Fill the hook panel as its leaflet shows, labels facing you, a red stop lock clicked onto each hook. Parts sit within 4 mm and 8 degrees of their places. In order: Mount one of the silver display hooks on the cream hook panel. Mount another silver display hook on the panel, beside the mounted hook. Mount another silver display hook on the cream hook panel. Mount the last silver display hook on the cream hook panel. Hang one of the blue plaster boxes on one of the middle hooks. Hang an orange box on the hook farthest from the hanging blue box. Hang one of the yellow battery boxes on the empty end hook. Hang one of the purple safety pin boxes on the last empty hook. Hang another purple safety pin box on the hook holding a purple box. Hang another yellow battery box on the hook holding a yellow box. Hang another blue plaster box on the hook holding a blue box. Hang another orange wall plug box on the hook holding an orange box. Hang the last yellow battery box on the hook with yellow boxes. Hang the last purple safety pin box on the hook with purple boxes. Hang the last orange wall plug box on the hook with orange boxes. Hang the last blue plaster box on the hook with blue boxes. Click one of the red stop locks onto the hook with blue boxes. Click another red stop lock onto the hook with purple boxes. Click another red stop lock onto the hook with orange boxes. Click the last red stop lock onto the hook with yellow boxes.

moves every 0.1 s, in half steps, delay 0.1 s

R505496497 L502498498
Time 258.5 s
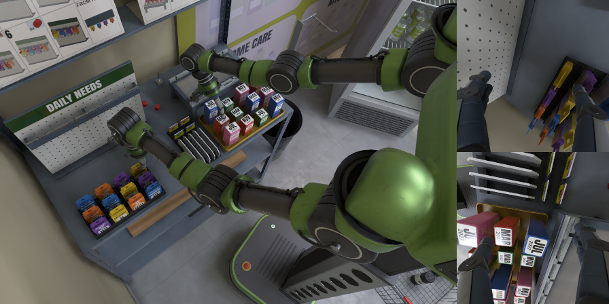C562 R502768442500600500419500559126t500425646i512574647m488574647e560683414 L433761383461588528571548449126t500575645i512426647m488426647e512698326

hold
hold
R507496497
hold
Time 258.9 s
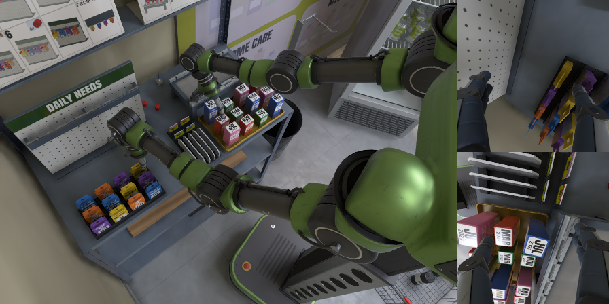C562 R502768442500600500419500559126t500425646i512574647m488574647e560682414 L433761383462588528571548449126t500575645i512426647m488426647e512698326

hold
hold
hold
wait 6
R507490509 L506494499502496500500t500497500i500504500m500504500
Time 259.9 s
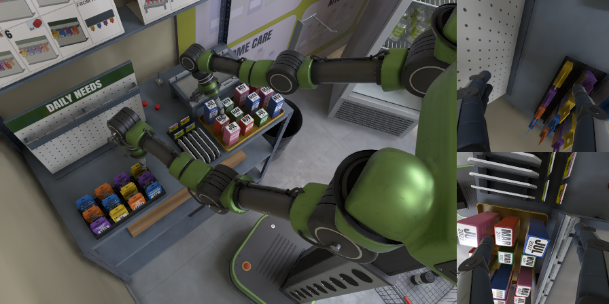C562 R502768442500600500419501559126t500425646i512574647m488574647e560682414 L433761383462588528571548449126t500575645i512426647m488426647e512698326

R505480521 L512488498506492501500t500488500i500512500m500512500
R498466538503504505500 L520480499512486504500t500488500i500512500m500512500
R484454546507510509500 L529472499515478505500t500489500i500511500m500511500
R464456531509518518500 L536464500521472506500t500489500i500511500m500511500
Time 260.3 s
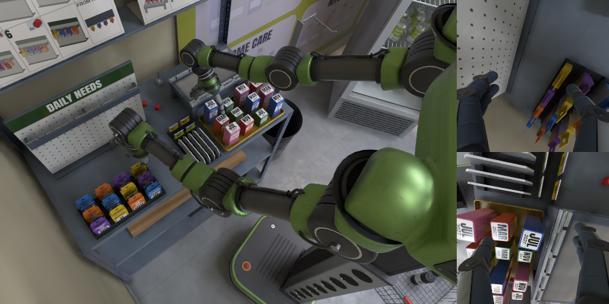C562 R501764448499600501420498560126t500425646i512574647m488574647e560680417 L435759383458586530574551456106t500563646i512439647m488439647e516702323

R446464507512526526500 L541458499525468506500t500489500i500511500m500511500
R439476480513530533500 L545452495527466507500t500489500i500511500m500511500
R438480457512532537500 L548448494527464507500t500489499i500511498m500511498
R448484436510530538500 L552442491528462505500t500489495i500511494m500511494
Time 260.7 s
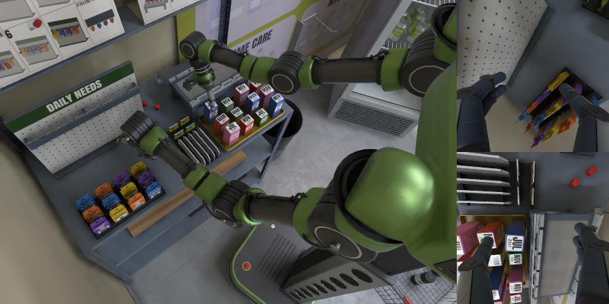C562 R489759446481598511434479573126t500425646i512574647m488574647e563687413 L442750383448579533579559482076t500547645i512455646m488455646e525710317

R465488419506528539500 L555440489528462503500t500489490i500512489m500512489
R498494402504524539500 L559436488526462500500t500487485i500513486m500513486
R531502390502520539500 L561432488527464498500t500488488i500511489m500511489
R567510390502510535500 L561428486527464498500t500489493i500510494m500510494
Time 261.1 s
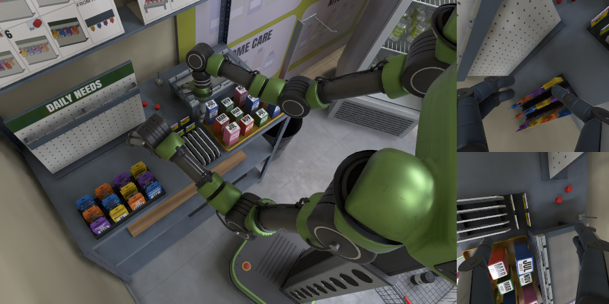C562 R487759433465592517449466579126t500425646i512574647m488574647e577704401 L450741381441574532580560506047t500533632i512469632m488469632e534715312

R592516396505502531500 L561426484527462498500t500499500i500499500m500499500
R611520407506494523500 L564424482527462498500t500491496i500507498m500507498
R621522417509490518500 L564424482527462496500t500497498i500502499m500502499
R626522428510486512500 L564424482527464496500t500490495i500507497m500507497
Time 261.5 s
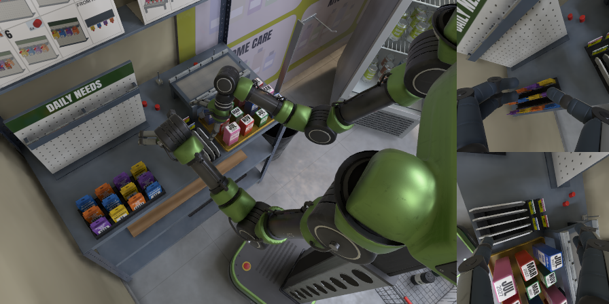C562 R503761417451585519454456577126t500425646i512574647m488574647e602719388 L460728379435570530576557532033t500525628i512475630m488475630e542719307

R631522435511484508500 L562424482527464496500t500500501i500501500m500501500
R631522443512482504500 L562422480527464496500t500497500i500503500m500503500
R633524445510482500500 L562422480527464496500t500503502i500499501m500499501
R634526449511480496500 L560428480527466496500i500499501m500499501
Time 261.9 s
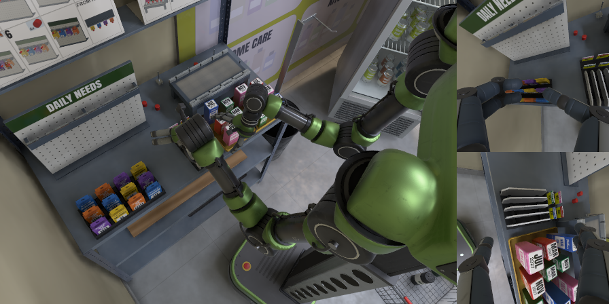C562 R524765406447582520449450570126t500425646i512574647m488574647e625723379 L470716375431568526568548555028t500523628i512477630m488477630e548720304

R634532453510480491500 L554436483525470496500
R629542457506482487500 L541450485519476497500t500501501
R624554462505482483500 L528464490512484498500
R618568471502484478500 L515480492506490499500
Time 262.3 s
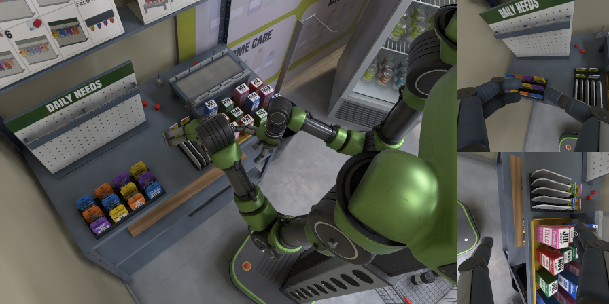C562 R545772399450584518439450562126t500425646i512574647m488574647e644721373 L477707373429566524560540570032t500525629i512476630m488476630e551721302

R611582480500484476500
R600596494498486473500
R590606505498486473500
R584610518498486473500
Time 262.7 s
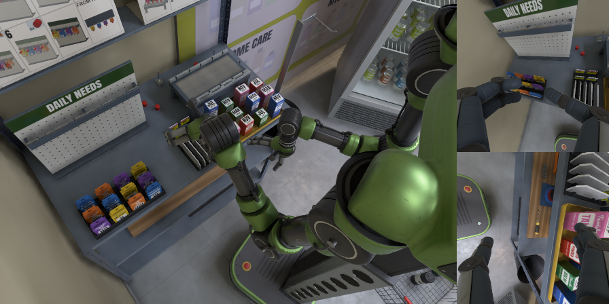C562 R564789398462592513426461555126t500425646i512574647m488574647e652720369 L478706373428566523558539571032t500525629i512476630m488476630e551721302

R579614527498486473500
R575614535496486475500
R572614541496486477500
R574612545495486479500
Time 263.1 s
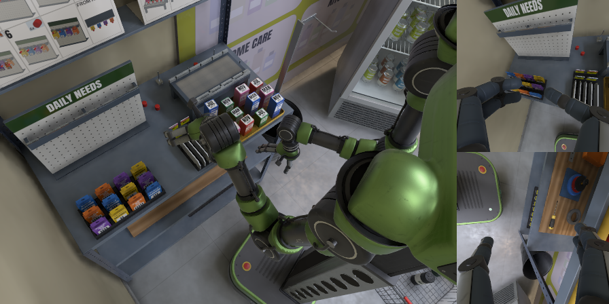C562 R575806402473596508418472550126t500425646i512574647m488574647e648720367 L478706373428566523558539571032t500525629i512476630m488476630e551721302

R574612545495486481500
R570606542495486481500
R564596539497486481500
R552574531498490486500
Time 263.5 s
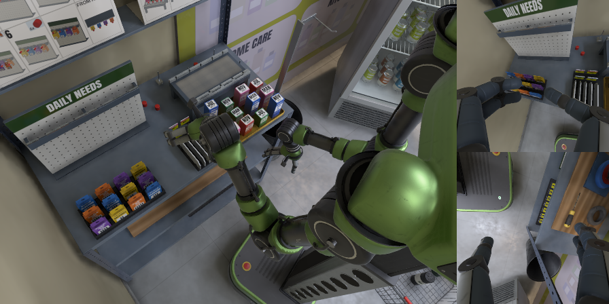C562 R587824410482598503412483544126t500425646i512574647m488574647e639722369 L478706373428566523558539571032t500525629i512476630m488476630e551721302

R535552520500492490500
R520528512
R512512504501498496500 L502498498
hold
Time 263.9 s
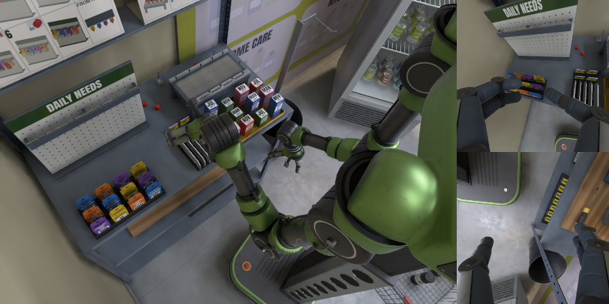C562 R591831412486599502410487541126t500425646i512574647m488574647e635723372 L478706373428566523558539571032t500525629i512476630m488476630e551721302

hold
hold
R500500500
hold
hold
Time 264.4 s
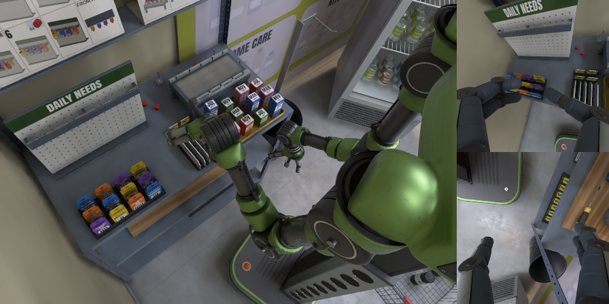C562 R592831412487599502410487541126t500425646i512574647m488574647e635723372 L478706373428566523558539571032t500525629i512476630m488476630e551721302

hold
hold
R502498498 L505498497
hold
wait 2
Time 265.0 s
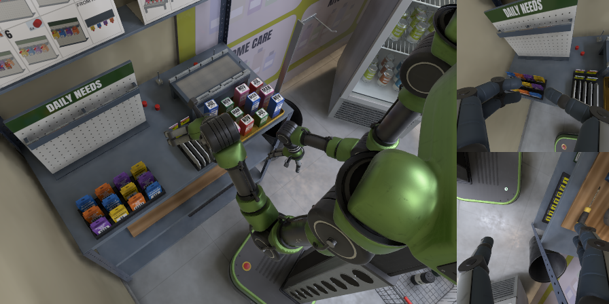C562 R592831413487599502410487541126t500425646i512574647m488574647e635723372 L478706372428566523558539571032t500525629i512476630m488476630e551721302

hold
B501500497
B506499488
L500498498 B512497476
B517495463
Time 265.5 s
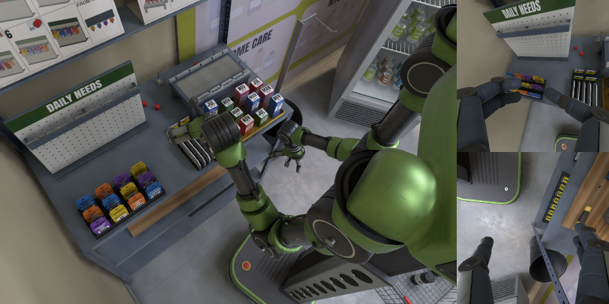C562 R593831414487599503411487543126t500425646i512574647m488574647e635723373 L479705376429566525560539570032t500525629i512476630m488476630e549721306

B522493452
B527492443
B531491435
B533490429
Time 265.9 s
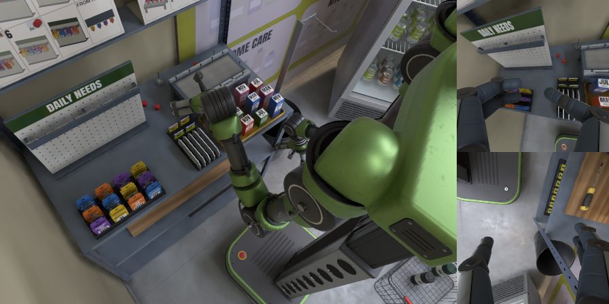C562 R603831427488599505420487559126t500425646i512574647m488574647e637723378 L483705411435566537572539558032t500525629i512476630m488476630e540721327

B534490426
B534489425
B533489427
B532490431
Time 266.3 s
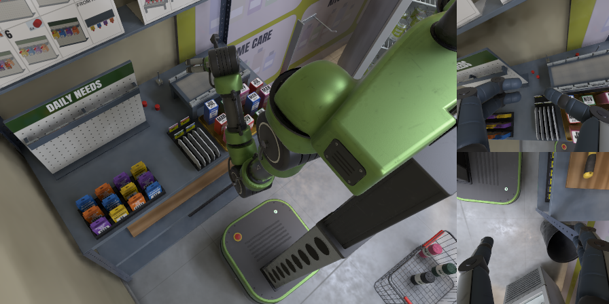C562 R618831439489599508435487575126t500425646i512574647m488574647e640723384 L498706451445566551583539540032t500525629i512476630m488476630e534721356

B529491436
B526492444
B521494454
B516496466
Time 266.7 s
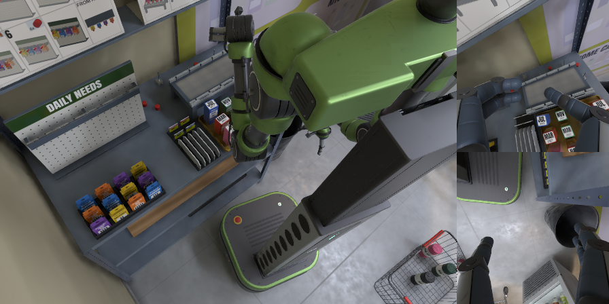C562 R630831446491599509448487585126t500425646i512574647m488574647e644723388 L514706477454566559588539526032t500525629i512476630m488476630e535721379

R499498496 B510498478
B504499490
hold
hold
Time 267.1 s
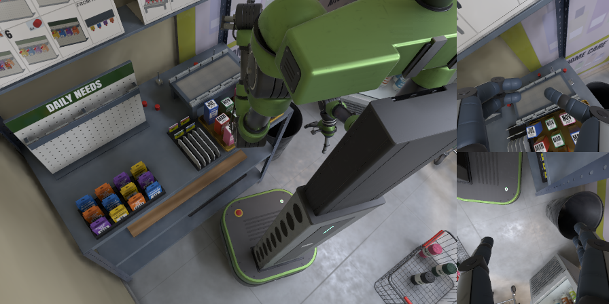C562 R635831447491599510453487587126t500425646i512574647m488574647e645723389 L520706485457566562590539521032t500525629i512476630m488476630e535721384

hold
hold
hold
hold
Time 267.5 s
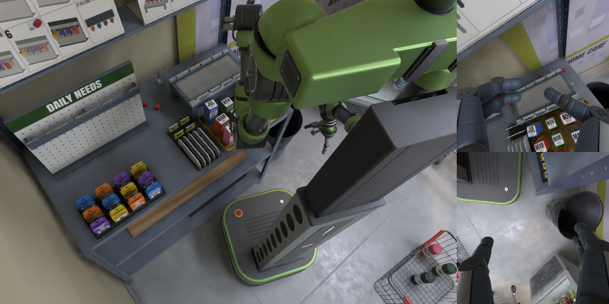C562 R635831447491599510453487587126t500425646i512574647m488574647e645723389 L520705484457566562590539521032t500525629i512476630m488476630e535721384

hold
hold
hold
R500504498 L500504498
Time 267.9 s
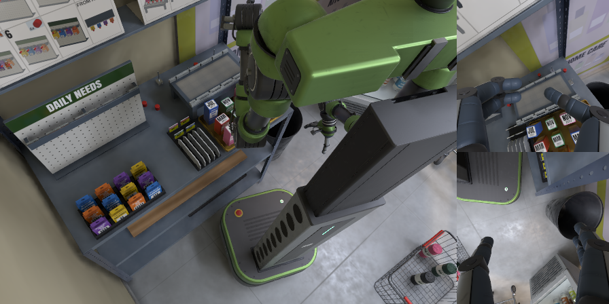C562 R635831447491599510453487587126t500425646i512574647m488574647e645723389 L520705484457566562590539521032t500525629i512476630m488476630e535721384

R500514500e500514502 L500514500e500514502
R500528500e500530502 L500528500e500528502
R500540500e500544500 L500540498e500544502
R500552498e500550502 L500552498e500552498
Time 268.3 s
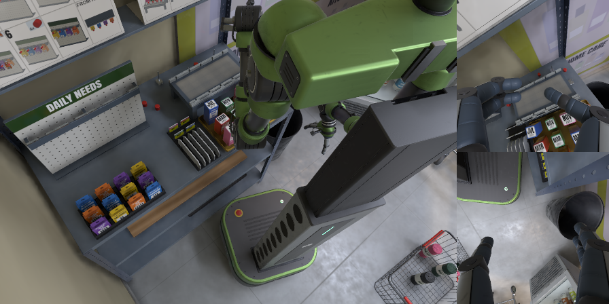C562 R635834447491599510453487587126t500425646i512574647m488574647e644726389 L520709485457566562590539521032t500525629i512476630m488476630e535725384

R500564498e499554508 L501562496e501556492
R500562498e499556508 L501562496e501556494
R500558500e499556504 L500558498e500556498
R500556500e500556502 L500556498e500556498
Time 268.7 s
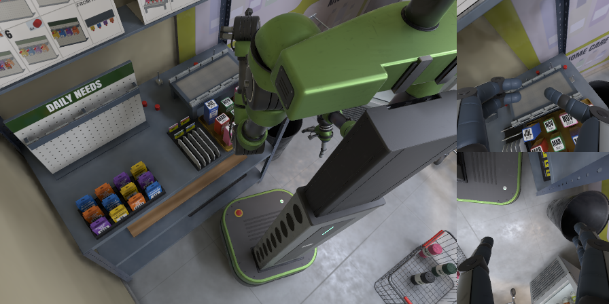C562 R635844447491599510453487587126t500425646i512574647m488574647e644735390 L520718484457566562590539521032t500525629i512476630m488476630e535734383

R500554500e500556500 L500554498e500556502
R500554498e500556500 L500554498e500556502
R500554498e500556500 L500554498e500556502
R500556498e500556500 L500554498e500556500
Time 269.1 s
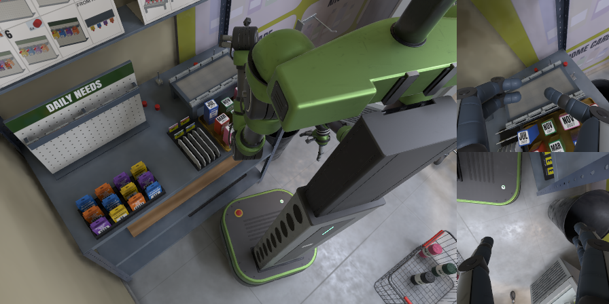C562 R635854447491599510453487587126t500425646i512574647m488574647e644745390 L520728484457566562590539521032t500525629i512476630m488476630e535743383

R500556498e500556502 L500554498e500556500
R500554500e500556502 L500554498e500556500
R500554500e500556500 L500554498e500554500
R500552500e500554500 L500552498e500554502
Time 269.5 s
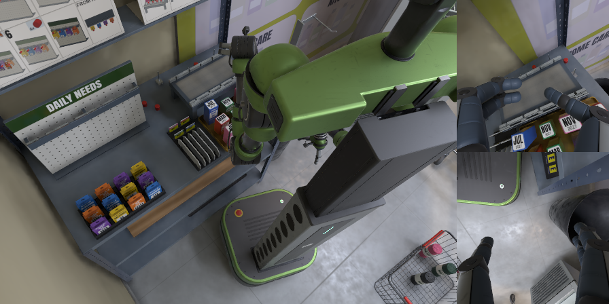C562 R635863447491599510453487587126t500425646i512574647m488574647e644754390 L520737485457566562590539521032t500525629i512476630m488476630e535752383

R500552498e500554500 L501552496e500554502
R500554498e500554500 L501552496e500554500
R500552498e500554500 L500552498e500554502
R500552498e500554500 L500552498e500554502
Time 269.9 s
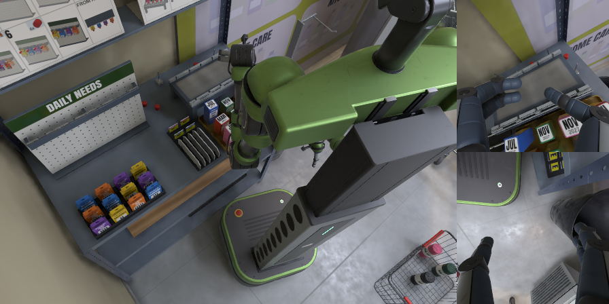C562 R635872447491599510453487587126t500425646i512574647m488574647e644763390 L520746484457566562590539521032t500525629i512476630m488476630e535761383

R500546500e501554496 L500546498e499554506
R500536498e501550492 L500536498e498548512
R500524498e501536492 L500522498e498534510
hold
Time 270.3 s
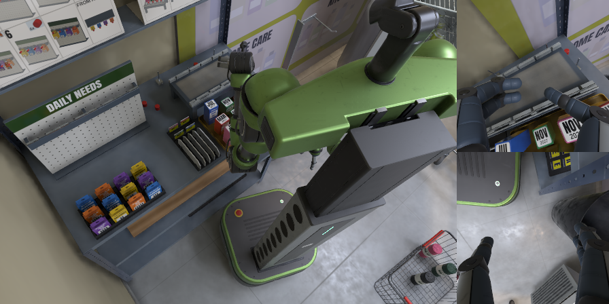C562 R635879447491599510453487587126t500425646i512574647m488574647e645771389 L520753484457566562590539521032t500525629i512476630m488476630e535769384

hold
hold
hold
L507492497502496500500
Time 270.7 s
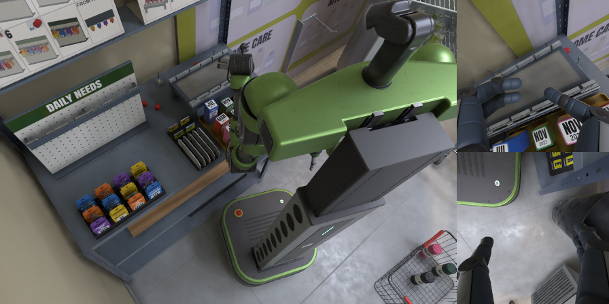C562 R635880447491599510453487587126t500425646i512574647m488574647e645772389 L520754484457566562590539521032t500525629i512476630m488476630e535770384

L517480495504490501500
L533460495508482503500
L545444495511474506500
L555430497517466509500
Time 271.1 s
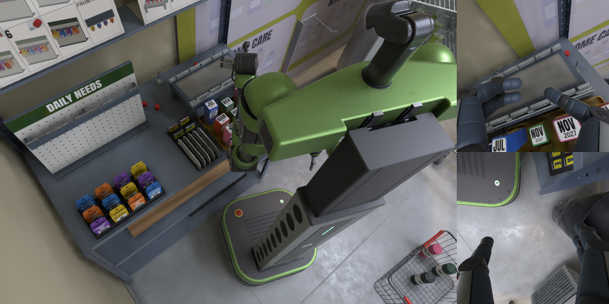C562 R635880447491599510453487587126t500425646i512574647m488574647e645772389 L524749484451563560587539530032t500525629i512476630m488476630e537770386

L561422500518462513500
L561418500520460513500
L561416500520458513500
L557416499519456509500
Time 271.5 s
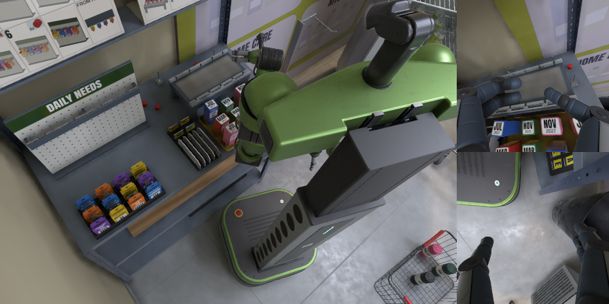C562 R635880447491599510453487587126t500425646i512574647m488574647e645772389 L535734484432552552573541555032t500525629i512476630m488476630e544767394

L550418504518456503500
L534424518513456496500
L512434535508458487500
L482452560502462478500
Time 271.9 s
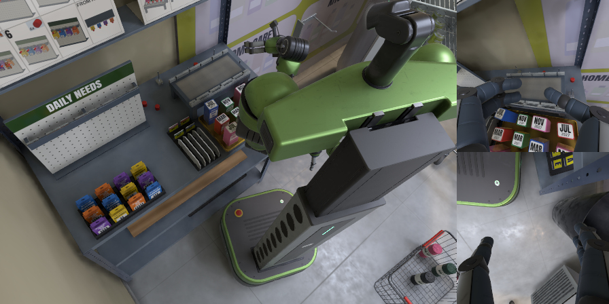C562 R635880447491599510453487587126t500425646i512574647m488574647e645772389 L540723487423550539559536572032t500525629i512476630m488476630e554760408

R498498500 L456470582496468473500
L437498597493480470500
L428524602490490472500
L429552600492500474500
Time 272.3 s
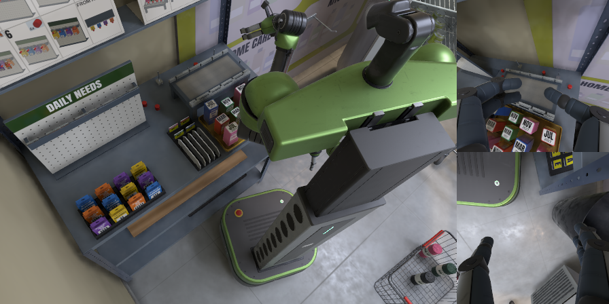C562 R635880448491599510453487587126t500425646i512574647m488574647e645772389 L532722502426563526553530579032t500525629i512476630m488476630e551751424

L434572592492506476500
L441588585494510477500
L446600578494512475500
L450610569494512473500
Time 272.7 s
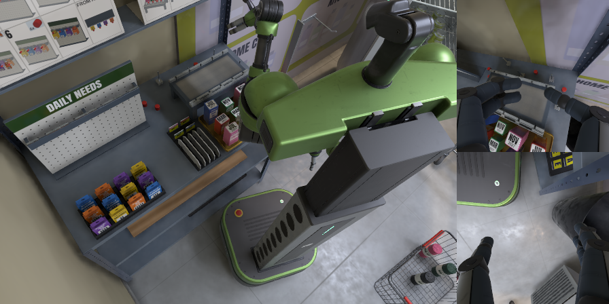C562 R634880447491599510453487587126t500425646i512574647m488574647e645772389 L522735517436573524559526576032t500525629i512476630m488476630e542749427

L453618561494512473500
L456622556497512471500
L459624550497512467500
L460626546496512465500
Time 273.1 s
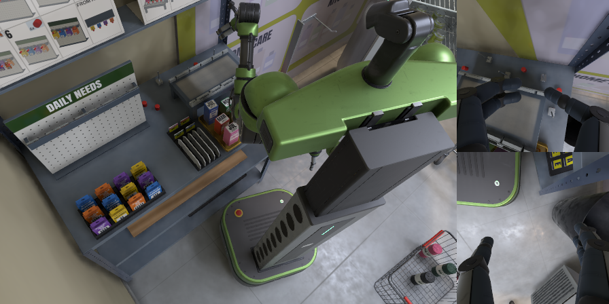C562 R634880447491599510453487587126t500425646i512574647m488574647e645772389 L515755527450583525567519572032t500525629i512476630m488476630e534749427

L458624544492512460500
L461610540489510458500
L465594537485510457500
L475570528479508458500
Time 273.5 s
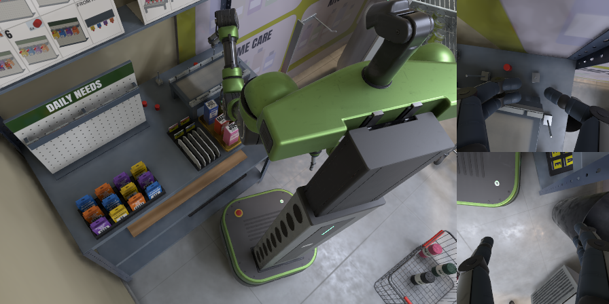C562 R634880447491599510453487587126t500425646i512574647m488574647e645772389 L509774535471593521574508567032t500525629i512476630m488476630e526746430

L483546517476506460500
L490522509474504463500
L496508499475504467500
L499498496480504474500
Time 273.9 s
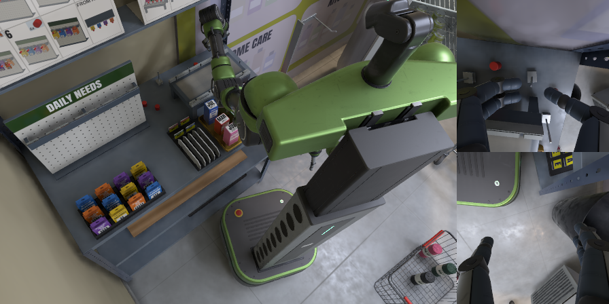C562 R634880447491599510453487587126t500425646i512574647m488574647e645772389 L507780537492599507577502564032t500525629i512476630m488476630e519735438

L501494494487504484500
L501492494491502490500
hold
hold
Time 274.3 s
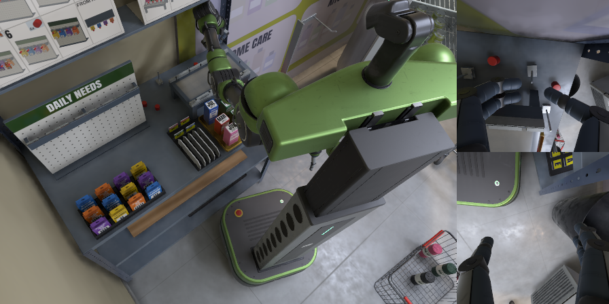C562 R634880447491599510453487587126t500425646i512574647m488574647e645772389 L508779536499600501578500563032t500525629i512476630m488476630e517731441

hold
hold
L496504499498498498500
L496514499496494497500
L494538497496488497500
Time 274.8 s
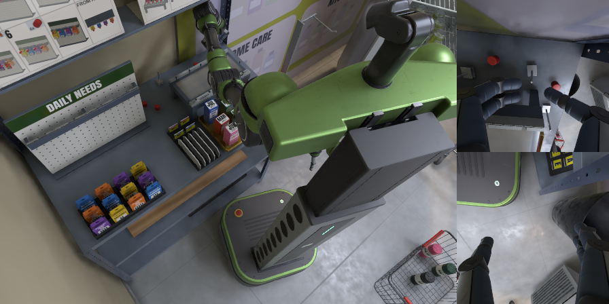C562 R635880447491599510453487587126t500425646i512574647m488574647e645772389 L508779536499600501577500563032t500525629i512476630m488476630e517731441

L494562497497482495500
L494580497497482495500
L500502502498500498500
hold
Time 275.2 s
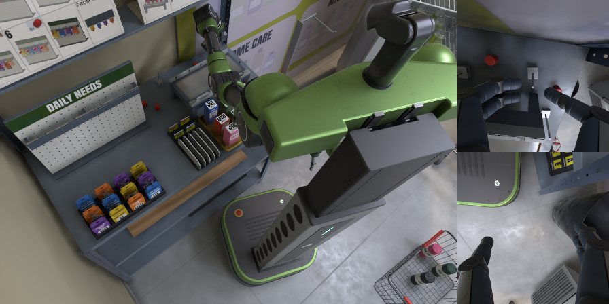C562 R634880447491599510453487587126t500425646i512574647m488574647e645772389 L508783536499600501574500567032t500525629i512476630m488476630e517732440

hold
L500498498
hold
hold
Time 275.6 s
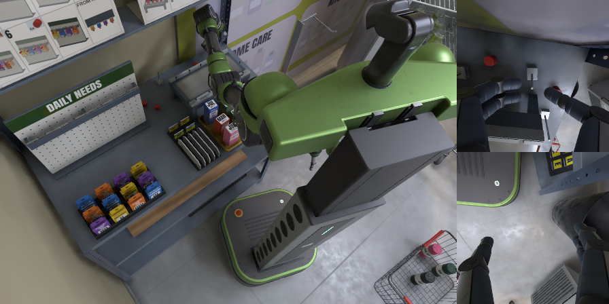C562 R634880447491599510453487587126t500425646i512574647m488574647e645772389 L508783536498600502574500567032t500525629i512476630m488476630e517733440

L500498498498500500500
L501498496502496502500
L501498494505490507500
L501498492509486510500
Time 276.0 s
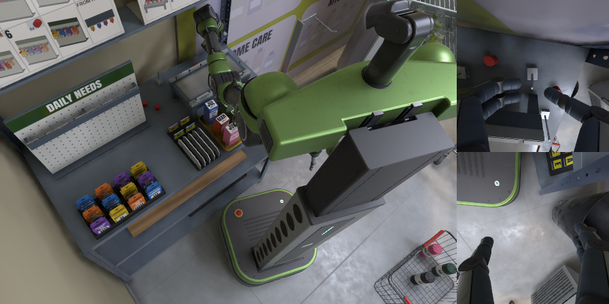C562 R634880447491599510453487587126t500425646i512574647m488574647e645772389 L508784536497600502573500568032t500525629i512476630m488476630e518735439

L501514492509488510500
L501534494507492507500
L501554496
L500564498
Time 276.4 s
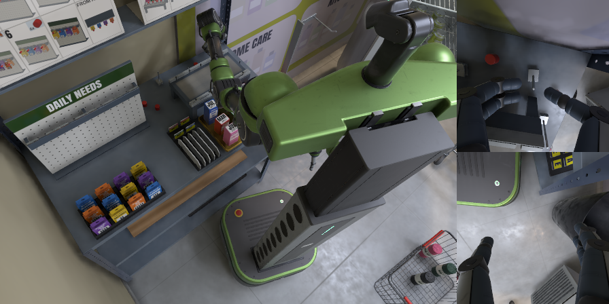C562 R634880447491599510453487587126t500425646i512574647m488574647e645772389 L507787535492600506569501573032t500525629i512476630m488476630e520739435

L500564498
L501558496
L503546496
L501536496
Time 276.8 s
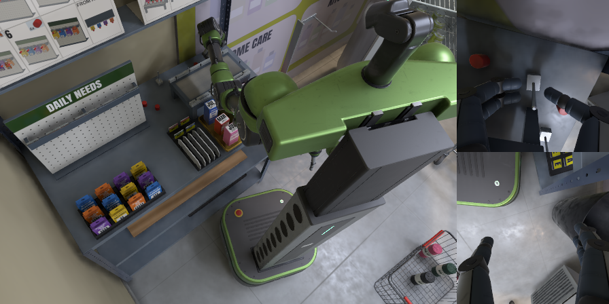C562 R634880447491599510453487587126t500425646i512574647m488574647e645772389 L507797535492599506569501573032t500525629i512476630m488476630e520740435

L501522496
L500512498
L500504498
hold
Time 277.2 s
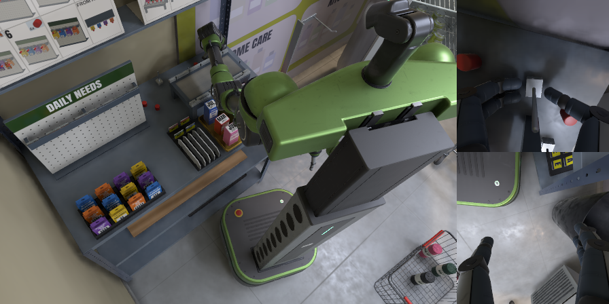C562 R634880447491599510453487587126t500425646i512574647m488574647e645772389 L507801535492599507569501573032t500525629i512476630m488476630e520740435

hold
L500498498502498500500
hold
L500498500502498500500
L500498502502498502500
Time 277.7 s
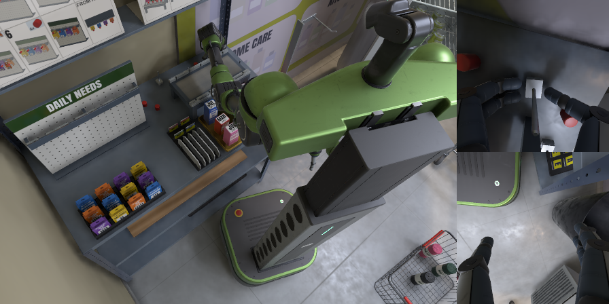C562 R634880447491599510453487587126t500425646i512574647m488574647e645772389 L508801535492599507568500573032t500525629i512476630m488476630e520740434

hold
hold
L500498498502500500500
Lt500496500i500504500m500504500
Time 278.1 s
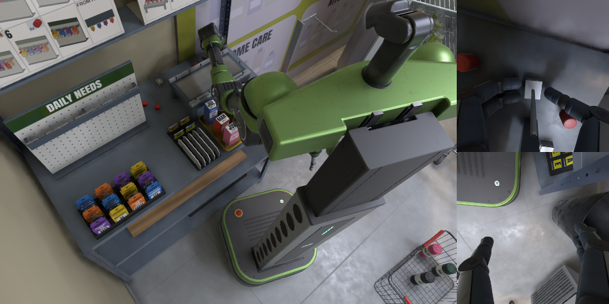C562 R634880447491599510453487587126t500425646i512574647m488574647e645772389 L507801536491599508567501574032t500525629i512476630m488476630e521740434

Lt500495500i500505500m500505500
Lt500495500i500505500m500505500
Lt500499500i500501500m500501500
Lt500497498i500502499m500502499
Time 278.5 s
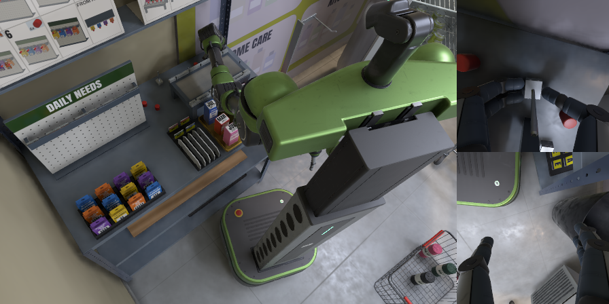C562 R634880447491599510453487587126t500425646i512574647m488574647e645772389 L507801536491599508567500574023t500520629i512481630m488481630e521741434

Lt500495498i500503499m500503499
hold
Lt500497499m500503499
hold
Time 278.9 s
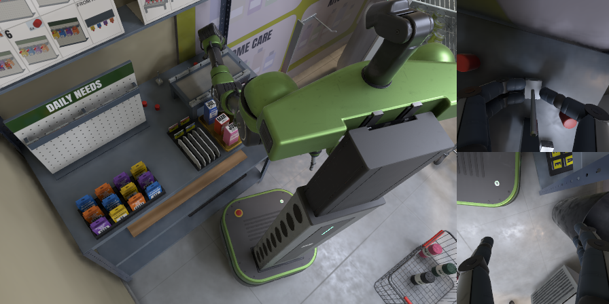C562 R634880447491599510453487587126t500425646i512574647m488574647e645772389 L507801536491599508567500574018t500517628i512482630m488482630e521741434

L503498492i500502500
L508500489
L511500486
L513500484t500499500
Lm500502500
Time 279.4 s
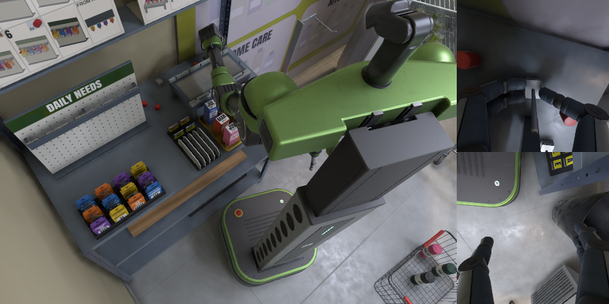C562 R634880447491599510453487587126t500425646i512574647m488574647e645772389 L508801535491599509567500574017t500517628i512483630m488483630e522743432

Lm500501500
Lt500499500i500501500
Lt500501500i500499500m500499500
Lt500502500i500497500m500497500
Lt500504500i500496500m500496500
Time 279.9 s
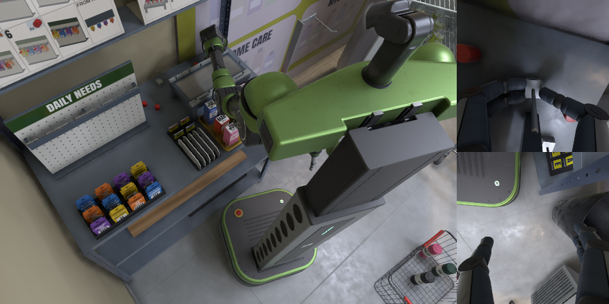C562 R634880447491599510453487587126t500425646i512574647m488574647e645772389 L509801534491599508567500574019t500518628i512482630m488482630e522744431

L501500496t500505500i500495500m500495500
Lm500497500
Lt500503500i500497500m500498500
Lt500502501m500499500
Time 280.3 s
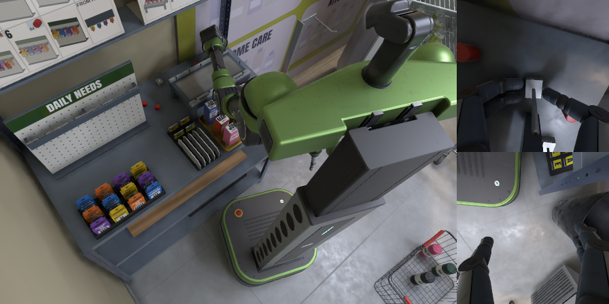C562 R634880447491599510453487587126t500425646i512574647m488574647e645772389 L509801533491599508567500574029t500523628i512477630m488477630e522744431

L500498498498500498500t500502501m500499500
L500496498495500495500
L500494500491500490500
L500494500490500488500
L498494498490500488500
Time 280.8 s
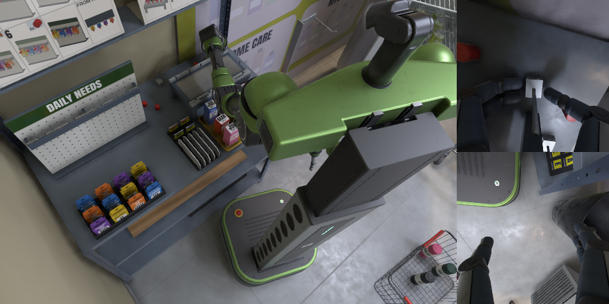C562 R634880447491599510453487587126t500425646i512574647m488574647e645772389 L509801533494600505567500574031t500524629i512477630m488477630e521741434

L501494496492500488500
hold
L500496498
L500498498498500500500
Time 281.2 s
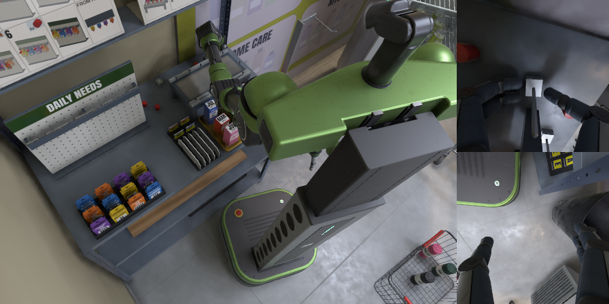C562 R634880447491599510453487587126t500425646i512574647m488574647e645772389 L510801533500600501567500574031t500524629i512477630m488477630e519738436

hold
hold
L500498498
hold
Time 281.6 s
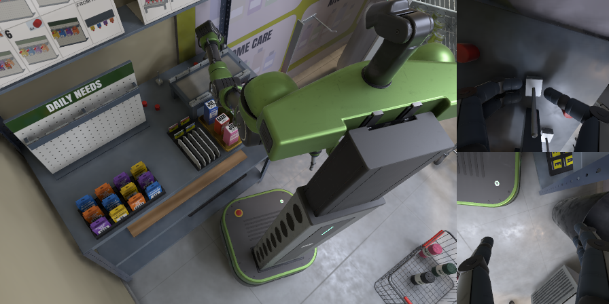C562 R634880447491599510453487587126t500425646i512574647m488574647e645772389 L509801533500600500567500574031t500524629i512477630m488477630e519737437

hold
L500498500
L500498500500502498500t500492500i500508500m500508500
Lt500489500i500512500m500512500
Lt500489500i500511500m500511500
Lt500498499i500502499m500502499
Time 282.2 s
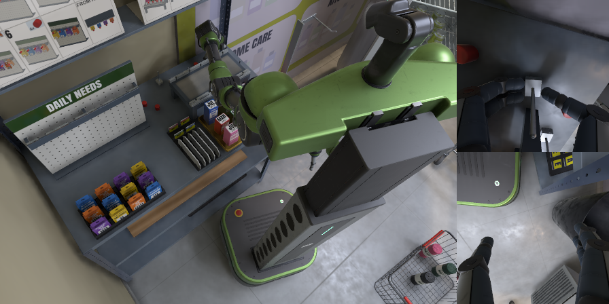C562 R634880447491599510453487587126t500425646i512574647m488574647e645772389 L509801534501600500568500573016t500517629i512484631m488484631e519736437

Lt500499498i500501498m500501498
Lt500498498
Lt500495498i500504499m500504499
Lt500494499i500505499m500505499
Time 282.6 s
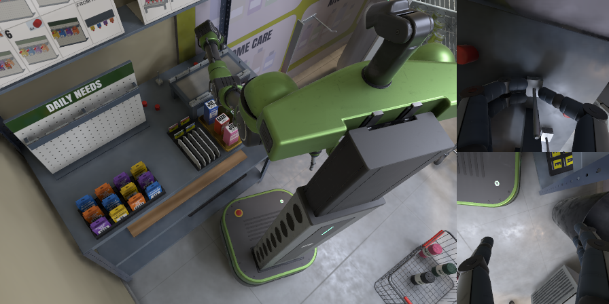C562 R634880447491599510453487587126t500425646i512574647m488574647e645772389 L509801534501600500568500573014t500516628i512484630m488484630e519736437

Lt500494498
Li500506497m500506497
Lt500493496
Li500507497m500507497
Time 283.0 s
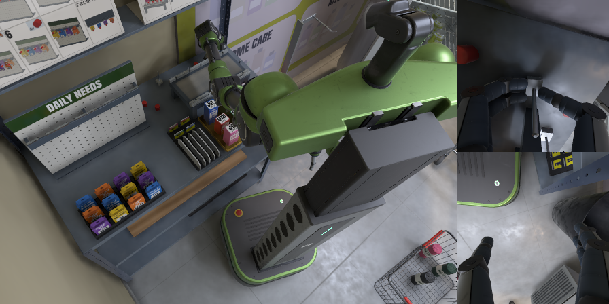C562 R634880447491599510453487587126t500425646i512574647m488574647e645772389 L509800534501600500568500573014t500516629i512485631m488484631e519736437

hold
hold
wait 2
L501488496
L501470496
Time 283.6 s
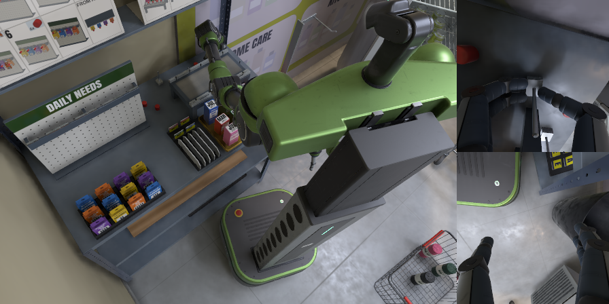C562 R634880447491599510453487587126t500425646i512574647m488574647e645772389 L509800534501600500568500573014t500516629i512485631m488485631e519737437

L503442494
L502420490
L491400480504506499500
L473394467509514495500
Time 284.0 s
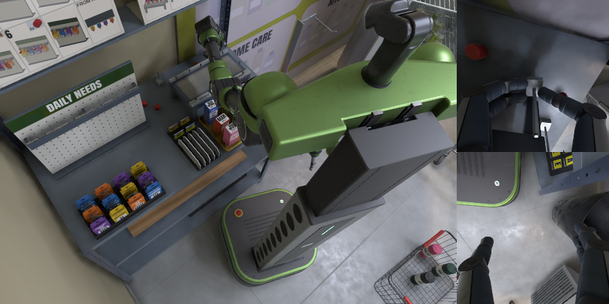C562 R634880447491599510453487587126t500425646i512574647m488574647e645772389 L510791533501600500568499573014t500516629i512485631m488485631e519739435

L449408451517524493500
L434432436524530492500
L425454427530534493500
L422466422534534493500
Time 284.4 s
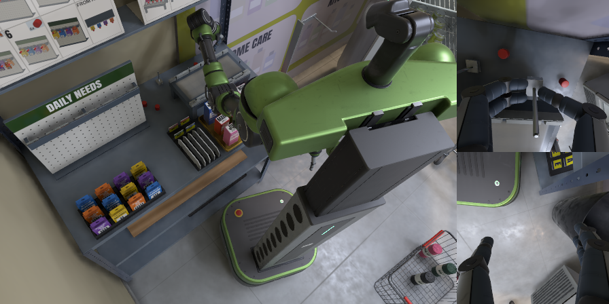C562 R634880447491599510453487587126t500425646i512574647m488574647e645772389 L502777525505599510577490563014t500516629i512485631m488485631e513745428

L422468420537532496500
L423464416539528498500
L424456408542522503500
L425448400542516505500
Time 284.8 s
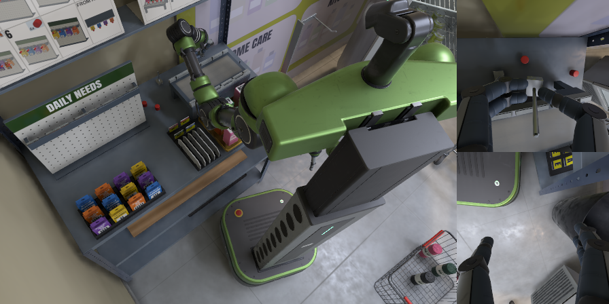C562 R634880447491599510453487587126t500425646i512574647m488574647e645772389 L489771513510595530586477545014t500516629i512485631m488485631e508752415

L428440395539508509500
L431434393536502512500
L435430390532494515500
L440428388528490517500
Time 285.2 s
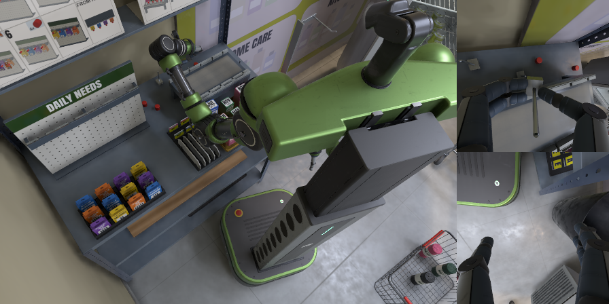C562 R634880447491599510453487587126t500425646i512574647m488574647e645772389 L476761497507586551589472535014t500516629i512485631m488485631e506759402

L446428388524484516500
L448428386521482518500
L450430384519478517500
L453430383517476519500
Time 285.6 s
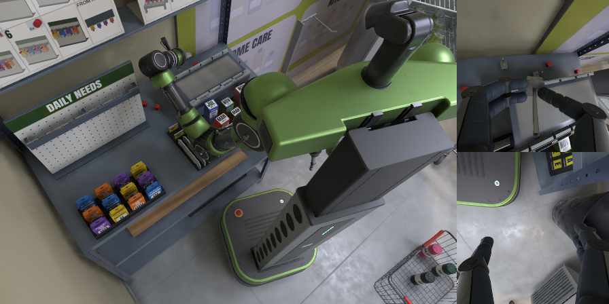C562 R634880447491599510453487587126t500425646i512574647m488574647e645772389 L466749478494578563589475539014t500516629i512485631m488485631e506763391

L453432381517474519500
L453436379517474519500
L451440378517476521500
L449444378517478521500
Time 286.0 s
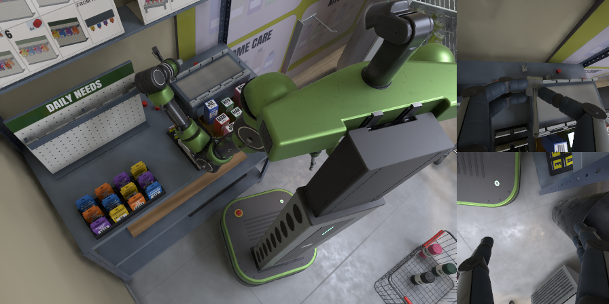C562 R634880447491599510453487587126t500425646i512574647m488574647e645772389 L458738459477569568585480549014t500516629i512485631m488485631e508766382

L443448379518480523500
L439452378518482525500
L433458381518486527500
L426464382517488529500
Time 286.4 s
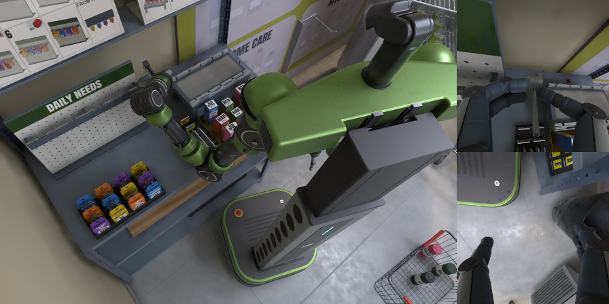C562 R634880447491599510453487587126t500425646i512574647m488574647e645772389 L448730439461558572582486556014t500516629i512485631m488485631e507767373

L418470387519490530500
L411476392521492530500
L404482397521494530500
L397488400521496530500
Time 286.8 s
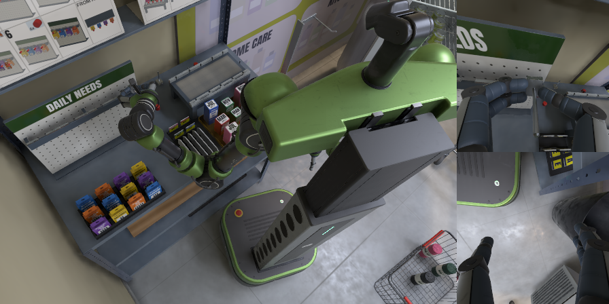C562 R634880447491599510453487587126t500425646i512574647m488574647e645772389 L433725421449542575581493559014t500516629i512485631m488485631e505766366

L392494405524496528500
L390502408524496526500
L387508414524494526500
L386514418524494524500
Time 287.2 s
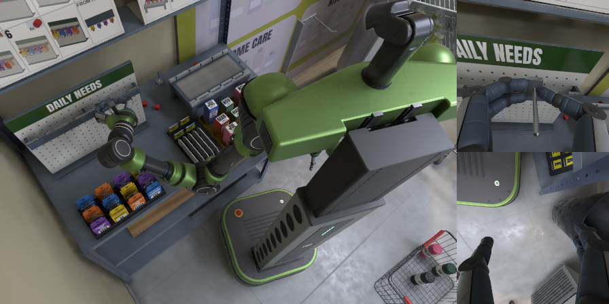C562 R634880447491599510453487587126t500425646i512574647m488574647e645772389 L415724406443523579580497559014t500516629i512485631m488485631e500764360

L389520427522492524500
L397524438521492520500
L419524460516492515500
L444520481511494510500
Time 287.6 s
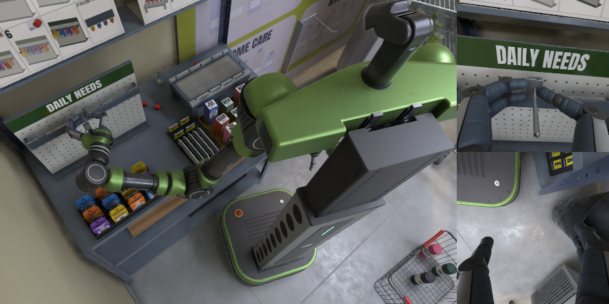C562 R634880447491599510453487587126t500425646i512574647m488574647e645772389 L395728394438503578578499562014t500516629i512485631m488485631e493760356

L471510493
hold
hold
hold
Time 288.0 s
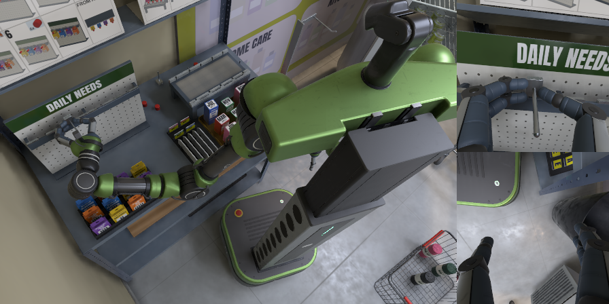C562 R634880447491599510453487587126t500425646i512574647m488574647e645772389 L391729393437500577577500563014t500516629i512485631m488485631e491759356

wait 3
L504498501
L506498501
hold
hold
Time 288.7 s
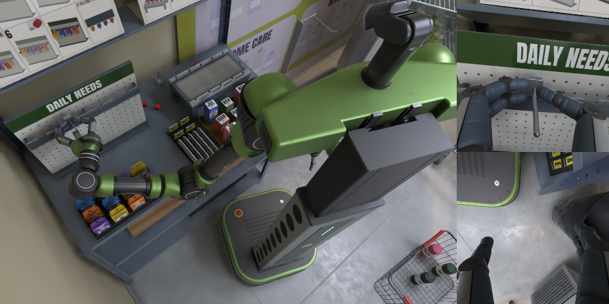C562 R634880447491599510453487587126t500425646i512574647m488574647e645772389 L391729394437500577577500563014t500516629i512485631m488485631e492760356

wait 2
L502498500
L504498503502502500500
L503500507502504498500
L505502509502504498500
L503506507502504498500
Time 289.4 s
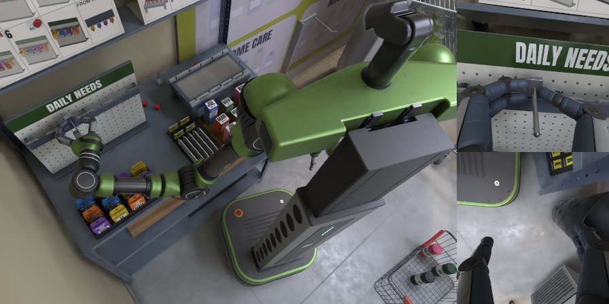C562 R634880447491599510453487587126t500425646i512574647m488574647e645772389 L391729394437500578578499563014t500516629i512485631m488485631e491760356

L503508505502504498500
L504508501
L504506501
L502506498
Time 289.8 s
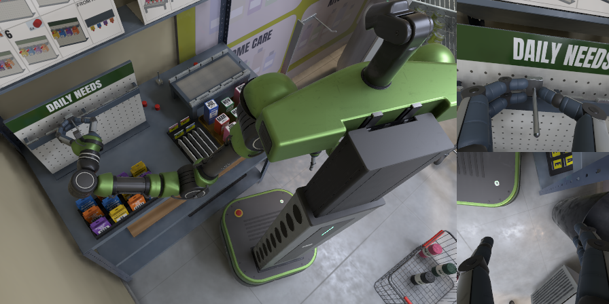C562 R634880447491599510453487587126t500425646i512574647m488574647e645772389 L391731395439500579579498561014t500516629i512485631m488485631e491760356

L502506498
L502506498
L502508498
L502510498
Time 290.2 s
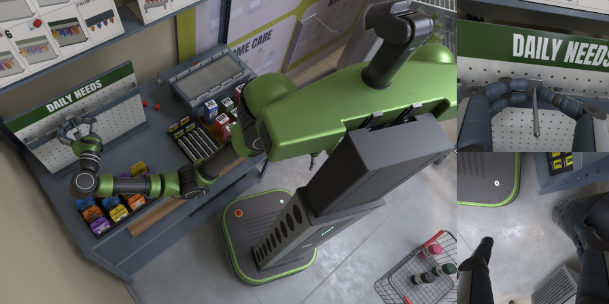C562 R634880447491599510453487587126t500425646i512574647m488574647e645772389 L391732395439500579579497561014t500516629i512485631m488485631e492760356

L502510498
L504512499
L504512499
L504512499
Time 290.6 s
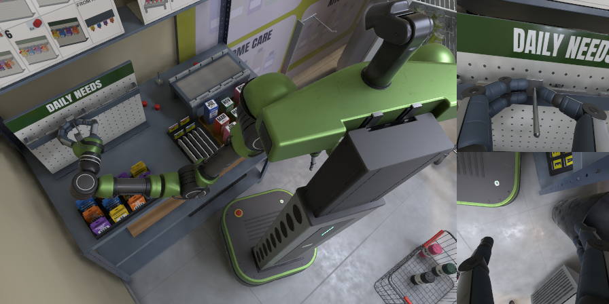C562 R634880447491599510453487587126t500425646i512574647m488574647e645772389 L391735395439500579579497561014t500516629i512485631m488485631e492760357

L502512498
L502512498
L502512498
L502510498
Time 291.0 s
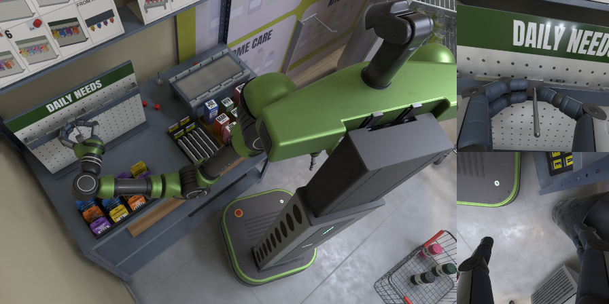C562 R634880447491599510453487587126t500425646i512574647m488574647e645772389 L391737395439500579579497561014t500516629i512485631m488485631e493760357

L502508498
hold
hold
hold
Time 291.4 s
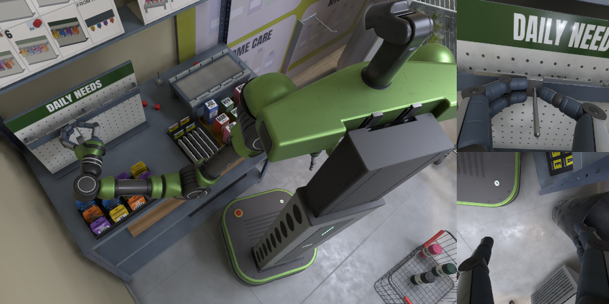C562 R634880447491599510453487587126t500425646i512574647m488574647e645772389 L391739395439500579579497561014t500516629i512485631m488485631e493760357

Lt500496498i500503499m500503499
Lt500501500i500501500m500501500
Lt500502500i500498500m500498500
Lt500503500i500497500m500497500
Lt500504500i500495500m500495500
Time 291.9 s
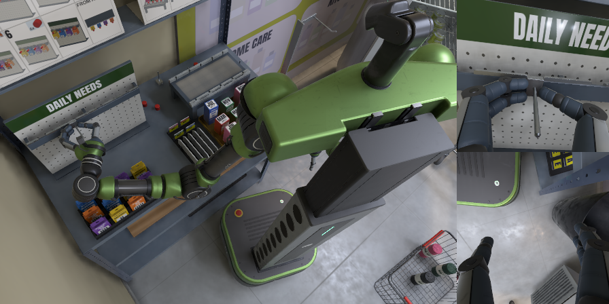C562 R634880447491599510453487587126t500425646i512574647m488574647e645772389 L391739395439500579579497561017t500517629i512484631m488484631e493761357

Lt500507500i500492500m500492500
Lt500506500
hold
hold
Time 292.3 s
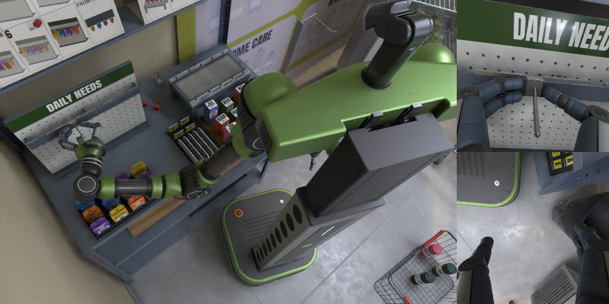C562 R634880447491599510453487587126t500425646i512574647m488574647e645772389 L391739395439500579579497561031t500524629i512476631m488476631e493761357

Lt500501500
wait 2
L507488495
L514474488
L528452480
L542436481496500497500
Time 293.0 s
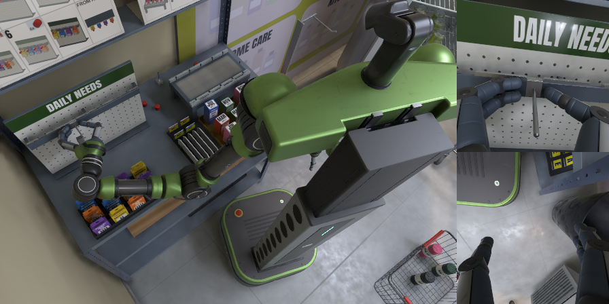C562 R634880447491599510453487587126t500425646i512574647m488574647e645772389 L392736394439500579579497561032t500525629i512476631m488476631e494761356

L564430503489502492500
L585436535482502489500
L601448564476502484500
L606462581475500482500
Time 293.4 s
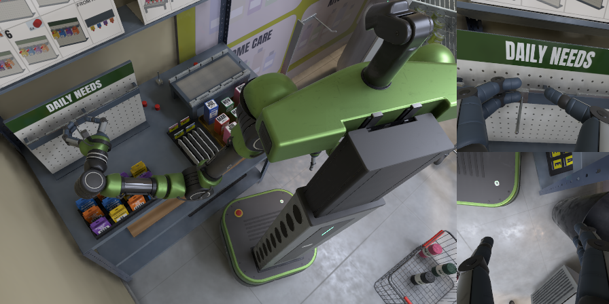C562 R634880447491599510453487587126t500425646i512574647m488574647e645772389 L403726396440508579579498561032t500525629i512476631m488476631e497763358

L607474587475498482500
L607480589475498482500
L606486591475498480500
L606490591477500480500
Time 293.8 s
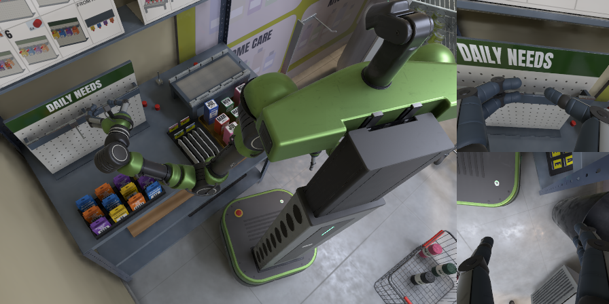C562 R634880447491599510453487587126t500425646i512574647m488574647e645772389 L420723410440527576578499562032t500525629i512476631m488476631e504766363

L604496592479500480500
L602502594479502480500
L599506598479502478500
L593512601479504478500
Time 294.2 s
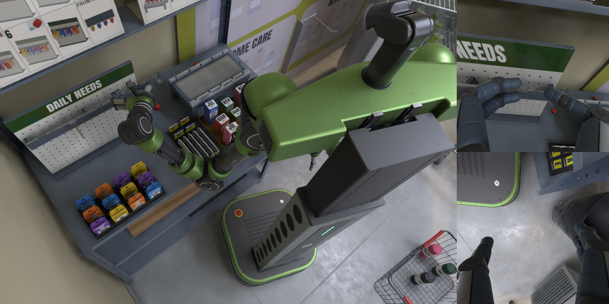C562 R634880447491599510453487587126t500425646i512574647m488574647e645772389 L437723426444543571578498563032t500525629i512476631m488476631e507767370

L586520604480504476500
L577528608480506476500
L566536613480506474500
L556546615480508474500
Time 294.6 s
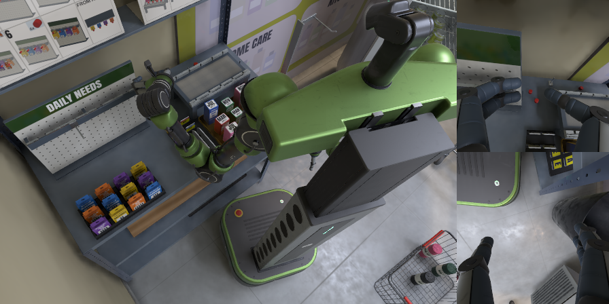C562 R634880447491599510453487587126t500425646i512574647m488574647e645772389 L450727444452558566579495562032t500525629i512476631m488476631e508766379

L542556614480506474500
L530566612480506476500
L520574611480506476500
L514582608480506476500
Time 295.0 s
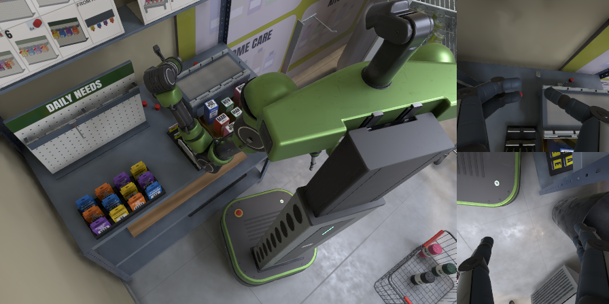C562 R634880447491599510453487587126t500425646i512574647m488574647e645772389 L457737463464572559580491560032t500525629i512476631m488476631e508764388

L511588603481506479500
L510592599481508479500
L512596595482508477500
L515598592482508473500
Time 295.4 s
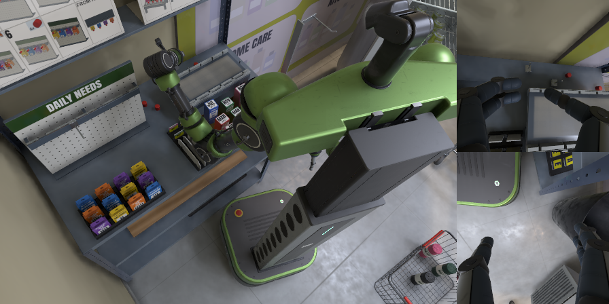C562 R634880447491599510453487587126t500425646i512574647m488574647e645772389 L459752480476583551580487558032t500525629i512476631m488476631e507762396

L524594587481508470500
L535588583477508468500
L544576574471506469500
L550562565466502474500
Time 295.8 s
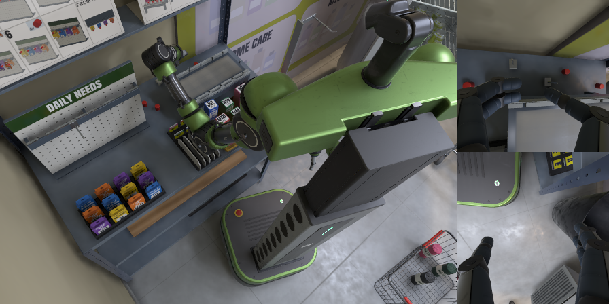C562 R634880447491599510453487587126t500425646i512574647m488574647e645772389 L464768494493591540580481556032t500525629i512476631m488476631e504757404

L554548552460498483500
L556536542457496491500
L554526531458494499500
L549518522461494504500
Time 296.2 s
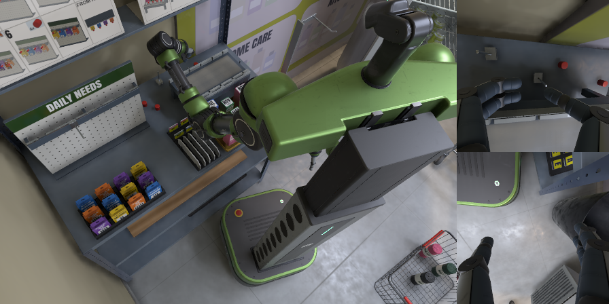C562 R634880447491599510453487587126t500425646i512574647m488574647e645772389 L473777503503598518578487561032t500525629i512476631m488476631e504751415

L536510514471494505500
L525504508479496505500
L514500502
hold
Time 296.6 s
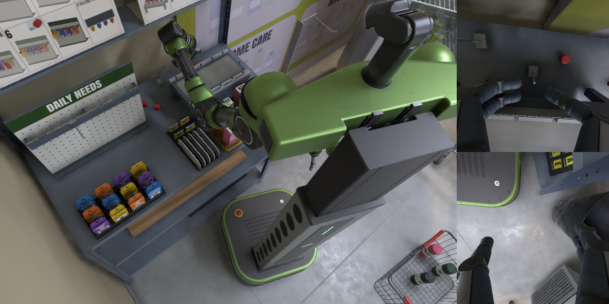C562 R634880447491599510453487587126t500425646i512574647m488574647e645772389 L478779505500600502576499565032t500525629i512476631m488476631e506748421

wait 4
L500500498
hold
hold
L500508498
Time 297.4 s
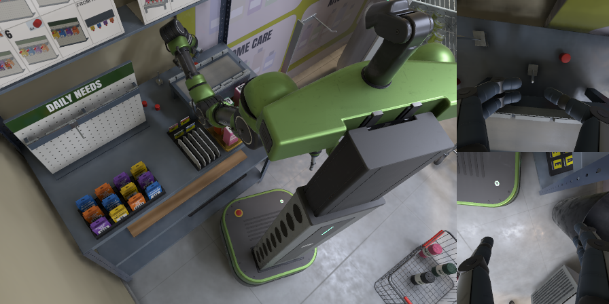C562 R634880447491599510453487587126t500425646i512574647m488574647e645772389 L479779505500600501576500565032t500525629i512476631m488476631e506748421

L500520498
L498540498498502500500
L498560498
L498574498500504500500
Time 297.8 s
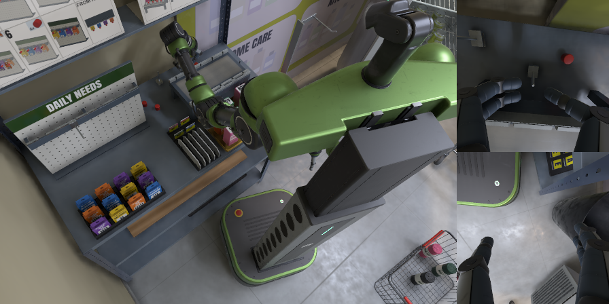C562 R634880447491599510453487587126t500425646i512574647m488574647e645772389 L479785505500600500577500564032t500525629i512476631m488476631e506748420

L500578498
L500568498
L500554498
L500540498500500500500
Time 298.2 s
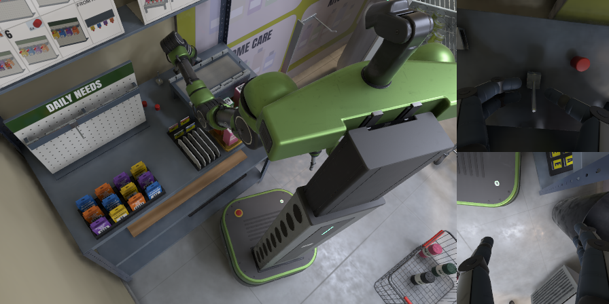C562 R634880447491599510453487587126t500425646i512574647m488574647e645772389 L478797505500600500578500563032t500525629i512476631m488476631e507749419

L502530498
hold
hold
hold
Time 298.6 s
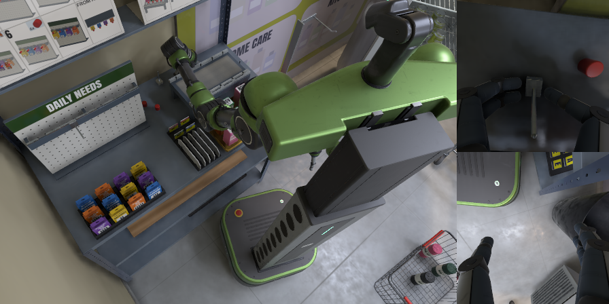C562 R634880447491599510453487587126t500425646i512574647m488574647e645772389 L478801505500600500578500563032t500525629i512476631m488476631e507750419

hold
Lt500496500i500505499m500505499
Lt500488500i500513499m500513499
hold
Lt500499500i500501500m500501500
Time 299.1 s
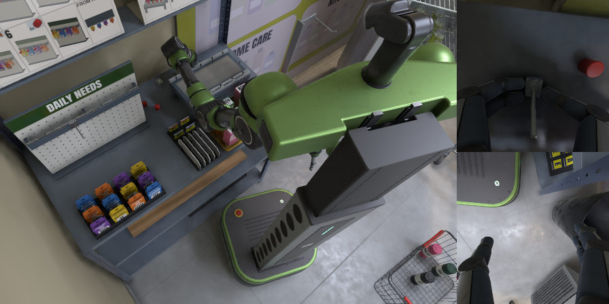C562 R634880447491599510453487587126t500425646i512574647m488574647e645772389 L478800505500600500578500563014t500516629i512485631m488485631e507750419

Lt500499498i500501499m500501499
Lt500499498
Lt500494498i500505498m500505498
hold
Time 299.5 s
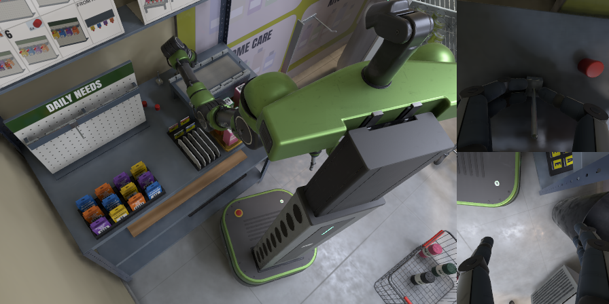C562 R634880447491599510453487587126t500425646i512574647m488574647e645772389 L479801505500600500578500563014t500516628i512484630m488484630e507750419

Li500505498m500506498
Lt500494498i500506498
Lt500493497
Lt500493496m500506497
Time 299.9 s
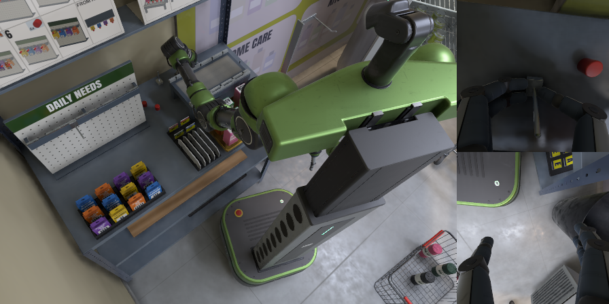C562 R634880447491599510453487587126t500425646i512574647m488574647e645772389 L479800505500600500578500563014t500516629i512485631m488484631e507750419

L500494498
L500482500
L498458502
L497430504502498500500
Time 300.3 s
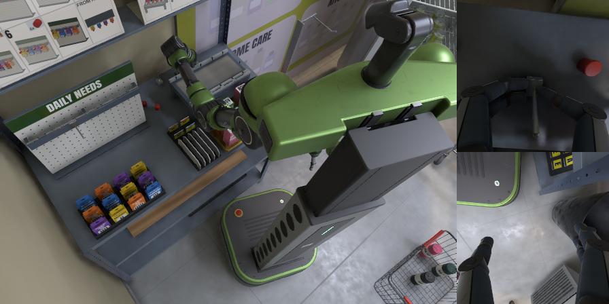C562 R634880447491599510453487587126t500425646i512574647m488574647e645772389 L478798505500600500578500563014t500516629i512484631m488484631e507749419

L488410496508500501500
L474400486517504505500
L461404469527508507500
L451416455535510510500
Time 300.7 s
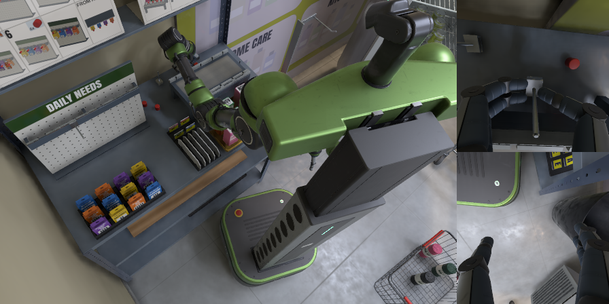C562 R634880447491599510453487587126t500425646i512574647m488574647e645772389 L475783504498600508578497562014t500516629i512484631m488484631e506750417

L447430440540512513500
L446436432544512517500
L450440421543510519500
L456438412543508521500
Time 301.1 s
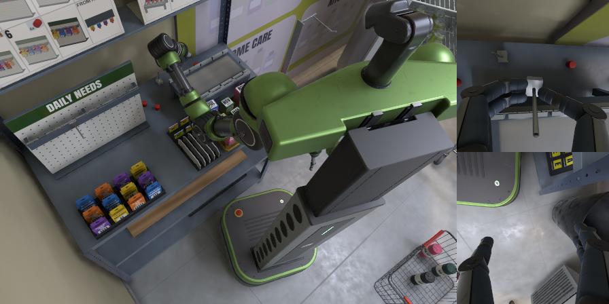C562 R634880447491599510453487587126t500425646i512574647m488574647e645772389 L466772494491594532583489555014t500516629i512484631m488484631e505757405

L464436399541504523500
L474434386538500525500
L482436375534498526500
L488438368530494525500
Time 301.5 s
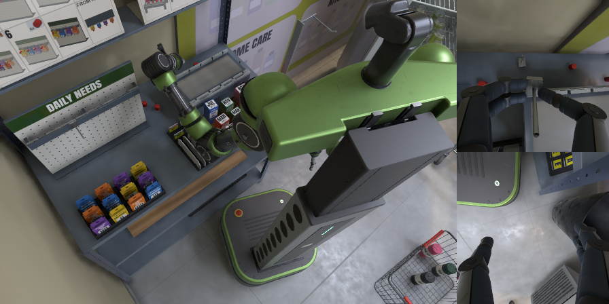C562 R634880447491599510453487587126t500425646i512574647m488574647e645772389 L460761477479582553585488551014t500516629i512484631m488484631e510765390

L490442366527492523500
L490446366523490522500
L486448366523488522500
L478450366523488522500
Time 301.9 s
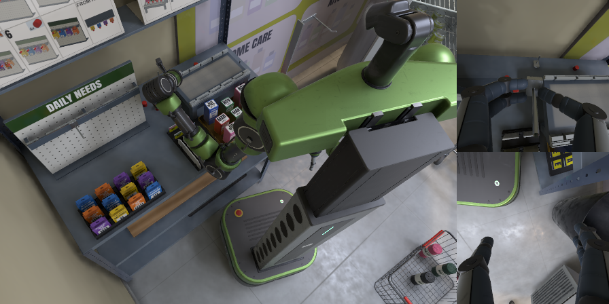C562 R634880447491599510453487587126t500425646i512574647m488574647e645772389 L457752456466570563584492554014t500516629i512485631m488484631e518769377

L469452369526488525500
L458452373528488527500
L445452379529488531500
L434452387531490534500
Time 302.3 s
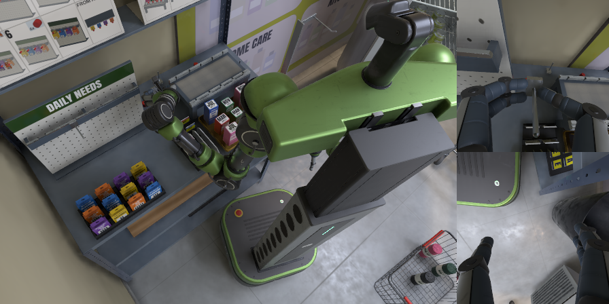C562 R634880447491599510453487587126t500425646i512574647m488574647e645772389 L450743435453553570581495558014t500516629i512485631m488484631e525771369

L420454397533492534500
L408456408535494534500
L394456417535494534500
L387458426535496532500
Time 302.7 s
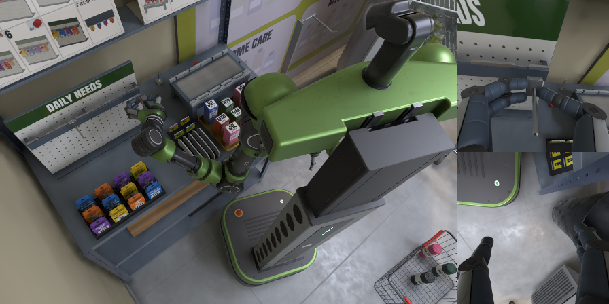C562 R634880447491599510453487587126t500425646i512574647m488574647e645772389 L436735420443529577580499560014t500516629i512485631m488484631e523771366

L383462438534496530500
L385468448532494526500
L400478465525494520500
L426490483518496515500
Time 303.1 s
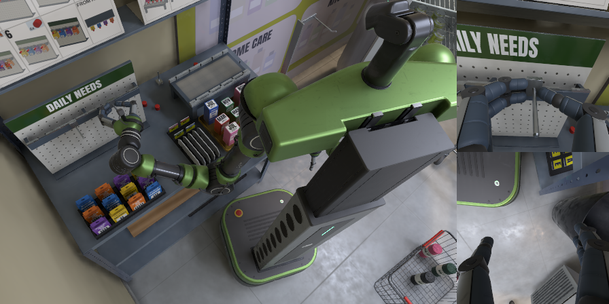C562 R634880447491599510453487587126t500425646i512574647m488574647e645772389 L415729411438504579579500562014t500516629i512485631m488484631e512768363

L454496494
hold
L494498501
hold
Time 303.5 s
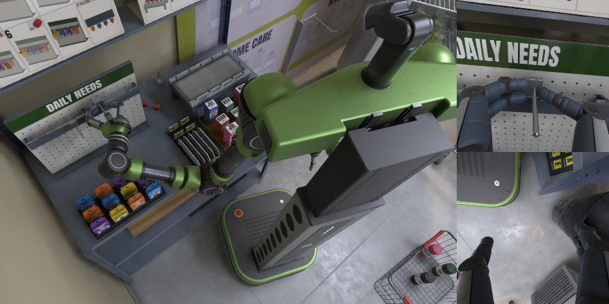C562 R634880447491599510453487587126t500425646i512574647m488574647e645772389 L410729411438500578578500562014t500516629i512485631m488484631e508767363

L502498500500498500500
hold
hold
hold
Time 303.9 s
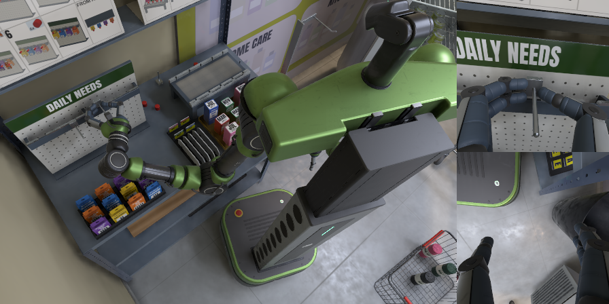C562 R634880447491599510453487587126t500425646i512574647m488574647e645772389 L410729411437500578578500563014t500516629i512485631m488484631e508767363

L504500499502502500500
L506502499504504499500
L506506499
L504508499
L504508499
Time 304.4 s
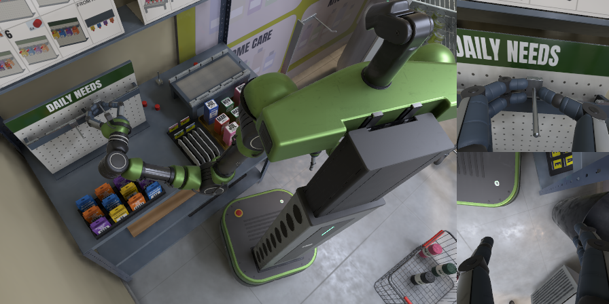C562 R634880447491599510453487587126t500425646i512574647m488574647e645772389 L411730411438499579579498562014t500516629i512485631m488484631e509768363

L502506498
L502506498
L502506498
L502506498
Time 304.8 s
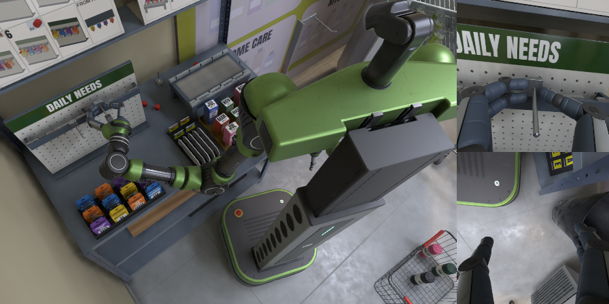C562 R634880447491599510453487587126t500425646i512574647m488574647e645772389 L411731411438499579579498562014t500516629i512485631m488484631e509768363

L502508498
L504510499
L504512499
L504512499
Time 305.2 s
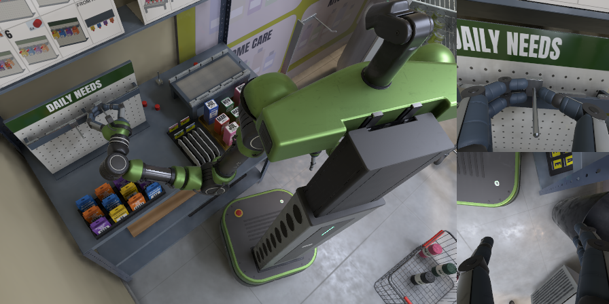C562 R634880447491599510453487587126t500425646i512574647m488574647e645772389 L411733411438499579579498562014t500516629i512485631m488484631e510768363

L503512496
L503512496
L503512496t500492496i500507497m500506498
L505512497
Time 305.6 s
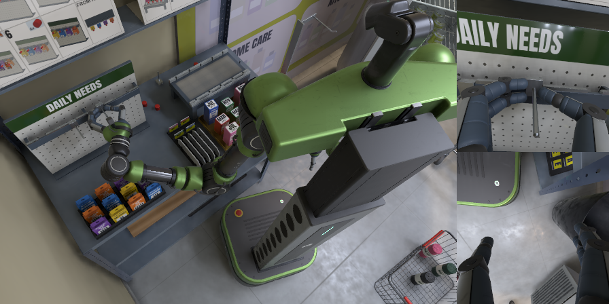C562 R634880447491599510453487587126t500425646i512574647m488574647e645772389 L411736411438499579579498562014t500516629i512485631m488484631e511768363

L504512499
L504510499
L502508498
hold
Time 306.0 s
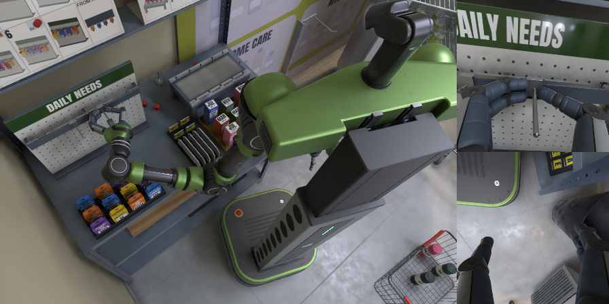C562 R634880447491599510453487587126t500425646i512574647m488574647e645772389 L411738411438499579579498562014t500516629i512485631m488485631e512768363

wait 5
L505496497
hold
hold
Lt500494496i500505497m500504498
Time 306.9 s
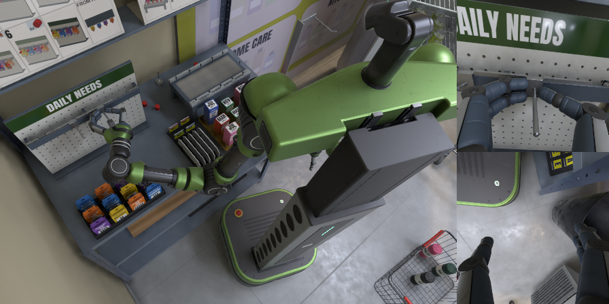C562 R634880447491599510453487587126t500425646i512574647m488574647e645772389 L411738411438499579579498562014t500516629i512485631m488485631e512768363

Lt500498499i500502499m500502499
Lt500501500i500499500m500499500
Lt500502500i500498500m500498500
L504498499502500500500t500504500i500496500m500496500
Lt500508500i500491500m500491500
Li500493500m500493500
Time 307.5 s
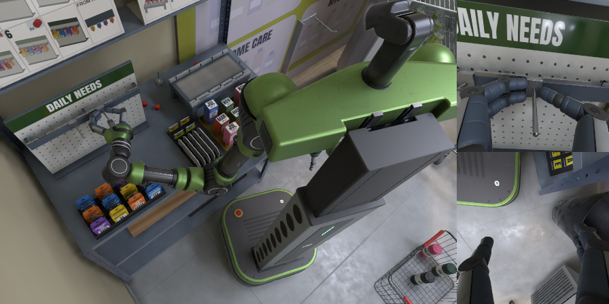C562 R634880447491599510453487587126t500425646i512574647m488574647e645772389 L411738411438499579579498562019t500518629i512482631m488482631e512769363

Lt500505500
hold
hold
Li500500499m500500499
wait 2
L507486493
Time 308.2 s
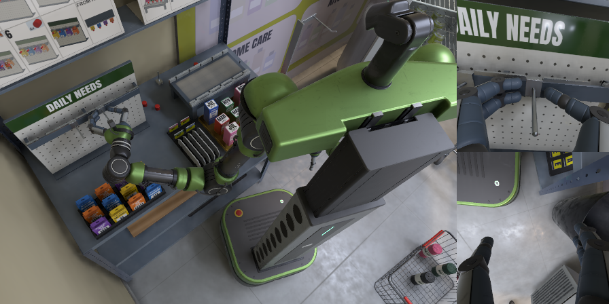C562 R634880447491599510453487587126t500425646i512574647m488574647e645772389 L411738411438499579579498562031t500525629i512476630m488476630e512769363

L514472486t500502500i500498500m500498500
L528450478496502499500
L544434479493502495500
L567436499482504487500
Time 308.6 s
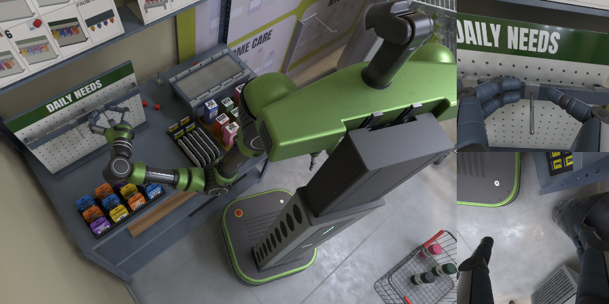C562 R634880447491599510453487587126t500425646i512574647m488574647e645772389 L414732408439501579579498561035t500526629i512475630m488475630e512768363

L585452526473504479500
L595474548466502474500
L599494563464498472500
L602512572465496470500
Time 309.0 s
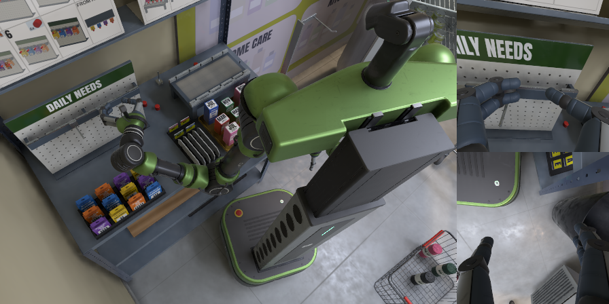C562 R634880447491599510453487587126t500425646i512574647m488574647e645772389 L429727414441522578579498561035t500527629i512474630m488474630e514769364

L604524578465496468500
L606534581467496466500
L603542584469496466500
L593550589469496466500
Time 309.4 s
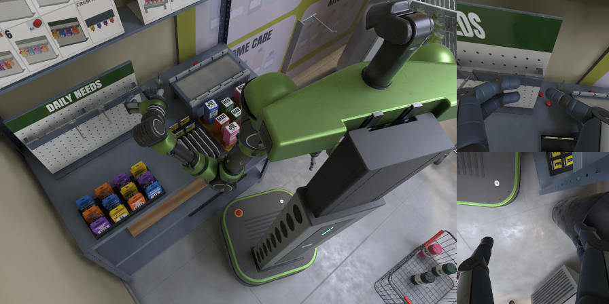C562 R634880447491599510453487587126t500425646i512574647m488574647e645772389 L446733428446548569577496564035t500527629i512474630m488474630e520770369

L578556592469498466500
L554558598467498466500
L533558603465498468500
L514556612463496469500
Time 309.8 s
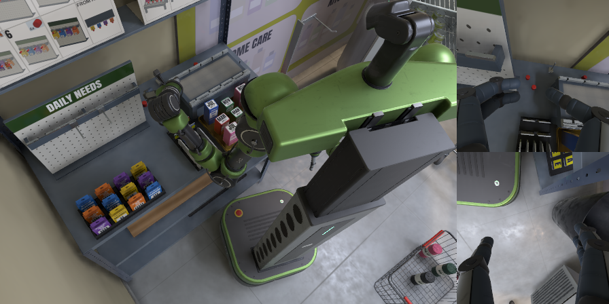C562 R634880447491599510453487587126t500425646i512574647m488574647e645772389 L456743444455569557575494566035t500527629i512474630m488474630e519770375

L501554618462496471500
L491556624466494474500
L485558625469494477500
L482568621475492480500
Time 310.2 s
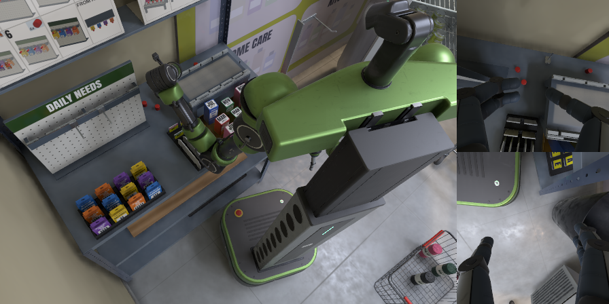C562 R634880447491599510453487587126t500425646i512574647m488574647e645772389 L455754464466586539572496570035t500527629i512474630m488474630e510765389

L479578614481492483500
L476590606485492483500
L471594599484492485500
L468590594484492485500
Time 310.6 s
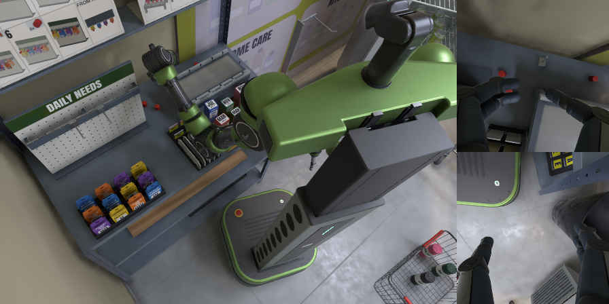C562 R634880447491599510453487587126t500425646i512574647m488574647e645772389 L452768482474593527568498573035t500527629i512474630m488474630e505760399

L467580588482492487500
L472558572484494487500
L479536551488496490500
L487516528
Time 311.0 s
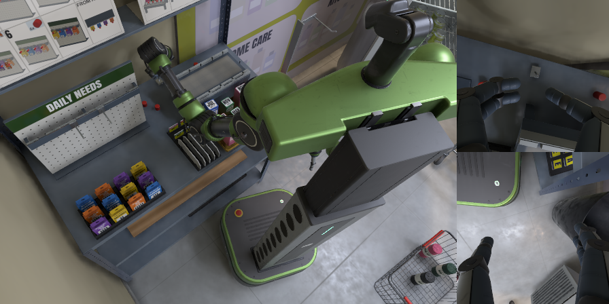C562 R634880447491599510453487587126t500425646i512574647m488574647e645772389 L447779495481597516565500576035t500527629i512474630m488474630e500752410

hold
hold
hold
hold
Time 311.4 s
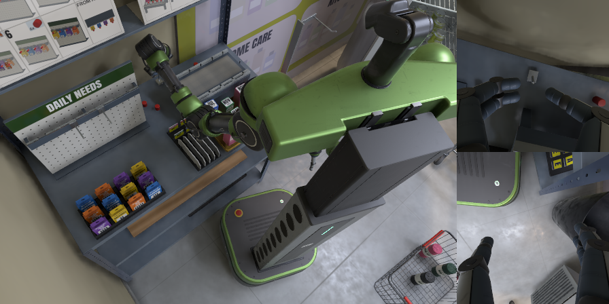C562 R634880447491599510453487587126t500425646i512574647m488574647e645772389 L446780496482597515565500576035t500527629i512474630m488474630e499751411

hold
hold
L500498498
L498498498
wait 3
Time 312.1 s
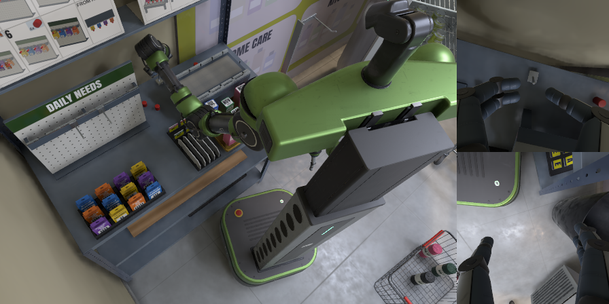C562 R634880447491599510453487587126t500425646i512574647m488574647e645772389 L446780496482597516565500576035t500527629i512474630m488474630e498751411

L500506502
L499518504
L497540504
L497560504
L498574502
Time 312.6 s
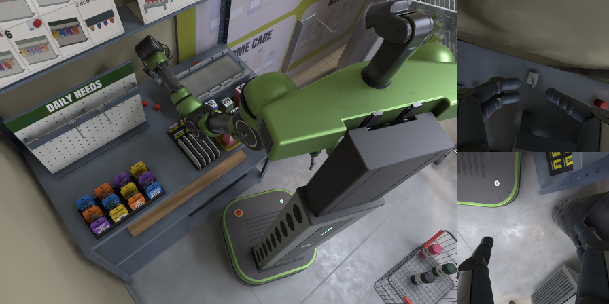C562 R634880447491599510453487587126t500425646i512574647m488574647e645772389 L445784497482597515565500576035t500527629i512474630m488474630e499751411

L500578502
L500568500
L502554498
L502538498
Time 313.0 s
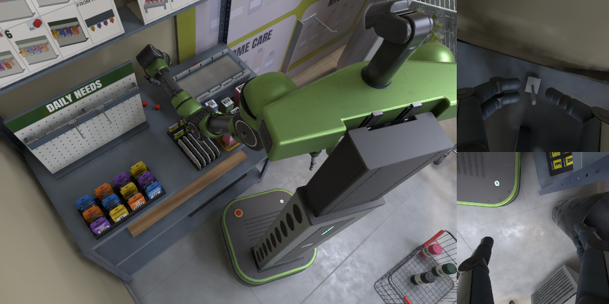C562 R634880447491599510453487587126t500425646i512574647m488574647e645772389 L445796498482597515565500576035t500527629i512474630m488474630e499752410

L502528498
hold
hold
hold
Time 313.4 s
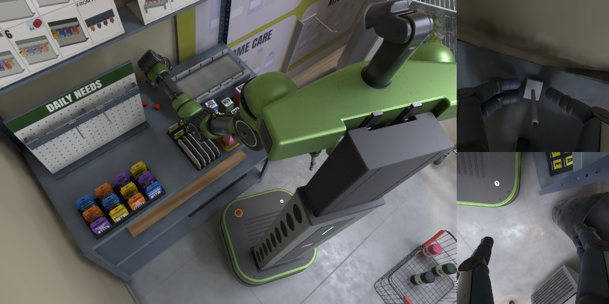C562 R634880447491599510453487587126t500425646i512574647m488574647e645772389 L445801498482597515565500576035t500527629i512474630m488474630e500752410

hold
L500498498500498500500t500496500i500504500m500504500
Li500505500m500505500
Lt500496500i500505500m500505500
Lt500496500i500505500m500505500
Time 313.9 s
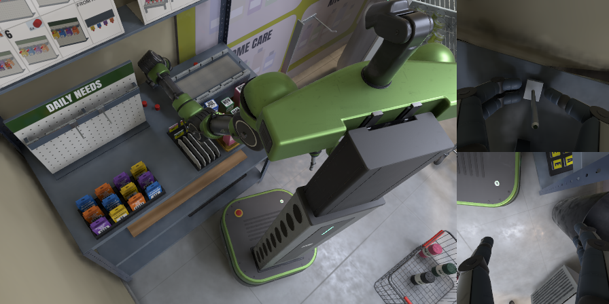C562 R634880447491599510453487587126t500425646i512574647m488574647e645772389 L445801497482597515564500577028t500523629i512478630m488478630e500752410

Lt500500501i500501500m500501500
L502498498t500498499i500502499m500502499
L505498495t500495498i500503499m500503499
L510498488t500495498
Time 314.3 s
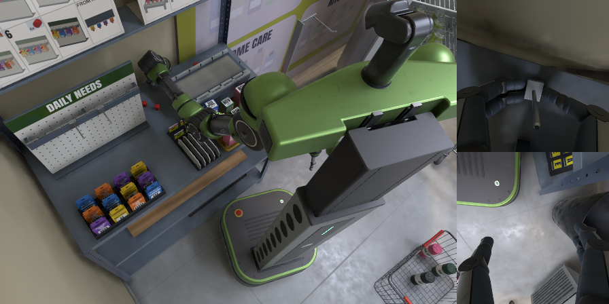C562 R634880447491599510453487587126t500425646i512574647m488574647e645772389 L445801497481597515564500577023t500521629i512481630m488481630e500753409

L517498481
L520498475i500502499m500503499
L520500475t500498500m500503499
L518500479
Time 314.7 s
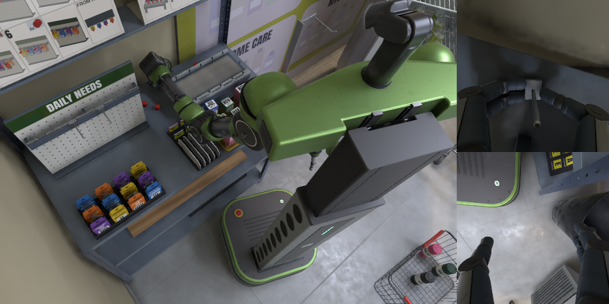C562 R634880447491599510453487587126t500425646i512574647m488574647e645772389 L447801495481597515564500577018t500518628i512483630m488482630e503755406

L513500486i500502500
hold
Lt500499500i500501500m500501500
Lt500501500i500499500m500499500
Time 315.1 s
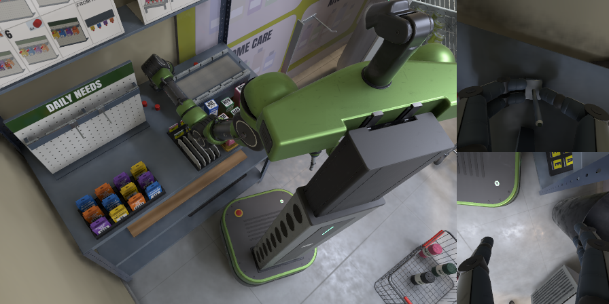C562 R634880447491599510453487587126t500425646i512574647m488574647e645772389 L449801493481597515564500577018t500518628i512483630m488483630e504757405

Lt500503500i500497500m500498500
Lt500504500i500496500m500496500
Lt500505500i500495500m500496500
hold
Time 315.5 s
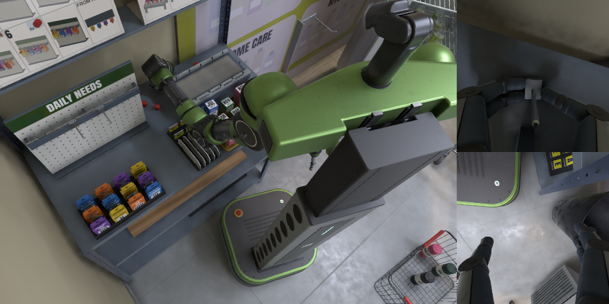C562 R634880447491599510453487587126t500425646i512574647m488574647e645772389 L449801493482597515564500577024t500521628i512480630m488480630e504757405

Lm500498500
Lt500502501i500498500m500498500
L500496498498500498500
L500496498495500493500
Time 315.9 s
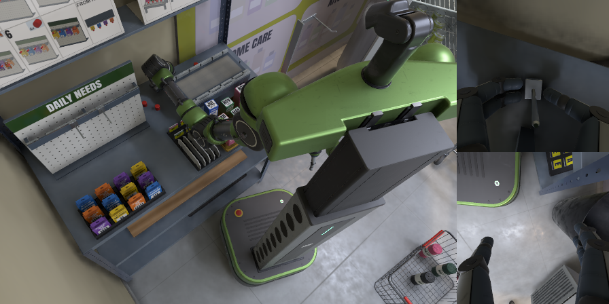C562 R634880447491599510453487587126t500425646i512574647m488574647e645772389 L449801493482597515564500577031t500524629i512477630m488477630e504757405

L500496498490500488500
L502496498485500481500
L502494500483500479500
L502494500482500477500
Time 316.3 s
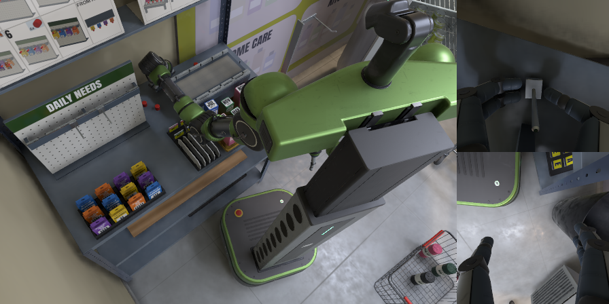C562 R634880447491599510453487587126t500425646i512574647m488574647e645772389 L449801492490599508564500577031t500525629i512476630m488476630e500753409

L500494498485500481500
L500494498488500486500
hold
hold
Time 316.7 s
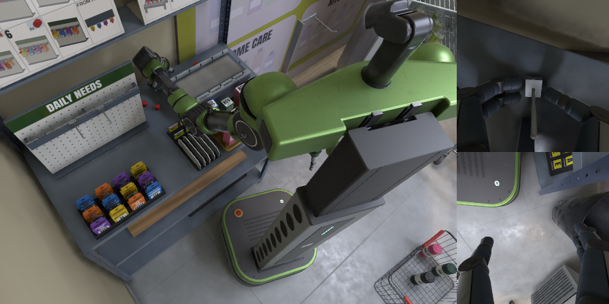C562 R634880447491599510453487587126t500425646i512574647m488574647e645772389 L449801492499600501564500577031t500525629i512476630m488476630e495748413

hold
hold
Lt500496500i500504500m500504500
Lt500488500i500511500m500512500
L500498500i500511500
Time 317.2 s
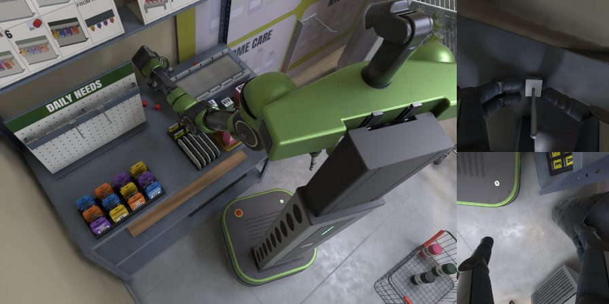C562 R634880447491599510453487587126t500425646i512574647m488574647e645772389 L449801492500600500564500577024t500521629i512480630m488480630e495747414

Lt500499500i500501500m500501500
Lt500499498i500501499m500500499
L502500498m500500498
Lt500495498i500505498m500505498
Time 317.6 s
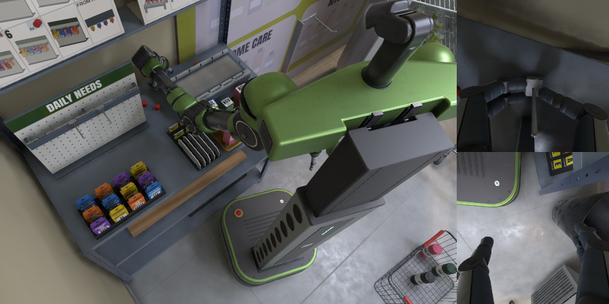C562 R634880447491599510453487587126t500425646i512574647m488574647e645772389 L449801492500600500564500577015t500516628i512484630m488484630e495747414

Lt500495499i500505499
Lt500495499m500505499
Lt500494497i500505498
Lt500493497i500506498m500506498
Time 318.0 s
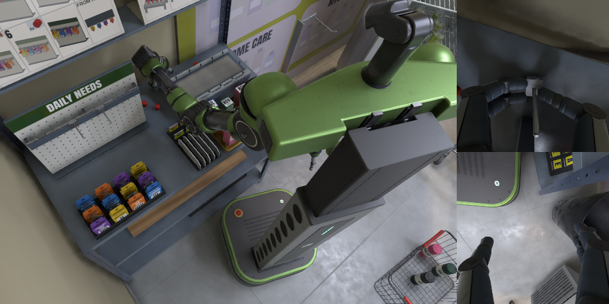C562 R634880447491599510453487587126t500425646i512574647m488574647e645772389 L449800492500600500564500577014t500515629i512484631m488484630e495747414

Li500506497
L502492498
L505482497
L505458493
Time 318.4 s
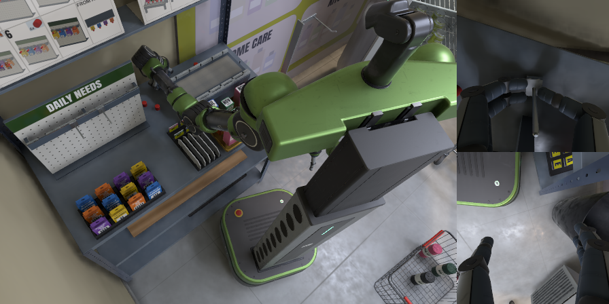C562 R634880447491599510453487587126t500425646i512574647m488574647e645772389 L449800492500600500564500577014t500515629i512484631m488484631e495747414

L508432491
L509408483507500507500
L509396473517500517500
L511394459526500525500
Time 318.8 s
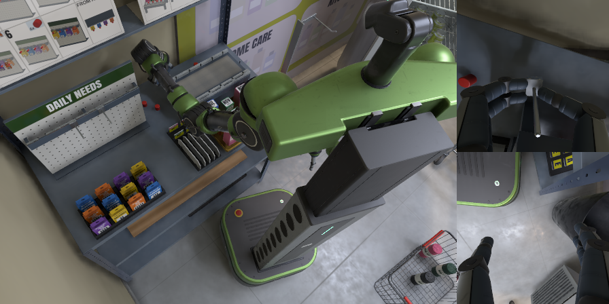C562 R634880447491599510453487587126t500425646i512574647m488574647e645772389 L450787490496600504564499577014t500515629i512484631m488484631e497750411

L513398447532500530500
L517402436535500530500
L520402426535500530500t500492495m500506497
L520398418535502530500
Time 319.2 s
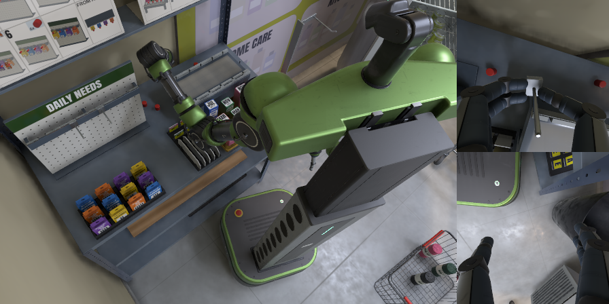C562 R634880447491599510453487587126t500425646i512574647m488574647e645772389 L452770481480595523565495576014t500515629i512484631m488484631e504759400

L517396414534500528500
L513394411535502524500
L509392408533502522500
L504394405531502519500
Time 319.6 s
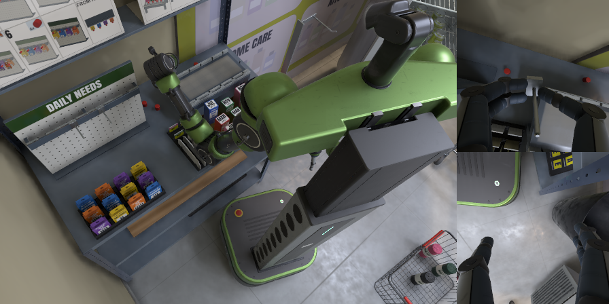C562 R634880447491599510453487587126t500425646i512574647m488574647e645772389 L454753468467585541566490574014t500515629i512484631m488484631e510765389

L496396402527504519500
L486402400525504518500
L477406397523506520500
L463416394523506522500
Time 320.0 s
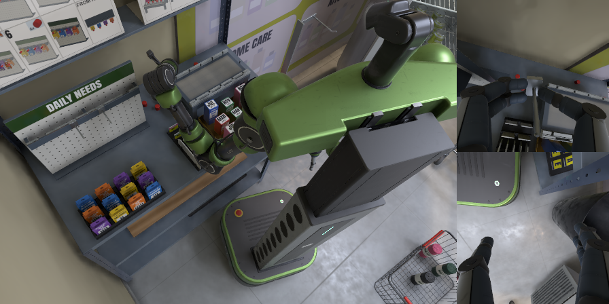C562 R634880447491599510453487587126t500425646i512574647m488574647e645772389 L452736452459573555569486571014t500515629i512484631m488484631e508766382

L449426392520506524500
L435438394518504525500
L424450396516502525500
L414462398516500527500
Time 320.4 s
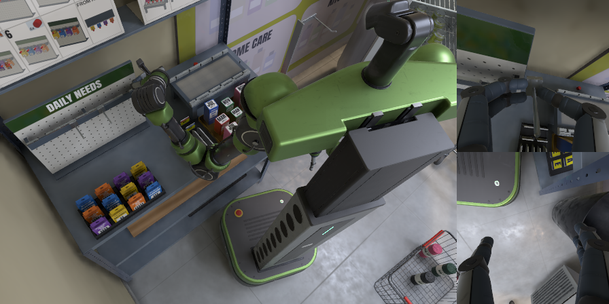C562 R634880447491599510453487587126t500425646i512574647m488574647e645772389 L442725435452560564573488567014t500515629i512484631m488484631e502765375

L407472401514500525500
L403480403514500525500
L398486404514498525500
L396494406514498523500
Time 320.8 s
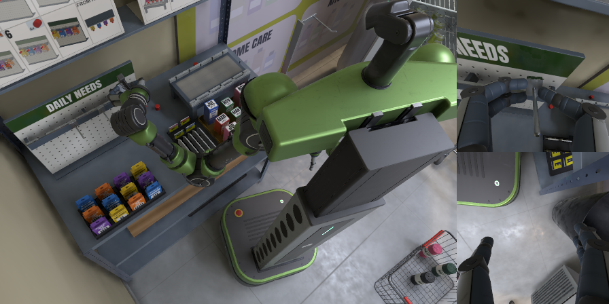C562 R634880447491599510453487587126t500425646i512574647m488574647e645772389 L423721417444546569575493566014t500515629i512484631m488484631e497763367

L396498408514498523500
L396504408514500523500
L396508409514500523500
L396512409517502521500
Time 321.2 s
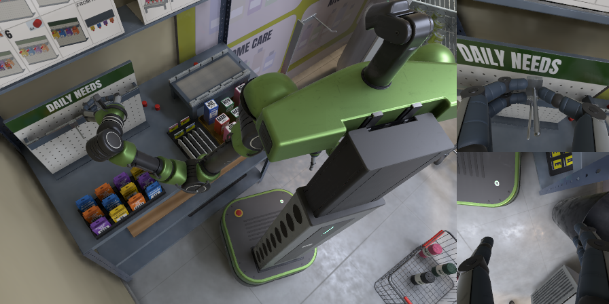C562 R634880447491599510453487587126t500425646i512574647m488574647e645772389 L407722404439534572576496565014t500515629i512484631m488484631e492760360

L395514411517502521500
L395518411519502521500
L395520411520502524500
L399522414522502524500
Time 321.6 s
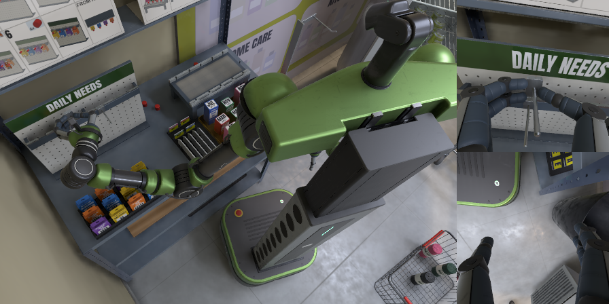C562 R634880447491599510453487587126t500425646i512574647m488574647e645772389 L389724390438518576577498563014t500515629i512484631m488484631e484755353

L404524421523500522500
L419524440519500519500
L441520466514498513500
L464514486507498507500
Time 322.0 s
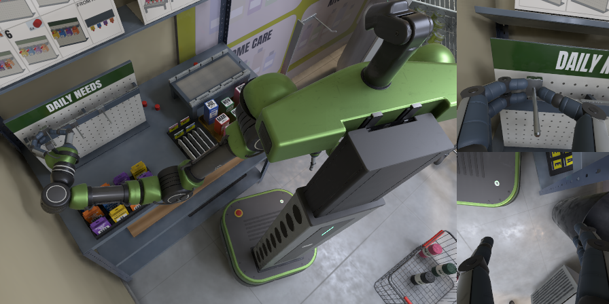C562 R634880447491599510453487587126t500425646i512574647m488574647e645772389 L374728380438502578578500562014t500515629i512484631m488484631e476747348

hold
L494500499
hold
hold
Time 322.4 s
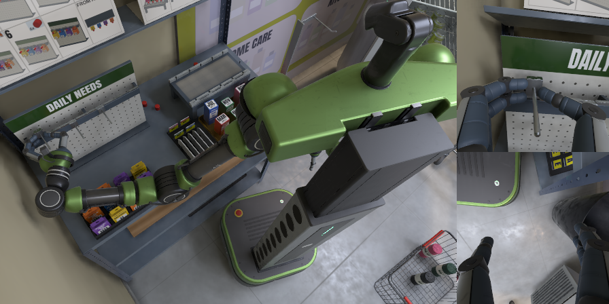C562 R634880447491599510453487587126t500425646i512574647m488574647e645772389 L372729379437501578578500563014t500515629i512484631m488484631e475746348

hold
hold
L502500500502502502500
L502504500502504502500
L502506500502504502500
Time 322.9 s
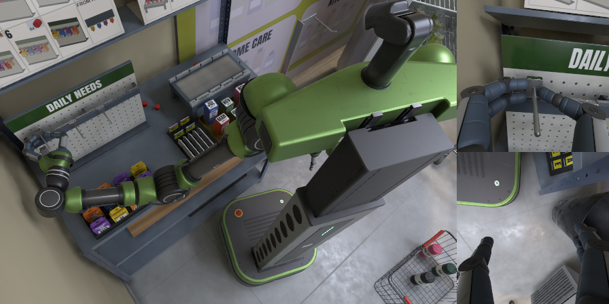C562 R634880447491599510453487587126t500425646i512574647m488574647e645772389 L372729379438500578578500562014t500515629i512484631m488484631e474746348

L502508498502504502500
L502508498
L502508498i500505498
L502506498
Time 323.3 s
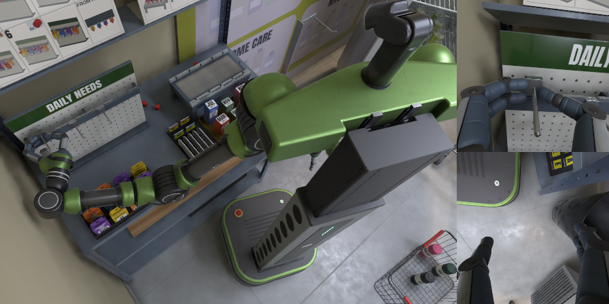C562 R634880447491599510453487587126t500425646i512574647m488574647e645772389 L372731379439499579579500561014t500515629i512484631m488484631e474745348

L502506500
L504506501
L504508501
L502510498
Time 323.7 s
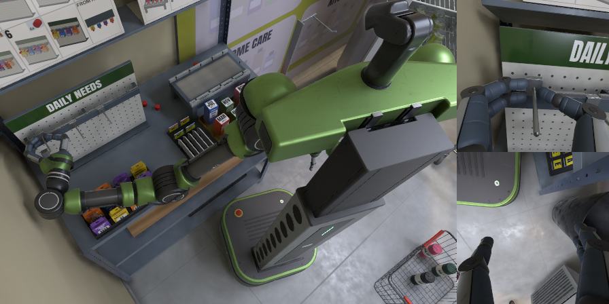C562 R634880447491599510453487587126t500425646i512574647m488574647e644772389 L372733380439499579579500561014t500515629i512484631m488484631e474745348

L502512498
L502512498
L502512498
L504512499
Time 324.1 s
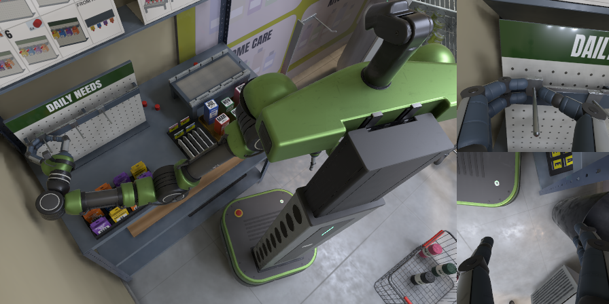C562 R634880447491599510453487587126t500425646i512574647m488574647e644772389 L371735379439499579579500561014t500515629i512484631m488484631e474745348

L504512499
L502512498
L502512498
L502512498
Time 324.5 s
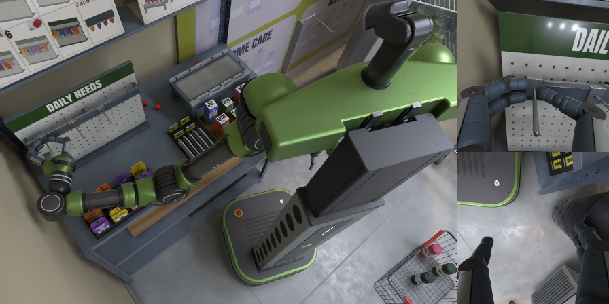C562 R634880447491599510453487587126t500425646i512574647m488574647e644772389 L372737379439499579579500561014t500515629i512484631m488484631e474746348

L502508500
L502506500
hold
hold
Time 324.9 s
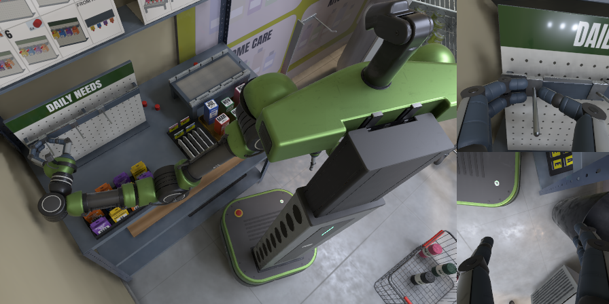C562 R634880447491599510453487587126t500425646i512574647m488574647e645772389 L372739380439499579579500561014t500515629i512484631m488484631e474746348

Lt500496497i500503499m500503498
Lt500501500i500501500m500501500
Lt500502500i500498500m500498500
Lt500503500i500497500m500497500
Lt500504500i500495500m500495500
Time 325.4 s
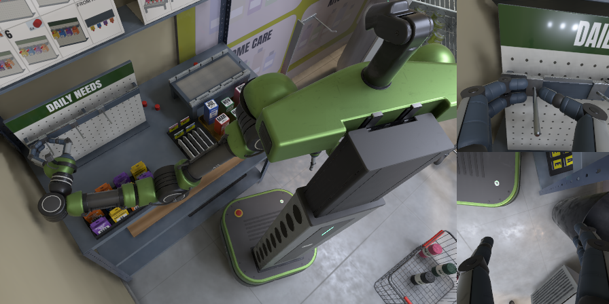C562 R634880447491599510453487587126t500425646i512574647m488574647e645772389 L371739380439499579579500561017t500517629i512483631m488483631e474746348

Lt500507500i500493500m500493500
Lt500506501
Lt500505501
hold
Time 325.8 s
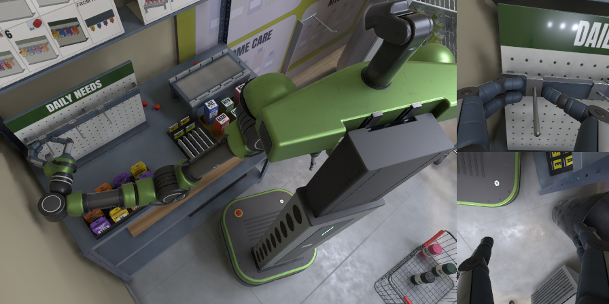C562 R634880447491599510453487587126t500425646i512574647m488574647e645772389 L372739380439499579579500561030t500524629i512477631m488477631e474746348

hold
Lt500501500
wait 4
L504496499
hold
hold
L504498499
hold
hold
L510482491
L519464485t500504500i500496500m500496500
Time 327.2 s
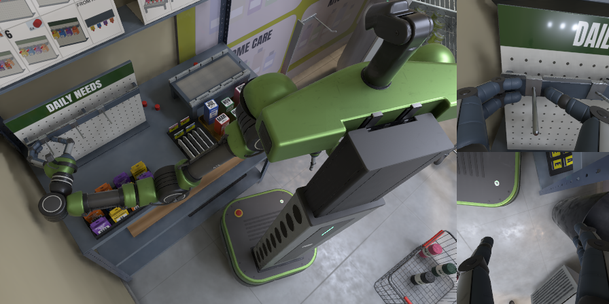C562 R634880447491599510453487587126t500425646i512574647m488574647e645772389 L372739380439499579579500561032t500525630i512476631m488476631e475746348

L539434482496502499500t500512506i500487506m500487506
L564416491492502497500t500520516i500484514m500484514
L591420527487502494500t500525515i500479514m500479514
L610440569484502489500t500523509i500473509m500473509
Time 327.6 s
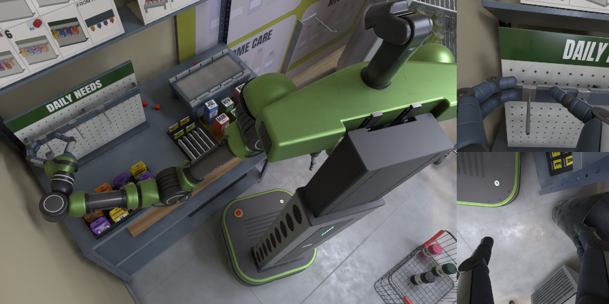C562 R634880447491599510453487587126t500425646i512574647m488574647e645772389 L380727378439503579579501561069t500545643i512459643m488459643e479750348

L619462601482502489500t500522503i500477504m500477504
L623478616482502489500t500517500i500483501m500483501
L624486618486502489500i500490500m500490500
L626490617488502488500i500495499
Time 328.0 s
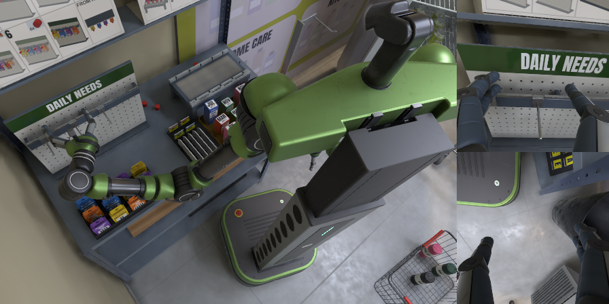C562 R634880447491599510453487587126t500425646i512574647m488574647e645772389 L397723393440515579580502560114t500567646i512435647m488436647e491759356

L629492613490502488500t500501500
L632492609492502488500
L637492604492504488500
L639492600494504489500
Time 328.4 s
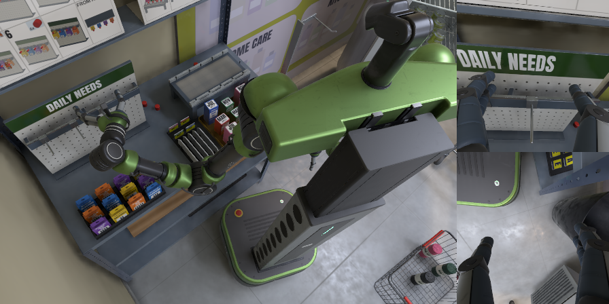C562 R634880447491599510453487587126t500425646i512574647m488574647e645772389 L418722412441524577580501560120t500569646i512432647m488432647e503766364

L642492597496508487500
L642494595498510486500
L640498596497514481500
L635504600497520479500
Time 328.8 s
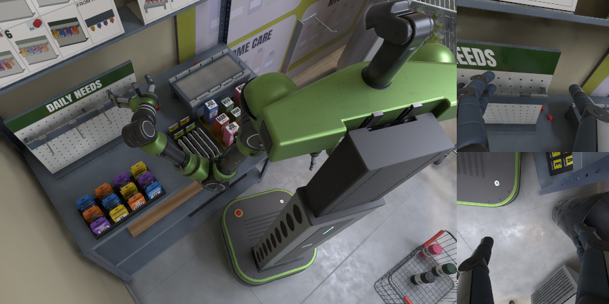C562 R634880447491599510453487587126t500425646i512574647m488574647e645772389 L441721429446530579582496557120t500569646i512432646m488432647e516769369

L624516608496528475500
L608528616494534473500
L590540627491540470500
L575550634487546467500
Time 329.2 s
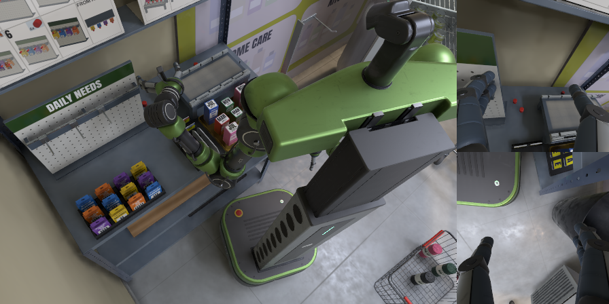C562 R634880447491599510453487587126t500425646i512574647m488574647e645772389 L462725447463539584588486545120t500569646i512432646m488432647e519770373

L563556642485548467500
L557558645485548467500
L556556647485548469500
L558554648483546469500
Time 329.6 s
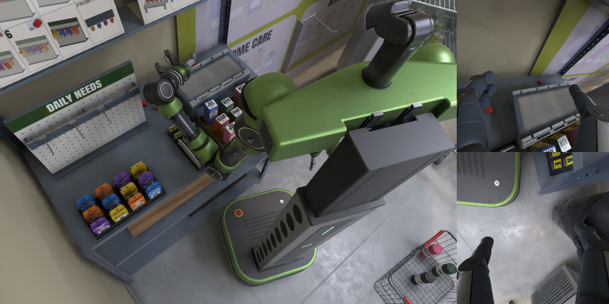C562 R634880447491599510453487587126t500425646i512574647m488574647e645772389 L473734470494550586593472523120t500569646i512432646m488432647e513767383

L564550649483544469500
L571546646483542471500
L581540643481538470500
L593534637480534472500
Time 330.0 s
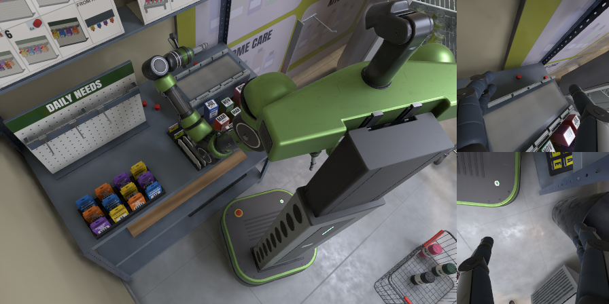C562 R634880447491599510453487587126t500425646i512574647m488574647e645772389 L484743495524557578590457504120t500569646i512432646m488432647e507761399

L604530631478526474500
L613526622478518476500
L625524614475510480500
L632524605472502485500
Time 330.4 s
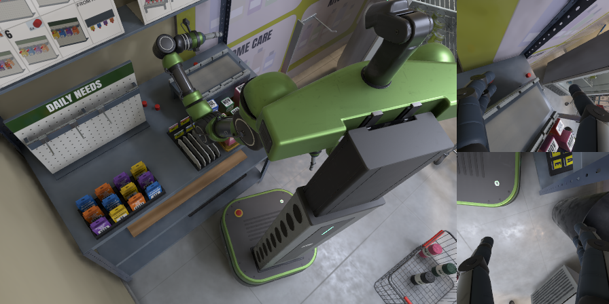C562 R634880447491599510453487587126t500425646i512574647m488574647e645772389 L502748516544562566583444498120t500569646i512432646m488432647e508754413

L640524594469492491500
L646526583466484494500
L647526567463474502500
L639526552462468508500
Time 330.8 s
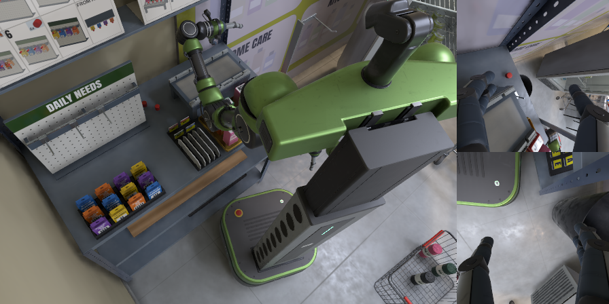C562 R634880447491599510453487587126t500425646i512574647m488574647e645772389 L525753531545570555579440512120t500569646i512432646m488432647e517751422

L621526530461466514500
L595530514458468519500
L567534499456472523500
L546536490453476525500
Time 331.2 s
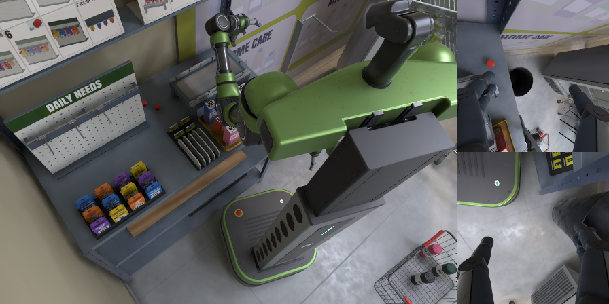C562 R634880447491599510453487587126t500425646i512574647m488574647e645772389 L544759536530585543579453539120t500569646i512432646m488432647e528750426

L528538480453480527500
L516536474451482526500
L507538471453482527500
L503540472455482525500
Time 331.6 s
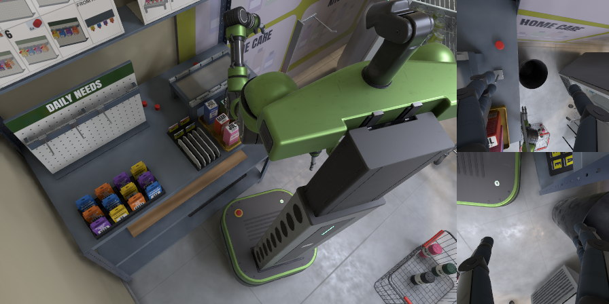C562 R634880447491599510453487587126t500425646i512574647m488574647e645772389 L549767532510598517578482559120t500569646i512432646m488432647e534746431

L500542478464486520500
L501538484475490514500
L502528490
L501514494
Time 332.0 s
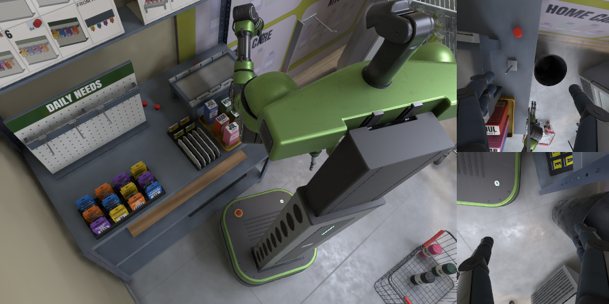C562 R634880447491599510453487587126t500425646i512574647m488574647e645772389 L549773529501600501575499566120t500569646i512432646m488432647e536743434

hold
hold
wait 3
L496498497
hold
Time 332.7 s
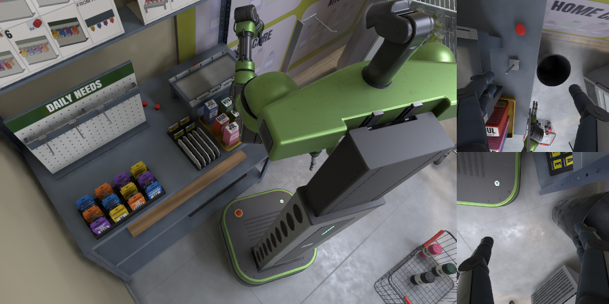C562 R634880447491599510453487587126t500425646i512574647m488574647e645772389 L549774529500600500575500566120t500569646i512432646m488432647e536743434

hold
hold
hold
L498510500
L496522501
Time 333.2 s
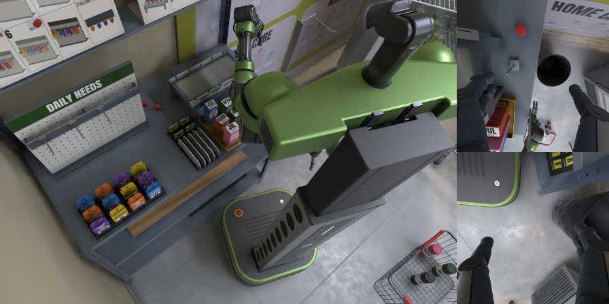C562 R634880447491599510453487587126t500425646i512574647m488574647e645772389 L548774529500600500575500566120t500569646i512432646m488432647e536743434

L496536501500498500500
L496546499
L496554497
L498558498
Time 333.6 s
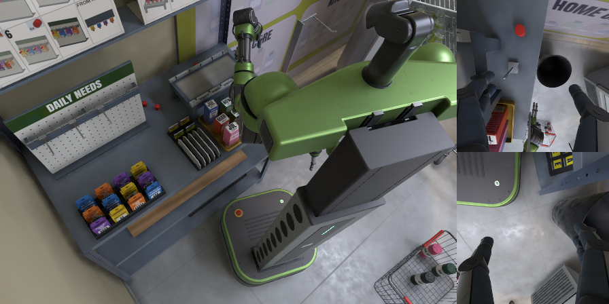C562 R634880447491599510453487587126t500425646i512574647m488574647e645772389 L548780529500600500574500567120t500569646i512432646m488432647e536744433

L498556498
L500552498
L498542498
L499534496
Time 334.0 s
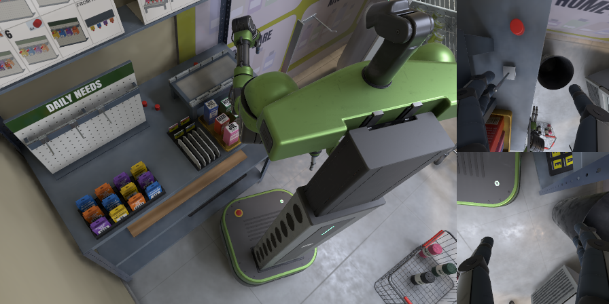C562 R634880447491599510453487587126t500425646i512574647m488574647e645772389 L547790529500600500574500567120t500569646i512432646m488432647e536745431

L495526493
L493522491
L493520493
L493520493
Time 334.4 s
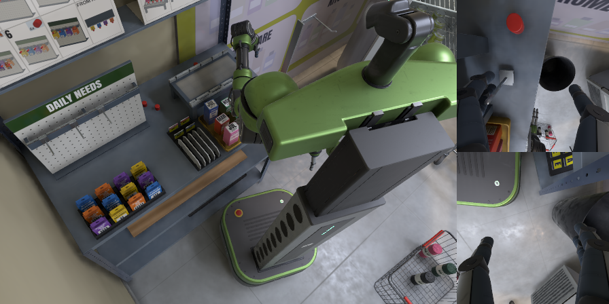C562 R634880447491599510453487587126t500425646i512574647m488574647e645772389 L547794528500600500574500567120t500569646i512432646m488432647e536746430

L495518495
L497514495
L498508498
hold
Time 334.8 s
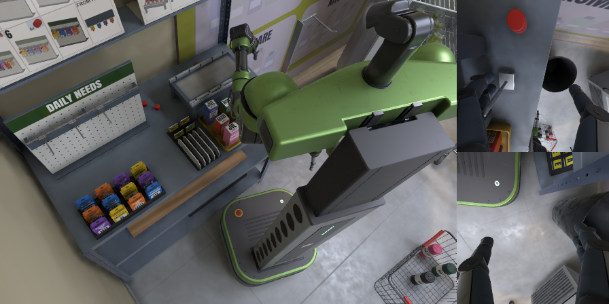C562 R634880447491599510453487587126t500425646i512574647m488574647e645772389 L546798528500600500574500567120t500569646i512432646m488432647e535747430

L500500498
hold
hold
Lt500492500i500509500m500508500
Lt500489500i500513500m500511500
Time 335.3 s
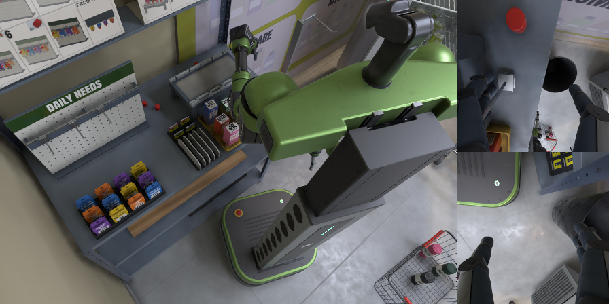C562 R634880447491599510453487587126t500425646i512574647m488574647e645772389 L546798528500600500574500567116t500567646i512434647m488434647e535747430

Lt500489500i500512500m500511500
Lt500489499i500512500m500510499
Lt500489499i500512500m500511499
Lt500489499i500512497m500511499
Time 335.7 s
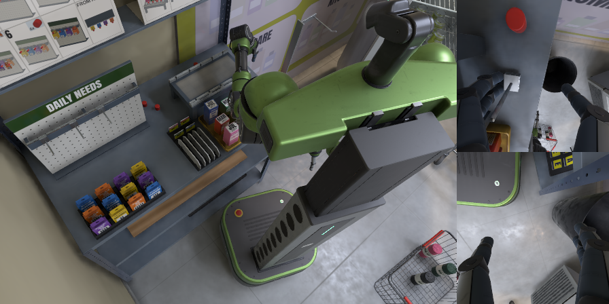C562 R634880447491599510453487587126t500425646i512574647m488574647e645772389 L546798528500600500574500567086t500552645i512450647m488448646e535747430

Lt500489495i500509496m500512495
Lt500494501i500504501m500504501
Lt500496497i500503497m500505496
Lt500496500i500503499m500503500
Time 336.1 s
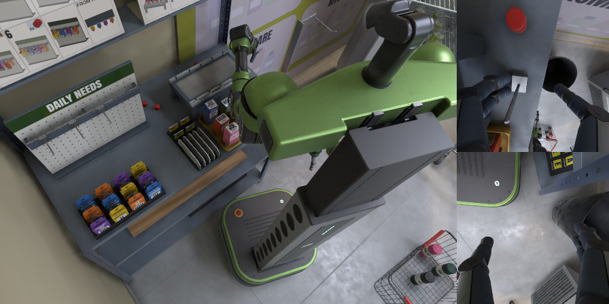C562 R634880447491599510453487587126t500425646i512574647m488574647e645772389 L546798528500600500574500567068t500543644i512458645m488457645e535747430

L500502498t500492498i500506498m500507499
L500508498t500499500i500499500m500501500
Lt500498499i500502500m500502499
Lt500495499i500504500m500504499
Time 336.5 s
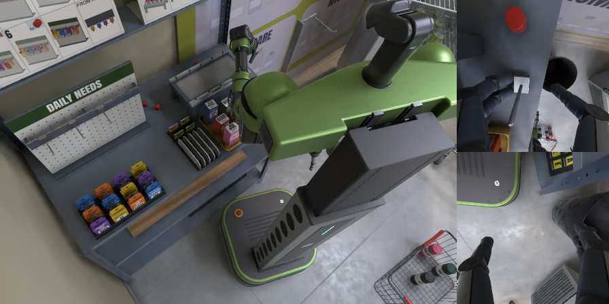C562 R634880447491599510453487587126t500425646i512574647m488574647e645772389 L546799528500600500574500567060t500538642i512461643m488462643e535747430

Lt500501496i500501496m500500496
Lt500500493i500501493m500501493
Lt500501493i500500493m500501493
Lt500499495i500501496
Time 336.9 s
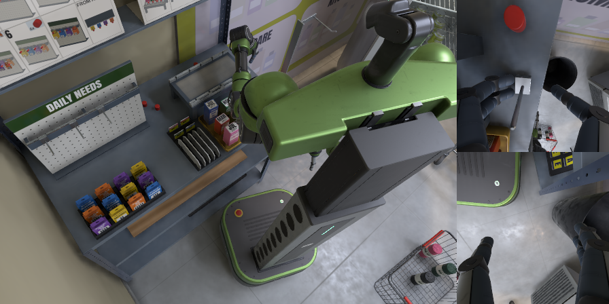C562 R634880447491599510453487587126t500425646i512574647m488574647e645772389 L546799528500600500574500567055t500537636i512464637m488465637e535747430

Lt500497499i500502499m500502499
Lt500499498i500501498m500501498
Lt500497499i500502499m500502499
Lt500495498i500504499m500504499
L498504498t500501499i500500499m500499499
L498508498t500499496i500502496m500502496
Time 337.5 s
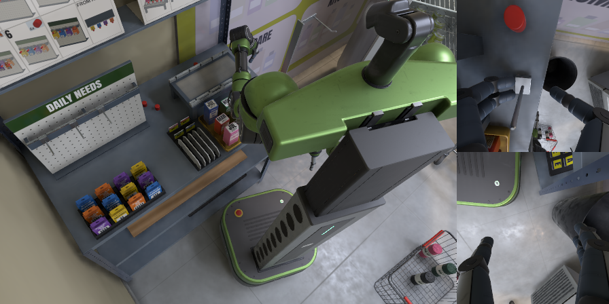C562 R634880447491599510453487587126t500425646i512574647m488574647e645772389 L546799528500600500574500567047t500532633i512468634m488468634e535747430

L498508498t500491497i500509496m500509496
L500504498i500498500m500511498
Lt500489499m500511499
Lt500488500m500512500
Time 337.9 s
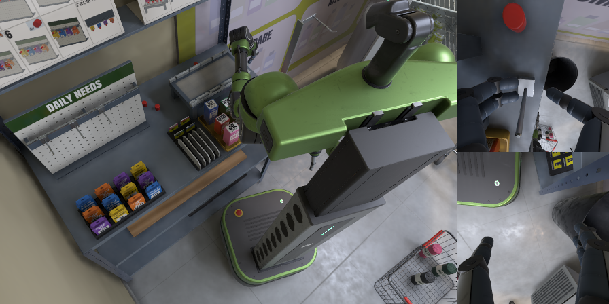C562 R634880447491599510453487587126t500425646i512574647m488574647e645772389 L546801528500600500574500567035t500525630i512470632m488476631e535747430

Lt500488500m500512500
Lt500499499i500504497m500501499
Lt500498497i500508496m500502498
Li500507497m500501498
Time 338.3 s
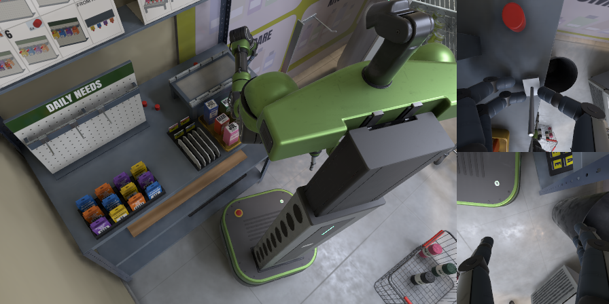C562 R634880447491599510453487587126t500425646i512574647m488574647e645772389 L546800528500600500574500567023t500516629i512468631m488483631e535747430

Lt500497499i500506499m500503499
Lt500497499
Lt500496499i500503500m500504499
Lt500495498i500503499m500505498
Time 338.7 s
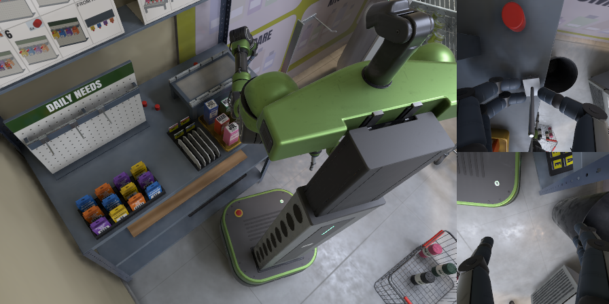C562 R634880447491599510453487587126t500425646i512574647m488574647e645772389 L546801528500600500574500567018t500515628i512476629m488483630e535747430

Li500503499m500506498
Lt500494497i500503499m500507497
Lm500508497
hold
Li500501500
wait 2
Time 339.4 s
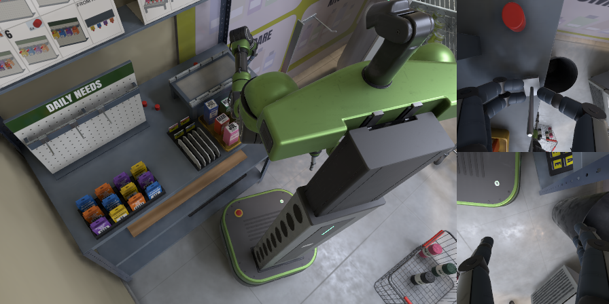C562 R634880447491599510453487587126t500425646i512574647m488574647e645772389 L546801528500600500574500567016t500515628i512480628m488483631e535747430

Lt500497499m500504499
Lt500499500m500501500
Lt500502500i500498500m500498500
Lt500503500i500496500m500497500
Lt500505500i500495500m500495500
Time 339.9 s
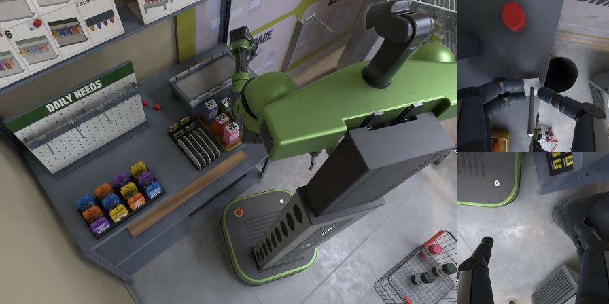C562 R634880447491599510453487587126t500425646i512574647m488574647e645772389 L546801528500600500574500567019t500516628i512478628m488482631e535747430

Lt500511501i500491502m500491500
Li500494502
Lt500507501i500498502
Li500502501
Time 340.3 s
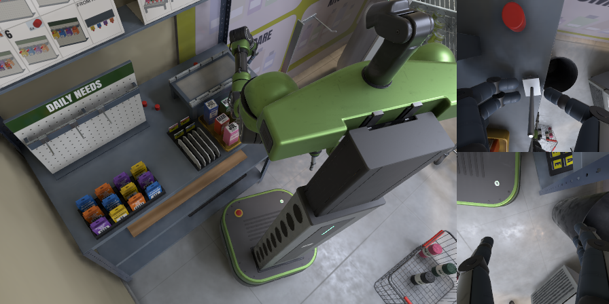C562 R634880447491599510453487587126t500425646i512574647m488574647e645772389 L546801528500600500574500567037t500526629i512471630m488474631e535747430

Lt500502500i500502500
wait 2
L498498500
Lt500496500i500504500m500504500
Lt500488500i500512500m500512500
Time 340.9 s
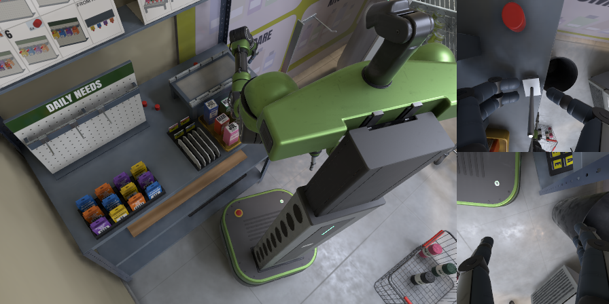C562 R634880447491599510453487587126t500425646i512574647m488574647e645772389 L546801528500600500574500567037t500527629i512474630m488474631e535747430

Li500512500m500512500
Lt500488500i500512500m500512500
Lt500499499i500501499m500501499
Lt500499498i500501498m500500498
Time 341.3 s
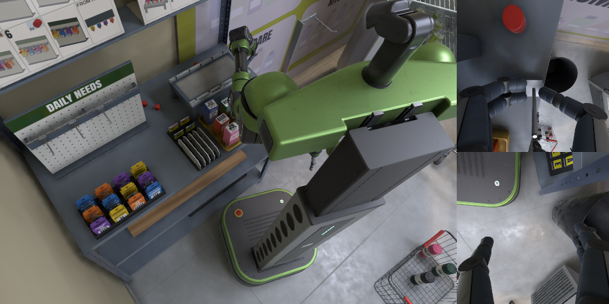C562 R634880447491599510453487587126t500425646i512574647m488574647e645772389 L546800528500600500574500567015t500516629i512484631m488485631e535747430

Lt500499498i500501498m500500498
Lt500495499i500504499m500504499
Lt500495499i500505499
L498500498t500494498m500505498
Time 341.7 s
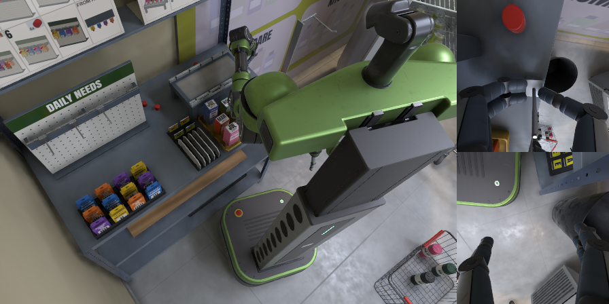C562 R634880447491599510453487587126t500425646i512574647m488574647e645772389 L546800528500600500574500567014t500516629i512484631m488485630e535747430

Li500506498
Li500506497m500506497
Lt500493496
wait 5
L500488498
L502474498
L504446501
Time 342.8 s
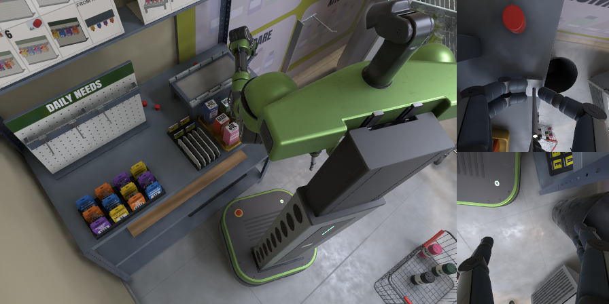C562 R634880447491599510453487587126t500425646i512574647m488574647e645772389 L546800528500600500574500567014t500516629i512484631m488485630e535747430

L506422503
L502404502502500498500
L495396503505502495500
L477400504512506488500
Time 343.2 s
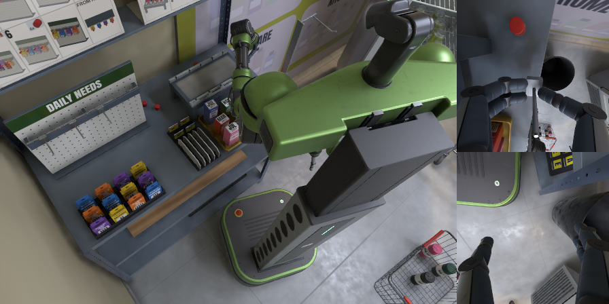C562 R634880447491599510453487587126t500425646i512574647m488574647e645772389 L547788529500600501574499567014t500516629i512484631m488485630e535745431

L454406509521512483500
L434424507530514479500
L422440505536516478500
L413452502540516478500
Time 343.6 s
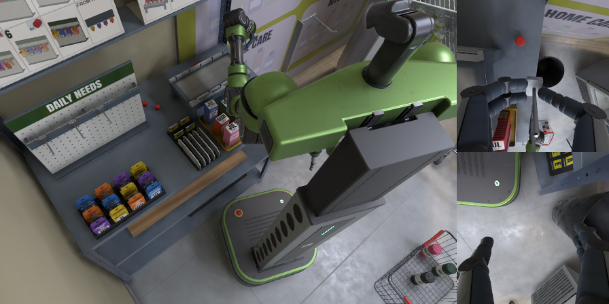C562 R634880447491599510453487587126t500425646i512574647m488574647e645772389 L539773531510599513577484561014t500516629i512484631m488485630e528746430

L403458496542514479500
L391460486541514483500
L381464474541512487500
L374466463538512492500
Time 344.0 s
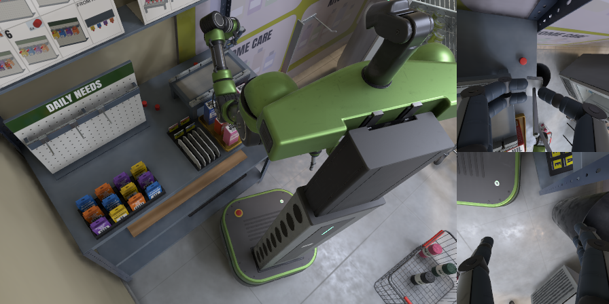C562 R634880447491599510453487587126t500425646i512574647m488574647e645772389 L523766531523591534579462548014t500516629i512484631m488485630e518750424

L374472451533512495500
L376474439530510501500
L380476429528508505500
L386478420525506510500
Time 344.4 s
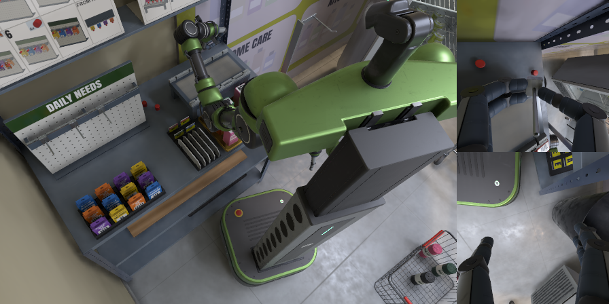C562 R634880447491599510453487587126t500425646i512574647m488574647e645772389 L503761523528582549581452535014t500516629i512484631m488485630e510753416

L393476413522504514500
L402474407521498520500
L409468400522494524500
L421462393524490528500
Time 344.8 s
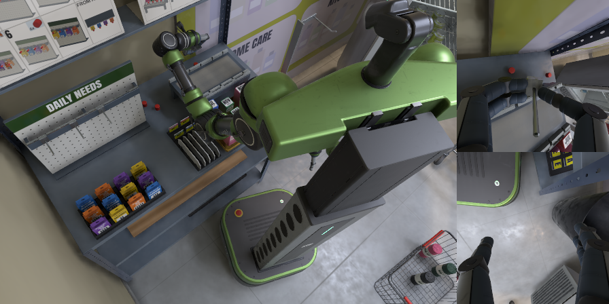C562 R634880447491599510453487587126t500425646i512574647m488574647e645772389 L485757510521577560585455527014t500516629i512484631m488485630e505757406

L429454389523486530500
L442448389525482533500
L452444388525478533500
L462440388525476533500
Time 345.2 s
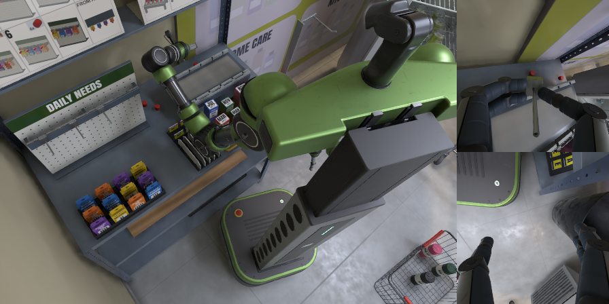C562 R634880447491599510453487587126t500425646i512574647m488574647e645772389 L472750492503570572590466529014t500516629i512484631m488485630e508763394

L468438389525476533500
L472438390525476533500
L472440390525476533500
L470442388527476533500
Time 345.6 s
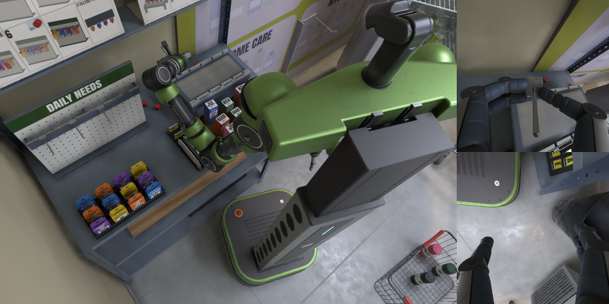C562 R634880447491599510453487587126t500425646i512574647m488574647e645772389 L466740474481557580590478537014t500516629i512484630m488485630e514768382

L466444387527476533500
L456450387527478533500
L446458388525478535500
L436468388525478535500
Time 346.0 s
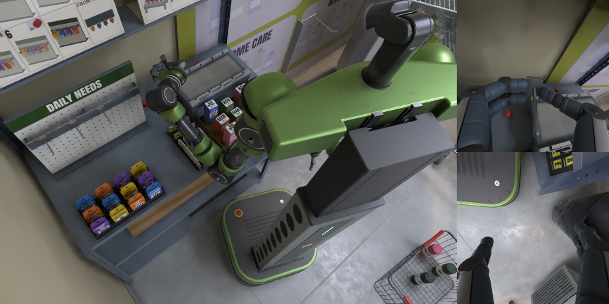C562 R634880447491599510453487587126t500425646i512574647m488574647e645772389 L459730456461539584588488546014t500516629i512484630m488485630e522770373

L427478388525480533500
L419488389525480531500
L414494394525480531500
L412504406524480526500
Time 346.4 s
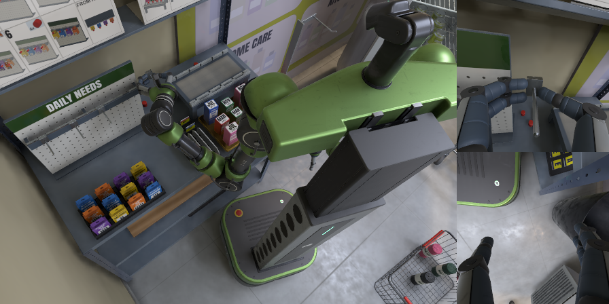C562 R634880447491599510453487587126t500425646i512574647m488574647e645772389 L446727438447518583584496555014t500516629i512484630m488485630e527771368

L413514425522482524500
L431518454516486515500
L451518480511490510500
L474512496
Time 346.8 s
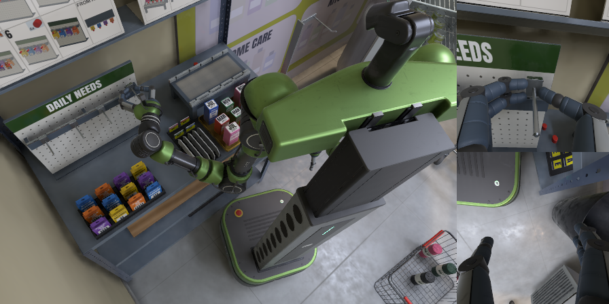C562 R634880447491599510453487587126t500425646i512574647m488574647e645772389 L432728426438502579579499562014t500516629i512484630m488485630e526771367

L488506500
hold
hold
hold
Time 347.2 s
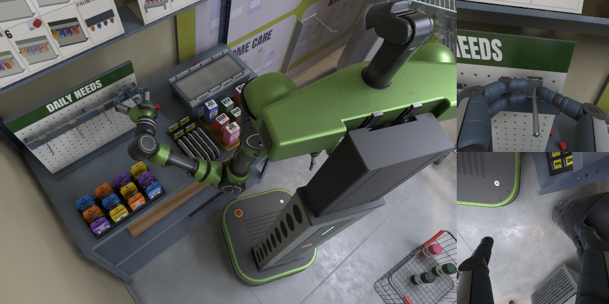C562 R634880447491599510453487587126t500425646i512574647m488574647e645772389 L429730426437500577577500563014t500516629i512484630m488485630e526771367

hold
hold
L504496499
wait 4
L504500499502502498500
L506502499503504496500
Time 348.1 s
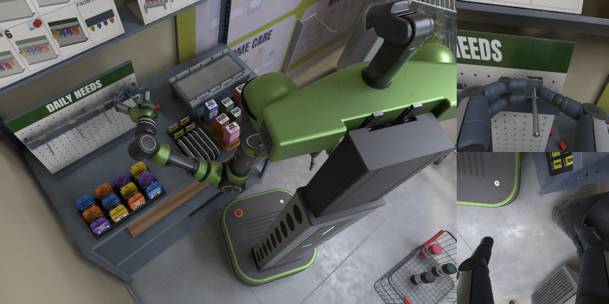C562 R634880447491599510453487587126t500425646i512574647m488574647e645772389 L430729426437500578578499563014t500516629i512484630m488485630e526771367

L506506499503506496500
L504508499503504496500
L502508498
L502508498
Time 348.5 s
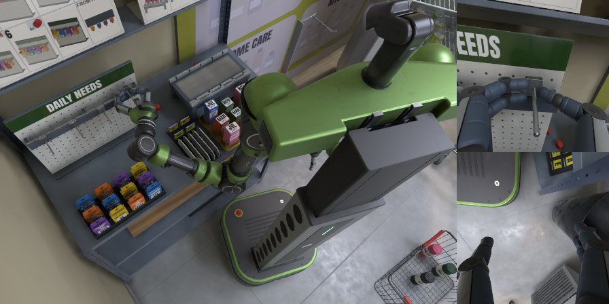C562 R634880447491599510453487587126t500425646i512574647m488574647e645772389 L430731427439500579579497561014t500516629i512484630m488485630e527771366

L502506498
L502506498i500506498m500507496
L502496498
hold
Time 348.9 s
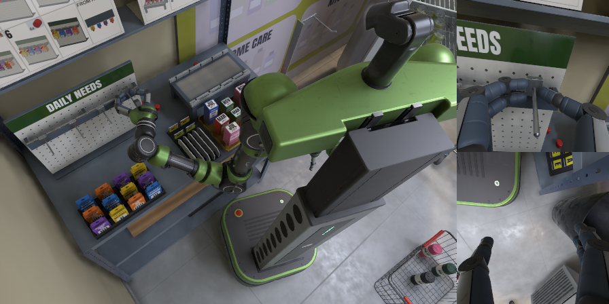C562 R634880447491599510453487587126t500425646i512574647m488574647e645772389 L430732426439500579579496561014t500516629i512485631m488485630e527771366

hold
hold
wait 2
L502494498
L502490498
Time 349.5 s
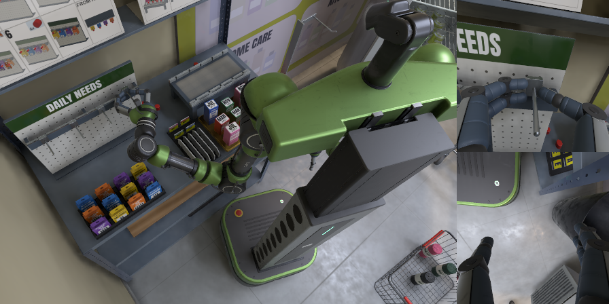C562 R634880447491599510453487587126t500425646i512574647m488574647e645772389 L430731426439500579579497561014t500516629i512485631m488485630e527771366

L502486498
L502484498
hold
hold
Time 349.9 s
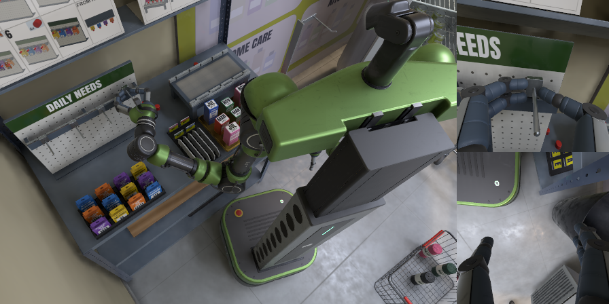C562 R634880447491599510453487587126t500425646i512574647m488574647e645772389 L430729427439500579579497561014t500516629i512485631m488485630e526771367

hold
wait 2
L502500498500502502500
L500502498499502504500
L500506498
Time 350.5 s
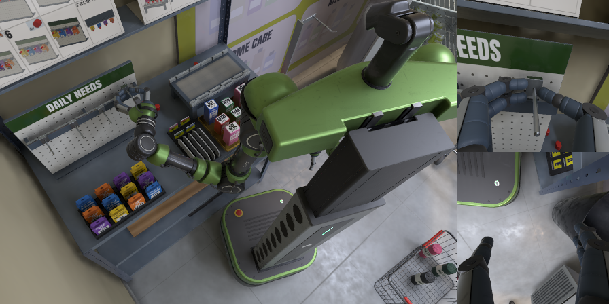C562 R634880447491599510453487587126t500425646i512574647m488574647e645772389 L430729427439500579579497561014t500516629i512485631m488485630e525771367

L500510498499500504500
L502510498
L502508498
L502506498
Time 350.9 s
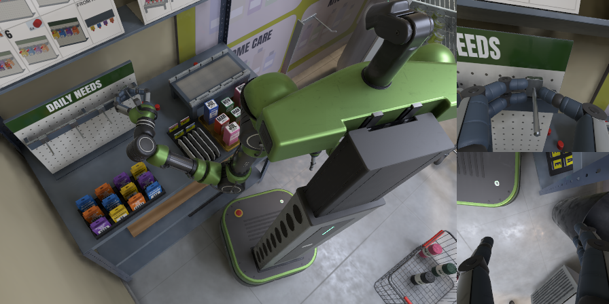C562 R634880447491599510453487587126t500425646i512574647m488574647e645772389 L430731427439499579579499561014t500516629i512485631m488485630e526771366

L502506498
L502508498
L502508498
L502510498
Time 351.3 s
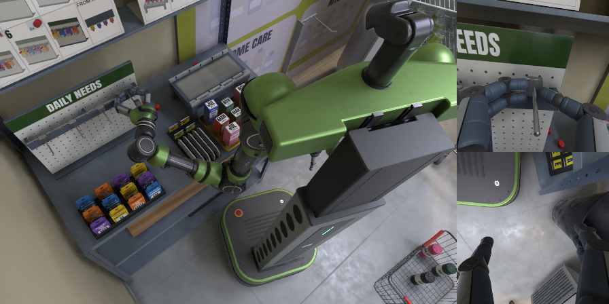C562 R634880447491599510453487587126t500425646i512574647m488574647e645772389 L430732427439499579579499561014t500516629i512485631m488485630e527771366

L502512498
L503514496
L503514496
L503514496
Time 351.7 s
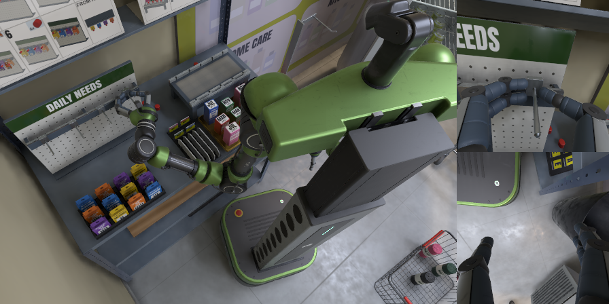C562 R634880447491599510453487587126t500425646i512574647m488574647e645772389 L430734427439499579579499561014t500516629i512485631m488485630e528772366

L503512496
L503512496
L503512496
L503510496
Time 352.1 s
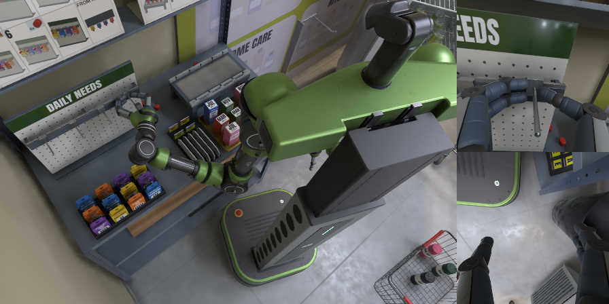C562 R634880447491599510453487587126t500425646i512574647m488574647e645772389 L430737427439499579579499561014t500516629i512485631m488485630e529772366

L503508496
hold
hold
hold
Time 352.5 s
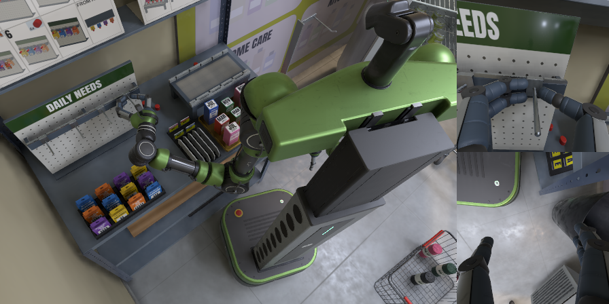C562 R634880447491599510453487587126t500425646i512574647m488574647e645772389 L430738427439499579579499561014t500516629i512485631m488485630e529772366

hold
Lt500496498i500503499m500503499
Lt500499500i500501500m500501500
Lt500502500i500498500m500498500
L502498498t500503500i500497500m500497500
Lt500505500i500494500m500495500
Lt500507500i500492500m500493500
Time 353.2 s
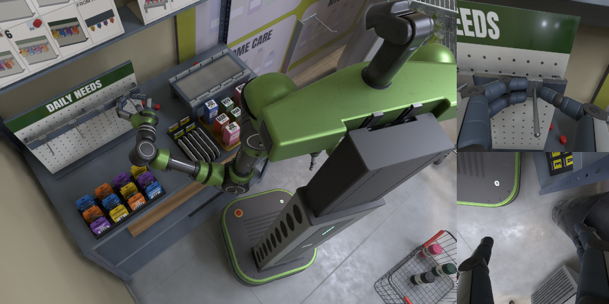C562 R634880447491599510453487587126t500425646i512574647m488574647e645772389 L430738426439499579579499561018t500518629i512483631m488483630e530772366

Lt500506500m500494500
hold
hold
hold
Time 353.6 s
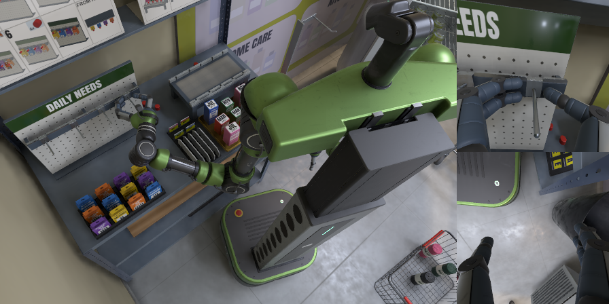C562 R634880447491599510453487587126t500425646i512574647m488574647e645772389 L430738426439499579579499561032t500525629i512476631m488476630e529772366

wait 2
R499502492502500500500 L507490493
R499504482504498501500 L512480488
R496506461506496501500 L522460479
R493510444510496502500 L532444477500504500500
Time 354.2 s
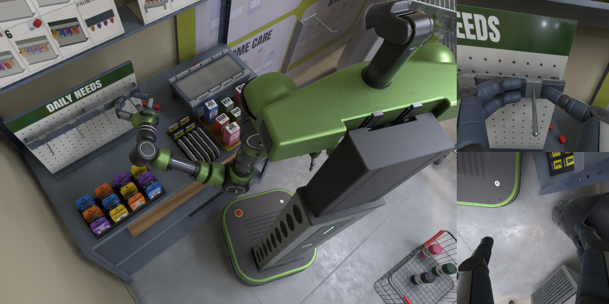C562 R634881445491599511452486587126t500425646i512574647m488574647e645771386 L431736425439499579579499561032t500525629i512476631m488476630e530772366

R493512432512494502500 L556438493498510500500
R492514430512494502500 L578444517494518499500
R494510440510496504500 L597464539492522499500
R497508457508496503500 L607486552490524496500
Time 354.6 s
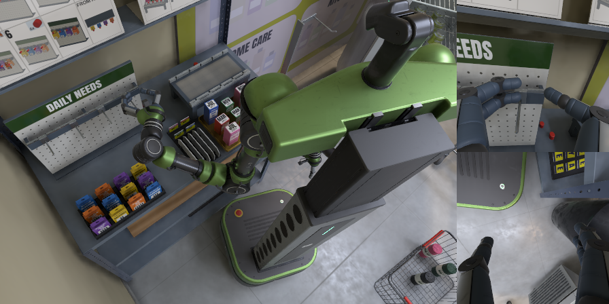C562 R632883434490598517450480584126t500425646i512574647m488574647e650769377 L442727426446502584584500554032t500525629i512476631m488476630e531772366

L610504559491526494500
R500502488 L609514561491526492500
R501500496 L607522561491528492500
L606524558491526492500
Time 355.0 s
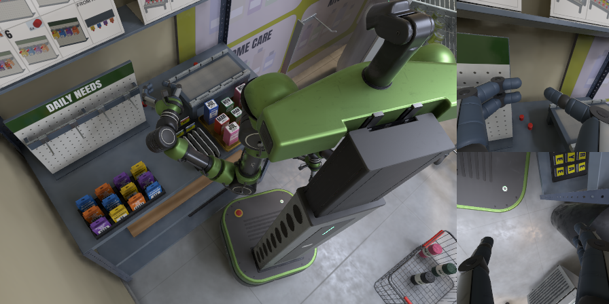C562 R632883431489598519449478583126t500425646i512574647m488574647e651769374 L461729437458508590591499542032t500525629i512476631m488476630e538772366

L598522555493526493500
L589520547493522495500
L569516536495518495500
L549512524496512497500
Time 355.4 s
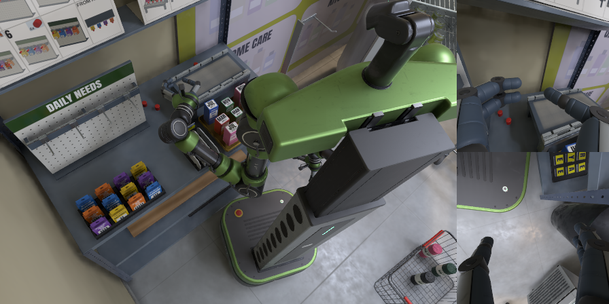C562 R632883431489598519449478583126t500425646i512574647m488574647e651769374 L477733446471514595595497530032t500525629i512476631m488476630e544772363

L526506513498508498500
hold
L504500501
hold
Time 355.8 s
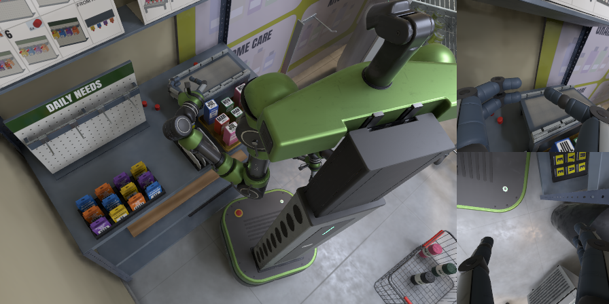C562 R632883431489598519449478583126t500425646i512574647m488574647e651769374 L479733447473514595596497527032t500525629i512476631m488476630e545772363

hold
hold
hold
L500500500
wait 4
B499502505
B497505515
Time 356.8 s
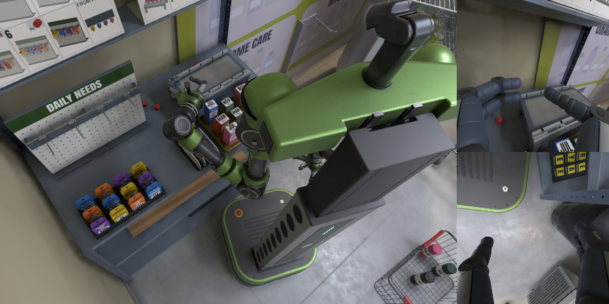C562 R632883431489598519449478583126t500425646i512574647m488574647e651769374 L479733447473514595596497527032t500525629i512476631m488476630e545772362

B494508525
B492511534
B490513543
B488516552
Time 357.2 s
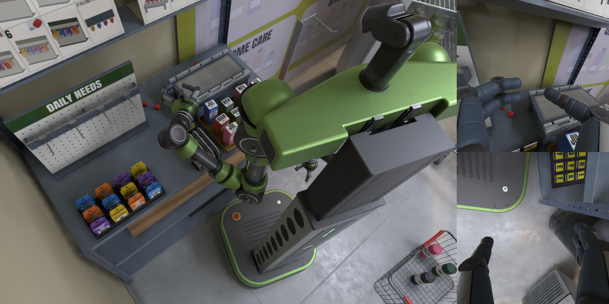C562 R621883430487598517441478577126t500425646i512574647m488574647e646769375 L467733429463514592593497537032t500525629i512476631m488476630e542772353

B487518560
B485520566
B484521571
B483523574
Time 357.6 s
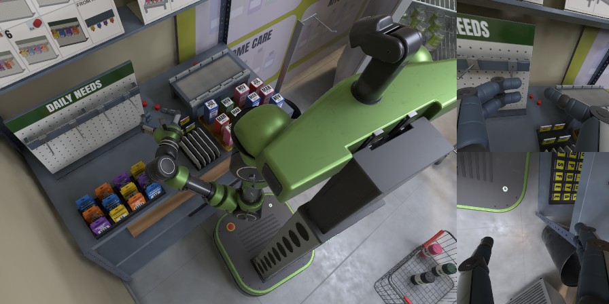C562 R604883426484598515428478566126t500425646i512574647m488574647e637769376 L452734399448515584585497553032t500525629i512476631m488476630e539772333

B482524577
B481524579
B481523579
B482523576
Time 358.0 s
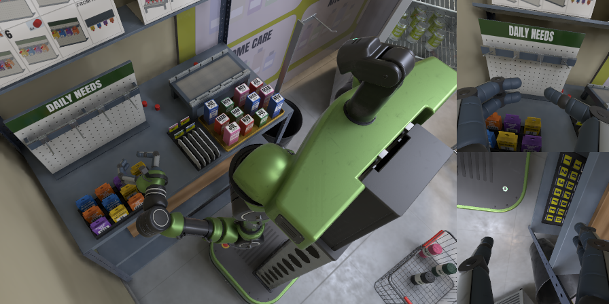C562 R581883415481598511414478547126t500425646i512574647m488574647e625769374 L440734353430514570570497571032t500525629i512476631m488476630e540772309

B483522573
B484521569
B486519564
B487517557
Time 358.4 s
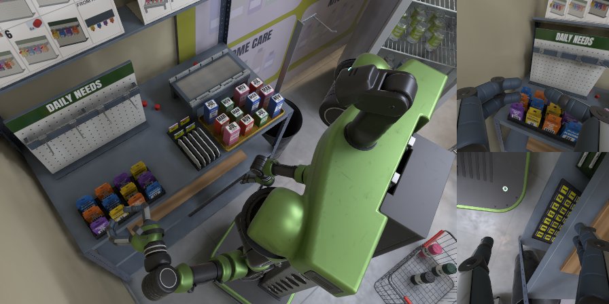C562 R564883400479598506406478527126t500425646i512574647m488574647e615769370 L440733308416514553553497585032t500525629i512476631m488476630e546772289

B489515550
B491513541
B493510531
B495507522
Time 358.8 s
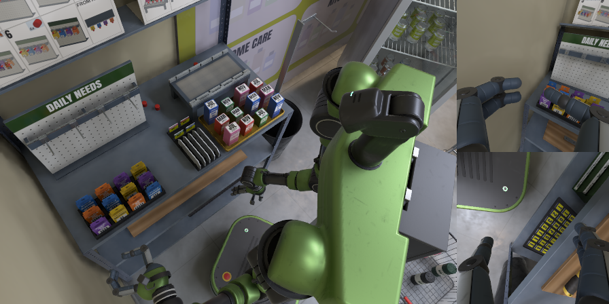C562 R554883389478598503403478513126t500425646i512574647m488574647e610769367 L445733280409514540540497592032t500525629i512476631m488476630e552772277

B498503512
hold
hold
hold
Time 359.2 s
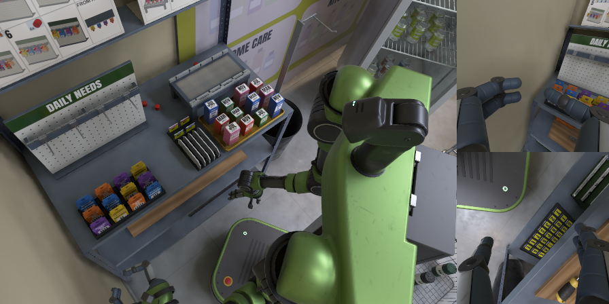C562 R552883386478598503403478510126t500425646i512574647m488574647e609769367 L446733275408514537537497593032t500525629i512476631m488476630e553772276

hold
hold
Lt500501501
Lt500507506i500494505m500494506
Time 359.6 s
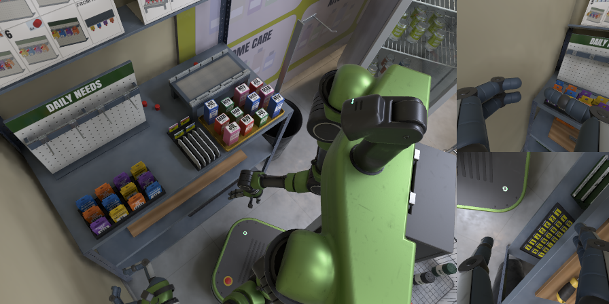C562 R552883387478598503403478510126t500425646i512574647m488574647e609769367 L446733275408514537537497593032t500525629i512476631m488476630e553772276

Lt500522515i500479514m500479515
Lt500539516i500462516m500461516
Lt500539510i500458509m500458509
Lt500525503
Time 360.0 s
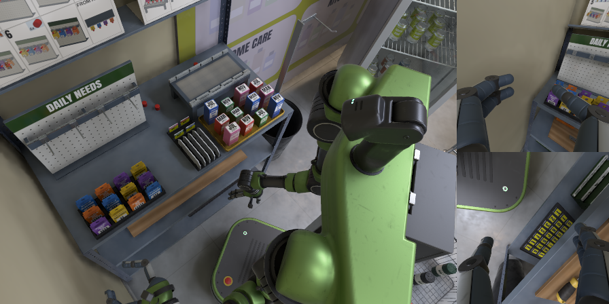C562 R552883387478598502403478510126t500425646i512574647m488574647e609769367 L446733275408514537537497593090t500554646i512447647m488447647e553772276

Lt500514499i500486499m500486499
hold
Li500499500m500499500
L502500502t500497499i500505500m500504500
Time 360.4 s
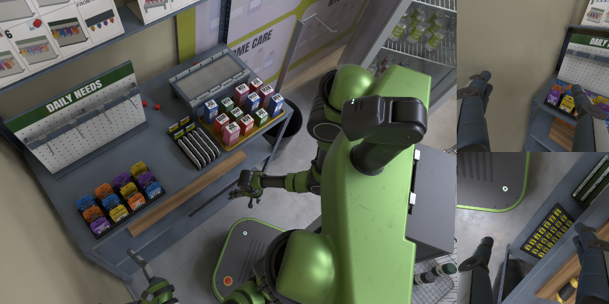C562 R552883387478598502403478510126t500425646i512574647m488574647e609769367 L446733275408514537537497593126t500575646i512426647m488426647e553772276

L502504511500502500500t500488500i500512500m500512500
L502512525500504500500i500511500m500511500
L502526549500508500500t500489499i500510499m500510499
L502540573500512500500t500490499i500510499m500510499
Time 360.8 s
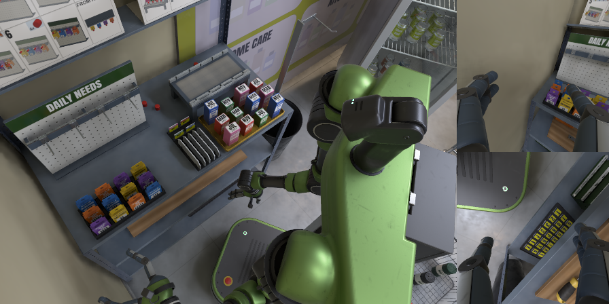C562 R552883387478598503403478510126t500425646i512574647m488574647e609769367 L446735279409514539539497592107t500562646i512439647m488438647e555771276

L504552596500516500500t500489500i500511500m500511500
L506558609498518500500t500488500i500512500m500512500
L507564617498520500500t500488500i500513500m500513500
L506564619498522500500t500489500i500512500m500512500
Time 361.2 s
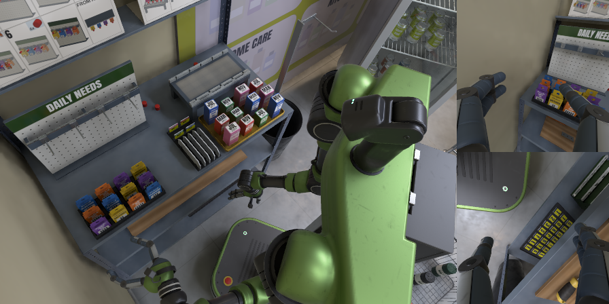C562 R552883387478598502403478510126t500425646i512574647m488574647e609769367 L447744296413515547547497588079t500548646i512453647m488452647e563770276

L506566619498522498500t500497500i500503500m500503500
L508566619498522498500t500498500i500502500m500502500
L515568618498520500500t500497500i500503500m500503500
L521570617498518500500t500491500i500507500m500507500
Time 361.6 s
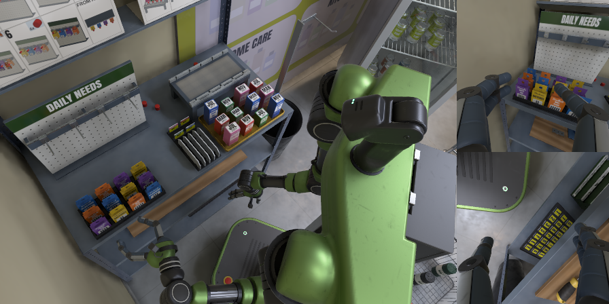C562 R552883387478598503403478510126t500425646i512574647m488574647e609769367 L448757318420516558558498581066t500542646i512459647m488459647e566770272

L529570614500516502500t500498500i500502500m500502500
L536570613500514502500
L544570611500512502500
L549570606500510502500t500501500
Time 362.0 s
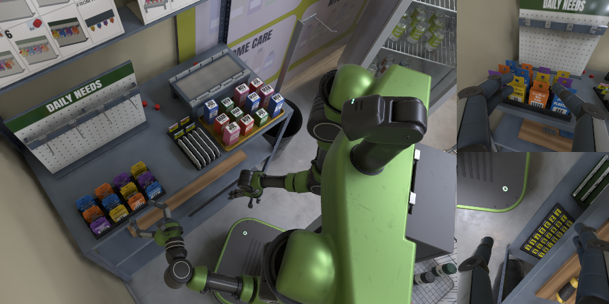C562 R552883387478598502403478510126t500425646i512574647m488574647e609769367 L453767335424515563563499577063t500540646i512461647m488461647e568769266

L549570597499506504500
L542566588
L525554567
L510540546500502502500
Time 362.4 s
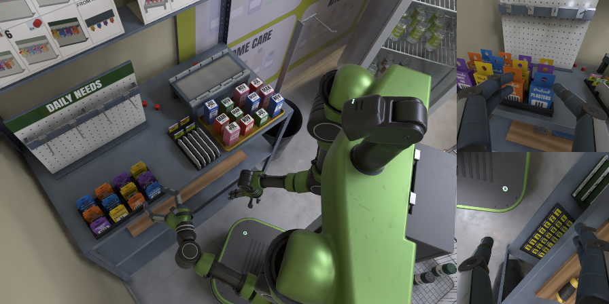C562 R552883387478598502403478510126t500425646i512574647m488574647e609769367 L460778349425514564565500576063t500541646i512461647m488460647e567769260

L502522527
L500512512
hold
L500500500
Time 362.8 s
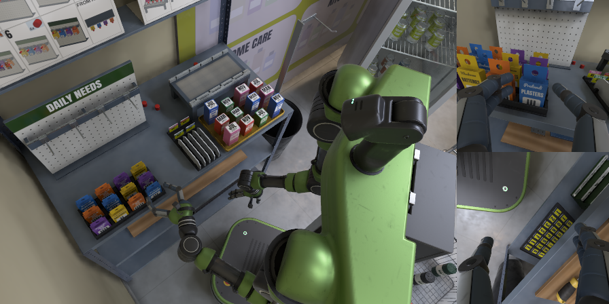C562 R552883387478598502403478510126t500425646i512574647m488574647e609769367 L460781353425514565565500576063t500541646i512461647m488460647e565769260

hold
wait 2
L497506504
L493514507
L487520514
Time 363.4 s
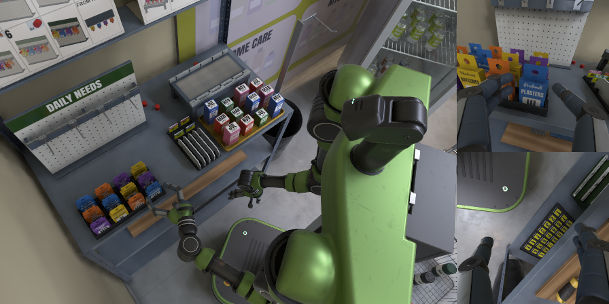C562 R552883387478598502403478510126t500425646i512574647m488574647e609769367 L460782353425514565566500575063t500541646i512461647m488460647e564770261

L483524519
L482522521
L485520518
L490512512
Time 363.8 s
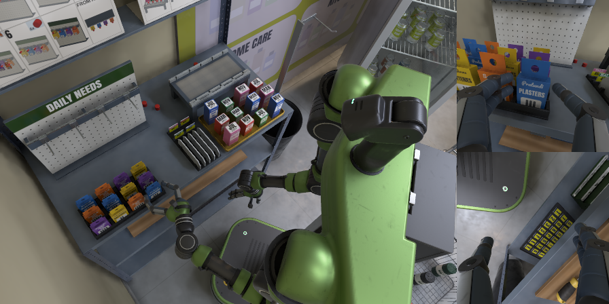C562 R552883387478598502403478510126t500425646i512574647m488574647e609769367 L457786357425514565566500576063t500541646i512461647m488460647e561770263

Lt500496500i500504500m500504500
Lt500493500i500506500m500506500
L500498498t500496500i500503500m500503500
L499498496t500497500i500503500m500503500
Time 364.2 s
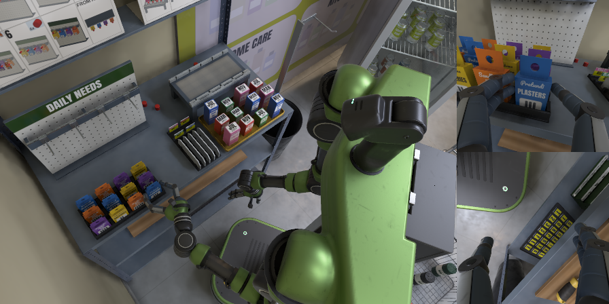C562 R552883387478598502403478510126t500425646i512574647m488574647e609769367 L456787357425514565566500575055t500536646i512464647m488464647e560771263

hold
Lt500492498i500506499m500506499
Lt500487498i500509499m500509499
Lt500486497i500510498m500510498
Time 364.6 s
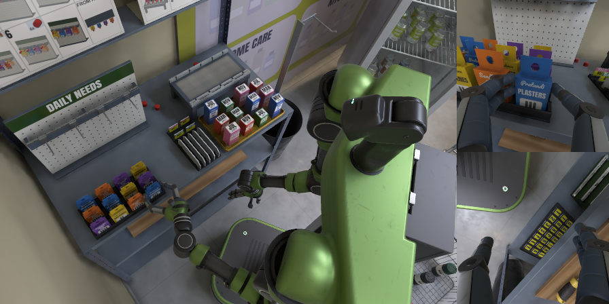C562 R552883387478598502403478510126t500425646i512574647m488574647e609769367 L456786357425514565566500575052t500534645i512465646m488465646e560771263

Lt500486497i500511498m500511498
Li500512498m500512498
hold
L502492500
L502480500
L502460500
L500436498
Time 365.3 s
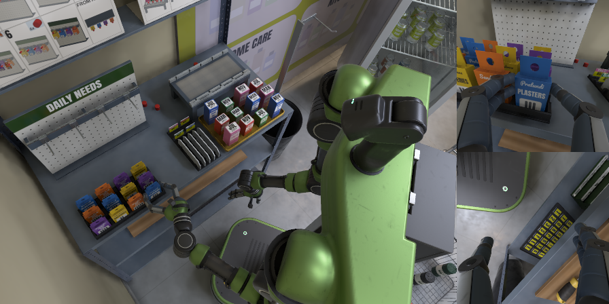C562 R552883387478598502403478510126t500425646i512574647m488574647e609769367 L456785357425514565566500576051t500534645i512466646m488465646e560771263

L500410500502502500500
L498388502504504501500
L483378507
L461380516506504503500
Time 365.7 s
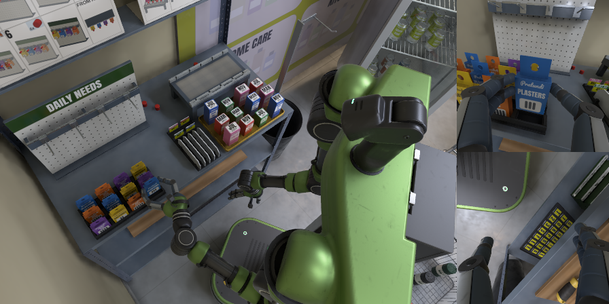C562 R552883387478598502403478510126t500425646i512574647m488574647e609769367 L456770357426513566567500575051t500534645i512466646m488465646e558771264

L433400523
L406426531502500502500
L386452538
L375466542500498500500
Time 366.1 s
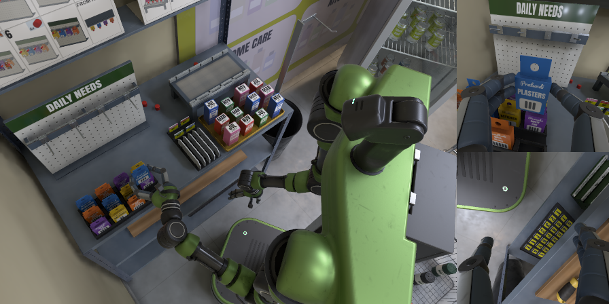C562 R552883387478598502403478510126t500425646i512574647m488574647e609769367 L444754362427511567567499574051t500534645i512466646m488465646e543772273

L373476544498496500500
L373480546
L379480545496498497500
L387478544
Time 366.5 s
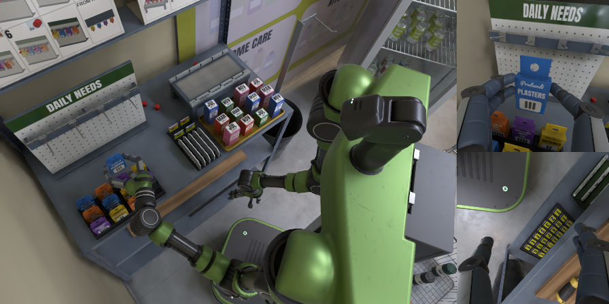C562 R552883387478598502403478510126t500425646i512574647m488574647e609769367 L423751369426512566566499575051t500534645i512466646m488465646e523768283

L408478539
L436478534498498500500
L464484522
L486488514
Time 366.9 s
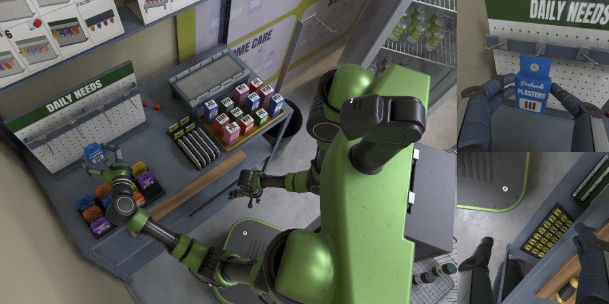C562 R552883387478598502403478510126t500425646i512574647m488574647e609769367 L408748376426513566566500575051t500534645i512466646m488465646e511763289

hold
hold
hold
L500500498
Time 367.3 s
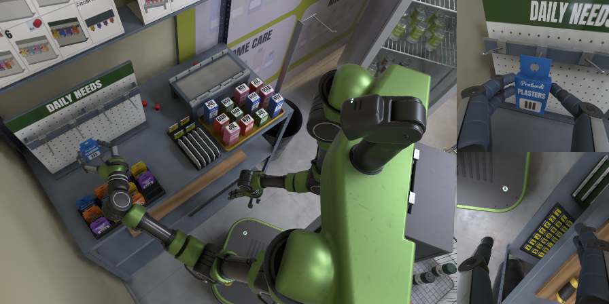C562 R552883387478598502403478510126t500425646i512574647m488574647e609769367 L406747377425514565566500575051t500534645i512466646m488465646e510763290

hold
L497498504498500498500
L494496513496502497500
L486496524
L476498535
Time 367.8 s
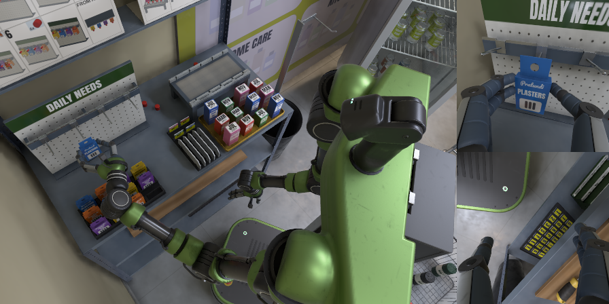C562 R552883387478598502403478510126t500425646i512574647m488574647e609769367 L405747380426515565566500575051t500534645i512466646m488465646e508762291

L466498543498500500500
L463498549
L461498548
L466498543
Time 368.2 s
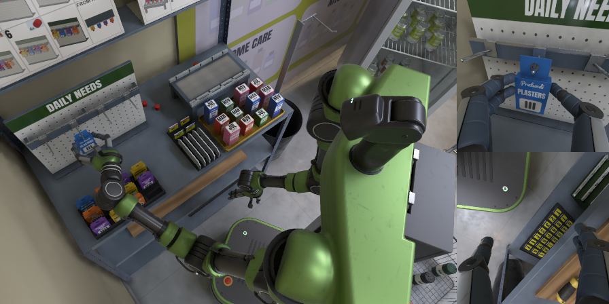C562 R552883387478598502403478510126t500425646i512574647m488574647e609769367 L399747387426516565566501575051t500534645i512466646m488465646e502757296

L474500534
L484502524
hold
L497500504t500491499i500509499m500509499
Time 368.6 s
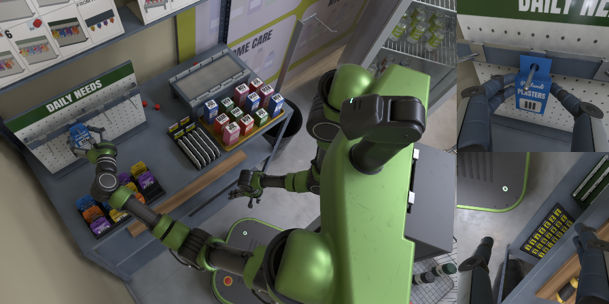C562 R552883387478598502403478510126t500425646i512574647m488574647e609769367 L395747392426516565566501575051t500534645i512466646m488465646e498754299

Lt500497500i500503500m500503500
Lt500501500i500499500m500499500
Lt500502500i500498500m500498500
Lt500503500i500497500m500497500
Lt500503500i500496500m500496500
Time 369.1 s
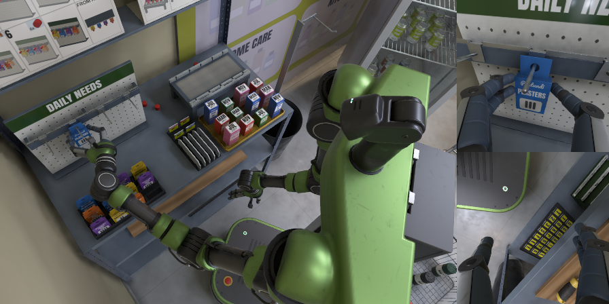C562 R552883387478598502403478510126t500425646i512574647m488574647e609769367 L395747392426516565566501575056t500536645i512464647m488464647e498754299

Lt500505500i500496500m500496500
hold
Lm500499500
hold
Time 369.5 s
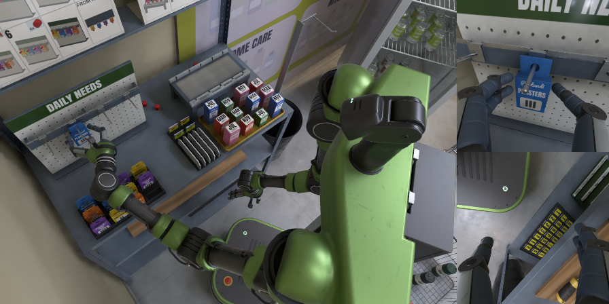C562 R552883387478598502403478510126t500425646i512574647m488574647e609769367 L395747392426516565566501575064t500541645i512460647m488460647e498754299

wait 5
L503498496
hold
hold
hold
L508498489
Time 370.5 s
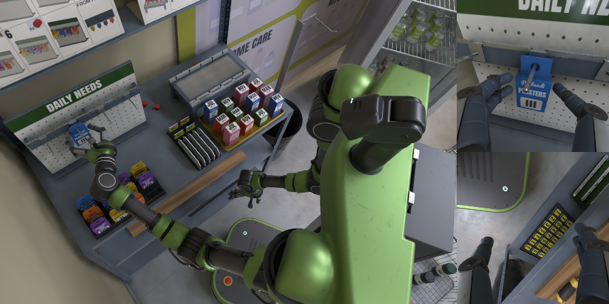C562 R552883387478598502403478510126t500425646i512574647m488574647e609769367 L395747391426516565566501575064t500541645i512460647m488460647e498754299

L518498479
L533498459
L550498443
L565504428
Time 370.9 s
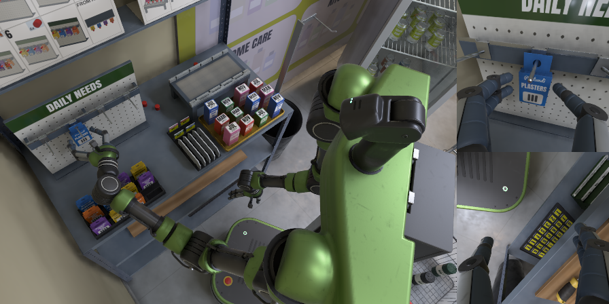C562 R552883387478598502403478510126t500425646i512574647m488574647e609769367 L401747385426516565566501575064t500541645i512460647m488460647e503758295

L577512418502500502500
L586524413504502503500
L592532412504502503500
L596538413504502503500
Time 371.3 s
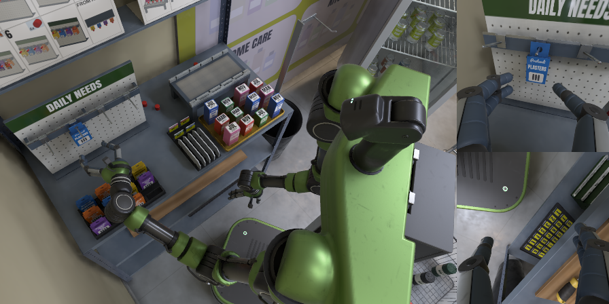C562 R552883387478598502403478510126t500425646i512574647m488574647e609769367 L414751370426515566567500575064t500541645i512460647m488460647e517766286

L598542413t500499500
L600542413502502502500
L600540413
L600540413502502502500
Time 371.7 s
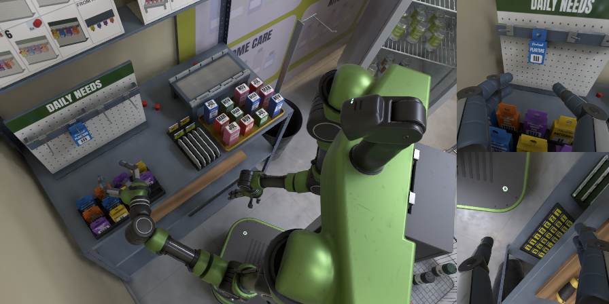C562 R552883387478598502403478510126t500425646i512574647m488574647e609769367 L429758358427514567567500574064t500541645i512460647m488460647e535771276

L599542417
L592556420
L581570428502498500500
L558586447500496498500
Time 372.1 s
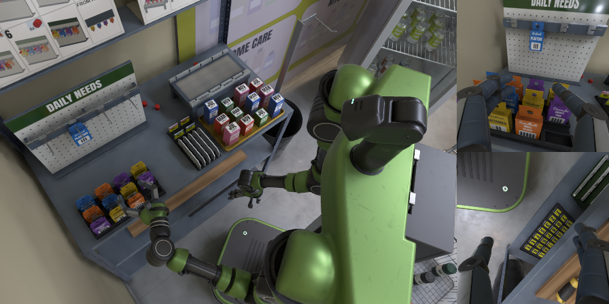C562 R552883387478598502403478510126t500425646i512574647m488574647e609769367 L444766344427513567567500574064t500541645i512460647m488460647e554772269

L532592467
L510578488498496498500
L496556501
L495530507
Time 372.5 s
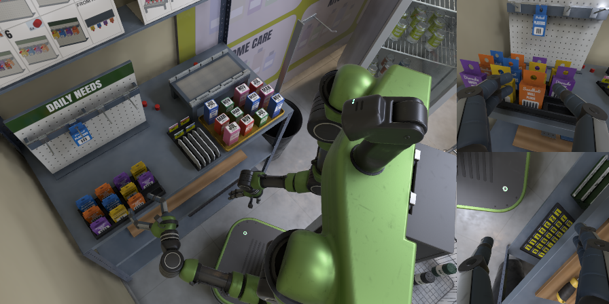C562 R552883387478598502403478510126t500425646i512574647m488574647e609769367 L447780341425514565566500575064t500541645i512460647m488460647e560771267

hold
L500504502
hold
hold
hold
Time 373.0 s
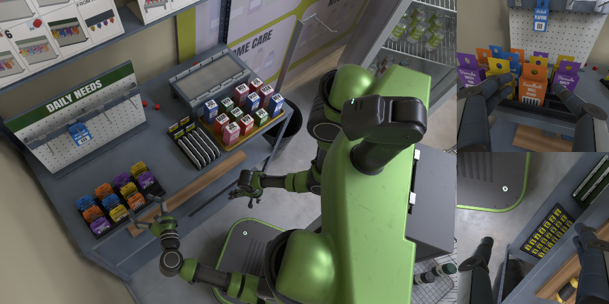C562 R552883387478598502403478510126t500425646i512574647m488574647e609769367 L446781341425514565566500575064t500541645i512460647m488460647e559771267

hold
L497504504
L493512507
L486518514
L481522519
L480522521
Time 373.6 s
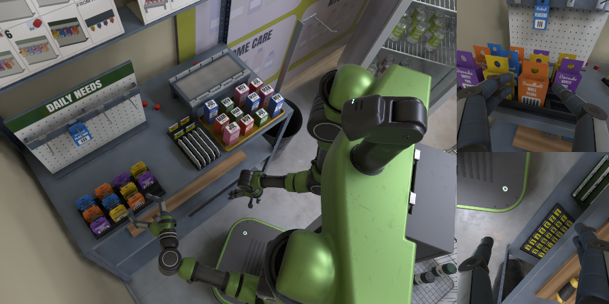C562 R552883387478598502403478510126t500425646i512574647m488574647e609769367 L444784343425514565566500575064t500541645i512460647m488460647e556771268

L485518518
L492510511
L497504506t500496500i500504500m500504500
Lt500493500i500507500m500507500
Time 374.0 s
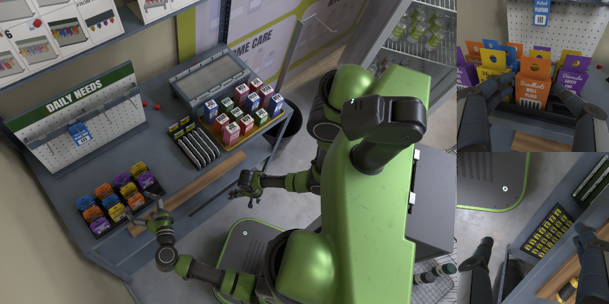C562 R552883387478598502403478510126t500425646i512574647m488574647e609769367 L442786346425514565566500575060t500539645i512461647m488462647e554772269

L498500498t500496500i500503500m500503500
Lt500498500i500503500m500503500
Lt500499500i500501500m500501500
Lt500493499i500505499m500505499
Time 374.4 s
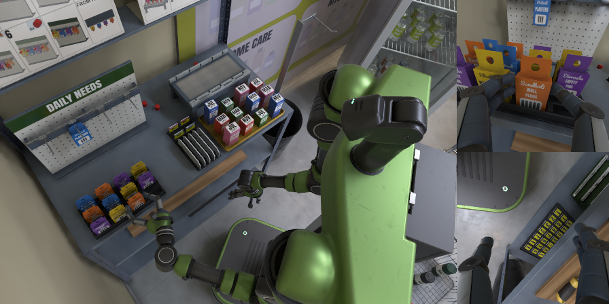C562 R552883387478598502403478510126t500425646i512574647m488574647e609769367 L442786346425514565566500575054t500536645i512465647m488465646e553772269

Lt500488498i500509499m500509499
Lt500486497i500510498m500510498
hold
Lt500487497i500511498m500511498
hold
L502494498
L502482498
L502462500
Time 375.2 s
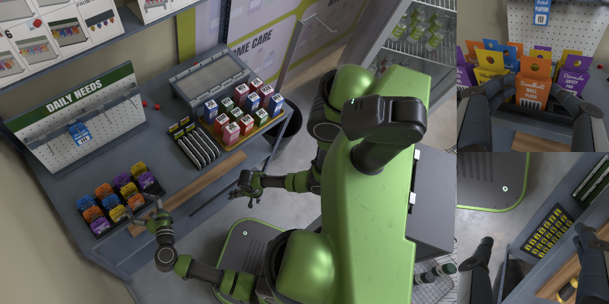C562 R552883387478598502403478510126t500425646i512574647m488574647e609769367 L442786345425514565566500575051t500534645i512466646m488466646e554772269

L502438500
L507416507500500502500
L517398519
L528392537
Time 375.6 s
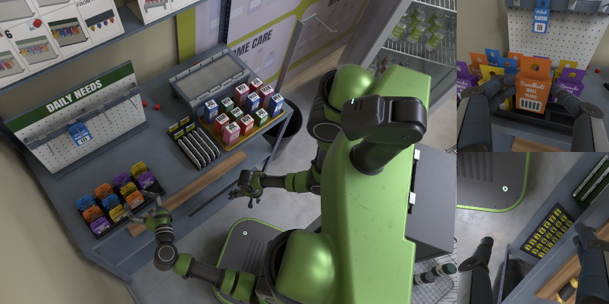C562 R552883387478598502403478510126t500425646i512574647m488574647e609769367 L442776346425514565566500575051t500534645i512466646m488466646e554772269

L535392555
L536402575502500502500
L529418594
L518438609502502502500
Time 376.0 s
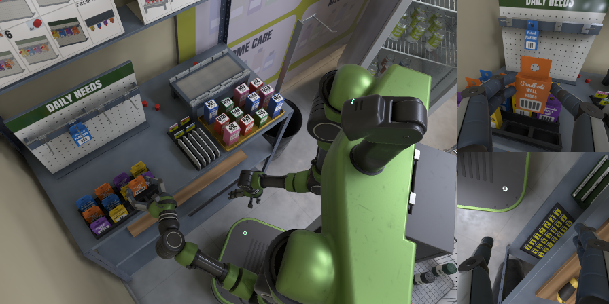C562 R552883387478598502403478510126t500425646i512574647m488574647e609769367 L447759356425514565565501576051t500534645i512466646m488466646e551772268

L508454621
L501468626502504500500
L499478630
L498482632500502500500
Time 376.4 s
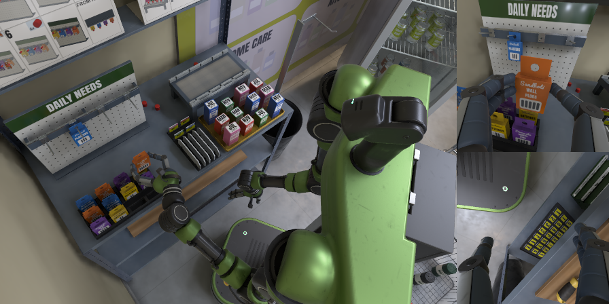C562 R552883387478598502403478510126t500425646i512574647m488574647e609769367 L448752376426513565566501575051t500534645i512466646m488466646e541772276

L498486632500500500500
L497486625
L495484617500498498500
L490480594
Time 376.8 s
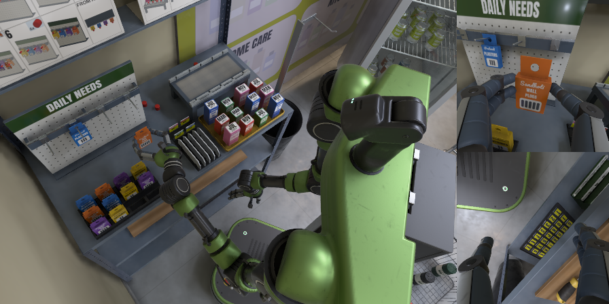C562 R552883387478598502403478510126t500425646i512574647m488574647e609769367 L448750397425513565566500575051t500534645i512466646m488466646e531769288

L489482567
L490486537
L493492517
hold
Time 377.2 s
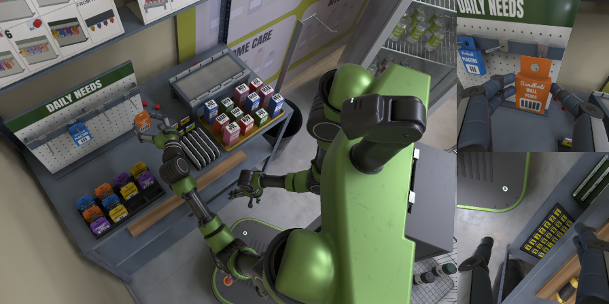C562 R552883387478598502403478510126t500425646i512574647m488574647e609769367 L446747408425513565565500576051t500534645i512466646m488466646e527767295

hold
hold
L497496504
L494494511
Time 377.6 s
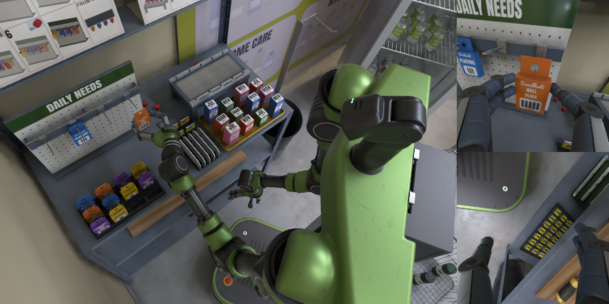C562 R552883387478598502403478510126t500425646i512574647m488574647e609769367 L445747409425514565565500576051t500534645i512466646m488466646e527767295

L484494524500500502500
L476494533
L467498541
L462498546
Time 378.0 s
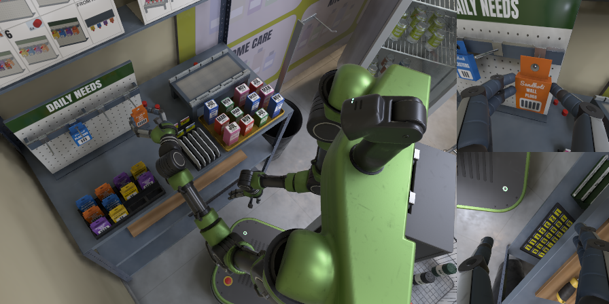C562 R552883387478598502403478510126t500425646i512574647m488574647e609769367 L442746414425513565565501576051t500534645i512466646m488466646e523765300

L462498546
L467498541
L475500530
L482502521
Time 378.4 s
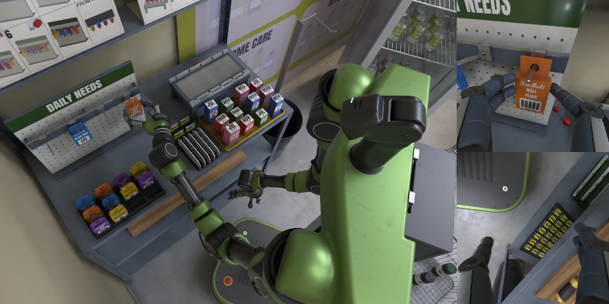C562 R552883387478598502403478510126t500425646i512574647m488574647e609769367 L436747421425513565565501576051t500534645i512466646m488466646e518761306

hold
Lt500490499i500508499m500508499
Lt500497500i500503500m500503500
Lt500501500i500499500m500499500
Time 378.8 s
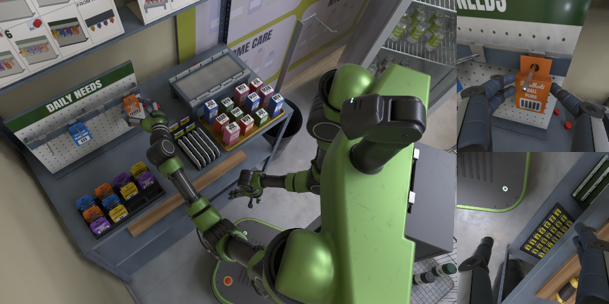C562 R552883387478598502403478510126t500425646i512574647m488574647e609769367 L434747423425513565565501576053t500535645i512465647m488465646e517760308

Lt500502500i500498500m500498500
Lt500503500i500497500m500497500
Lt500504500i500496500m500496500
Lt500505500i500496500m500496500
hold
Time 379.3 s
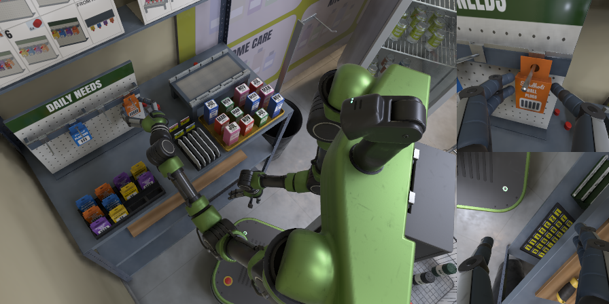C562 R552883387478598502403478510126t500425646i512574647m488574647e609769367 L434747423425513565565501576060t500538645i512462646m488462646e517760308

hold
hold
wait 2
L508498489
L518498479
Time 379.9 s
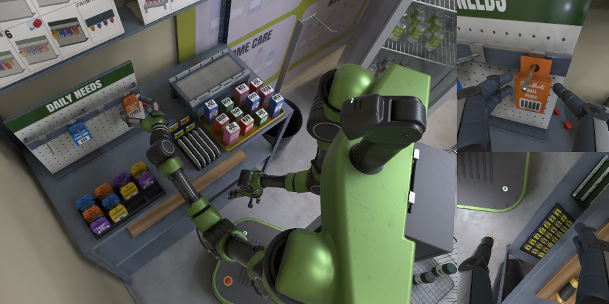C562 R552883387478598502403478510126t500425646i512574647m488574647e609769367 L434747423425513565565501576064t500541645i512460646m488460646e517760308

L533498459
L544498441
L548502421500500500500
L543508402
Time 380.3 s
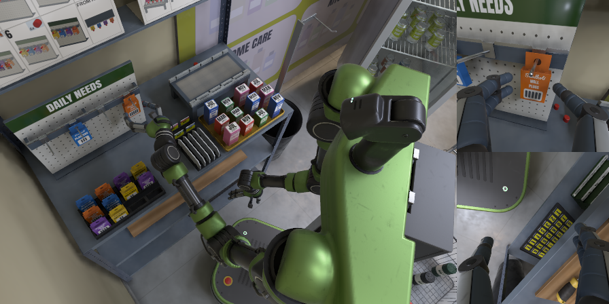C562 R552883387478598502403478510126t500425646i512574647m488574647e609769367 L440747414425513565565501576064t500541645i512460646m488460646e523764300

L527516387500502500500
L513524376
L501528370500502502500
L498530368i500501500m500501500
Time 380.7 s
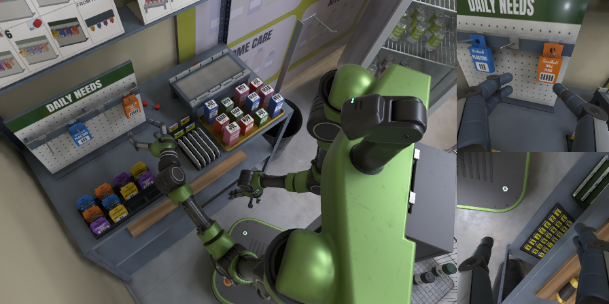C562 R552883387478598502403478510126t500425646i512574647m488574647e609769367 L444751395426514566566501575064t500541645i512460646m488460646e531769287

L496530367
L497530370
L497530370500498500500
L497530370500496502500
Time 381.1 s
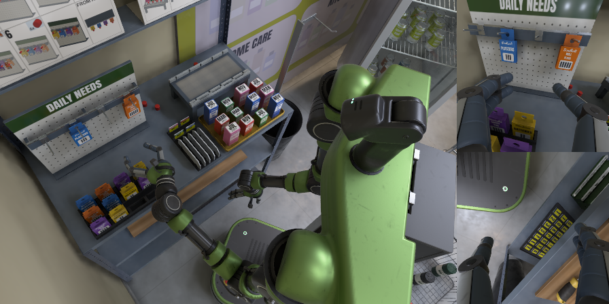C562 R552883387478598502403478510126t500425646i512574647m488574647e609769367 L443756374426513566567501575064t500541645i512460646m488460646e540772276

L497530370
L497530370500496502500
L497534370
L493542373
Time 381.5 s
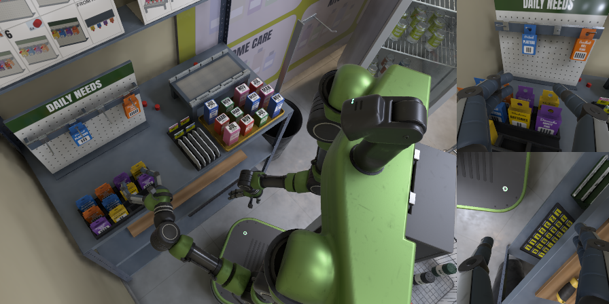C562 R552883387478598502403478510126t500425646i512574647m488574647e609769367 L442761352425513565565502576064t500541645i512460646m488461646e550772270

L483556382
L473568394500500498500
L464578415501500496500
L458578436
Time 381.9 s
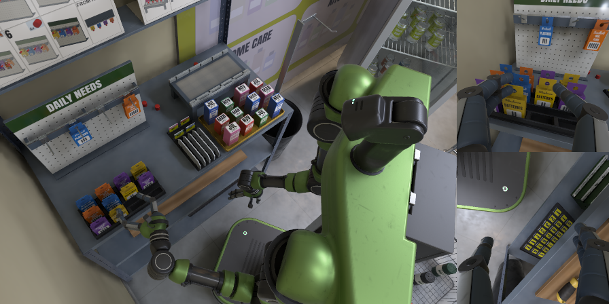C562 R552883387478598502403478510126t500425646i512574647m488574647e609769367 L438772334425513565566501576064t500541645i512460646m488461646e553772270

L464564463501500496500
L472546483
L485526495
hold
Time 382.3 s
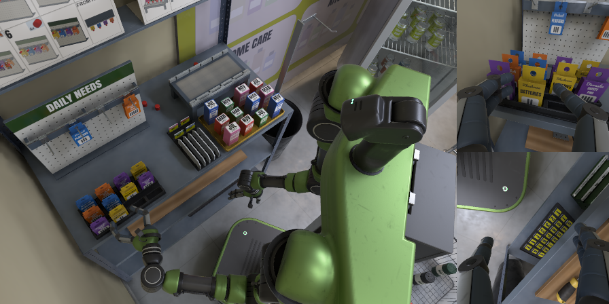C562 R552883387478598502403478510126t500425646i512574647m488574647e609769367 L433781330425514565566500575064t500541645i512460646m488461646e549772271

hold
hold
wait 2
L497504506
L492512511
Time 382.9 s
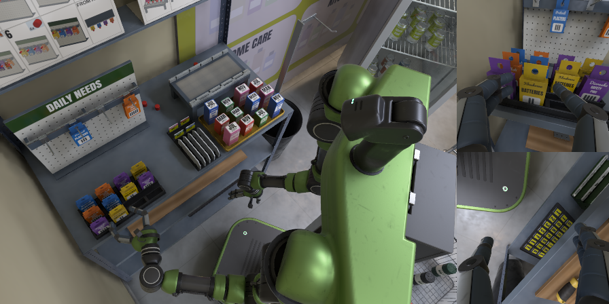C562 R552883387478598502403478510126t500425646i512574647m488574647e609769367 L432781330425515565566500576064t500541645i512460646m488461646e548772271

L485518516
L482522521
L482520521
L485518520
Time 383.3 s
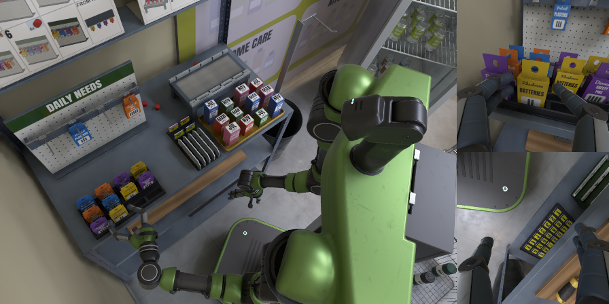C562 R552883387478598502403478510126t500425646i512574647m488574647e609769367 L429785333425514565566500576064t500541645i512460646m488461646e545772271

L492512513502500500500
Lt500496500i500504500m500504500
L498500500t500492500i500506500m500506500
Lt500496500i500503500m500503500
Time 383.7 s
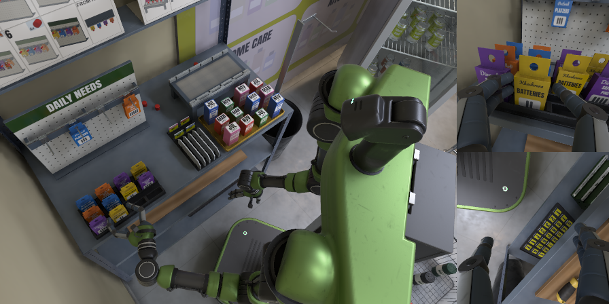C562 R552883387478598502403478510126t500425646i512574647m488574647e609769367 L428786335425514565566500576058t500538645i512463646m488463646e543772272

Lt500498500i500503500m500503500
L500498498i500501500m500505500
hold
Lt500497500i500502500m500501500
Lt500491499i500506499m500504499
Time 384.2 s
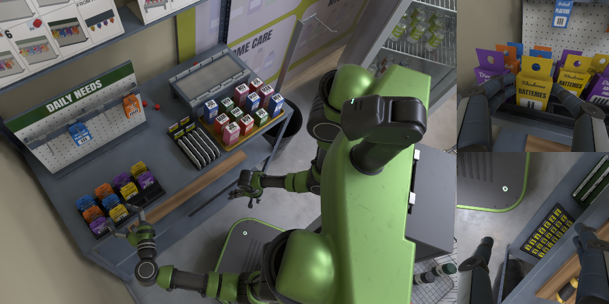C562 R552883387478598502403478510126t500425646i512574647m488574647e609769367 L428786334425514565566500576054t500537645i512465647m488466647e543772272

Lt500486497i500510498m500508498
Lt500486497m500510498
Lt500486497i500511498m500511498
L502492498
L502482498
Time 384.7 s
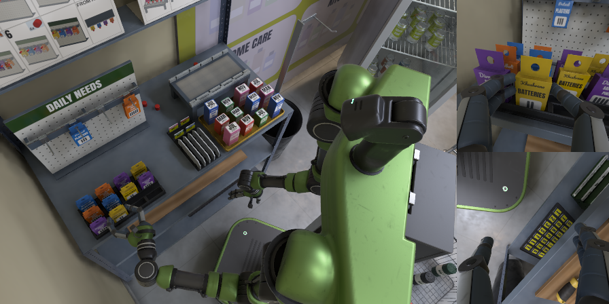C562 R552883387478598502403478510126t500425646i512574647m488574647e609769367 L428786334425514565566499576051t500534645i512466646m488466646e543772272

L502462498
L502440500
L500416500500500502500
L497394504
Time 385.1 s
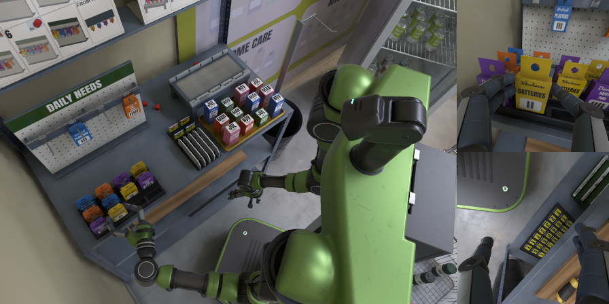C562 R552883387478598502403478510126t500425646i512574647m488574647e609769367 L428778334425514565566500575051t500534645i512466646m488466646e543772272

L488382508501502504500
L473380518503502505500
L450396530
L426420544
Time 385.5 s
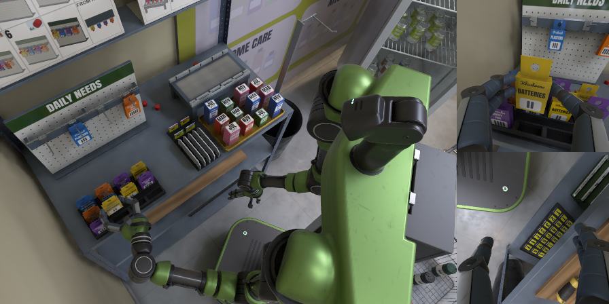C562 R552883387478598502403478510126t500425646i512574647m488574647e609769367 L425761336425512566566500575051t500534645i512466646m488466646e536771273

L408446555
L398462564
L393472567
L395476570498498498500
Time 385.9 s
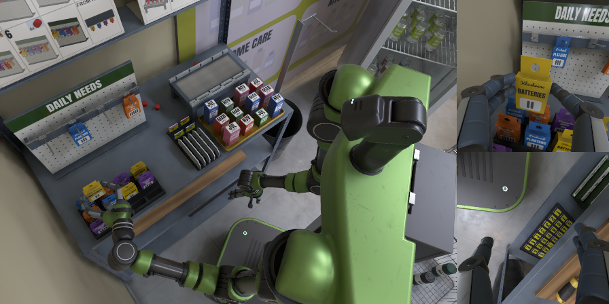C562 R552883387478598502403478510126t500425646i512574647m488574647e609769367 L409752345426511566566500575051t500534645i512466646m488466646e518767278

L399478568
L408476566
L426478556498498498500
L448480542
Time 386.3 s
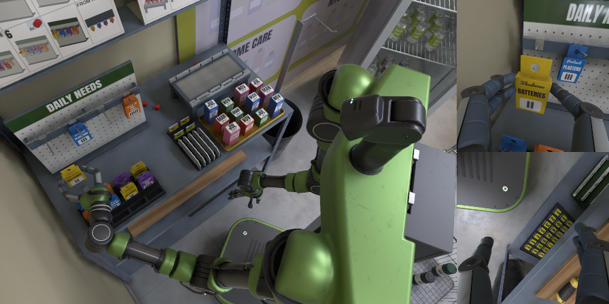C562 R552883387478598502403478510126t500425646i512574647m488574647e609769367 L393749357425513565566500575051t500534645i512466646m488466646e502760284

L471486528
L487490514
hold
hold
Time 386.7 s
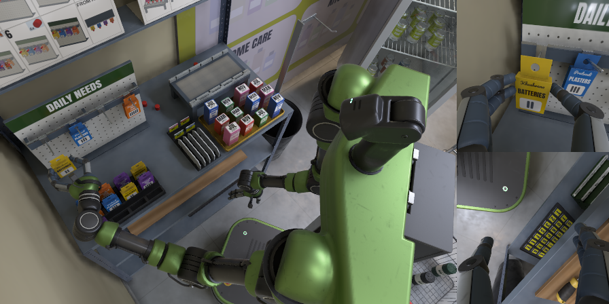C562 R552883387478598502403478510126t500425646i512574647m488574647e609769367 L387747362425513565565500576051t500534645i512466646m488466646e498757286

hold
L495498505498502500500
L490496511498504500500
L482496523
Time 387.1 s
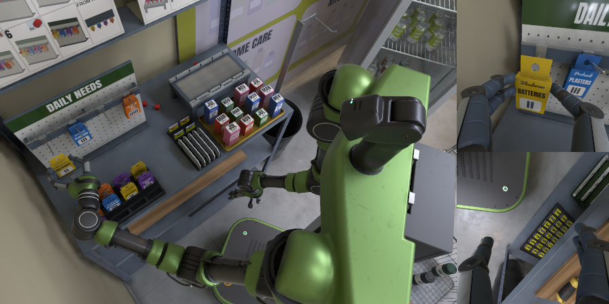C562 R552883387478598502403478510126t500425646i512574647m488574647e609769367 L386747362426514565566500575051t500534645i512466646m488466646e497756287

L474498532
L466498543
L463498549
L463496549
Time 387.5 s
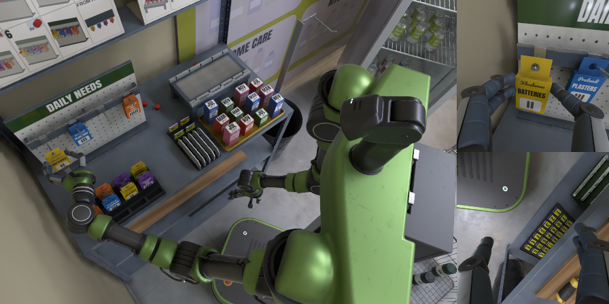C562 R552883387478598502403478510126t500425646i512574647m488574647e609769367 L381747369426514566567500574051t500534645i512466646m488466646e491752290

L466498543
L474500532
L484502524
hold
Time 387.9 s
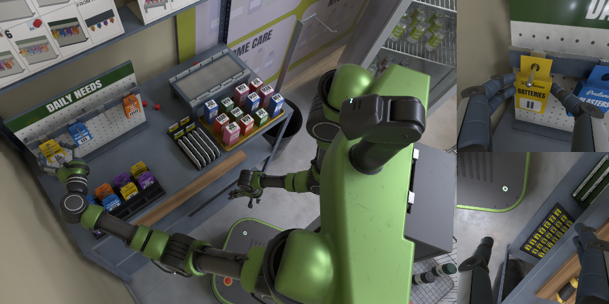C562 R552883387478598502403478510126t500425646i512574647m488574647e609769367 L376747375426514566567500574051t500534645i512466646m488466646e486747294

Lt500490499i500509499m500509499
L500498500t500497500i500503500m500503500
Lt500501500i500499500m500499500
Lt500502500i500498500m500498500
Lt500503500i500497500m500496500
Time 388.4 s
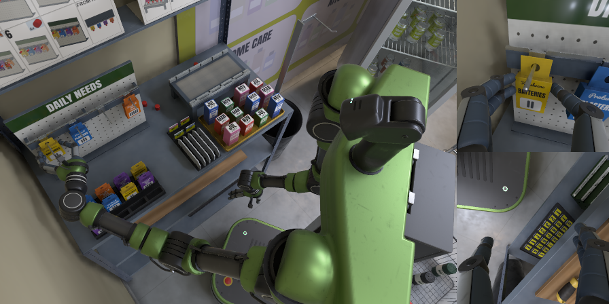C562 R552883387478598502403478510126t500425646i512574647m488574647e609769367 L376747376426514566567500574054t500536645i512465647m488465647e485746295

Lt500504500i500496500m500496500
Lt500504500i500496500m500496500
hold
Lt500502500
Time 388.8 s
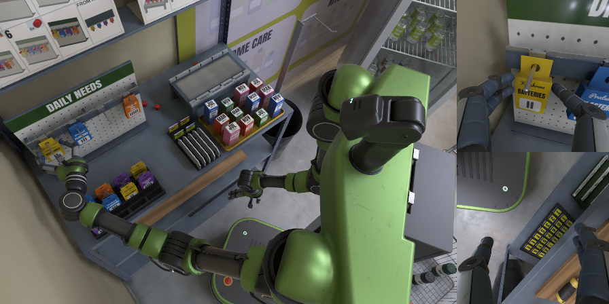C562 R552883387478598502403478510126t500425646i512574647m488574647e609769367 L375747376426514566567500575062t500540645i512461647m488461647e485746295

hold
hold
hold
L510498489
L520498479
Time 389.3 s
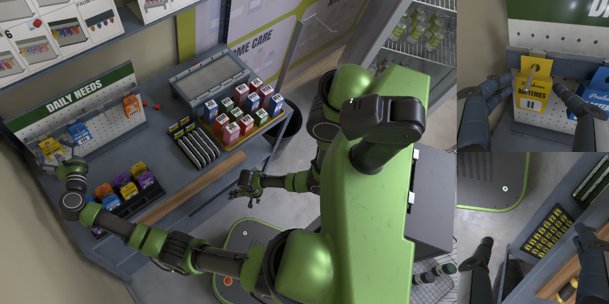C562 R552883387478598502403478510126t500425646i512574647m488574647e609769367 L376747376426514566567500575064t500541645i512460646m488460647e486746295

L535498459
L548498443
L561504425
L569512412
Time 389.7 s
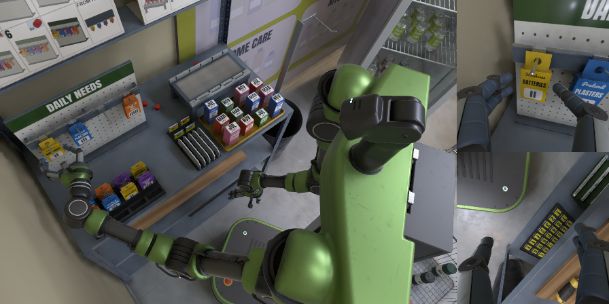C562 R552883387478598502403478510126t500425646i512574647m488574647e609769367 L382747367426514566567500575064t500541645i512460646m488460647e493753290

L577522405502502502500
L579532402
L582538400
L582542398502500502500m500501500
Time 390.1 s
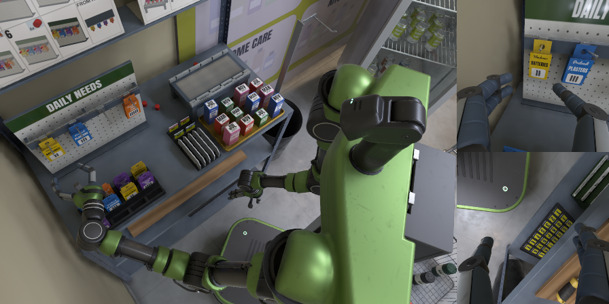C562 R552883387478598502403478510126t500425646i512574647m488574647e609769367 L395752351426514566567501574064t500541645i512460646m488460647e506762281

L582542396
L582540396
L584538398502500502500
L583542402
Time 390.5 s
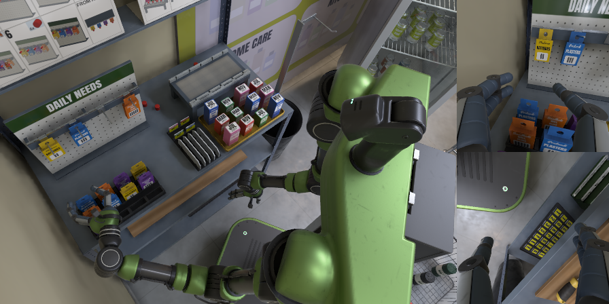C562 R552883387478598502403478510126t500425646i512574647m488574647e609769367 L408759334426513566567501574064t500541645i512460646m488460647e521769274

L576556407
L565572418500500500500
L543588436500498498500
L521594459499496496500
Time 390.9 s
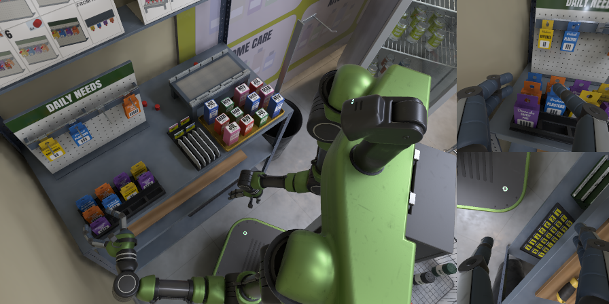C562 R552883387478598502403478510126t500425646i512574647m488574647e609769367 L419770320426512566567501575064t500541645i512460646m488461647e534771271

L505578483
L496554499
L495530505
hold
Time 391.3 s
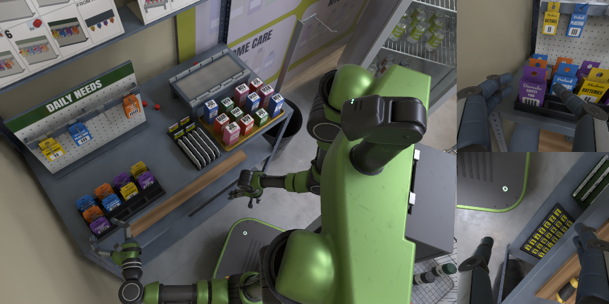C562 R552883387478598502403478510126t500425646i512574647m488574647e609769367 L419781319425514565566500575064t500541645i512460646m488461647e535771271

hold
hold
hold
L495504503
L490510509
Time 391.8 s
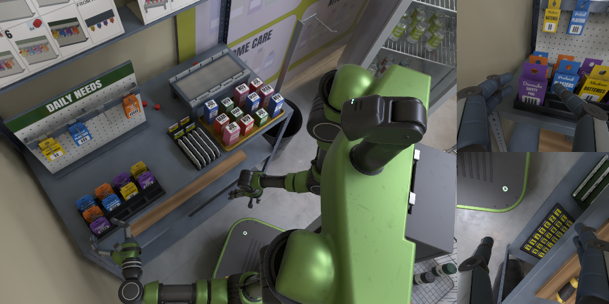C562 R552883387478598502403478510126t500425646i512574647m488574647e609769367 L418782319425514565566500576064t500541645i512460646m488461647e535771271

L485518516
L482522521
L482522521
L485518518
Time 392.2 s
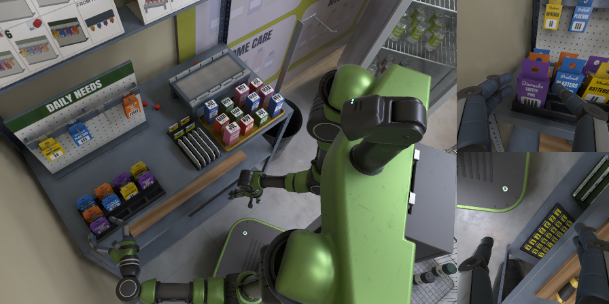C562 R552883387478598502403478510126t500425646i512574647m488574647e609769367 L415785322425514565566500576064t500541645i512460646m488461647e532771271

L492510513
L497504506t500496500i500504500m500504500
Lt500492500i500507500m500506500
L500498498t500496500i500503500m500503500
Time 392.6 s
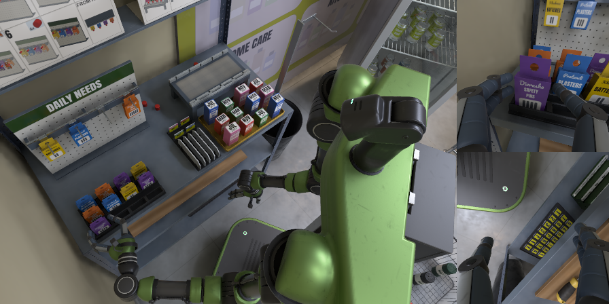C562 R552883387478598502403478510126t500425646i512574647m488574647e609769367 L414786323425514565566500576058t500538645i512463647m488463647e530771272

L498498498t500498500i500502500m500503500
Li500505500m500501500
hold
L502498498i500501500
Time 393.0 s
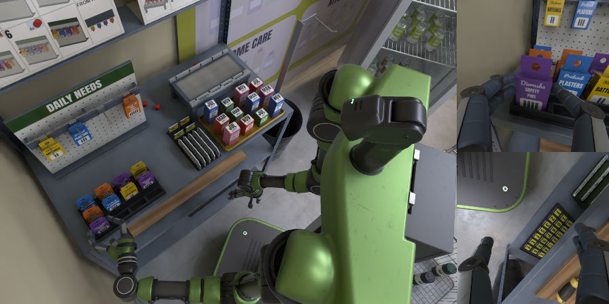C562 R552883387478598502403478510126t500425646i512574647m488574647e609769367 L414786323425514565566500576055t500537645i512466647m488465647e530770272

Lt500494499i500503499m500504499
Lt500488498i500506499m500508499
Lt500485497i500510498m500510498
Lt500487497
L502492500t500487497i500511498m500512498
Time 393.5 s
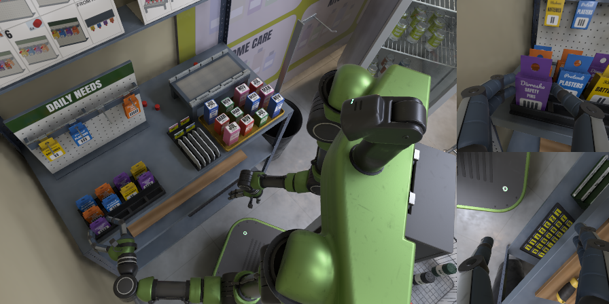C562 R552883387478598502403478510126t500425646i512574647m488574647e609769367 L414786323425514565566500576051t500534645i512466646m488466646e530771272

L502480500t500488498
L502458500
L504432503
L512410512
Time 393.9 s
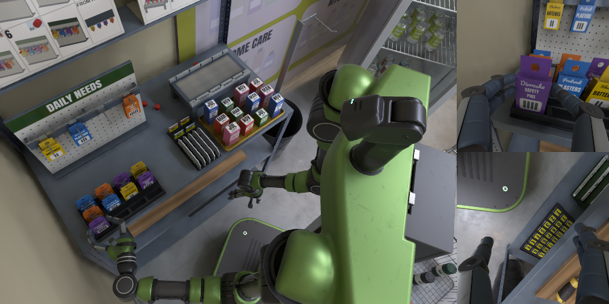C562 R552883387478598502403478510126t500425646i512574647m488574647e609769367 L414781323425514565566500576051t500534645i512466646m488466646e530771272

L528394527
L543392548
L553394570
L552408590500502502500
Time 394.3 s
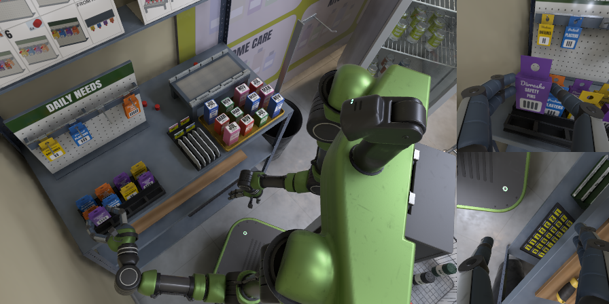C562 R552883387478598503403478510126t500425646i512574647m488574647e609769367 L420762332425515565565500576051t500534645i512466646m488466646e534771272

L545424607502504500500
L533440619
L523456628
L518468635
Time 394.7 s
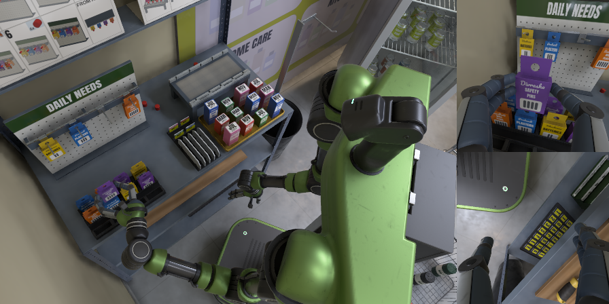C562 R552883387478598503403478510126t500425646i512574647m488574647e609769367 L425753349426515566566500575051t500534645i512466646m488466646e533771275

L516478636
L513484640
L513488640500500500500
L510486635
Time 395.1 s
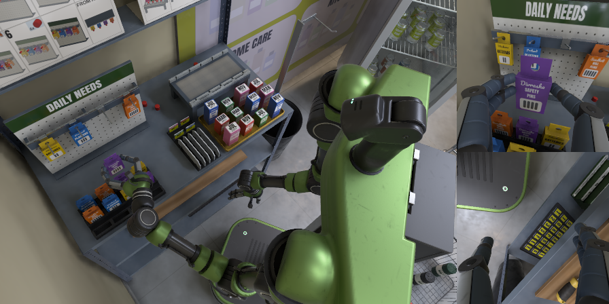C562 R552883387478598503403478510126t500425646i512574647m488574647e609769367 L427750372426514566566500575051t500534645i512466646m488466646e528770282

L505482627500498500500
L499480605
L491482576
L490486545
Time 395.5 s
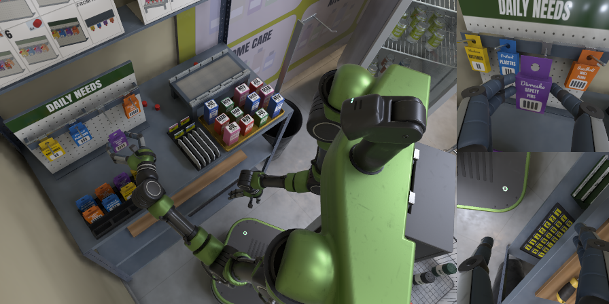C562 R552883387478598502403478510126t500425646i512574647m488574647e609769367 L427748390425514565566500575051t500534645i512466646m488466646e522767290

hold
hold
hold
hold
L499498504503502505500
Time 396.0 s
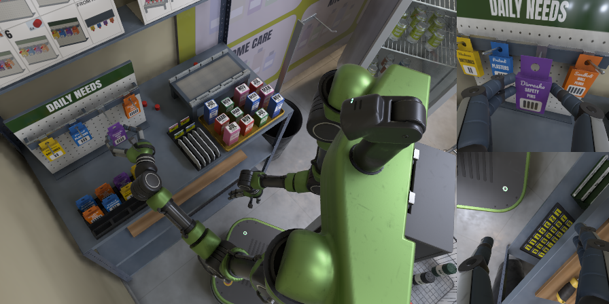C562 R552883387478598502403478510126t500425646i512574647m488574647e609769367 L426747393425515565566499575051t500534645i512466646m488466646e520766292

L495498507507502507500
L487498518507502507500
L479498529507502505500
L469496541
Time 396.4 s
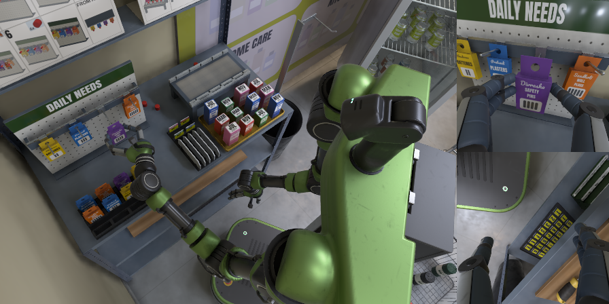C562 R552883387478598502403478510126t500425646i512574647m488574647e609769367 L424747395426510566566499575051t500534645i512466646m488466646e518765294

L461498548
L459496550
L461498548
L469500537
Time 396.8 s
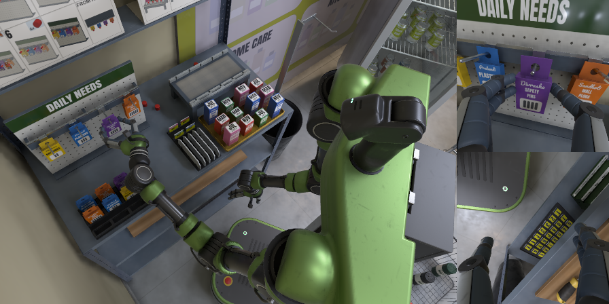C562 R552883387478598502403478510126t500425646i512574647m488574647e609769367 L417747404426508567567499574051t500534645i512466646m488466646e512761300

L480502525
L490502512
Lt500490499i500508499m500508499
Lt500497500i500503500m500503500
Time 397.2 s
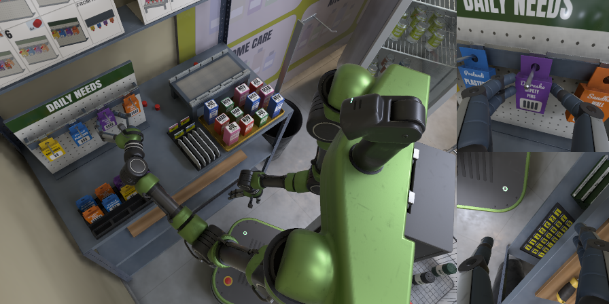C562 R552883387478598502403478510126t500425646i512574647m488574647e609769367 L414747408426508567567499574051t500534645i512466646m488466646e509758303

Lt500501500i500499500m500499500
Lt500502500i500498500m500498500
Lt500503500i500497500m500497500
Lt500504500i500496500m500496500
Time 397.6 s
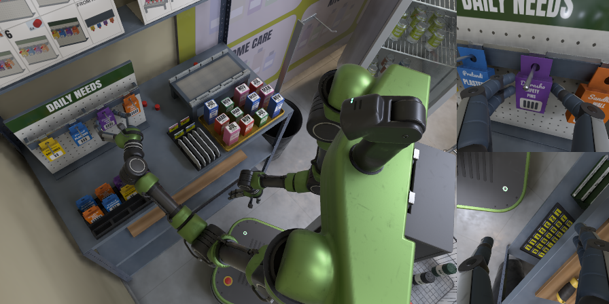C562 R552883387478598502403478510126t500425646i512574647m488574647e609769367 L414747408426509567567499574057t500537645i512464646m488463646e509758303

Lt500504500i500496500m500496500
hold
Li500498500
Lt500501500
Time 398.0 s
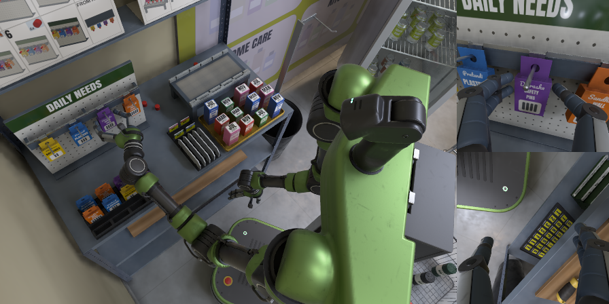C562 R552883387478598502403478510126t500425646i512574647m488574647e609769367 L414747408426509567567499574063t500541645i512461646m488460646e509758303

hold
hold
hold
L510498489
L518498479
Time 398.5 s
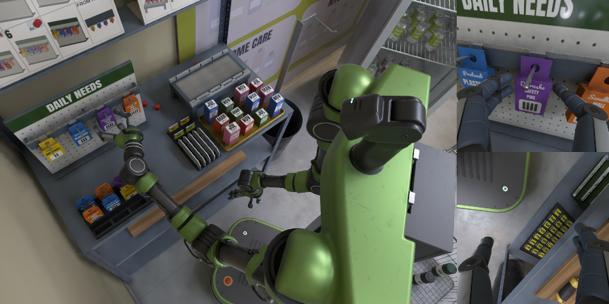C562 R552883387478598502403478510126t500425646i512574647m488574647e609769367 L415747407426509567567499574064t500541645i512460646m488460646e509759302

L533498459
L548498441
L561508425
L571518415500500502500
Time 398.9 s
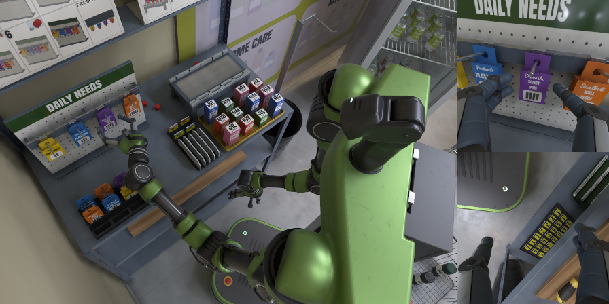C562 R552883387478598502403478510126t500425646i512574647m488574647e609769367 L421748399426509567567499574064t500541645i512460646m488460646e516764296

L576532409
L580542408
L583548406
L585552407
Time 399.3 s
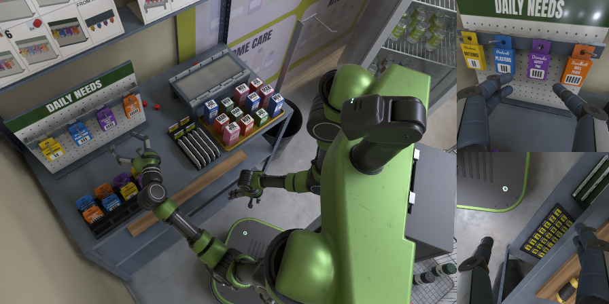C562 R552883387478598502403478510126t500425646i512574647m488574647e609769367 L434754384426509567567499574064t500541645i512460646m488460646e530770283

L585552407498500500500
L586554409
L580562412496500499500
L570574422496498497500
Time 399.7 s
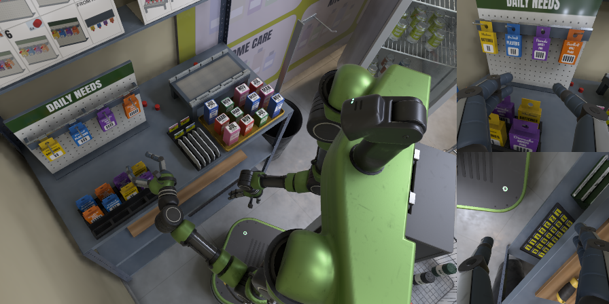C562 R552883387478598502403478510126t500425646i512574647m488574647e609769367 L448763369426510567567500574064t500541645i512460646m488460646e547772271

L548586443496498497500
L526592464497496495500
L507578485
L496556499
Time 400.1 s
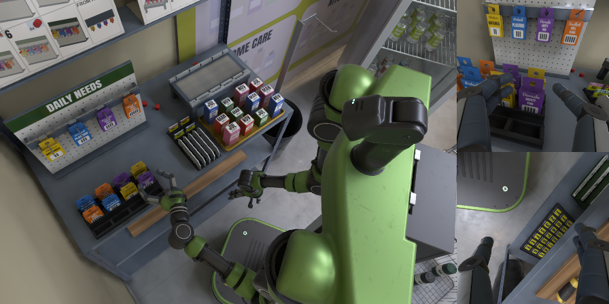C562 R552883387478598502403478510126t500425646i512574647m488574647e609769367 L453777362425512565566500575064t500541645i512460646m488460646e556771265

L495532505
L497514506498500500500
hold
hold
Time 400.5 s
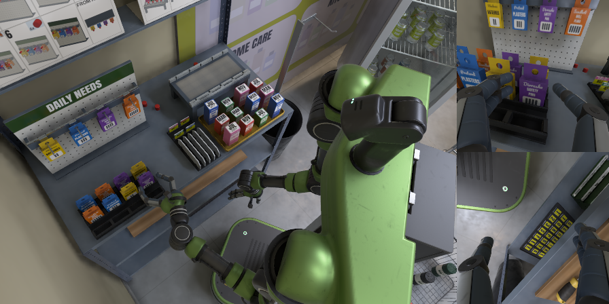C562 R552883387478598502403478510126t500425646i512574647m488574647e609769367 L452782362425513565566501576064t500541645i512460646m488460646e555771266

hold
L497504504
L492510509500500498500
L487518514
L483522519
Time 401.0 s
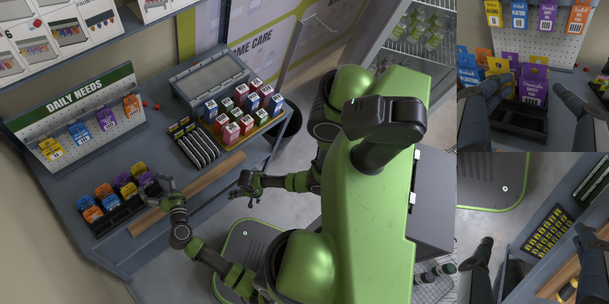C562 R552883387478598502403478510126t500425646i512574647m488574647e609769367 L452783363425514565566500576064t500541645i512460646m488460646e553772266

L483520519
L485518518
hold
L495504505t500496500i500504500m500504500
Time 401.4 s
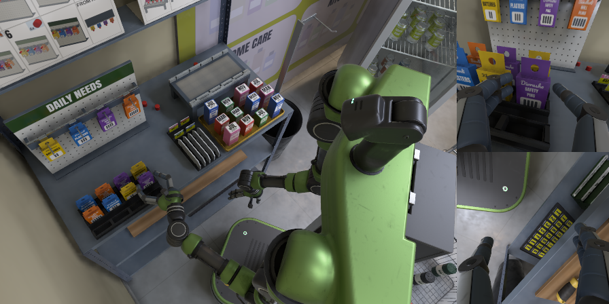C562 R552883387478598502403478510126t500425646i512574647m488574647e609769367 L449786367425514565565500576064t500541645i512460646m488460646e550772269

Lt500493500i500507500m500507500
L498500498t500496500i500503500m500503500
Lt500498500i500502500m500502500
Li500505500m500505500
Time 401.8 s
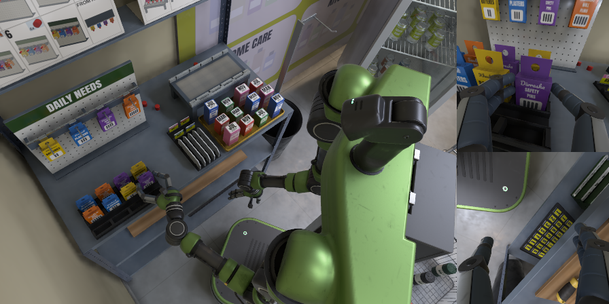C562 R552883387478598502403478510126t500425646i512574647m488574647e609769367 L448786367425514565566500576055t500537645i512464647m488464647e550772269

hold
Li500501500m500501500
Lt500493499i500502499m500502499
Lt500487498i500506499m500506499
Lt500485497i500509498m500509498
Li500510498m500510498
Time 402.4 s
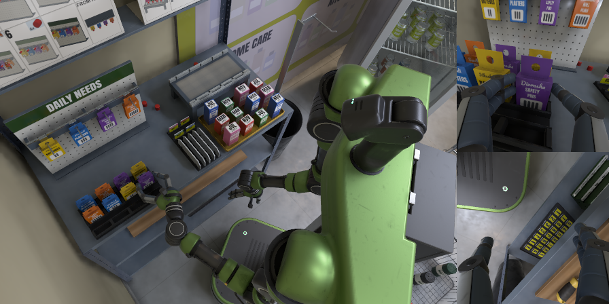C562 R552883387478598502403478510126t500425646i512574647m488574647e609769367 L448787367425514565566500576051t500534645i512466646m488466646e549772269

L500492498i500511498m500511498
L500482498
L500464498
L502442498
L504418501
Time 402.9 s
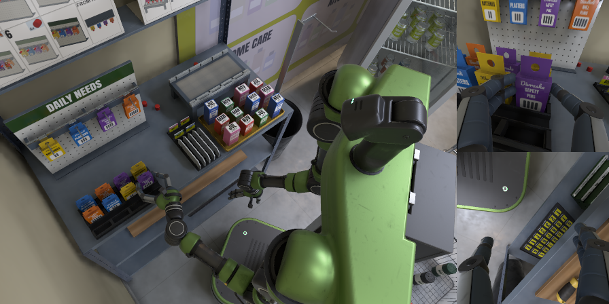C562 R552883387478598502403478510126t500425646i512574647m488574647e609769367 L448783367425514565566500576051t500534645i512466646m488466646e550772269

L505398505502500500500
L500388514504500501500
L490382523506500501500
L471392538
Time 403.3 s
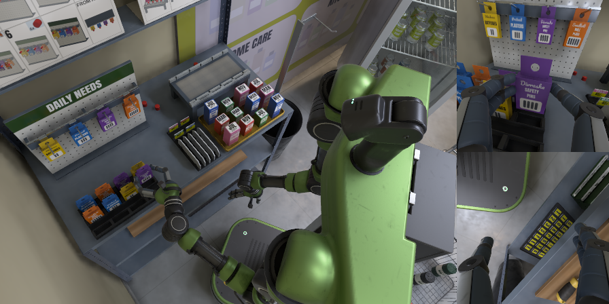C562 R552883387478598502403478510126t500425646i512574647m488574647e609769367 L448767368425513565566499575051t500534645i512466646m488466646e548772270

L452410555504498503500
L435432572
L423452582498500500500
L423462584
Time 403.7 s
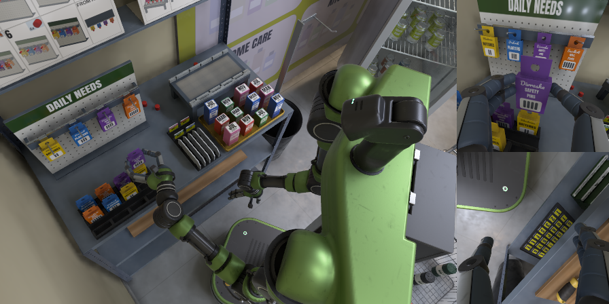C562 R552883387478598502403478510126t500425646i512574647m488574647e609769367 L440753377425512565565499576051t500534645i512466646m488466646e535771280

L428468577496502499500
L443472563
L460476546498500500500
L477484529
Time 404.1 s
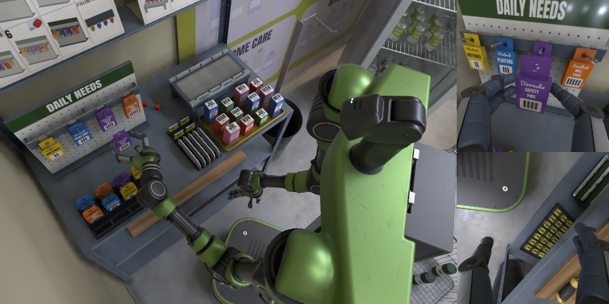C562 R552883387478598502403478510126t500425646i512574647m488574647e609769367 L427748391425513565566500576051t500534645i512466646m488466646e522767290

L490490512
hold
hold
hold
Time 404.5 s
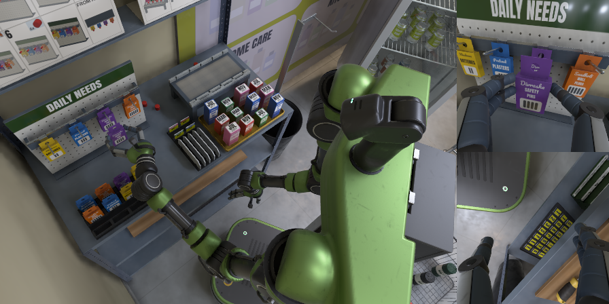C562 R552883387478598502403478510126t500425646i512574647m488574647e609769367 L426747393425514565565500576051t500534645i512466646m488466646e520766292

L497498504496502497500
L492496511494504497500
L482496523
L474496534496502497500
L469498541
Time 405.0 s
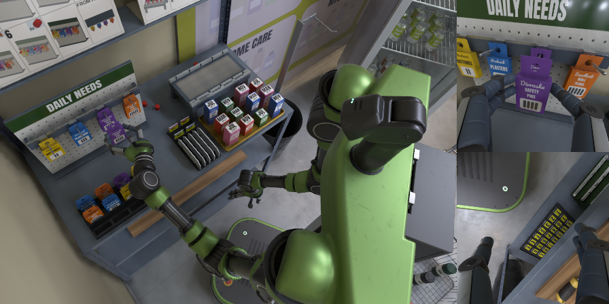C562 R552883387478598502403478510126t500425646i512574647m488574647e609769367 L424747395426516566567500575051t500534645i512466646m488466646e517764295

L466498545
L472500536
L480502525
L490502512
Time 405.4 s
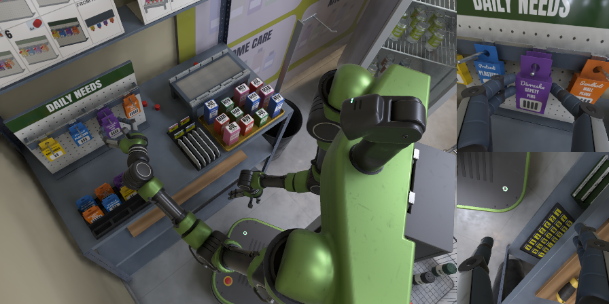C562 R552883387478598502403478510126t500425646i512574647m488574647e609769367 L419747402427517566567501574051t500534645i512466646m488466646e512761300

Lt500490499i500508499m500508499
Lt500497500i500503500m500503500
Lt500501500i500499500m500499500
L500498498t500502500i500498500m500498500
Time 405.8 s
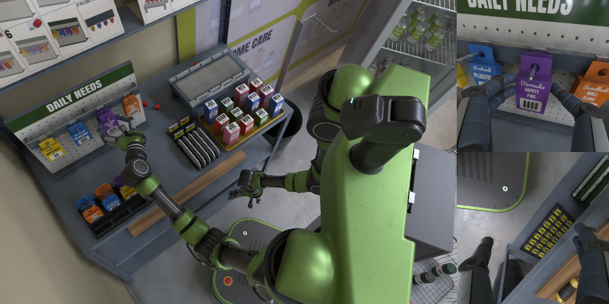C562 R552883387478598502403478510126t500425646i512574647m488574647e609769367 L418747404427517566567500574055t500536645i512465646m488464646e511760300

Lt500503500i500497500m500497500
Lt500504500i500496500m500496500
Lt500504500i500496500m500496500
hold
hold
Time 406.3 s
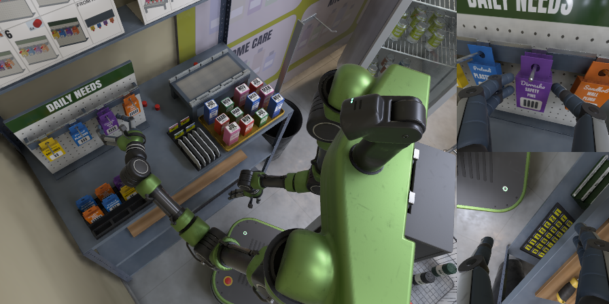C562 R552883387478598502403478510126t500425646i512574647m488574647e609769367 L417747404427517566567500574063t500540645i512461646m488461646e511760300

hold
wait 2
L510498489
L518498479
L531498461
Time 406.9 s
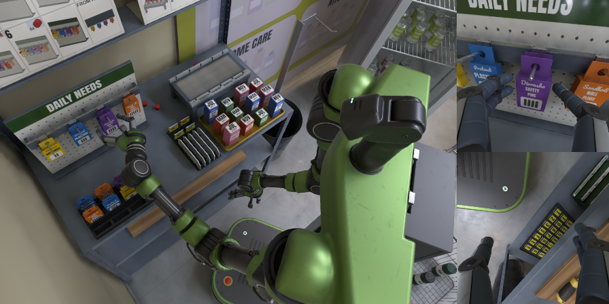C562 R552883387478598502403478510126t500425646i512574647m488574647e609769367 L418747402427517566567501574063t500541645i512460646m488460646e512761300

L544502444
L551512423502500502500
L554524408
L552538395504500503500
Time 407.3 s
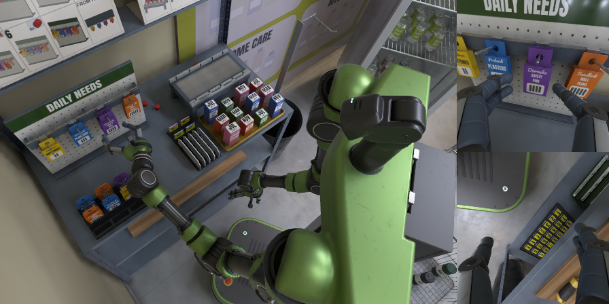C562 R552883387478598502403478510126t500425646i512574647m488574647e609769367 L426749391427517566567501574064t500541645i512460646m488460646e520766291

L547544390503500505500
L545550388
L545550390501498504500
L547552390
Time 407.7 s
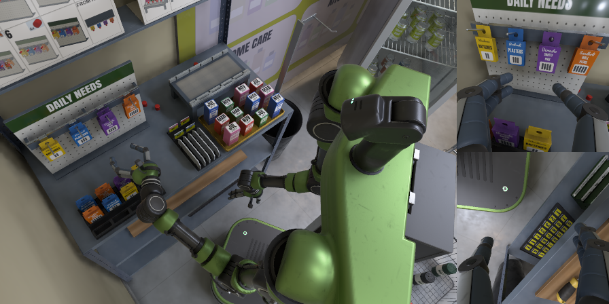C562 R552883387478598502403478510126t500425646i512574647m488574647e609769367 L433757373426514566567501574064t500541645i512460646m488460646e533771279

L546554392502496502500
L540564397
L530576408
L516586432
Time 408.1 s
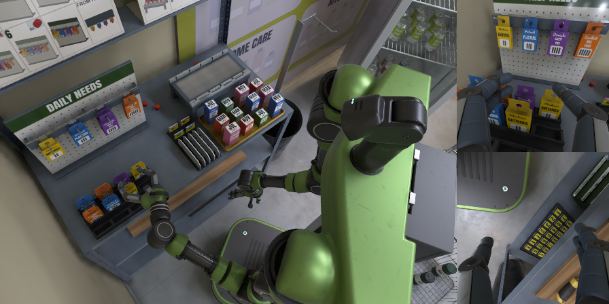C562 R552883387478598502403478510126t500425646i512574647m488574647e609769367 L440767356425513565566501575064t500541645i512460646m488460646e547772271

L501588456500500498500
L493572481
L491552494
L492528501
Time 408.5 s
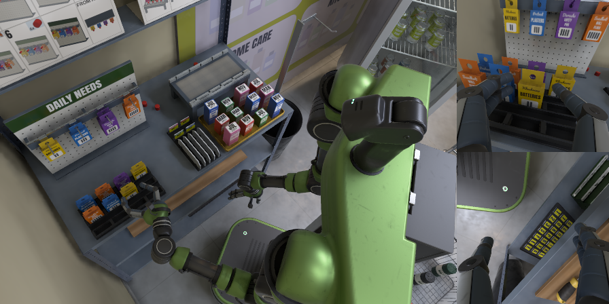C562 R552883387478598502403478510126t500425646i512574647m488574647e609769367 L439780351425514565566500575064t500541645i512460646m488460646e550772270

hold
hold
hold
L497504504
L492510509
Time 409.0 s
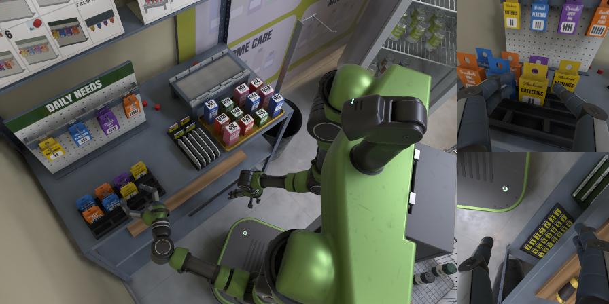C562 R552883387478598502403478510126t500425646i512574647m488574647e609769367 L438782351425514565566500575064t500541645i512460646m488460646e549772270

L487518516502500500500
L482522521
L482520521
L485516518
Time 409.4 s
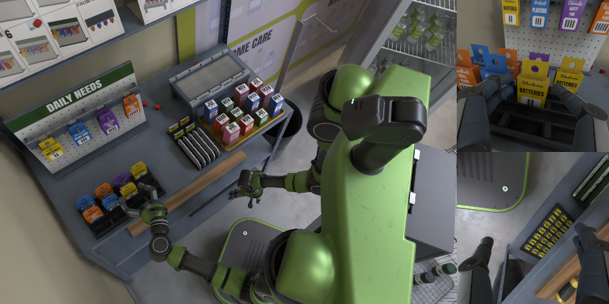C562 R552883387478598502403478510126t500425646i512574647m488574647e609769367 L435785355425513565566500575064t500541645i512460646m488460646e545772272

L492510511
Lt500496500i500504500m500504500
Lt500493500i500507500m500507500
L500500498t500496500i500503500m500503500
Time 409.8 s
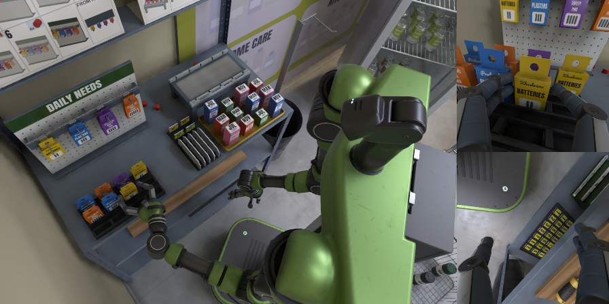C562 R552883387478598502403478510126t500425646i512574647m488574647e609769367 L434786356425513565566500575058t500538645i512463646m488463646e544772272

Lt500498500i500503500m500502500
L498500498t500498500m500501500
Lt500493499i500505499m500506499
L500498498t500488498i500509499m500509499
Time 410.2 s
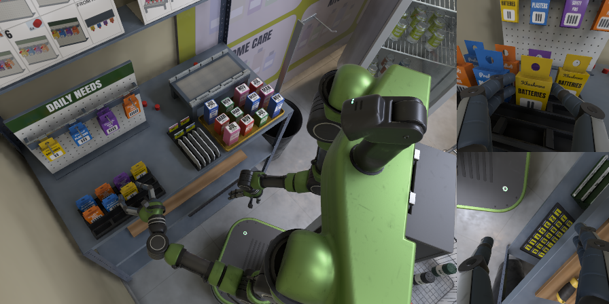C562 R552883387478598502403478510126t500425646i512574647m488574647e609769367 L434786356425513565566500575053t500535645i512465646m488465646e543772272

Lt500486497i500510498m500510498
Lt500486497i500511498m500511498
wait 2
L502488498
L502474498
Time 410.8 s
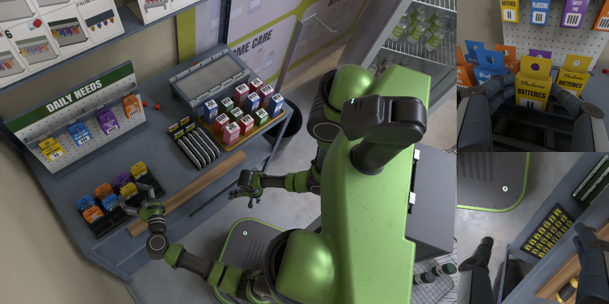C562 R552883387478598502403478510126t500425646i512574647m488574647e609769367 L434786355425513565566500575052t500534645i512466646m488466646e543772272

L502450498
L500428500
L500404502502500500500
L495388503504502501500
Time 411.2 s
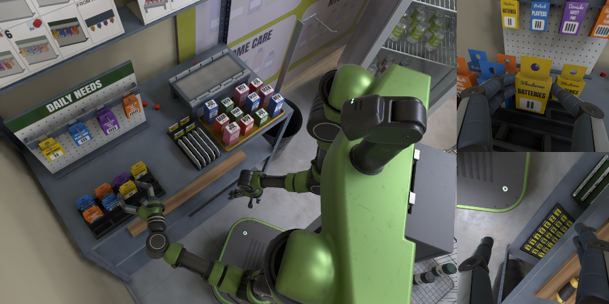C562 R552883387478598502403478510126t500425646i512574647m488574647e609769367 L434778355425514565566500575051t500534645i512466646m488466646e543772272

L481384507506504503500
L458388507
L428410506
L404434506
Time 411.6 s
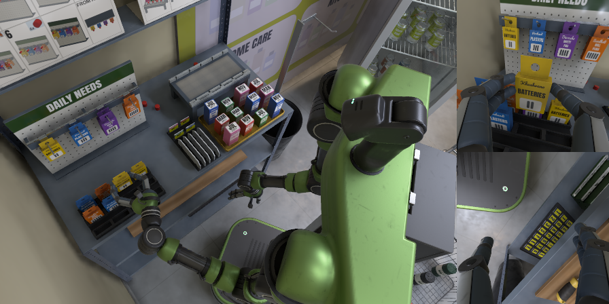C562 R552883387478598502403478510126t500425646i512574647m488574647e609769367 L430760357426511567567499574051t500534645i512466646m488466646e535771276

L386456505500498500500
L377466506
L375472505498496500500
L377472506496498499500
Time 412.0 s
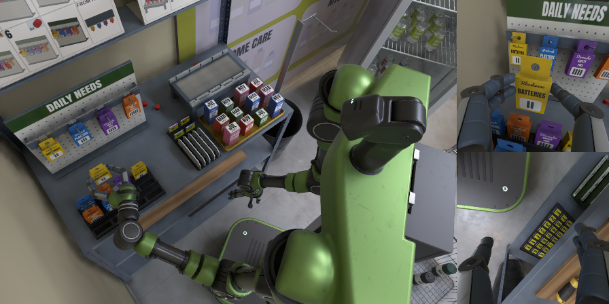C562 R552883387478598502403478510126t500425646i512574647m488574647e609769367 L411753358426511566567498575051t500534645i512466646m488466646e517767281

L385474507496498499500
L397474509496498497500
L425478512
L451480512
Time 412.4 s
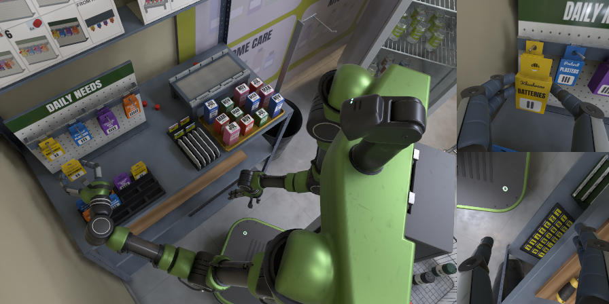C562 R552883387478598502403478510126t500425646i512574647m488574647e609769367 L392749359425513565566499575051t500534645i512466646m488466646e501759285

L478486511
hold
L500496502
hold
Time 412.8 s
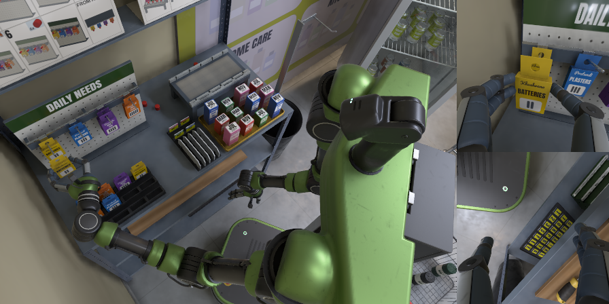C562 R552883387478598502403478510126t500425646i512574647m488574647e609769367 L387747361425514565566499575051t500534645i512466646m488466646e498757286

hold
L497496506498500500500
L489496514498502500500
L481496527
L474498536498502500500
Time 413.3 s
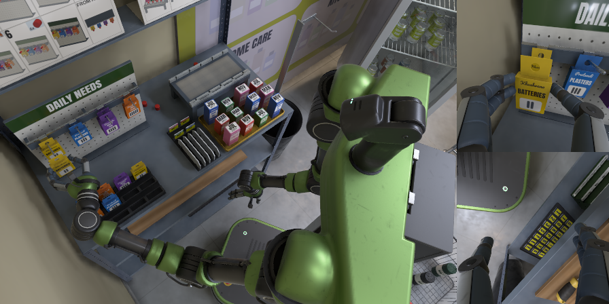C562 R552883387478598502403478510126t500425646i512574647m488574647e609769367 L386747363426514565566500575051t500534645i512466646m488466646e496756287

L466496543
L464498545
L471500538
L481502527
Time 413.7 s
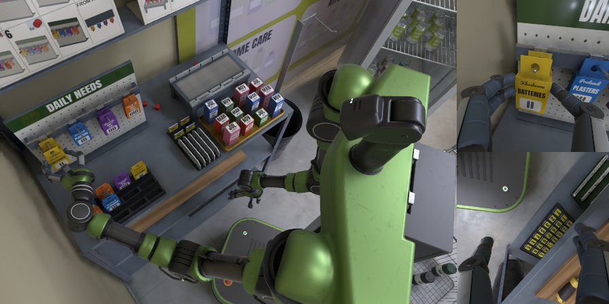C562 R552883387478598502403478510126t500425646i512574647m488574647e609769367 L380747370426515566566500575051t500534645i512466646m488466646e490751291

L489502514
Lt500490498i500508499m500508499
Lt500497500i500503500m500503500
Lt500501500i500499500m500499500
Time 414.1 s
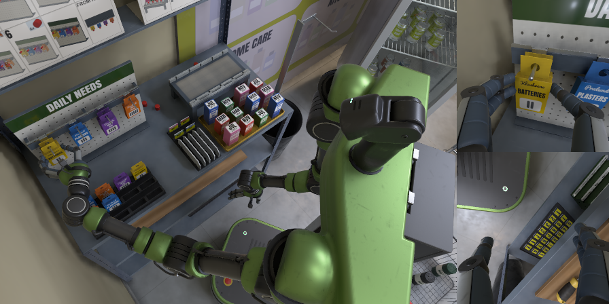C562 R552883387478598502403478510126t500425646i512574647m488574647e609769367 L378747372426515566566500575052t500534645i512466646m488465646e488749293

Lt500502500i500498500m500498500
Lt500503500i500497500m500497500
Lt500504500i500496500m500496500
hold
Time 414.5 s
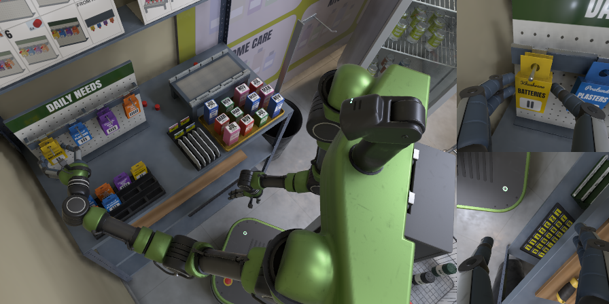C562 R552883387478598502403478510126t500425646i512574647m488574647e609769367 L378747372426515566566500575057t500537645i512463646m488463646e488749293

Lt500503500
hold
Li500499500
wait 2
L510498489
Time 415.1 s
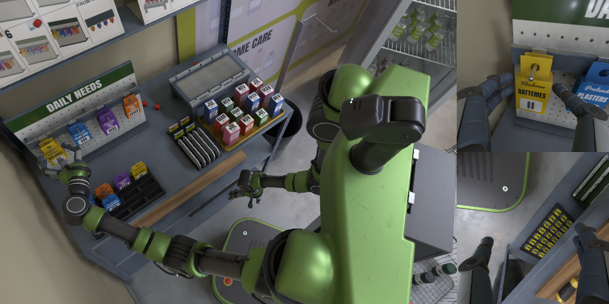C562 R552883387478598502403478510126t500425646i512574647m488574647e609769367 L378747372426515566566500575063t500541645i512460646m488460646e488749293

L520498479
L533498461
L548502445
L567512436502500502500
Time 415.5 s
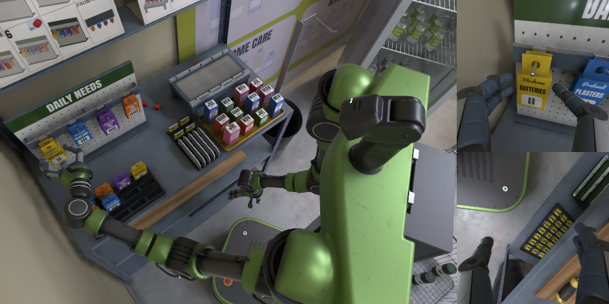C562 R552883387478598502403478510126t500425646i512574647m488574647e609769367 L382747367426515566566500575063t500541645i512460646m488460646e493753290

L585524431
L598536433504502503500
L604544436
L606548439504502503500
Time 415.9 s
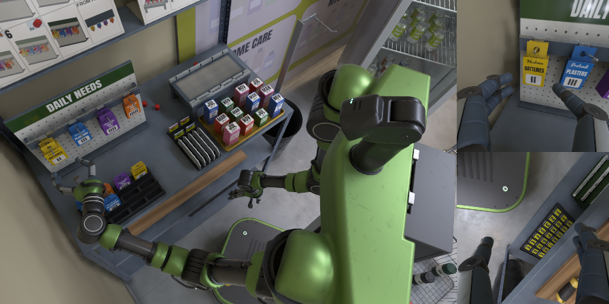C562 R552883387478598502403478510126t500425646i512574647m488574647e609769367 L395752357426514566567500575063t500541645i512460646m488460646e508763282

L608550439
L608550439502502502500
L607550441
L598560446
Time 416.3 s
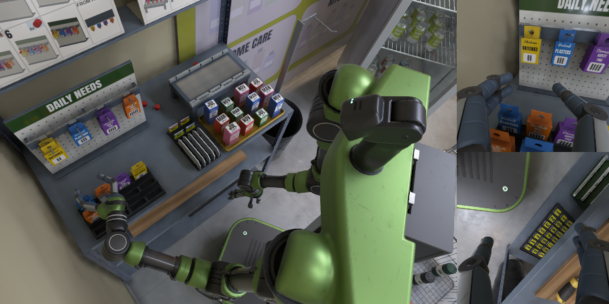C562 R552883387478598502403478510126t500425646i512574647m488574647e609769367 L412760347426512567567500574063t500541645i512460646m488460646e526770276

L585574451500500500500
L557586463500498498500
L530590477498496498500
L509574493
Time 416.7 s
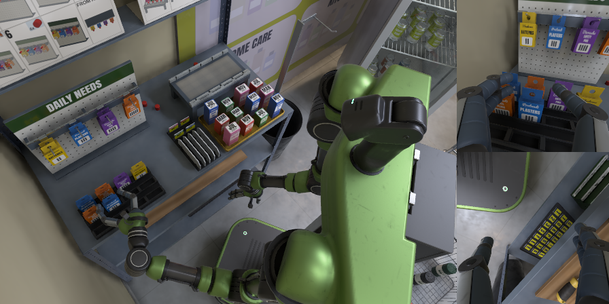C562 R552883387478598502403478510126t500425646i512574647m488574647e609769367 L425772340426512566567500574063t500541645i512460646m488460646e539772273

L497552504
L497528506
hold
hold
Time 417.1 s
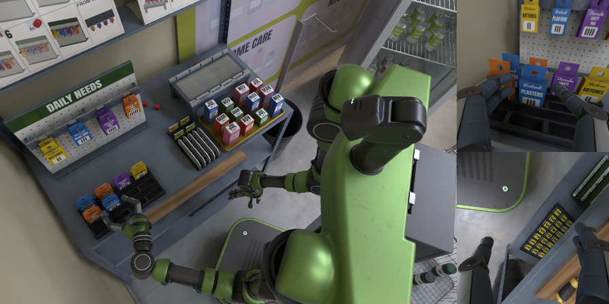C562 R552883387478598502403478510126t500425646i512574647m488574647e609769367 L425781340426513565566500575063t500541645i512460646m488460646e539772273

L502500500
hold
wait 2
L497504504500498500500
L492510509
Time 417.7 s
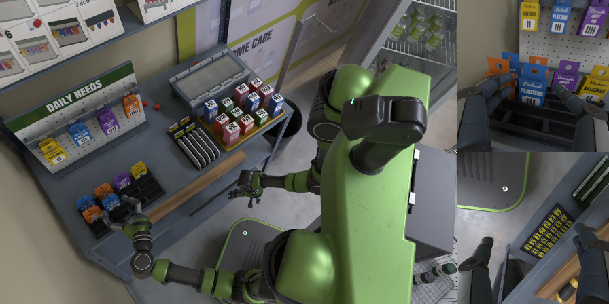C562 R552883387478598502403478510126t500425646i512574647m488574647e609769367 L425781340426513565566500575063t500541645i512460646m488460646e539772273

L485518516
L481520519
L483520519
L485518518498500498500
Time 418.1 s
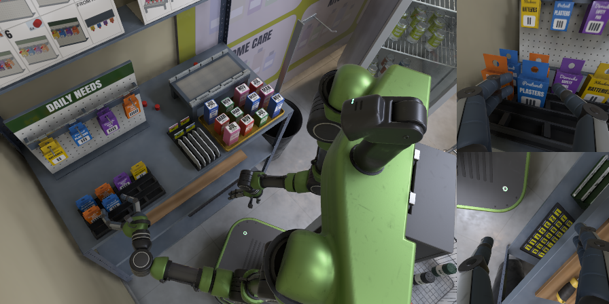C562 R552883387478598502403478510126t500425646i512574647m488574647e609769367 L422784342425513565565500576063t500541645i512460646m488460646e536771274

hold
Lt500496500i500504500m500504500
L500500500500500500500t500493500i500507500m500506500
L500500498t500496500i500503500m500503500
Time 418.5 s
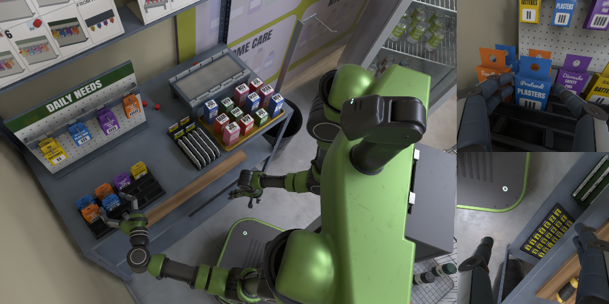C562 R552883387478598502403478510126t500425646i512574647m488574647e609769367 L420786344425514565565500576060t500539645i512462646m488462646e534771274

Lt500498500i500502500m500503500
L500498498t500501500m500505500
L500498498
Lt500496500i500503500m500502500
Lt500490498i500506499m500504499
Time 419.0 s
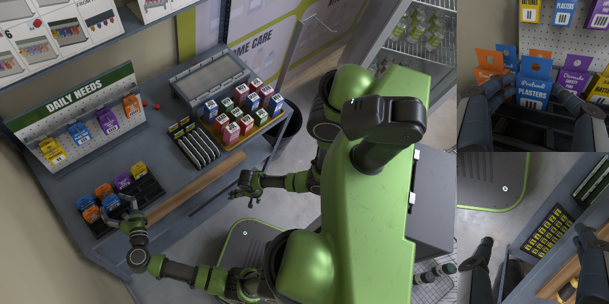C562 R552883387478598502403478510126t500425646i512574647m488574647e609769367 L420786344425514565565500576055t500538645i512465646m488466647e534771274

Lt500485497i500510498m500507498
Lm500509498
Lt500487498i500511498m500511498
L502494498
L502482498
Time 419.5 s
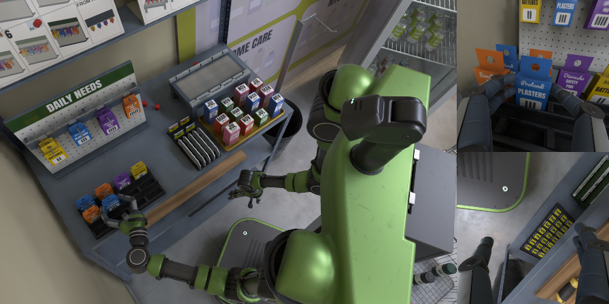C562 R552883387478598502403478510126t500425646i512574647m488574647e609769367 L420786344425514565565500576051t500534645i512466646m488466646e534771274

L502464498
L502442500
L504418503
L509398510500500502500
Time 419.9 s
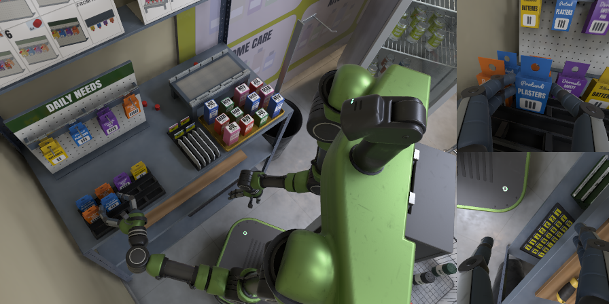C562 R552883387478598502403478510126t500425646i512574647m488574647e609769367 L420780344425514565565500576051t500534645i512466646m488466646e534771274

L509386522
L504384535501498504500
L491394555
L473412575502500502500
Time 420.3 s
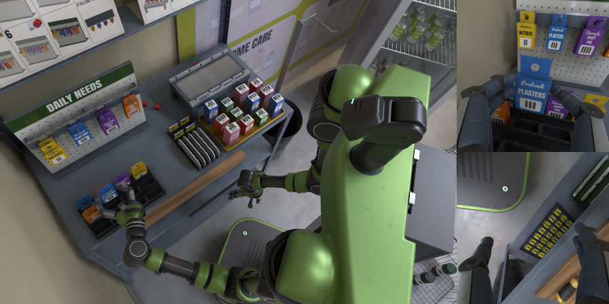C562 R552883387478598502403478510126t500425646i512574647m488574647e609769367 L420760349424513564565501576051t500534645i512466646m488466646e532771276

L460432593
L452452604
L450462605500502498500
L453466598
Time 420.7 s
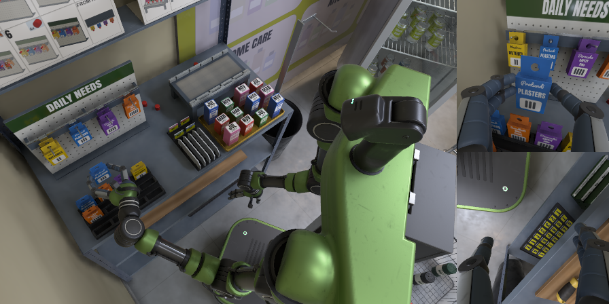C562 R552883387478598502403478510126t500425646i512574647m488574647e609769367 L414752363425513564565501576051t500534645i512466646m488466646e519767283

L460470579500500498500
L470476556
L483484532
L491490515
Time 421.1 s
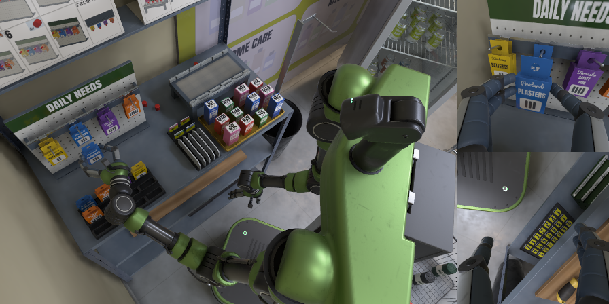C562 R552883387478598502403478510126t500425646i512574647m488574647e609769367 L407747376425514565565500576051t500534645i512466646m488466646e511763289

hold
hold
hold
L499498504498502498500
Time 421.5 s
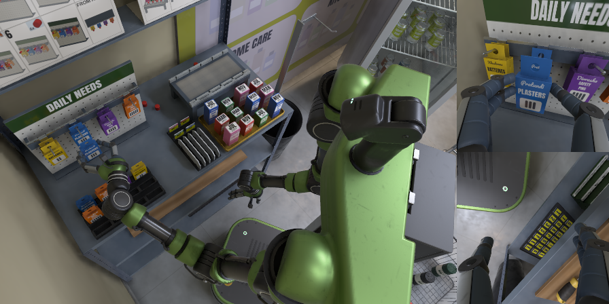C562 R552883387478598502403478510126t500425646i512574647m488574647e609769367 L406747377425514565565500576051t500534645i512466646m488466646e510763290

L494496511496502497500
L484496524496502497500
L474496536496502497500
L468496543
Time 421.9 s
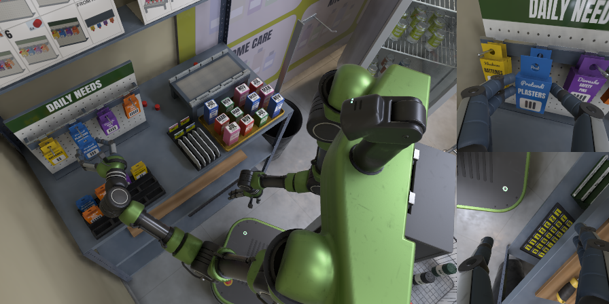C562 R552883387478598502403478510126t500425646i512574647m488574647e609769367 L404747381426516565566500575051t500534645i512466646m488466646e507761292

L466498543
L474500534
L482502523
L492502513
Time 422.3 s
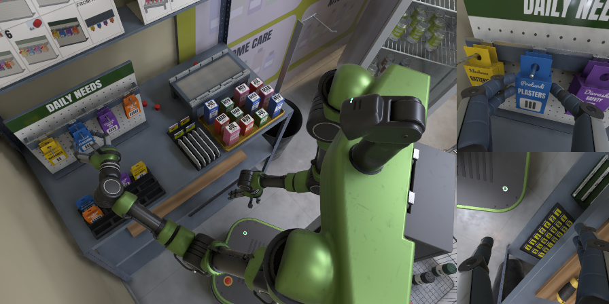C562 R552883387478598502403478510126t500425646i512574647m488574647e609769367 L399747387426517565566500575051t500534645i512466646m488466646e502757296

Lt500490499i500508499m500508499
Lt500497500i500503500m500503500
Lt500501500i500499500m500499500
L500498498t500502500i500498500m500498500
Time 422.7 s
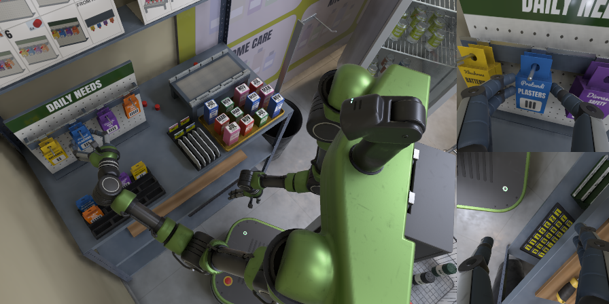C562 R552883387478598502403478510126t500425646i512574647m488574647e609769367 L398747388426517565566500575053t500535645i512465646m488465646e501757297

Lt500503500i500497500m500497500
Lt500504500i500496500m500496500
Lt500504500i500496500m500496500
hold
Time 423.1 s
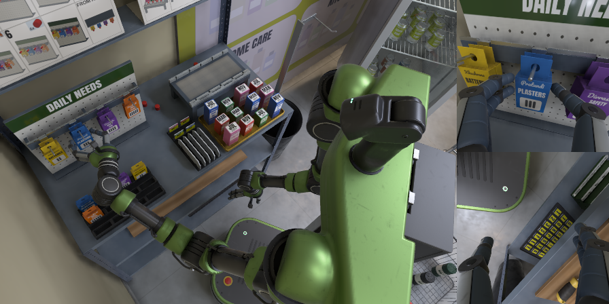C562 R552883387478598502403478510126t500425646i512574647m488574647e609769367 L398747388426517565566500575061t500539645i512461646m488461646e501757297

Lt500502500
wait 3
L510498489
L520498479
L533500459
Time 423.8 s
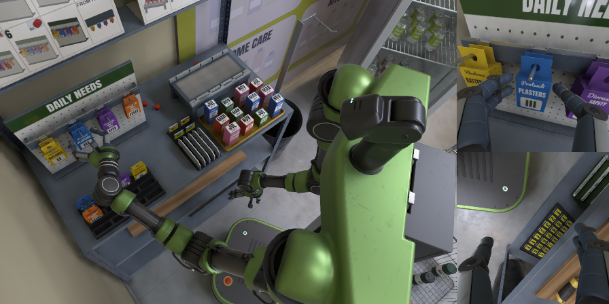C562 R552883387478598502403478510126t500425646i512574647m488574647e609769367 L399747387426517565566500575064t500541645i512460646m488460646e502757296

L545502439
L543514414500500502500
L534528394501502504500
L526542383501504506500
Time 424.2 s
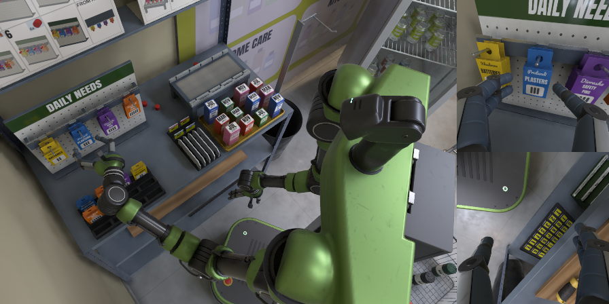C562 R552883387478598502403478510126t500425646i512574647m488574647e609769367 L405749377426517565566501575064t500541645i512460646m488460646e510763289

L519550377501504506500
L519552377501502506500
L521550376
L525548374500498502500
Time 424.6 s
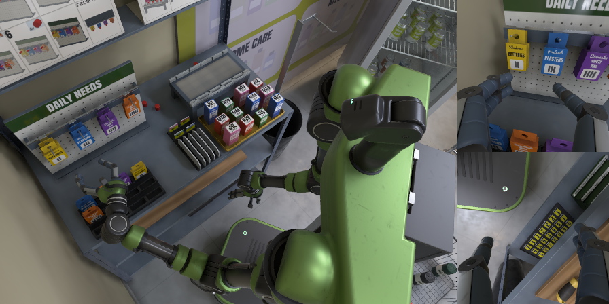C562 R552883387478598502403478510126t500425646i512574647m488574647e609769367 L408758354427514567568503574064t500541645i512460646m488460646e518767280

L527546377498496500500
L526556383
L522568394500496498500
L511584421503498496500
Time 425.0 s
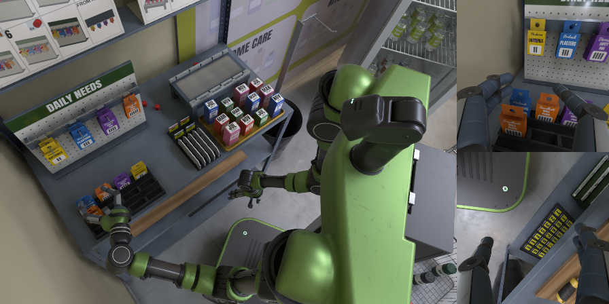C562 R552883387478598502403478510126t500425646i512574647m488574647e609769367 L412765336426514566567503575064t500541645i512460646m488460646e527770274

L501590447505498497500
L492576476504498499500
L491554494
L493528503
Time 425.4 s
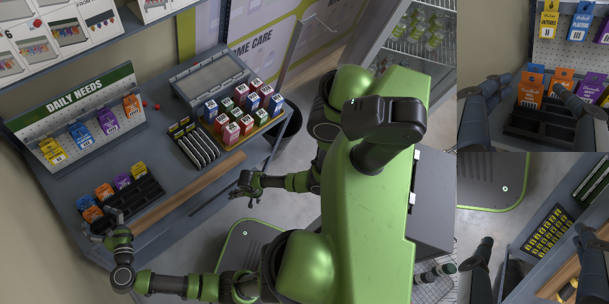C562 R552883387478598502403478510126t500425646i512574647m488574647e609769367 L412779328425514565566500575064t500541645i512460646m488460646e527770273

hold
hold
hold
hold
hold
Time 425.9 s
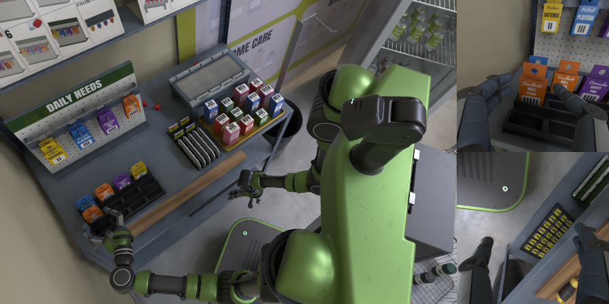C562 R552883387478598502403478510126t500425646i512574647m488574647e609769367 L411781328425514565565500576064t500541645i512460646m488460646e527770273

L500498500
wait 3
L497504506
L490510511
L485518518
L480520521
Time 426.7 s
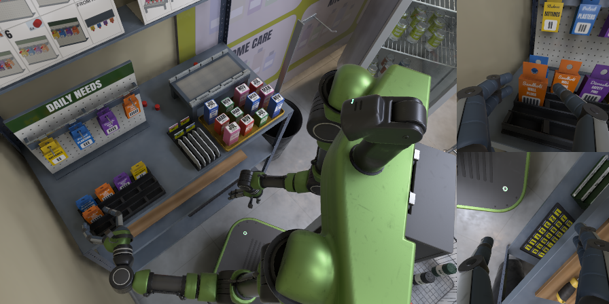C562 R552883387478598502403478510126t500425646i512574647m488574647e609769367 L409783330425514565565500576064t500541645i512460646m488460646e525770273

L482520521
L485516518
L492510513
L497504506500500498500t500496500i500504500m500504500
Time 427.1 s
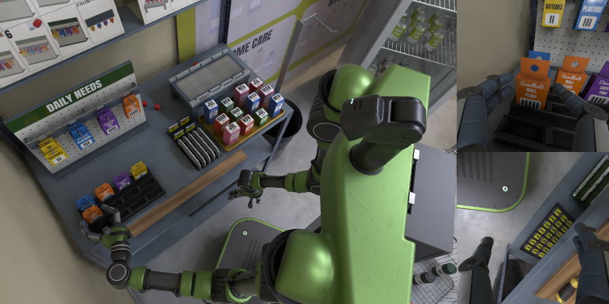C562 R552883387478598502403478510126t500425646i512574647m488574647e609769367 L406786333425514565565500576064t500541645i512460646m488460646e522769274

Lt500493500i500507500m500507500
L500500498t500496500i500503500m500503500
Lt500491499i500507499m500507499
L500500498t500487498i500510499m500510499
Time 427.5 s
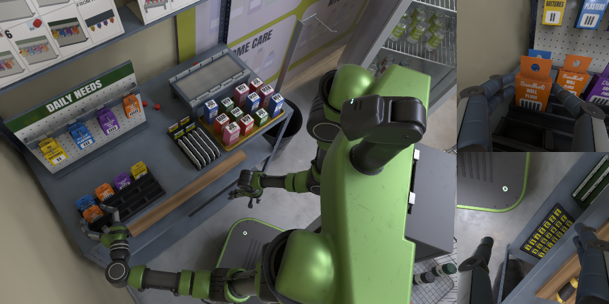C562 R552883387478598502403478510126t500425646i512574647m488574647e609769367 L406786333425514565565500576055t500536645i512464646m488464646e521769274

Lt500487498m500510499
L500498498t500487498i500511499m500511499
Lt500487497m500511498
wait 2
L502486500
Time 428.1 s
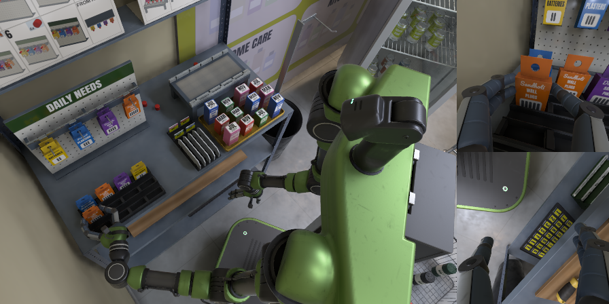C562 R552883387478598502403478510126t500425646i512574647m488574647e609769367 L406786333425514565565500576051t500534645i512466647m488466646e521769274

L502470500
L504444501502500502500
L511422506
L531406521507498507500
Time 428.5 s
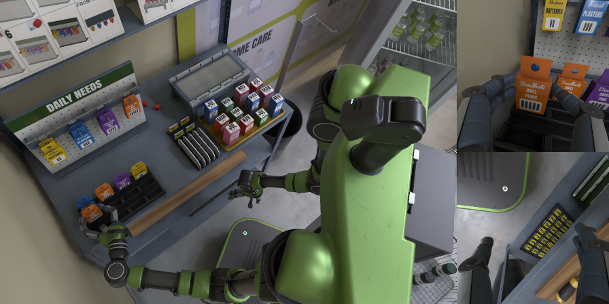C562 R552883387478598502403478510126t500425646i512574647m488574647e609769367 L406779333425514565565500576051t500534645i512466647m488466646e522769274

L552400541514496514500
L569404558519496519500
L579414572521498520500
L577426588521502518500
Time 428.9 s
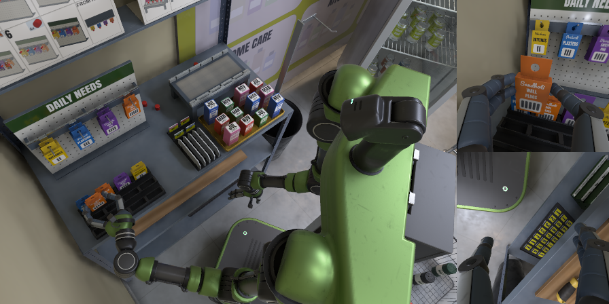C562 R552883387478598502403478510126t500425646i512574647m488574647e609769367 L415764342423502564564499577051t500534645i512466647m488466646e531771274

L568440603518506515500
L556454615512510510500
L548468624507512505500
L547476630500508502500
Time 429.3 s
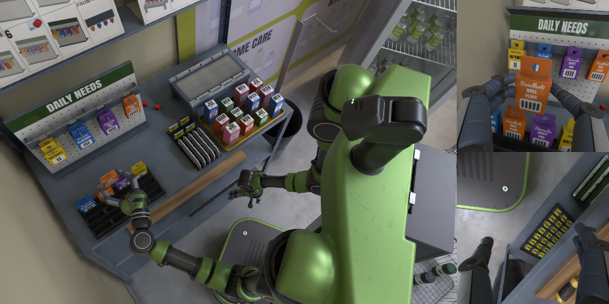C562 R552883387478598502403478510126t500425646i512574647m488574647e609769367 L425755360426492567567497574051t500534645i512466647m488466646e534771276

L549482632494504497500
L555480629489500494500
L562478626488496490500
L566476625486496487500
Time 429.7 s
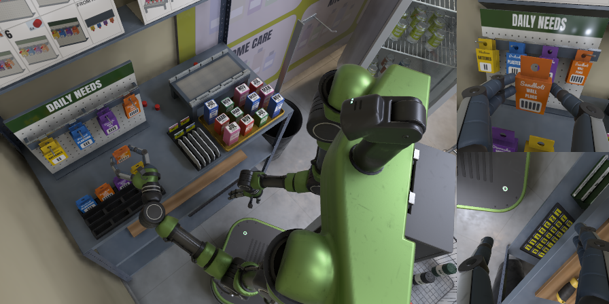C562 R552883387478598502403478510126t500425646i512574647m488574647e609769367 L434752381426498567567498574051t500534645i512466647m488466646e532770281

L567474623484496487500
L562474616484498485500
L551472606486498486500
L533476583490500488500
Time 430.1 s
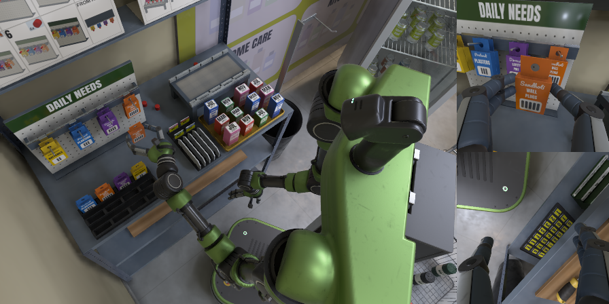C562 R552883387478598502403478510126t500425646i512574647m488574647e609769367 L444749401425509565566500575051t500534645i512466647m488466646e529769290

L517480558493500493500
L505486531
hold
hold
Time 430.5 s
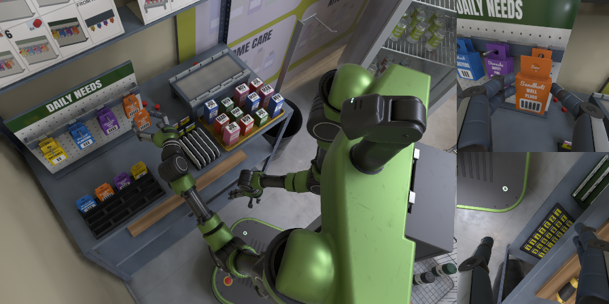C562 R552883387478598502403478510126t500425646i512574647m488574647e609769367 L445747409425514565565500576051t500534645i512466647m488466646e527767295

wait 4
L501498496
hold
hold
hold
L497498504
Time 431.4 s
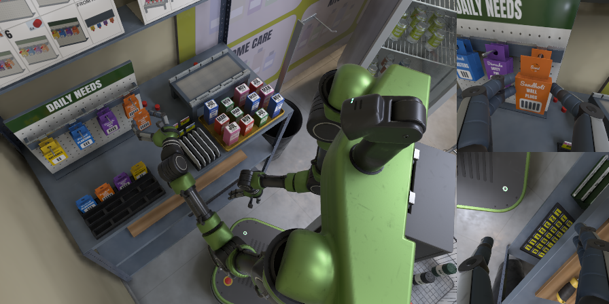C562 R552883387478598502403478510126t500425646i512574647m488574647e609769367 L445746409425514565566500575051t500534645i512466647m488466646e527767296

L492500513502502502500
L482498525
L472498536
L467498541
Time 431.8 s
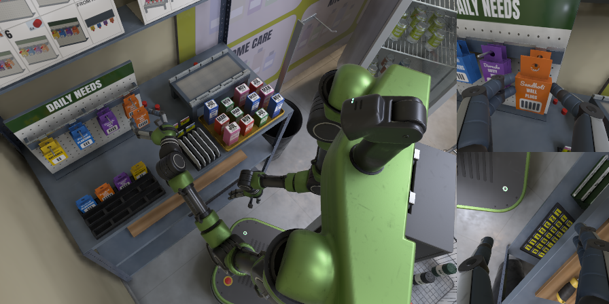C562 R552883387478598502403478510126t500425646i512574647m488574647e609769367 L443747412426513566566500575051t500534645i512466647m488466646e524765298

L467498541
L474500532
L482502521
L492502511
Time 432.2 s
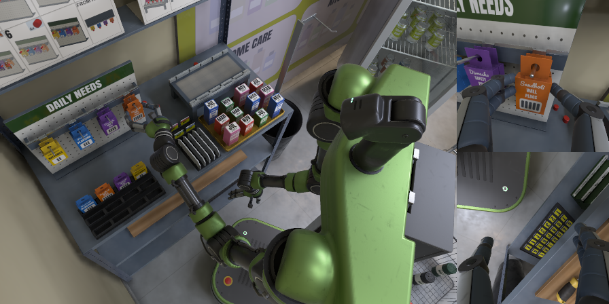C562 R552883387478598502403478510126t500425646i512574647m488574647e609769367 L438747419426513566566500575051t500534645i512466647m488466646e520762304

Lt500491499i500508499m500508499
L500498500t500497500i500503500m500503500
Lt500501500i500499500m500499500
Lt500502500i500498500m500498500
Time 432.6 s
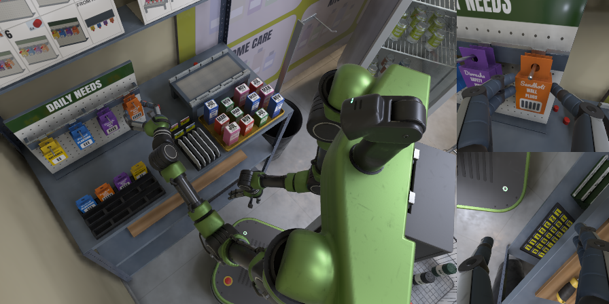C562 R552883387478598502403478510126t500425646i512574647m488574647e609769367 L437747419426513566566500575053t500536645i512465647m488465647e519762304

Lt500503500i500497500m500497500
Lt500504500i500496500m500496500
Lt500504500i500496500m500496500
hold
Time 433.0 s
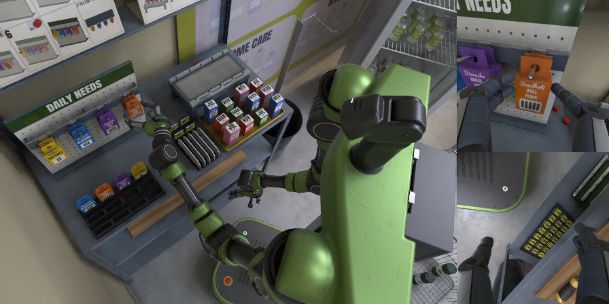C562 R552883387478598502403478510126t500425646i512574647m488574647e609769367 L437747419426513566566500575063t500540645i512461647m488460647e519762304

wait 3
Lt500501500
hold
hold
L508498489
L518498477
L532500457
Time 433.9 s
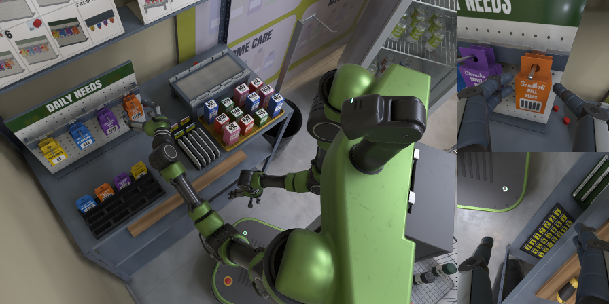C562 R552883387478598502403478510126t500425646i512574647m488574647e609769367 L437747419426513566566500575064t500541645i512460647m488460647e520762303

L543506438
L542522416502500502500
L535538400
L527554389
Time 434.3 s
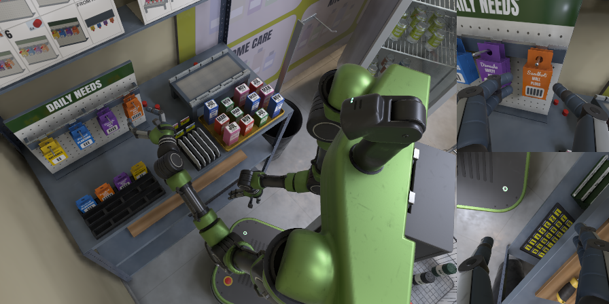C562 R552883387478598502403478510126t500425646i512574647m488574647e609769367 L444749408426512566566500575064t500541645i512460647m488460647e528768293

L519562386t500499500m500501500
L520564384
L517566385500498502500
L515572389498498502500
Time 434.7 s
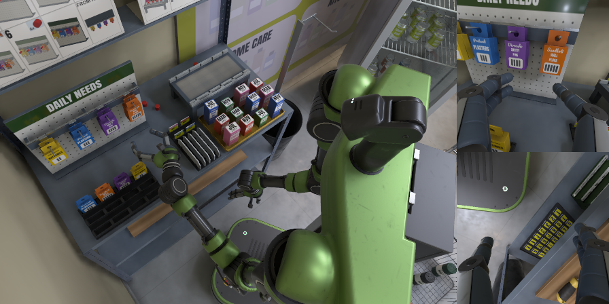C562 R552883387478598502403478510126t500425646i512574647m488574647e609769367 L447761387426512566566500575063t500541645i512460647m488460647e538771279

L509580398498498500500
L497588420
L487588445501498496500
L483572471
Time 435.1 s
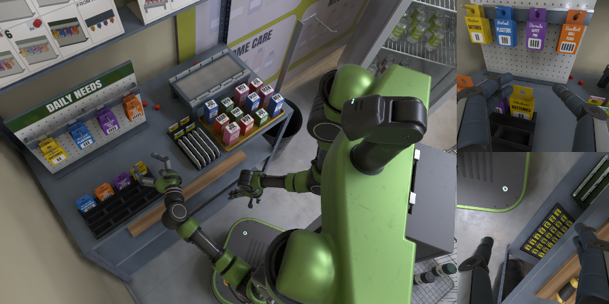C562 R552883387478598502403478510126t500425646i512574647m488574647e609769367 L447775373425513565566501575063t500541645i512460647m488461647e546772272

L482552489
L488528500
hold
L500504500
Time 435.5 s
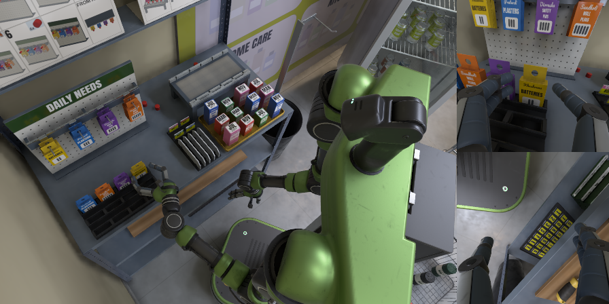C562 R552883387478598502403478510126t500425646i512574647m488574647e609769367 L445781372425513565566500576063t500541645i512460647m488461647e545772272

hold
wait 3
L497504504
L492510509
L485518518
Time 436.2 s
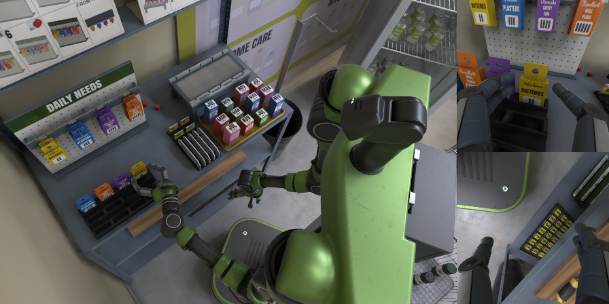C562 R552883387478598502403478510126t500425646i512574647m488574647e609769367 L444782372425513565565500576063t500541645i512460647m488461647e544772273

L482520523498502500500
L482520523
L485518518
L490510511
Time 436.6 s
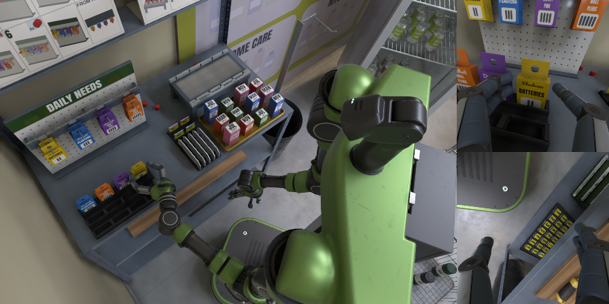C562 R552883387478598502403478510126t500425646i512574647m488574647e609769367 L441786376426514565566500575063t500541645i512460647m488461647e540772276

Lt500496500i500504500m500504500
Lt500493500i500506500m500506500
L500498498t500496500i500503500m500503500
Lt500498500i500503500m500503500
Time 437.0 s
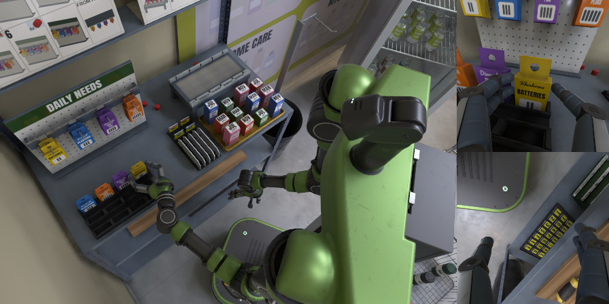C562 R552883387478598502403478510126t500425646i512574647m488574647e609769367 L440787377426514565566500575055t500536645i512464647m488464647e539772276

L498500498t500501500i500505500m500501500
hold
L500498498t500498500i500501500m500502500
Lt500491499i500503499m500505499
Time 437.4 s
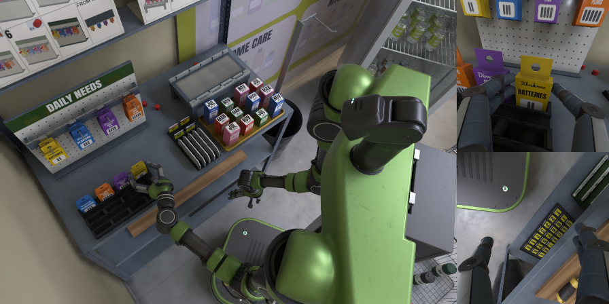C562 R552883387478598502403478510126t500425646i512574647m488574647e609769367 L440787377426514565566500575055t500538645i512466647m488465647e539772276

Lt500486497i500507498m500509498
Lt500486497i500510498m500510498
Lt500486497i500511498m500511498
L502492498t500487498
L502480498
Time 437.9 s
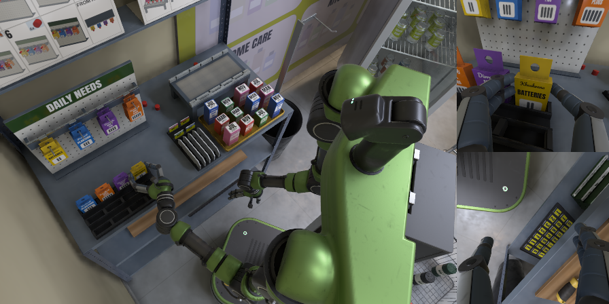C562 R552883387478598502403478510126t500425646i512574647m488574647e609769367 L440787377426514565566500575052t500534645i512466646m488465646e539772276

L502460500
L502434500
L494412511502502500500
L481396527504508501500
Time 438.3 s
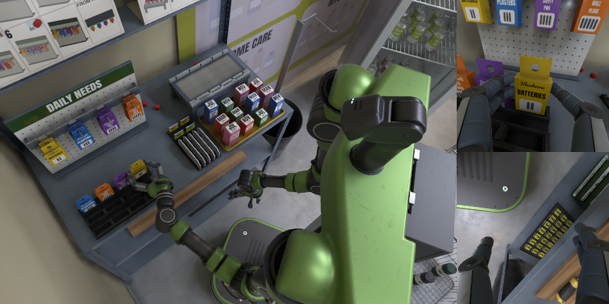C562 R552883387478598502403478510126t500425646i512574647m488574647e609769367 L440780377426514565566500575052t500534645i512466646m488466646e539772276

L457396525504510503500
L430408507504508503500
L409426477
L397444450502498500500
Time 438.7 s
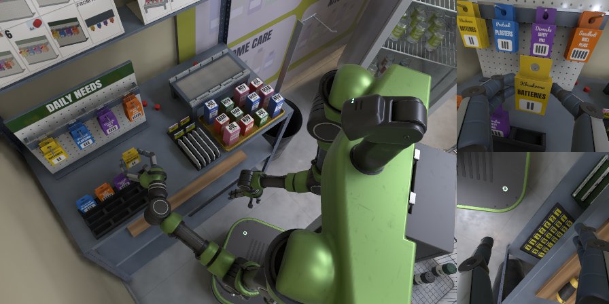C562 R552883387478598502403478510126t500425646i512574647m488574647e609769367 L432764380429512569569499572052t500534645i512466646m488466646e529770282

L391454437500494500500
L387458436498494500500
L384458442
L381458446498496500500
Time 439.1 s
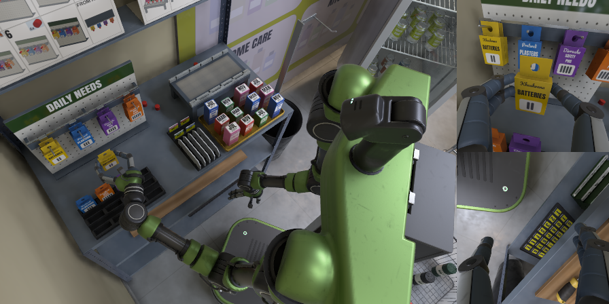C562 R552883387478598502403478510126t500425646i512574647m488574647e609769367 L414756371427512568568499573052t500534645i512466646m488466646e517766285

L383458450498496500500
L391460451498496498500
L409464462498496498500
L435472479
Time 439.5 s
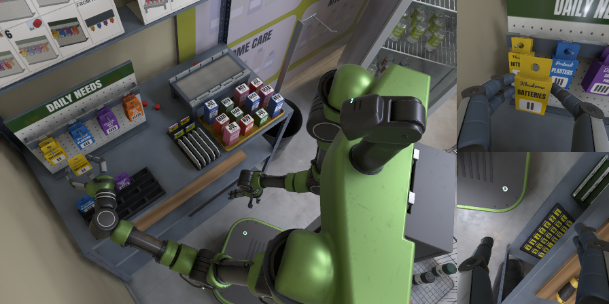C562 R552883387478598502403478510126t500425646i512574647m488574647e609769367 L392749362426513566567500575052t500534645i512466646m488466646e502760286

L461480493498498500500
hold
hold
hold
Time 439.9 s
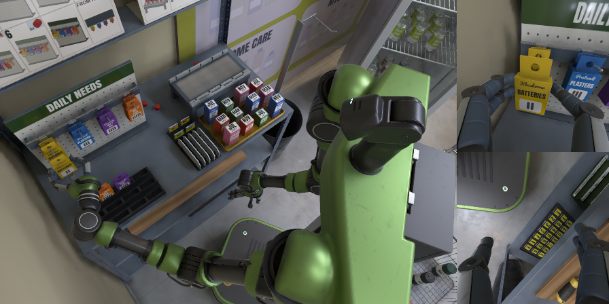C562 R552883387478598502403478510126t500425646i512574647m488574647e609769367 L387747362426514565566500575052t500534645i512466646m488466646e498757286

hold
L497498504
L492496511500502502500
L487496518
L482498523500504502500
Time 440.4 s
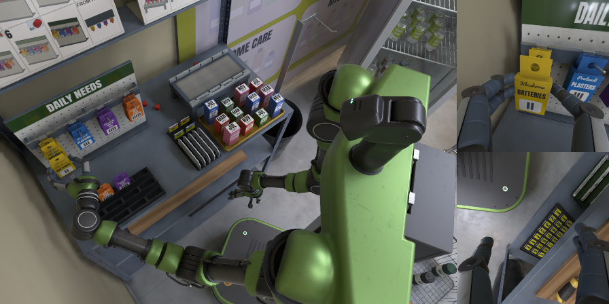C562 R552883387478598502403478510126t500425646i512574647m488574647e609769367 L386747363426514566566500575052t500534645i512466646m488466646e496756287

L479498527
L477498529
L482500525
L487502520
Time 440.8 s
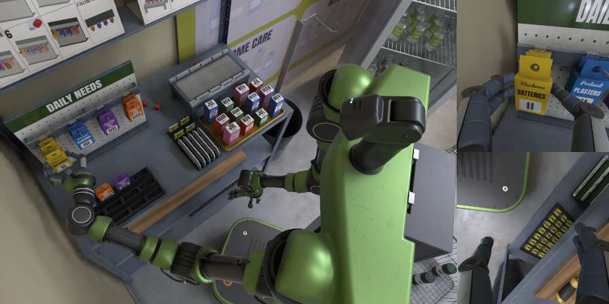C562 R552883387478598502403478510126t500425646i512574647m488574647e609769367 L382747367427513567567501574052t500534645i512466646m488466646e492753290

hold
Lt500490498i500509499m500509499
Lt500497500i500503500m500503500
Lt500501500i500499500m500499500
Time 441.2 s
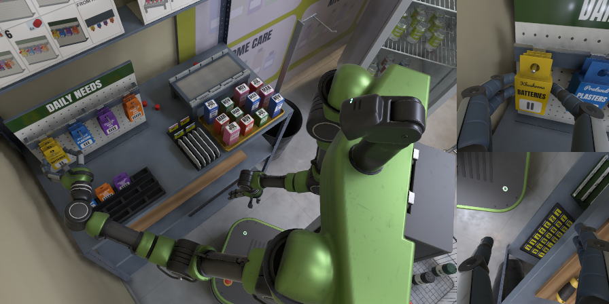C562 R552883387478598502403478510126t500425646i512574647m488574647e609769367 L381747369427514567567501574054t500536645i512465647m488465647e491752291

Lt500502500i500498500m500498500
Lt500503500i500497500m500497500
Lt500504500i500496500m500496500
Lt500504500i500496500
hold
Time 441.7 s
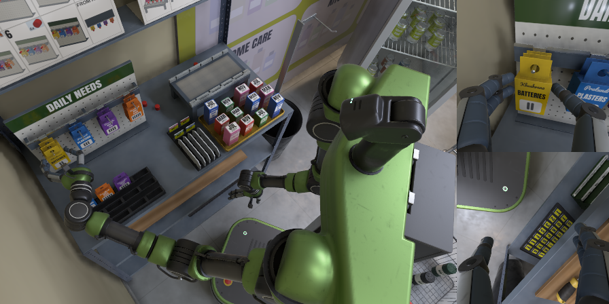C562 R552883387478598502403478510126t500425646i512574647m488574647e609769367 L381747369427514567567501574061t500540645i512461647m488461647e491752291

hold
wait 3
L510498491
L520500479
L541506462
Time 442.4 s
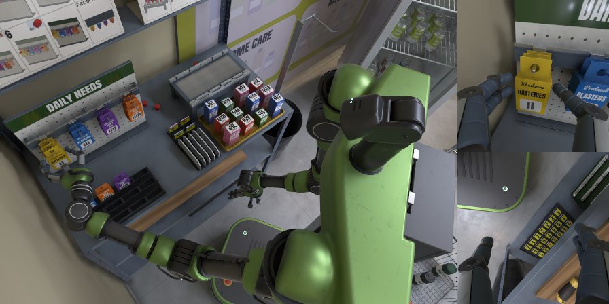C562 R552883387478598502403478510126t500425646i512574647m488574647e609769367 L382747368427514567567501574063t500541645i512460647m488460647e492753290

L563514454502500500500
L588532456
L607546465504500501500
L616556473
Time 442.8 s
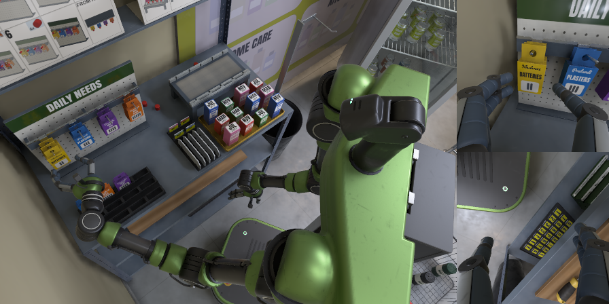C562 R552883387478598502403478510126t500425646i512574647m488574647e609769367 L394752361427513567567500574063t500541645i512460647m488460647e504761285

L620560475
L622560476
L622562476502502500500
L618566483502500500500
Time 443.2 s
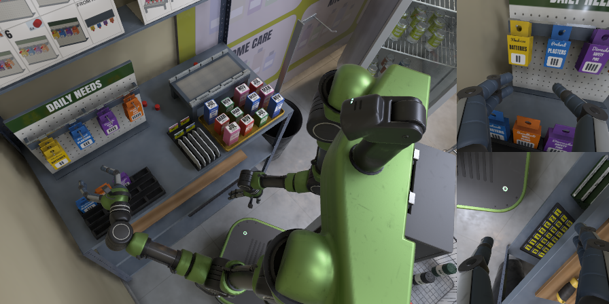C562 R552883387478598502403478510126t500425646i512574647m488574647e609769367 L414762357427513567567499574063t500541645i512460647m488460647e524769279

L610572494
L589580511500498500500
L563582525498496500500
L534570530496496499500
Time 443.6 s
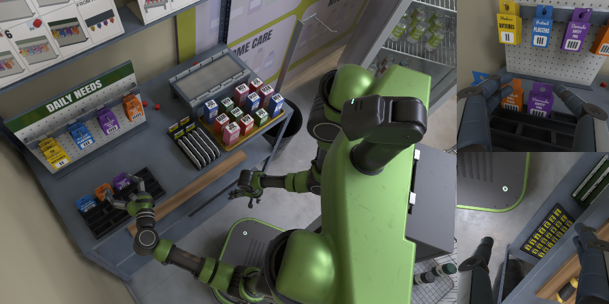C562 R552883387478598502403478510126t500425646i512574647m488574647e609769367 L429775358426513566566499575063t500541645i512460647m488460647e538772274

L512548526
L501526516
hold
hold
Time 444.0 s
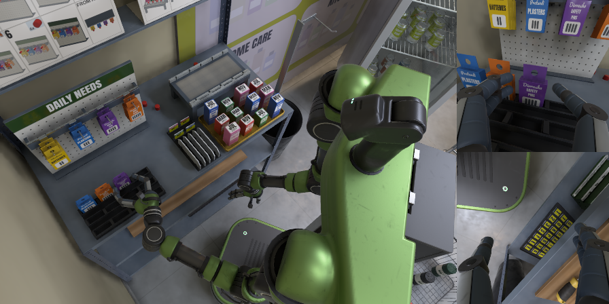C562 R552883387478598502403478510126t500425646i512574647m488574647e609769367 L430781361425514565565500576063t500541645i512460647m488460647e539772275

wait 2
L497504504
L493512507
L486518514
L483524519
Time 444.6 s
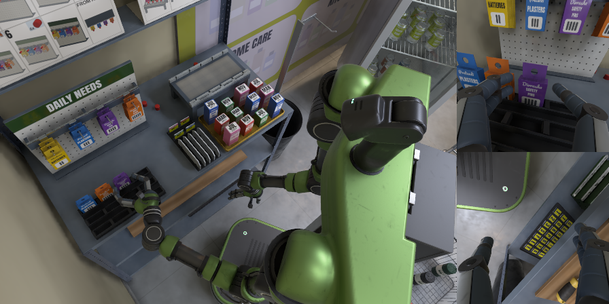C562 R552883387478598502403478510126t500425646i512574647m488574647e609769367 L430783362425514565566500576063t500541645i512460647m488460647e537771276

L482522521
L485518518
L490510511
Lt500496500i500504500m500504500
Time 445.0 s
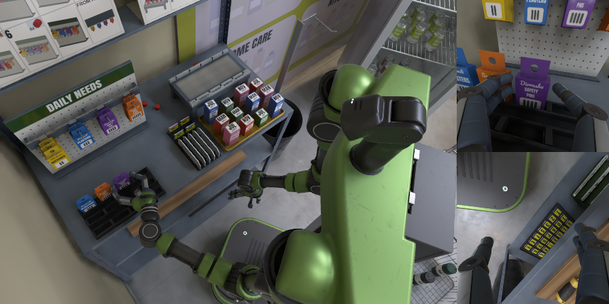C562 R552883387478598502403478510126t500425646i512574647m488574647e609769367 L427786365425514565565500576063t500541645i512460647m488460647e534771278

Lt500493500i500507500m500506500
L500498498t500496500i500503500m500503500
Lt500498500i500503500m500503500
L498498498t500499500m500501500
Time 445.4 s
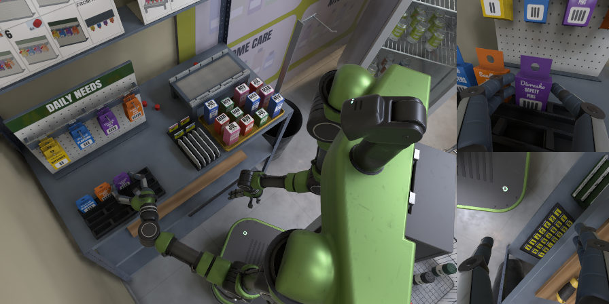C562 R552883387478598502403478510126t500425646i512574647m488574647e609769367 L426787365425514565566500576055t500536645i512464647m488464647e533771278

Lt500493499i500505499m500505499
Lt500488498i500509499m500509499
Lt500486497i500510498m500510498
Li500510498
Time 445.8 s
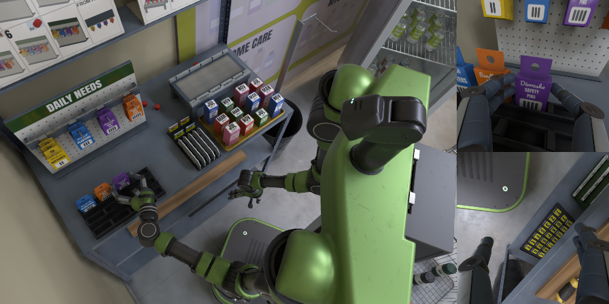C562 R552883387478598502403478510126t500425646i512574647m488574647e609769367 L426787365425514565566500576052t500534645i512466647m488465646e533771278

Li500511498m500511498
Lt500487498
L502494498
L502484498
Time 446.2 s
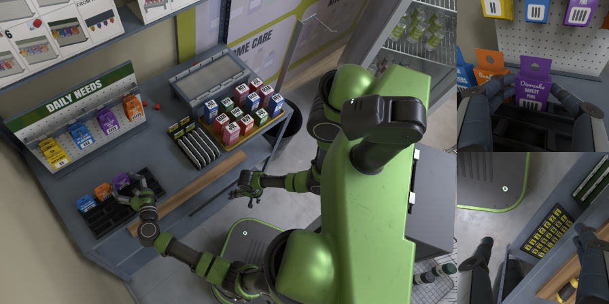C562 R552883387478598502403478510126t500425646i512574647m488574647e609769367 L426786365425514565566500576051t500534645i512466646m488466646e533771278

L502466498
L502442500
L502424512
L502412535
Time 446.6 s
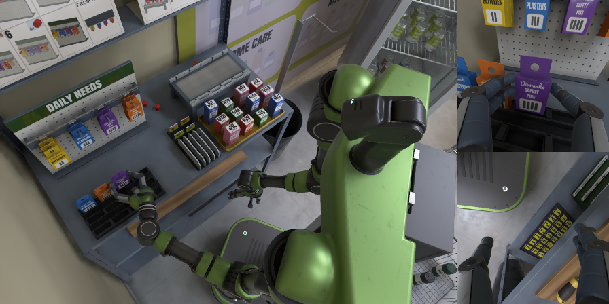C562 R552883387478598502403478510126t500425646i512574647m488574647e609769367 L426779366425514565566500576051t500534645i512466646m488466646e533771278

L505408558
L506406572
L507404580
L507404582
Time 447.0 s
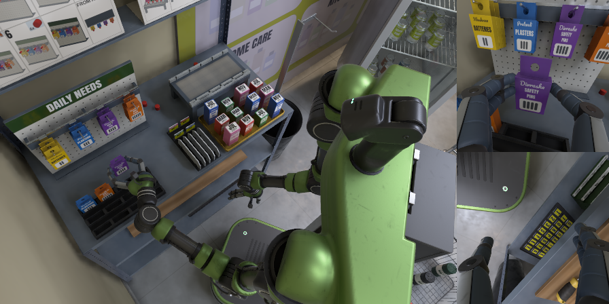C562 R552883387478598502403478510126t500425646i512574647m488574647e609769367 L426764376425514565565500576051t500534645i512466646m488466646e529770282

L507408580
L506416576
L502432561
L499452544
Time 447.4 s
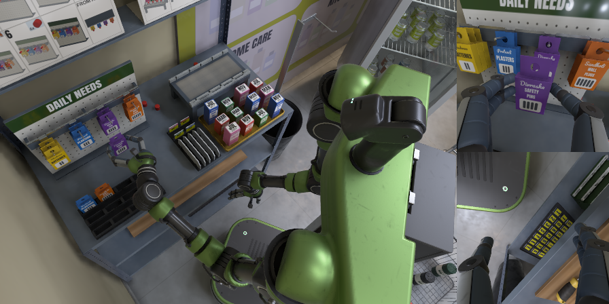C562 R552883387478598502403478510126t500425646i512574647m488574647e609769367 L427750389425514565565500576051t500534645i512466646m488466646e523767289

L495470528
hold
hold
L502498500
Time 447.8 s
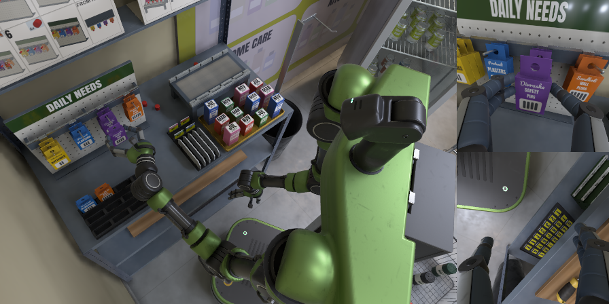C562 R552883387478598502403478510126t500425646i512574647m488574647e609769367 L426747393425514565566500576051t500534645i512466646m488466646e520766292

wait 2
L500498502500502498500
L497498506498506498500
L490498512
L483498519498506500500
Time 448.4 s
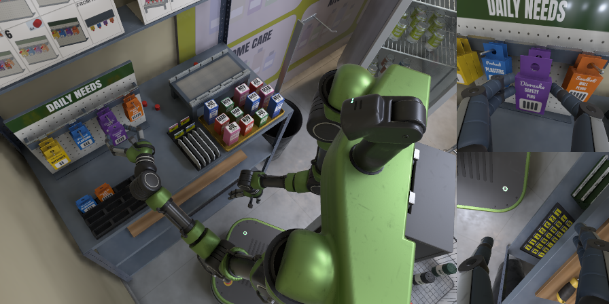C562 R552883387478598502403478510126t500425646i512574647m488574647e609769367 L425747394427515566567500574051t500534645i512466646m488466646e519765293

L479498527
L477498529
L482500525
L487502518
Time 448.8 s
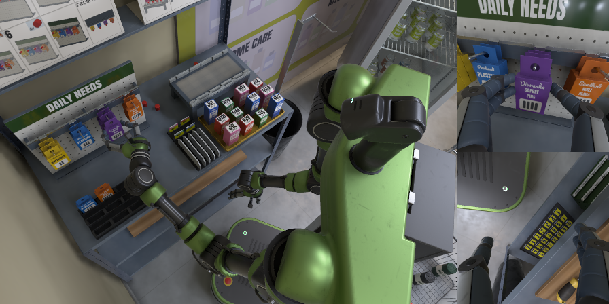C562 R552883387478598502403478510126t500425646i512574647m488574647e609769367 L422747399428515567568500573051t500534645i512466646m488466646e514763296

L492502509
Lt500490498i500508499m500508499
Lt500497500i500503500m500503500
Lt500501500i500499500m500499500
Lt500502500i500498500m500498500
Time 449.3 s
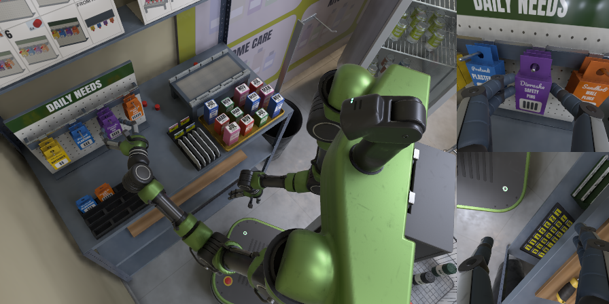C562 R552883387478598502403478510126t500425646i512574647m488574647e609769367 L420747400428515567568500573054t500536645i512465647m488464646e513762297

Lt500503500i500497500m500497500
Lt500504500i500496500m500496500
Lt500505500i500496500m500496500
hold
Lm500499500
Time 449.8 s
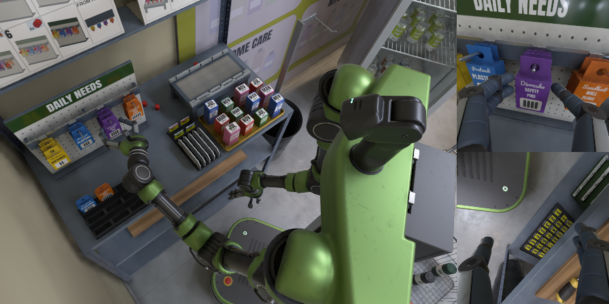C562 R552883387478598502403478510126t500425646i512574647m488574647e609769367 L420747400428515567568500573062t500540645i512461647m488460646e513762297

hold
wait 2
L510498489
L518498477
L528504454
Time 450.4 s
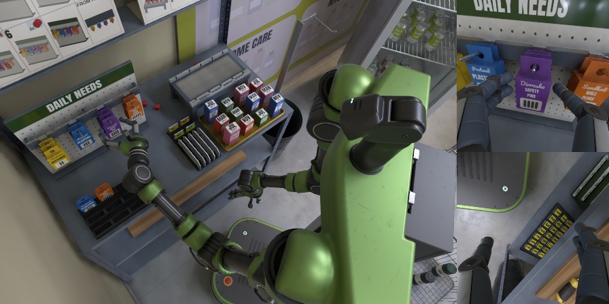C562 R552883387478598502403478510126t500425646i512574647m488574647e609769367 L421747399428515567568500573064t500541645i512460647m488460646e514763297

L532514430
L524530407502500500500
L510544390
L501556383502498502500
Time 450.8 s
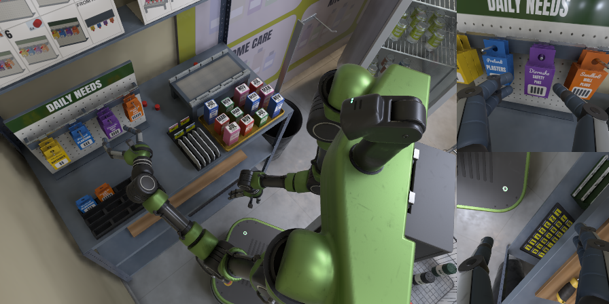C562 R552883387478598502403478510126t500425646i512574647m488574647e609769367 L425750388428515568568500573064t500541645i512460647m488460646e522767288

L496560382t500499500
L496562382501496504500
L494562381502496502500
L489568387
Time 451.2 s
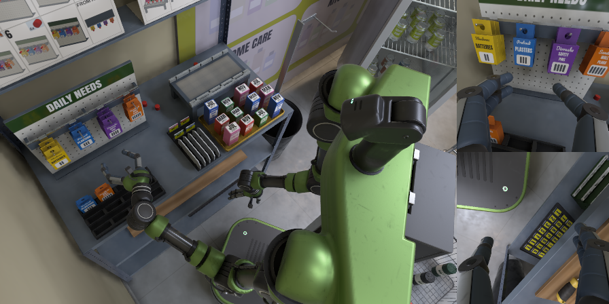C562 R552883387478598502403478510126t500425646i512574647m488574647e609769367 L424760368427514567567501574064t500541645i512460647m488460646e530770279

L483576396500496500500
L475582417
L470584438500498498500
L471568467
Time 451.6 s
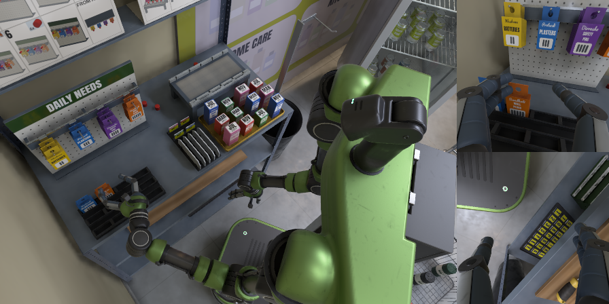C562 R552883387478598502403478510126t500425646i512574647m488574647e609769367 L421773352426513566566500575064t500541645i512460647m488460646e532771276

L476548486
L486528498
hold
hold
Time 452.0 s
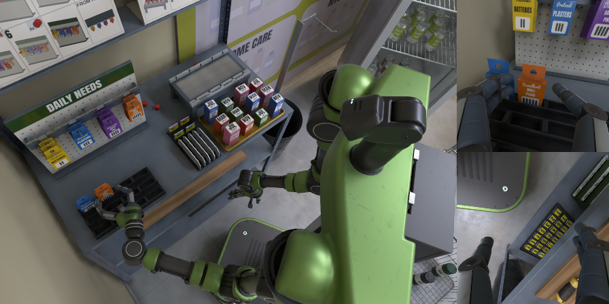C562 R552883387478598502403478510126t500425646i512574647m488574647e609769367 L417781350426514566566500575064t500541645i512460647m488460646e530770276

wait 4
L502498500
hold
hold
L497504504
L492510509
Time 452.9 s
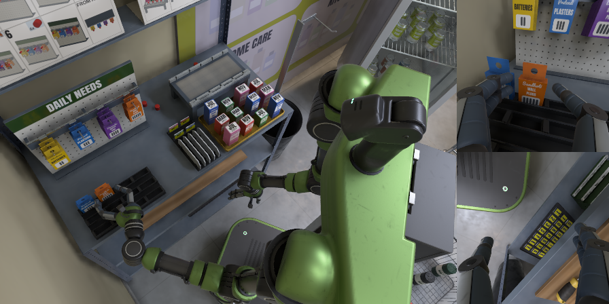C562 R552883387478598502403478510126t500425646i512574647m488574647e609769367 L417782350426514565566500575064t500541645i512460647m488460646e529770276

L485516516500498500500
L480520521
L482520521
L485516520
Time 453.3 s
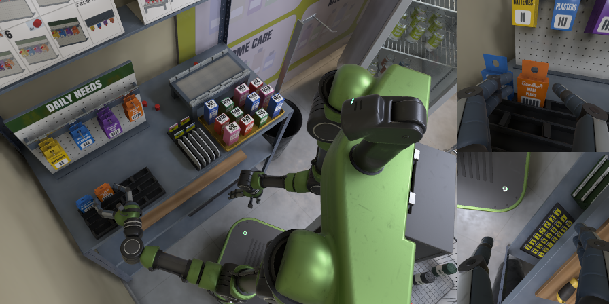C562 R552883387478598502403478510126t500425646i512574647m488574647e609769367 L414785352425514565565500576064t500541645i512460647m488460646e526770278

L492510513
Lt500496500i500504500m500504500
L498502500t500493500i500507500m500507500
Lt500496500i500503500m500503500
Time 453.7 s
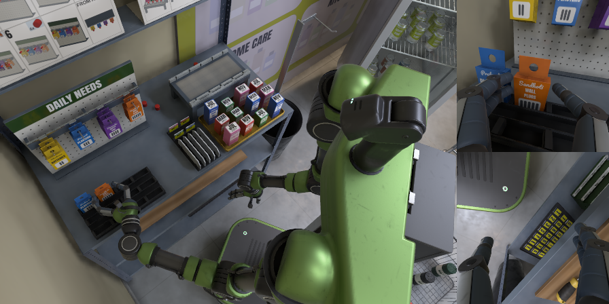C562 R552883387478598502403478510126t500425646i512574647m488574647e609769367 L412786354425514565565500576060t500539645i512462647m488462646e524769278

L499498496t500498500i500503500m500503500
Lt500501500i500505500m500500501
hold
Lt500497500i500501500m500502500
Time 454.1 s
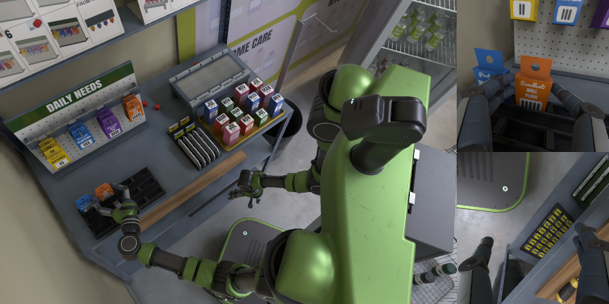C562 R552883387478598502403478510126t500425646i512574647m488574647e609769367 L412787354425514565565500576055t500537645i512466647m488464647e524769278

Lt500490499i500503500m500506499
Lt500485498i500507499m500510498
Lt500486497i500510498m500510498
Lt500486497i500512498m500512498
L502492500
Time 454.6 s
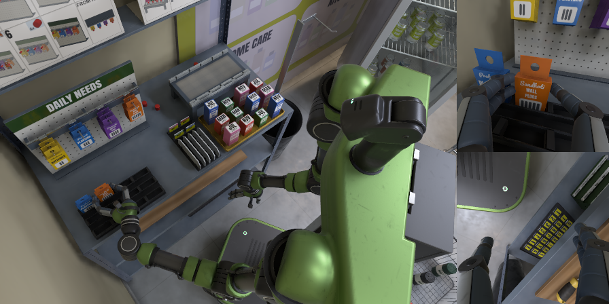C562 R552883387478598502403478510126t500425646i512574647m488574647e609769367 L412786354425514565565500576051t500534645i512466647m488465647e524769278

L502480500
L504460503
L505438505
L518424525
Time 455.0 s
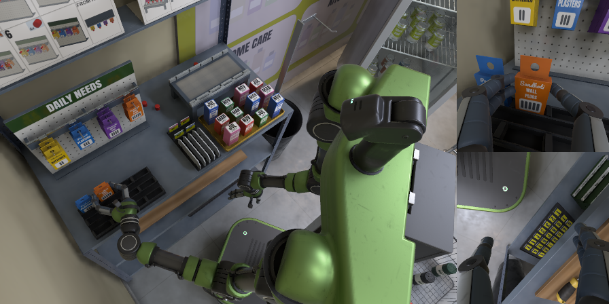C562 R552883387478598502403478510126t500425646i512574647m488574647e609769367 L412781354425514565565500576051t500534645i512466647m488465647e524769278

L537424555498500500500
L555430582
L565436598
L570440603
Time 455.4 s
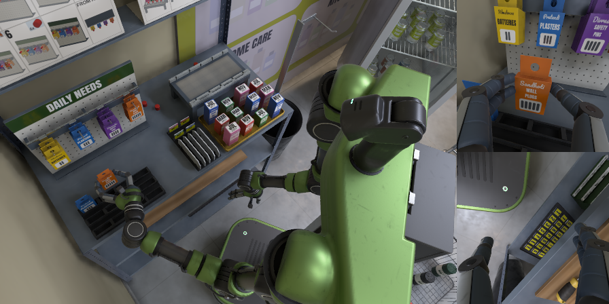C562 R552883387478598502403478510126t500425646i512574647m488574647e609769367 L419770366425515564565500576051t500534645i512466647m488465647e527770280

L570440605
L572440605
L572440605502502500500
L572440605
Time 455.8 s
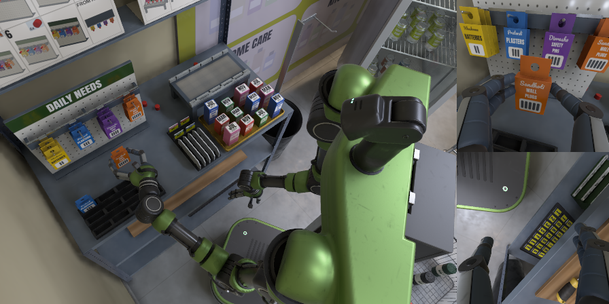C562 R552883387478598502403478510126t500425646i512574647m488574647e609769367 L430760383425515564565500576051t500534645i512466647m488465647e529769284

L574442606
L570444601
L565446596
L549454581502500500500
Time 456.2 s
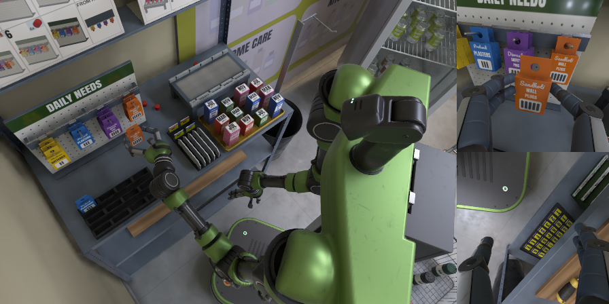C562 R552883387478598502403478510126t500425646i512574647m488574647e609769367 L442752400425515565565500576051t500534645i512466647m488465647e528768290

L531462560
L514476537
hold
L503494507
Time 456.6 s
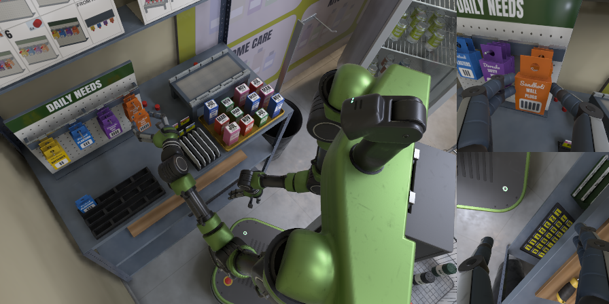C562 R552883387478598502403478510126t500425646i512574647m488574647e609769367 L445747409425514565565500576051t500534645i512466647m488465647e527767295

hold
hold
hold
L498498502502502502500
L495500505503502505500
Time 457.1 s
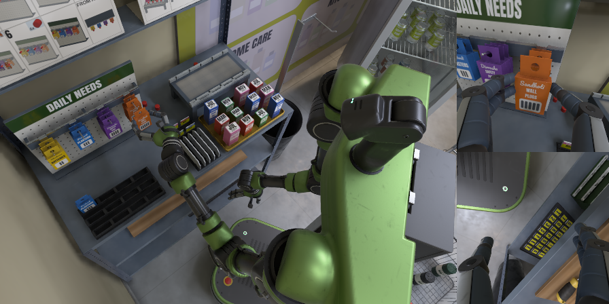C562 R552883387478598502403478510126t500425646i512574647m488574647e609769367 L445747409425514565566500576051t500534645i512466647m488465647e526767296

L490500512503502507500
L485500520503502507500
L480498525
L477498527
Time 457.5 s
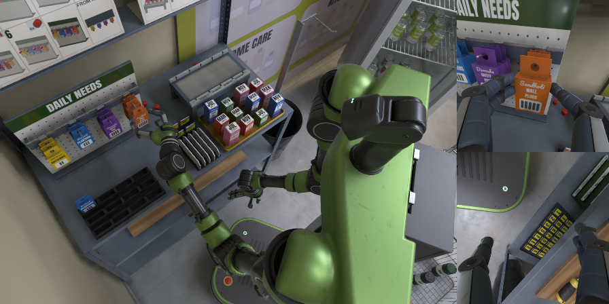C562 R552883387478598502403478510126t500425646i512574647m488574647e609769367 L443747412426511566566501575051t500534645i512466647m488465647e525766298

L480500523
L487502516
L492502509
Lt500490498i500509498m500509499
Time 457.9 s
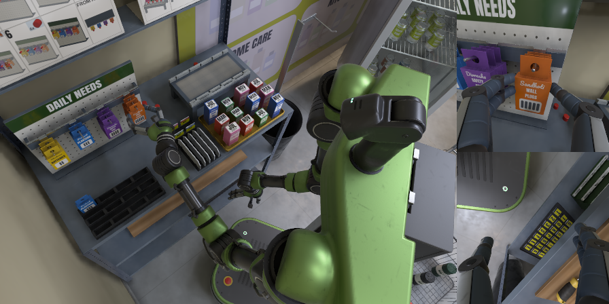C562 R552883387478598502403478510126t500425646i512574647m488574647e609769367 L440747416426510566566501575051t500534645i512466647m488465647e522764301

Lt500497500i500503500m500503500
Lt500501500i500499500m500499500
Lt500502500i500498500m500498500
Lt500503500i500497500m500497500
Lt500504500i500496500m500496500
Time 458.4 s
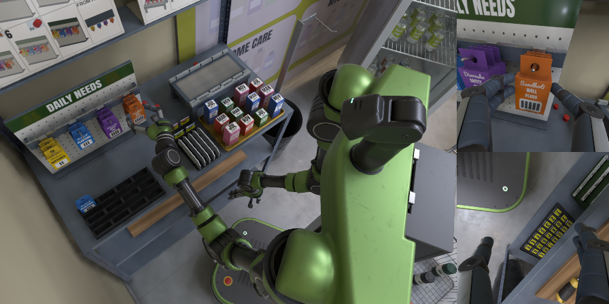C562 R552883387478598502403478510126t500425646i512574647m488574647e609769367 L440747416426510566566501575055t500536645i512464647m488463647e522764301

Lt500505500i500496500m500496500
hold
hold
hold
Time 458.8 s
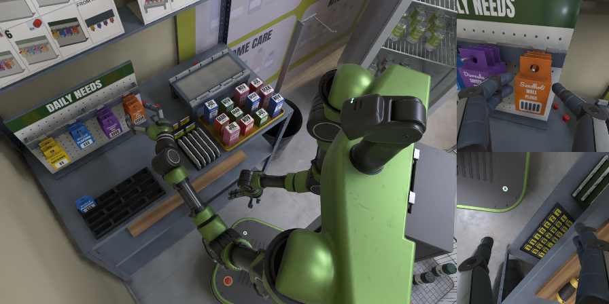C562 R552883387478598502403478510126t500425646i512574647m488574647e609769367 L440747416426510566566501575064t500541645i512460647m488460647e522764301

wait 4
L503498496
hold
hold
hold
L508498489
L516498476
L520504455
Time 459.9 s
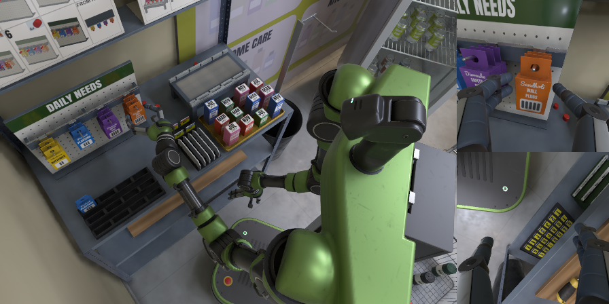C562 R552883387478598502403478510126t500425646i512574647m488574647e609769367 L441747415426510566566501575064t500541645i512460647m488460647e523764300

L513512433
L493526412500502500500
L470538400
L455544393
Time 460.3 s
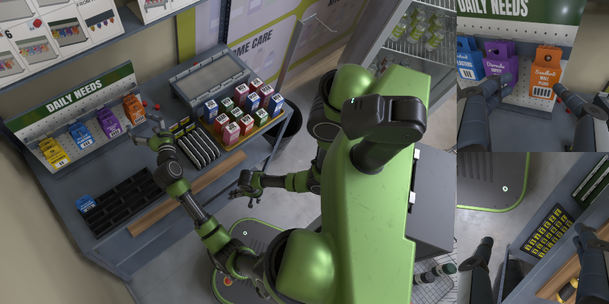C562 R552883387478598502403478510126t500425646i512574647m488574647e609769367 L440751402426511567567501574064t500541645i512460647m488460647e527768291

L447546390t500499500i500501500m500501500
L448546388502500498500
L452546387
L455544383502498498500
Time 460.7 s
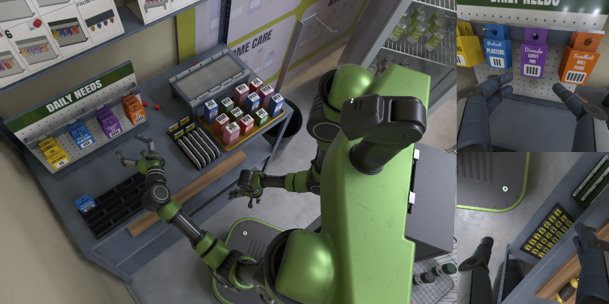C562 R552883387478598502403478510126t500425646i512574647m488574647e609769367 L432759384427511567568500574063t500541645i512460647m488460647e529770284

L457544383
L459544382500496500500
L459546384
L454546385498496500500
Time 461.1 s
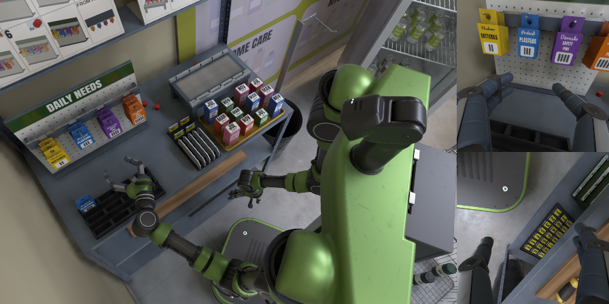C562 R552883387478598502403478510126t500425646i512574647m488574647e609769367 L424767365426511566567499575063t500541645i512461647m488460647e531771278

L450546388
L441546395
L431546403498498498500
L427542415
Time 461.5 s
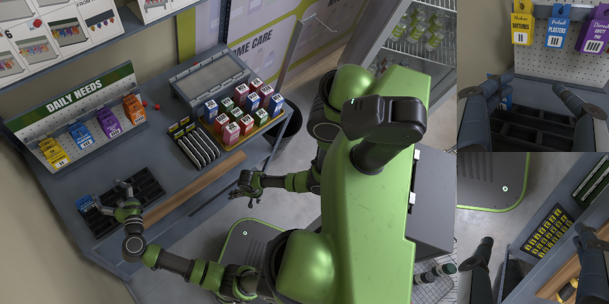C562 R552883387478598502403478510126t500425646i512574647m488574647e609769367 L414774347425511565566499575063t500541645i512461647m488460647e528770276

L428540431496500497500
L443532454
L460524475
L477514490
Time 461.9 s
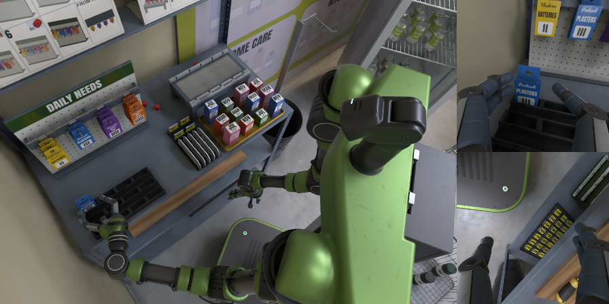C562 R552883387478598502403478510126t500425646i512574647m488574647e609769367 L404781338426513566566500575063t500541645i512461647m488460647e519768275

hold
L498500500
hold
hold
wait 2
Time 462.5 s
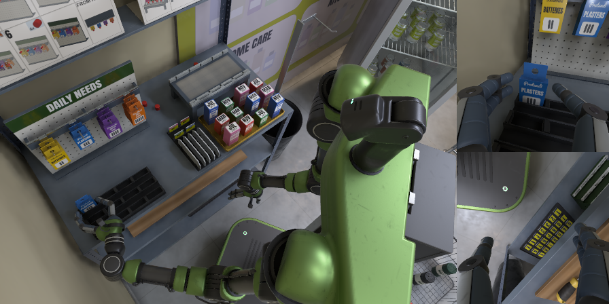C562 R552883387478598502403478510126t500425646i512574647m488574647e609769367 L402782338425513565566500575063t500541645i512461647m488460647e518767275

L502500502
hold
hold
L502498500
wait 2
L497504504
L492510509
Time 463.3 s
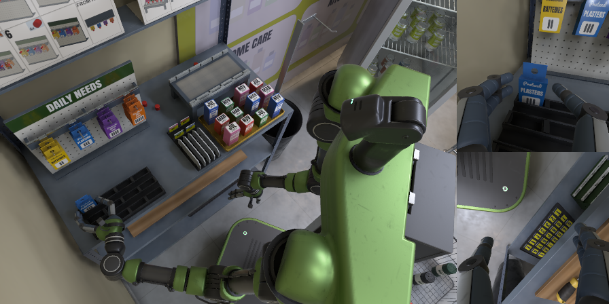C562 R552883387478598502403478510126t500425646i512574647m488574647e609769367 L402782338425513565566500575063t500541645i512461647m488460647e517767276

L485516516
L480520521
L480520521498498500500
L485516520
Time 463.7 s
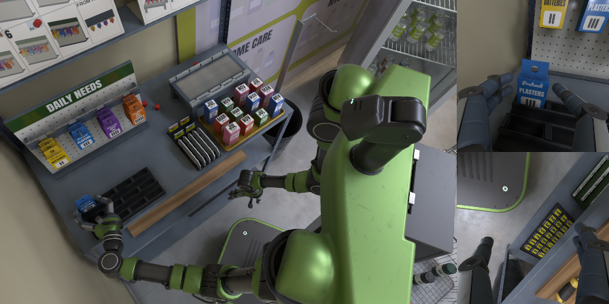C562 R552883387478598502403478510126t500425646i512574647m488574647e609769367 L399785342425514565565500576063t500541645i512461647m488460647e514766277

L492510513
Lt500496500i500504500m500504500
Lt500493500i500506500m500507500
L500498498t500496500i500503500m500503500
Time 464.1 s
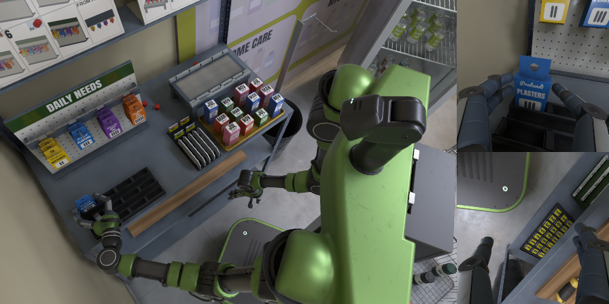C562 R552883387478598502403478510126t500425646i512574647m488574647e609769367 L398786343425514565565500576057t500537645i512463647m488463647e512765278

Lt500498500i500503500m500503500
L498498498t500501500i500505500m500501500
L500498498
Lt500495499i500502499m500503499
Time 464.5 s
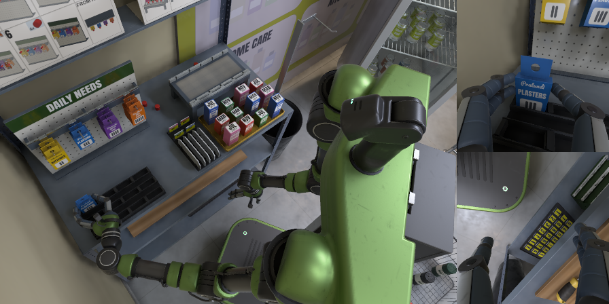C562 R552883387478598502403478510126t500425646i512574647m488574647e609769367 L398786343425514565565500576055t500538645i512466647m488465647e512765278

Lt500489498i500504499m500507499
Lt500484497i500508498m500510498
Li500510498m500510498
Li500511498m500512498
L502492498
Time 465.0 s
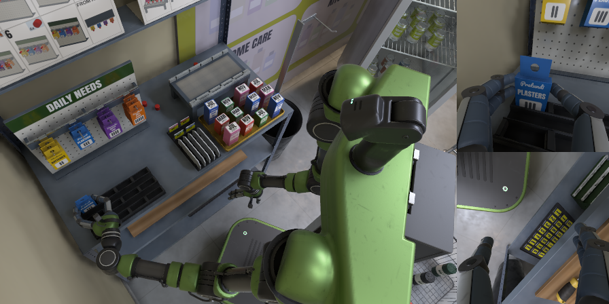C562 R552883387478598502403478510126t500425646i512574647m488574647e609769367 L398786343425514565565500576051t500534645i512466646m488466646e512765278

L502480498
L502460500
L501436504
L509420522
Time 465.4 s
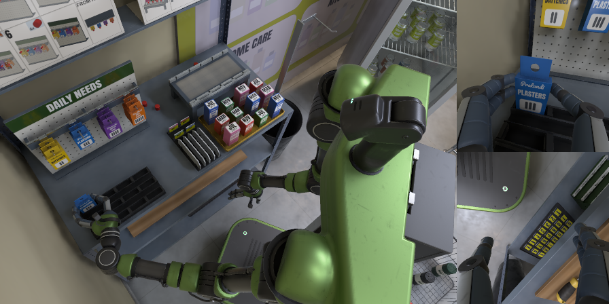C562 R552883387478598502403478510126t500425646i512574647m488574647e609769367 L398781343425514564565500576051t500534645i512466646m488466646e513766278

L516412549
L526410577
L531410592
L534410599502502500500
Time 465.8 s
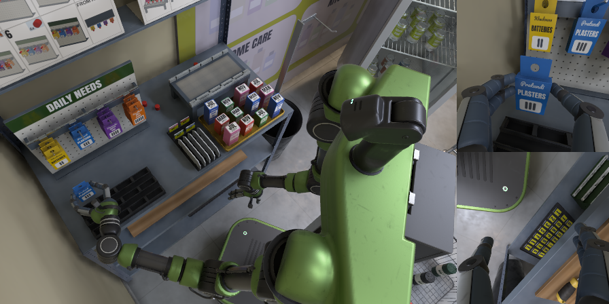C562 R552883387478598503403478510126t500425646i512574647m488574647e609769367 L401767353425515564565500576051t500534645i512466646m488466646e514766280

L534410601
L532414599
L529420592
L522434577
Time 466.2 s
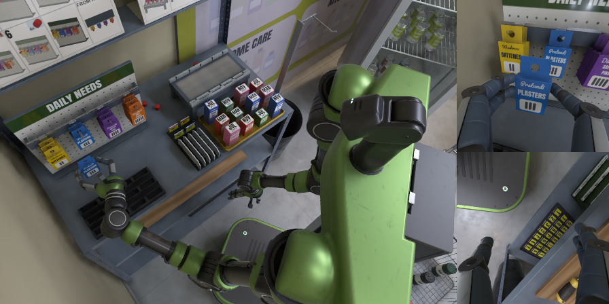C562 R552883387478598502403478510126t500425646i512574647m488574647e609769367 L406753370425514565566500575051t500534645i512466646m488466646e513765286

L511450557
L502468535
hold
hold
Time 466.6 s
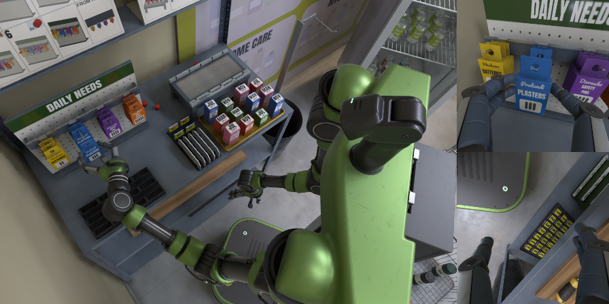C562 R552883387478598502403478510126t500425646i512574647m488574647e609769367 L407747377425514565566500575051t500534645i512466646m488466646e510763290

L502496500
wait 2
L497498504
L492498509498502500500
L487498516
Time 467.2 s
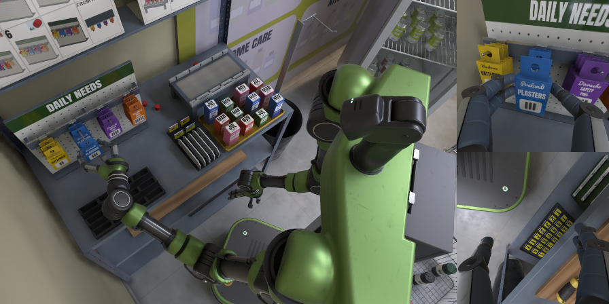C562 R552883387478598502403478510126t500425646i512574647m488574647e609769367 L406747378426514565566500575051t500534645i512466646m488466646e510763290

L482498521498504500500
L479498527
L479498527
L484500524
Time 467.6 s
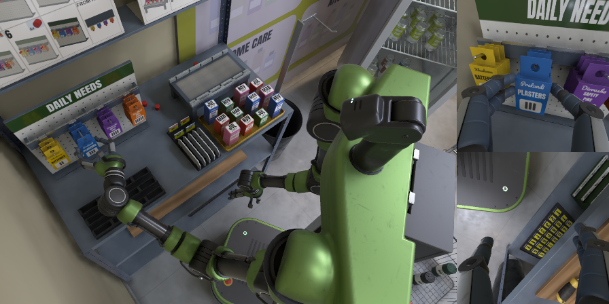C562 R552883387478598502403478510126t500425646i512574647m488574647e609769367 L403747382427515566567500574051t500534645i512466646m488466646e505760293

L487502516
hold
L497500504t500490499i500508499m500508499
Lt500497500i500503500m500503500
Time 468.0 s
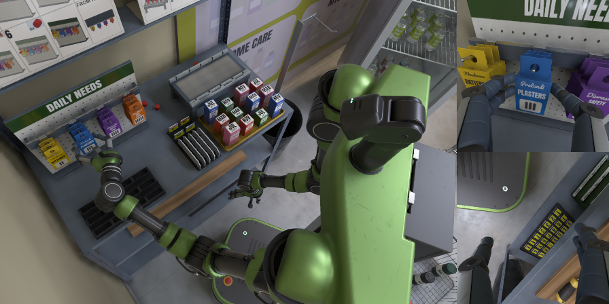C562 R552883387478598502403478510126t500425646i512574647m488574647e609769367 L401747384427515567567500574051t500534645i512466646m488466646e504759294

Lt500501500i500499500m500499500
Lt500502500i500498500m500498500
Lt500503500i500497500m500497500
Lt500504500i500496500m500496500
Lt500504500i500496500m500496500
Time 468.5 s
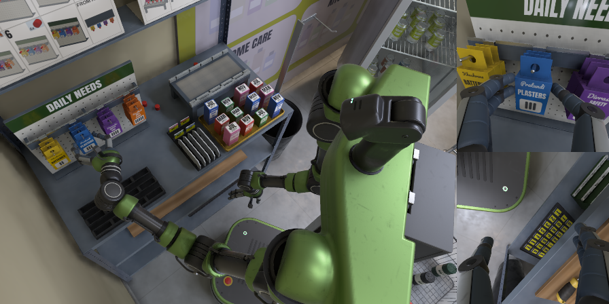C562 R552883387478598502403478510126t500425646i512574647m488574647e609769367 L401747385427515566567501574057t500537645i512464647m488463647e504759294

hold
Lt500502500i500498500
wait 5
L503498496
hold
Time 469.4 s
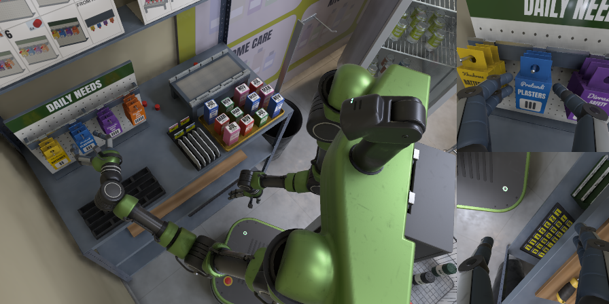C562 R552883387478598502403478510126t500425646i512574647m488574647e609769367 L401747385427515566567501574064t500541645i512460647m488460647e504759294

hold
hold
R495490495500504500500t500504500i500496500m500496500 L510498489
R488476490498510502500t500512500i500488500m500488500 L520496477
R473450479495518503500 L538490454
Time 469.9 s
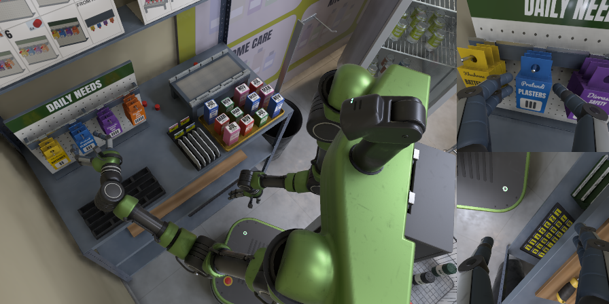C562 R552882386478598503403478513121t500430646i512568647m488568647e610768367 L402747383427515566567501574064t500541645i512460647m488460647e505760293

R459428469493526505500t500511499i500489499m500490499 L554478434500502500500
R446408459491534507500t500511499i500489499m500489499 L564456420498506498500
R439396453489540506500t500511500i500489500m500489500 L569436414498508498500
R438388449487544506500t500512500i500488500m500488500 L572422411498508498500
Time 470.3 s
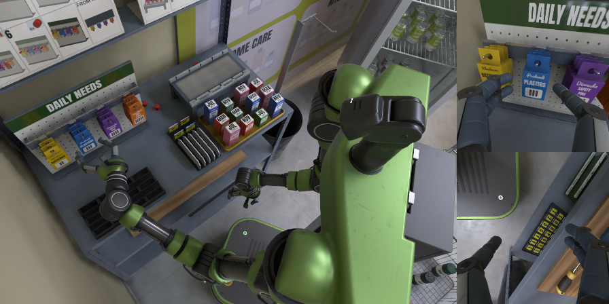C562 R545871381476597503407476527096t500443645i512555646m488556646e614767368 L410743373428516568568500573064t500541645i512460647m488460647e512764287

R436386449487544506500t500513500i500487500m500487500 L572416411498508498500
R435384451487544506500t500512500i500488500m500488500 L572414411498508498500
R435382451487544504500t500512500i500488500m500488500 L573412413498508498500
R435382453487542504500t500512500i500488500m500488500 L573412413498508498500
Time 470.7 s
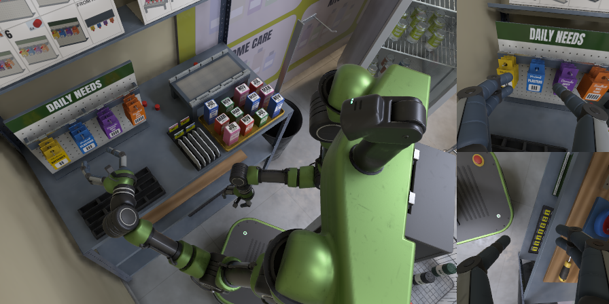C562 R534852373474596503418476551067t500458645i512541646m488541646e615767371 L421729359431517571572500570064t500541645i512460647m488460647e516766282

R433382454487542504500t500512500i500488500m500488500 L573412413496508497500
R430384456487542506500t500503500i500498500m500498500 L573414413496508497500
R430384458487542506500t500512497i500491498m500491498 L573414413496506497500
R430384460489542506500t500502500i500498500m500498500 L570418419498506498500
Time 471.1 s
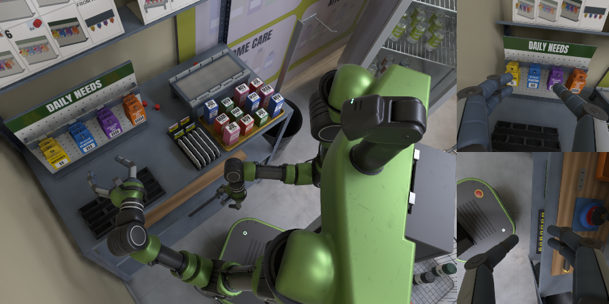C562 R523833366472596503433478571046t500468645i512531647m488531647e612768374 L433715344435519573575500567064t500541645i512460647m488460647e514766278

R427384463487542506500t500512497i500491498m500491498 L565424426498506500500
R426386467487542506500t500499501i500499501m500499501 L552442442498504500500
R426386471485544506500t500506499i500495500m500495500 L537458460
R426390480485544506500t500496502i500501501m500501501 L522476477498502500500
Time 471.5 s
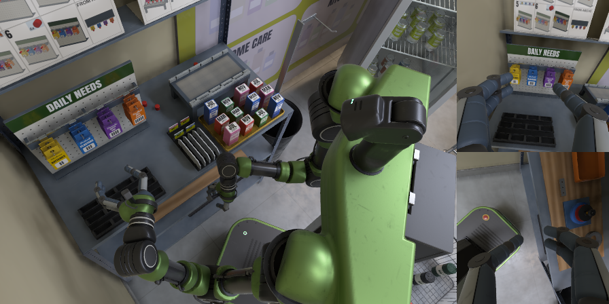C562 R510814360470595504453482586032t500476644i512525646m488525646e603770375 L443704333437521574576500565064t500541645i512460647m488460647e510765275

R425394489485546504500
R424402506485546504500
R424408520488546502500
R425418538488546502500
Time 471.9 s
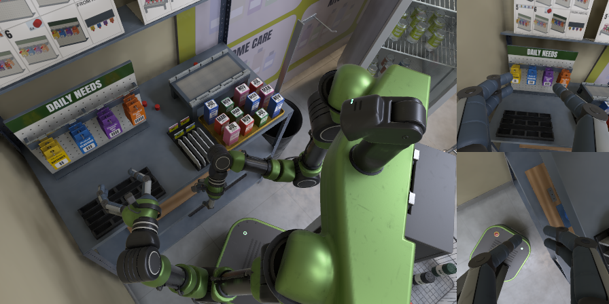C562 R497797359469595504478488597035t500473646i512525646m488525646e590772374 L445702331437521575577500564064t500541645i512460647m488460647e509764274

R424426552490548500500
R425436573492548499500
R427442587492548499500
R432450602494548497500
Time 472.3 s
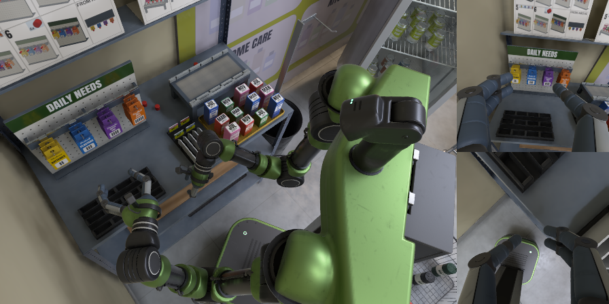C562 R484785368471596507505494600035t500473646i512525646m488526646e575771376 L445702331437521575577500564064t500541645i512460647m488460647e509764274

R434458613494546497500
R441466620495546495500
R446474627493544495500
R452480630493544493500
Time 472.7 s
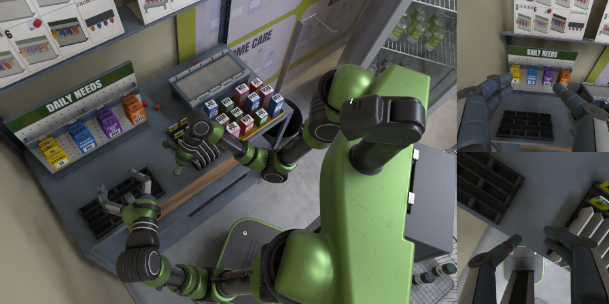C562 R474778387476597510531498595035t500473646i512525646m488526646e562769381 L445702331437521575577500564064t500541645i512460647m488460647e509764274

R457484635493542493500
R461490635491540492500
R465494636489540492500
R469500639489540490500
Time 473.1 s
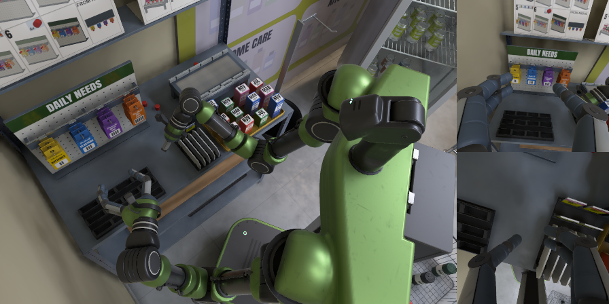C562 R466776409483598510552501585035t500473646i512525646m488526646e552765390 L445702331437521575577500564064t500541645i512460647m488460647e509764274

R469504639489540490500
R467510636487542492500
R463516634487542492500
R456522630487542492500
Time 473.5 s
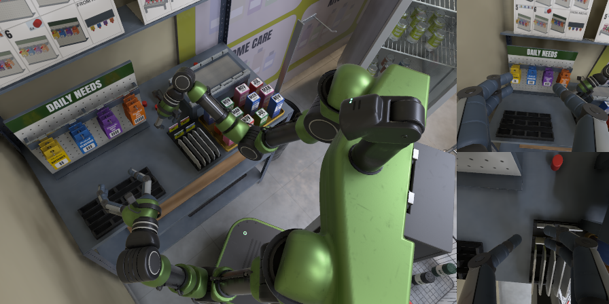C562 R460778435492600504573503568035t500473646i512525646m488526646e544758401 L445702331437521575577500564064t500541645i512460647m488460647e509764274

R449528625489542490500
R442532614493542491500
R441534598495538491500
R450528571499530494500
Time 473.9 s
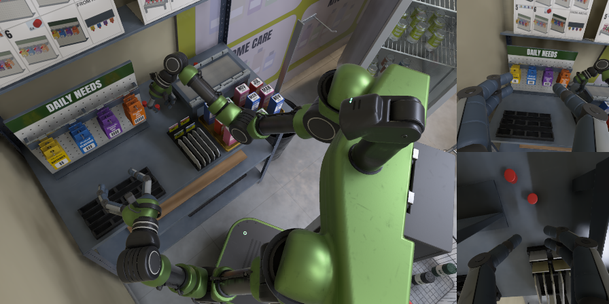C562 R452783452498600500586502551035t500473646i512525646m488526646e535747413 L445702331437521575577500564064t500541645i512460647m488460647e509764274

R462522544501520496500
R476512520
R489506506504506501500
hold
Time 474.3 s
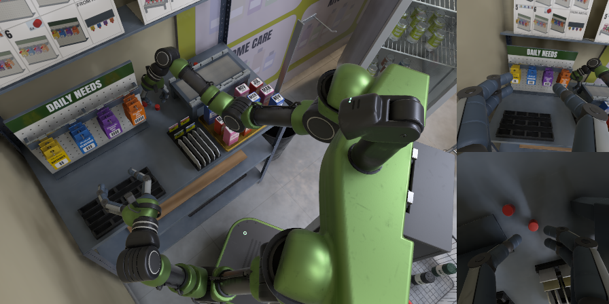C562 R446786460500600499591500541035t500473646i512525646m488526646e530742416 L445702331437521575577500564064t500541645i512460647m488460647e509764274

hold
R502498498
hold
R502504498
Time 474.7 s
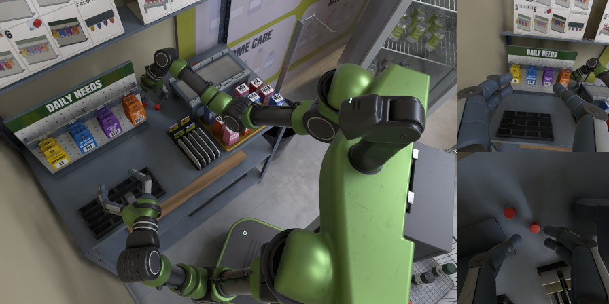C562 R446787460500600500591500540035t500473646i512525646m488526646e531742416 L445702331437521575577500564064t500541645i512460647m488460647e509764274

R504518499
R505534497
R504550499
R504554499500498500500
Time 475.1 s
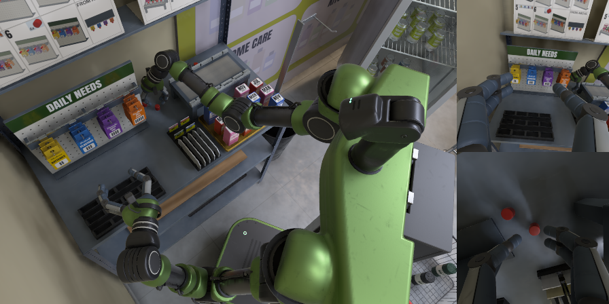C562 R446791460500600500591500540035t500473646i512525646m488526646e531743415 L445702331437521575577500564064t500541645i512460647m488460647e509764274

R502548498
R502532498
R502516498
hold
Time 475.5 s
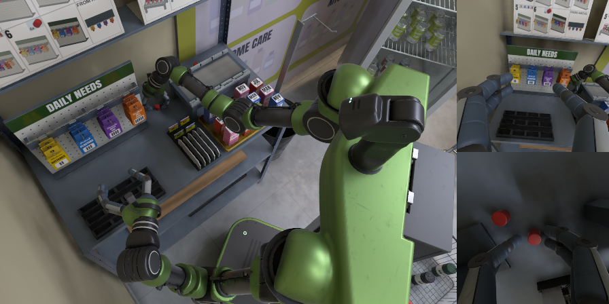C562 R446798460500600500591500541035t500473646i512525646m488526646e532743415 L445702331437521575577500564064t500541645i512460647m488460647e509764274

hold
Rt500509500i500492500m500492500
Rt500512500i500489500m500489500
Rt500513500i500488500m500488500
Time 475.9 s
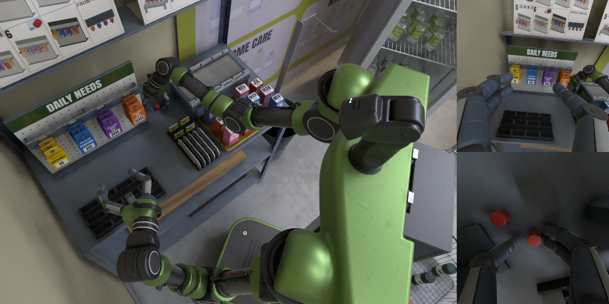C562 R446798460500600500591500541019t500482646i512518647m488518647e532744415 L445702331437521575577500564064t500541645i512460647m488460647e509764274

Rt500504499i500498500m500498500
Rt500512495i500491497m500491497
Rt500521489i500484493m500484493
Rt500524487i500480491m500480491
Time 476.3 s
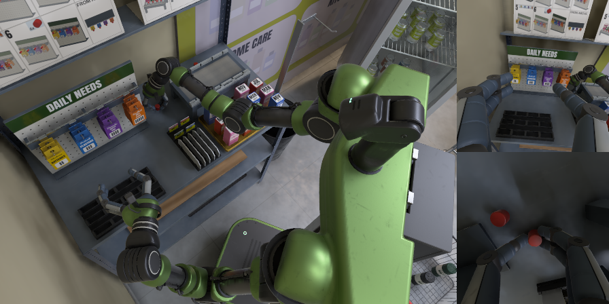C562 R446798460500600500591500541012t500486644i512515646m488516646e532744415 L445702331437521575577500564064t500541645i512460647m488460647e509764274

Ri500480491m500480491
Rt500522489i500479491m500479491
Rt500522489i500479491m500478490
Ri500478490
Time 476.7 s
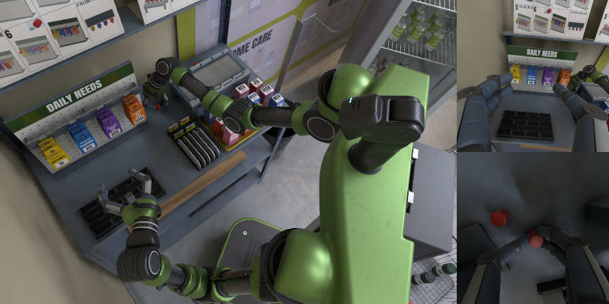C562 R446798460500600500591500541010t500488643i512515646m488516646e532744415 L445702331437521575577500564064t500541645i512460647m488460647e509764274

Rm500477489
hold
Rt500518492i500483493m500481492
Rt500515494i500485494m500484494
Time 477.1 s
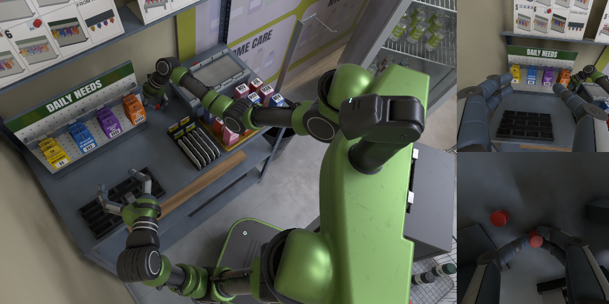C562 R446798460500600500591500541010t500488643i512514646m488515646e532744415 L445702331437521575577500564064t500541645i512460647m488460647e509764274

hold
R502496498
R502486498
R502474498
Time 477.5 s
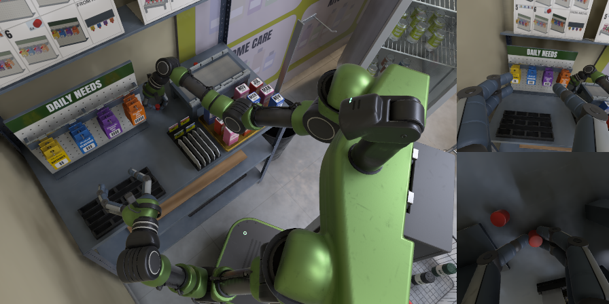C562 R446798460500600500591500541011t500487644i512514646m488515646e532744415 L445702331437521575577500564064t500541645i512460647m488460647e509764274

R507456493505500505500
R513446486513498508500
R523450471524496514500t500515494i500486495m500485494
R532460457534494518500t500516493i500486494m500484493
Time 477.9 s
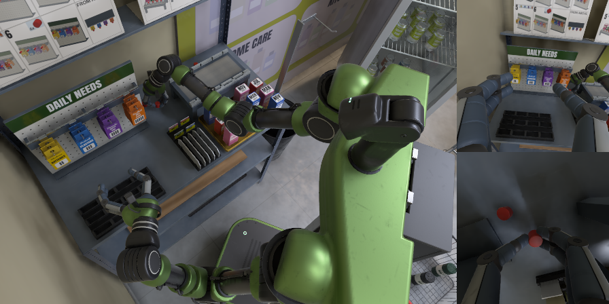C562 R448790459496600506591501542011t500487644i512514646m488515646e535748412 L445702331437521575577500564064t500541645i512460647m488460647e509764274

R540468444539494519500t500519491i500484493m500482492
R541470434541496521500t500521490i500482492m500480491
R539468425541496521500t500522489i500481492
R534466417541498519500
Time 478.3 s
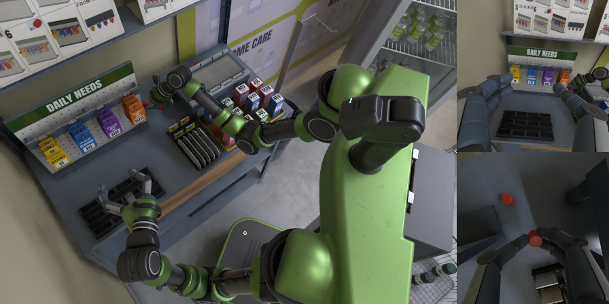C562 R453785449484595528589502545010t500487644i512514646m488515646e548761398 L445702331437521575577500564064t500541645i512460647m488460647e509764274

R523464411543498519500
R512464405543498519500
R495464398541496521500
R481464393541496521500
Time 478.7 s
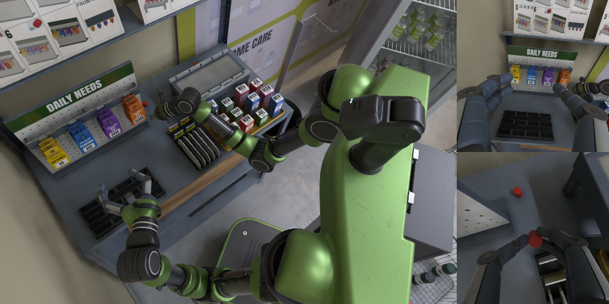C562 R455779434474583550589500546010t500487644i512514646m488515646e559768385 L445702331437521575577500564064t500541645i512460647m488460647e509764274

R466464391541494523500
R454462389541494523500t500520490
R444458389536492524500
R437454390534492526500
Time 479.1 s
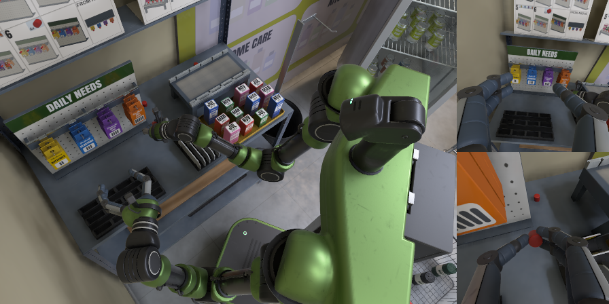C562 R448773417463565566587500549010t500487644i512514646m488515646e563769378 L445702331437521575577500564064t500541645i512460647m488460647e509764274

R432448395532490526500
R430444399530492525500
R427440405529494523500
R424436406529494523500
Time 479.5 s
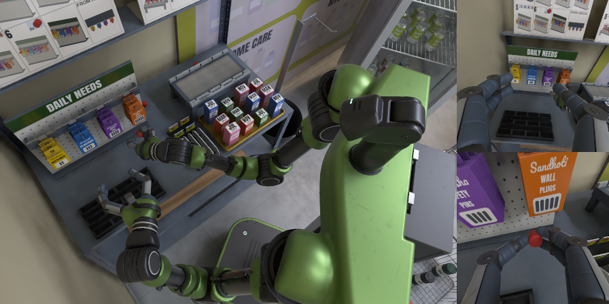C562 R435764400452547574585503553010t500487644i512514646m488515646e558768373 L445702331437521575577500564064t500541645i512460647m488460647e509764274

R424434410531496523500
R423430412533498524500
R425428412535498522500
R429426415535498520500
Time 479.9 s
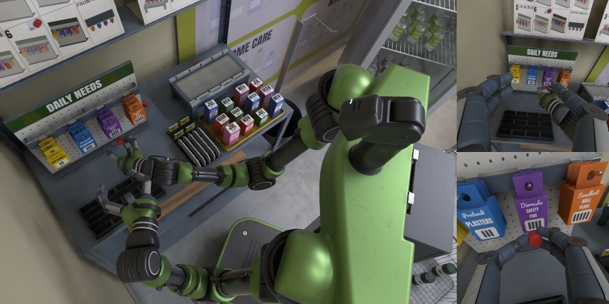C562 R422752386447526581584504554010t500487644i512514646m488515646e548764367 L445702331437521575577500564064t500541645i512460647m488460647e509764274

R434430420535498518500
R441434429534498518500
R454450450526498513500
R466464470519498509500
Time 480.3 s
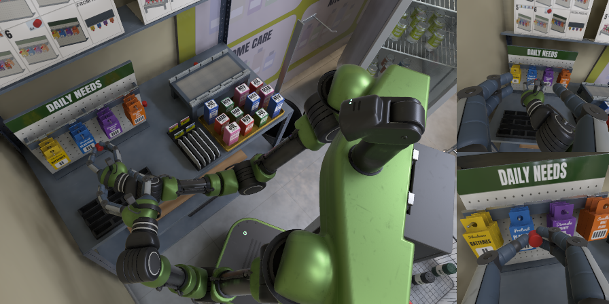C562 R411741374445505583583501555010t500487644i512514646m488515646e538758361 L444702330437521575577500564064t500541645i512460647m488460647e509764274

R482480489
hold
hold
hold
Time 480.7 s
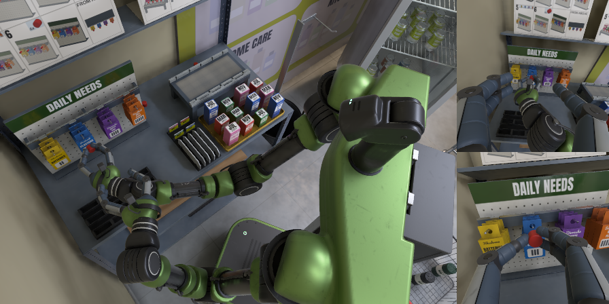C562 R409739372444500583583500556010t500487644i512514646m488515646e536757360 L445702330437521575577500564064t500541645i512460647m488460647e509764274

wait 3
R504498503
Rt500519491i500481491m500479490
hold
R504498503
hold
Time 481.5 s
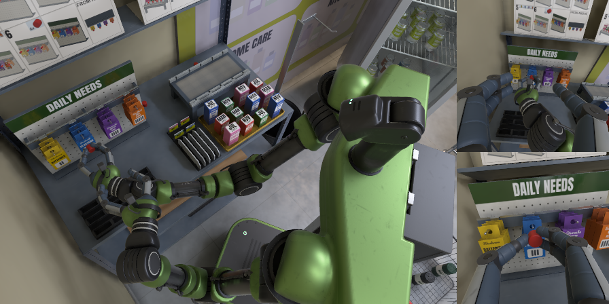C562 R409739373444500583583500556010t500487644i512514646m488515645e536757360 L445702331437521575577500564064t500541645i512460647m488460647e509764274

hold
R496498510500498500500
R489498518
R483498528502498502500
R481498531502498502500
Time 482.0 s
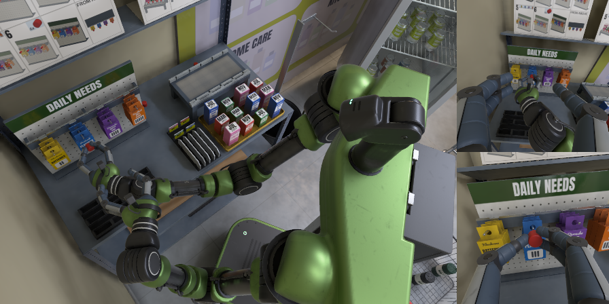C562 R407739375443500582582500557010t500487644i512514646m488515645e535756361 L445702330437521575577500564064t500541645i512460647m488460647e509764274

R483500528
R487498520
R491498517500498500500
R494498513
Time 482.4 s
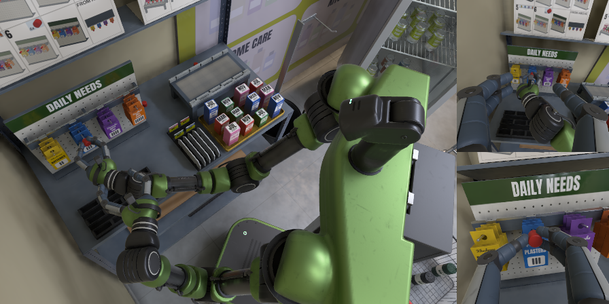C562 R404739379443499582582500557010t500487644i512514646m488515645e534755362 L445702331437521575577500564064t500541645i512460647m488460647e509764274

R494500511
R496498510
R499498508
hold
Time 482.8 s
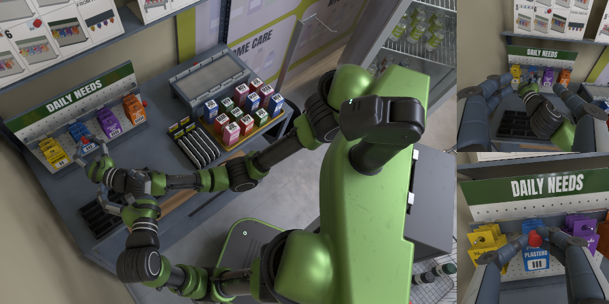C562 R403739380442499582582500558010t500487644i512514646m488515645e533755363 L445702331437521575577500564064t500541645i512460647m488460647e509764274

hold
hold
R501498504
R497498508
R494496511i500480490
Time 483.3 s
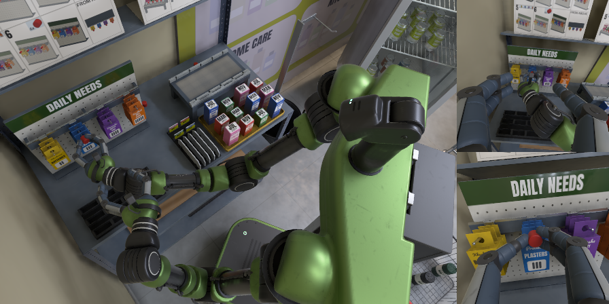C562 R403739381442499582582500558010t500487644i512514646m488515645e533755363 L445702331437521575577500564064t500541645i512460647m488460647e509764274

R491496515
R491496517
R491498519
R488498522t500521490m500479490
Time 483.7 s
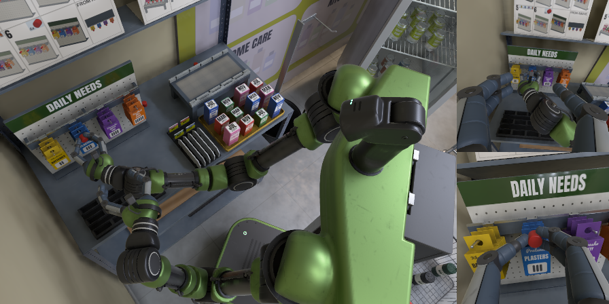C562 R401738382442499582582500558010t500487644i512513645m488514645e532754363 L445702330437521575577500564064t500541645i512460647m488460647e509764274

R486500524i500480490
R486500524t500522490m500479490
R488500520t500525486i500482492m500481492
R496500513i500482493
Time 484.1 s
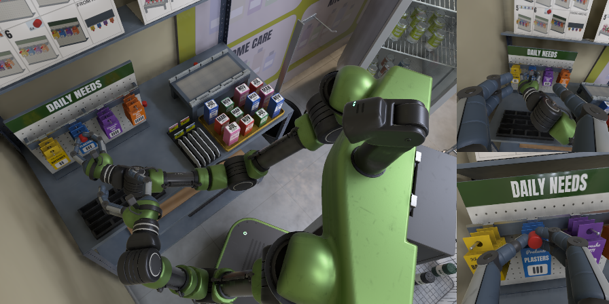C562 R401738382442499581581500558009t500487644i512512644m488514644e531754364 L445702330437521575577500564064t500541645i512460647m488460647e509764274

R501500506
R506502499
R511502496
R511500496
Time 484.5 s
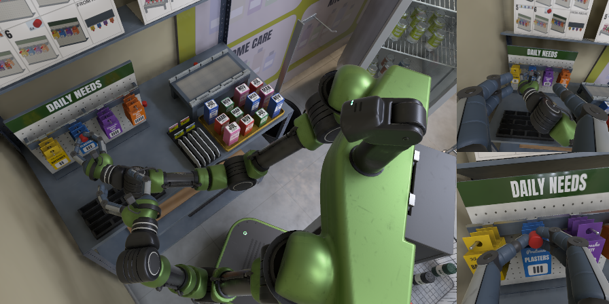C562 R401739382442499582582500558009t500488643i512513645m488515645e532754363 L444702331437521575577500564064t500541645i512460647m488460647e509764274

hold
hold
hold
R507500497
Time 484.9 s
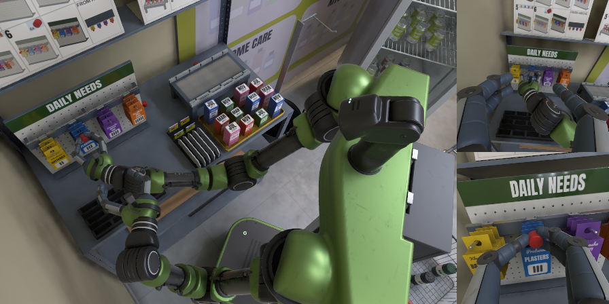C562 R402739382443499582582500558009t500488643i512513645m488515645e532754363 L444702331437521575577500564064t500541645i512460647m488460647e509764274

hold
R505500497t500513494i500490496m500489496
R504500499t500501500i500499500m500499500
R502500500t500499500i500501500m500501500
Rt500498500i500503500m500503500
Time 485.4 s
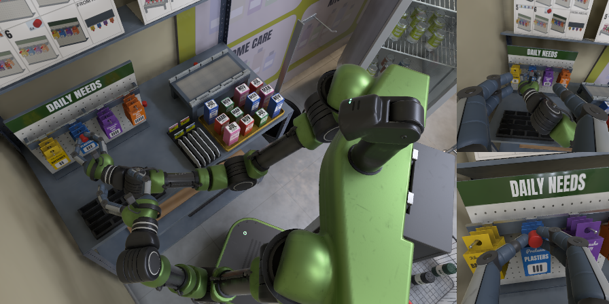C562 R402739382442499582582500558013t500485644i512514645m488516646e532754363 L445702331437521575577500564064t500541645i512460647m488460647e509764274

Rt500498499i500504500m500504500
Rt500495500i500506500m500506500
Rt500492501i500506501m500506501
Rm500503501
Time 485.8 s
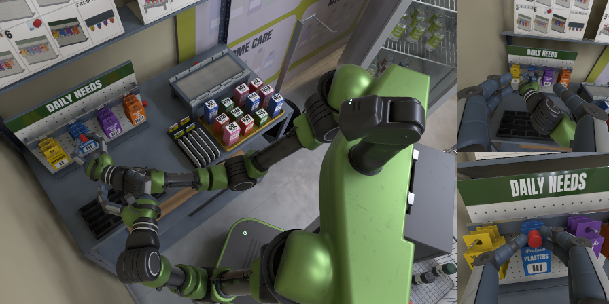C562 R402739382442499582582500558023t500480644i512520646m488521646e532754363 L445702330437521575577500564064t500541645i512460647m488460647e509764274

R504496499t500496501
R512496492
R523498482t500496501i500504501m500503500
R545504471494502499500i500504500
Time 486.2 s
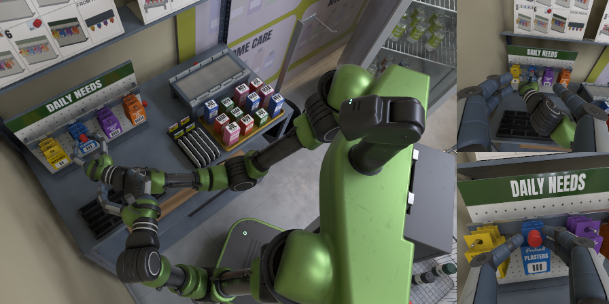C562 R403739380442499582582500558030t500476645i512523646m488523647e533755363 L445702331437521575577500564064t500541645i512460647m488460647e509764274

R565510472488504498500t500497500m500503500
R586520496476508496500
R597530526464510496500
R603540554457512493500
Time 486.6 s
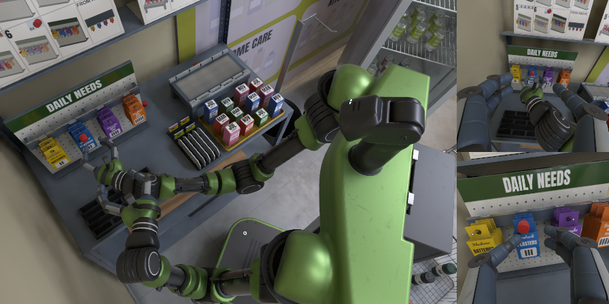C562 R415742379445510583583505555036t500473645i512526646m488526647e541760363 L445702330437521575577500564064t500541645i512460647m488460647e509764274

R604544566453512492500
R605546572453512490500
R607548577455514490500
R608548579457514489500
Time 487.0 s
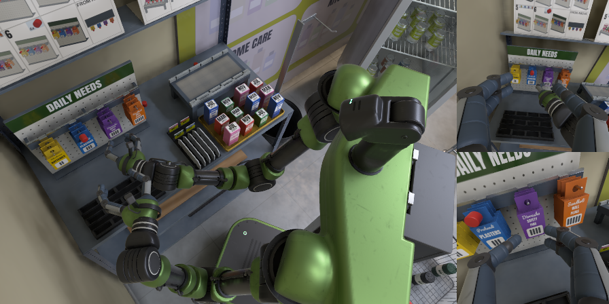C562 R432750390451534580587514547036t500473645i512526646m488526647e553766368 L445702331437521575577500564064t500541645i512460647m488460647e509764274

R608548583457514489500
R603546586459516489500
R598546591459518489500
R589546598459520489500
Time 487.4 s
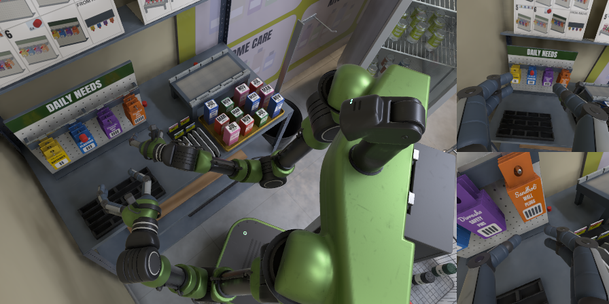C562 R449759404460555573592519535036t500473645i512526646m488526647e565770373 L445702331437521575577500564064t500541645i512460647m488460647e509764274

R580546605457520489500
R563546610457520489500
R548546613457520491500
R527544618457520491500
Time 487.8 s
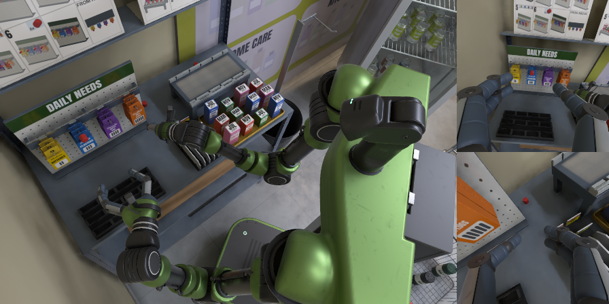C562 R461768421472574561596520520036t500473645i512526646m488526647e568770377 L445702331437521575577500564064t500541645i512460647m488460647e509764274

R510544619455520492500
R494542619455518492500
R479542616455518492500
R463538611455516490500
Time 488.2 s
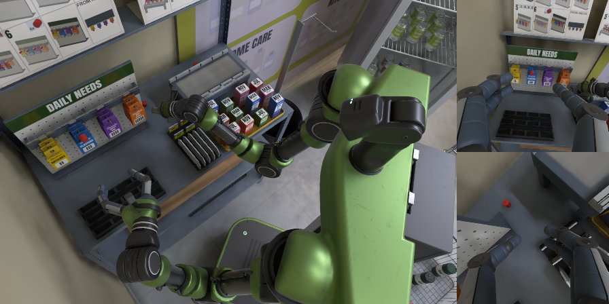C562 R461776440481589542598519504036t500473645i512526646m488526647e559767386 L445702331437521575577500564064t500541645i512460647m488460647e509764274

R448536605455516488500
R429534598456514485500
R414530591456512485500
R402526575460510485500
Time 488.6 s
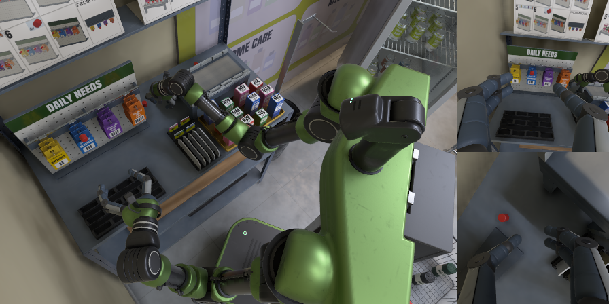C562 R450782457492598519599510492036t500473645i512526646m488526647e542757401 L445702331437521575577500564064t500541645i512460647m488460647e509764274

R401522558464506486500
R417514537473504489500
R440508518483502493500
R466502507
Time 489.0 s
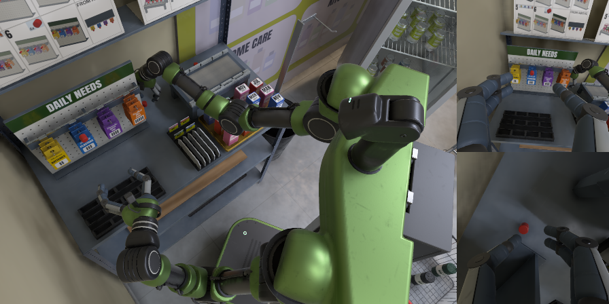C562 R436786465500600501599500488036t500473645i512526646m488526647e526739414 L445702331437521575577500564064t500541645i512460647m488460647e509764274

hold
hold
hold
hold
hold
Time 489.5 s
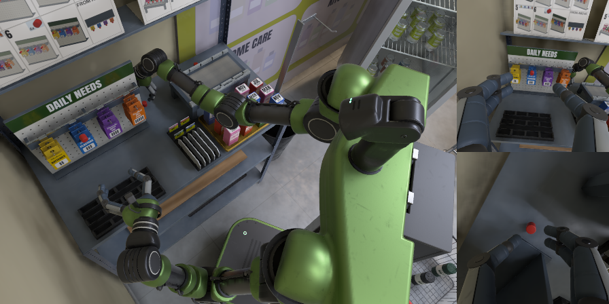C562 R433786465500600500599500488036t500473645i512526646m488526647e524736415 L445702331437521575577500564064t500541645i512460647m488460647e509764274

hold
R501498496
hold
R501500496
hold
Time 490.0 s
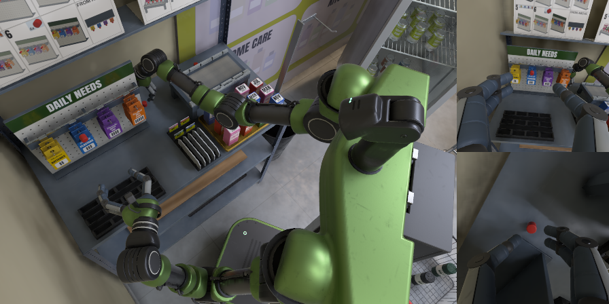C562 R433786464500600500599500488036t500473645i512526646m488526647e524736415 L445702331437521575577500564064t500541645i512460647m488460647e509764274

hold
hold
R498510498
R494524497500498500500
R494542499
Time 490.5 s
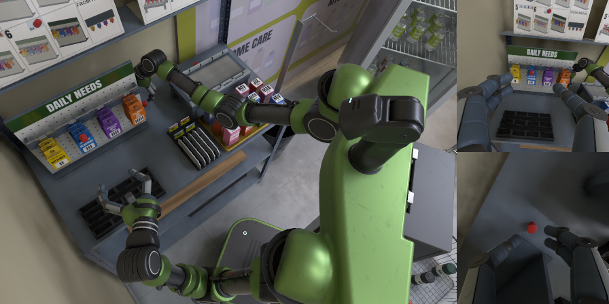C562 R433787464500600500599500488036t500473645i512526646m488526647e523736415 L445702331437521575577500564064t500541645i512460647m488460647e509764274

R496554499
R498554500
R500542498500500500500
R502524498
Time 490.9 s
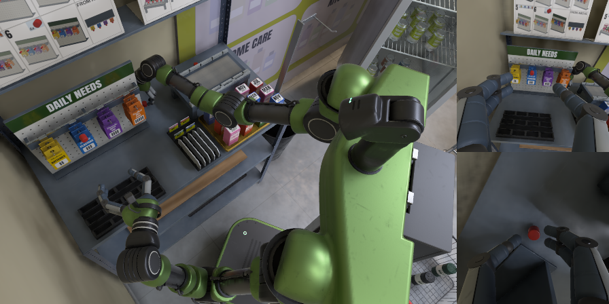C562 R432796464500600500599500489036t500473645i512526646m488526647e522734415 L445702331437521575577500564064t500541645i512460647m488460647e509764274

hold
hold
Rt500504500i500496500m500495500
R502498498t500512500i500489500m500488500
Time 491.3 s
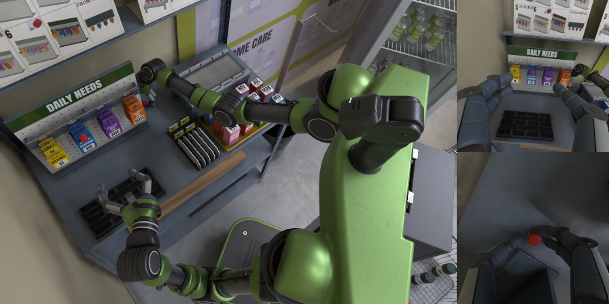C562 R432798464500600500599500489035t500474645i512525646m488525647e522734415 L445702331437521575577500564064t500541645i512460647m488460647e509764274

Ri500489500m500488500
Rt500510500i500489500m500494500
Rt500505500i500495500m500494500
Rt500501500i500500499m500498499
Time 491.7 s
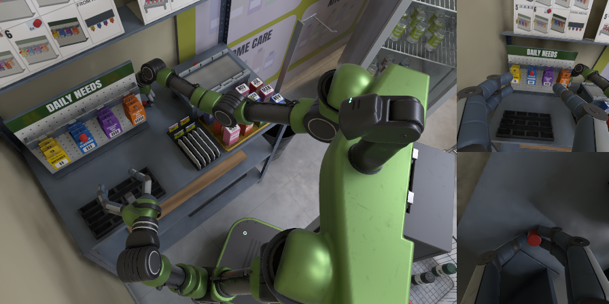C562 R432798464500600500599500489015t500484646i512515647m488516647e522734415 L445702331437521575577500564064t500541645i512460647m488460647e509764274

Rt500510495i500493497m500490496
Rt500519490i500486494m500484493
hold
Rt500512495i500489496m500488495
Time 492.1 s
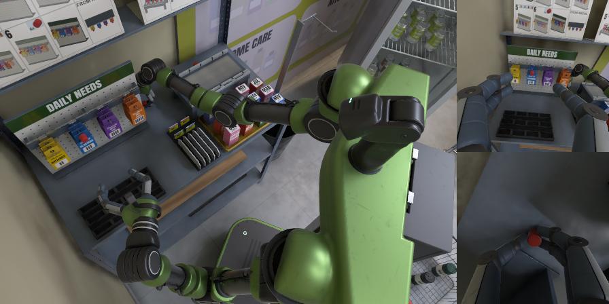C562 R432798464500600500599500489011t500487644i512515646m488514647e522734415 L445702331437521575577500564064t500541645i512460647m488460647e509764274

Rt500512495i500488495m500487494
Rt500513495i500487495m500486494
hold
Rt500514494
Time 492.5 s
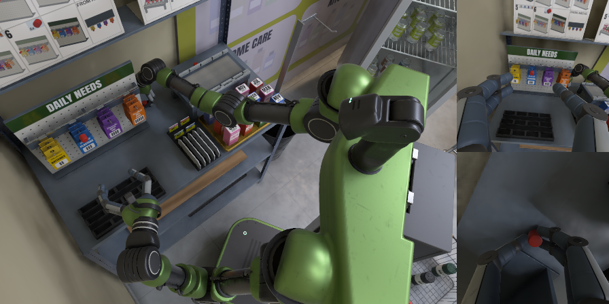C562 R432798464500600500599500489011t500487644i512514646m488514646e522734415 L445702331437521575577500564064t500541645i512460647m488460647e509764274

hold
hold
R502486498
R504472499
R516454501506496501500
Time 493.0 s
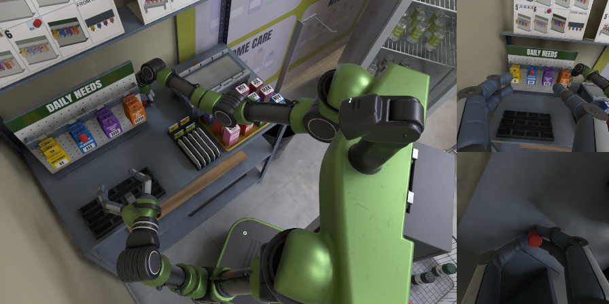C562 R432797464500600500599500489011t500486644i512514646m488514646e522734415 L445702331437521575577500564064t500541645i512460647m488460647e509764274

R532442501514490502500
R553448499526484504500
R570458492534482506500t500516493i500486494m500485494
R579472479539480507500t500518492i500484494m500483493
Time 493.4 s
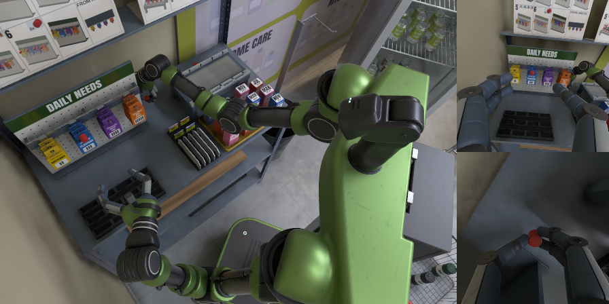C562 R438788465497599512600503496011t500487644i512514646m488514646e530745411 L445702331437521575577500564064t500541645i512460647m488460647e509764274

R579478465541480507500t500520490i500482492m500481492
R573484451543482509500
R563486442543482509500i500483493
R552488432543484509500
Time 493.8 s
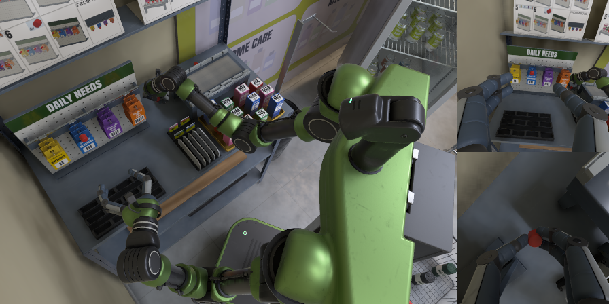C562 R450785459490593534599508508010t500487644i512514646m488513646e545759399 L445702331437521575577500564064t500541645i512460647m488460647e509764274

R541488424543484511500
R532486416543484511500
R523482413542484513500
R514476407542482513500
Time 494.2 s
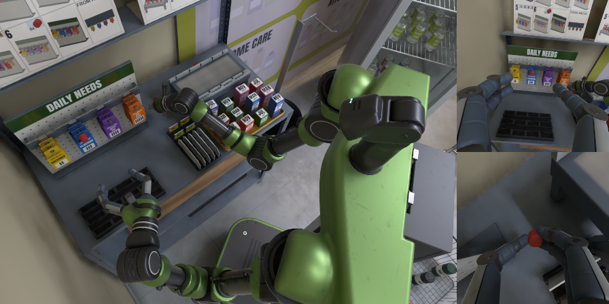C562 R455783446480581554597511520010t500487644i512514646m488513646e559767386 L445702331437521575577500564064t500541645i512460647m488460647e509764274

R506468402542482513500
R497460396543482511500
R488452390543482511500
R478444387541482511500
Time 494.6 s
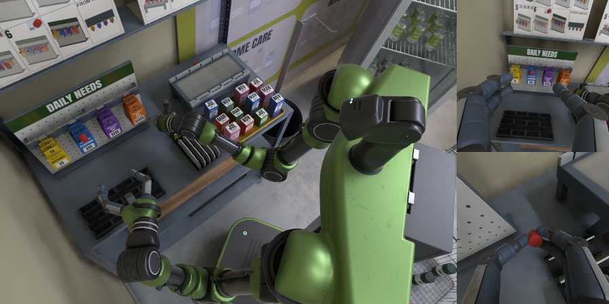C562 R454775427467562571594510534010t500487644i512514646m488513646e569770378 L445702331437521575577500564064t500541645i512460647m488460647e509764274

R470436388541482511500
R461430392541484511500
R454424397540486513500
R449420402540488515500
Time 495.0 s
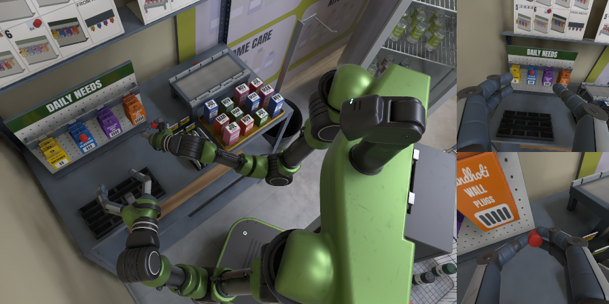C562 R448765412458545579590507543010t500487644i512514646m488513646e569770375 L445702331437521575577500564064t500541645i512460647m488460647e509764274

R445416408540488515500
R442414413542488515500
R441412417542488517500
R442418425540488517500
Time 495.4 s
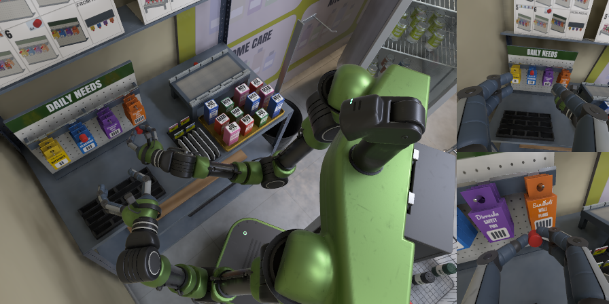C562 R438751397450521584586504550010t500487644i512514646m488513646e562769371 L445702331437521575577500564064t500541645i512460647m488460647e509764274

R446424434536490516500
R455440454529492511500
R468460474519494507500
R481478491512496504500
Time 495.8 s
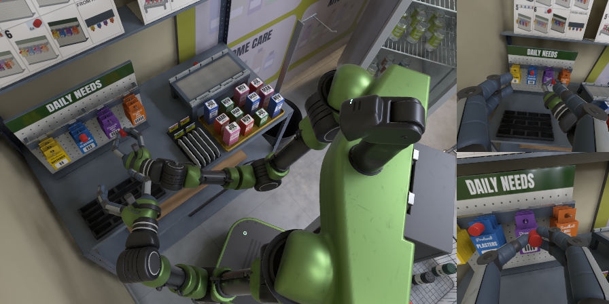C562 R430740389446503584584500554010t500487644i512514646m488513646e555767368 L445702331437521575577500564064t500541645i512460647m488460647e509764274

hold
hold
hold
R502498500
hold
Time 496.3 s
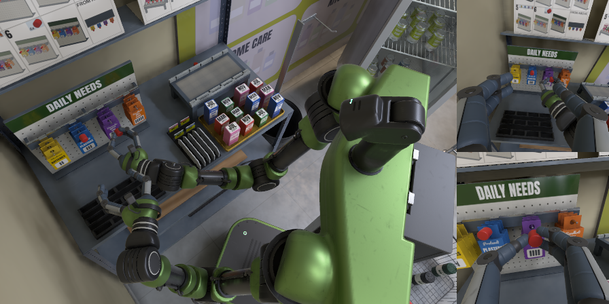C562 R428739388445500583583500555010t500487644i512514646m488513646e554766368 L445702331437521575577500564064t500541645i512460647m488460647e509764274

Rt500519492i500482492
hold
R504498503
hold
hold
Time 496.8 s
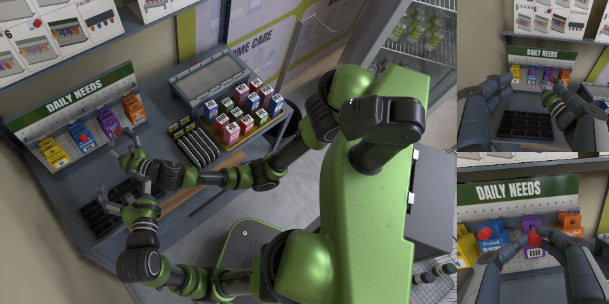C562 R428739388445500583583500555010t500487644i512514646m488513646e554766368 L445702331437521575577500564064t500541645i512460647m488460647e509764274

Rt500518491i500484492m500483492
hold
hold
R496500510500498500500
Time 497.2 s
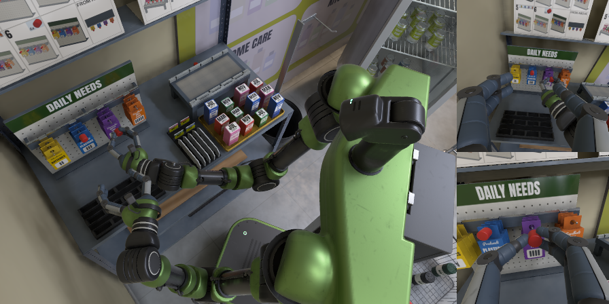C562 R428739388445500583583500555010t500487644i512513645m488513646e554766368 L445702331437521575577500564064t500541645i512460647m488460647e509764274

R491500519500496502500
R484500526500494502500t500519491i500483493m500481492
R481500527500494502500
R484500526
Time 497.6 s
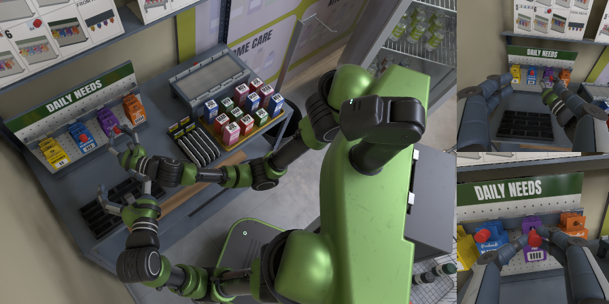C562 R426739392443500582582500557010t500487644i512514645m488513646e553766369 L445702331437521575577500564064t500541645i512460647m488460647e509764274

R487500520
R491498517
R492498513
R494498511
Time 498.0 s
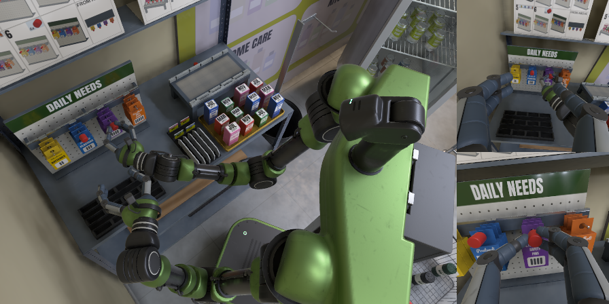C562 R423739395442500581581500558010t500487644i512514645m488513646e552766370 L445702331437521575577500564064t500541645i512460647m488460647e509764274

R494498509
hold
hold
hold
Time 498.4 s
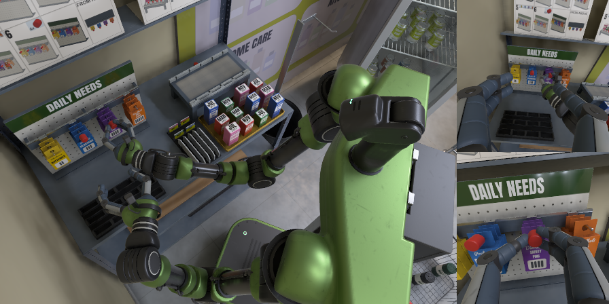C562 R422739396442500581581500558010t500487644i512514645m488513646e551765370 L445702331437521575577500564064t500541645i512460647m488460647e509764274

hold
R501498504
R499498508
R494498511
R491498515
R491498517
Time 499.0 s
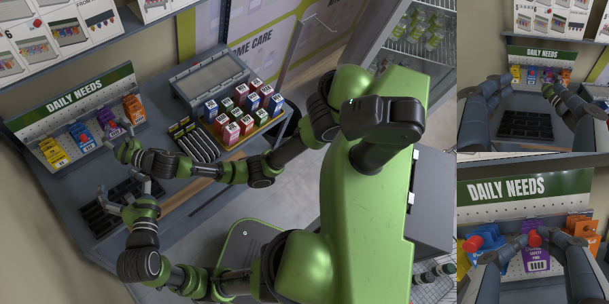C562 R421739397442500581581500558010t500487644i512514645m488513646e550765371 L445702331437521575577500564064t500541645i512460647m488460647e509764274

R491496517
R488498520
R486500524
R486500522
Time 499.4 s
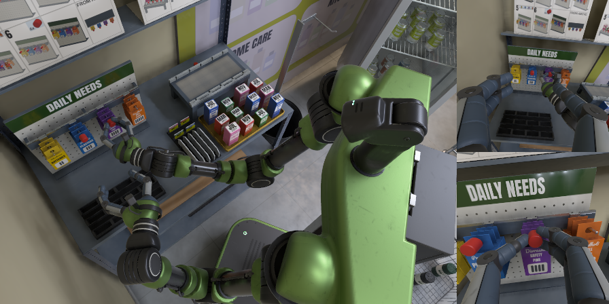C562 R421739398442500581581501558009t500488643i512514645m488513646e549765371 L445702330437521575577500564064t500541645i512460647m488460647e509764274

Rt500520489m500482492
R496500513t500521489
R501500506m500481492
R506500499t500522488i500481492m500480491
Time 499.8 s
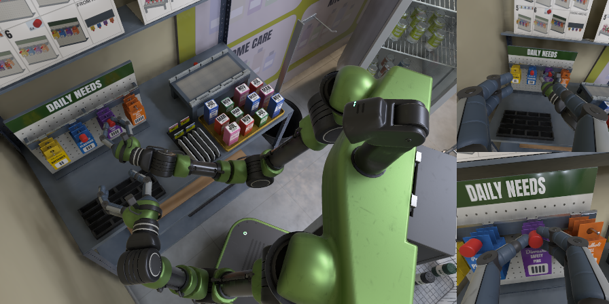C562 R421739398442500581581501558009t500488643i512514645m488513646e549765371 L445702330437521575577500564064t500541645i512460647m488460647e509764274

R511500494t500523488i500480492m500479491
R511500494
Rm500479490
hold
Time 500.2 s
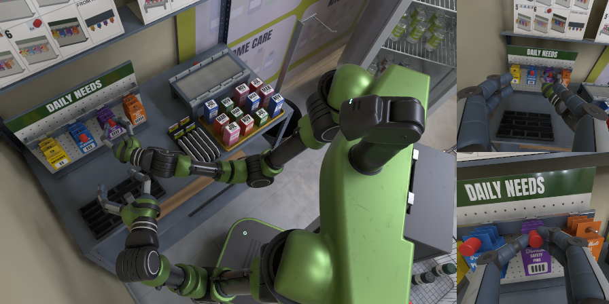C562 R421739398442500582582500558009t500488643i512514646m488513646e550765371 L444702331437521575577500564064t500541645i512460647m488460647e509764274

hold
R504498499t500512495i500490496m500489496
Rt500501500i500499500m500499500
R502500498t500499500i500501500m500501500
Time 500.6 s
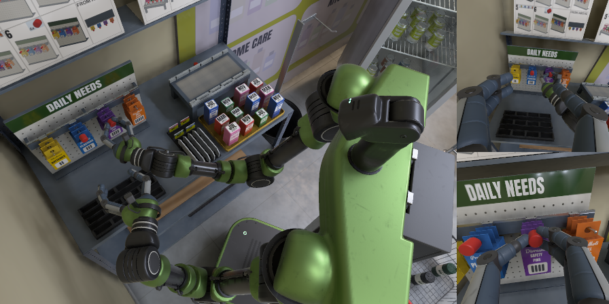C562 R421739398442500581581501558010t500487643i512514646m488513646e550765371 L444702331437521575577500564064t500541645i512460647m488460647e509764274

Rt500498500i500503500m500503500
R502498500t500497499i500504499m500503499
R504498501t500494500i500506500m500508500
Rt500492501i500506500m500508500
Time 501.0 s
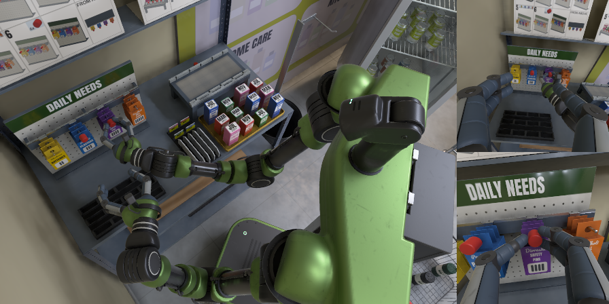C562 R421739397442500581581500558019t500482643i512518646m488518646e550765371 L445702331437521575577500564064t500541645i512460647m488460647e509764274

Rt500494502i500504501
R507498495m500502500
R514498486
R531498475498500500500t500496500i500504500m500503500
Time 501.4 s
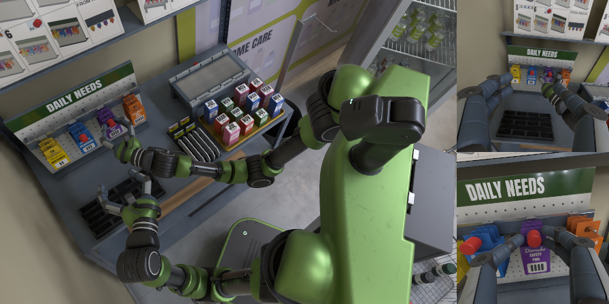C562 R422739397442500581581500558030t500476645i512523647m488523646e551765370 L445702331437521575577500564064t500541645i512460647m488460647e509764274

R553498464494502499500
R579498479488508498500i500503500
R598498510478514496500m500501500
R608500546469520493500
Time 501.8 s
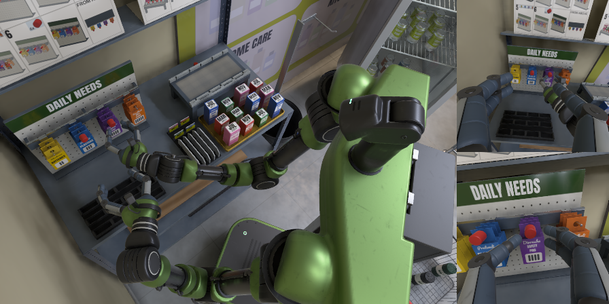C562 R433739393444505583583503555036t500473645i512526647m488526647e558768370 L445702330437521575577500564064t500541645i512460647m488460647e509764274

R608502571463524490500
R602506584461526489500
R593508589462528487500
R580508589464528488500
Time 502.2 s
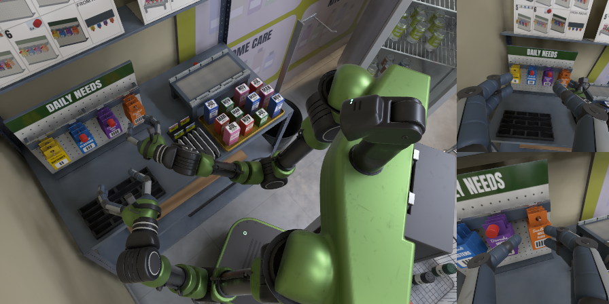C562 R448740404455524586589508545036t500473645i512526647m488526647e565770372 L445702331437521575577500564064t500541645i512460647m488460647e509764274

R568510589464530486500
R556510590466532484500
R543508594466534484500
R532506599468534483500
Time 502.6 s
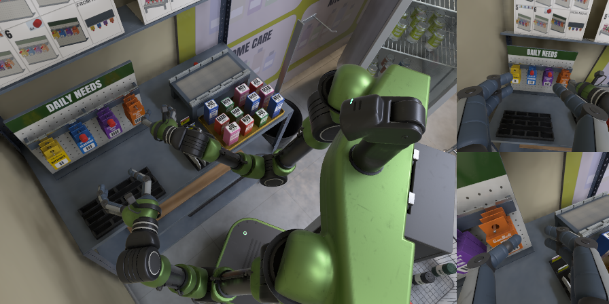C562 R459742419472544585596508527036t500473645i512526647m488526647e561769375 L445702331437521575577500564064t500541645i512460647m488460647e509764274

R525504604470534483500
R522500613472536485500
R518496621472536485500
R521492627472536487500
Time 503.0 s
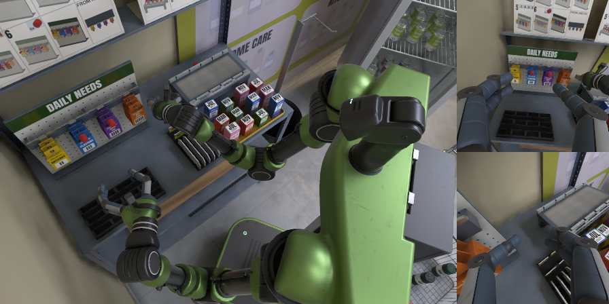C562 R463744436493560580600502507036t500473645i512526647m488526647e549764382 L445702331437521575577500564064t500541645i512460647m488460647e509764274

R522488634473534489500
R528488636475532492500
R534488637477530494500
R540492636478526496500
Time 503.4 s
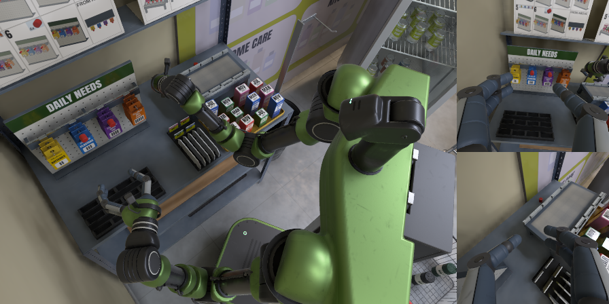C562 R467743458512571569599495488036t500473645i512526647m488526647e539757394 L445702331437521575577500564064t500541645i512460647m488460647e509764274

R547496634480522501500
R551504630481518505500
R555510629482516509500
R560516626484512511500
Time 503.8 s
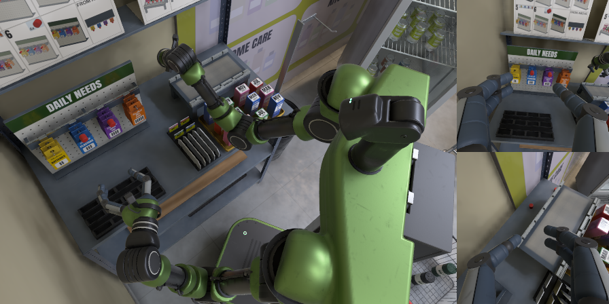C562 R475743480520579558597493476036t500473645i512526647m488526647e537751408 L445702331437521575577500564064t500541645i512460647m488460647e509764274

R567522623486510514500
R569526619487510516500
R574530616489510518500
R577534612488508520500
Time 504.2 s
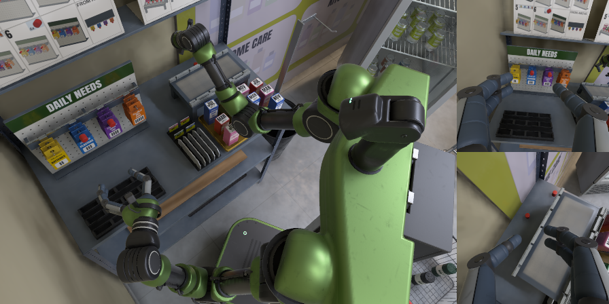C562 R485747500517585549595498470036t500473645i512526647m488526647e543749419 L445702331437521575577500564064t500541645i512460647m488460647e509764274

R581538611488508520500
R583542607488510520500
R584544603488510520500
R587546600487512520500
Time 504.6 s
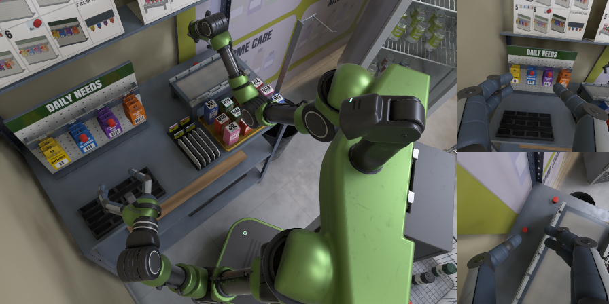C562 R498754518510590542593506464036t500473645i512526647m488526647e552748427 L445702331437521575577501564064t500541645i512460647m488460647e509764274

R589550596485512518500
R590556590483514515500
R592562582480514513500
R590572568472516511500
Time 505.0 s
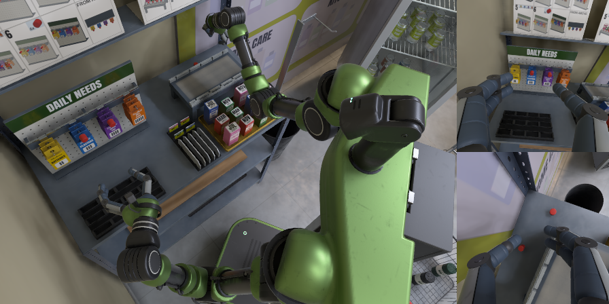C562 R512763534504594533590511457036t500473645i512526647m488526647e560744436 L445702331437521575577501564064t500541645i512460647m488460647e509764274

R585582551466518509500
R572586528462518508500
R556582505463518506500
R540568491469516505500
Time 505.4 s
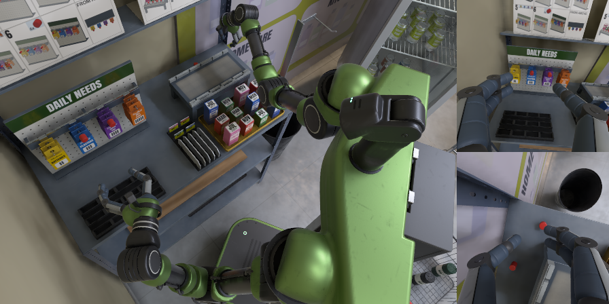C562 R525777542501599514584506447036t500473645i512526647m488526647e565738444 L445702331437521575577501564064t500541645i512460647m488460647e509764274

R525548484477512502500
R514530486486508502500
hold
R503502494
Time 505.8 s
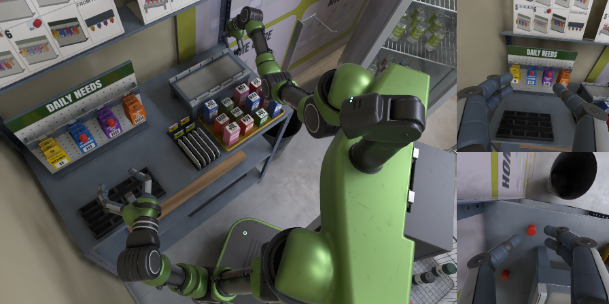C562 R529786540500600501580500440036t500473645i512526647m488526647e566736446 L445702331437521575577501564064t500541645i512460647m488460647e509764274

hold
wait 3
R499496496
R499496494
hold
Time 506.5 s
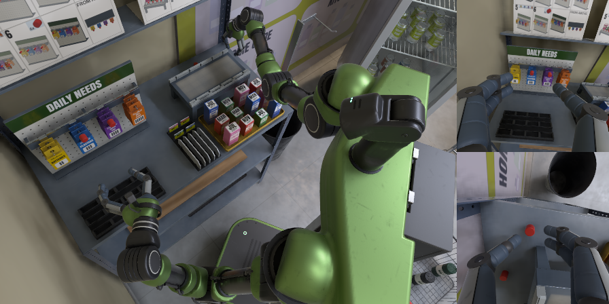C562 R529786540500600500580500440036t500473645i512526647m488526647e566736446 L445702331437521575577501564064t500541645i512460647m488460647e509764274

hold
hold
R496504497
R492514499
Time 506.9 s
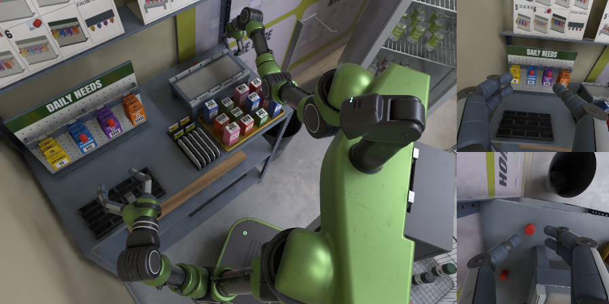C562 R529786539500600500580500440036t500473645i512526647m488526647e566737445 L445702331437521575577501564064t500541645i512460647m488460647e509764274

R488530500
R486544500
R490548498
R494544497
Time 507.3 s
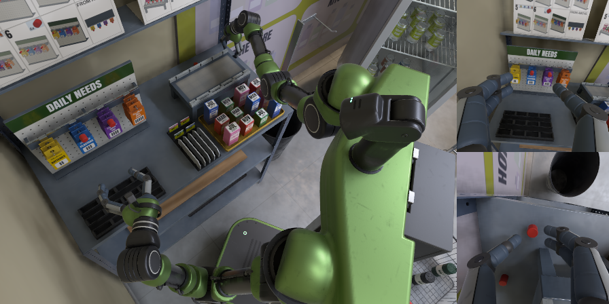C562 R527793540500600500580500440036t500473645i512526647m488526647e565736446 L445702331437521575577501564064t500541645i512460647m488460647e509764274

R498534498
R500526498
hold
hold
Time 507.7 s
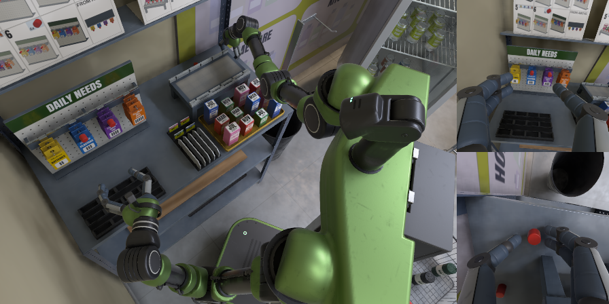C562 R527798540500600500580500440036t500473645i512526647m488526647e565735446 L445702331437521575577501564064t500541645i512460647m488460647e509764274

hold
R501498496t500504500i500496500m500496500
Rt500511500i500488500m500488500
Rt500511500i500488500m500488500
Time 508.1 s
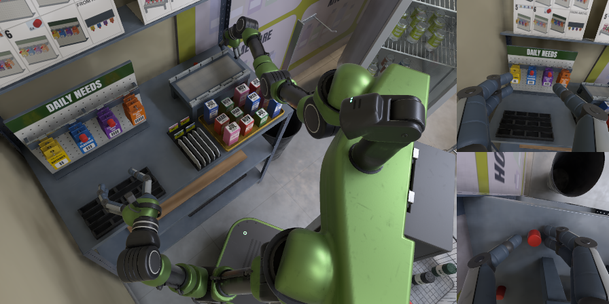C562 R526798540500600500580500440029t500477645i512522647m488522647e565735446 L445702331437521575577501564064t500541645i512460647m488460647e509764274

Rt500511500i500489500m500489500
Rt500507498i500494498m500494498
Rt500515493i500488495m500488495
Rt500522488i500483492m500483492
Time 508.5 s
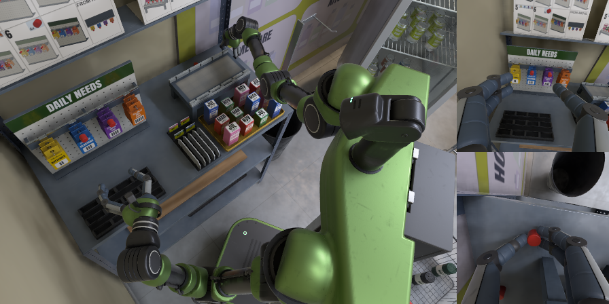C562 R526798540500600500580500440012t500485645i512514646m488514646e565735446 L445702331437521575577501564064t500541645i512460647m488460647e509764274

Rt500520490i500485493m500484493
Rt500520490i500483492m500482492
Rt500521490i500481492m500480491
Rm500479491
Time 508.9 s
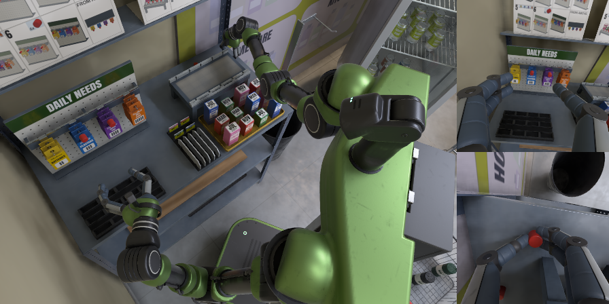C562 R526798540500600500580500440010t500487643i512513646m488514646e565735446 L445702331437521575577501564064t500541645i512460647m488460647e509764274

Rt500521489i500481491
hold
Rm500480491
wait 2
R502484498
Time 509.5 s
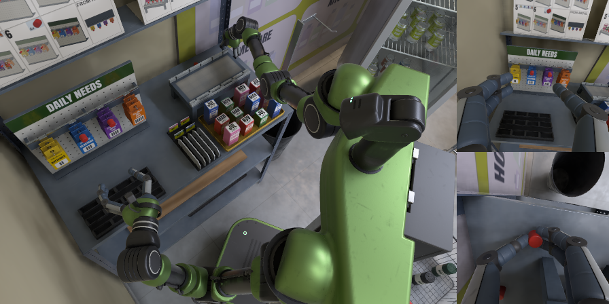C562 R526798540500600500580500440009t500487643i512513646m488514646e565735446 L445702331437521575577501564064t500541645i512460647m488460647e509764274

R500468498
R496438499504496499500
R486414502511494498500
R469402505523490496500
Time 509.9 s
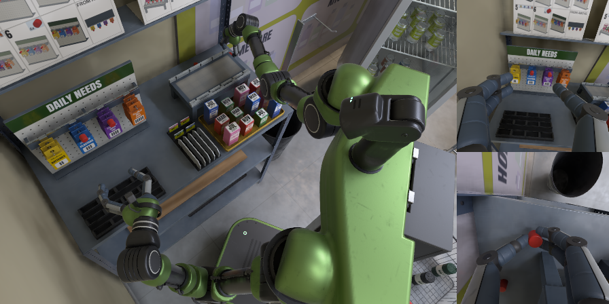C562 R526790540501600502581501441009t500487643i512513646m488514646e564736445 L445702331437521575577501564064t500541645i512460647m488460647e509764274

R451404504533486495500
R436414497540482492500
R427422490542480491500
R417426476542478489500
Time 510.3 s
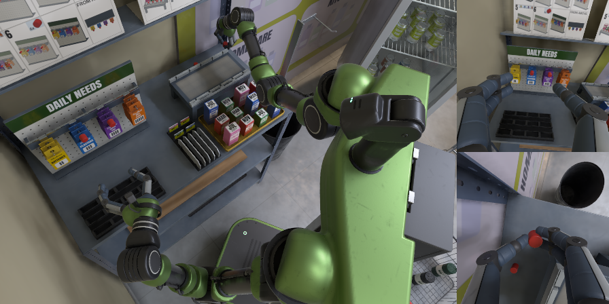C562 R516776541503597523586509450009t500487643i512513646m488514646e560740440 L445702331437521575577501564064t500541645i512460647m488460647e509764274

R411430461541478487500
R404434441537480486500
R403440425533482483500
R406448407529484483500
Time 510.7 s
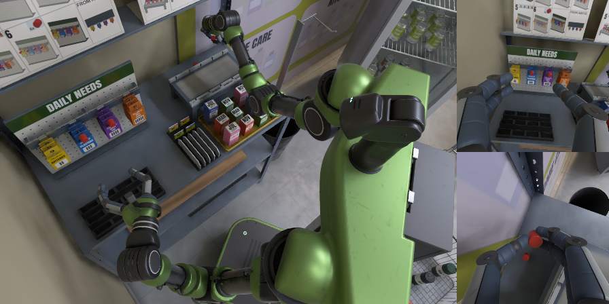C562 R501765534507590544592511463009t500487643i512513646m488514646e553745432 L445702331437521575577501564064t500541645i512460647m488460647e509764274

R412454396527486482500t500521490i500481491m500479490
R420462387523488484500
R424466382521490485500
R431470377520490487500
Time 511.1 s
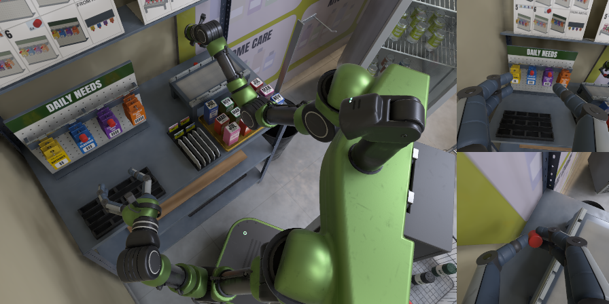C562 R487758517511582557596506472009t500487643i512513646m488514646e547751420 L445702331437521575577501564064t500541645i512460647m488460647e509764274

R438474372520488489500
R445478369521486493500
R451480366521484495500
R458482365523482498500
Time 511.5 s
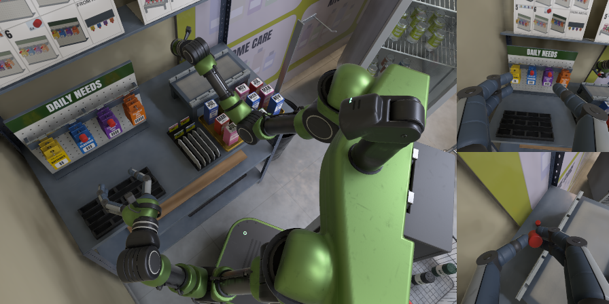C562 R476754496510574567598505480009t500487643i512513646m488514646e546757407 L445702331437521575577500564064t500541645i512460647m488460647e509764274

R462482364524478500500
R468480363526474504500t500520491
R473480362527470507500
R476478362529468507500
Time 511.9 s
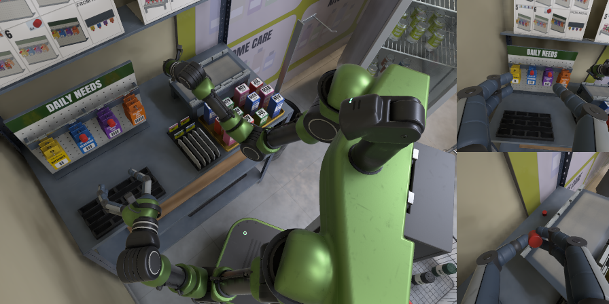C562 R470751474499563578600508494009t500487644i512513645m488513646e552764394 L445702331437521575577500564064t500541645i512460647m488460647e509764274

R478478363531466507500
R480474365531466507500
R480474367533466508500
R477472370535468508500
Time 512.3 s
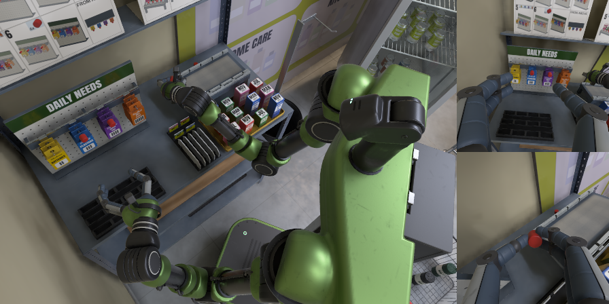C562 R465747451481548586598511516009t500487644i512513645m488513646e562769382 L445702331437521575577500564064t500541645i512460647m488460647e509764274

R475474372535468508500
R471476373537470508500
R466478375537470508500
R462480374539470507500
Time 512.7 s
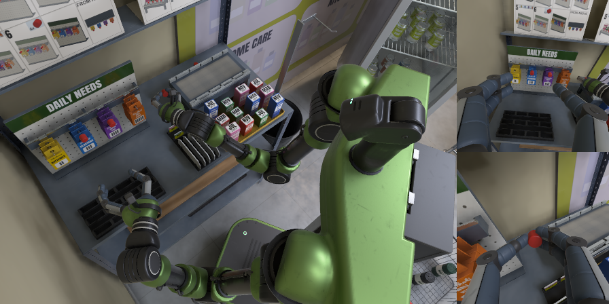C562 R460742430464528589593510534009t500487644i512513645m488513646e571771376 L445702331437521575577500564064t500541645i512460647m488460647e509764274

R458482375539472507500
R457486379537474506500
R457492391534476506500
R465494419526480504500
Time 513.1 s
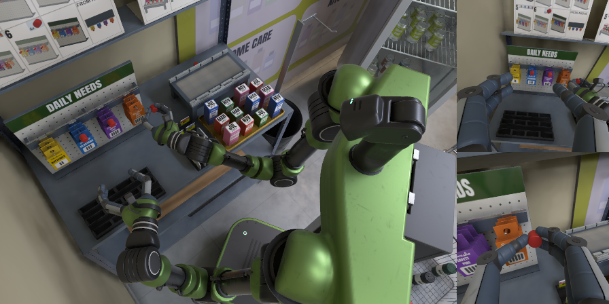C562 R452740411450508586587503550009t500487644i512513645m488513646e574771374 L445702331437521575577500564064t500541645i512460647m488460647e509764274

R472496447518486501500
R484496473510492502500
R492498488
R498498498502498500500
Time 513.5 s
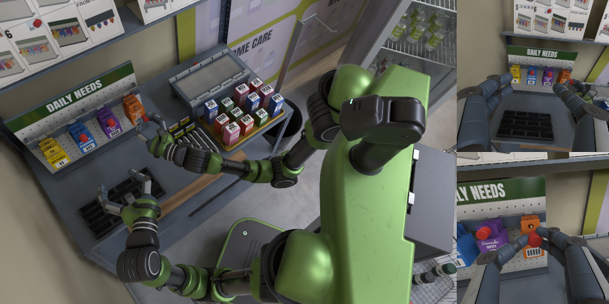C562 R448739404445500584584500555009t500487644i512513645m488513646e573771373 L445702331437521575577500564064t500541645i512460647m488460647e509764274

hold
hold
hold
R496500510500498500500
R490500521
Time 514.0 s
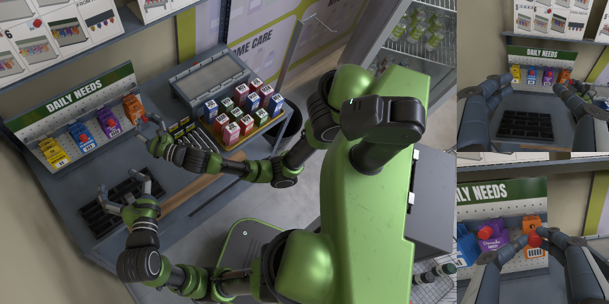C562 R447739404445500583583499555009t500487644i512513645m488513646e573771373 L445702331437521575577500564064t500541645i512460647m488460647e509764274

R485498530500496502500
R481498531
R483498528500496502500
R487498520
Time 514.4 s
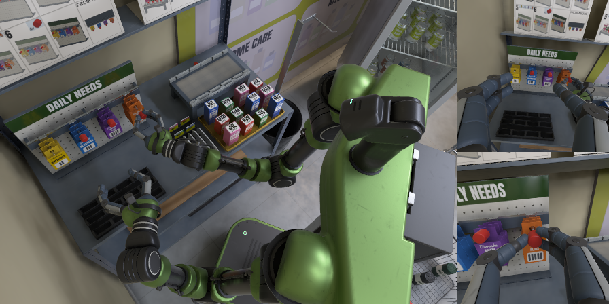C562 R445739408443500582582500557009t500487644i512513645m488513646e571771374 L445702331437521575577500564064t500541645i512460647m488460647e509764274

R491498517
R492498513
R494498511
R494498509
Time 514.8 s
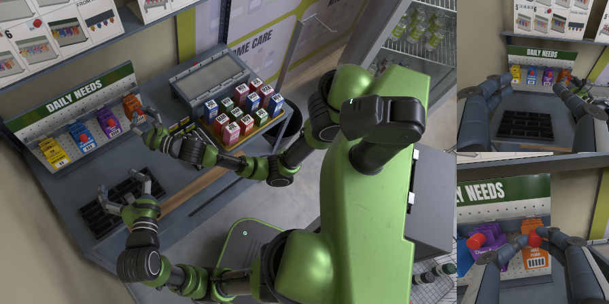C562 R442739411443500582582500557009t500487644i512513645m488513646e570771375 L445702331437521575577500564064t500541645i512460647m488460647e509764274

hold
R499498504
hold
hold
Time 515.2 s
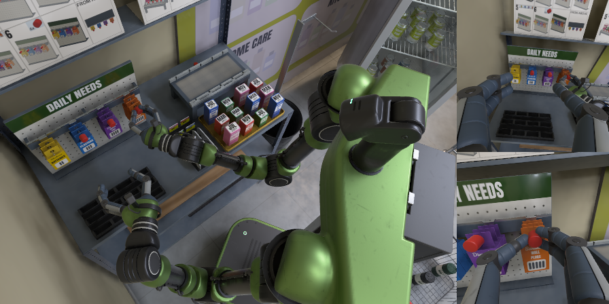C562 R442739412442500582582500558009t500487644i512513645m488513646e569770375 L445702331437521575577500564064t500541645i512460647m488460647e509764274

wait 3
R504500503
R506500503
hold
hold
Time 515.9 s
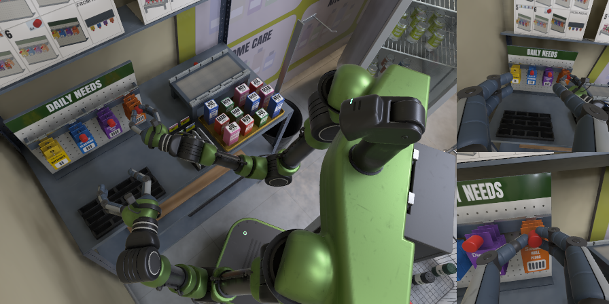C562 R442739412442500582582500558009t500486644i512512645m488513646e569771375 L445702331437521575577500564064t500541645i512460647m488460647e509764274

hold
R501500504
R499498508t500520491i500482492
R494498513
R491498517
R489498518
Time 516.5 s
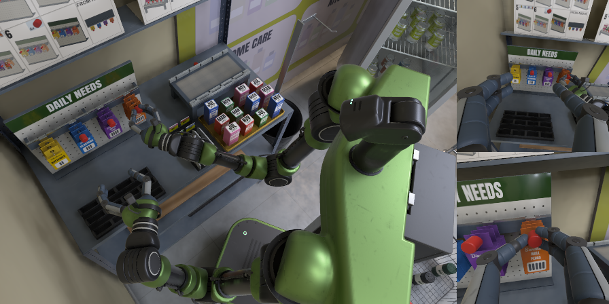C562 R441739413442500582582500558009t500486644i512512645m488513646e568770375 L445702330437521575577500564064t500541645i512460647m488460647e509764274

R489498518
R488500522
R486500524
R488502524t500522489i500483493m500483493
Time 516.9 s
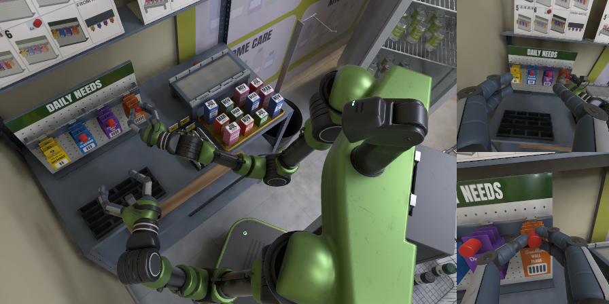C562 R440738414442500582582500558009t500486644i512512645m488512645e567770375 L445702330437521575577500564064t500541645i512460647m488460647e509764274

R490502521t500523488
R495502515i500482493m500482493
R501502508t500524487i500481492m500481492
R506502501
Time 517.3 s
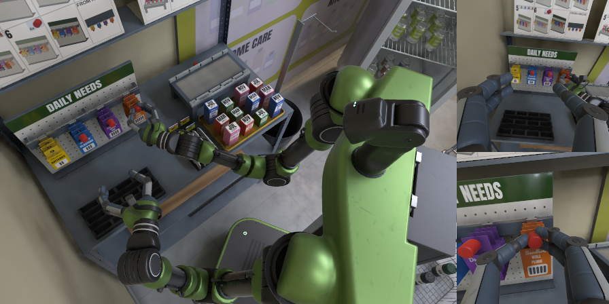C562 R440739414442500582582500558008t500487643i512512645m488513645e567770375 L445702330437521575577500564064t500541645i512460647m488460647e509764274

R511502496
R511502496m500480491
hold
hold
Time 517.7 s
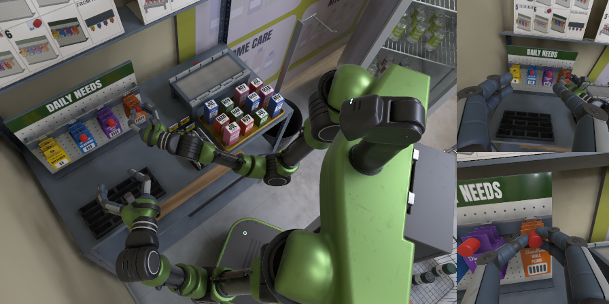C562 R441739414443500582582500557009t500487643i512512645m488513645e568770375 L444702331437521575577500564064t500541645i512460647m488460647e509764274

hold
hold
R507500497
R504500499t500512495i500490496m500490496
R502500500t500501500i500499500m500499500
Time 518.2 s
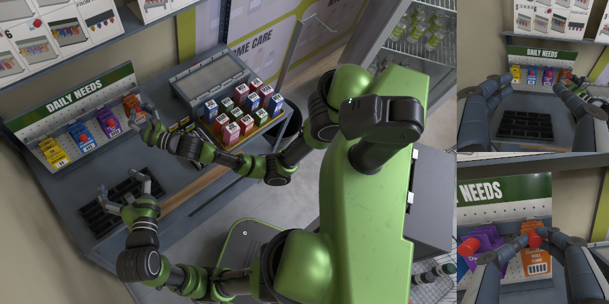C562 R441739414442500582582500558009t500487643i512512645m488513646e568770375 L444702331437521575577500564064t500541645i512460647m488460647e509764274

R502500502t500499500i500501500m500501500
Rt500498500i500503500m500503500
Rt500497500i500504500m500504500
Rt500494500i500508500m500507500
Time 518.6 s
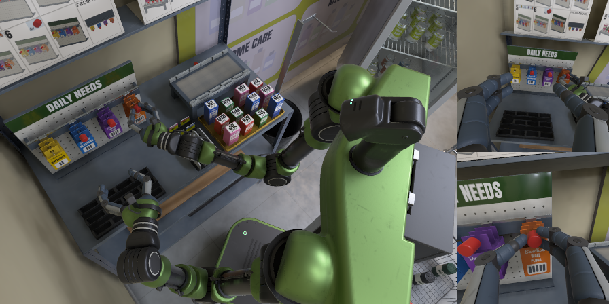C562 R441739414442500582582500558015t500483644i512515646m488516646e568770375 L445702331437521575577500564064t500541645i512460647m488460647e509764274

Rt500492500i500508500m500507500
Rt500494501i500506501
R504498499t500497501m500503501
R510498489
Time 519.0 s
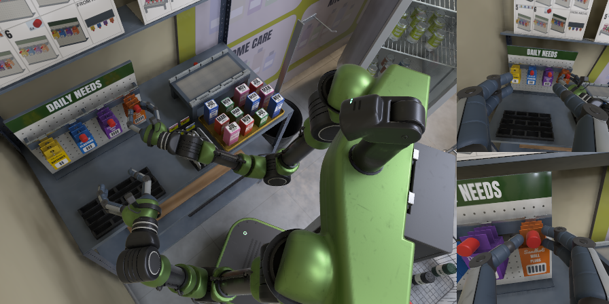C562 R441739414443500582582500557030t500476645i512523646m488522646e568770375 L445702331437521575577500564064t500541645i512460647m488460647e509764274

R520500479t500497500i500503500m500504500
R539500464498502500500t500497500m500503500
R558504459494504497500
R576516484485510493500
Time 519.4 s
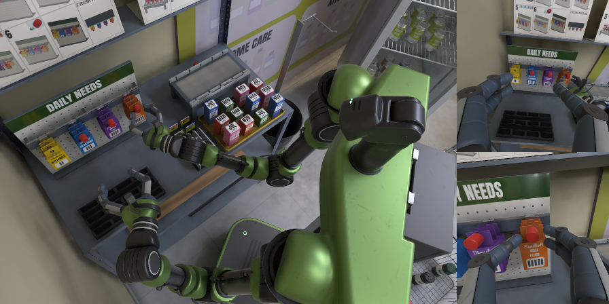C562 R446739409443501582582500557035t500473645i512525647m488525647e572771374 L445702331437521575577500564064t500541645i512460647m488460647e509764274

R582530520474514487500
R576540557466520484500
R562546577464522484500
R546546589464526484500
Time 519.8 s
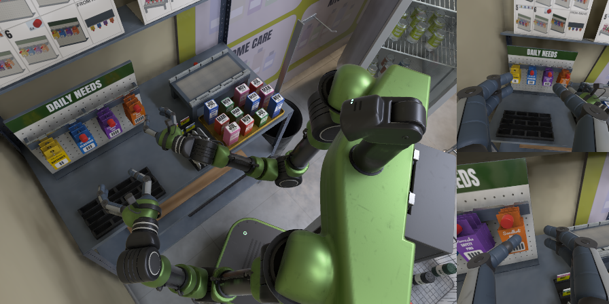C562 R458746415452519586587503549036t500473645i512526647m488526647e579772375 L445702331437521575577500564064t500541645i512460647m488460647e509764274

R533544595464526484500
R520538601465528482500
R506534607466530484500
R493528614468532485500
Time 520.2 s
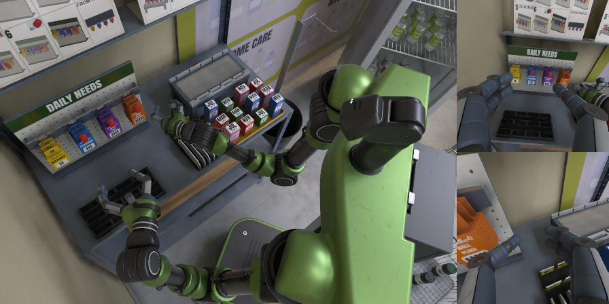C562 R462753432468540586594503534036t500473645i512526647m488526647e572771377 L445702331437521575577500564064t500541645i512460647m488460647e509764274

R483522623470534485500
R477516628470534485500
R476510632470532487500
R476508634470530487500
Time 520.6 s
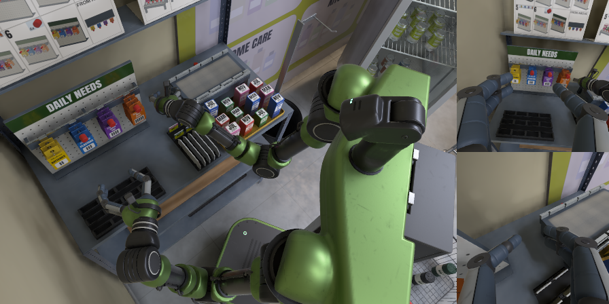C562 R459757453488556582599499515036t500473645i512526647m488526647e555766385 L445702331437521575577500564064t500541645i512460647m488460647e509764274

R479510636469530489500
R485514637467528490500
R493520637465526492500
R506526635464522494500
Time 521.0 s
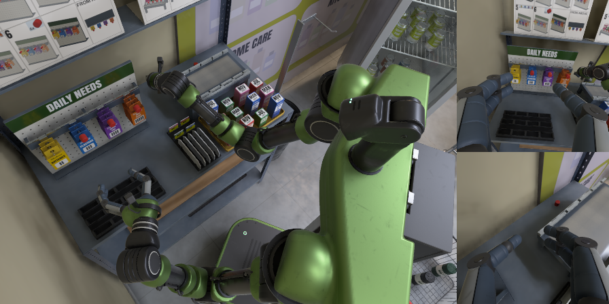C562 R456760475505571570600493499036t500473645i512526647m488526647e540757399 L445702331437521575577500564064t500541645i512460647m488460647e509764274

R519532631464520498500
R534538625463518502500
R547542621464516506500
R560548613468516511500
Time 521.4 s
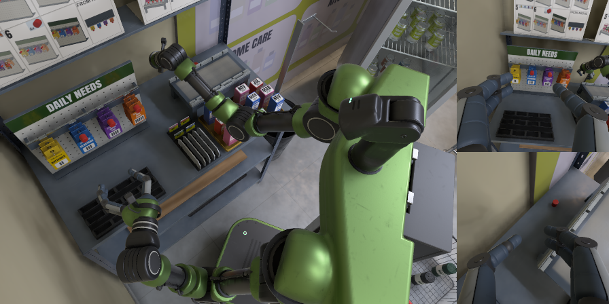C562 R460767496512584553599492490036t500473645i512526647m488526647e535747414 L445702331437521575577500564064t500541645i512460647m488460647e509764274

R572552605471514513500
R581558595473514514500
R585558585475514514500
R587560573475512514500
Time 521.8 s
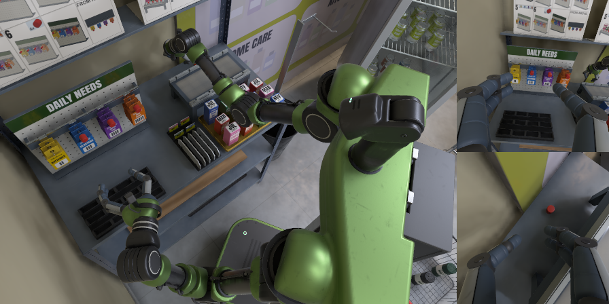C562 R473777512510592538598497482036t500473645i512526647m488526647e541744425 L445702331437521575577501564064t500541645i512460647m488460647e509764274

R581556562478512512500
R565544545483508507500
R546530528487506504500
R526516513
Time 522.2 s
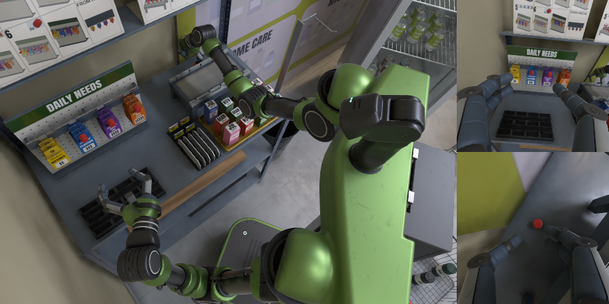C562 R484785521507596526597499477036t500473645i512526647m488526647e546742431 L445702331437521575577501564064t500541645i512460647m488460647e509764274

hold
hold
R502498498
hold
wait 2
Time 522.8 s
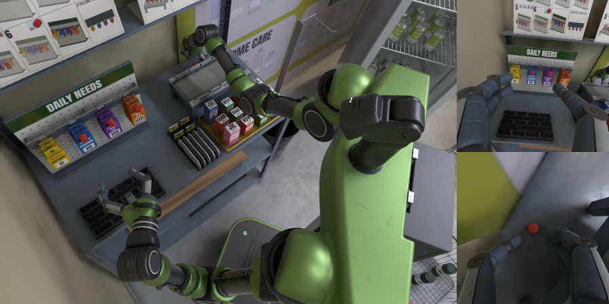C562 R485787522507597525597499477036t500473645i512526647m488526647e547742432 L445702331437521575577501564064t500541645i512460647m488460647e509764274

hold
R499496496
hold
hold
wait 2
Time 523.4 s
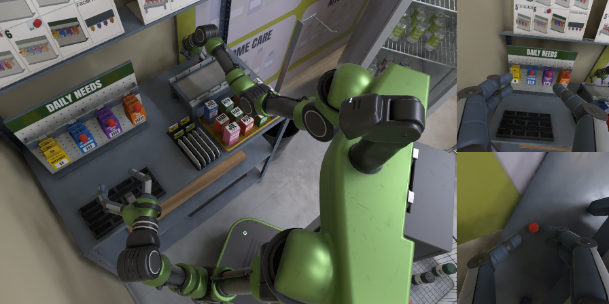C562 R485786521507597525597499477036t500473645i512526647m488526647e547742432 L445702331437521575577501564064t500541645i512460647m488460647e509764274

R502510500500500502500
R503524505
R505542509
R504552511
R505550509
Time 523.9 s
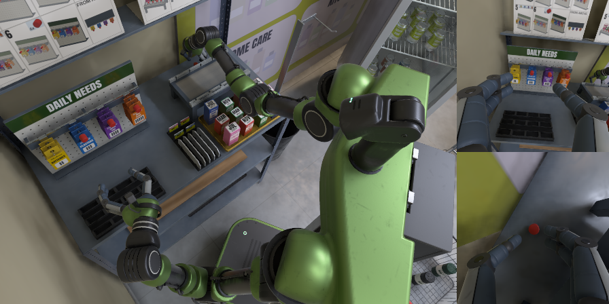C562 R485791523506597525597500477036t500473645i512526647m488526647e547741433 L445702331437521575577501564064t500541645i512460647m488460647e509764274

R503538507
R503522505
hold
hold
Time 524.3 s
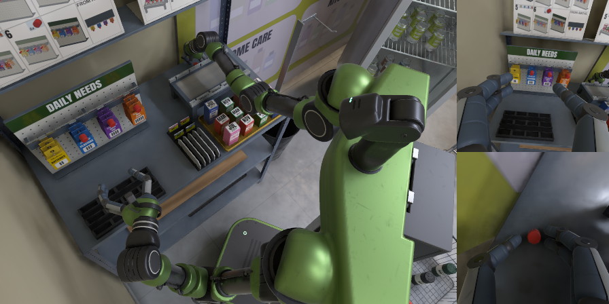C562 R486798524506597525597500476036t500473645i512526647m488526647e547740434 L445702331437521575577501564064t500541645i512460647m488460647e509764274

Rt500503500i500496500m500496500
Rt500511500i500488500m500488500
Rm500488500
Rt500511500i500490500m500489500
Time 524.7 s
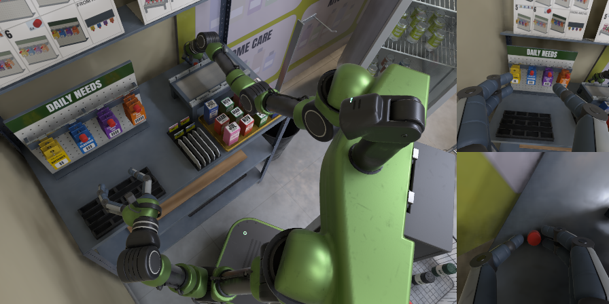C562 R486798524506597525597500477020t500481645i512517647m488518647e547740434 L445702331437521575577501564064t500541645i512460647m488460647e509764274

Rt500506498i500495498m500495498
Rt500515493i500488495m500488495
Rt500523487i500481491m500481491
Rt500523488m500481491
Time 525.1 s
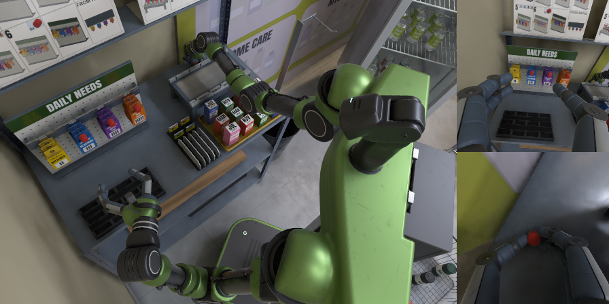C562 R486798524506597525597500477011t500486644i512514646m488515646e547740434 L445702331437521575577501564064t500541645i512460647m488460647e509764274

Ri500480491m500479491
Rt500522489i500479490m500478490
hold
hold
R500484498
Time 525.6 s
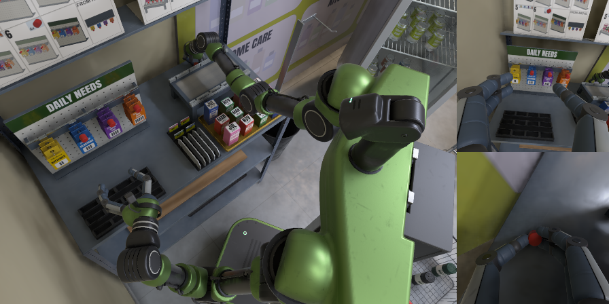C562 R486798524506597525597500477010t500487643i512514646m488514646e547740434 L445702331437521575577501564064t500541645i512460647m488460647e509764274

R501468496
R495440491502498500500
R489416484505494497500
R473400465512488492500
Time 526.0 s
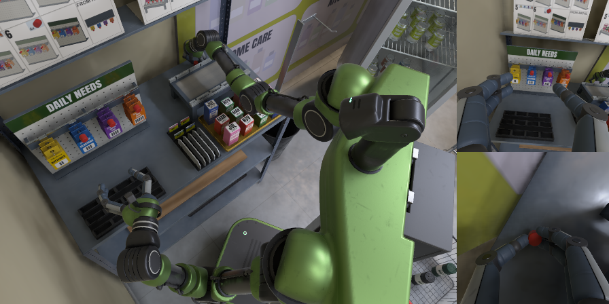C562 R485792524506597525597500477010t500487643i512514646m488514646e547741433 L445702331437521575577501564064t500541645i512460647m488460647e509764274

R457398444518482487500
R445406420525476484500
R439418405527474484500
R441428393529474485500
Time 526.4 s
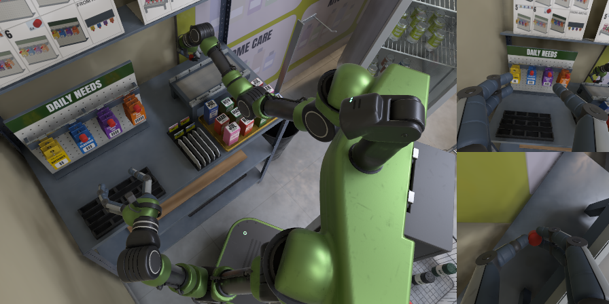C562 R478776515509593536599495488010t500487643i512513646m488514646e543745425 L445702331437521575577501564064t500541645i512460647m488460647e509764274

R445438383529474485500
R452446376529476485500
R457454371527476486500
R465462368526478488500
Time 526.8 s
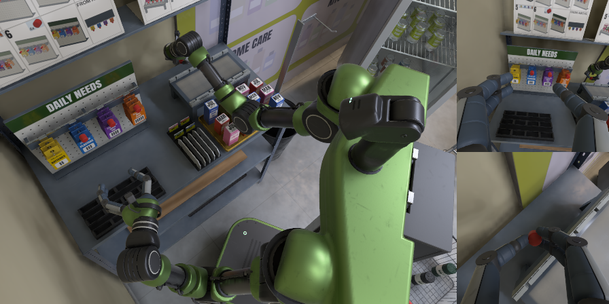C562 R468766496510584553599488501010t500487643i512513646m488514646e540751413 L445702331437521575577501564064t500541645i512460647m488460647e509764274

R472466365524478490500
R480470363524478492500
R487474362524478492500
R493476361523478494500
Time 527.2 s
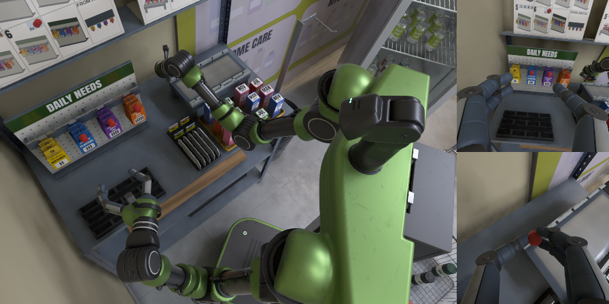C562 R463761475507575565598481512010t500487643i512513646m488514646e542758399 L445702331437521575577500564064t500541645i512460647m488460647e509764274

R497478360523476494500
R499478360523476496500
R497478360523474498500
R495478361523474498500
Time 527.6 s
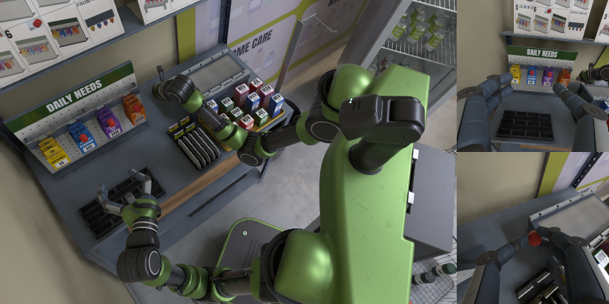C562 R462757452499566575595476522010t500487643i512513646m488514646e548763387 L445702331437521575577500564064t500541645i512460647m488460647e509764274

R489480362522472500500
R478480366524470500500
R467480369524468500500t500521490i500479490m500478489
R454480373526468502500
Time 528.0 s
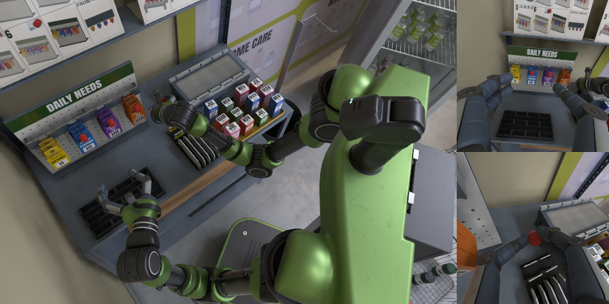C562 R459753429486555583590472534010t500487643i512513646m488514646e553766378 L445702331437521575577500564064t500541645i512460647m488460647e509764274

R444482377526468502500
R432484383528470505500
R426484386528472505500
R419486391528474505500
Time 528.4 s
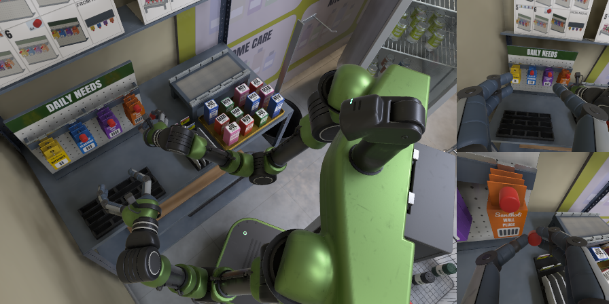C562 R448750409471541586583467544010t500486643i512513646m488514646e552766372 L445702331437521575577500564064t500541645i512460647m488460647e509764274

R414486394529476507500
R409486400531478507500
R407486403533480508500
R402484407535482510500
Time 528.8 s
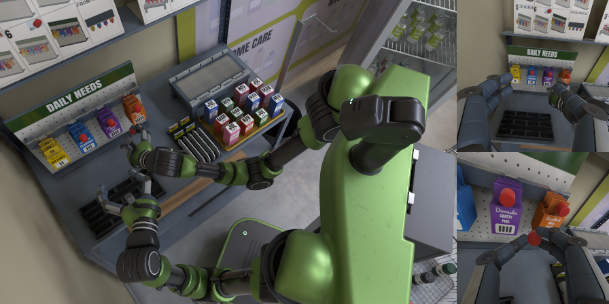C562 R433747392459525587578461548010t500486643i512513646m488514646e546763366 L445702331437521575577500564064t500541645i512460647m488460647e509764274

R400484408537482510500
R399482410541482511500
R401482410541480511500
R403482411541478511500
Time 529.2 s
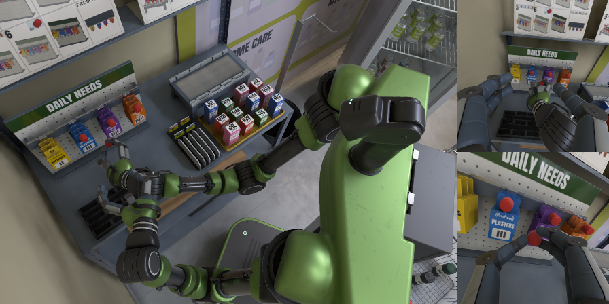C562 R416744377450504586576455546010t500486643i512513646m488514646e536757359 L445702331437521575577500564064t500541645i512460647m488460647e509764274

R405484411541476509500
R413486416537476508500
R421490426534476506500
R438492449526480504500
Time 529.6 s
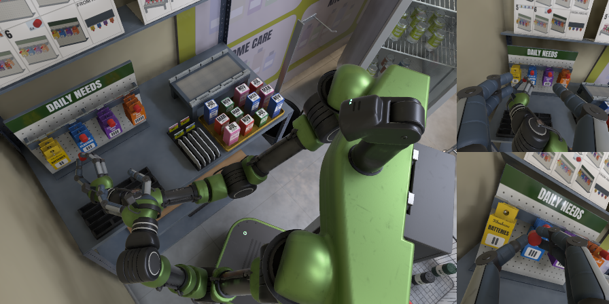C562 R398741360439480576573447544010t500486643i512513646m488514646e527749354 L445702330437521575577500564064t500541645i512460647m488460647e509764274

R456496472518486501500
R475498490
R490498498
hold
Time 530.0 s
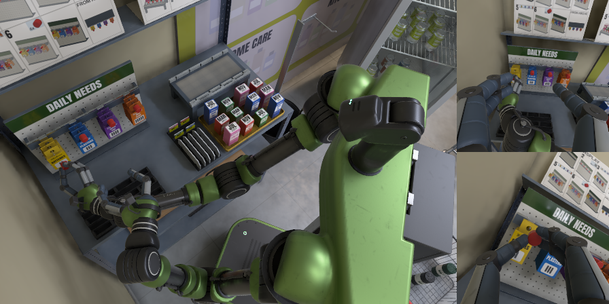C562 R392741357435474571570444544010t500486643i512513646m488514646e523745353 L445702331437521575577500564064t500541645i512460647m488460647e509764274

R502498502500498500500
R502498502
hold
hold
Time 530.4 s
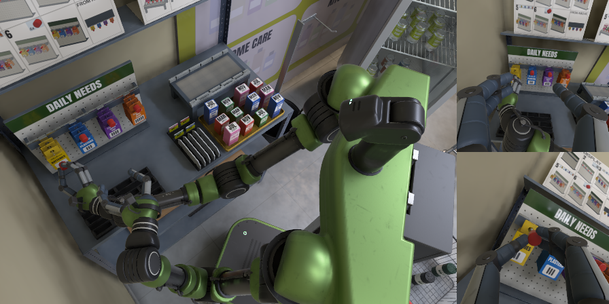C562 R392741357434474570570444545010t500486643i512513646m488514646e523745353 L445702330437521575577500564064t500541645i512460647m488460647e509764274

hold
hold
R505496505
hold
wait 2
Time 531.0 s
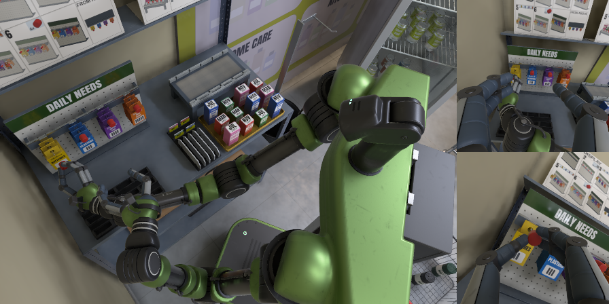C562 R392741357434474570570444545010t500486643i512513646m488514646e523745353 L445702331437521575577500564064t500541645i512460647m488460647e509764274

hold
R495496507
R484492513
R474492522
R471492528498498498500
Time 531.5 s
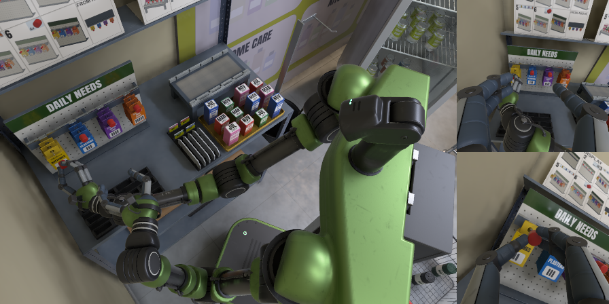C562 R390740358434474570570444545010t500486643i512513646m488514646e521743354 L445702330437521575577500564064t500541645i512460647m488460647e509764274

R477496529
R484496524
R491498519
R493498515t500521490i500478489m500478489
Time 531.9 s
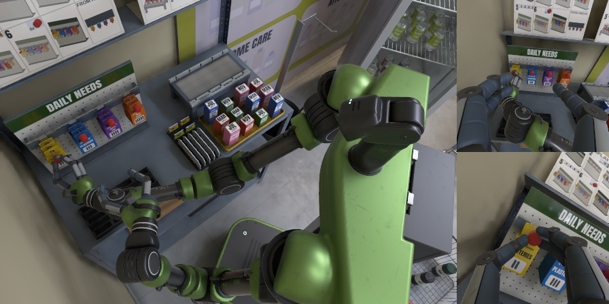C562 R386740362433475570569444546010t500486643i512513646m488514646e519741355 L444702331437521575577500564064t500541645i512460647m488460647e509764274

R494498513
R494496511
hold
hold
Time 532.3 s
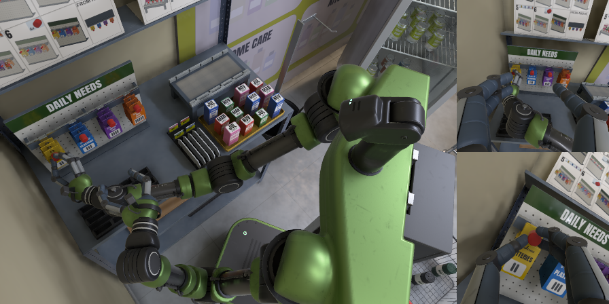C562 R384740364433475570569444546010t500486643i512513645m488513645e517740356 L445702330437521575577500564064t500541645i512460647m488460647e509764274

hold
hold
R501498504
R499498508
R496496513
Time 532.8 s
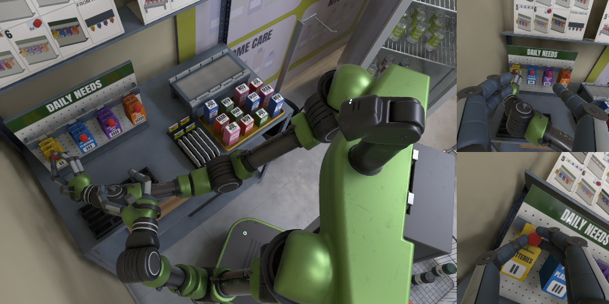C562 R384740365433475570569444546010t500486643i512513645m488513645e517740356 L445702330437521575577500564064t500541645i512460647m488460647e509764274

R493496515
R491496517
R490496521
R488498524
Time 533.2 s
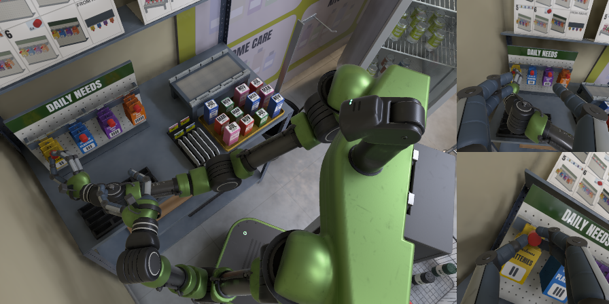C562 R383739366433475570569444546010t500486643i512513645m488513645e516739356 L445702330437521575577500564064t500541645i512460647m488460647e509764274

R486498526
hold
Rt500523488i500481492m500480492
R493498517
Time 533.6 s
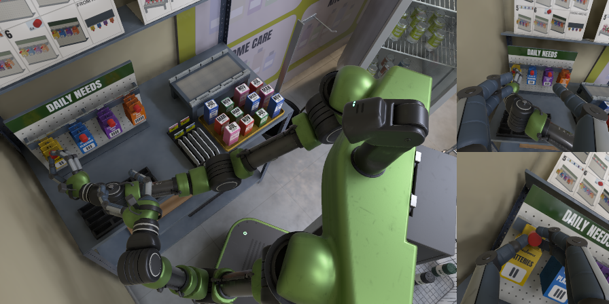C562 R382739366433475570569444546010t500486643i512513645m488514645e515738357 L445702330437521575577500564064t500541645i512460647m488460647e509764274

R500500510
R505500505
R510500500
R510498500
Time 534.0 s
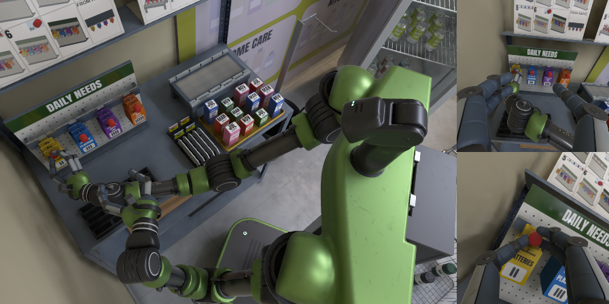C562 R383740366433475570569444546010t500487643i512514646m488514646e516739356 L444702331437521575577500564064t500541645i512460647m488460647e509764274

hold
hold
R506498501
hold
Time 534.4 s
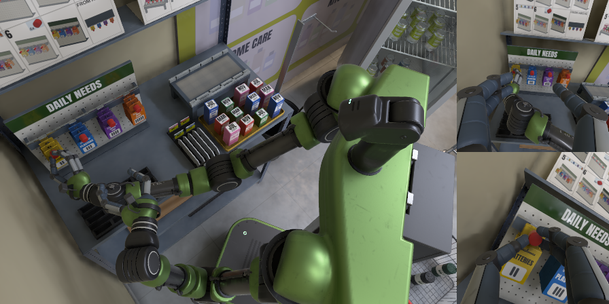C562 R383740366433475570569444546010t500487643i512514646m488514646e517740356 L444702331437521575577500564064t500541645i512460647m488460647e509764274

hold
R504498501t500512495i500489496m500489496
Rt500499500i500499500m500499500
Rt500499500i500501500m500501500
Rt500498500i500503500m500503500
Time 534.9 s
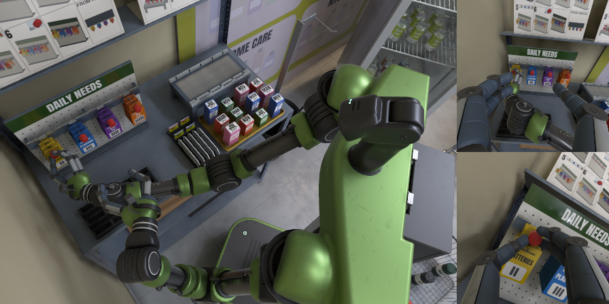C562 R383740365433475570569443546013t500485643i512515646m488515646e517740356 L445702331437521575577500564064t500541645i512460647m488460647e509764274

Rt500498500i500504500m500504500
Rt500495500i500507500m500506500
Rt500492501m500506500
Rt500495502m500504500
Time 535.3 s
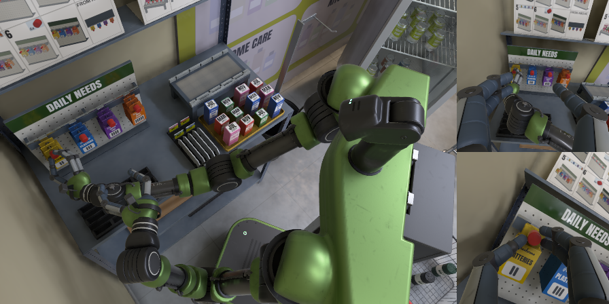C562 R383740365433475570569444546025t500480644i512521646m488521646e517740356 L445702331437521575577500564064t500541645i512460647m488460647e509764274

R506498499
R512498492t500499501
R524498476t500491500i500509500m500509500
R538496458t500484500i500515500m500515500
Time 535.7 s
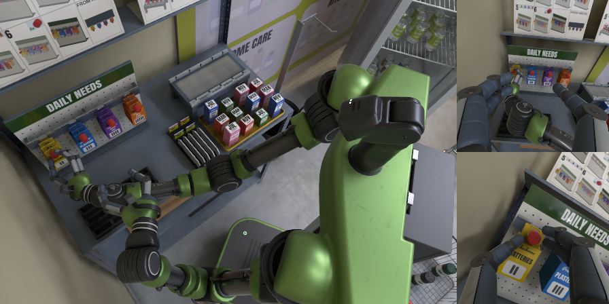C562 R384740364433475570569443546032t500475645i512524647m488524647e518741356 L444702331437521575577500564064t500541645i512460647m488460647e509764274

R553492438
R565486424
R571482417
R570482420
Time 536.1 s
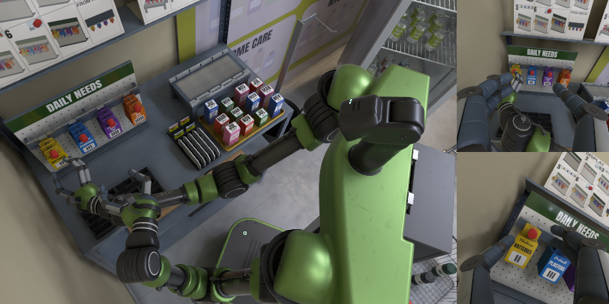C562 R393738352433475570568443546059t500461645i512537647m488537647e524746351 L445702330437521575577500564064t500541645i512460647m488460647e509764274

R560482435
R544488453
R529490472
hold
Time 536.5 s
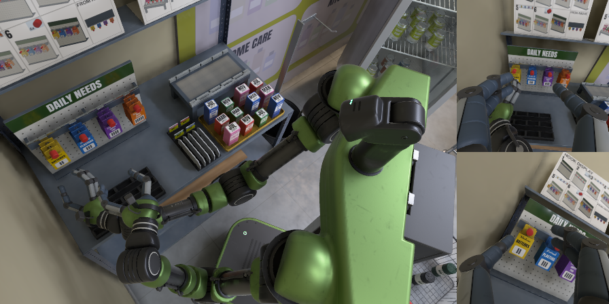C562 R401736343433475570568443546059t500461645i512537646m488537646e529749348 L445702330437521575577500564064t500541645i512460647m488460647e509764274

R509496495
hold
hold
hold
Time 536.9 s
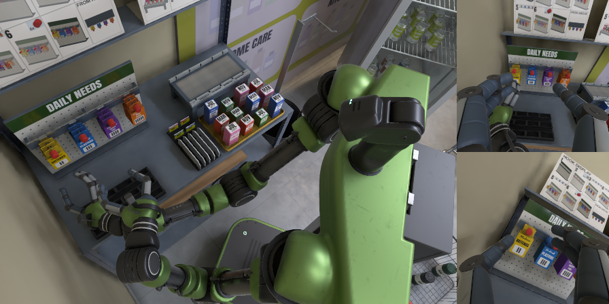C562 R402736342433475570569443546059t500461645i512537646m488537646e530749348 L445702331437521575577500564064t500541645i512460647m488460647e509764274

hold
hold
hold
hold
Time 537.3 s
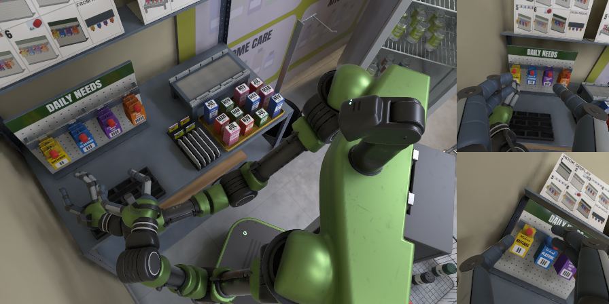C562 R402736342433475570569443546059t500461645i512537646m488537646e530749348 L445702331437521575577500564064t500541645i512460647m488460647e509764274

hold
hold
hold
hold
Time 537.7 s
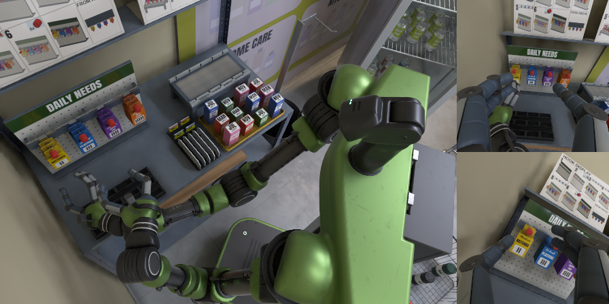C562 R402736342433475570569444546059t500461645i512537646m488537646e530749348 L445702331437521575577500564064t500541645i512460647m488460647e509764274

done
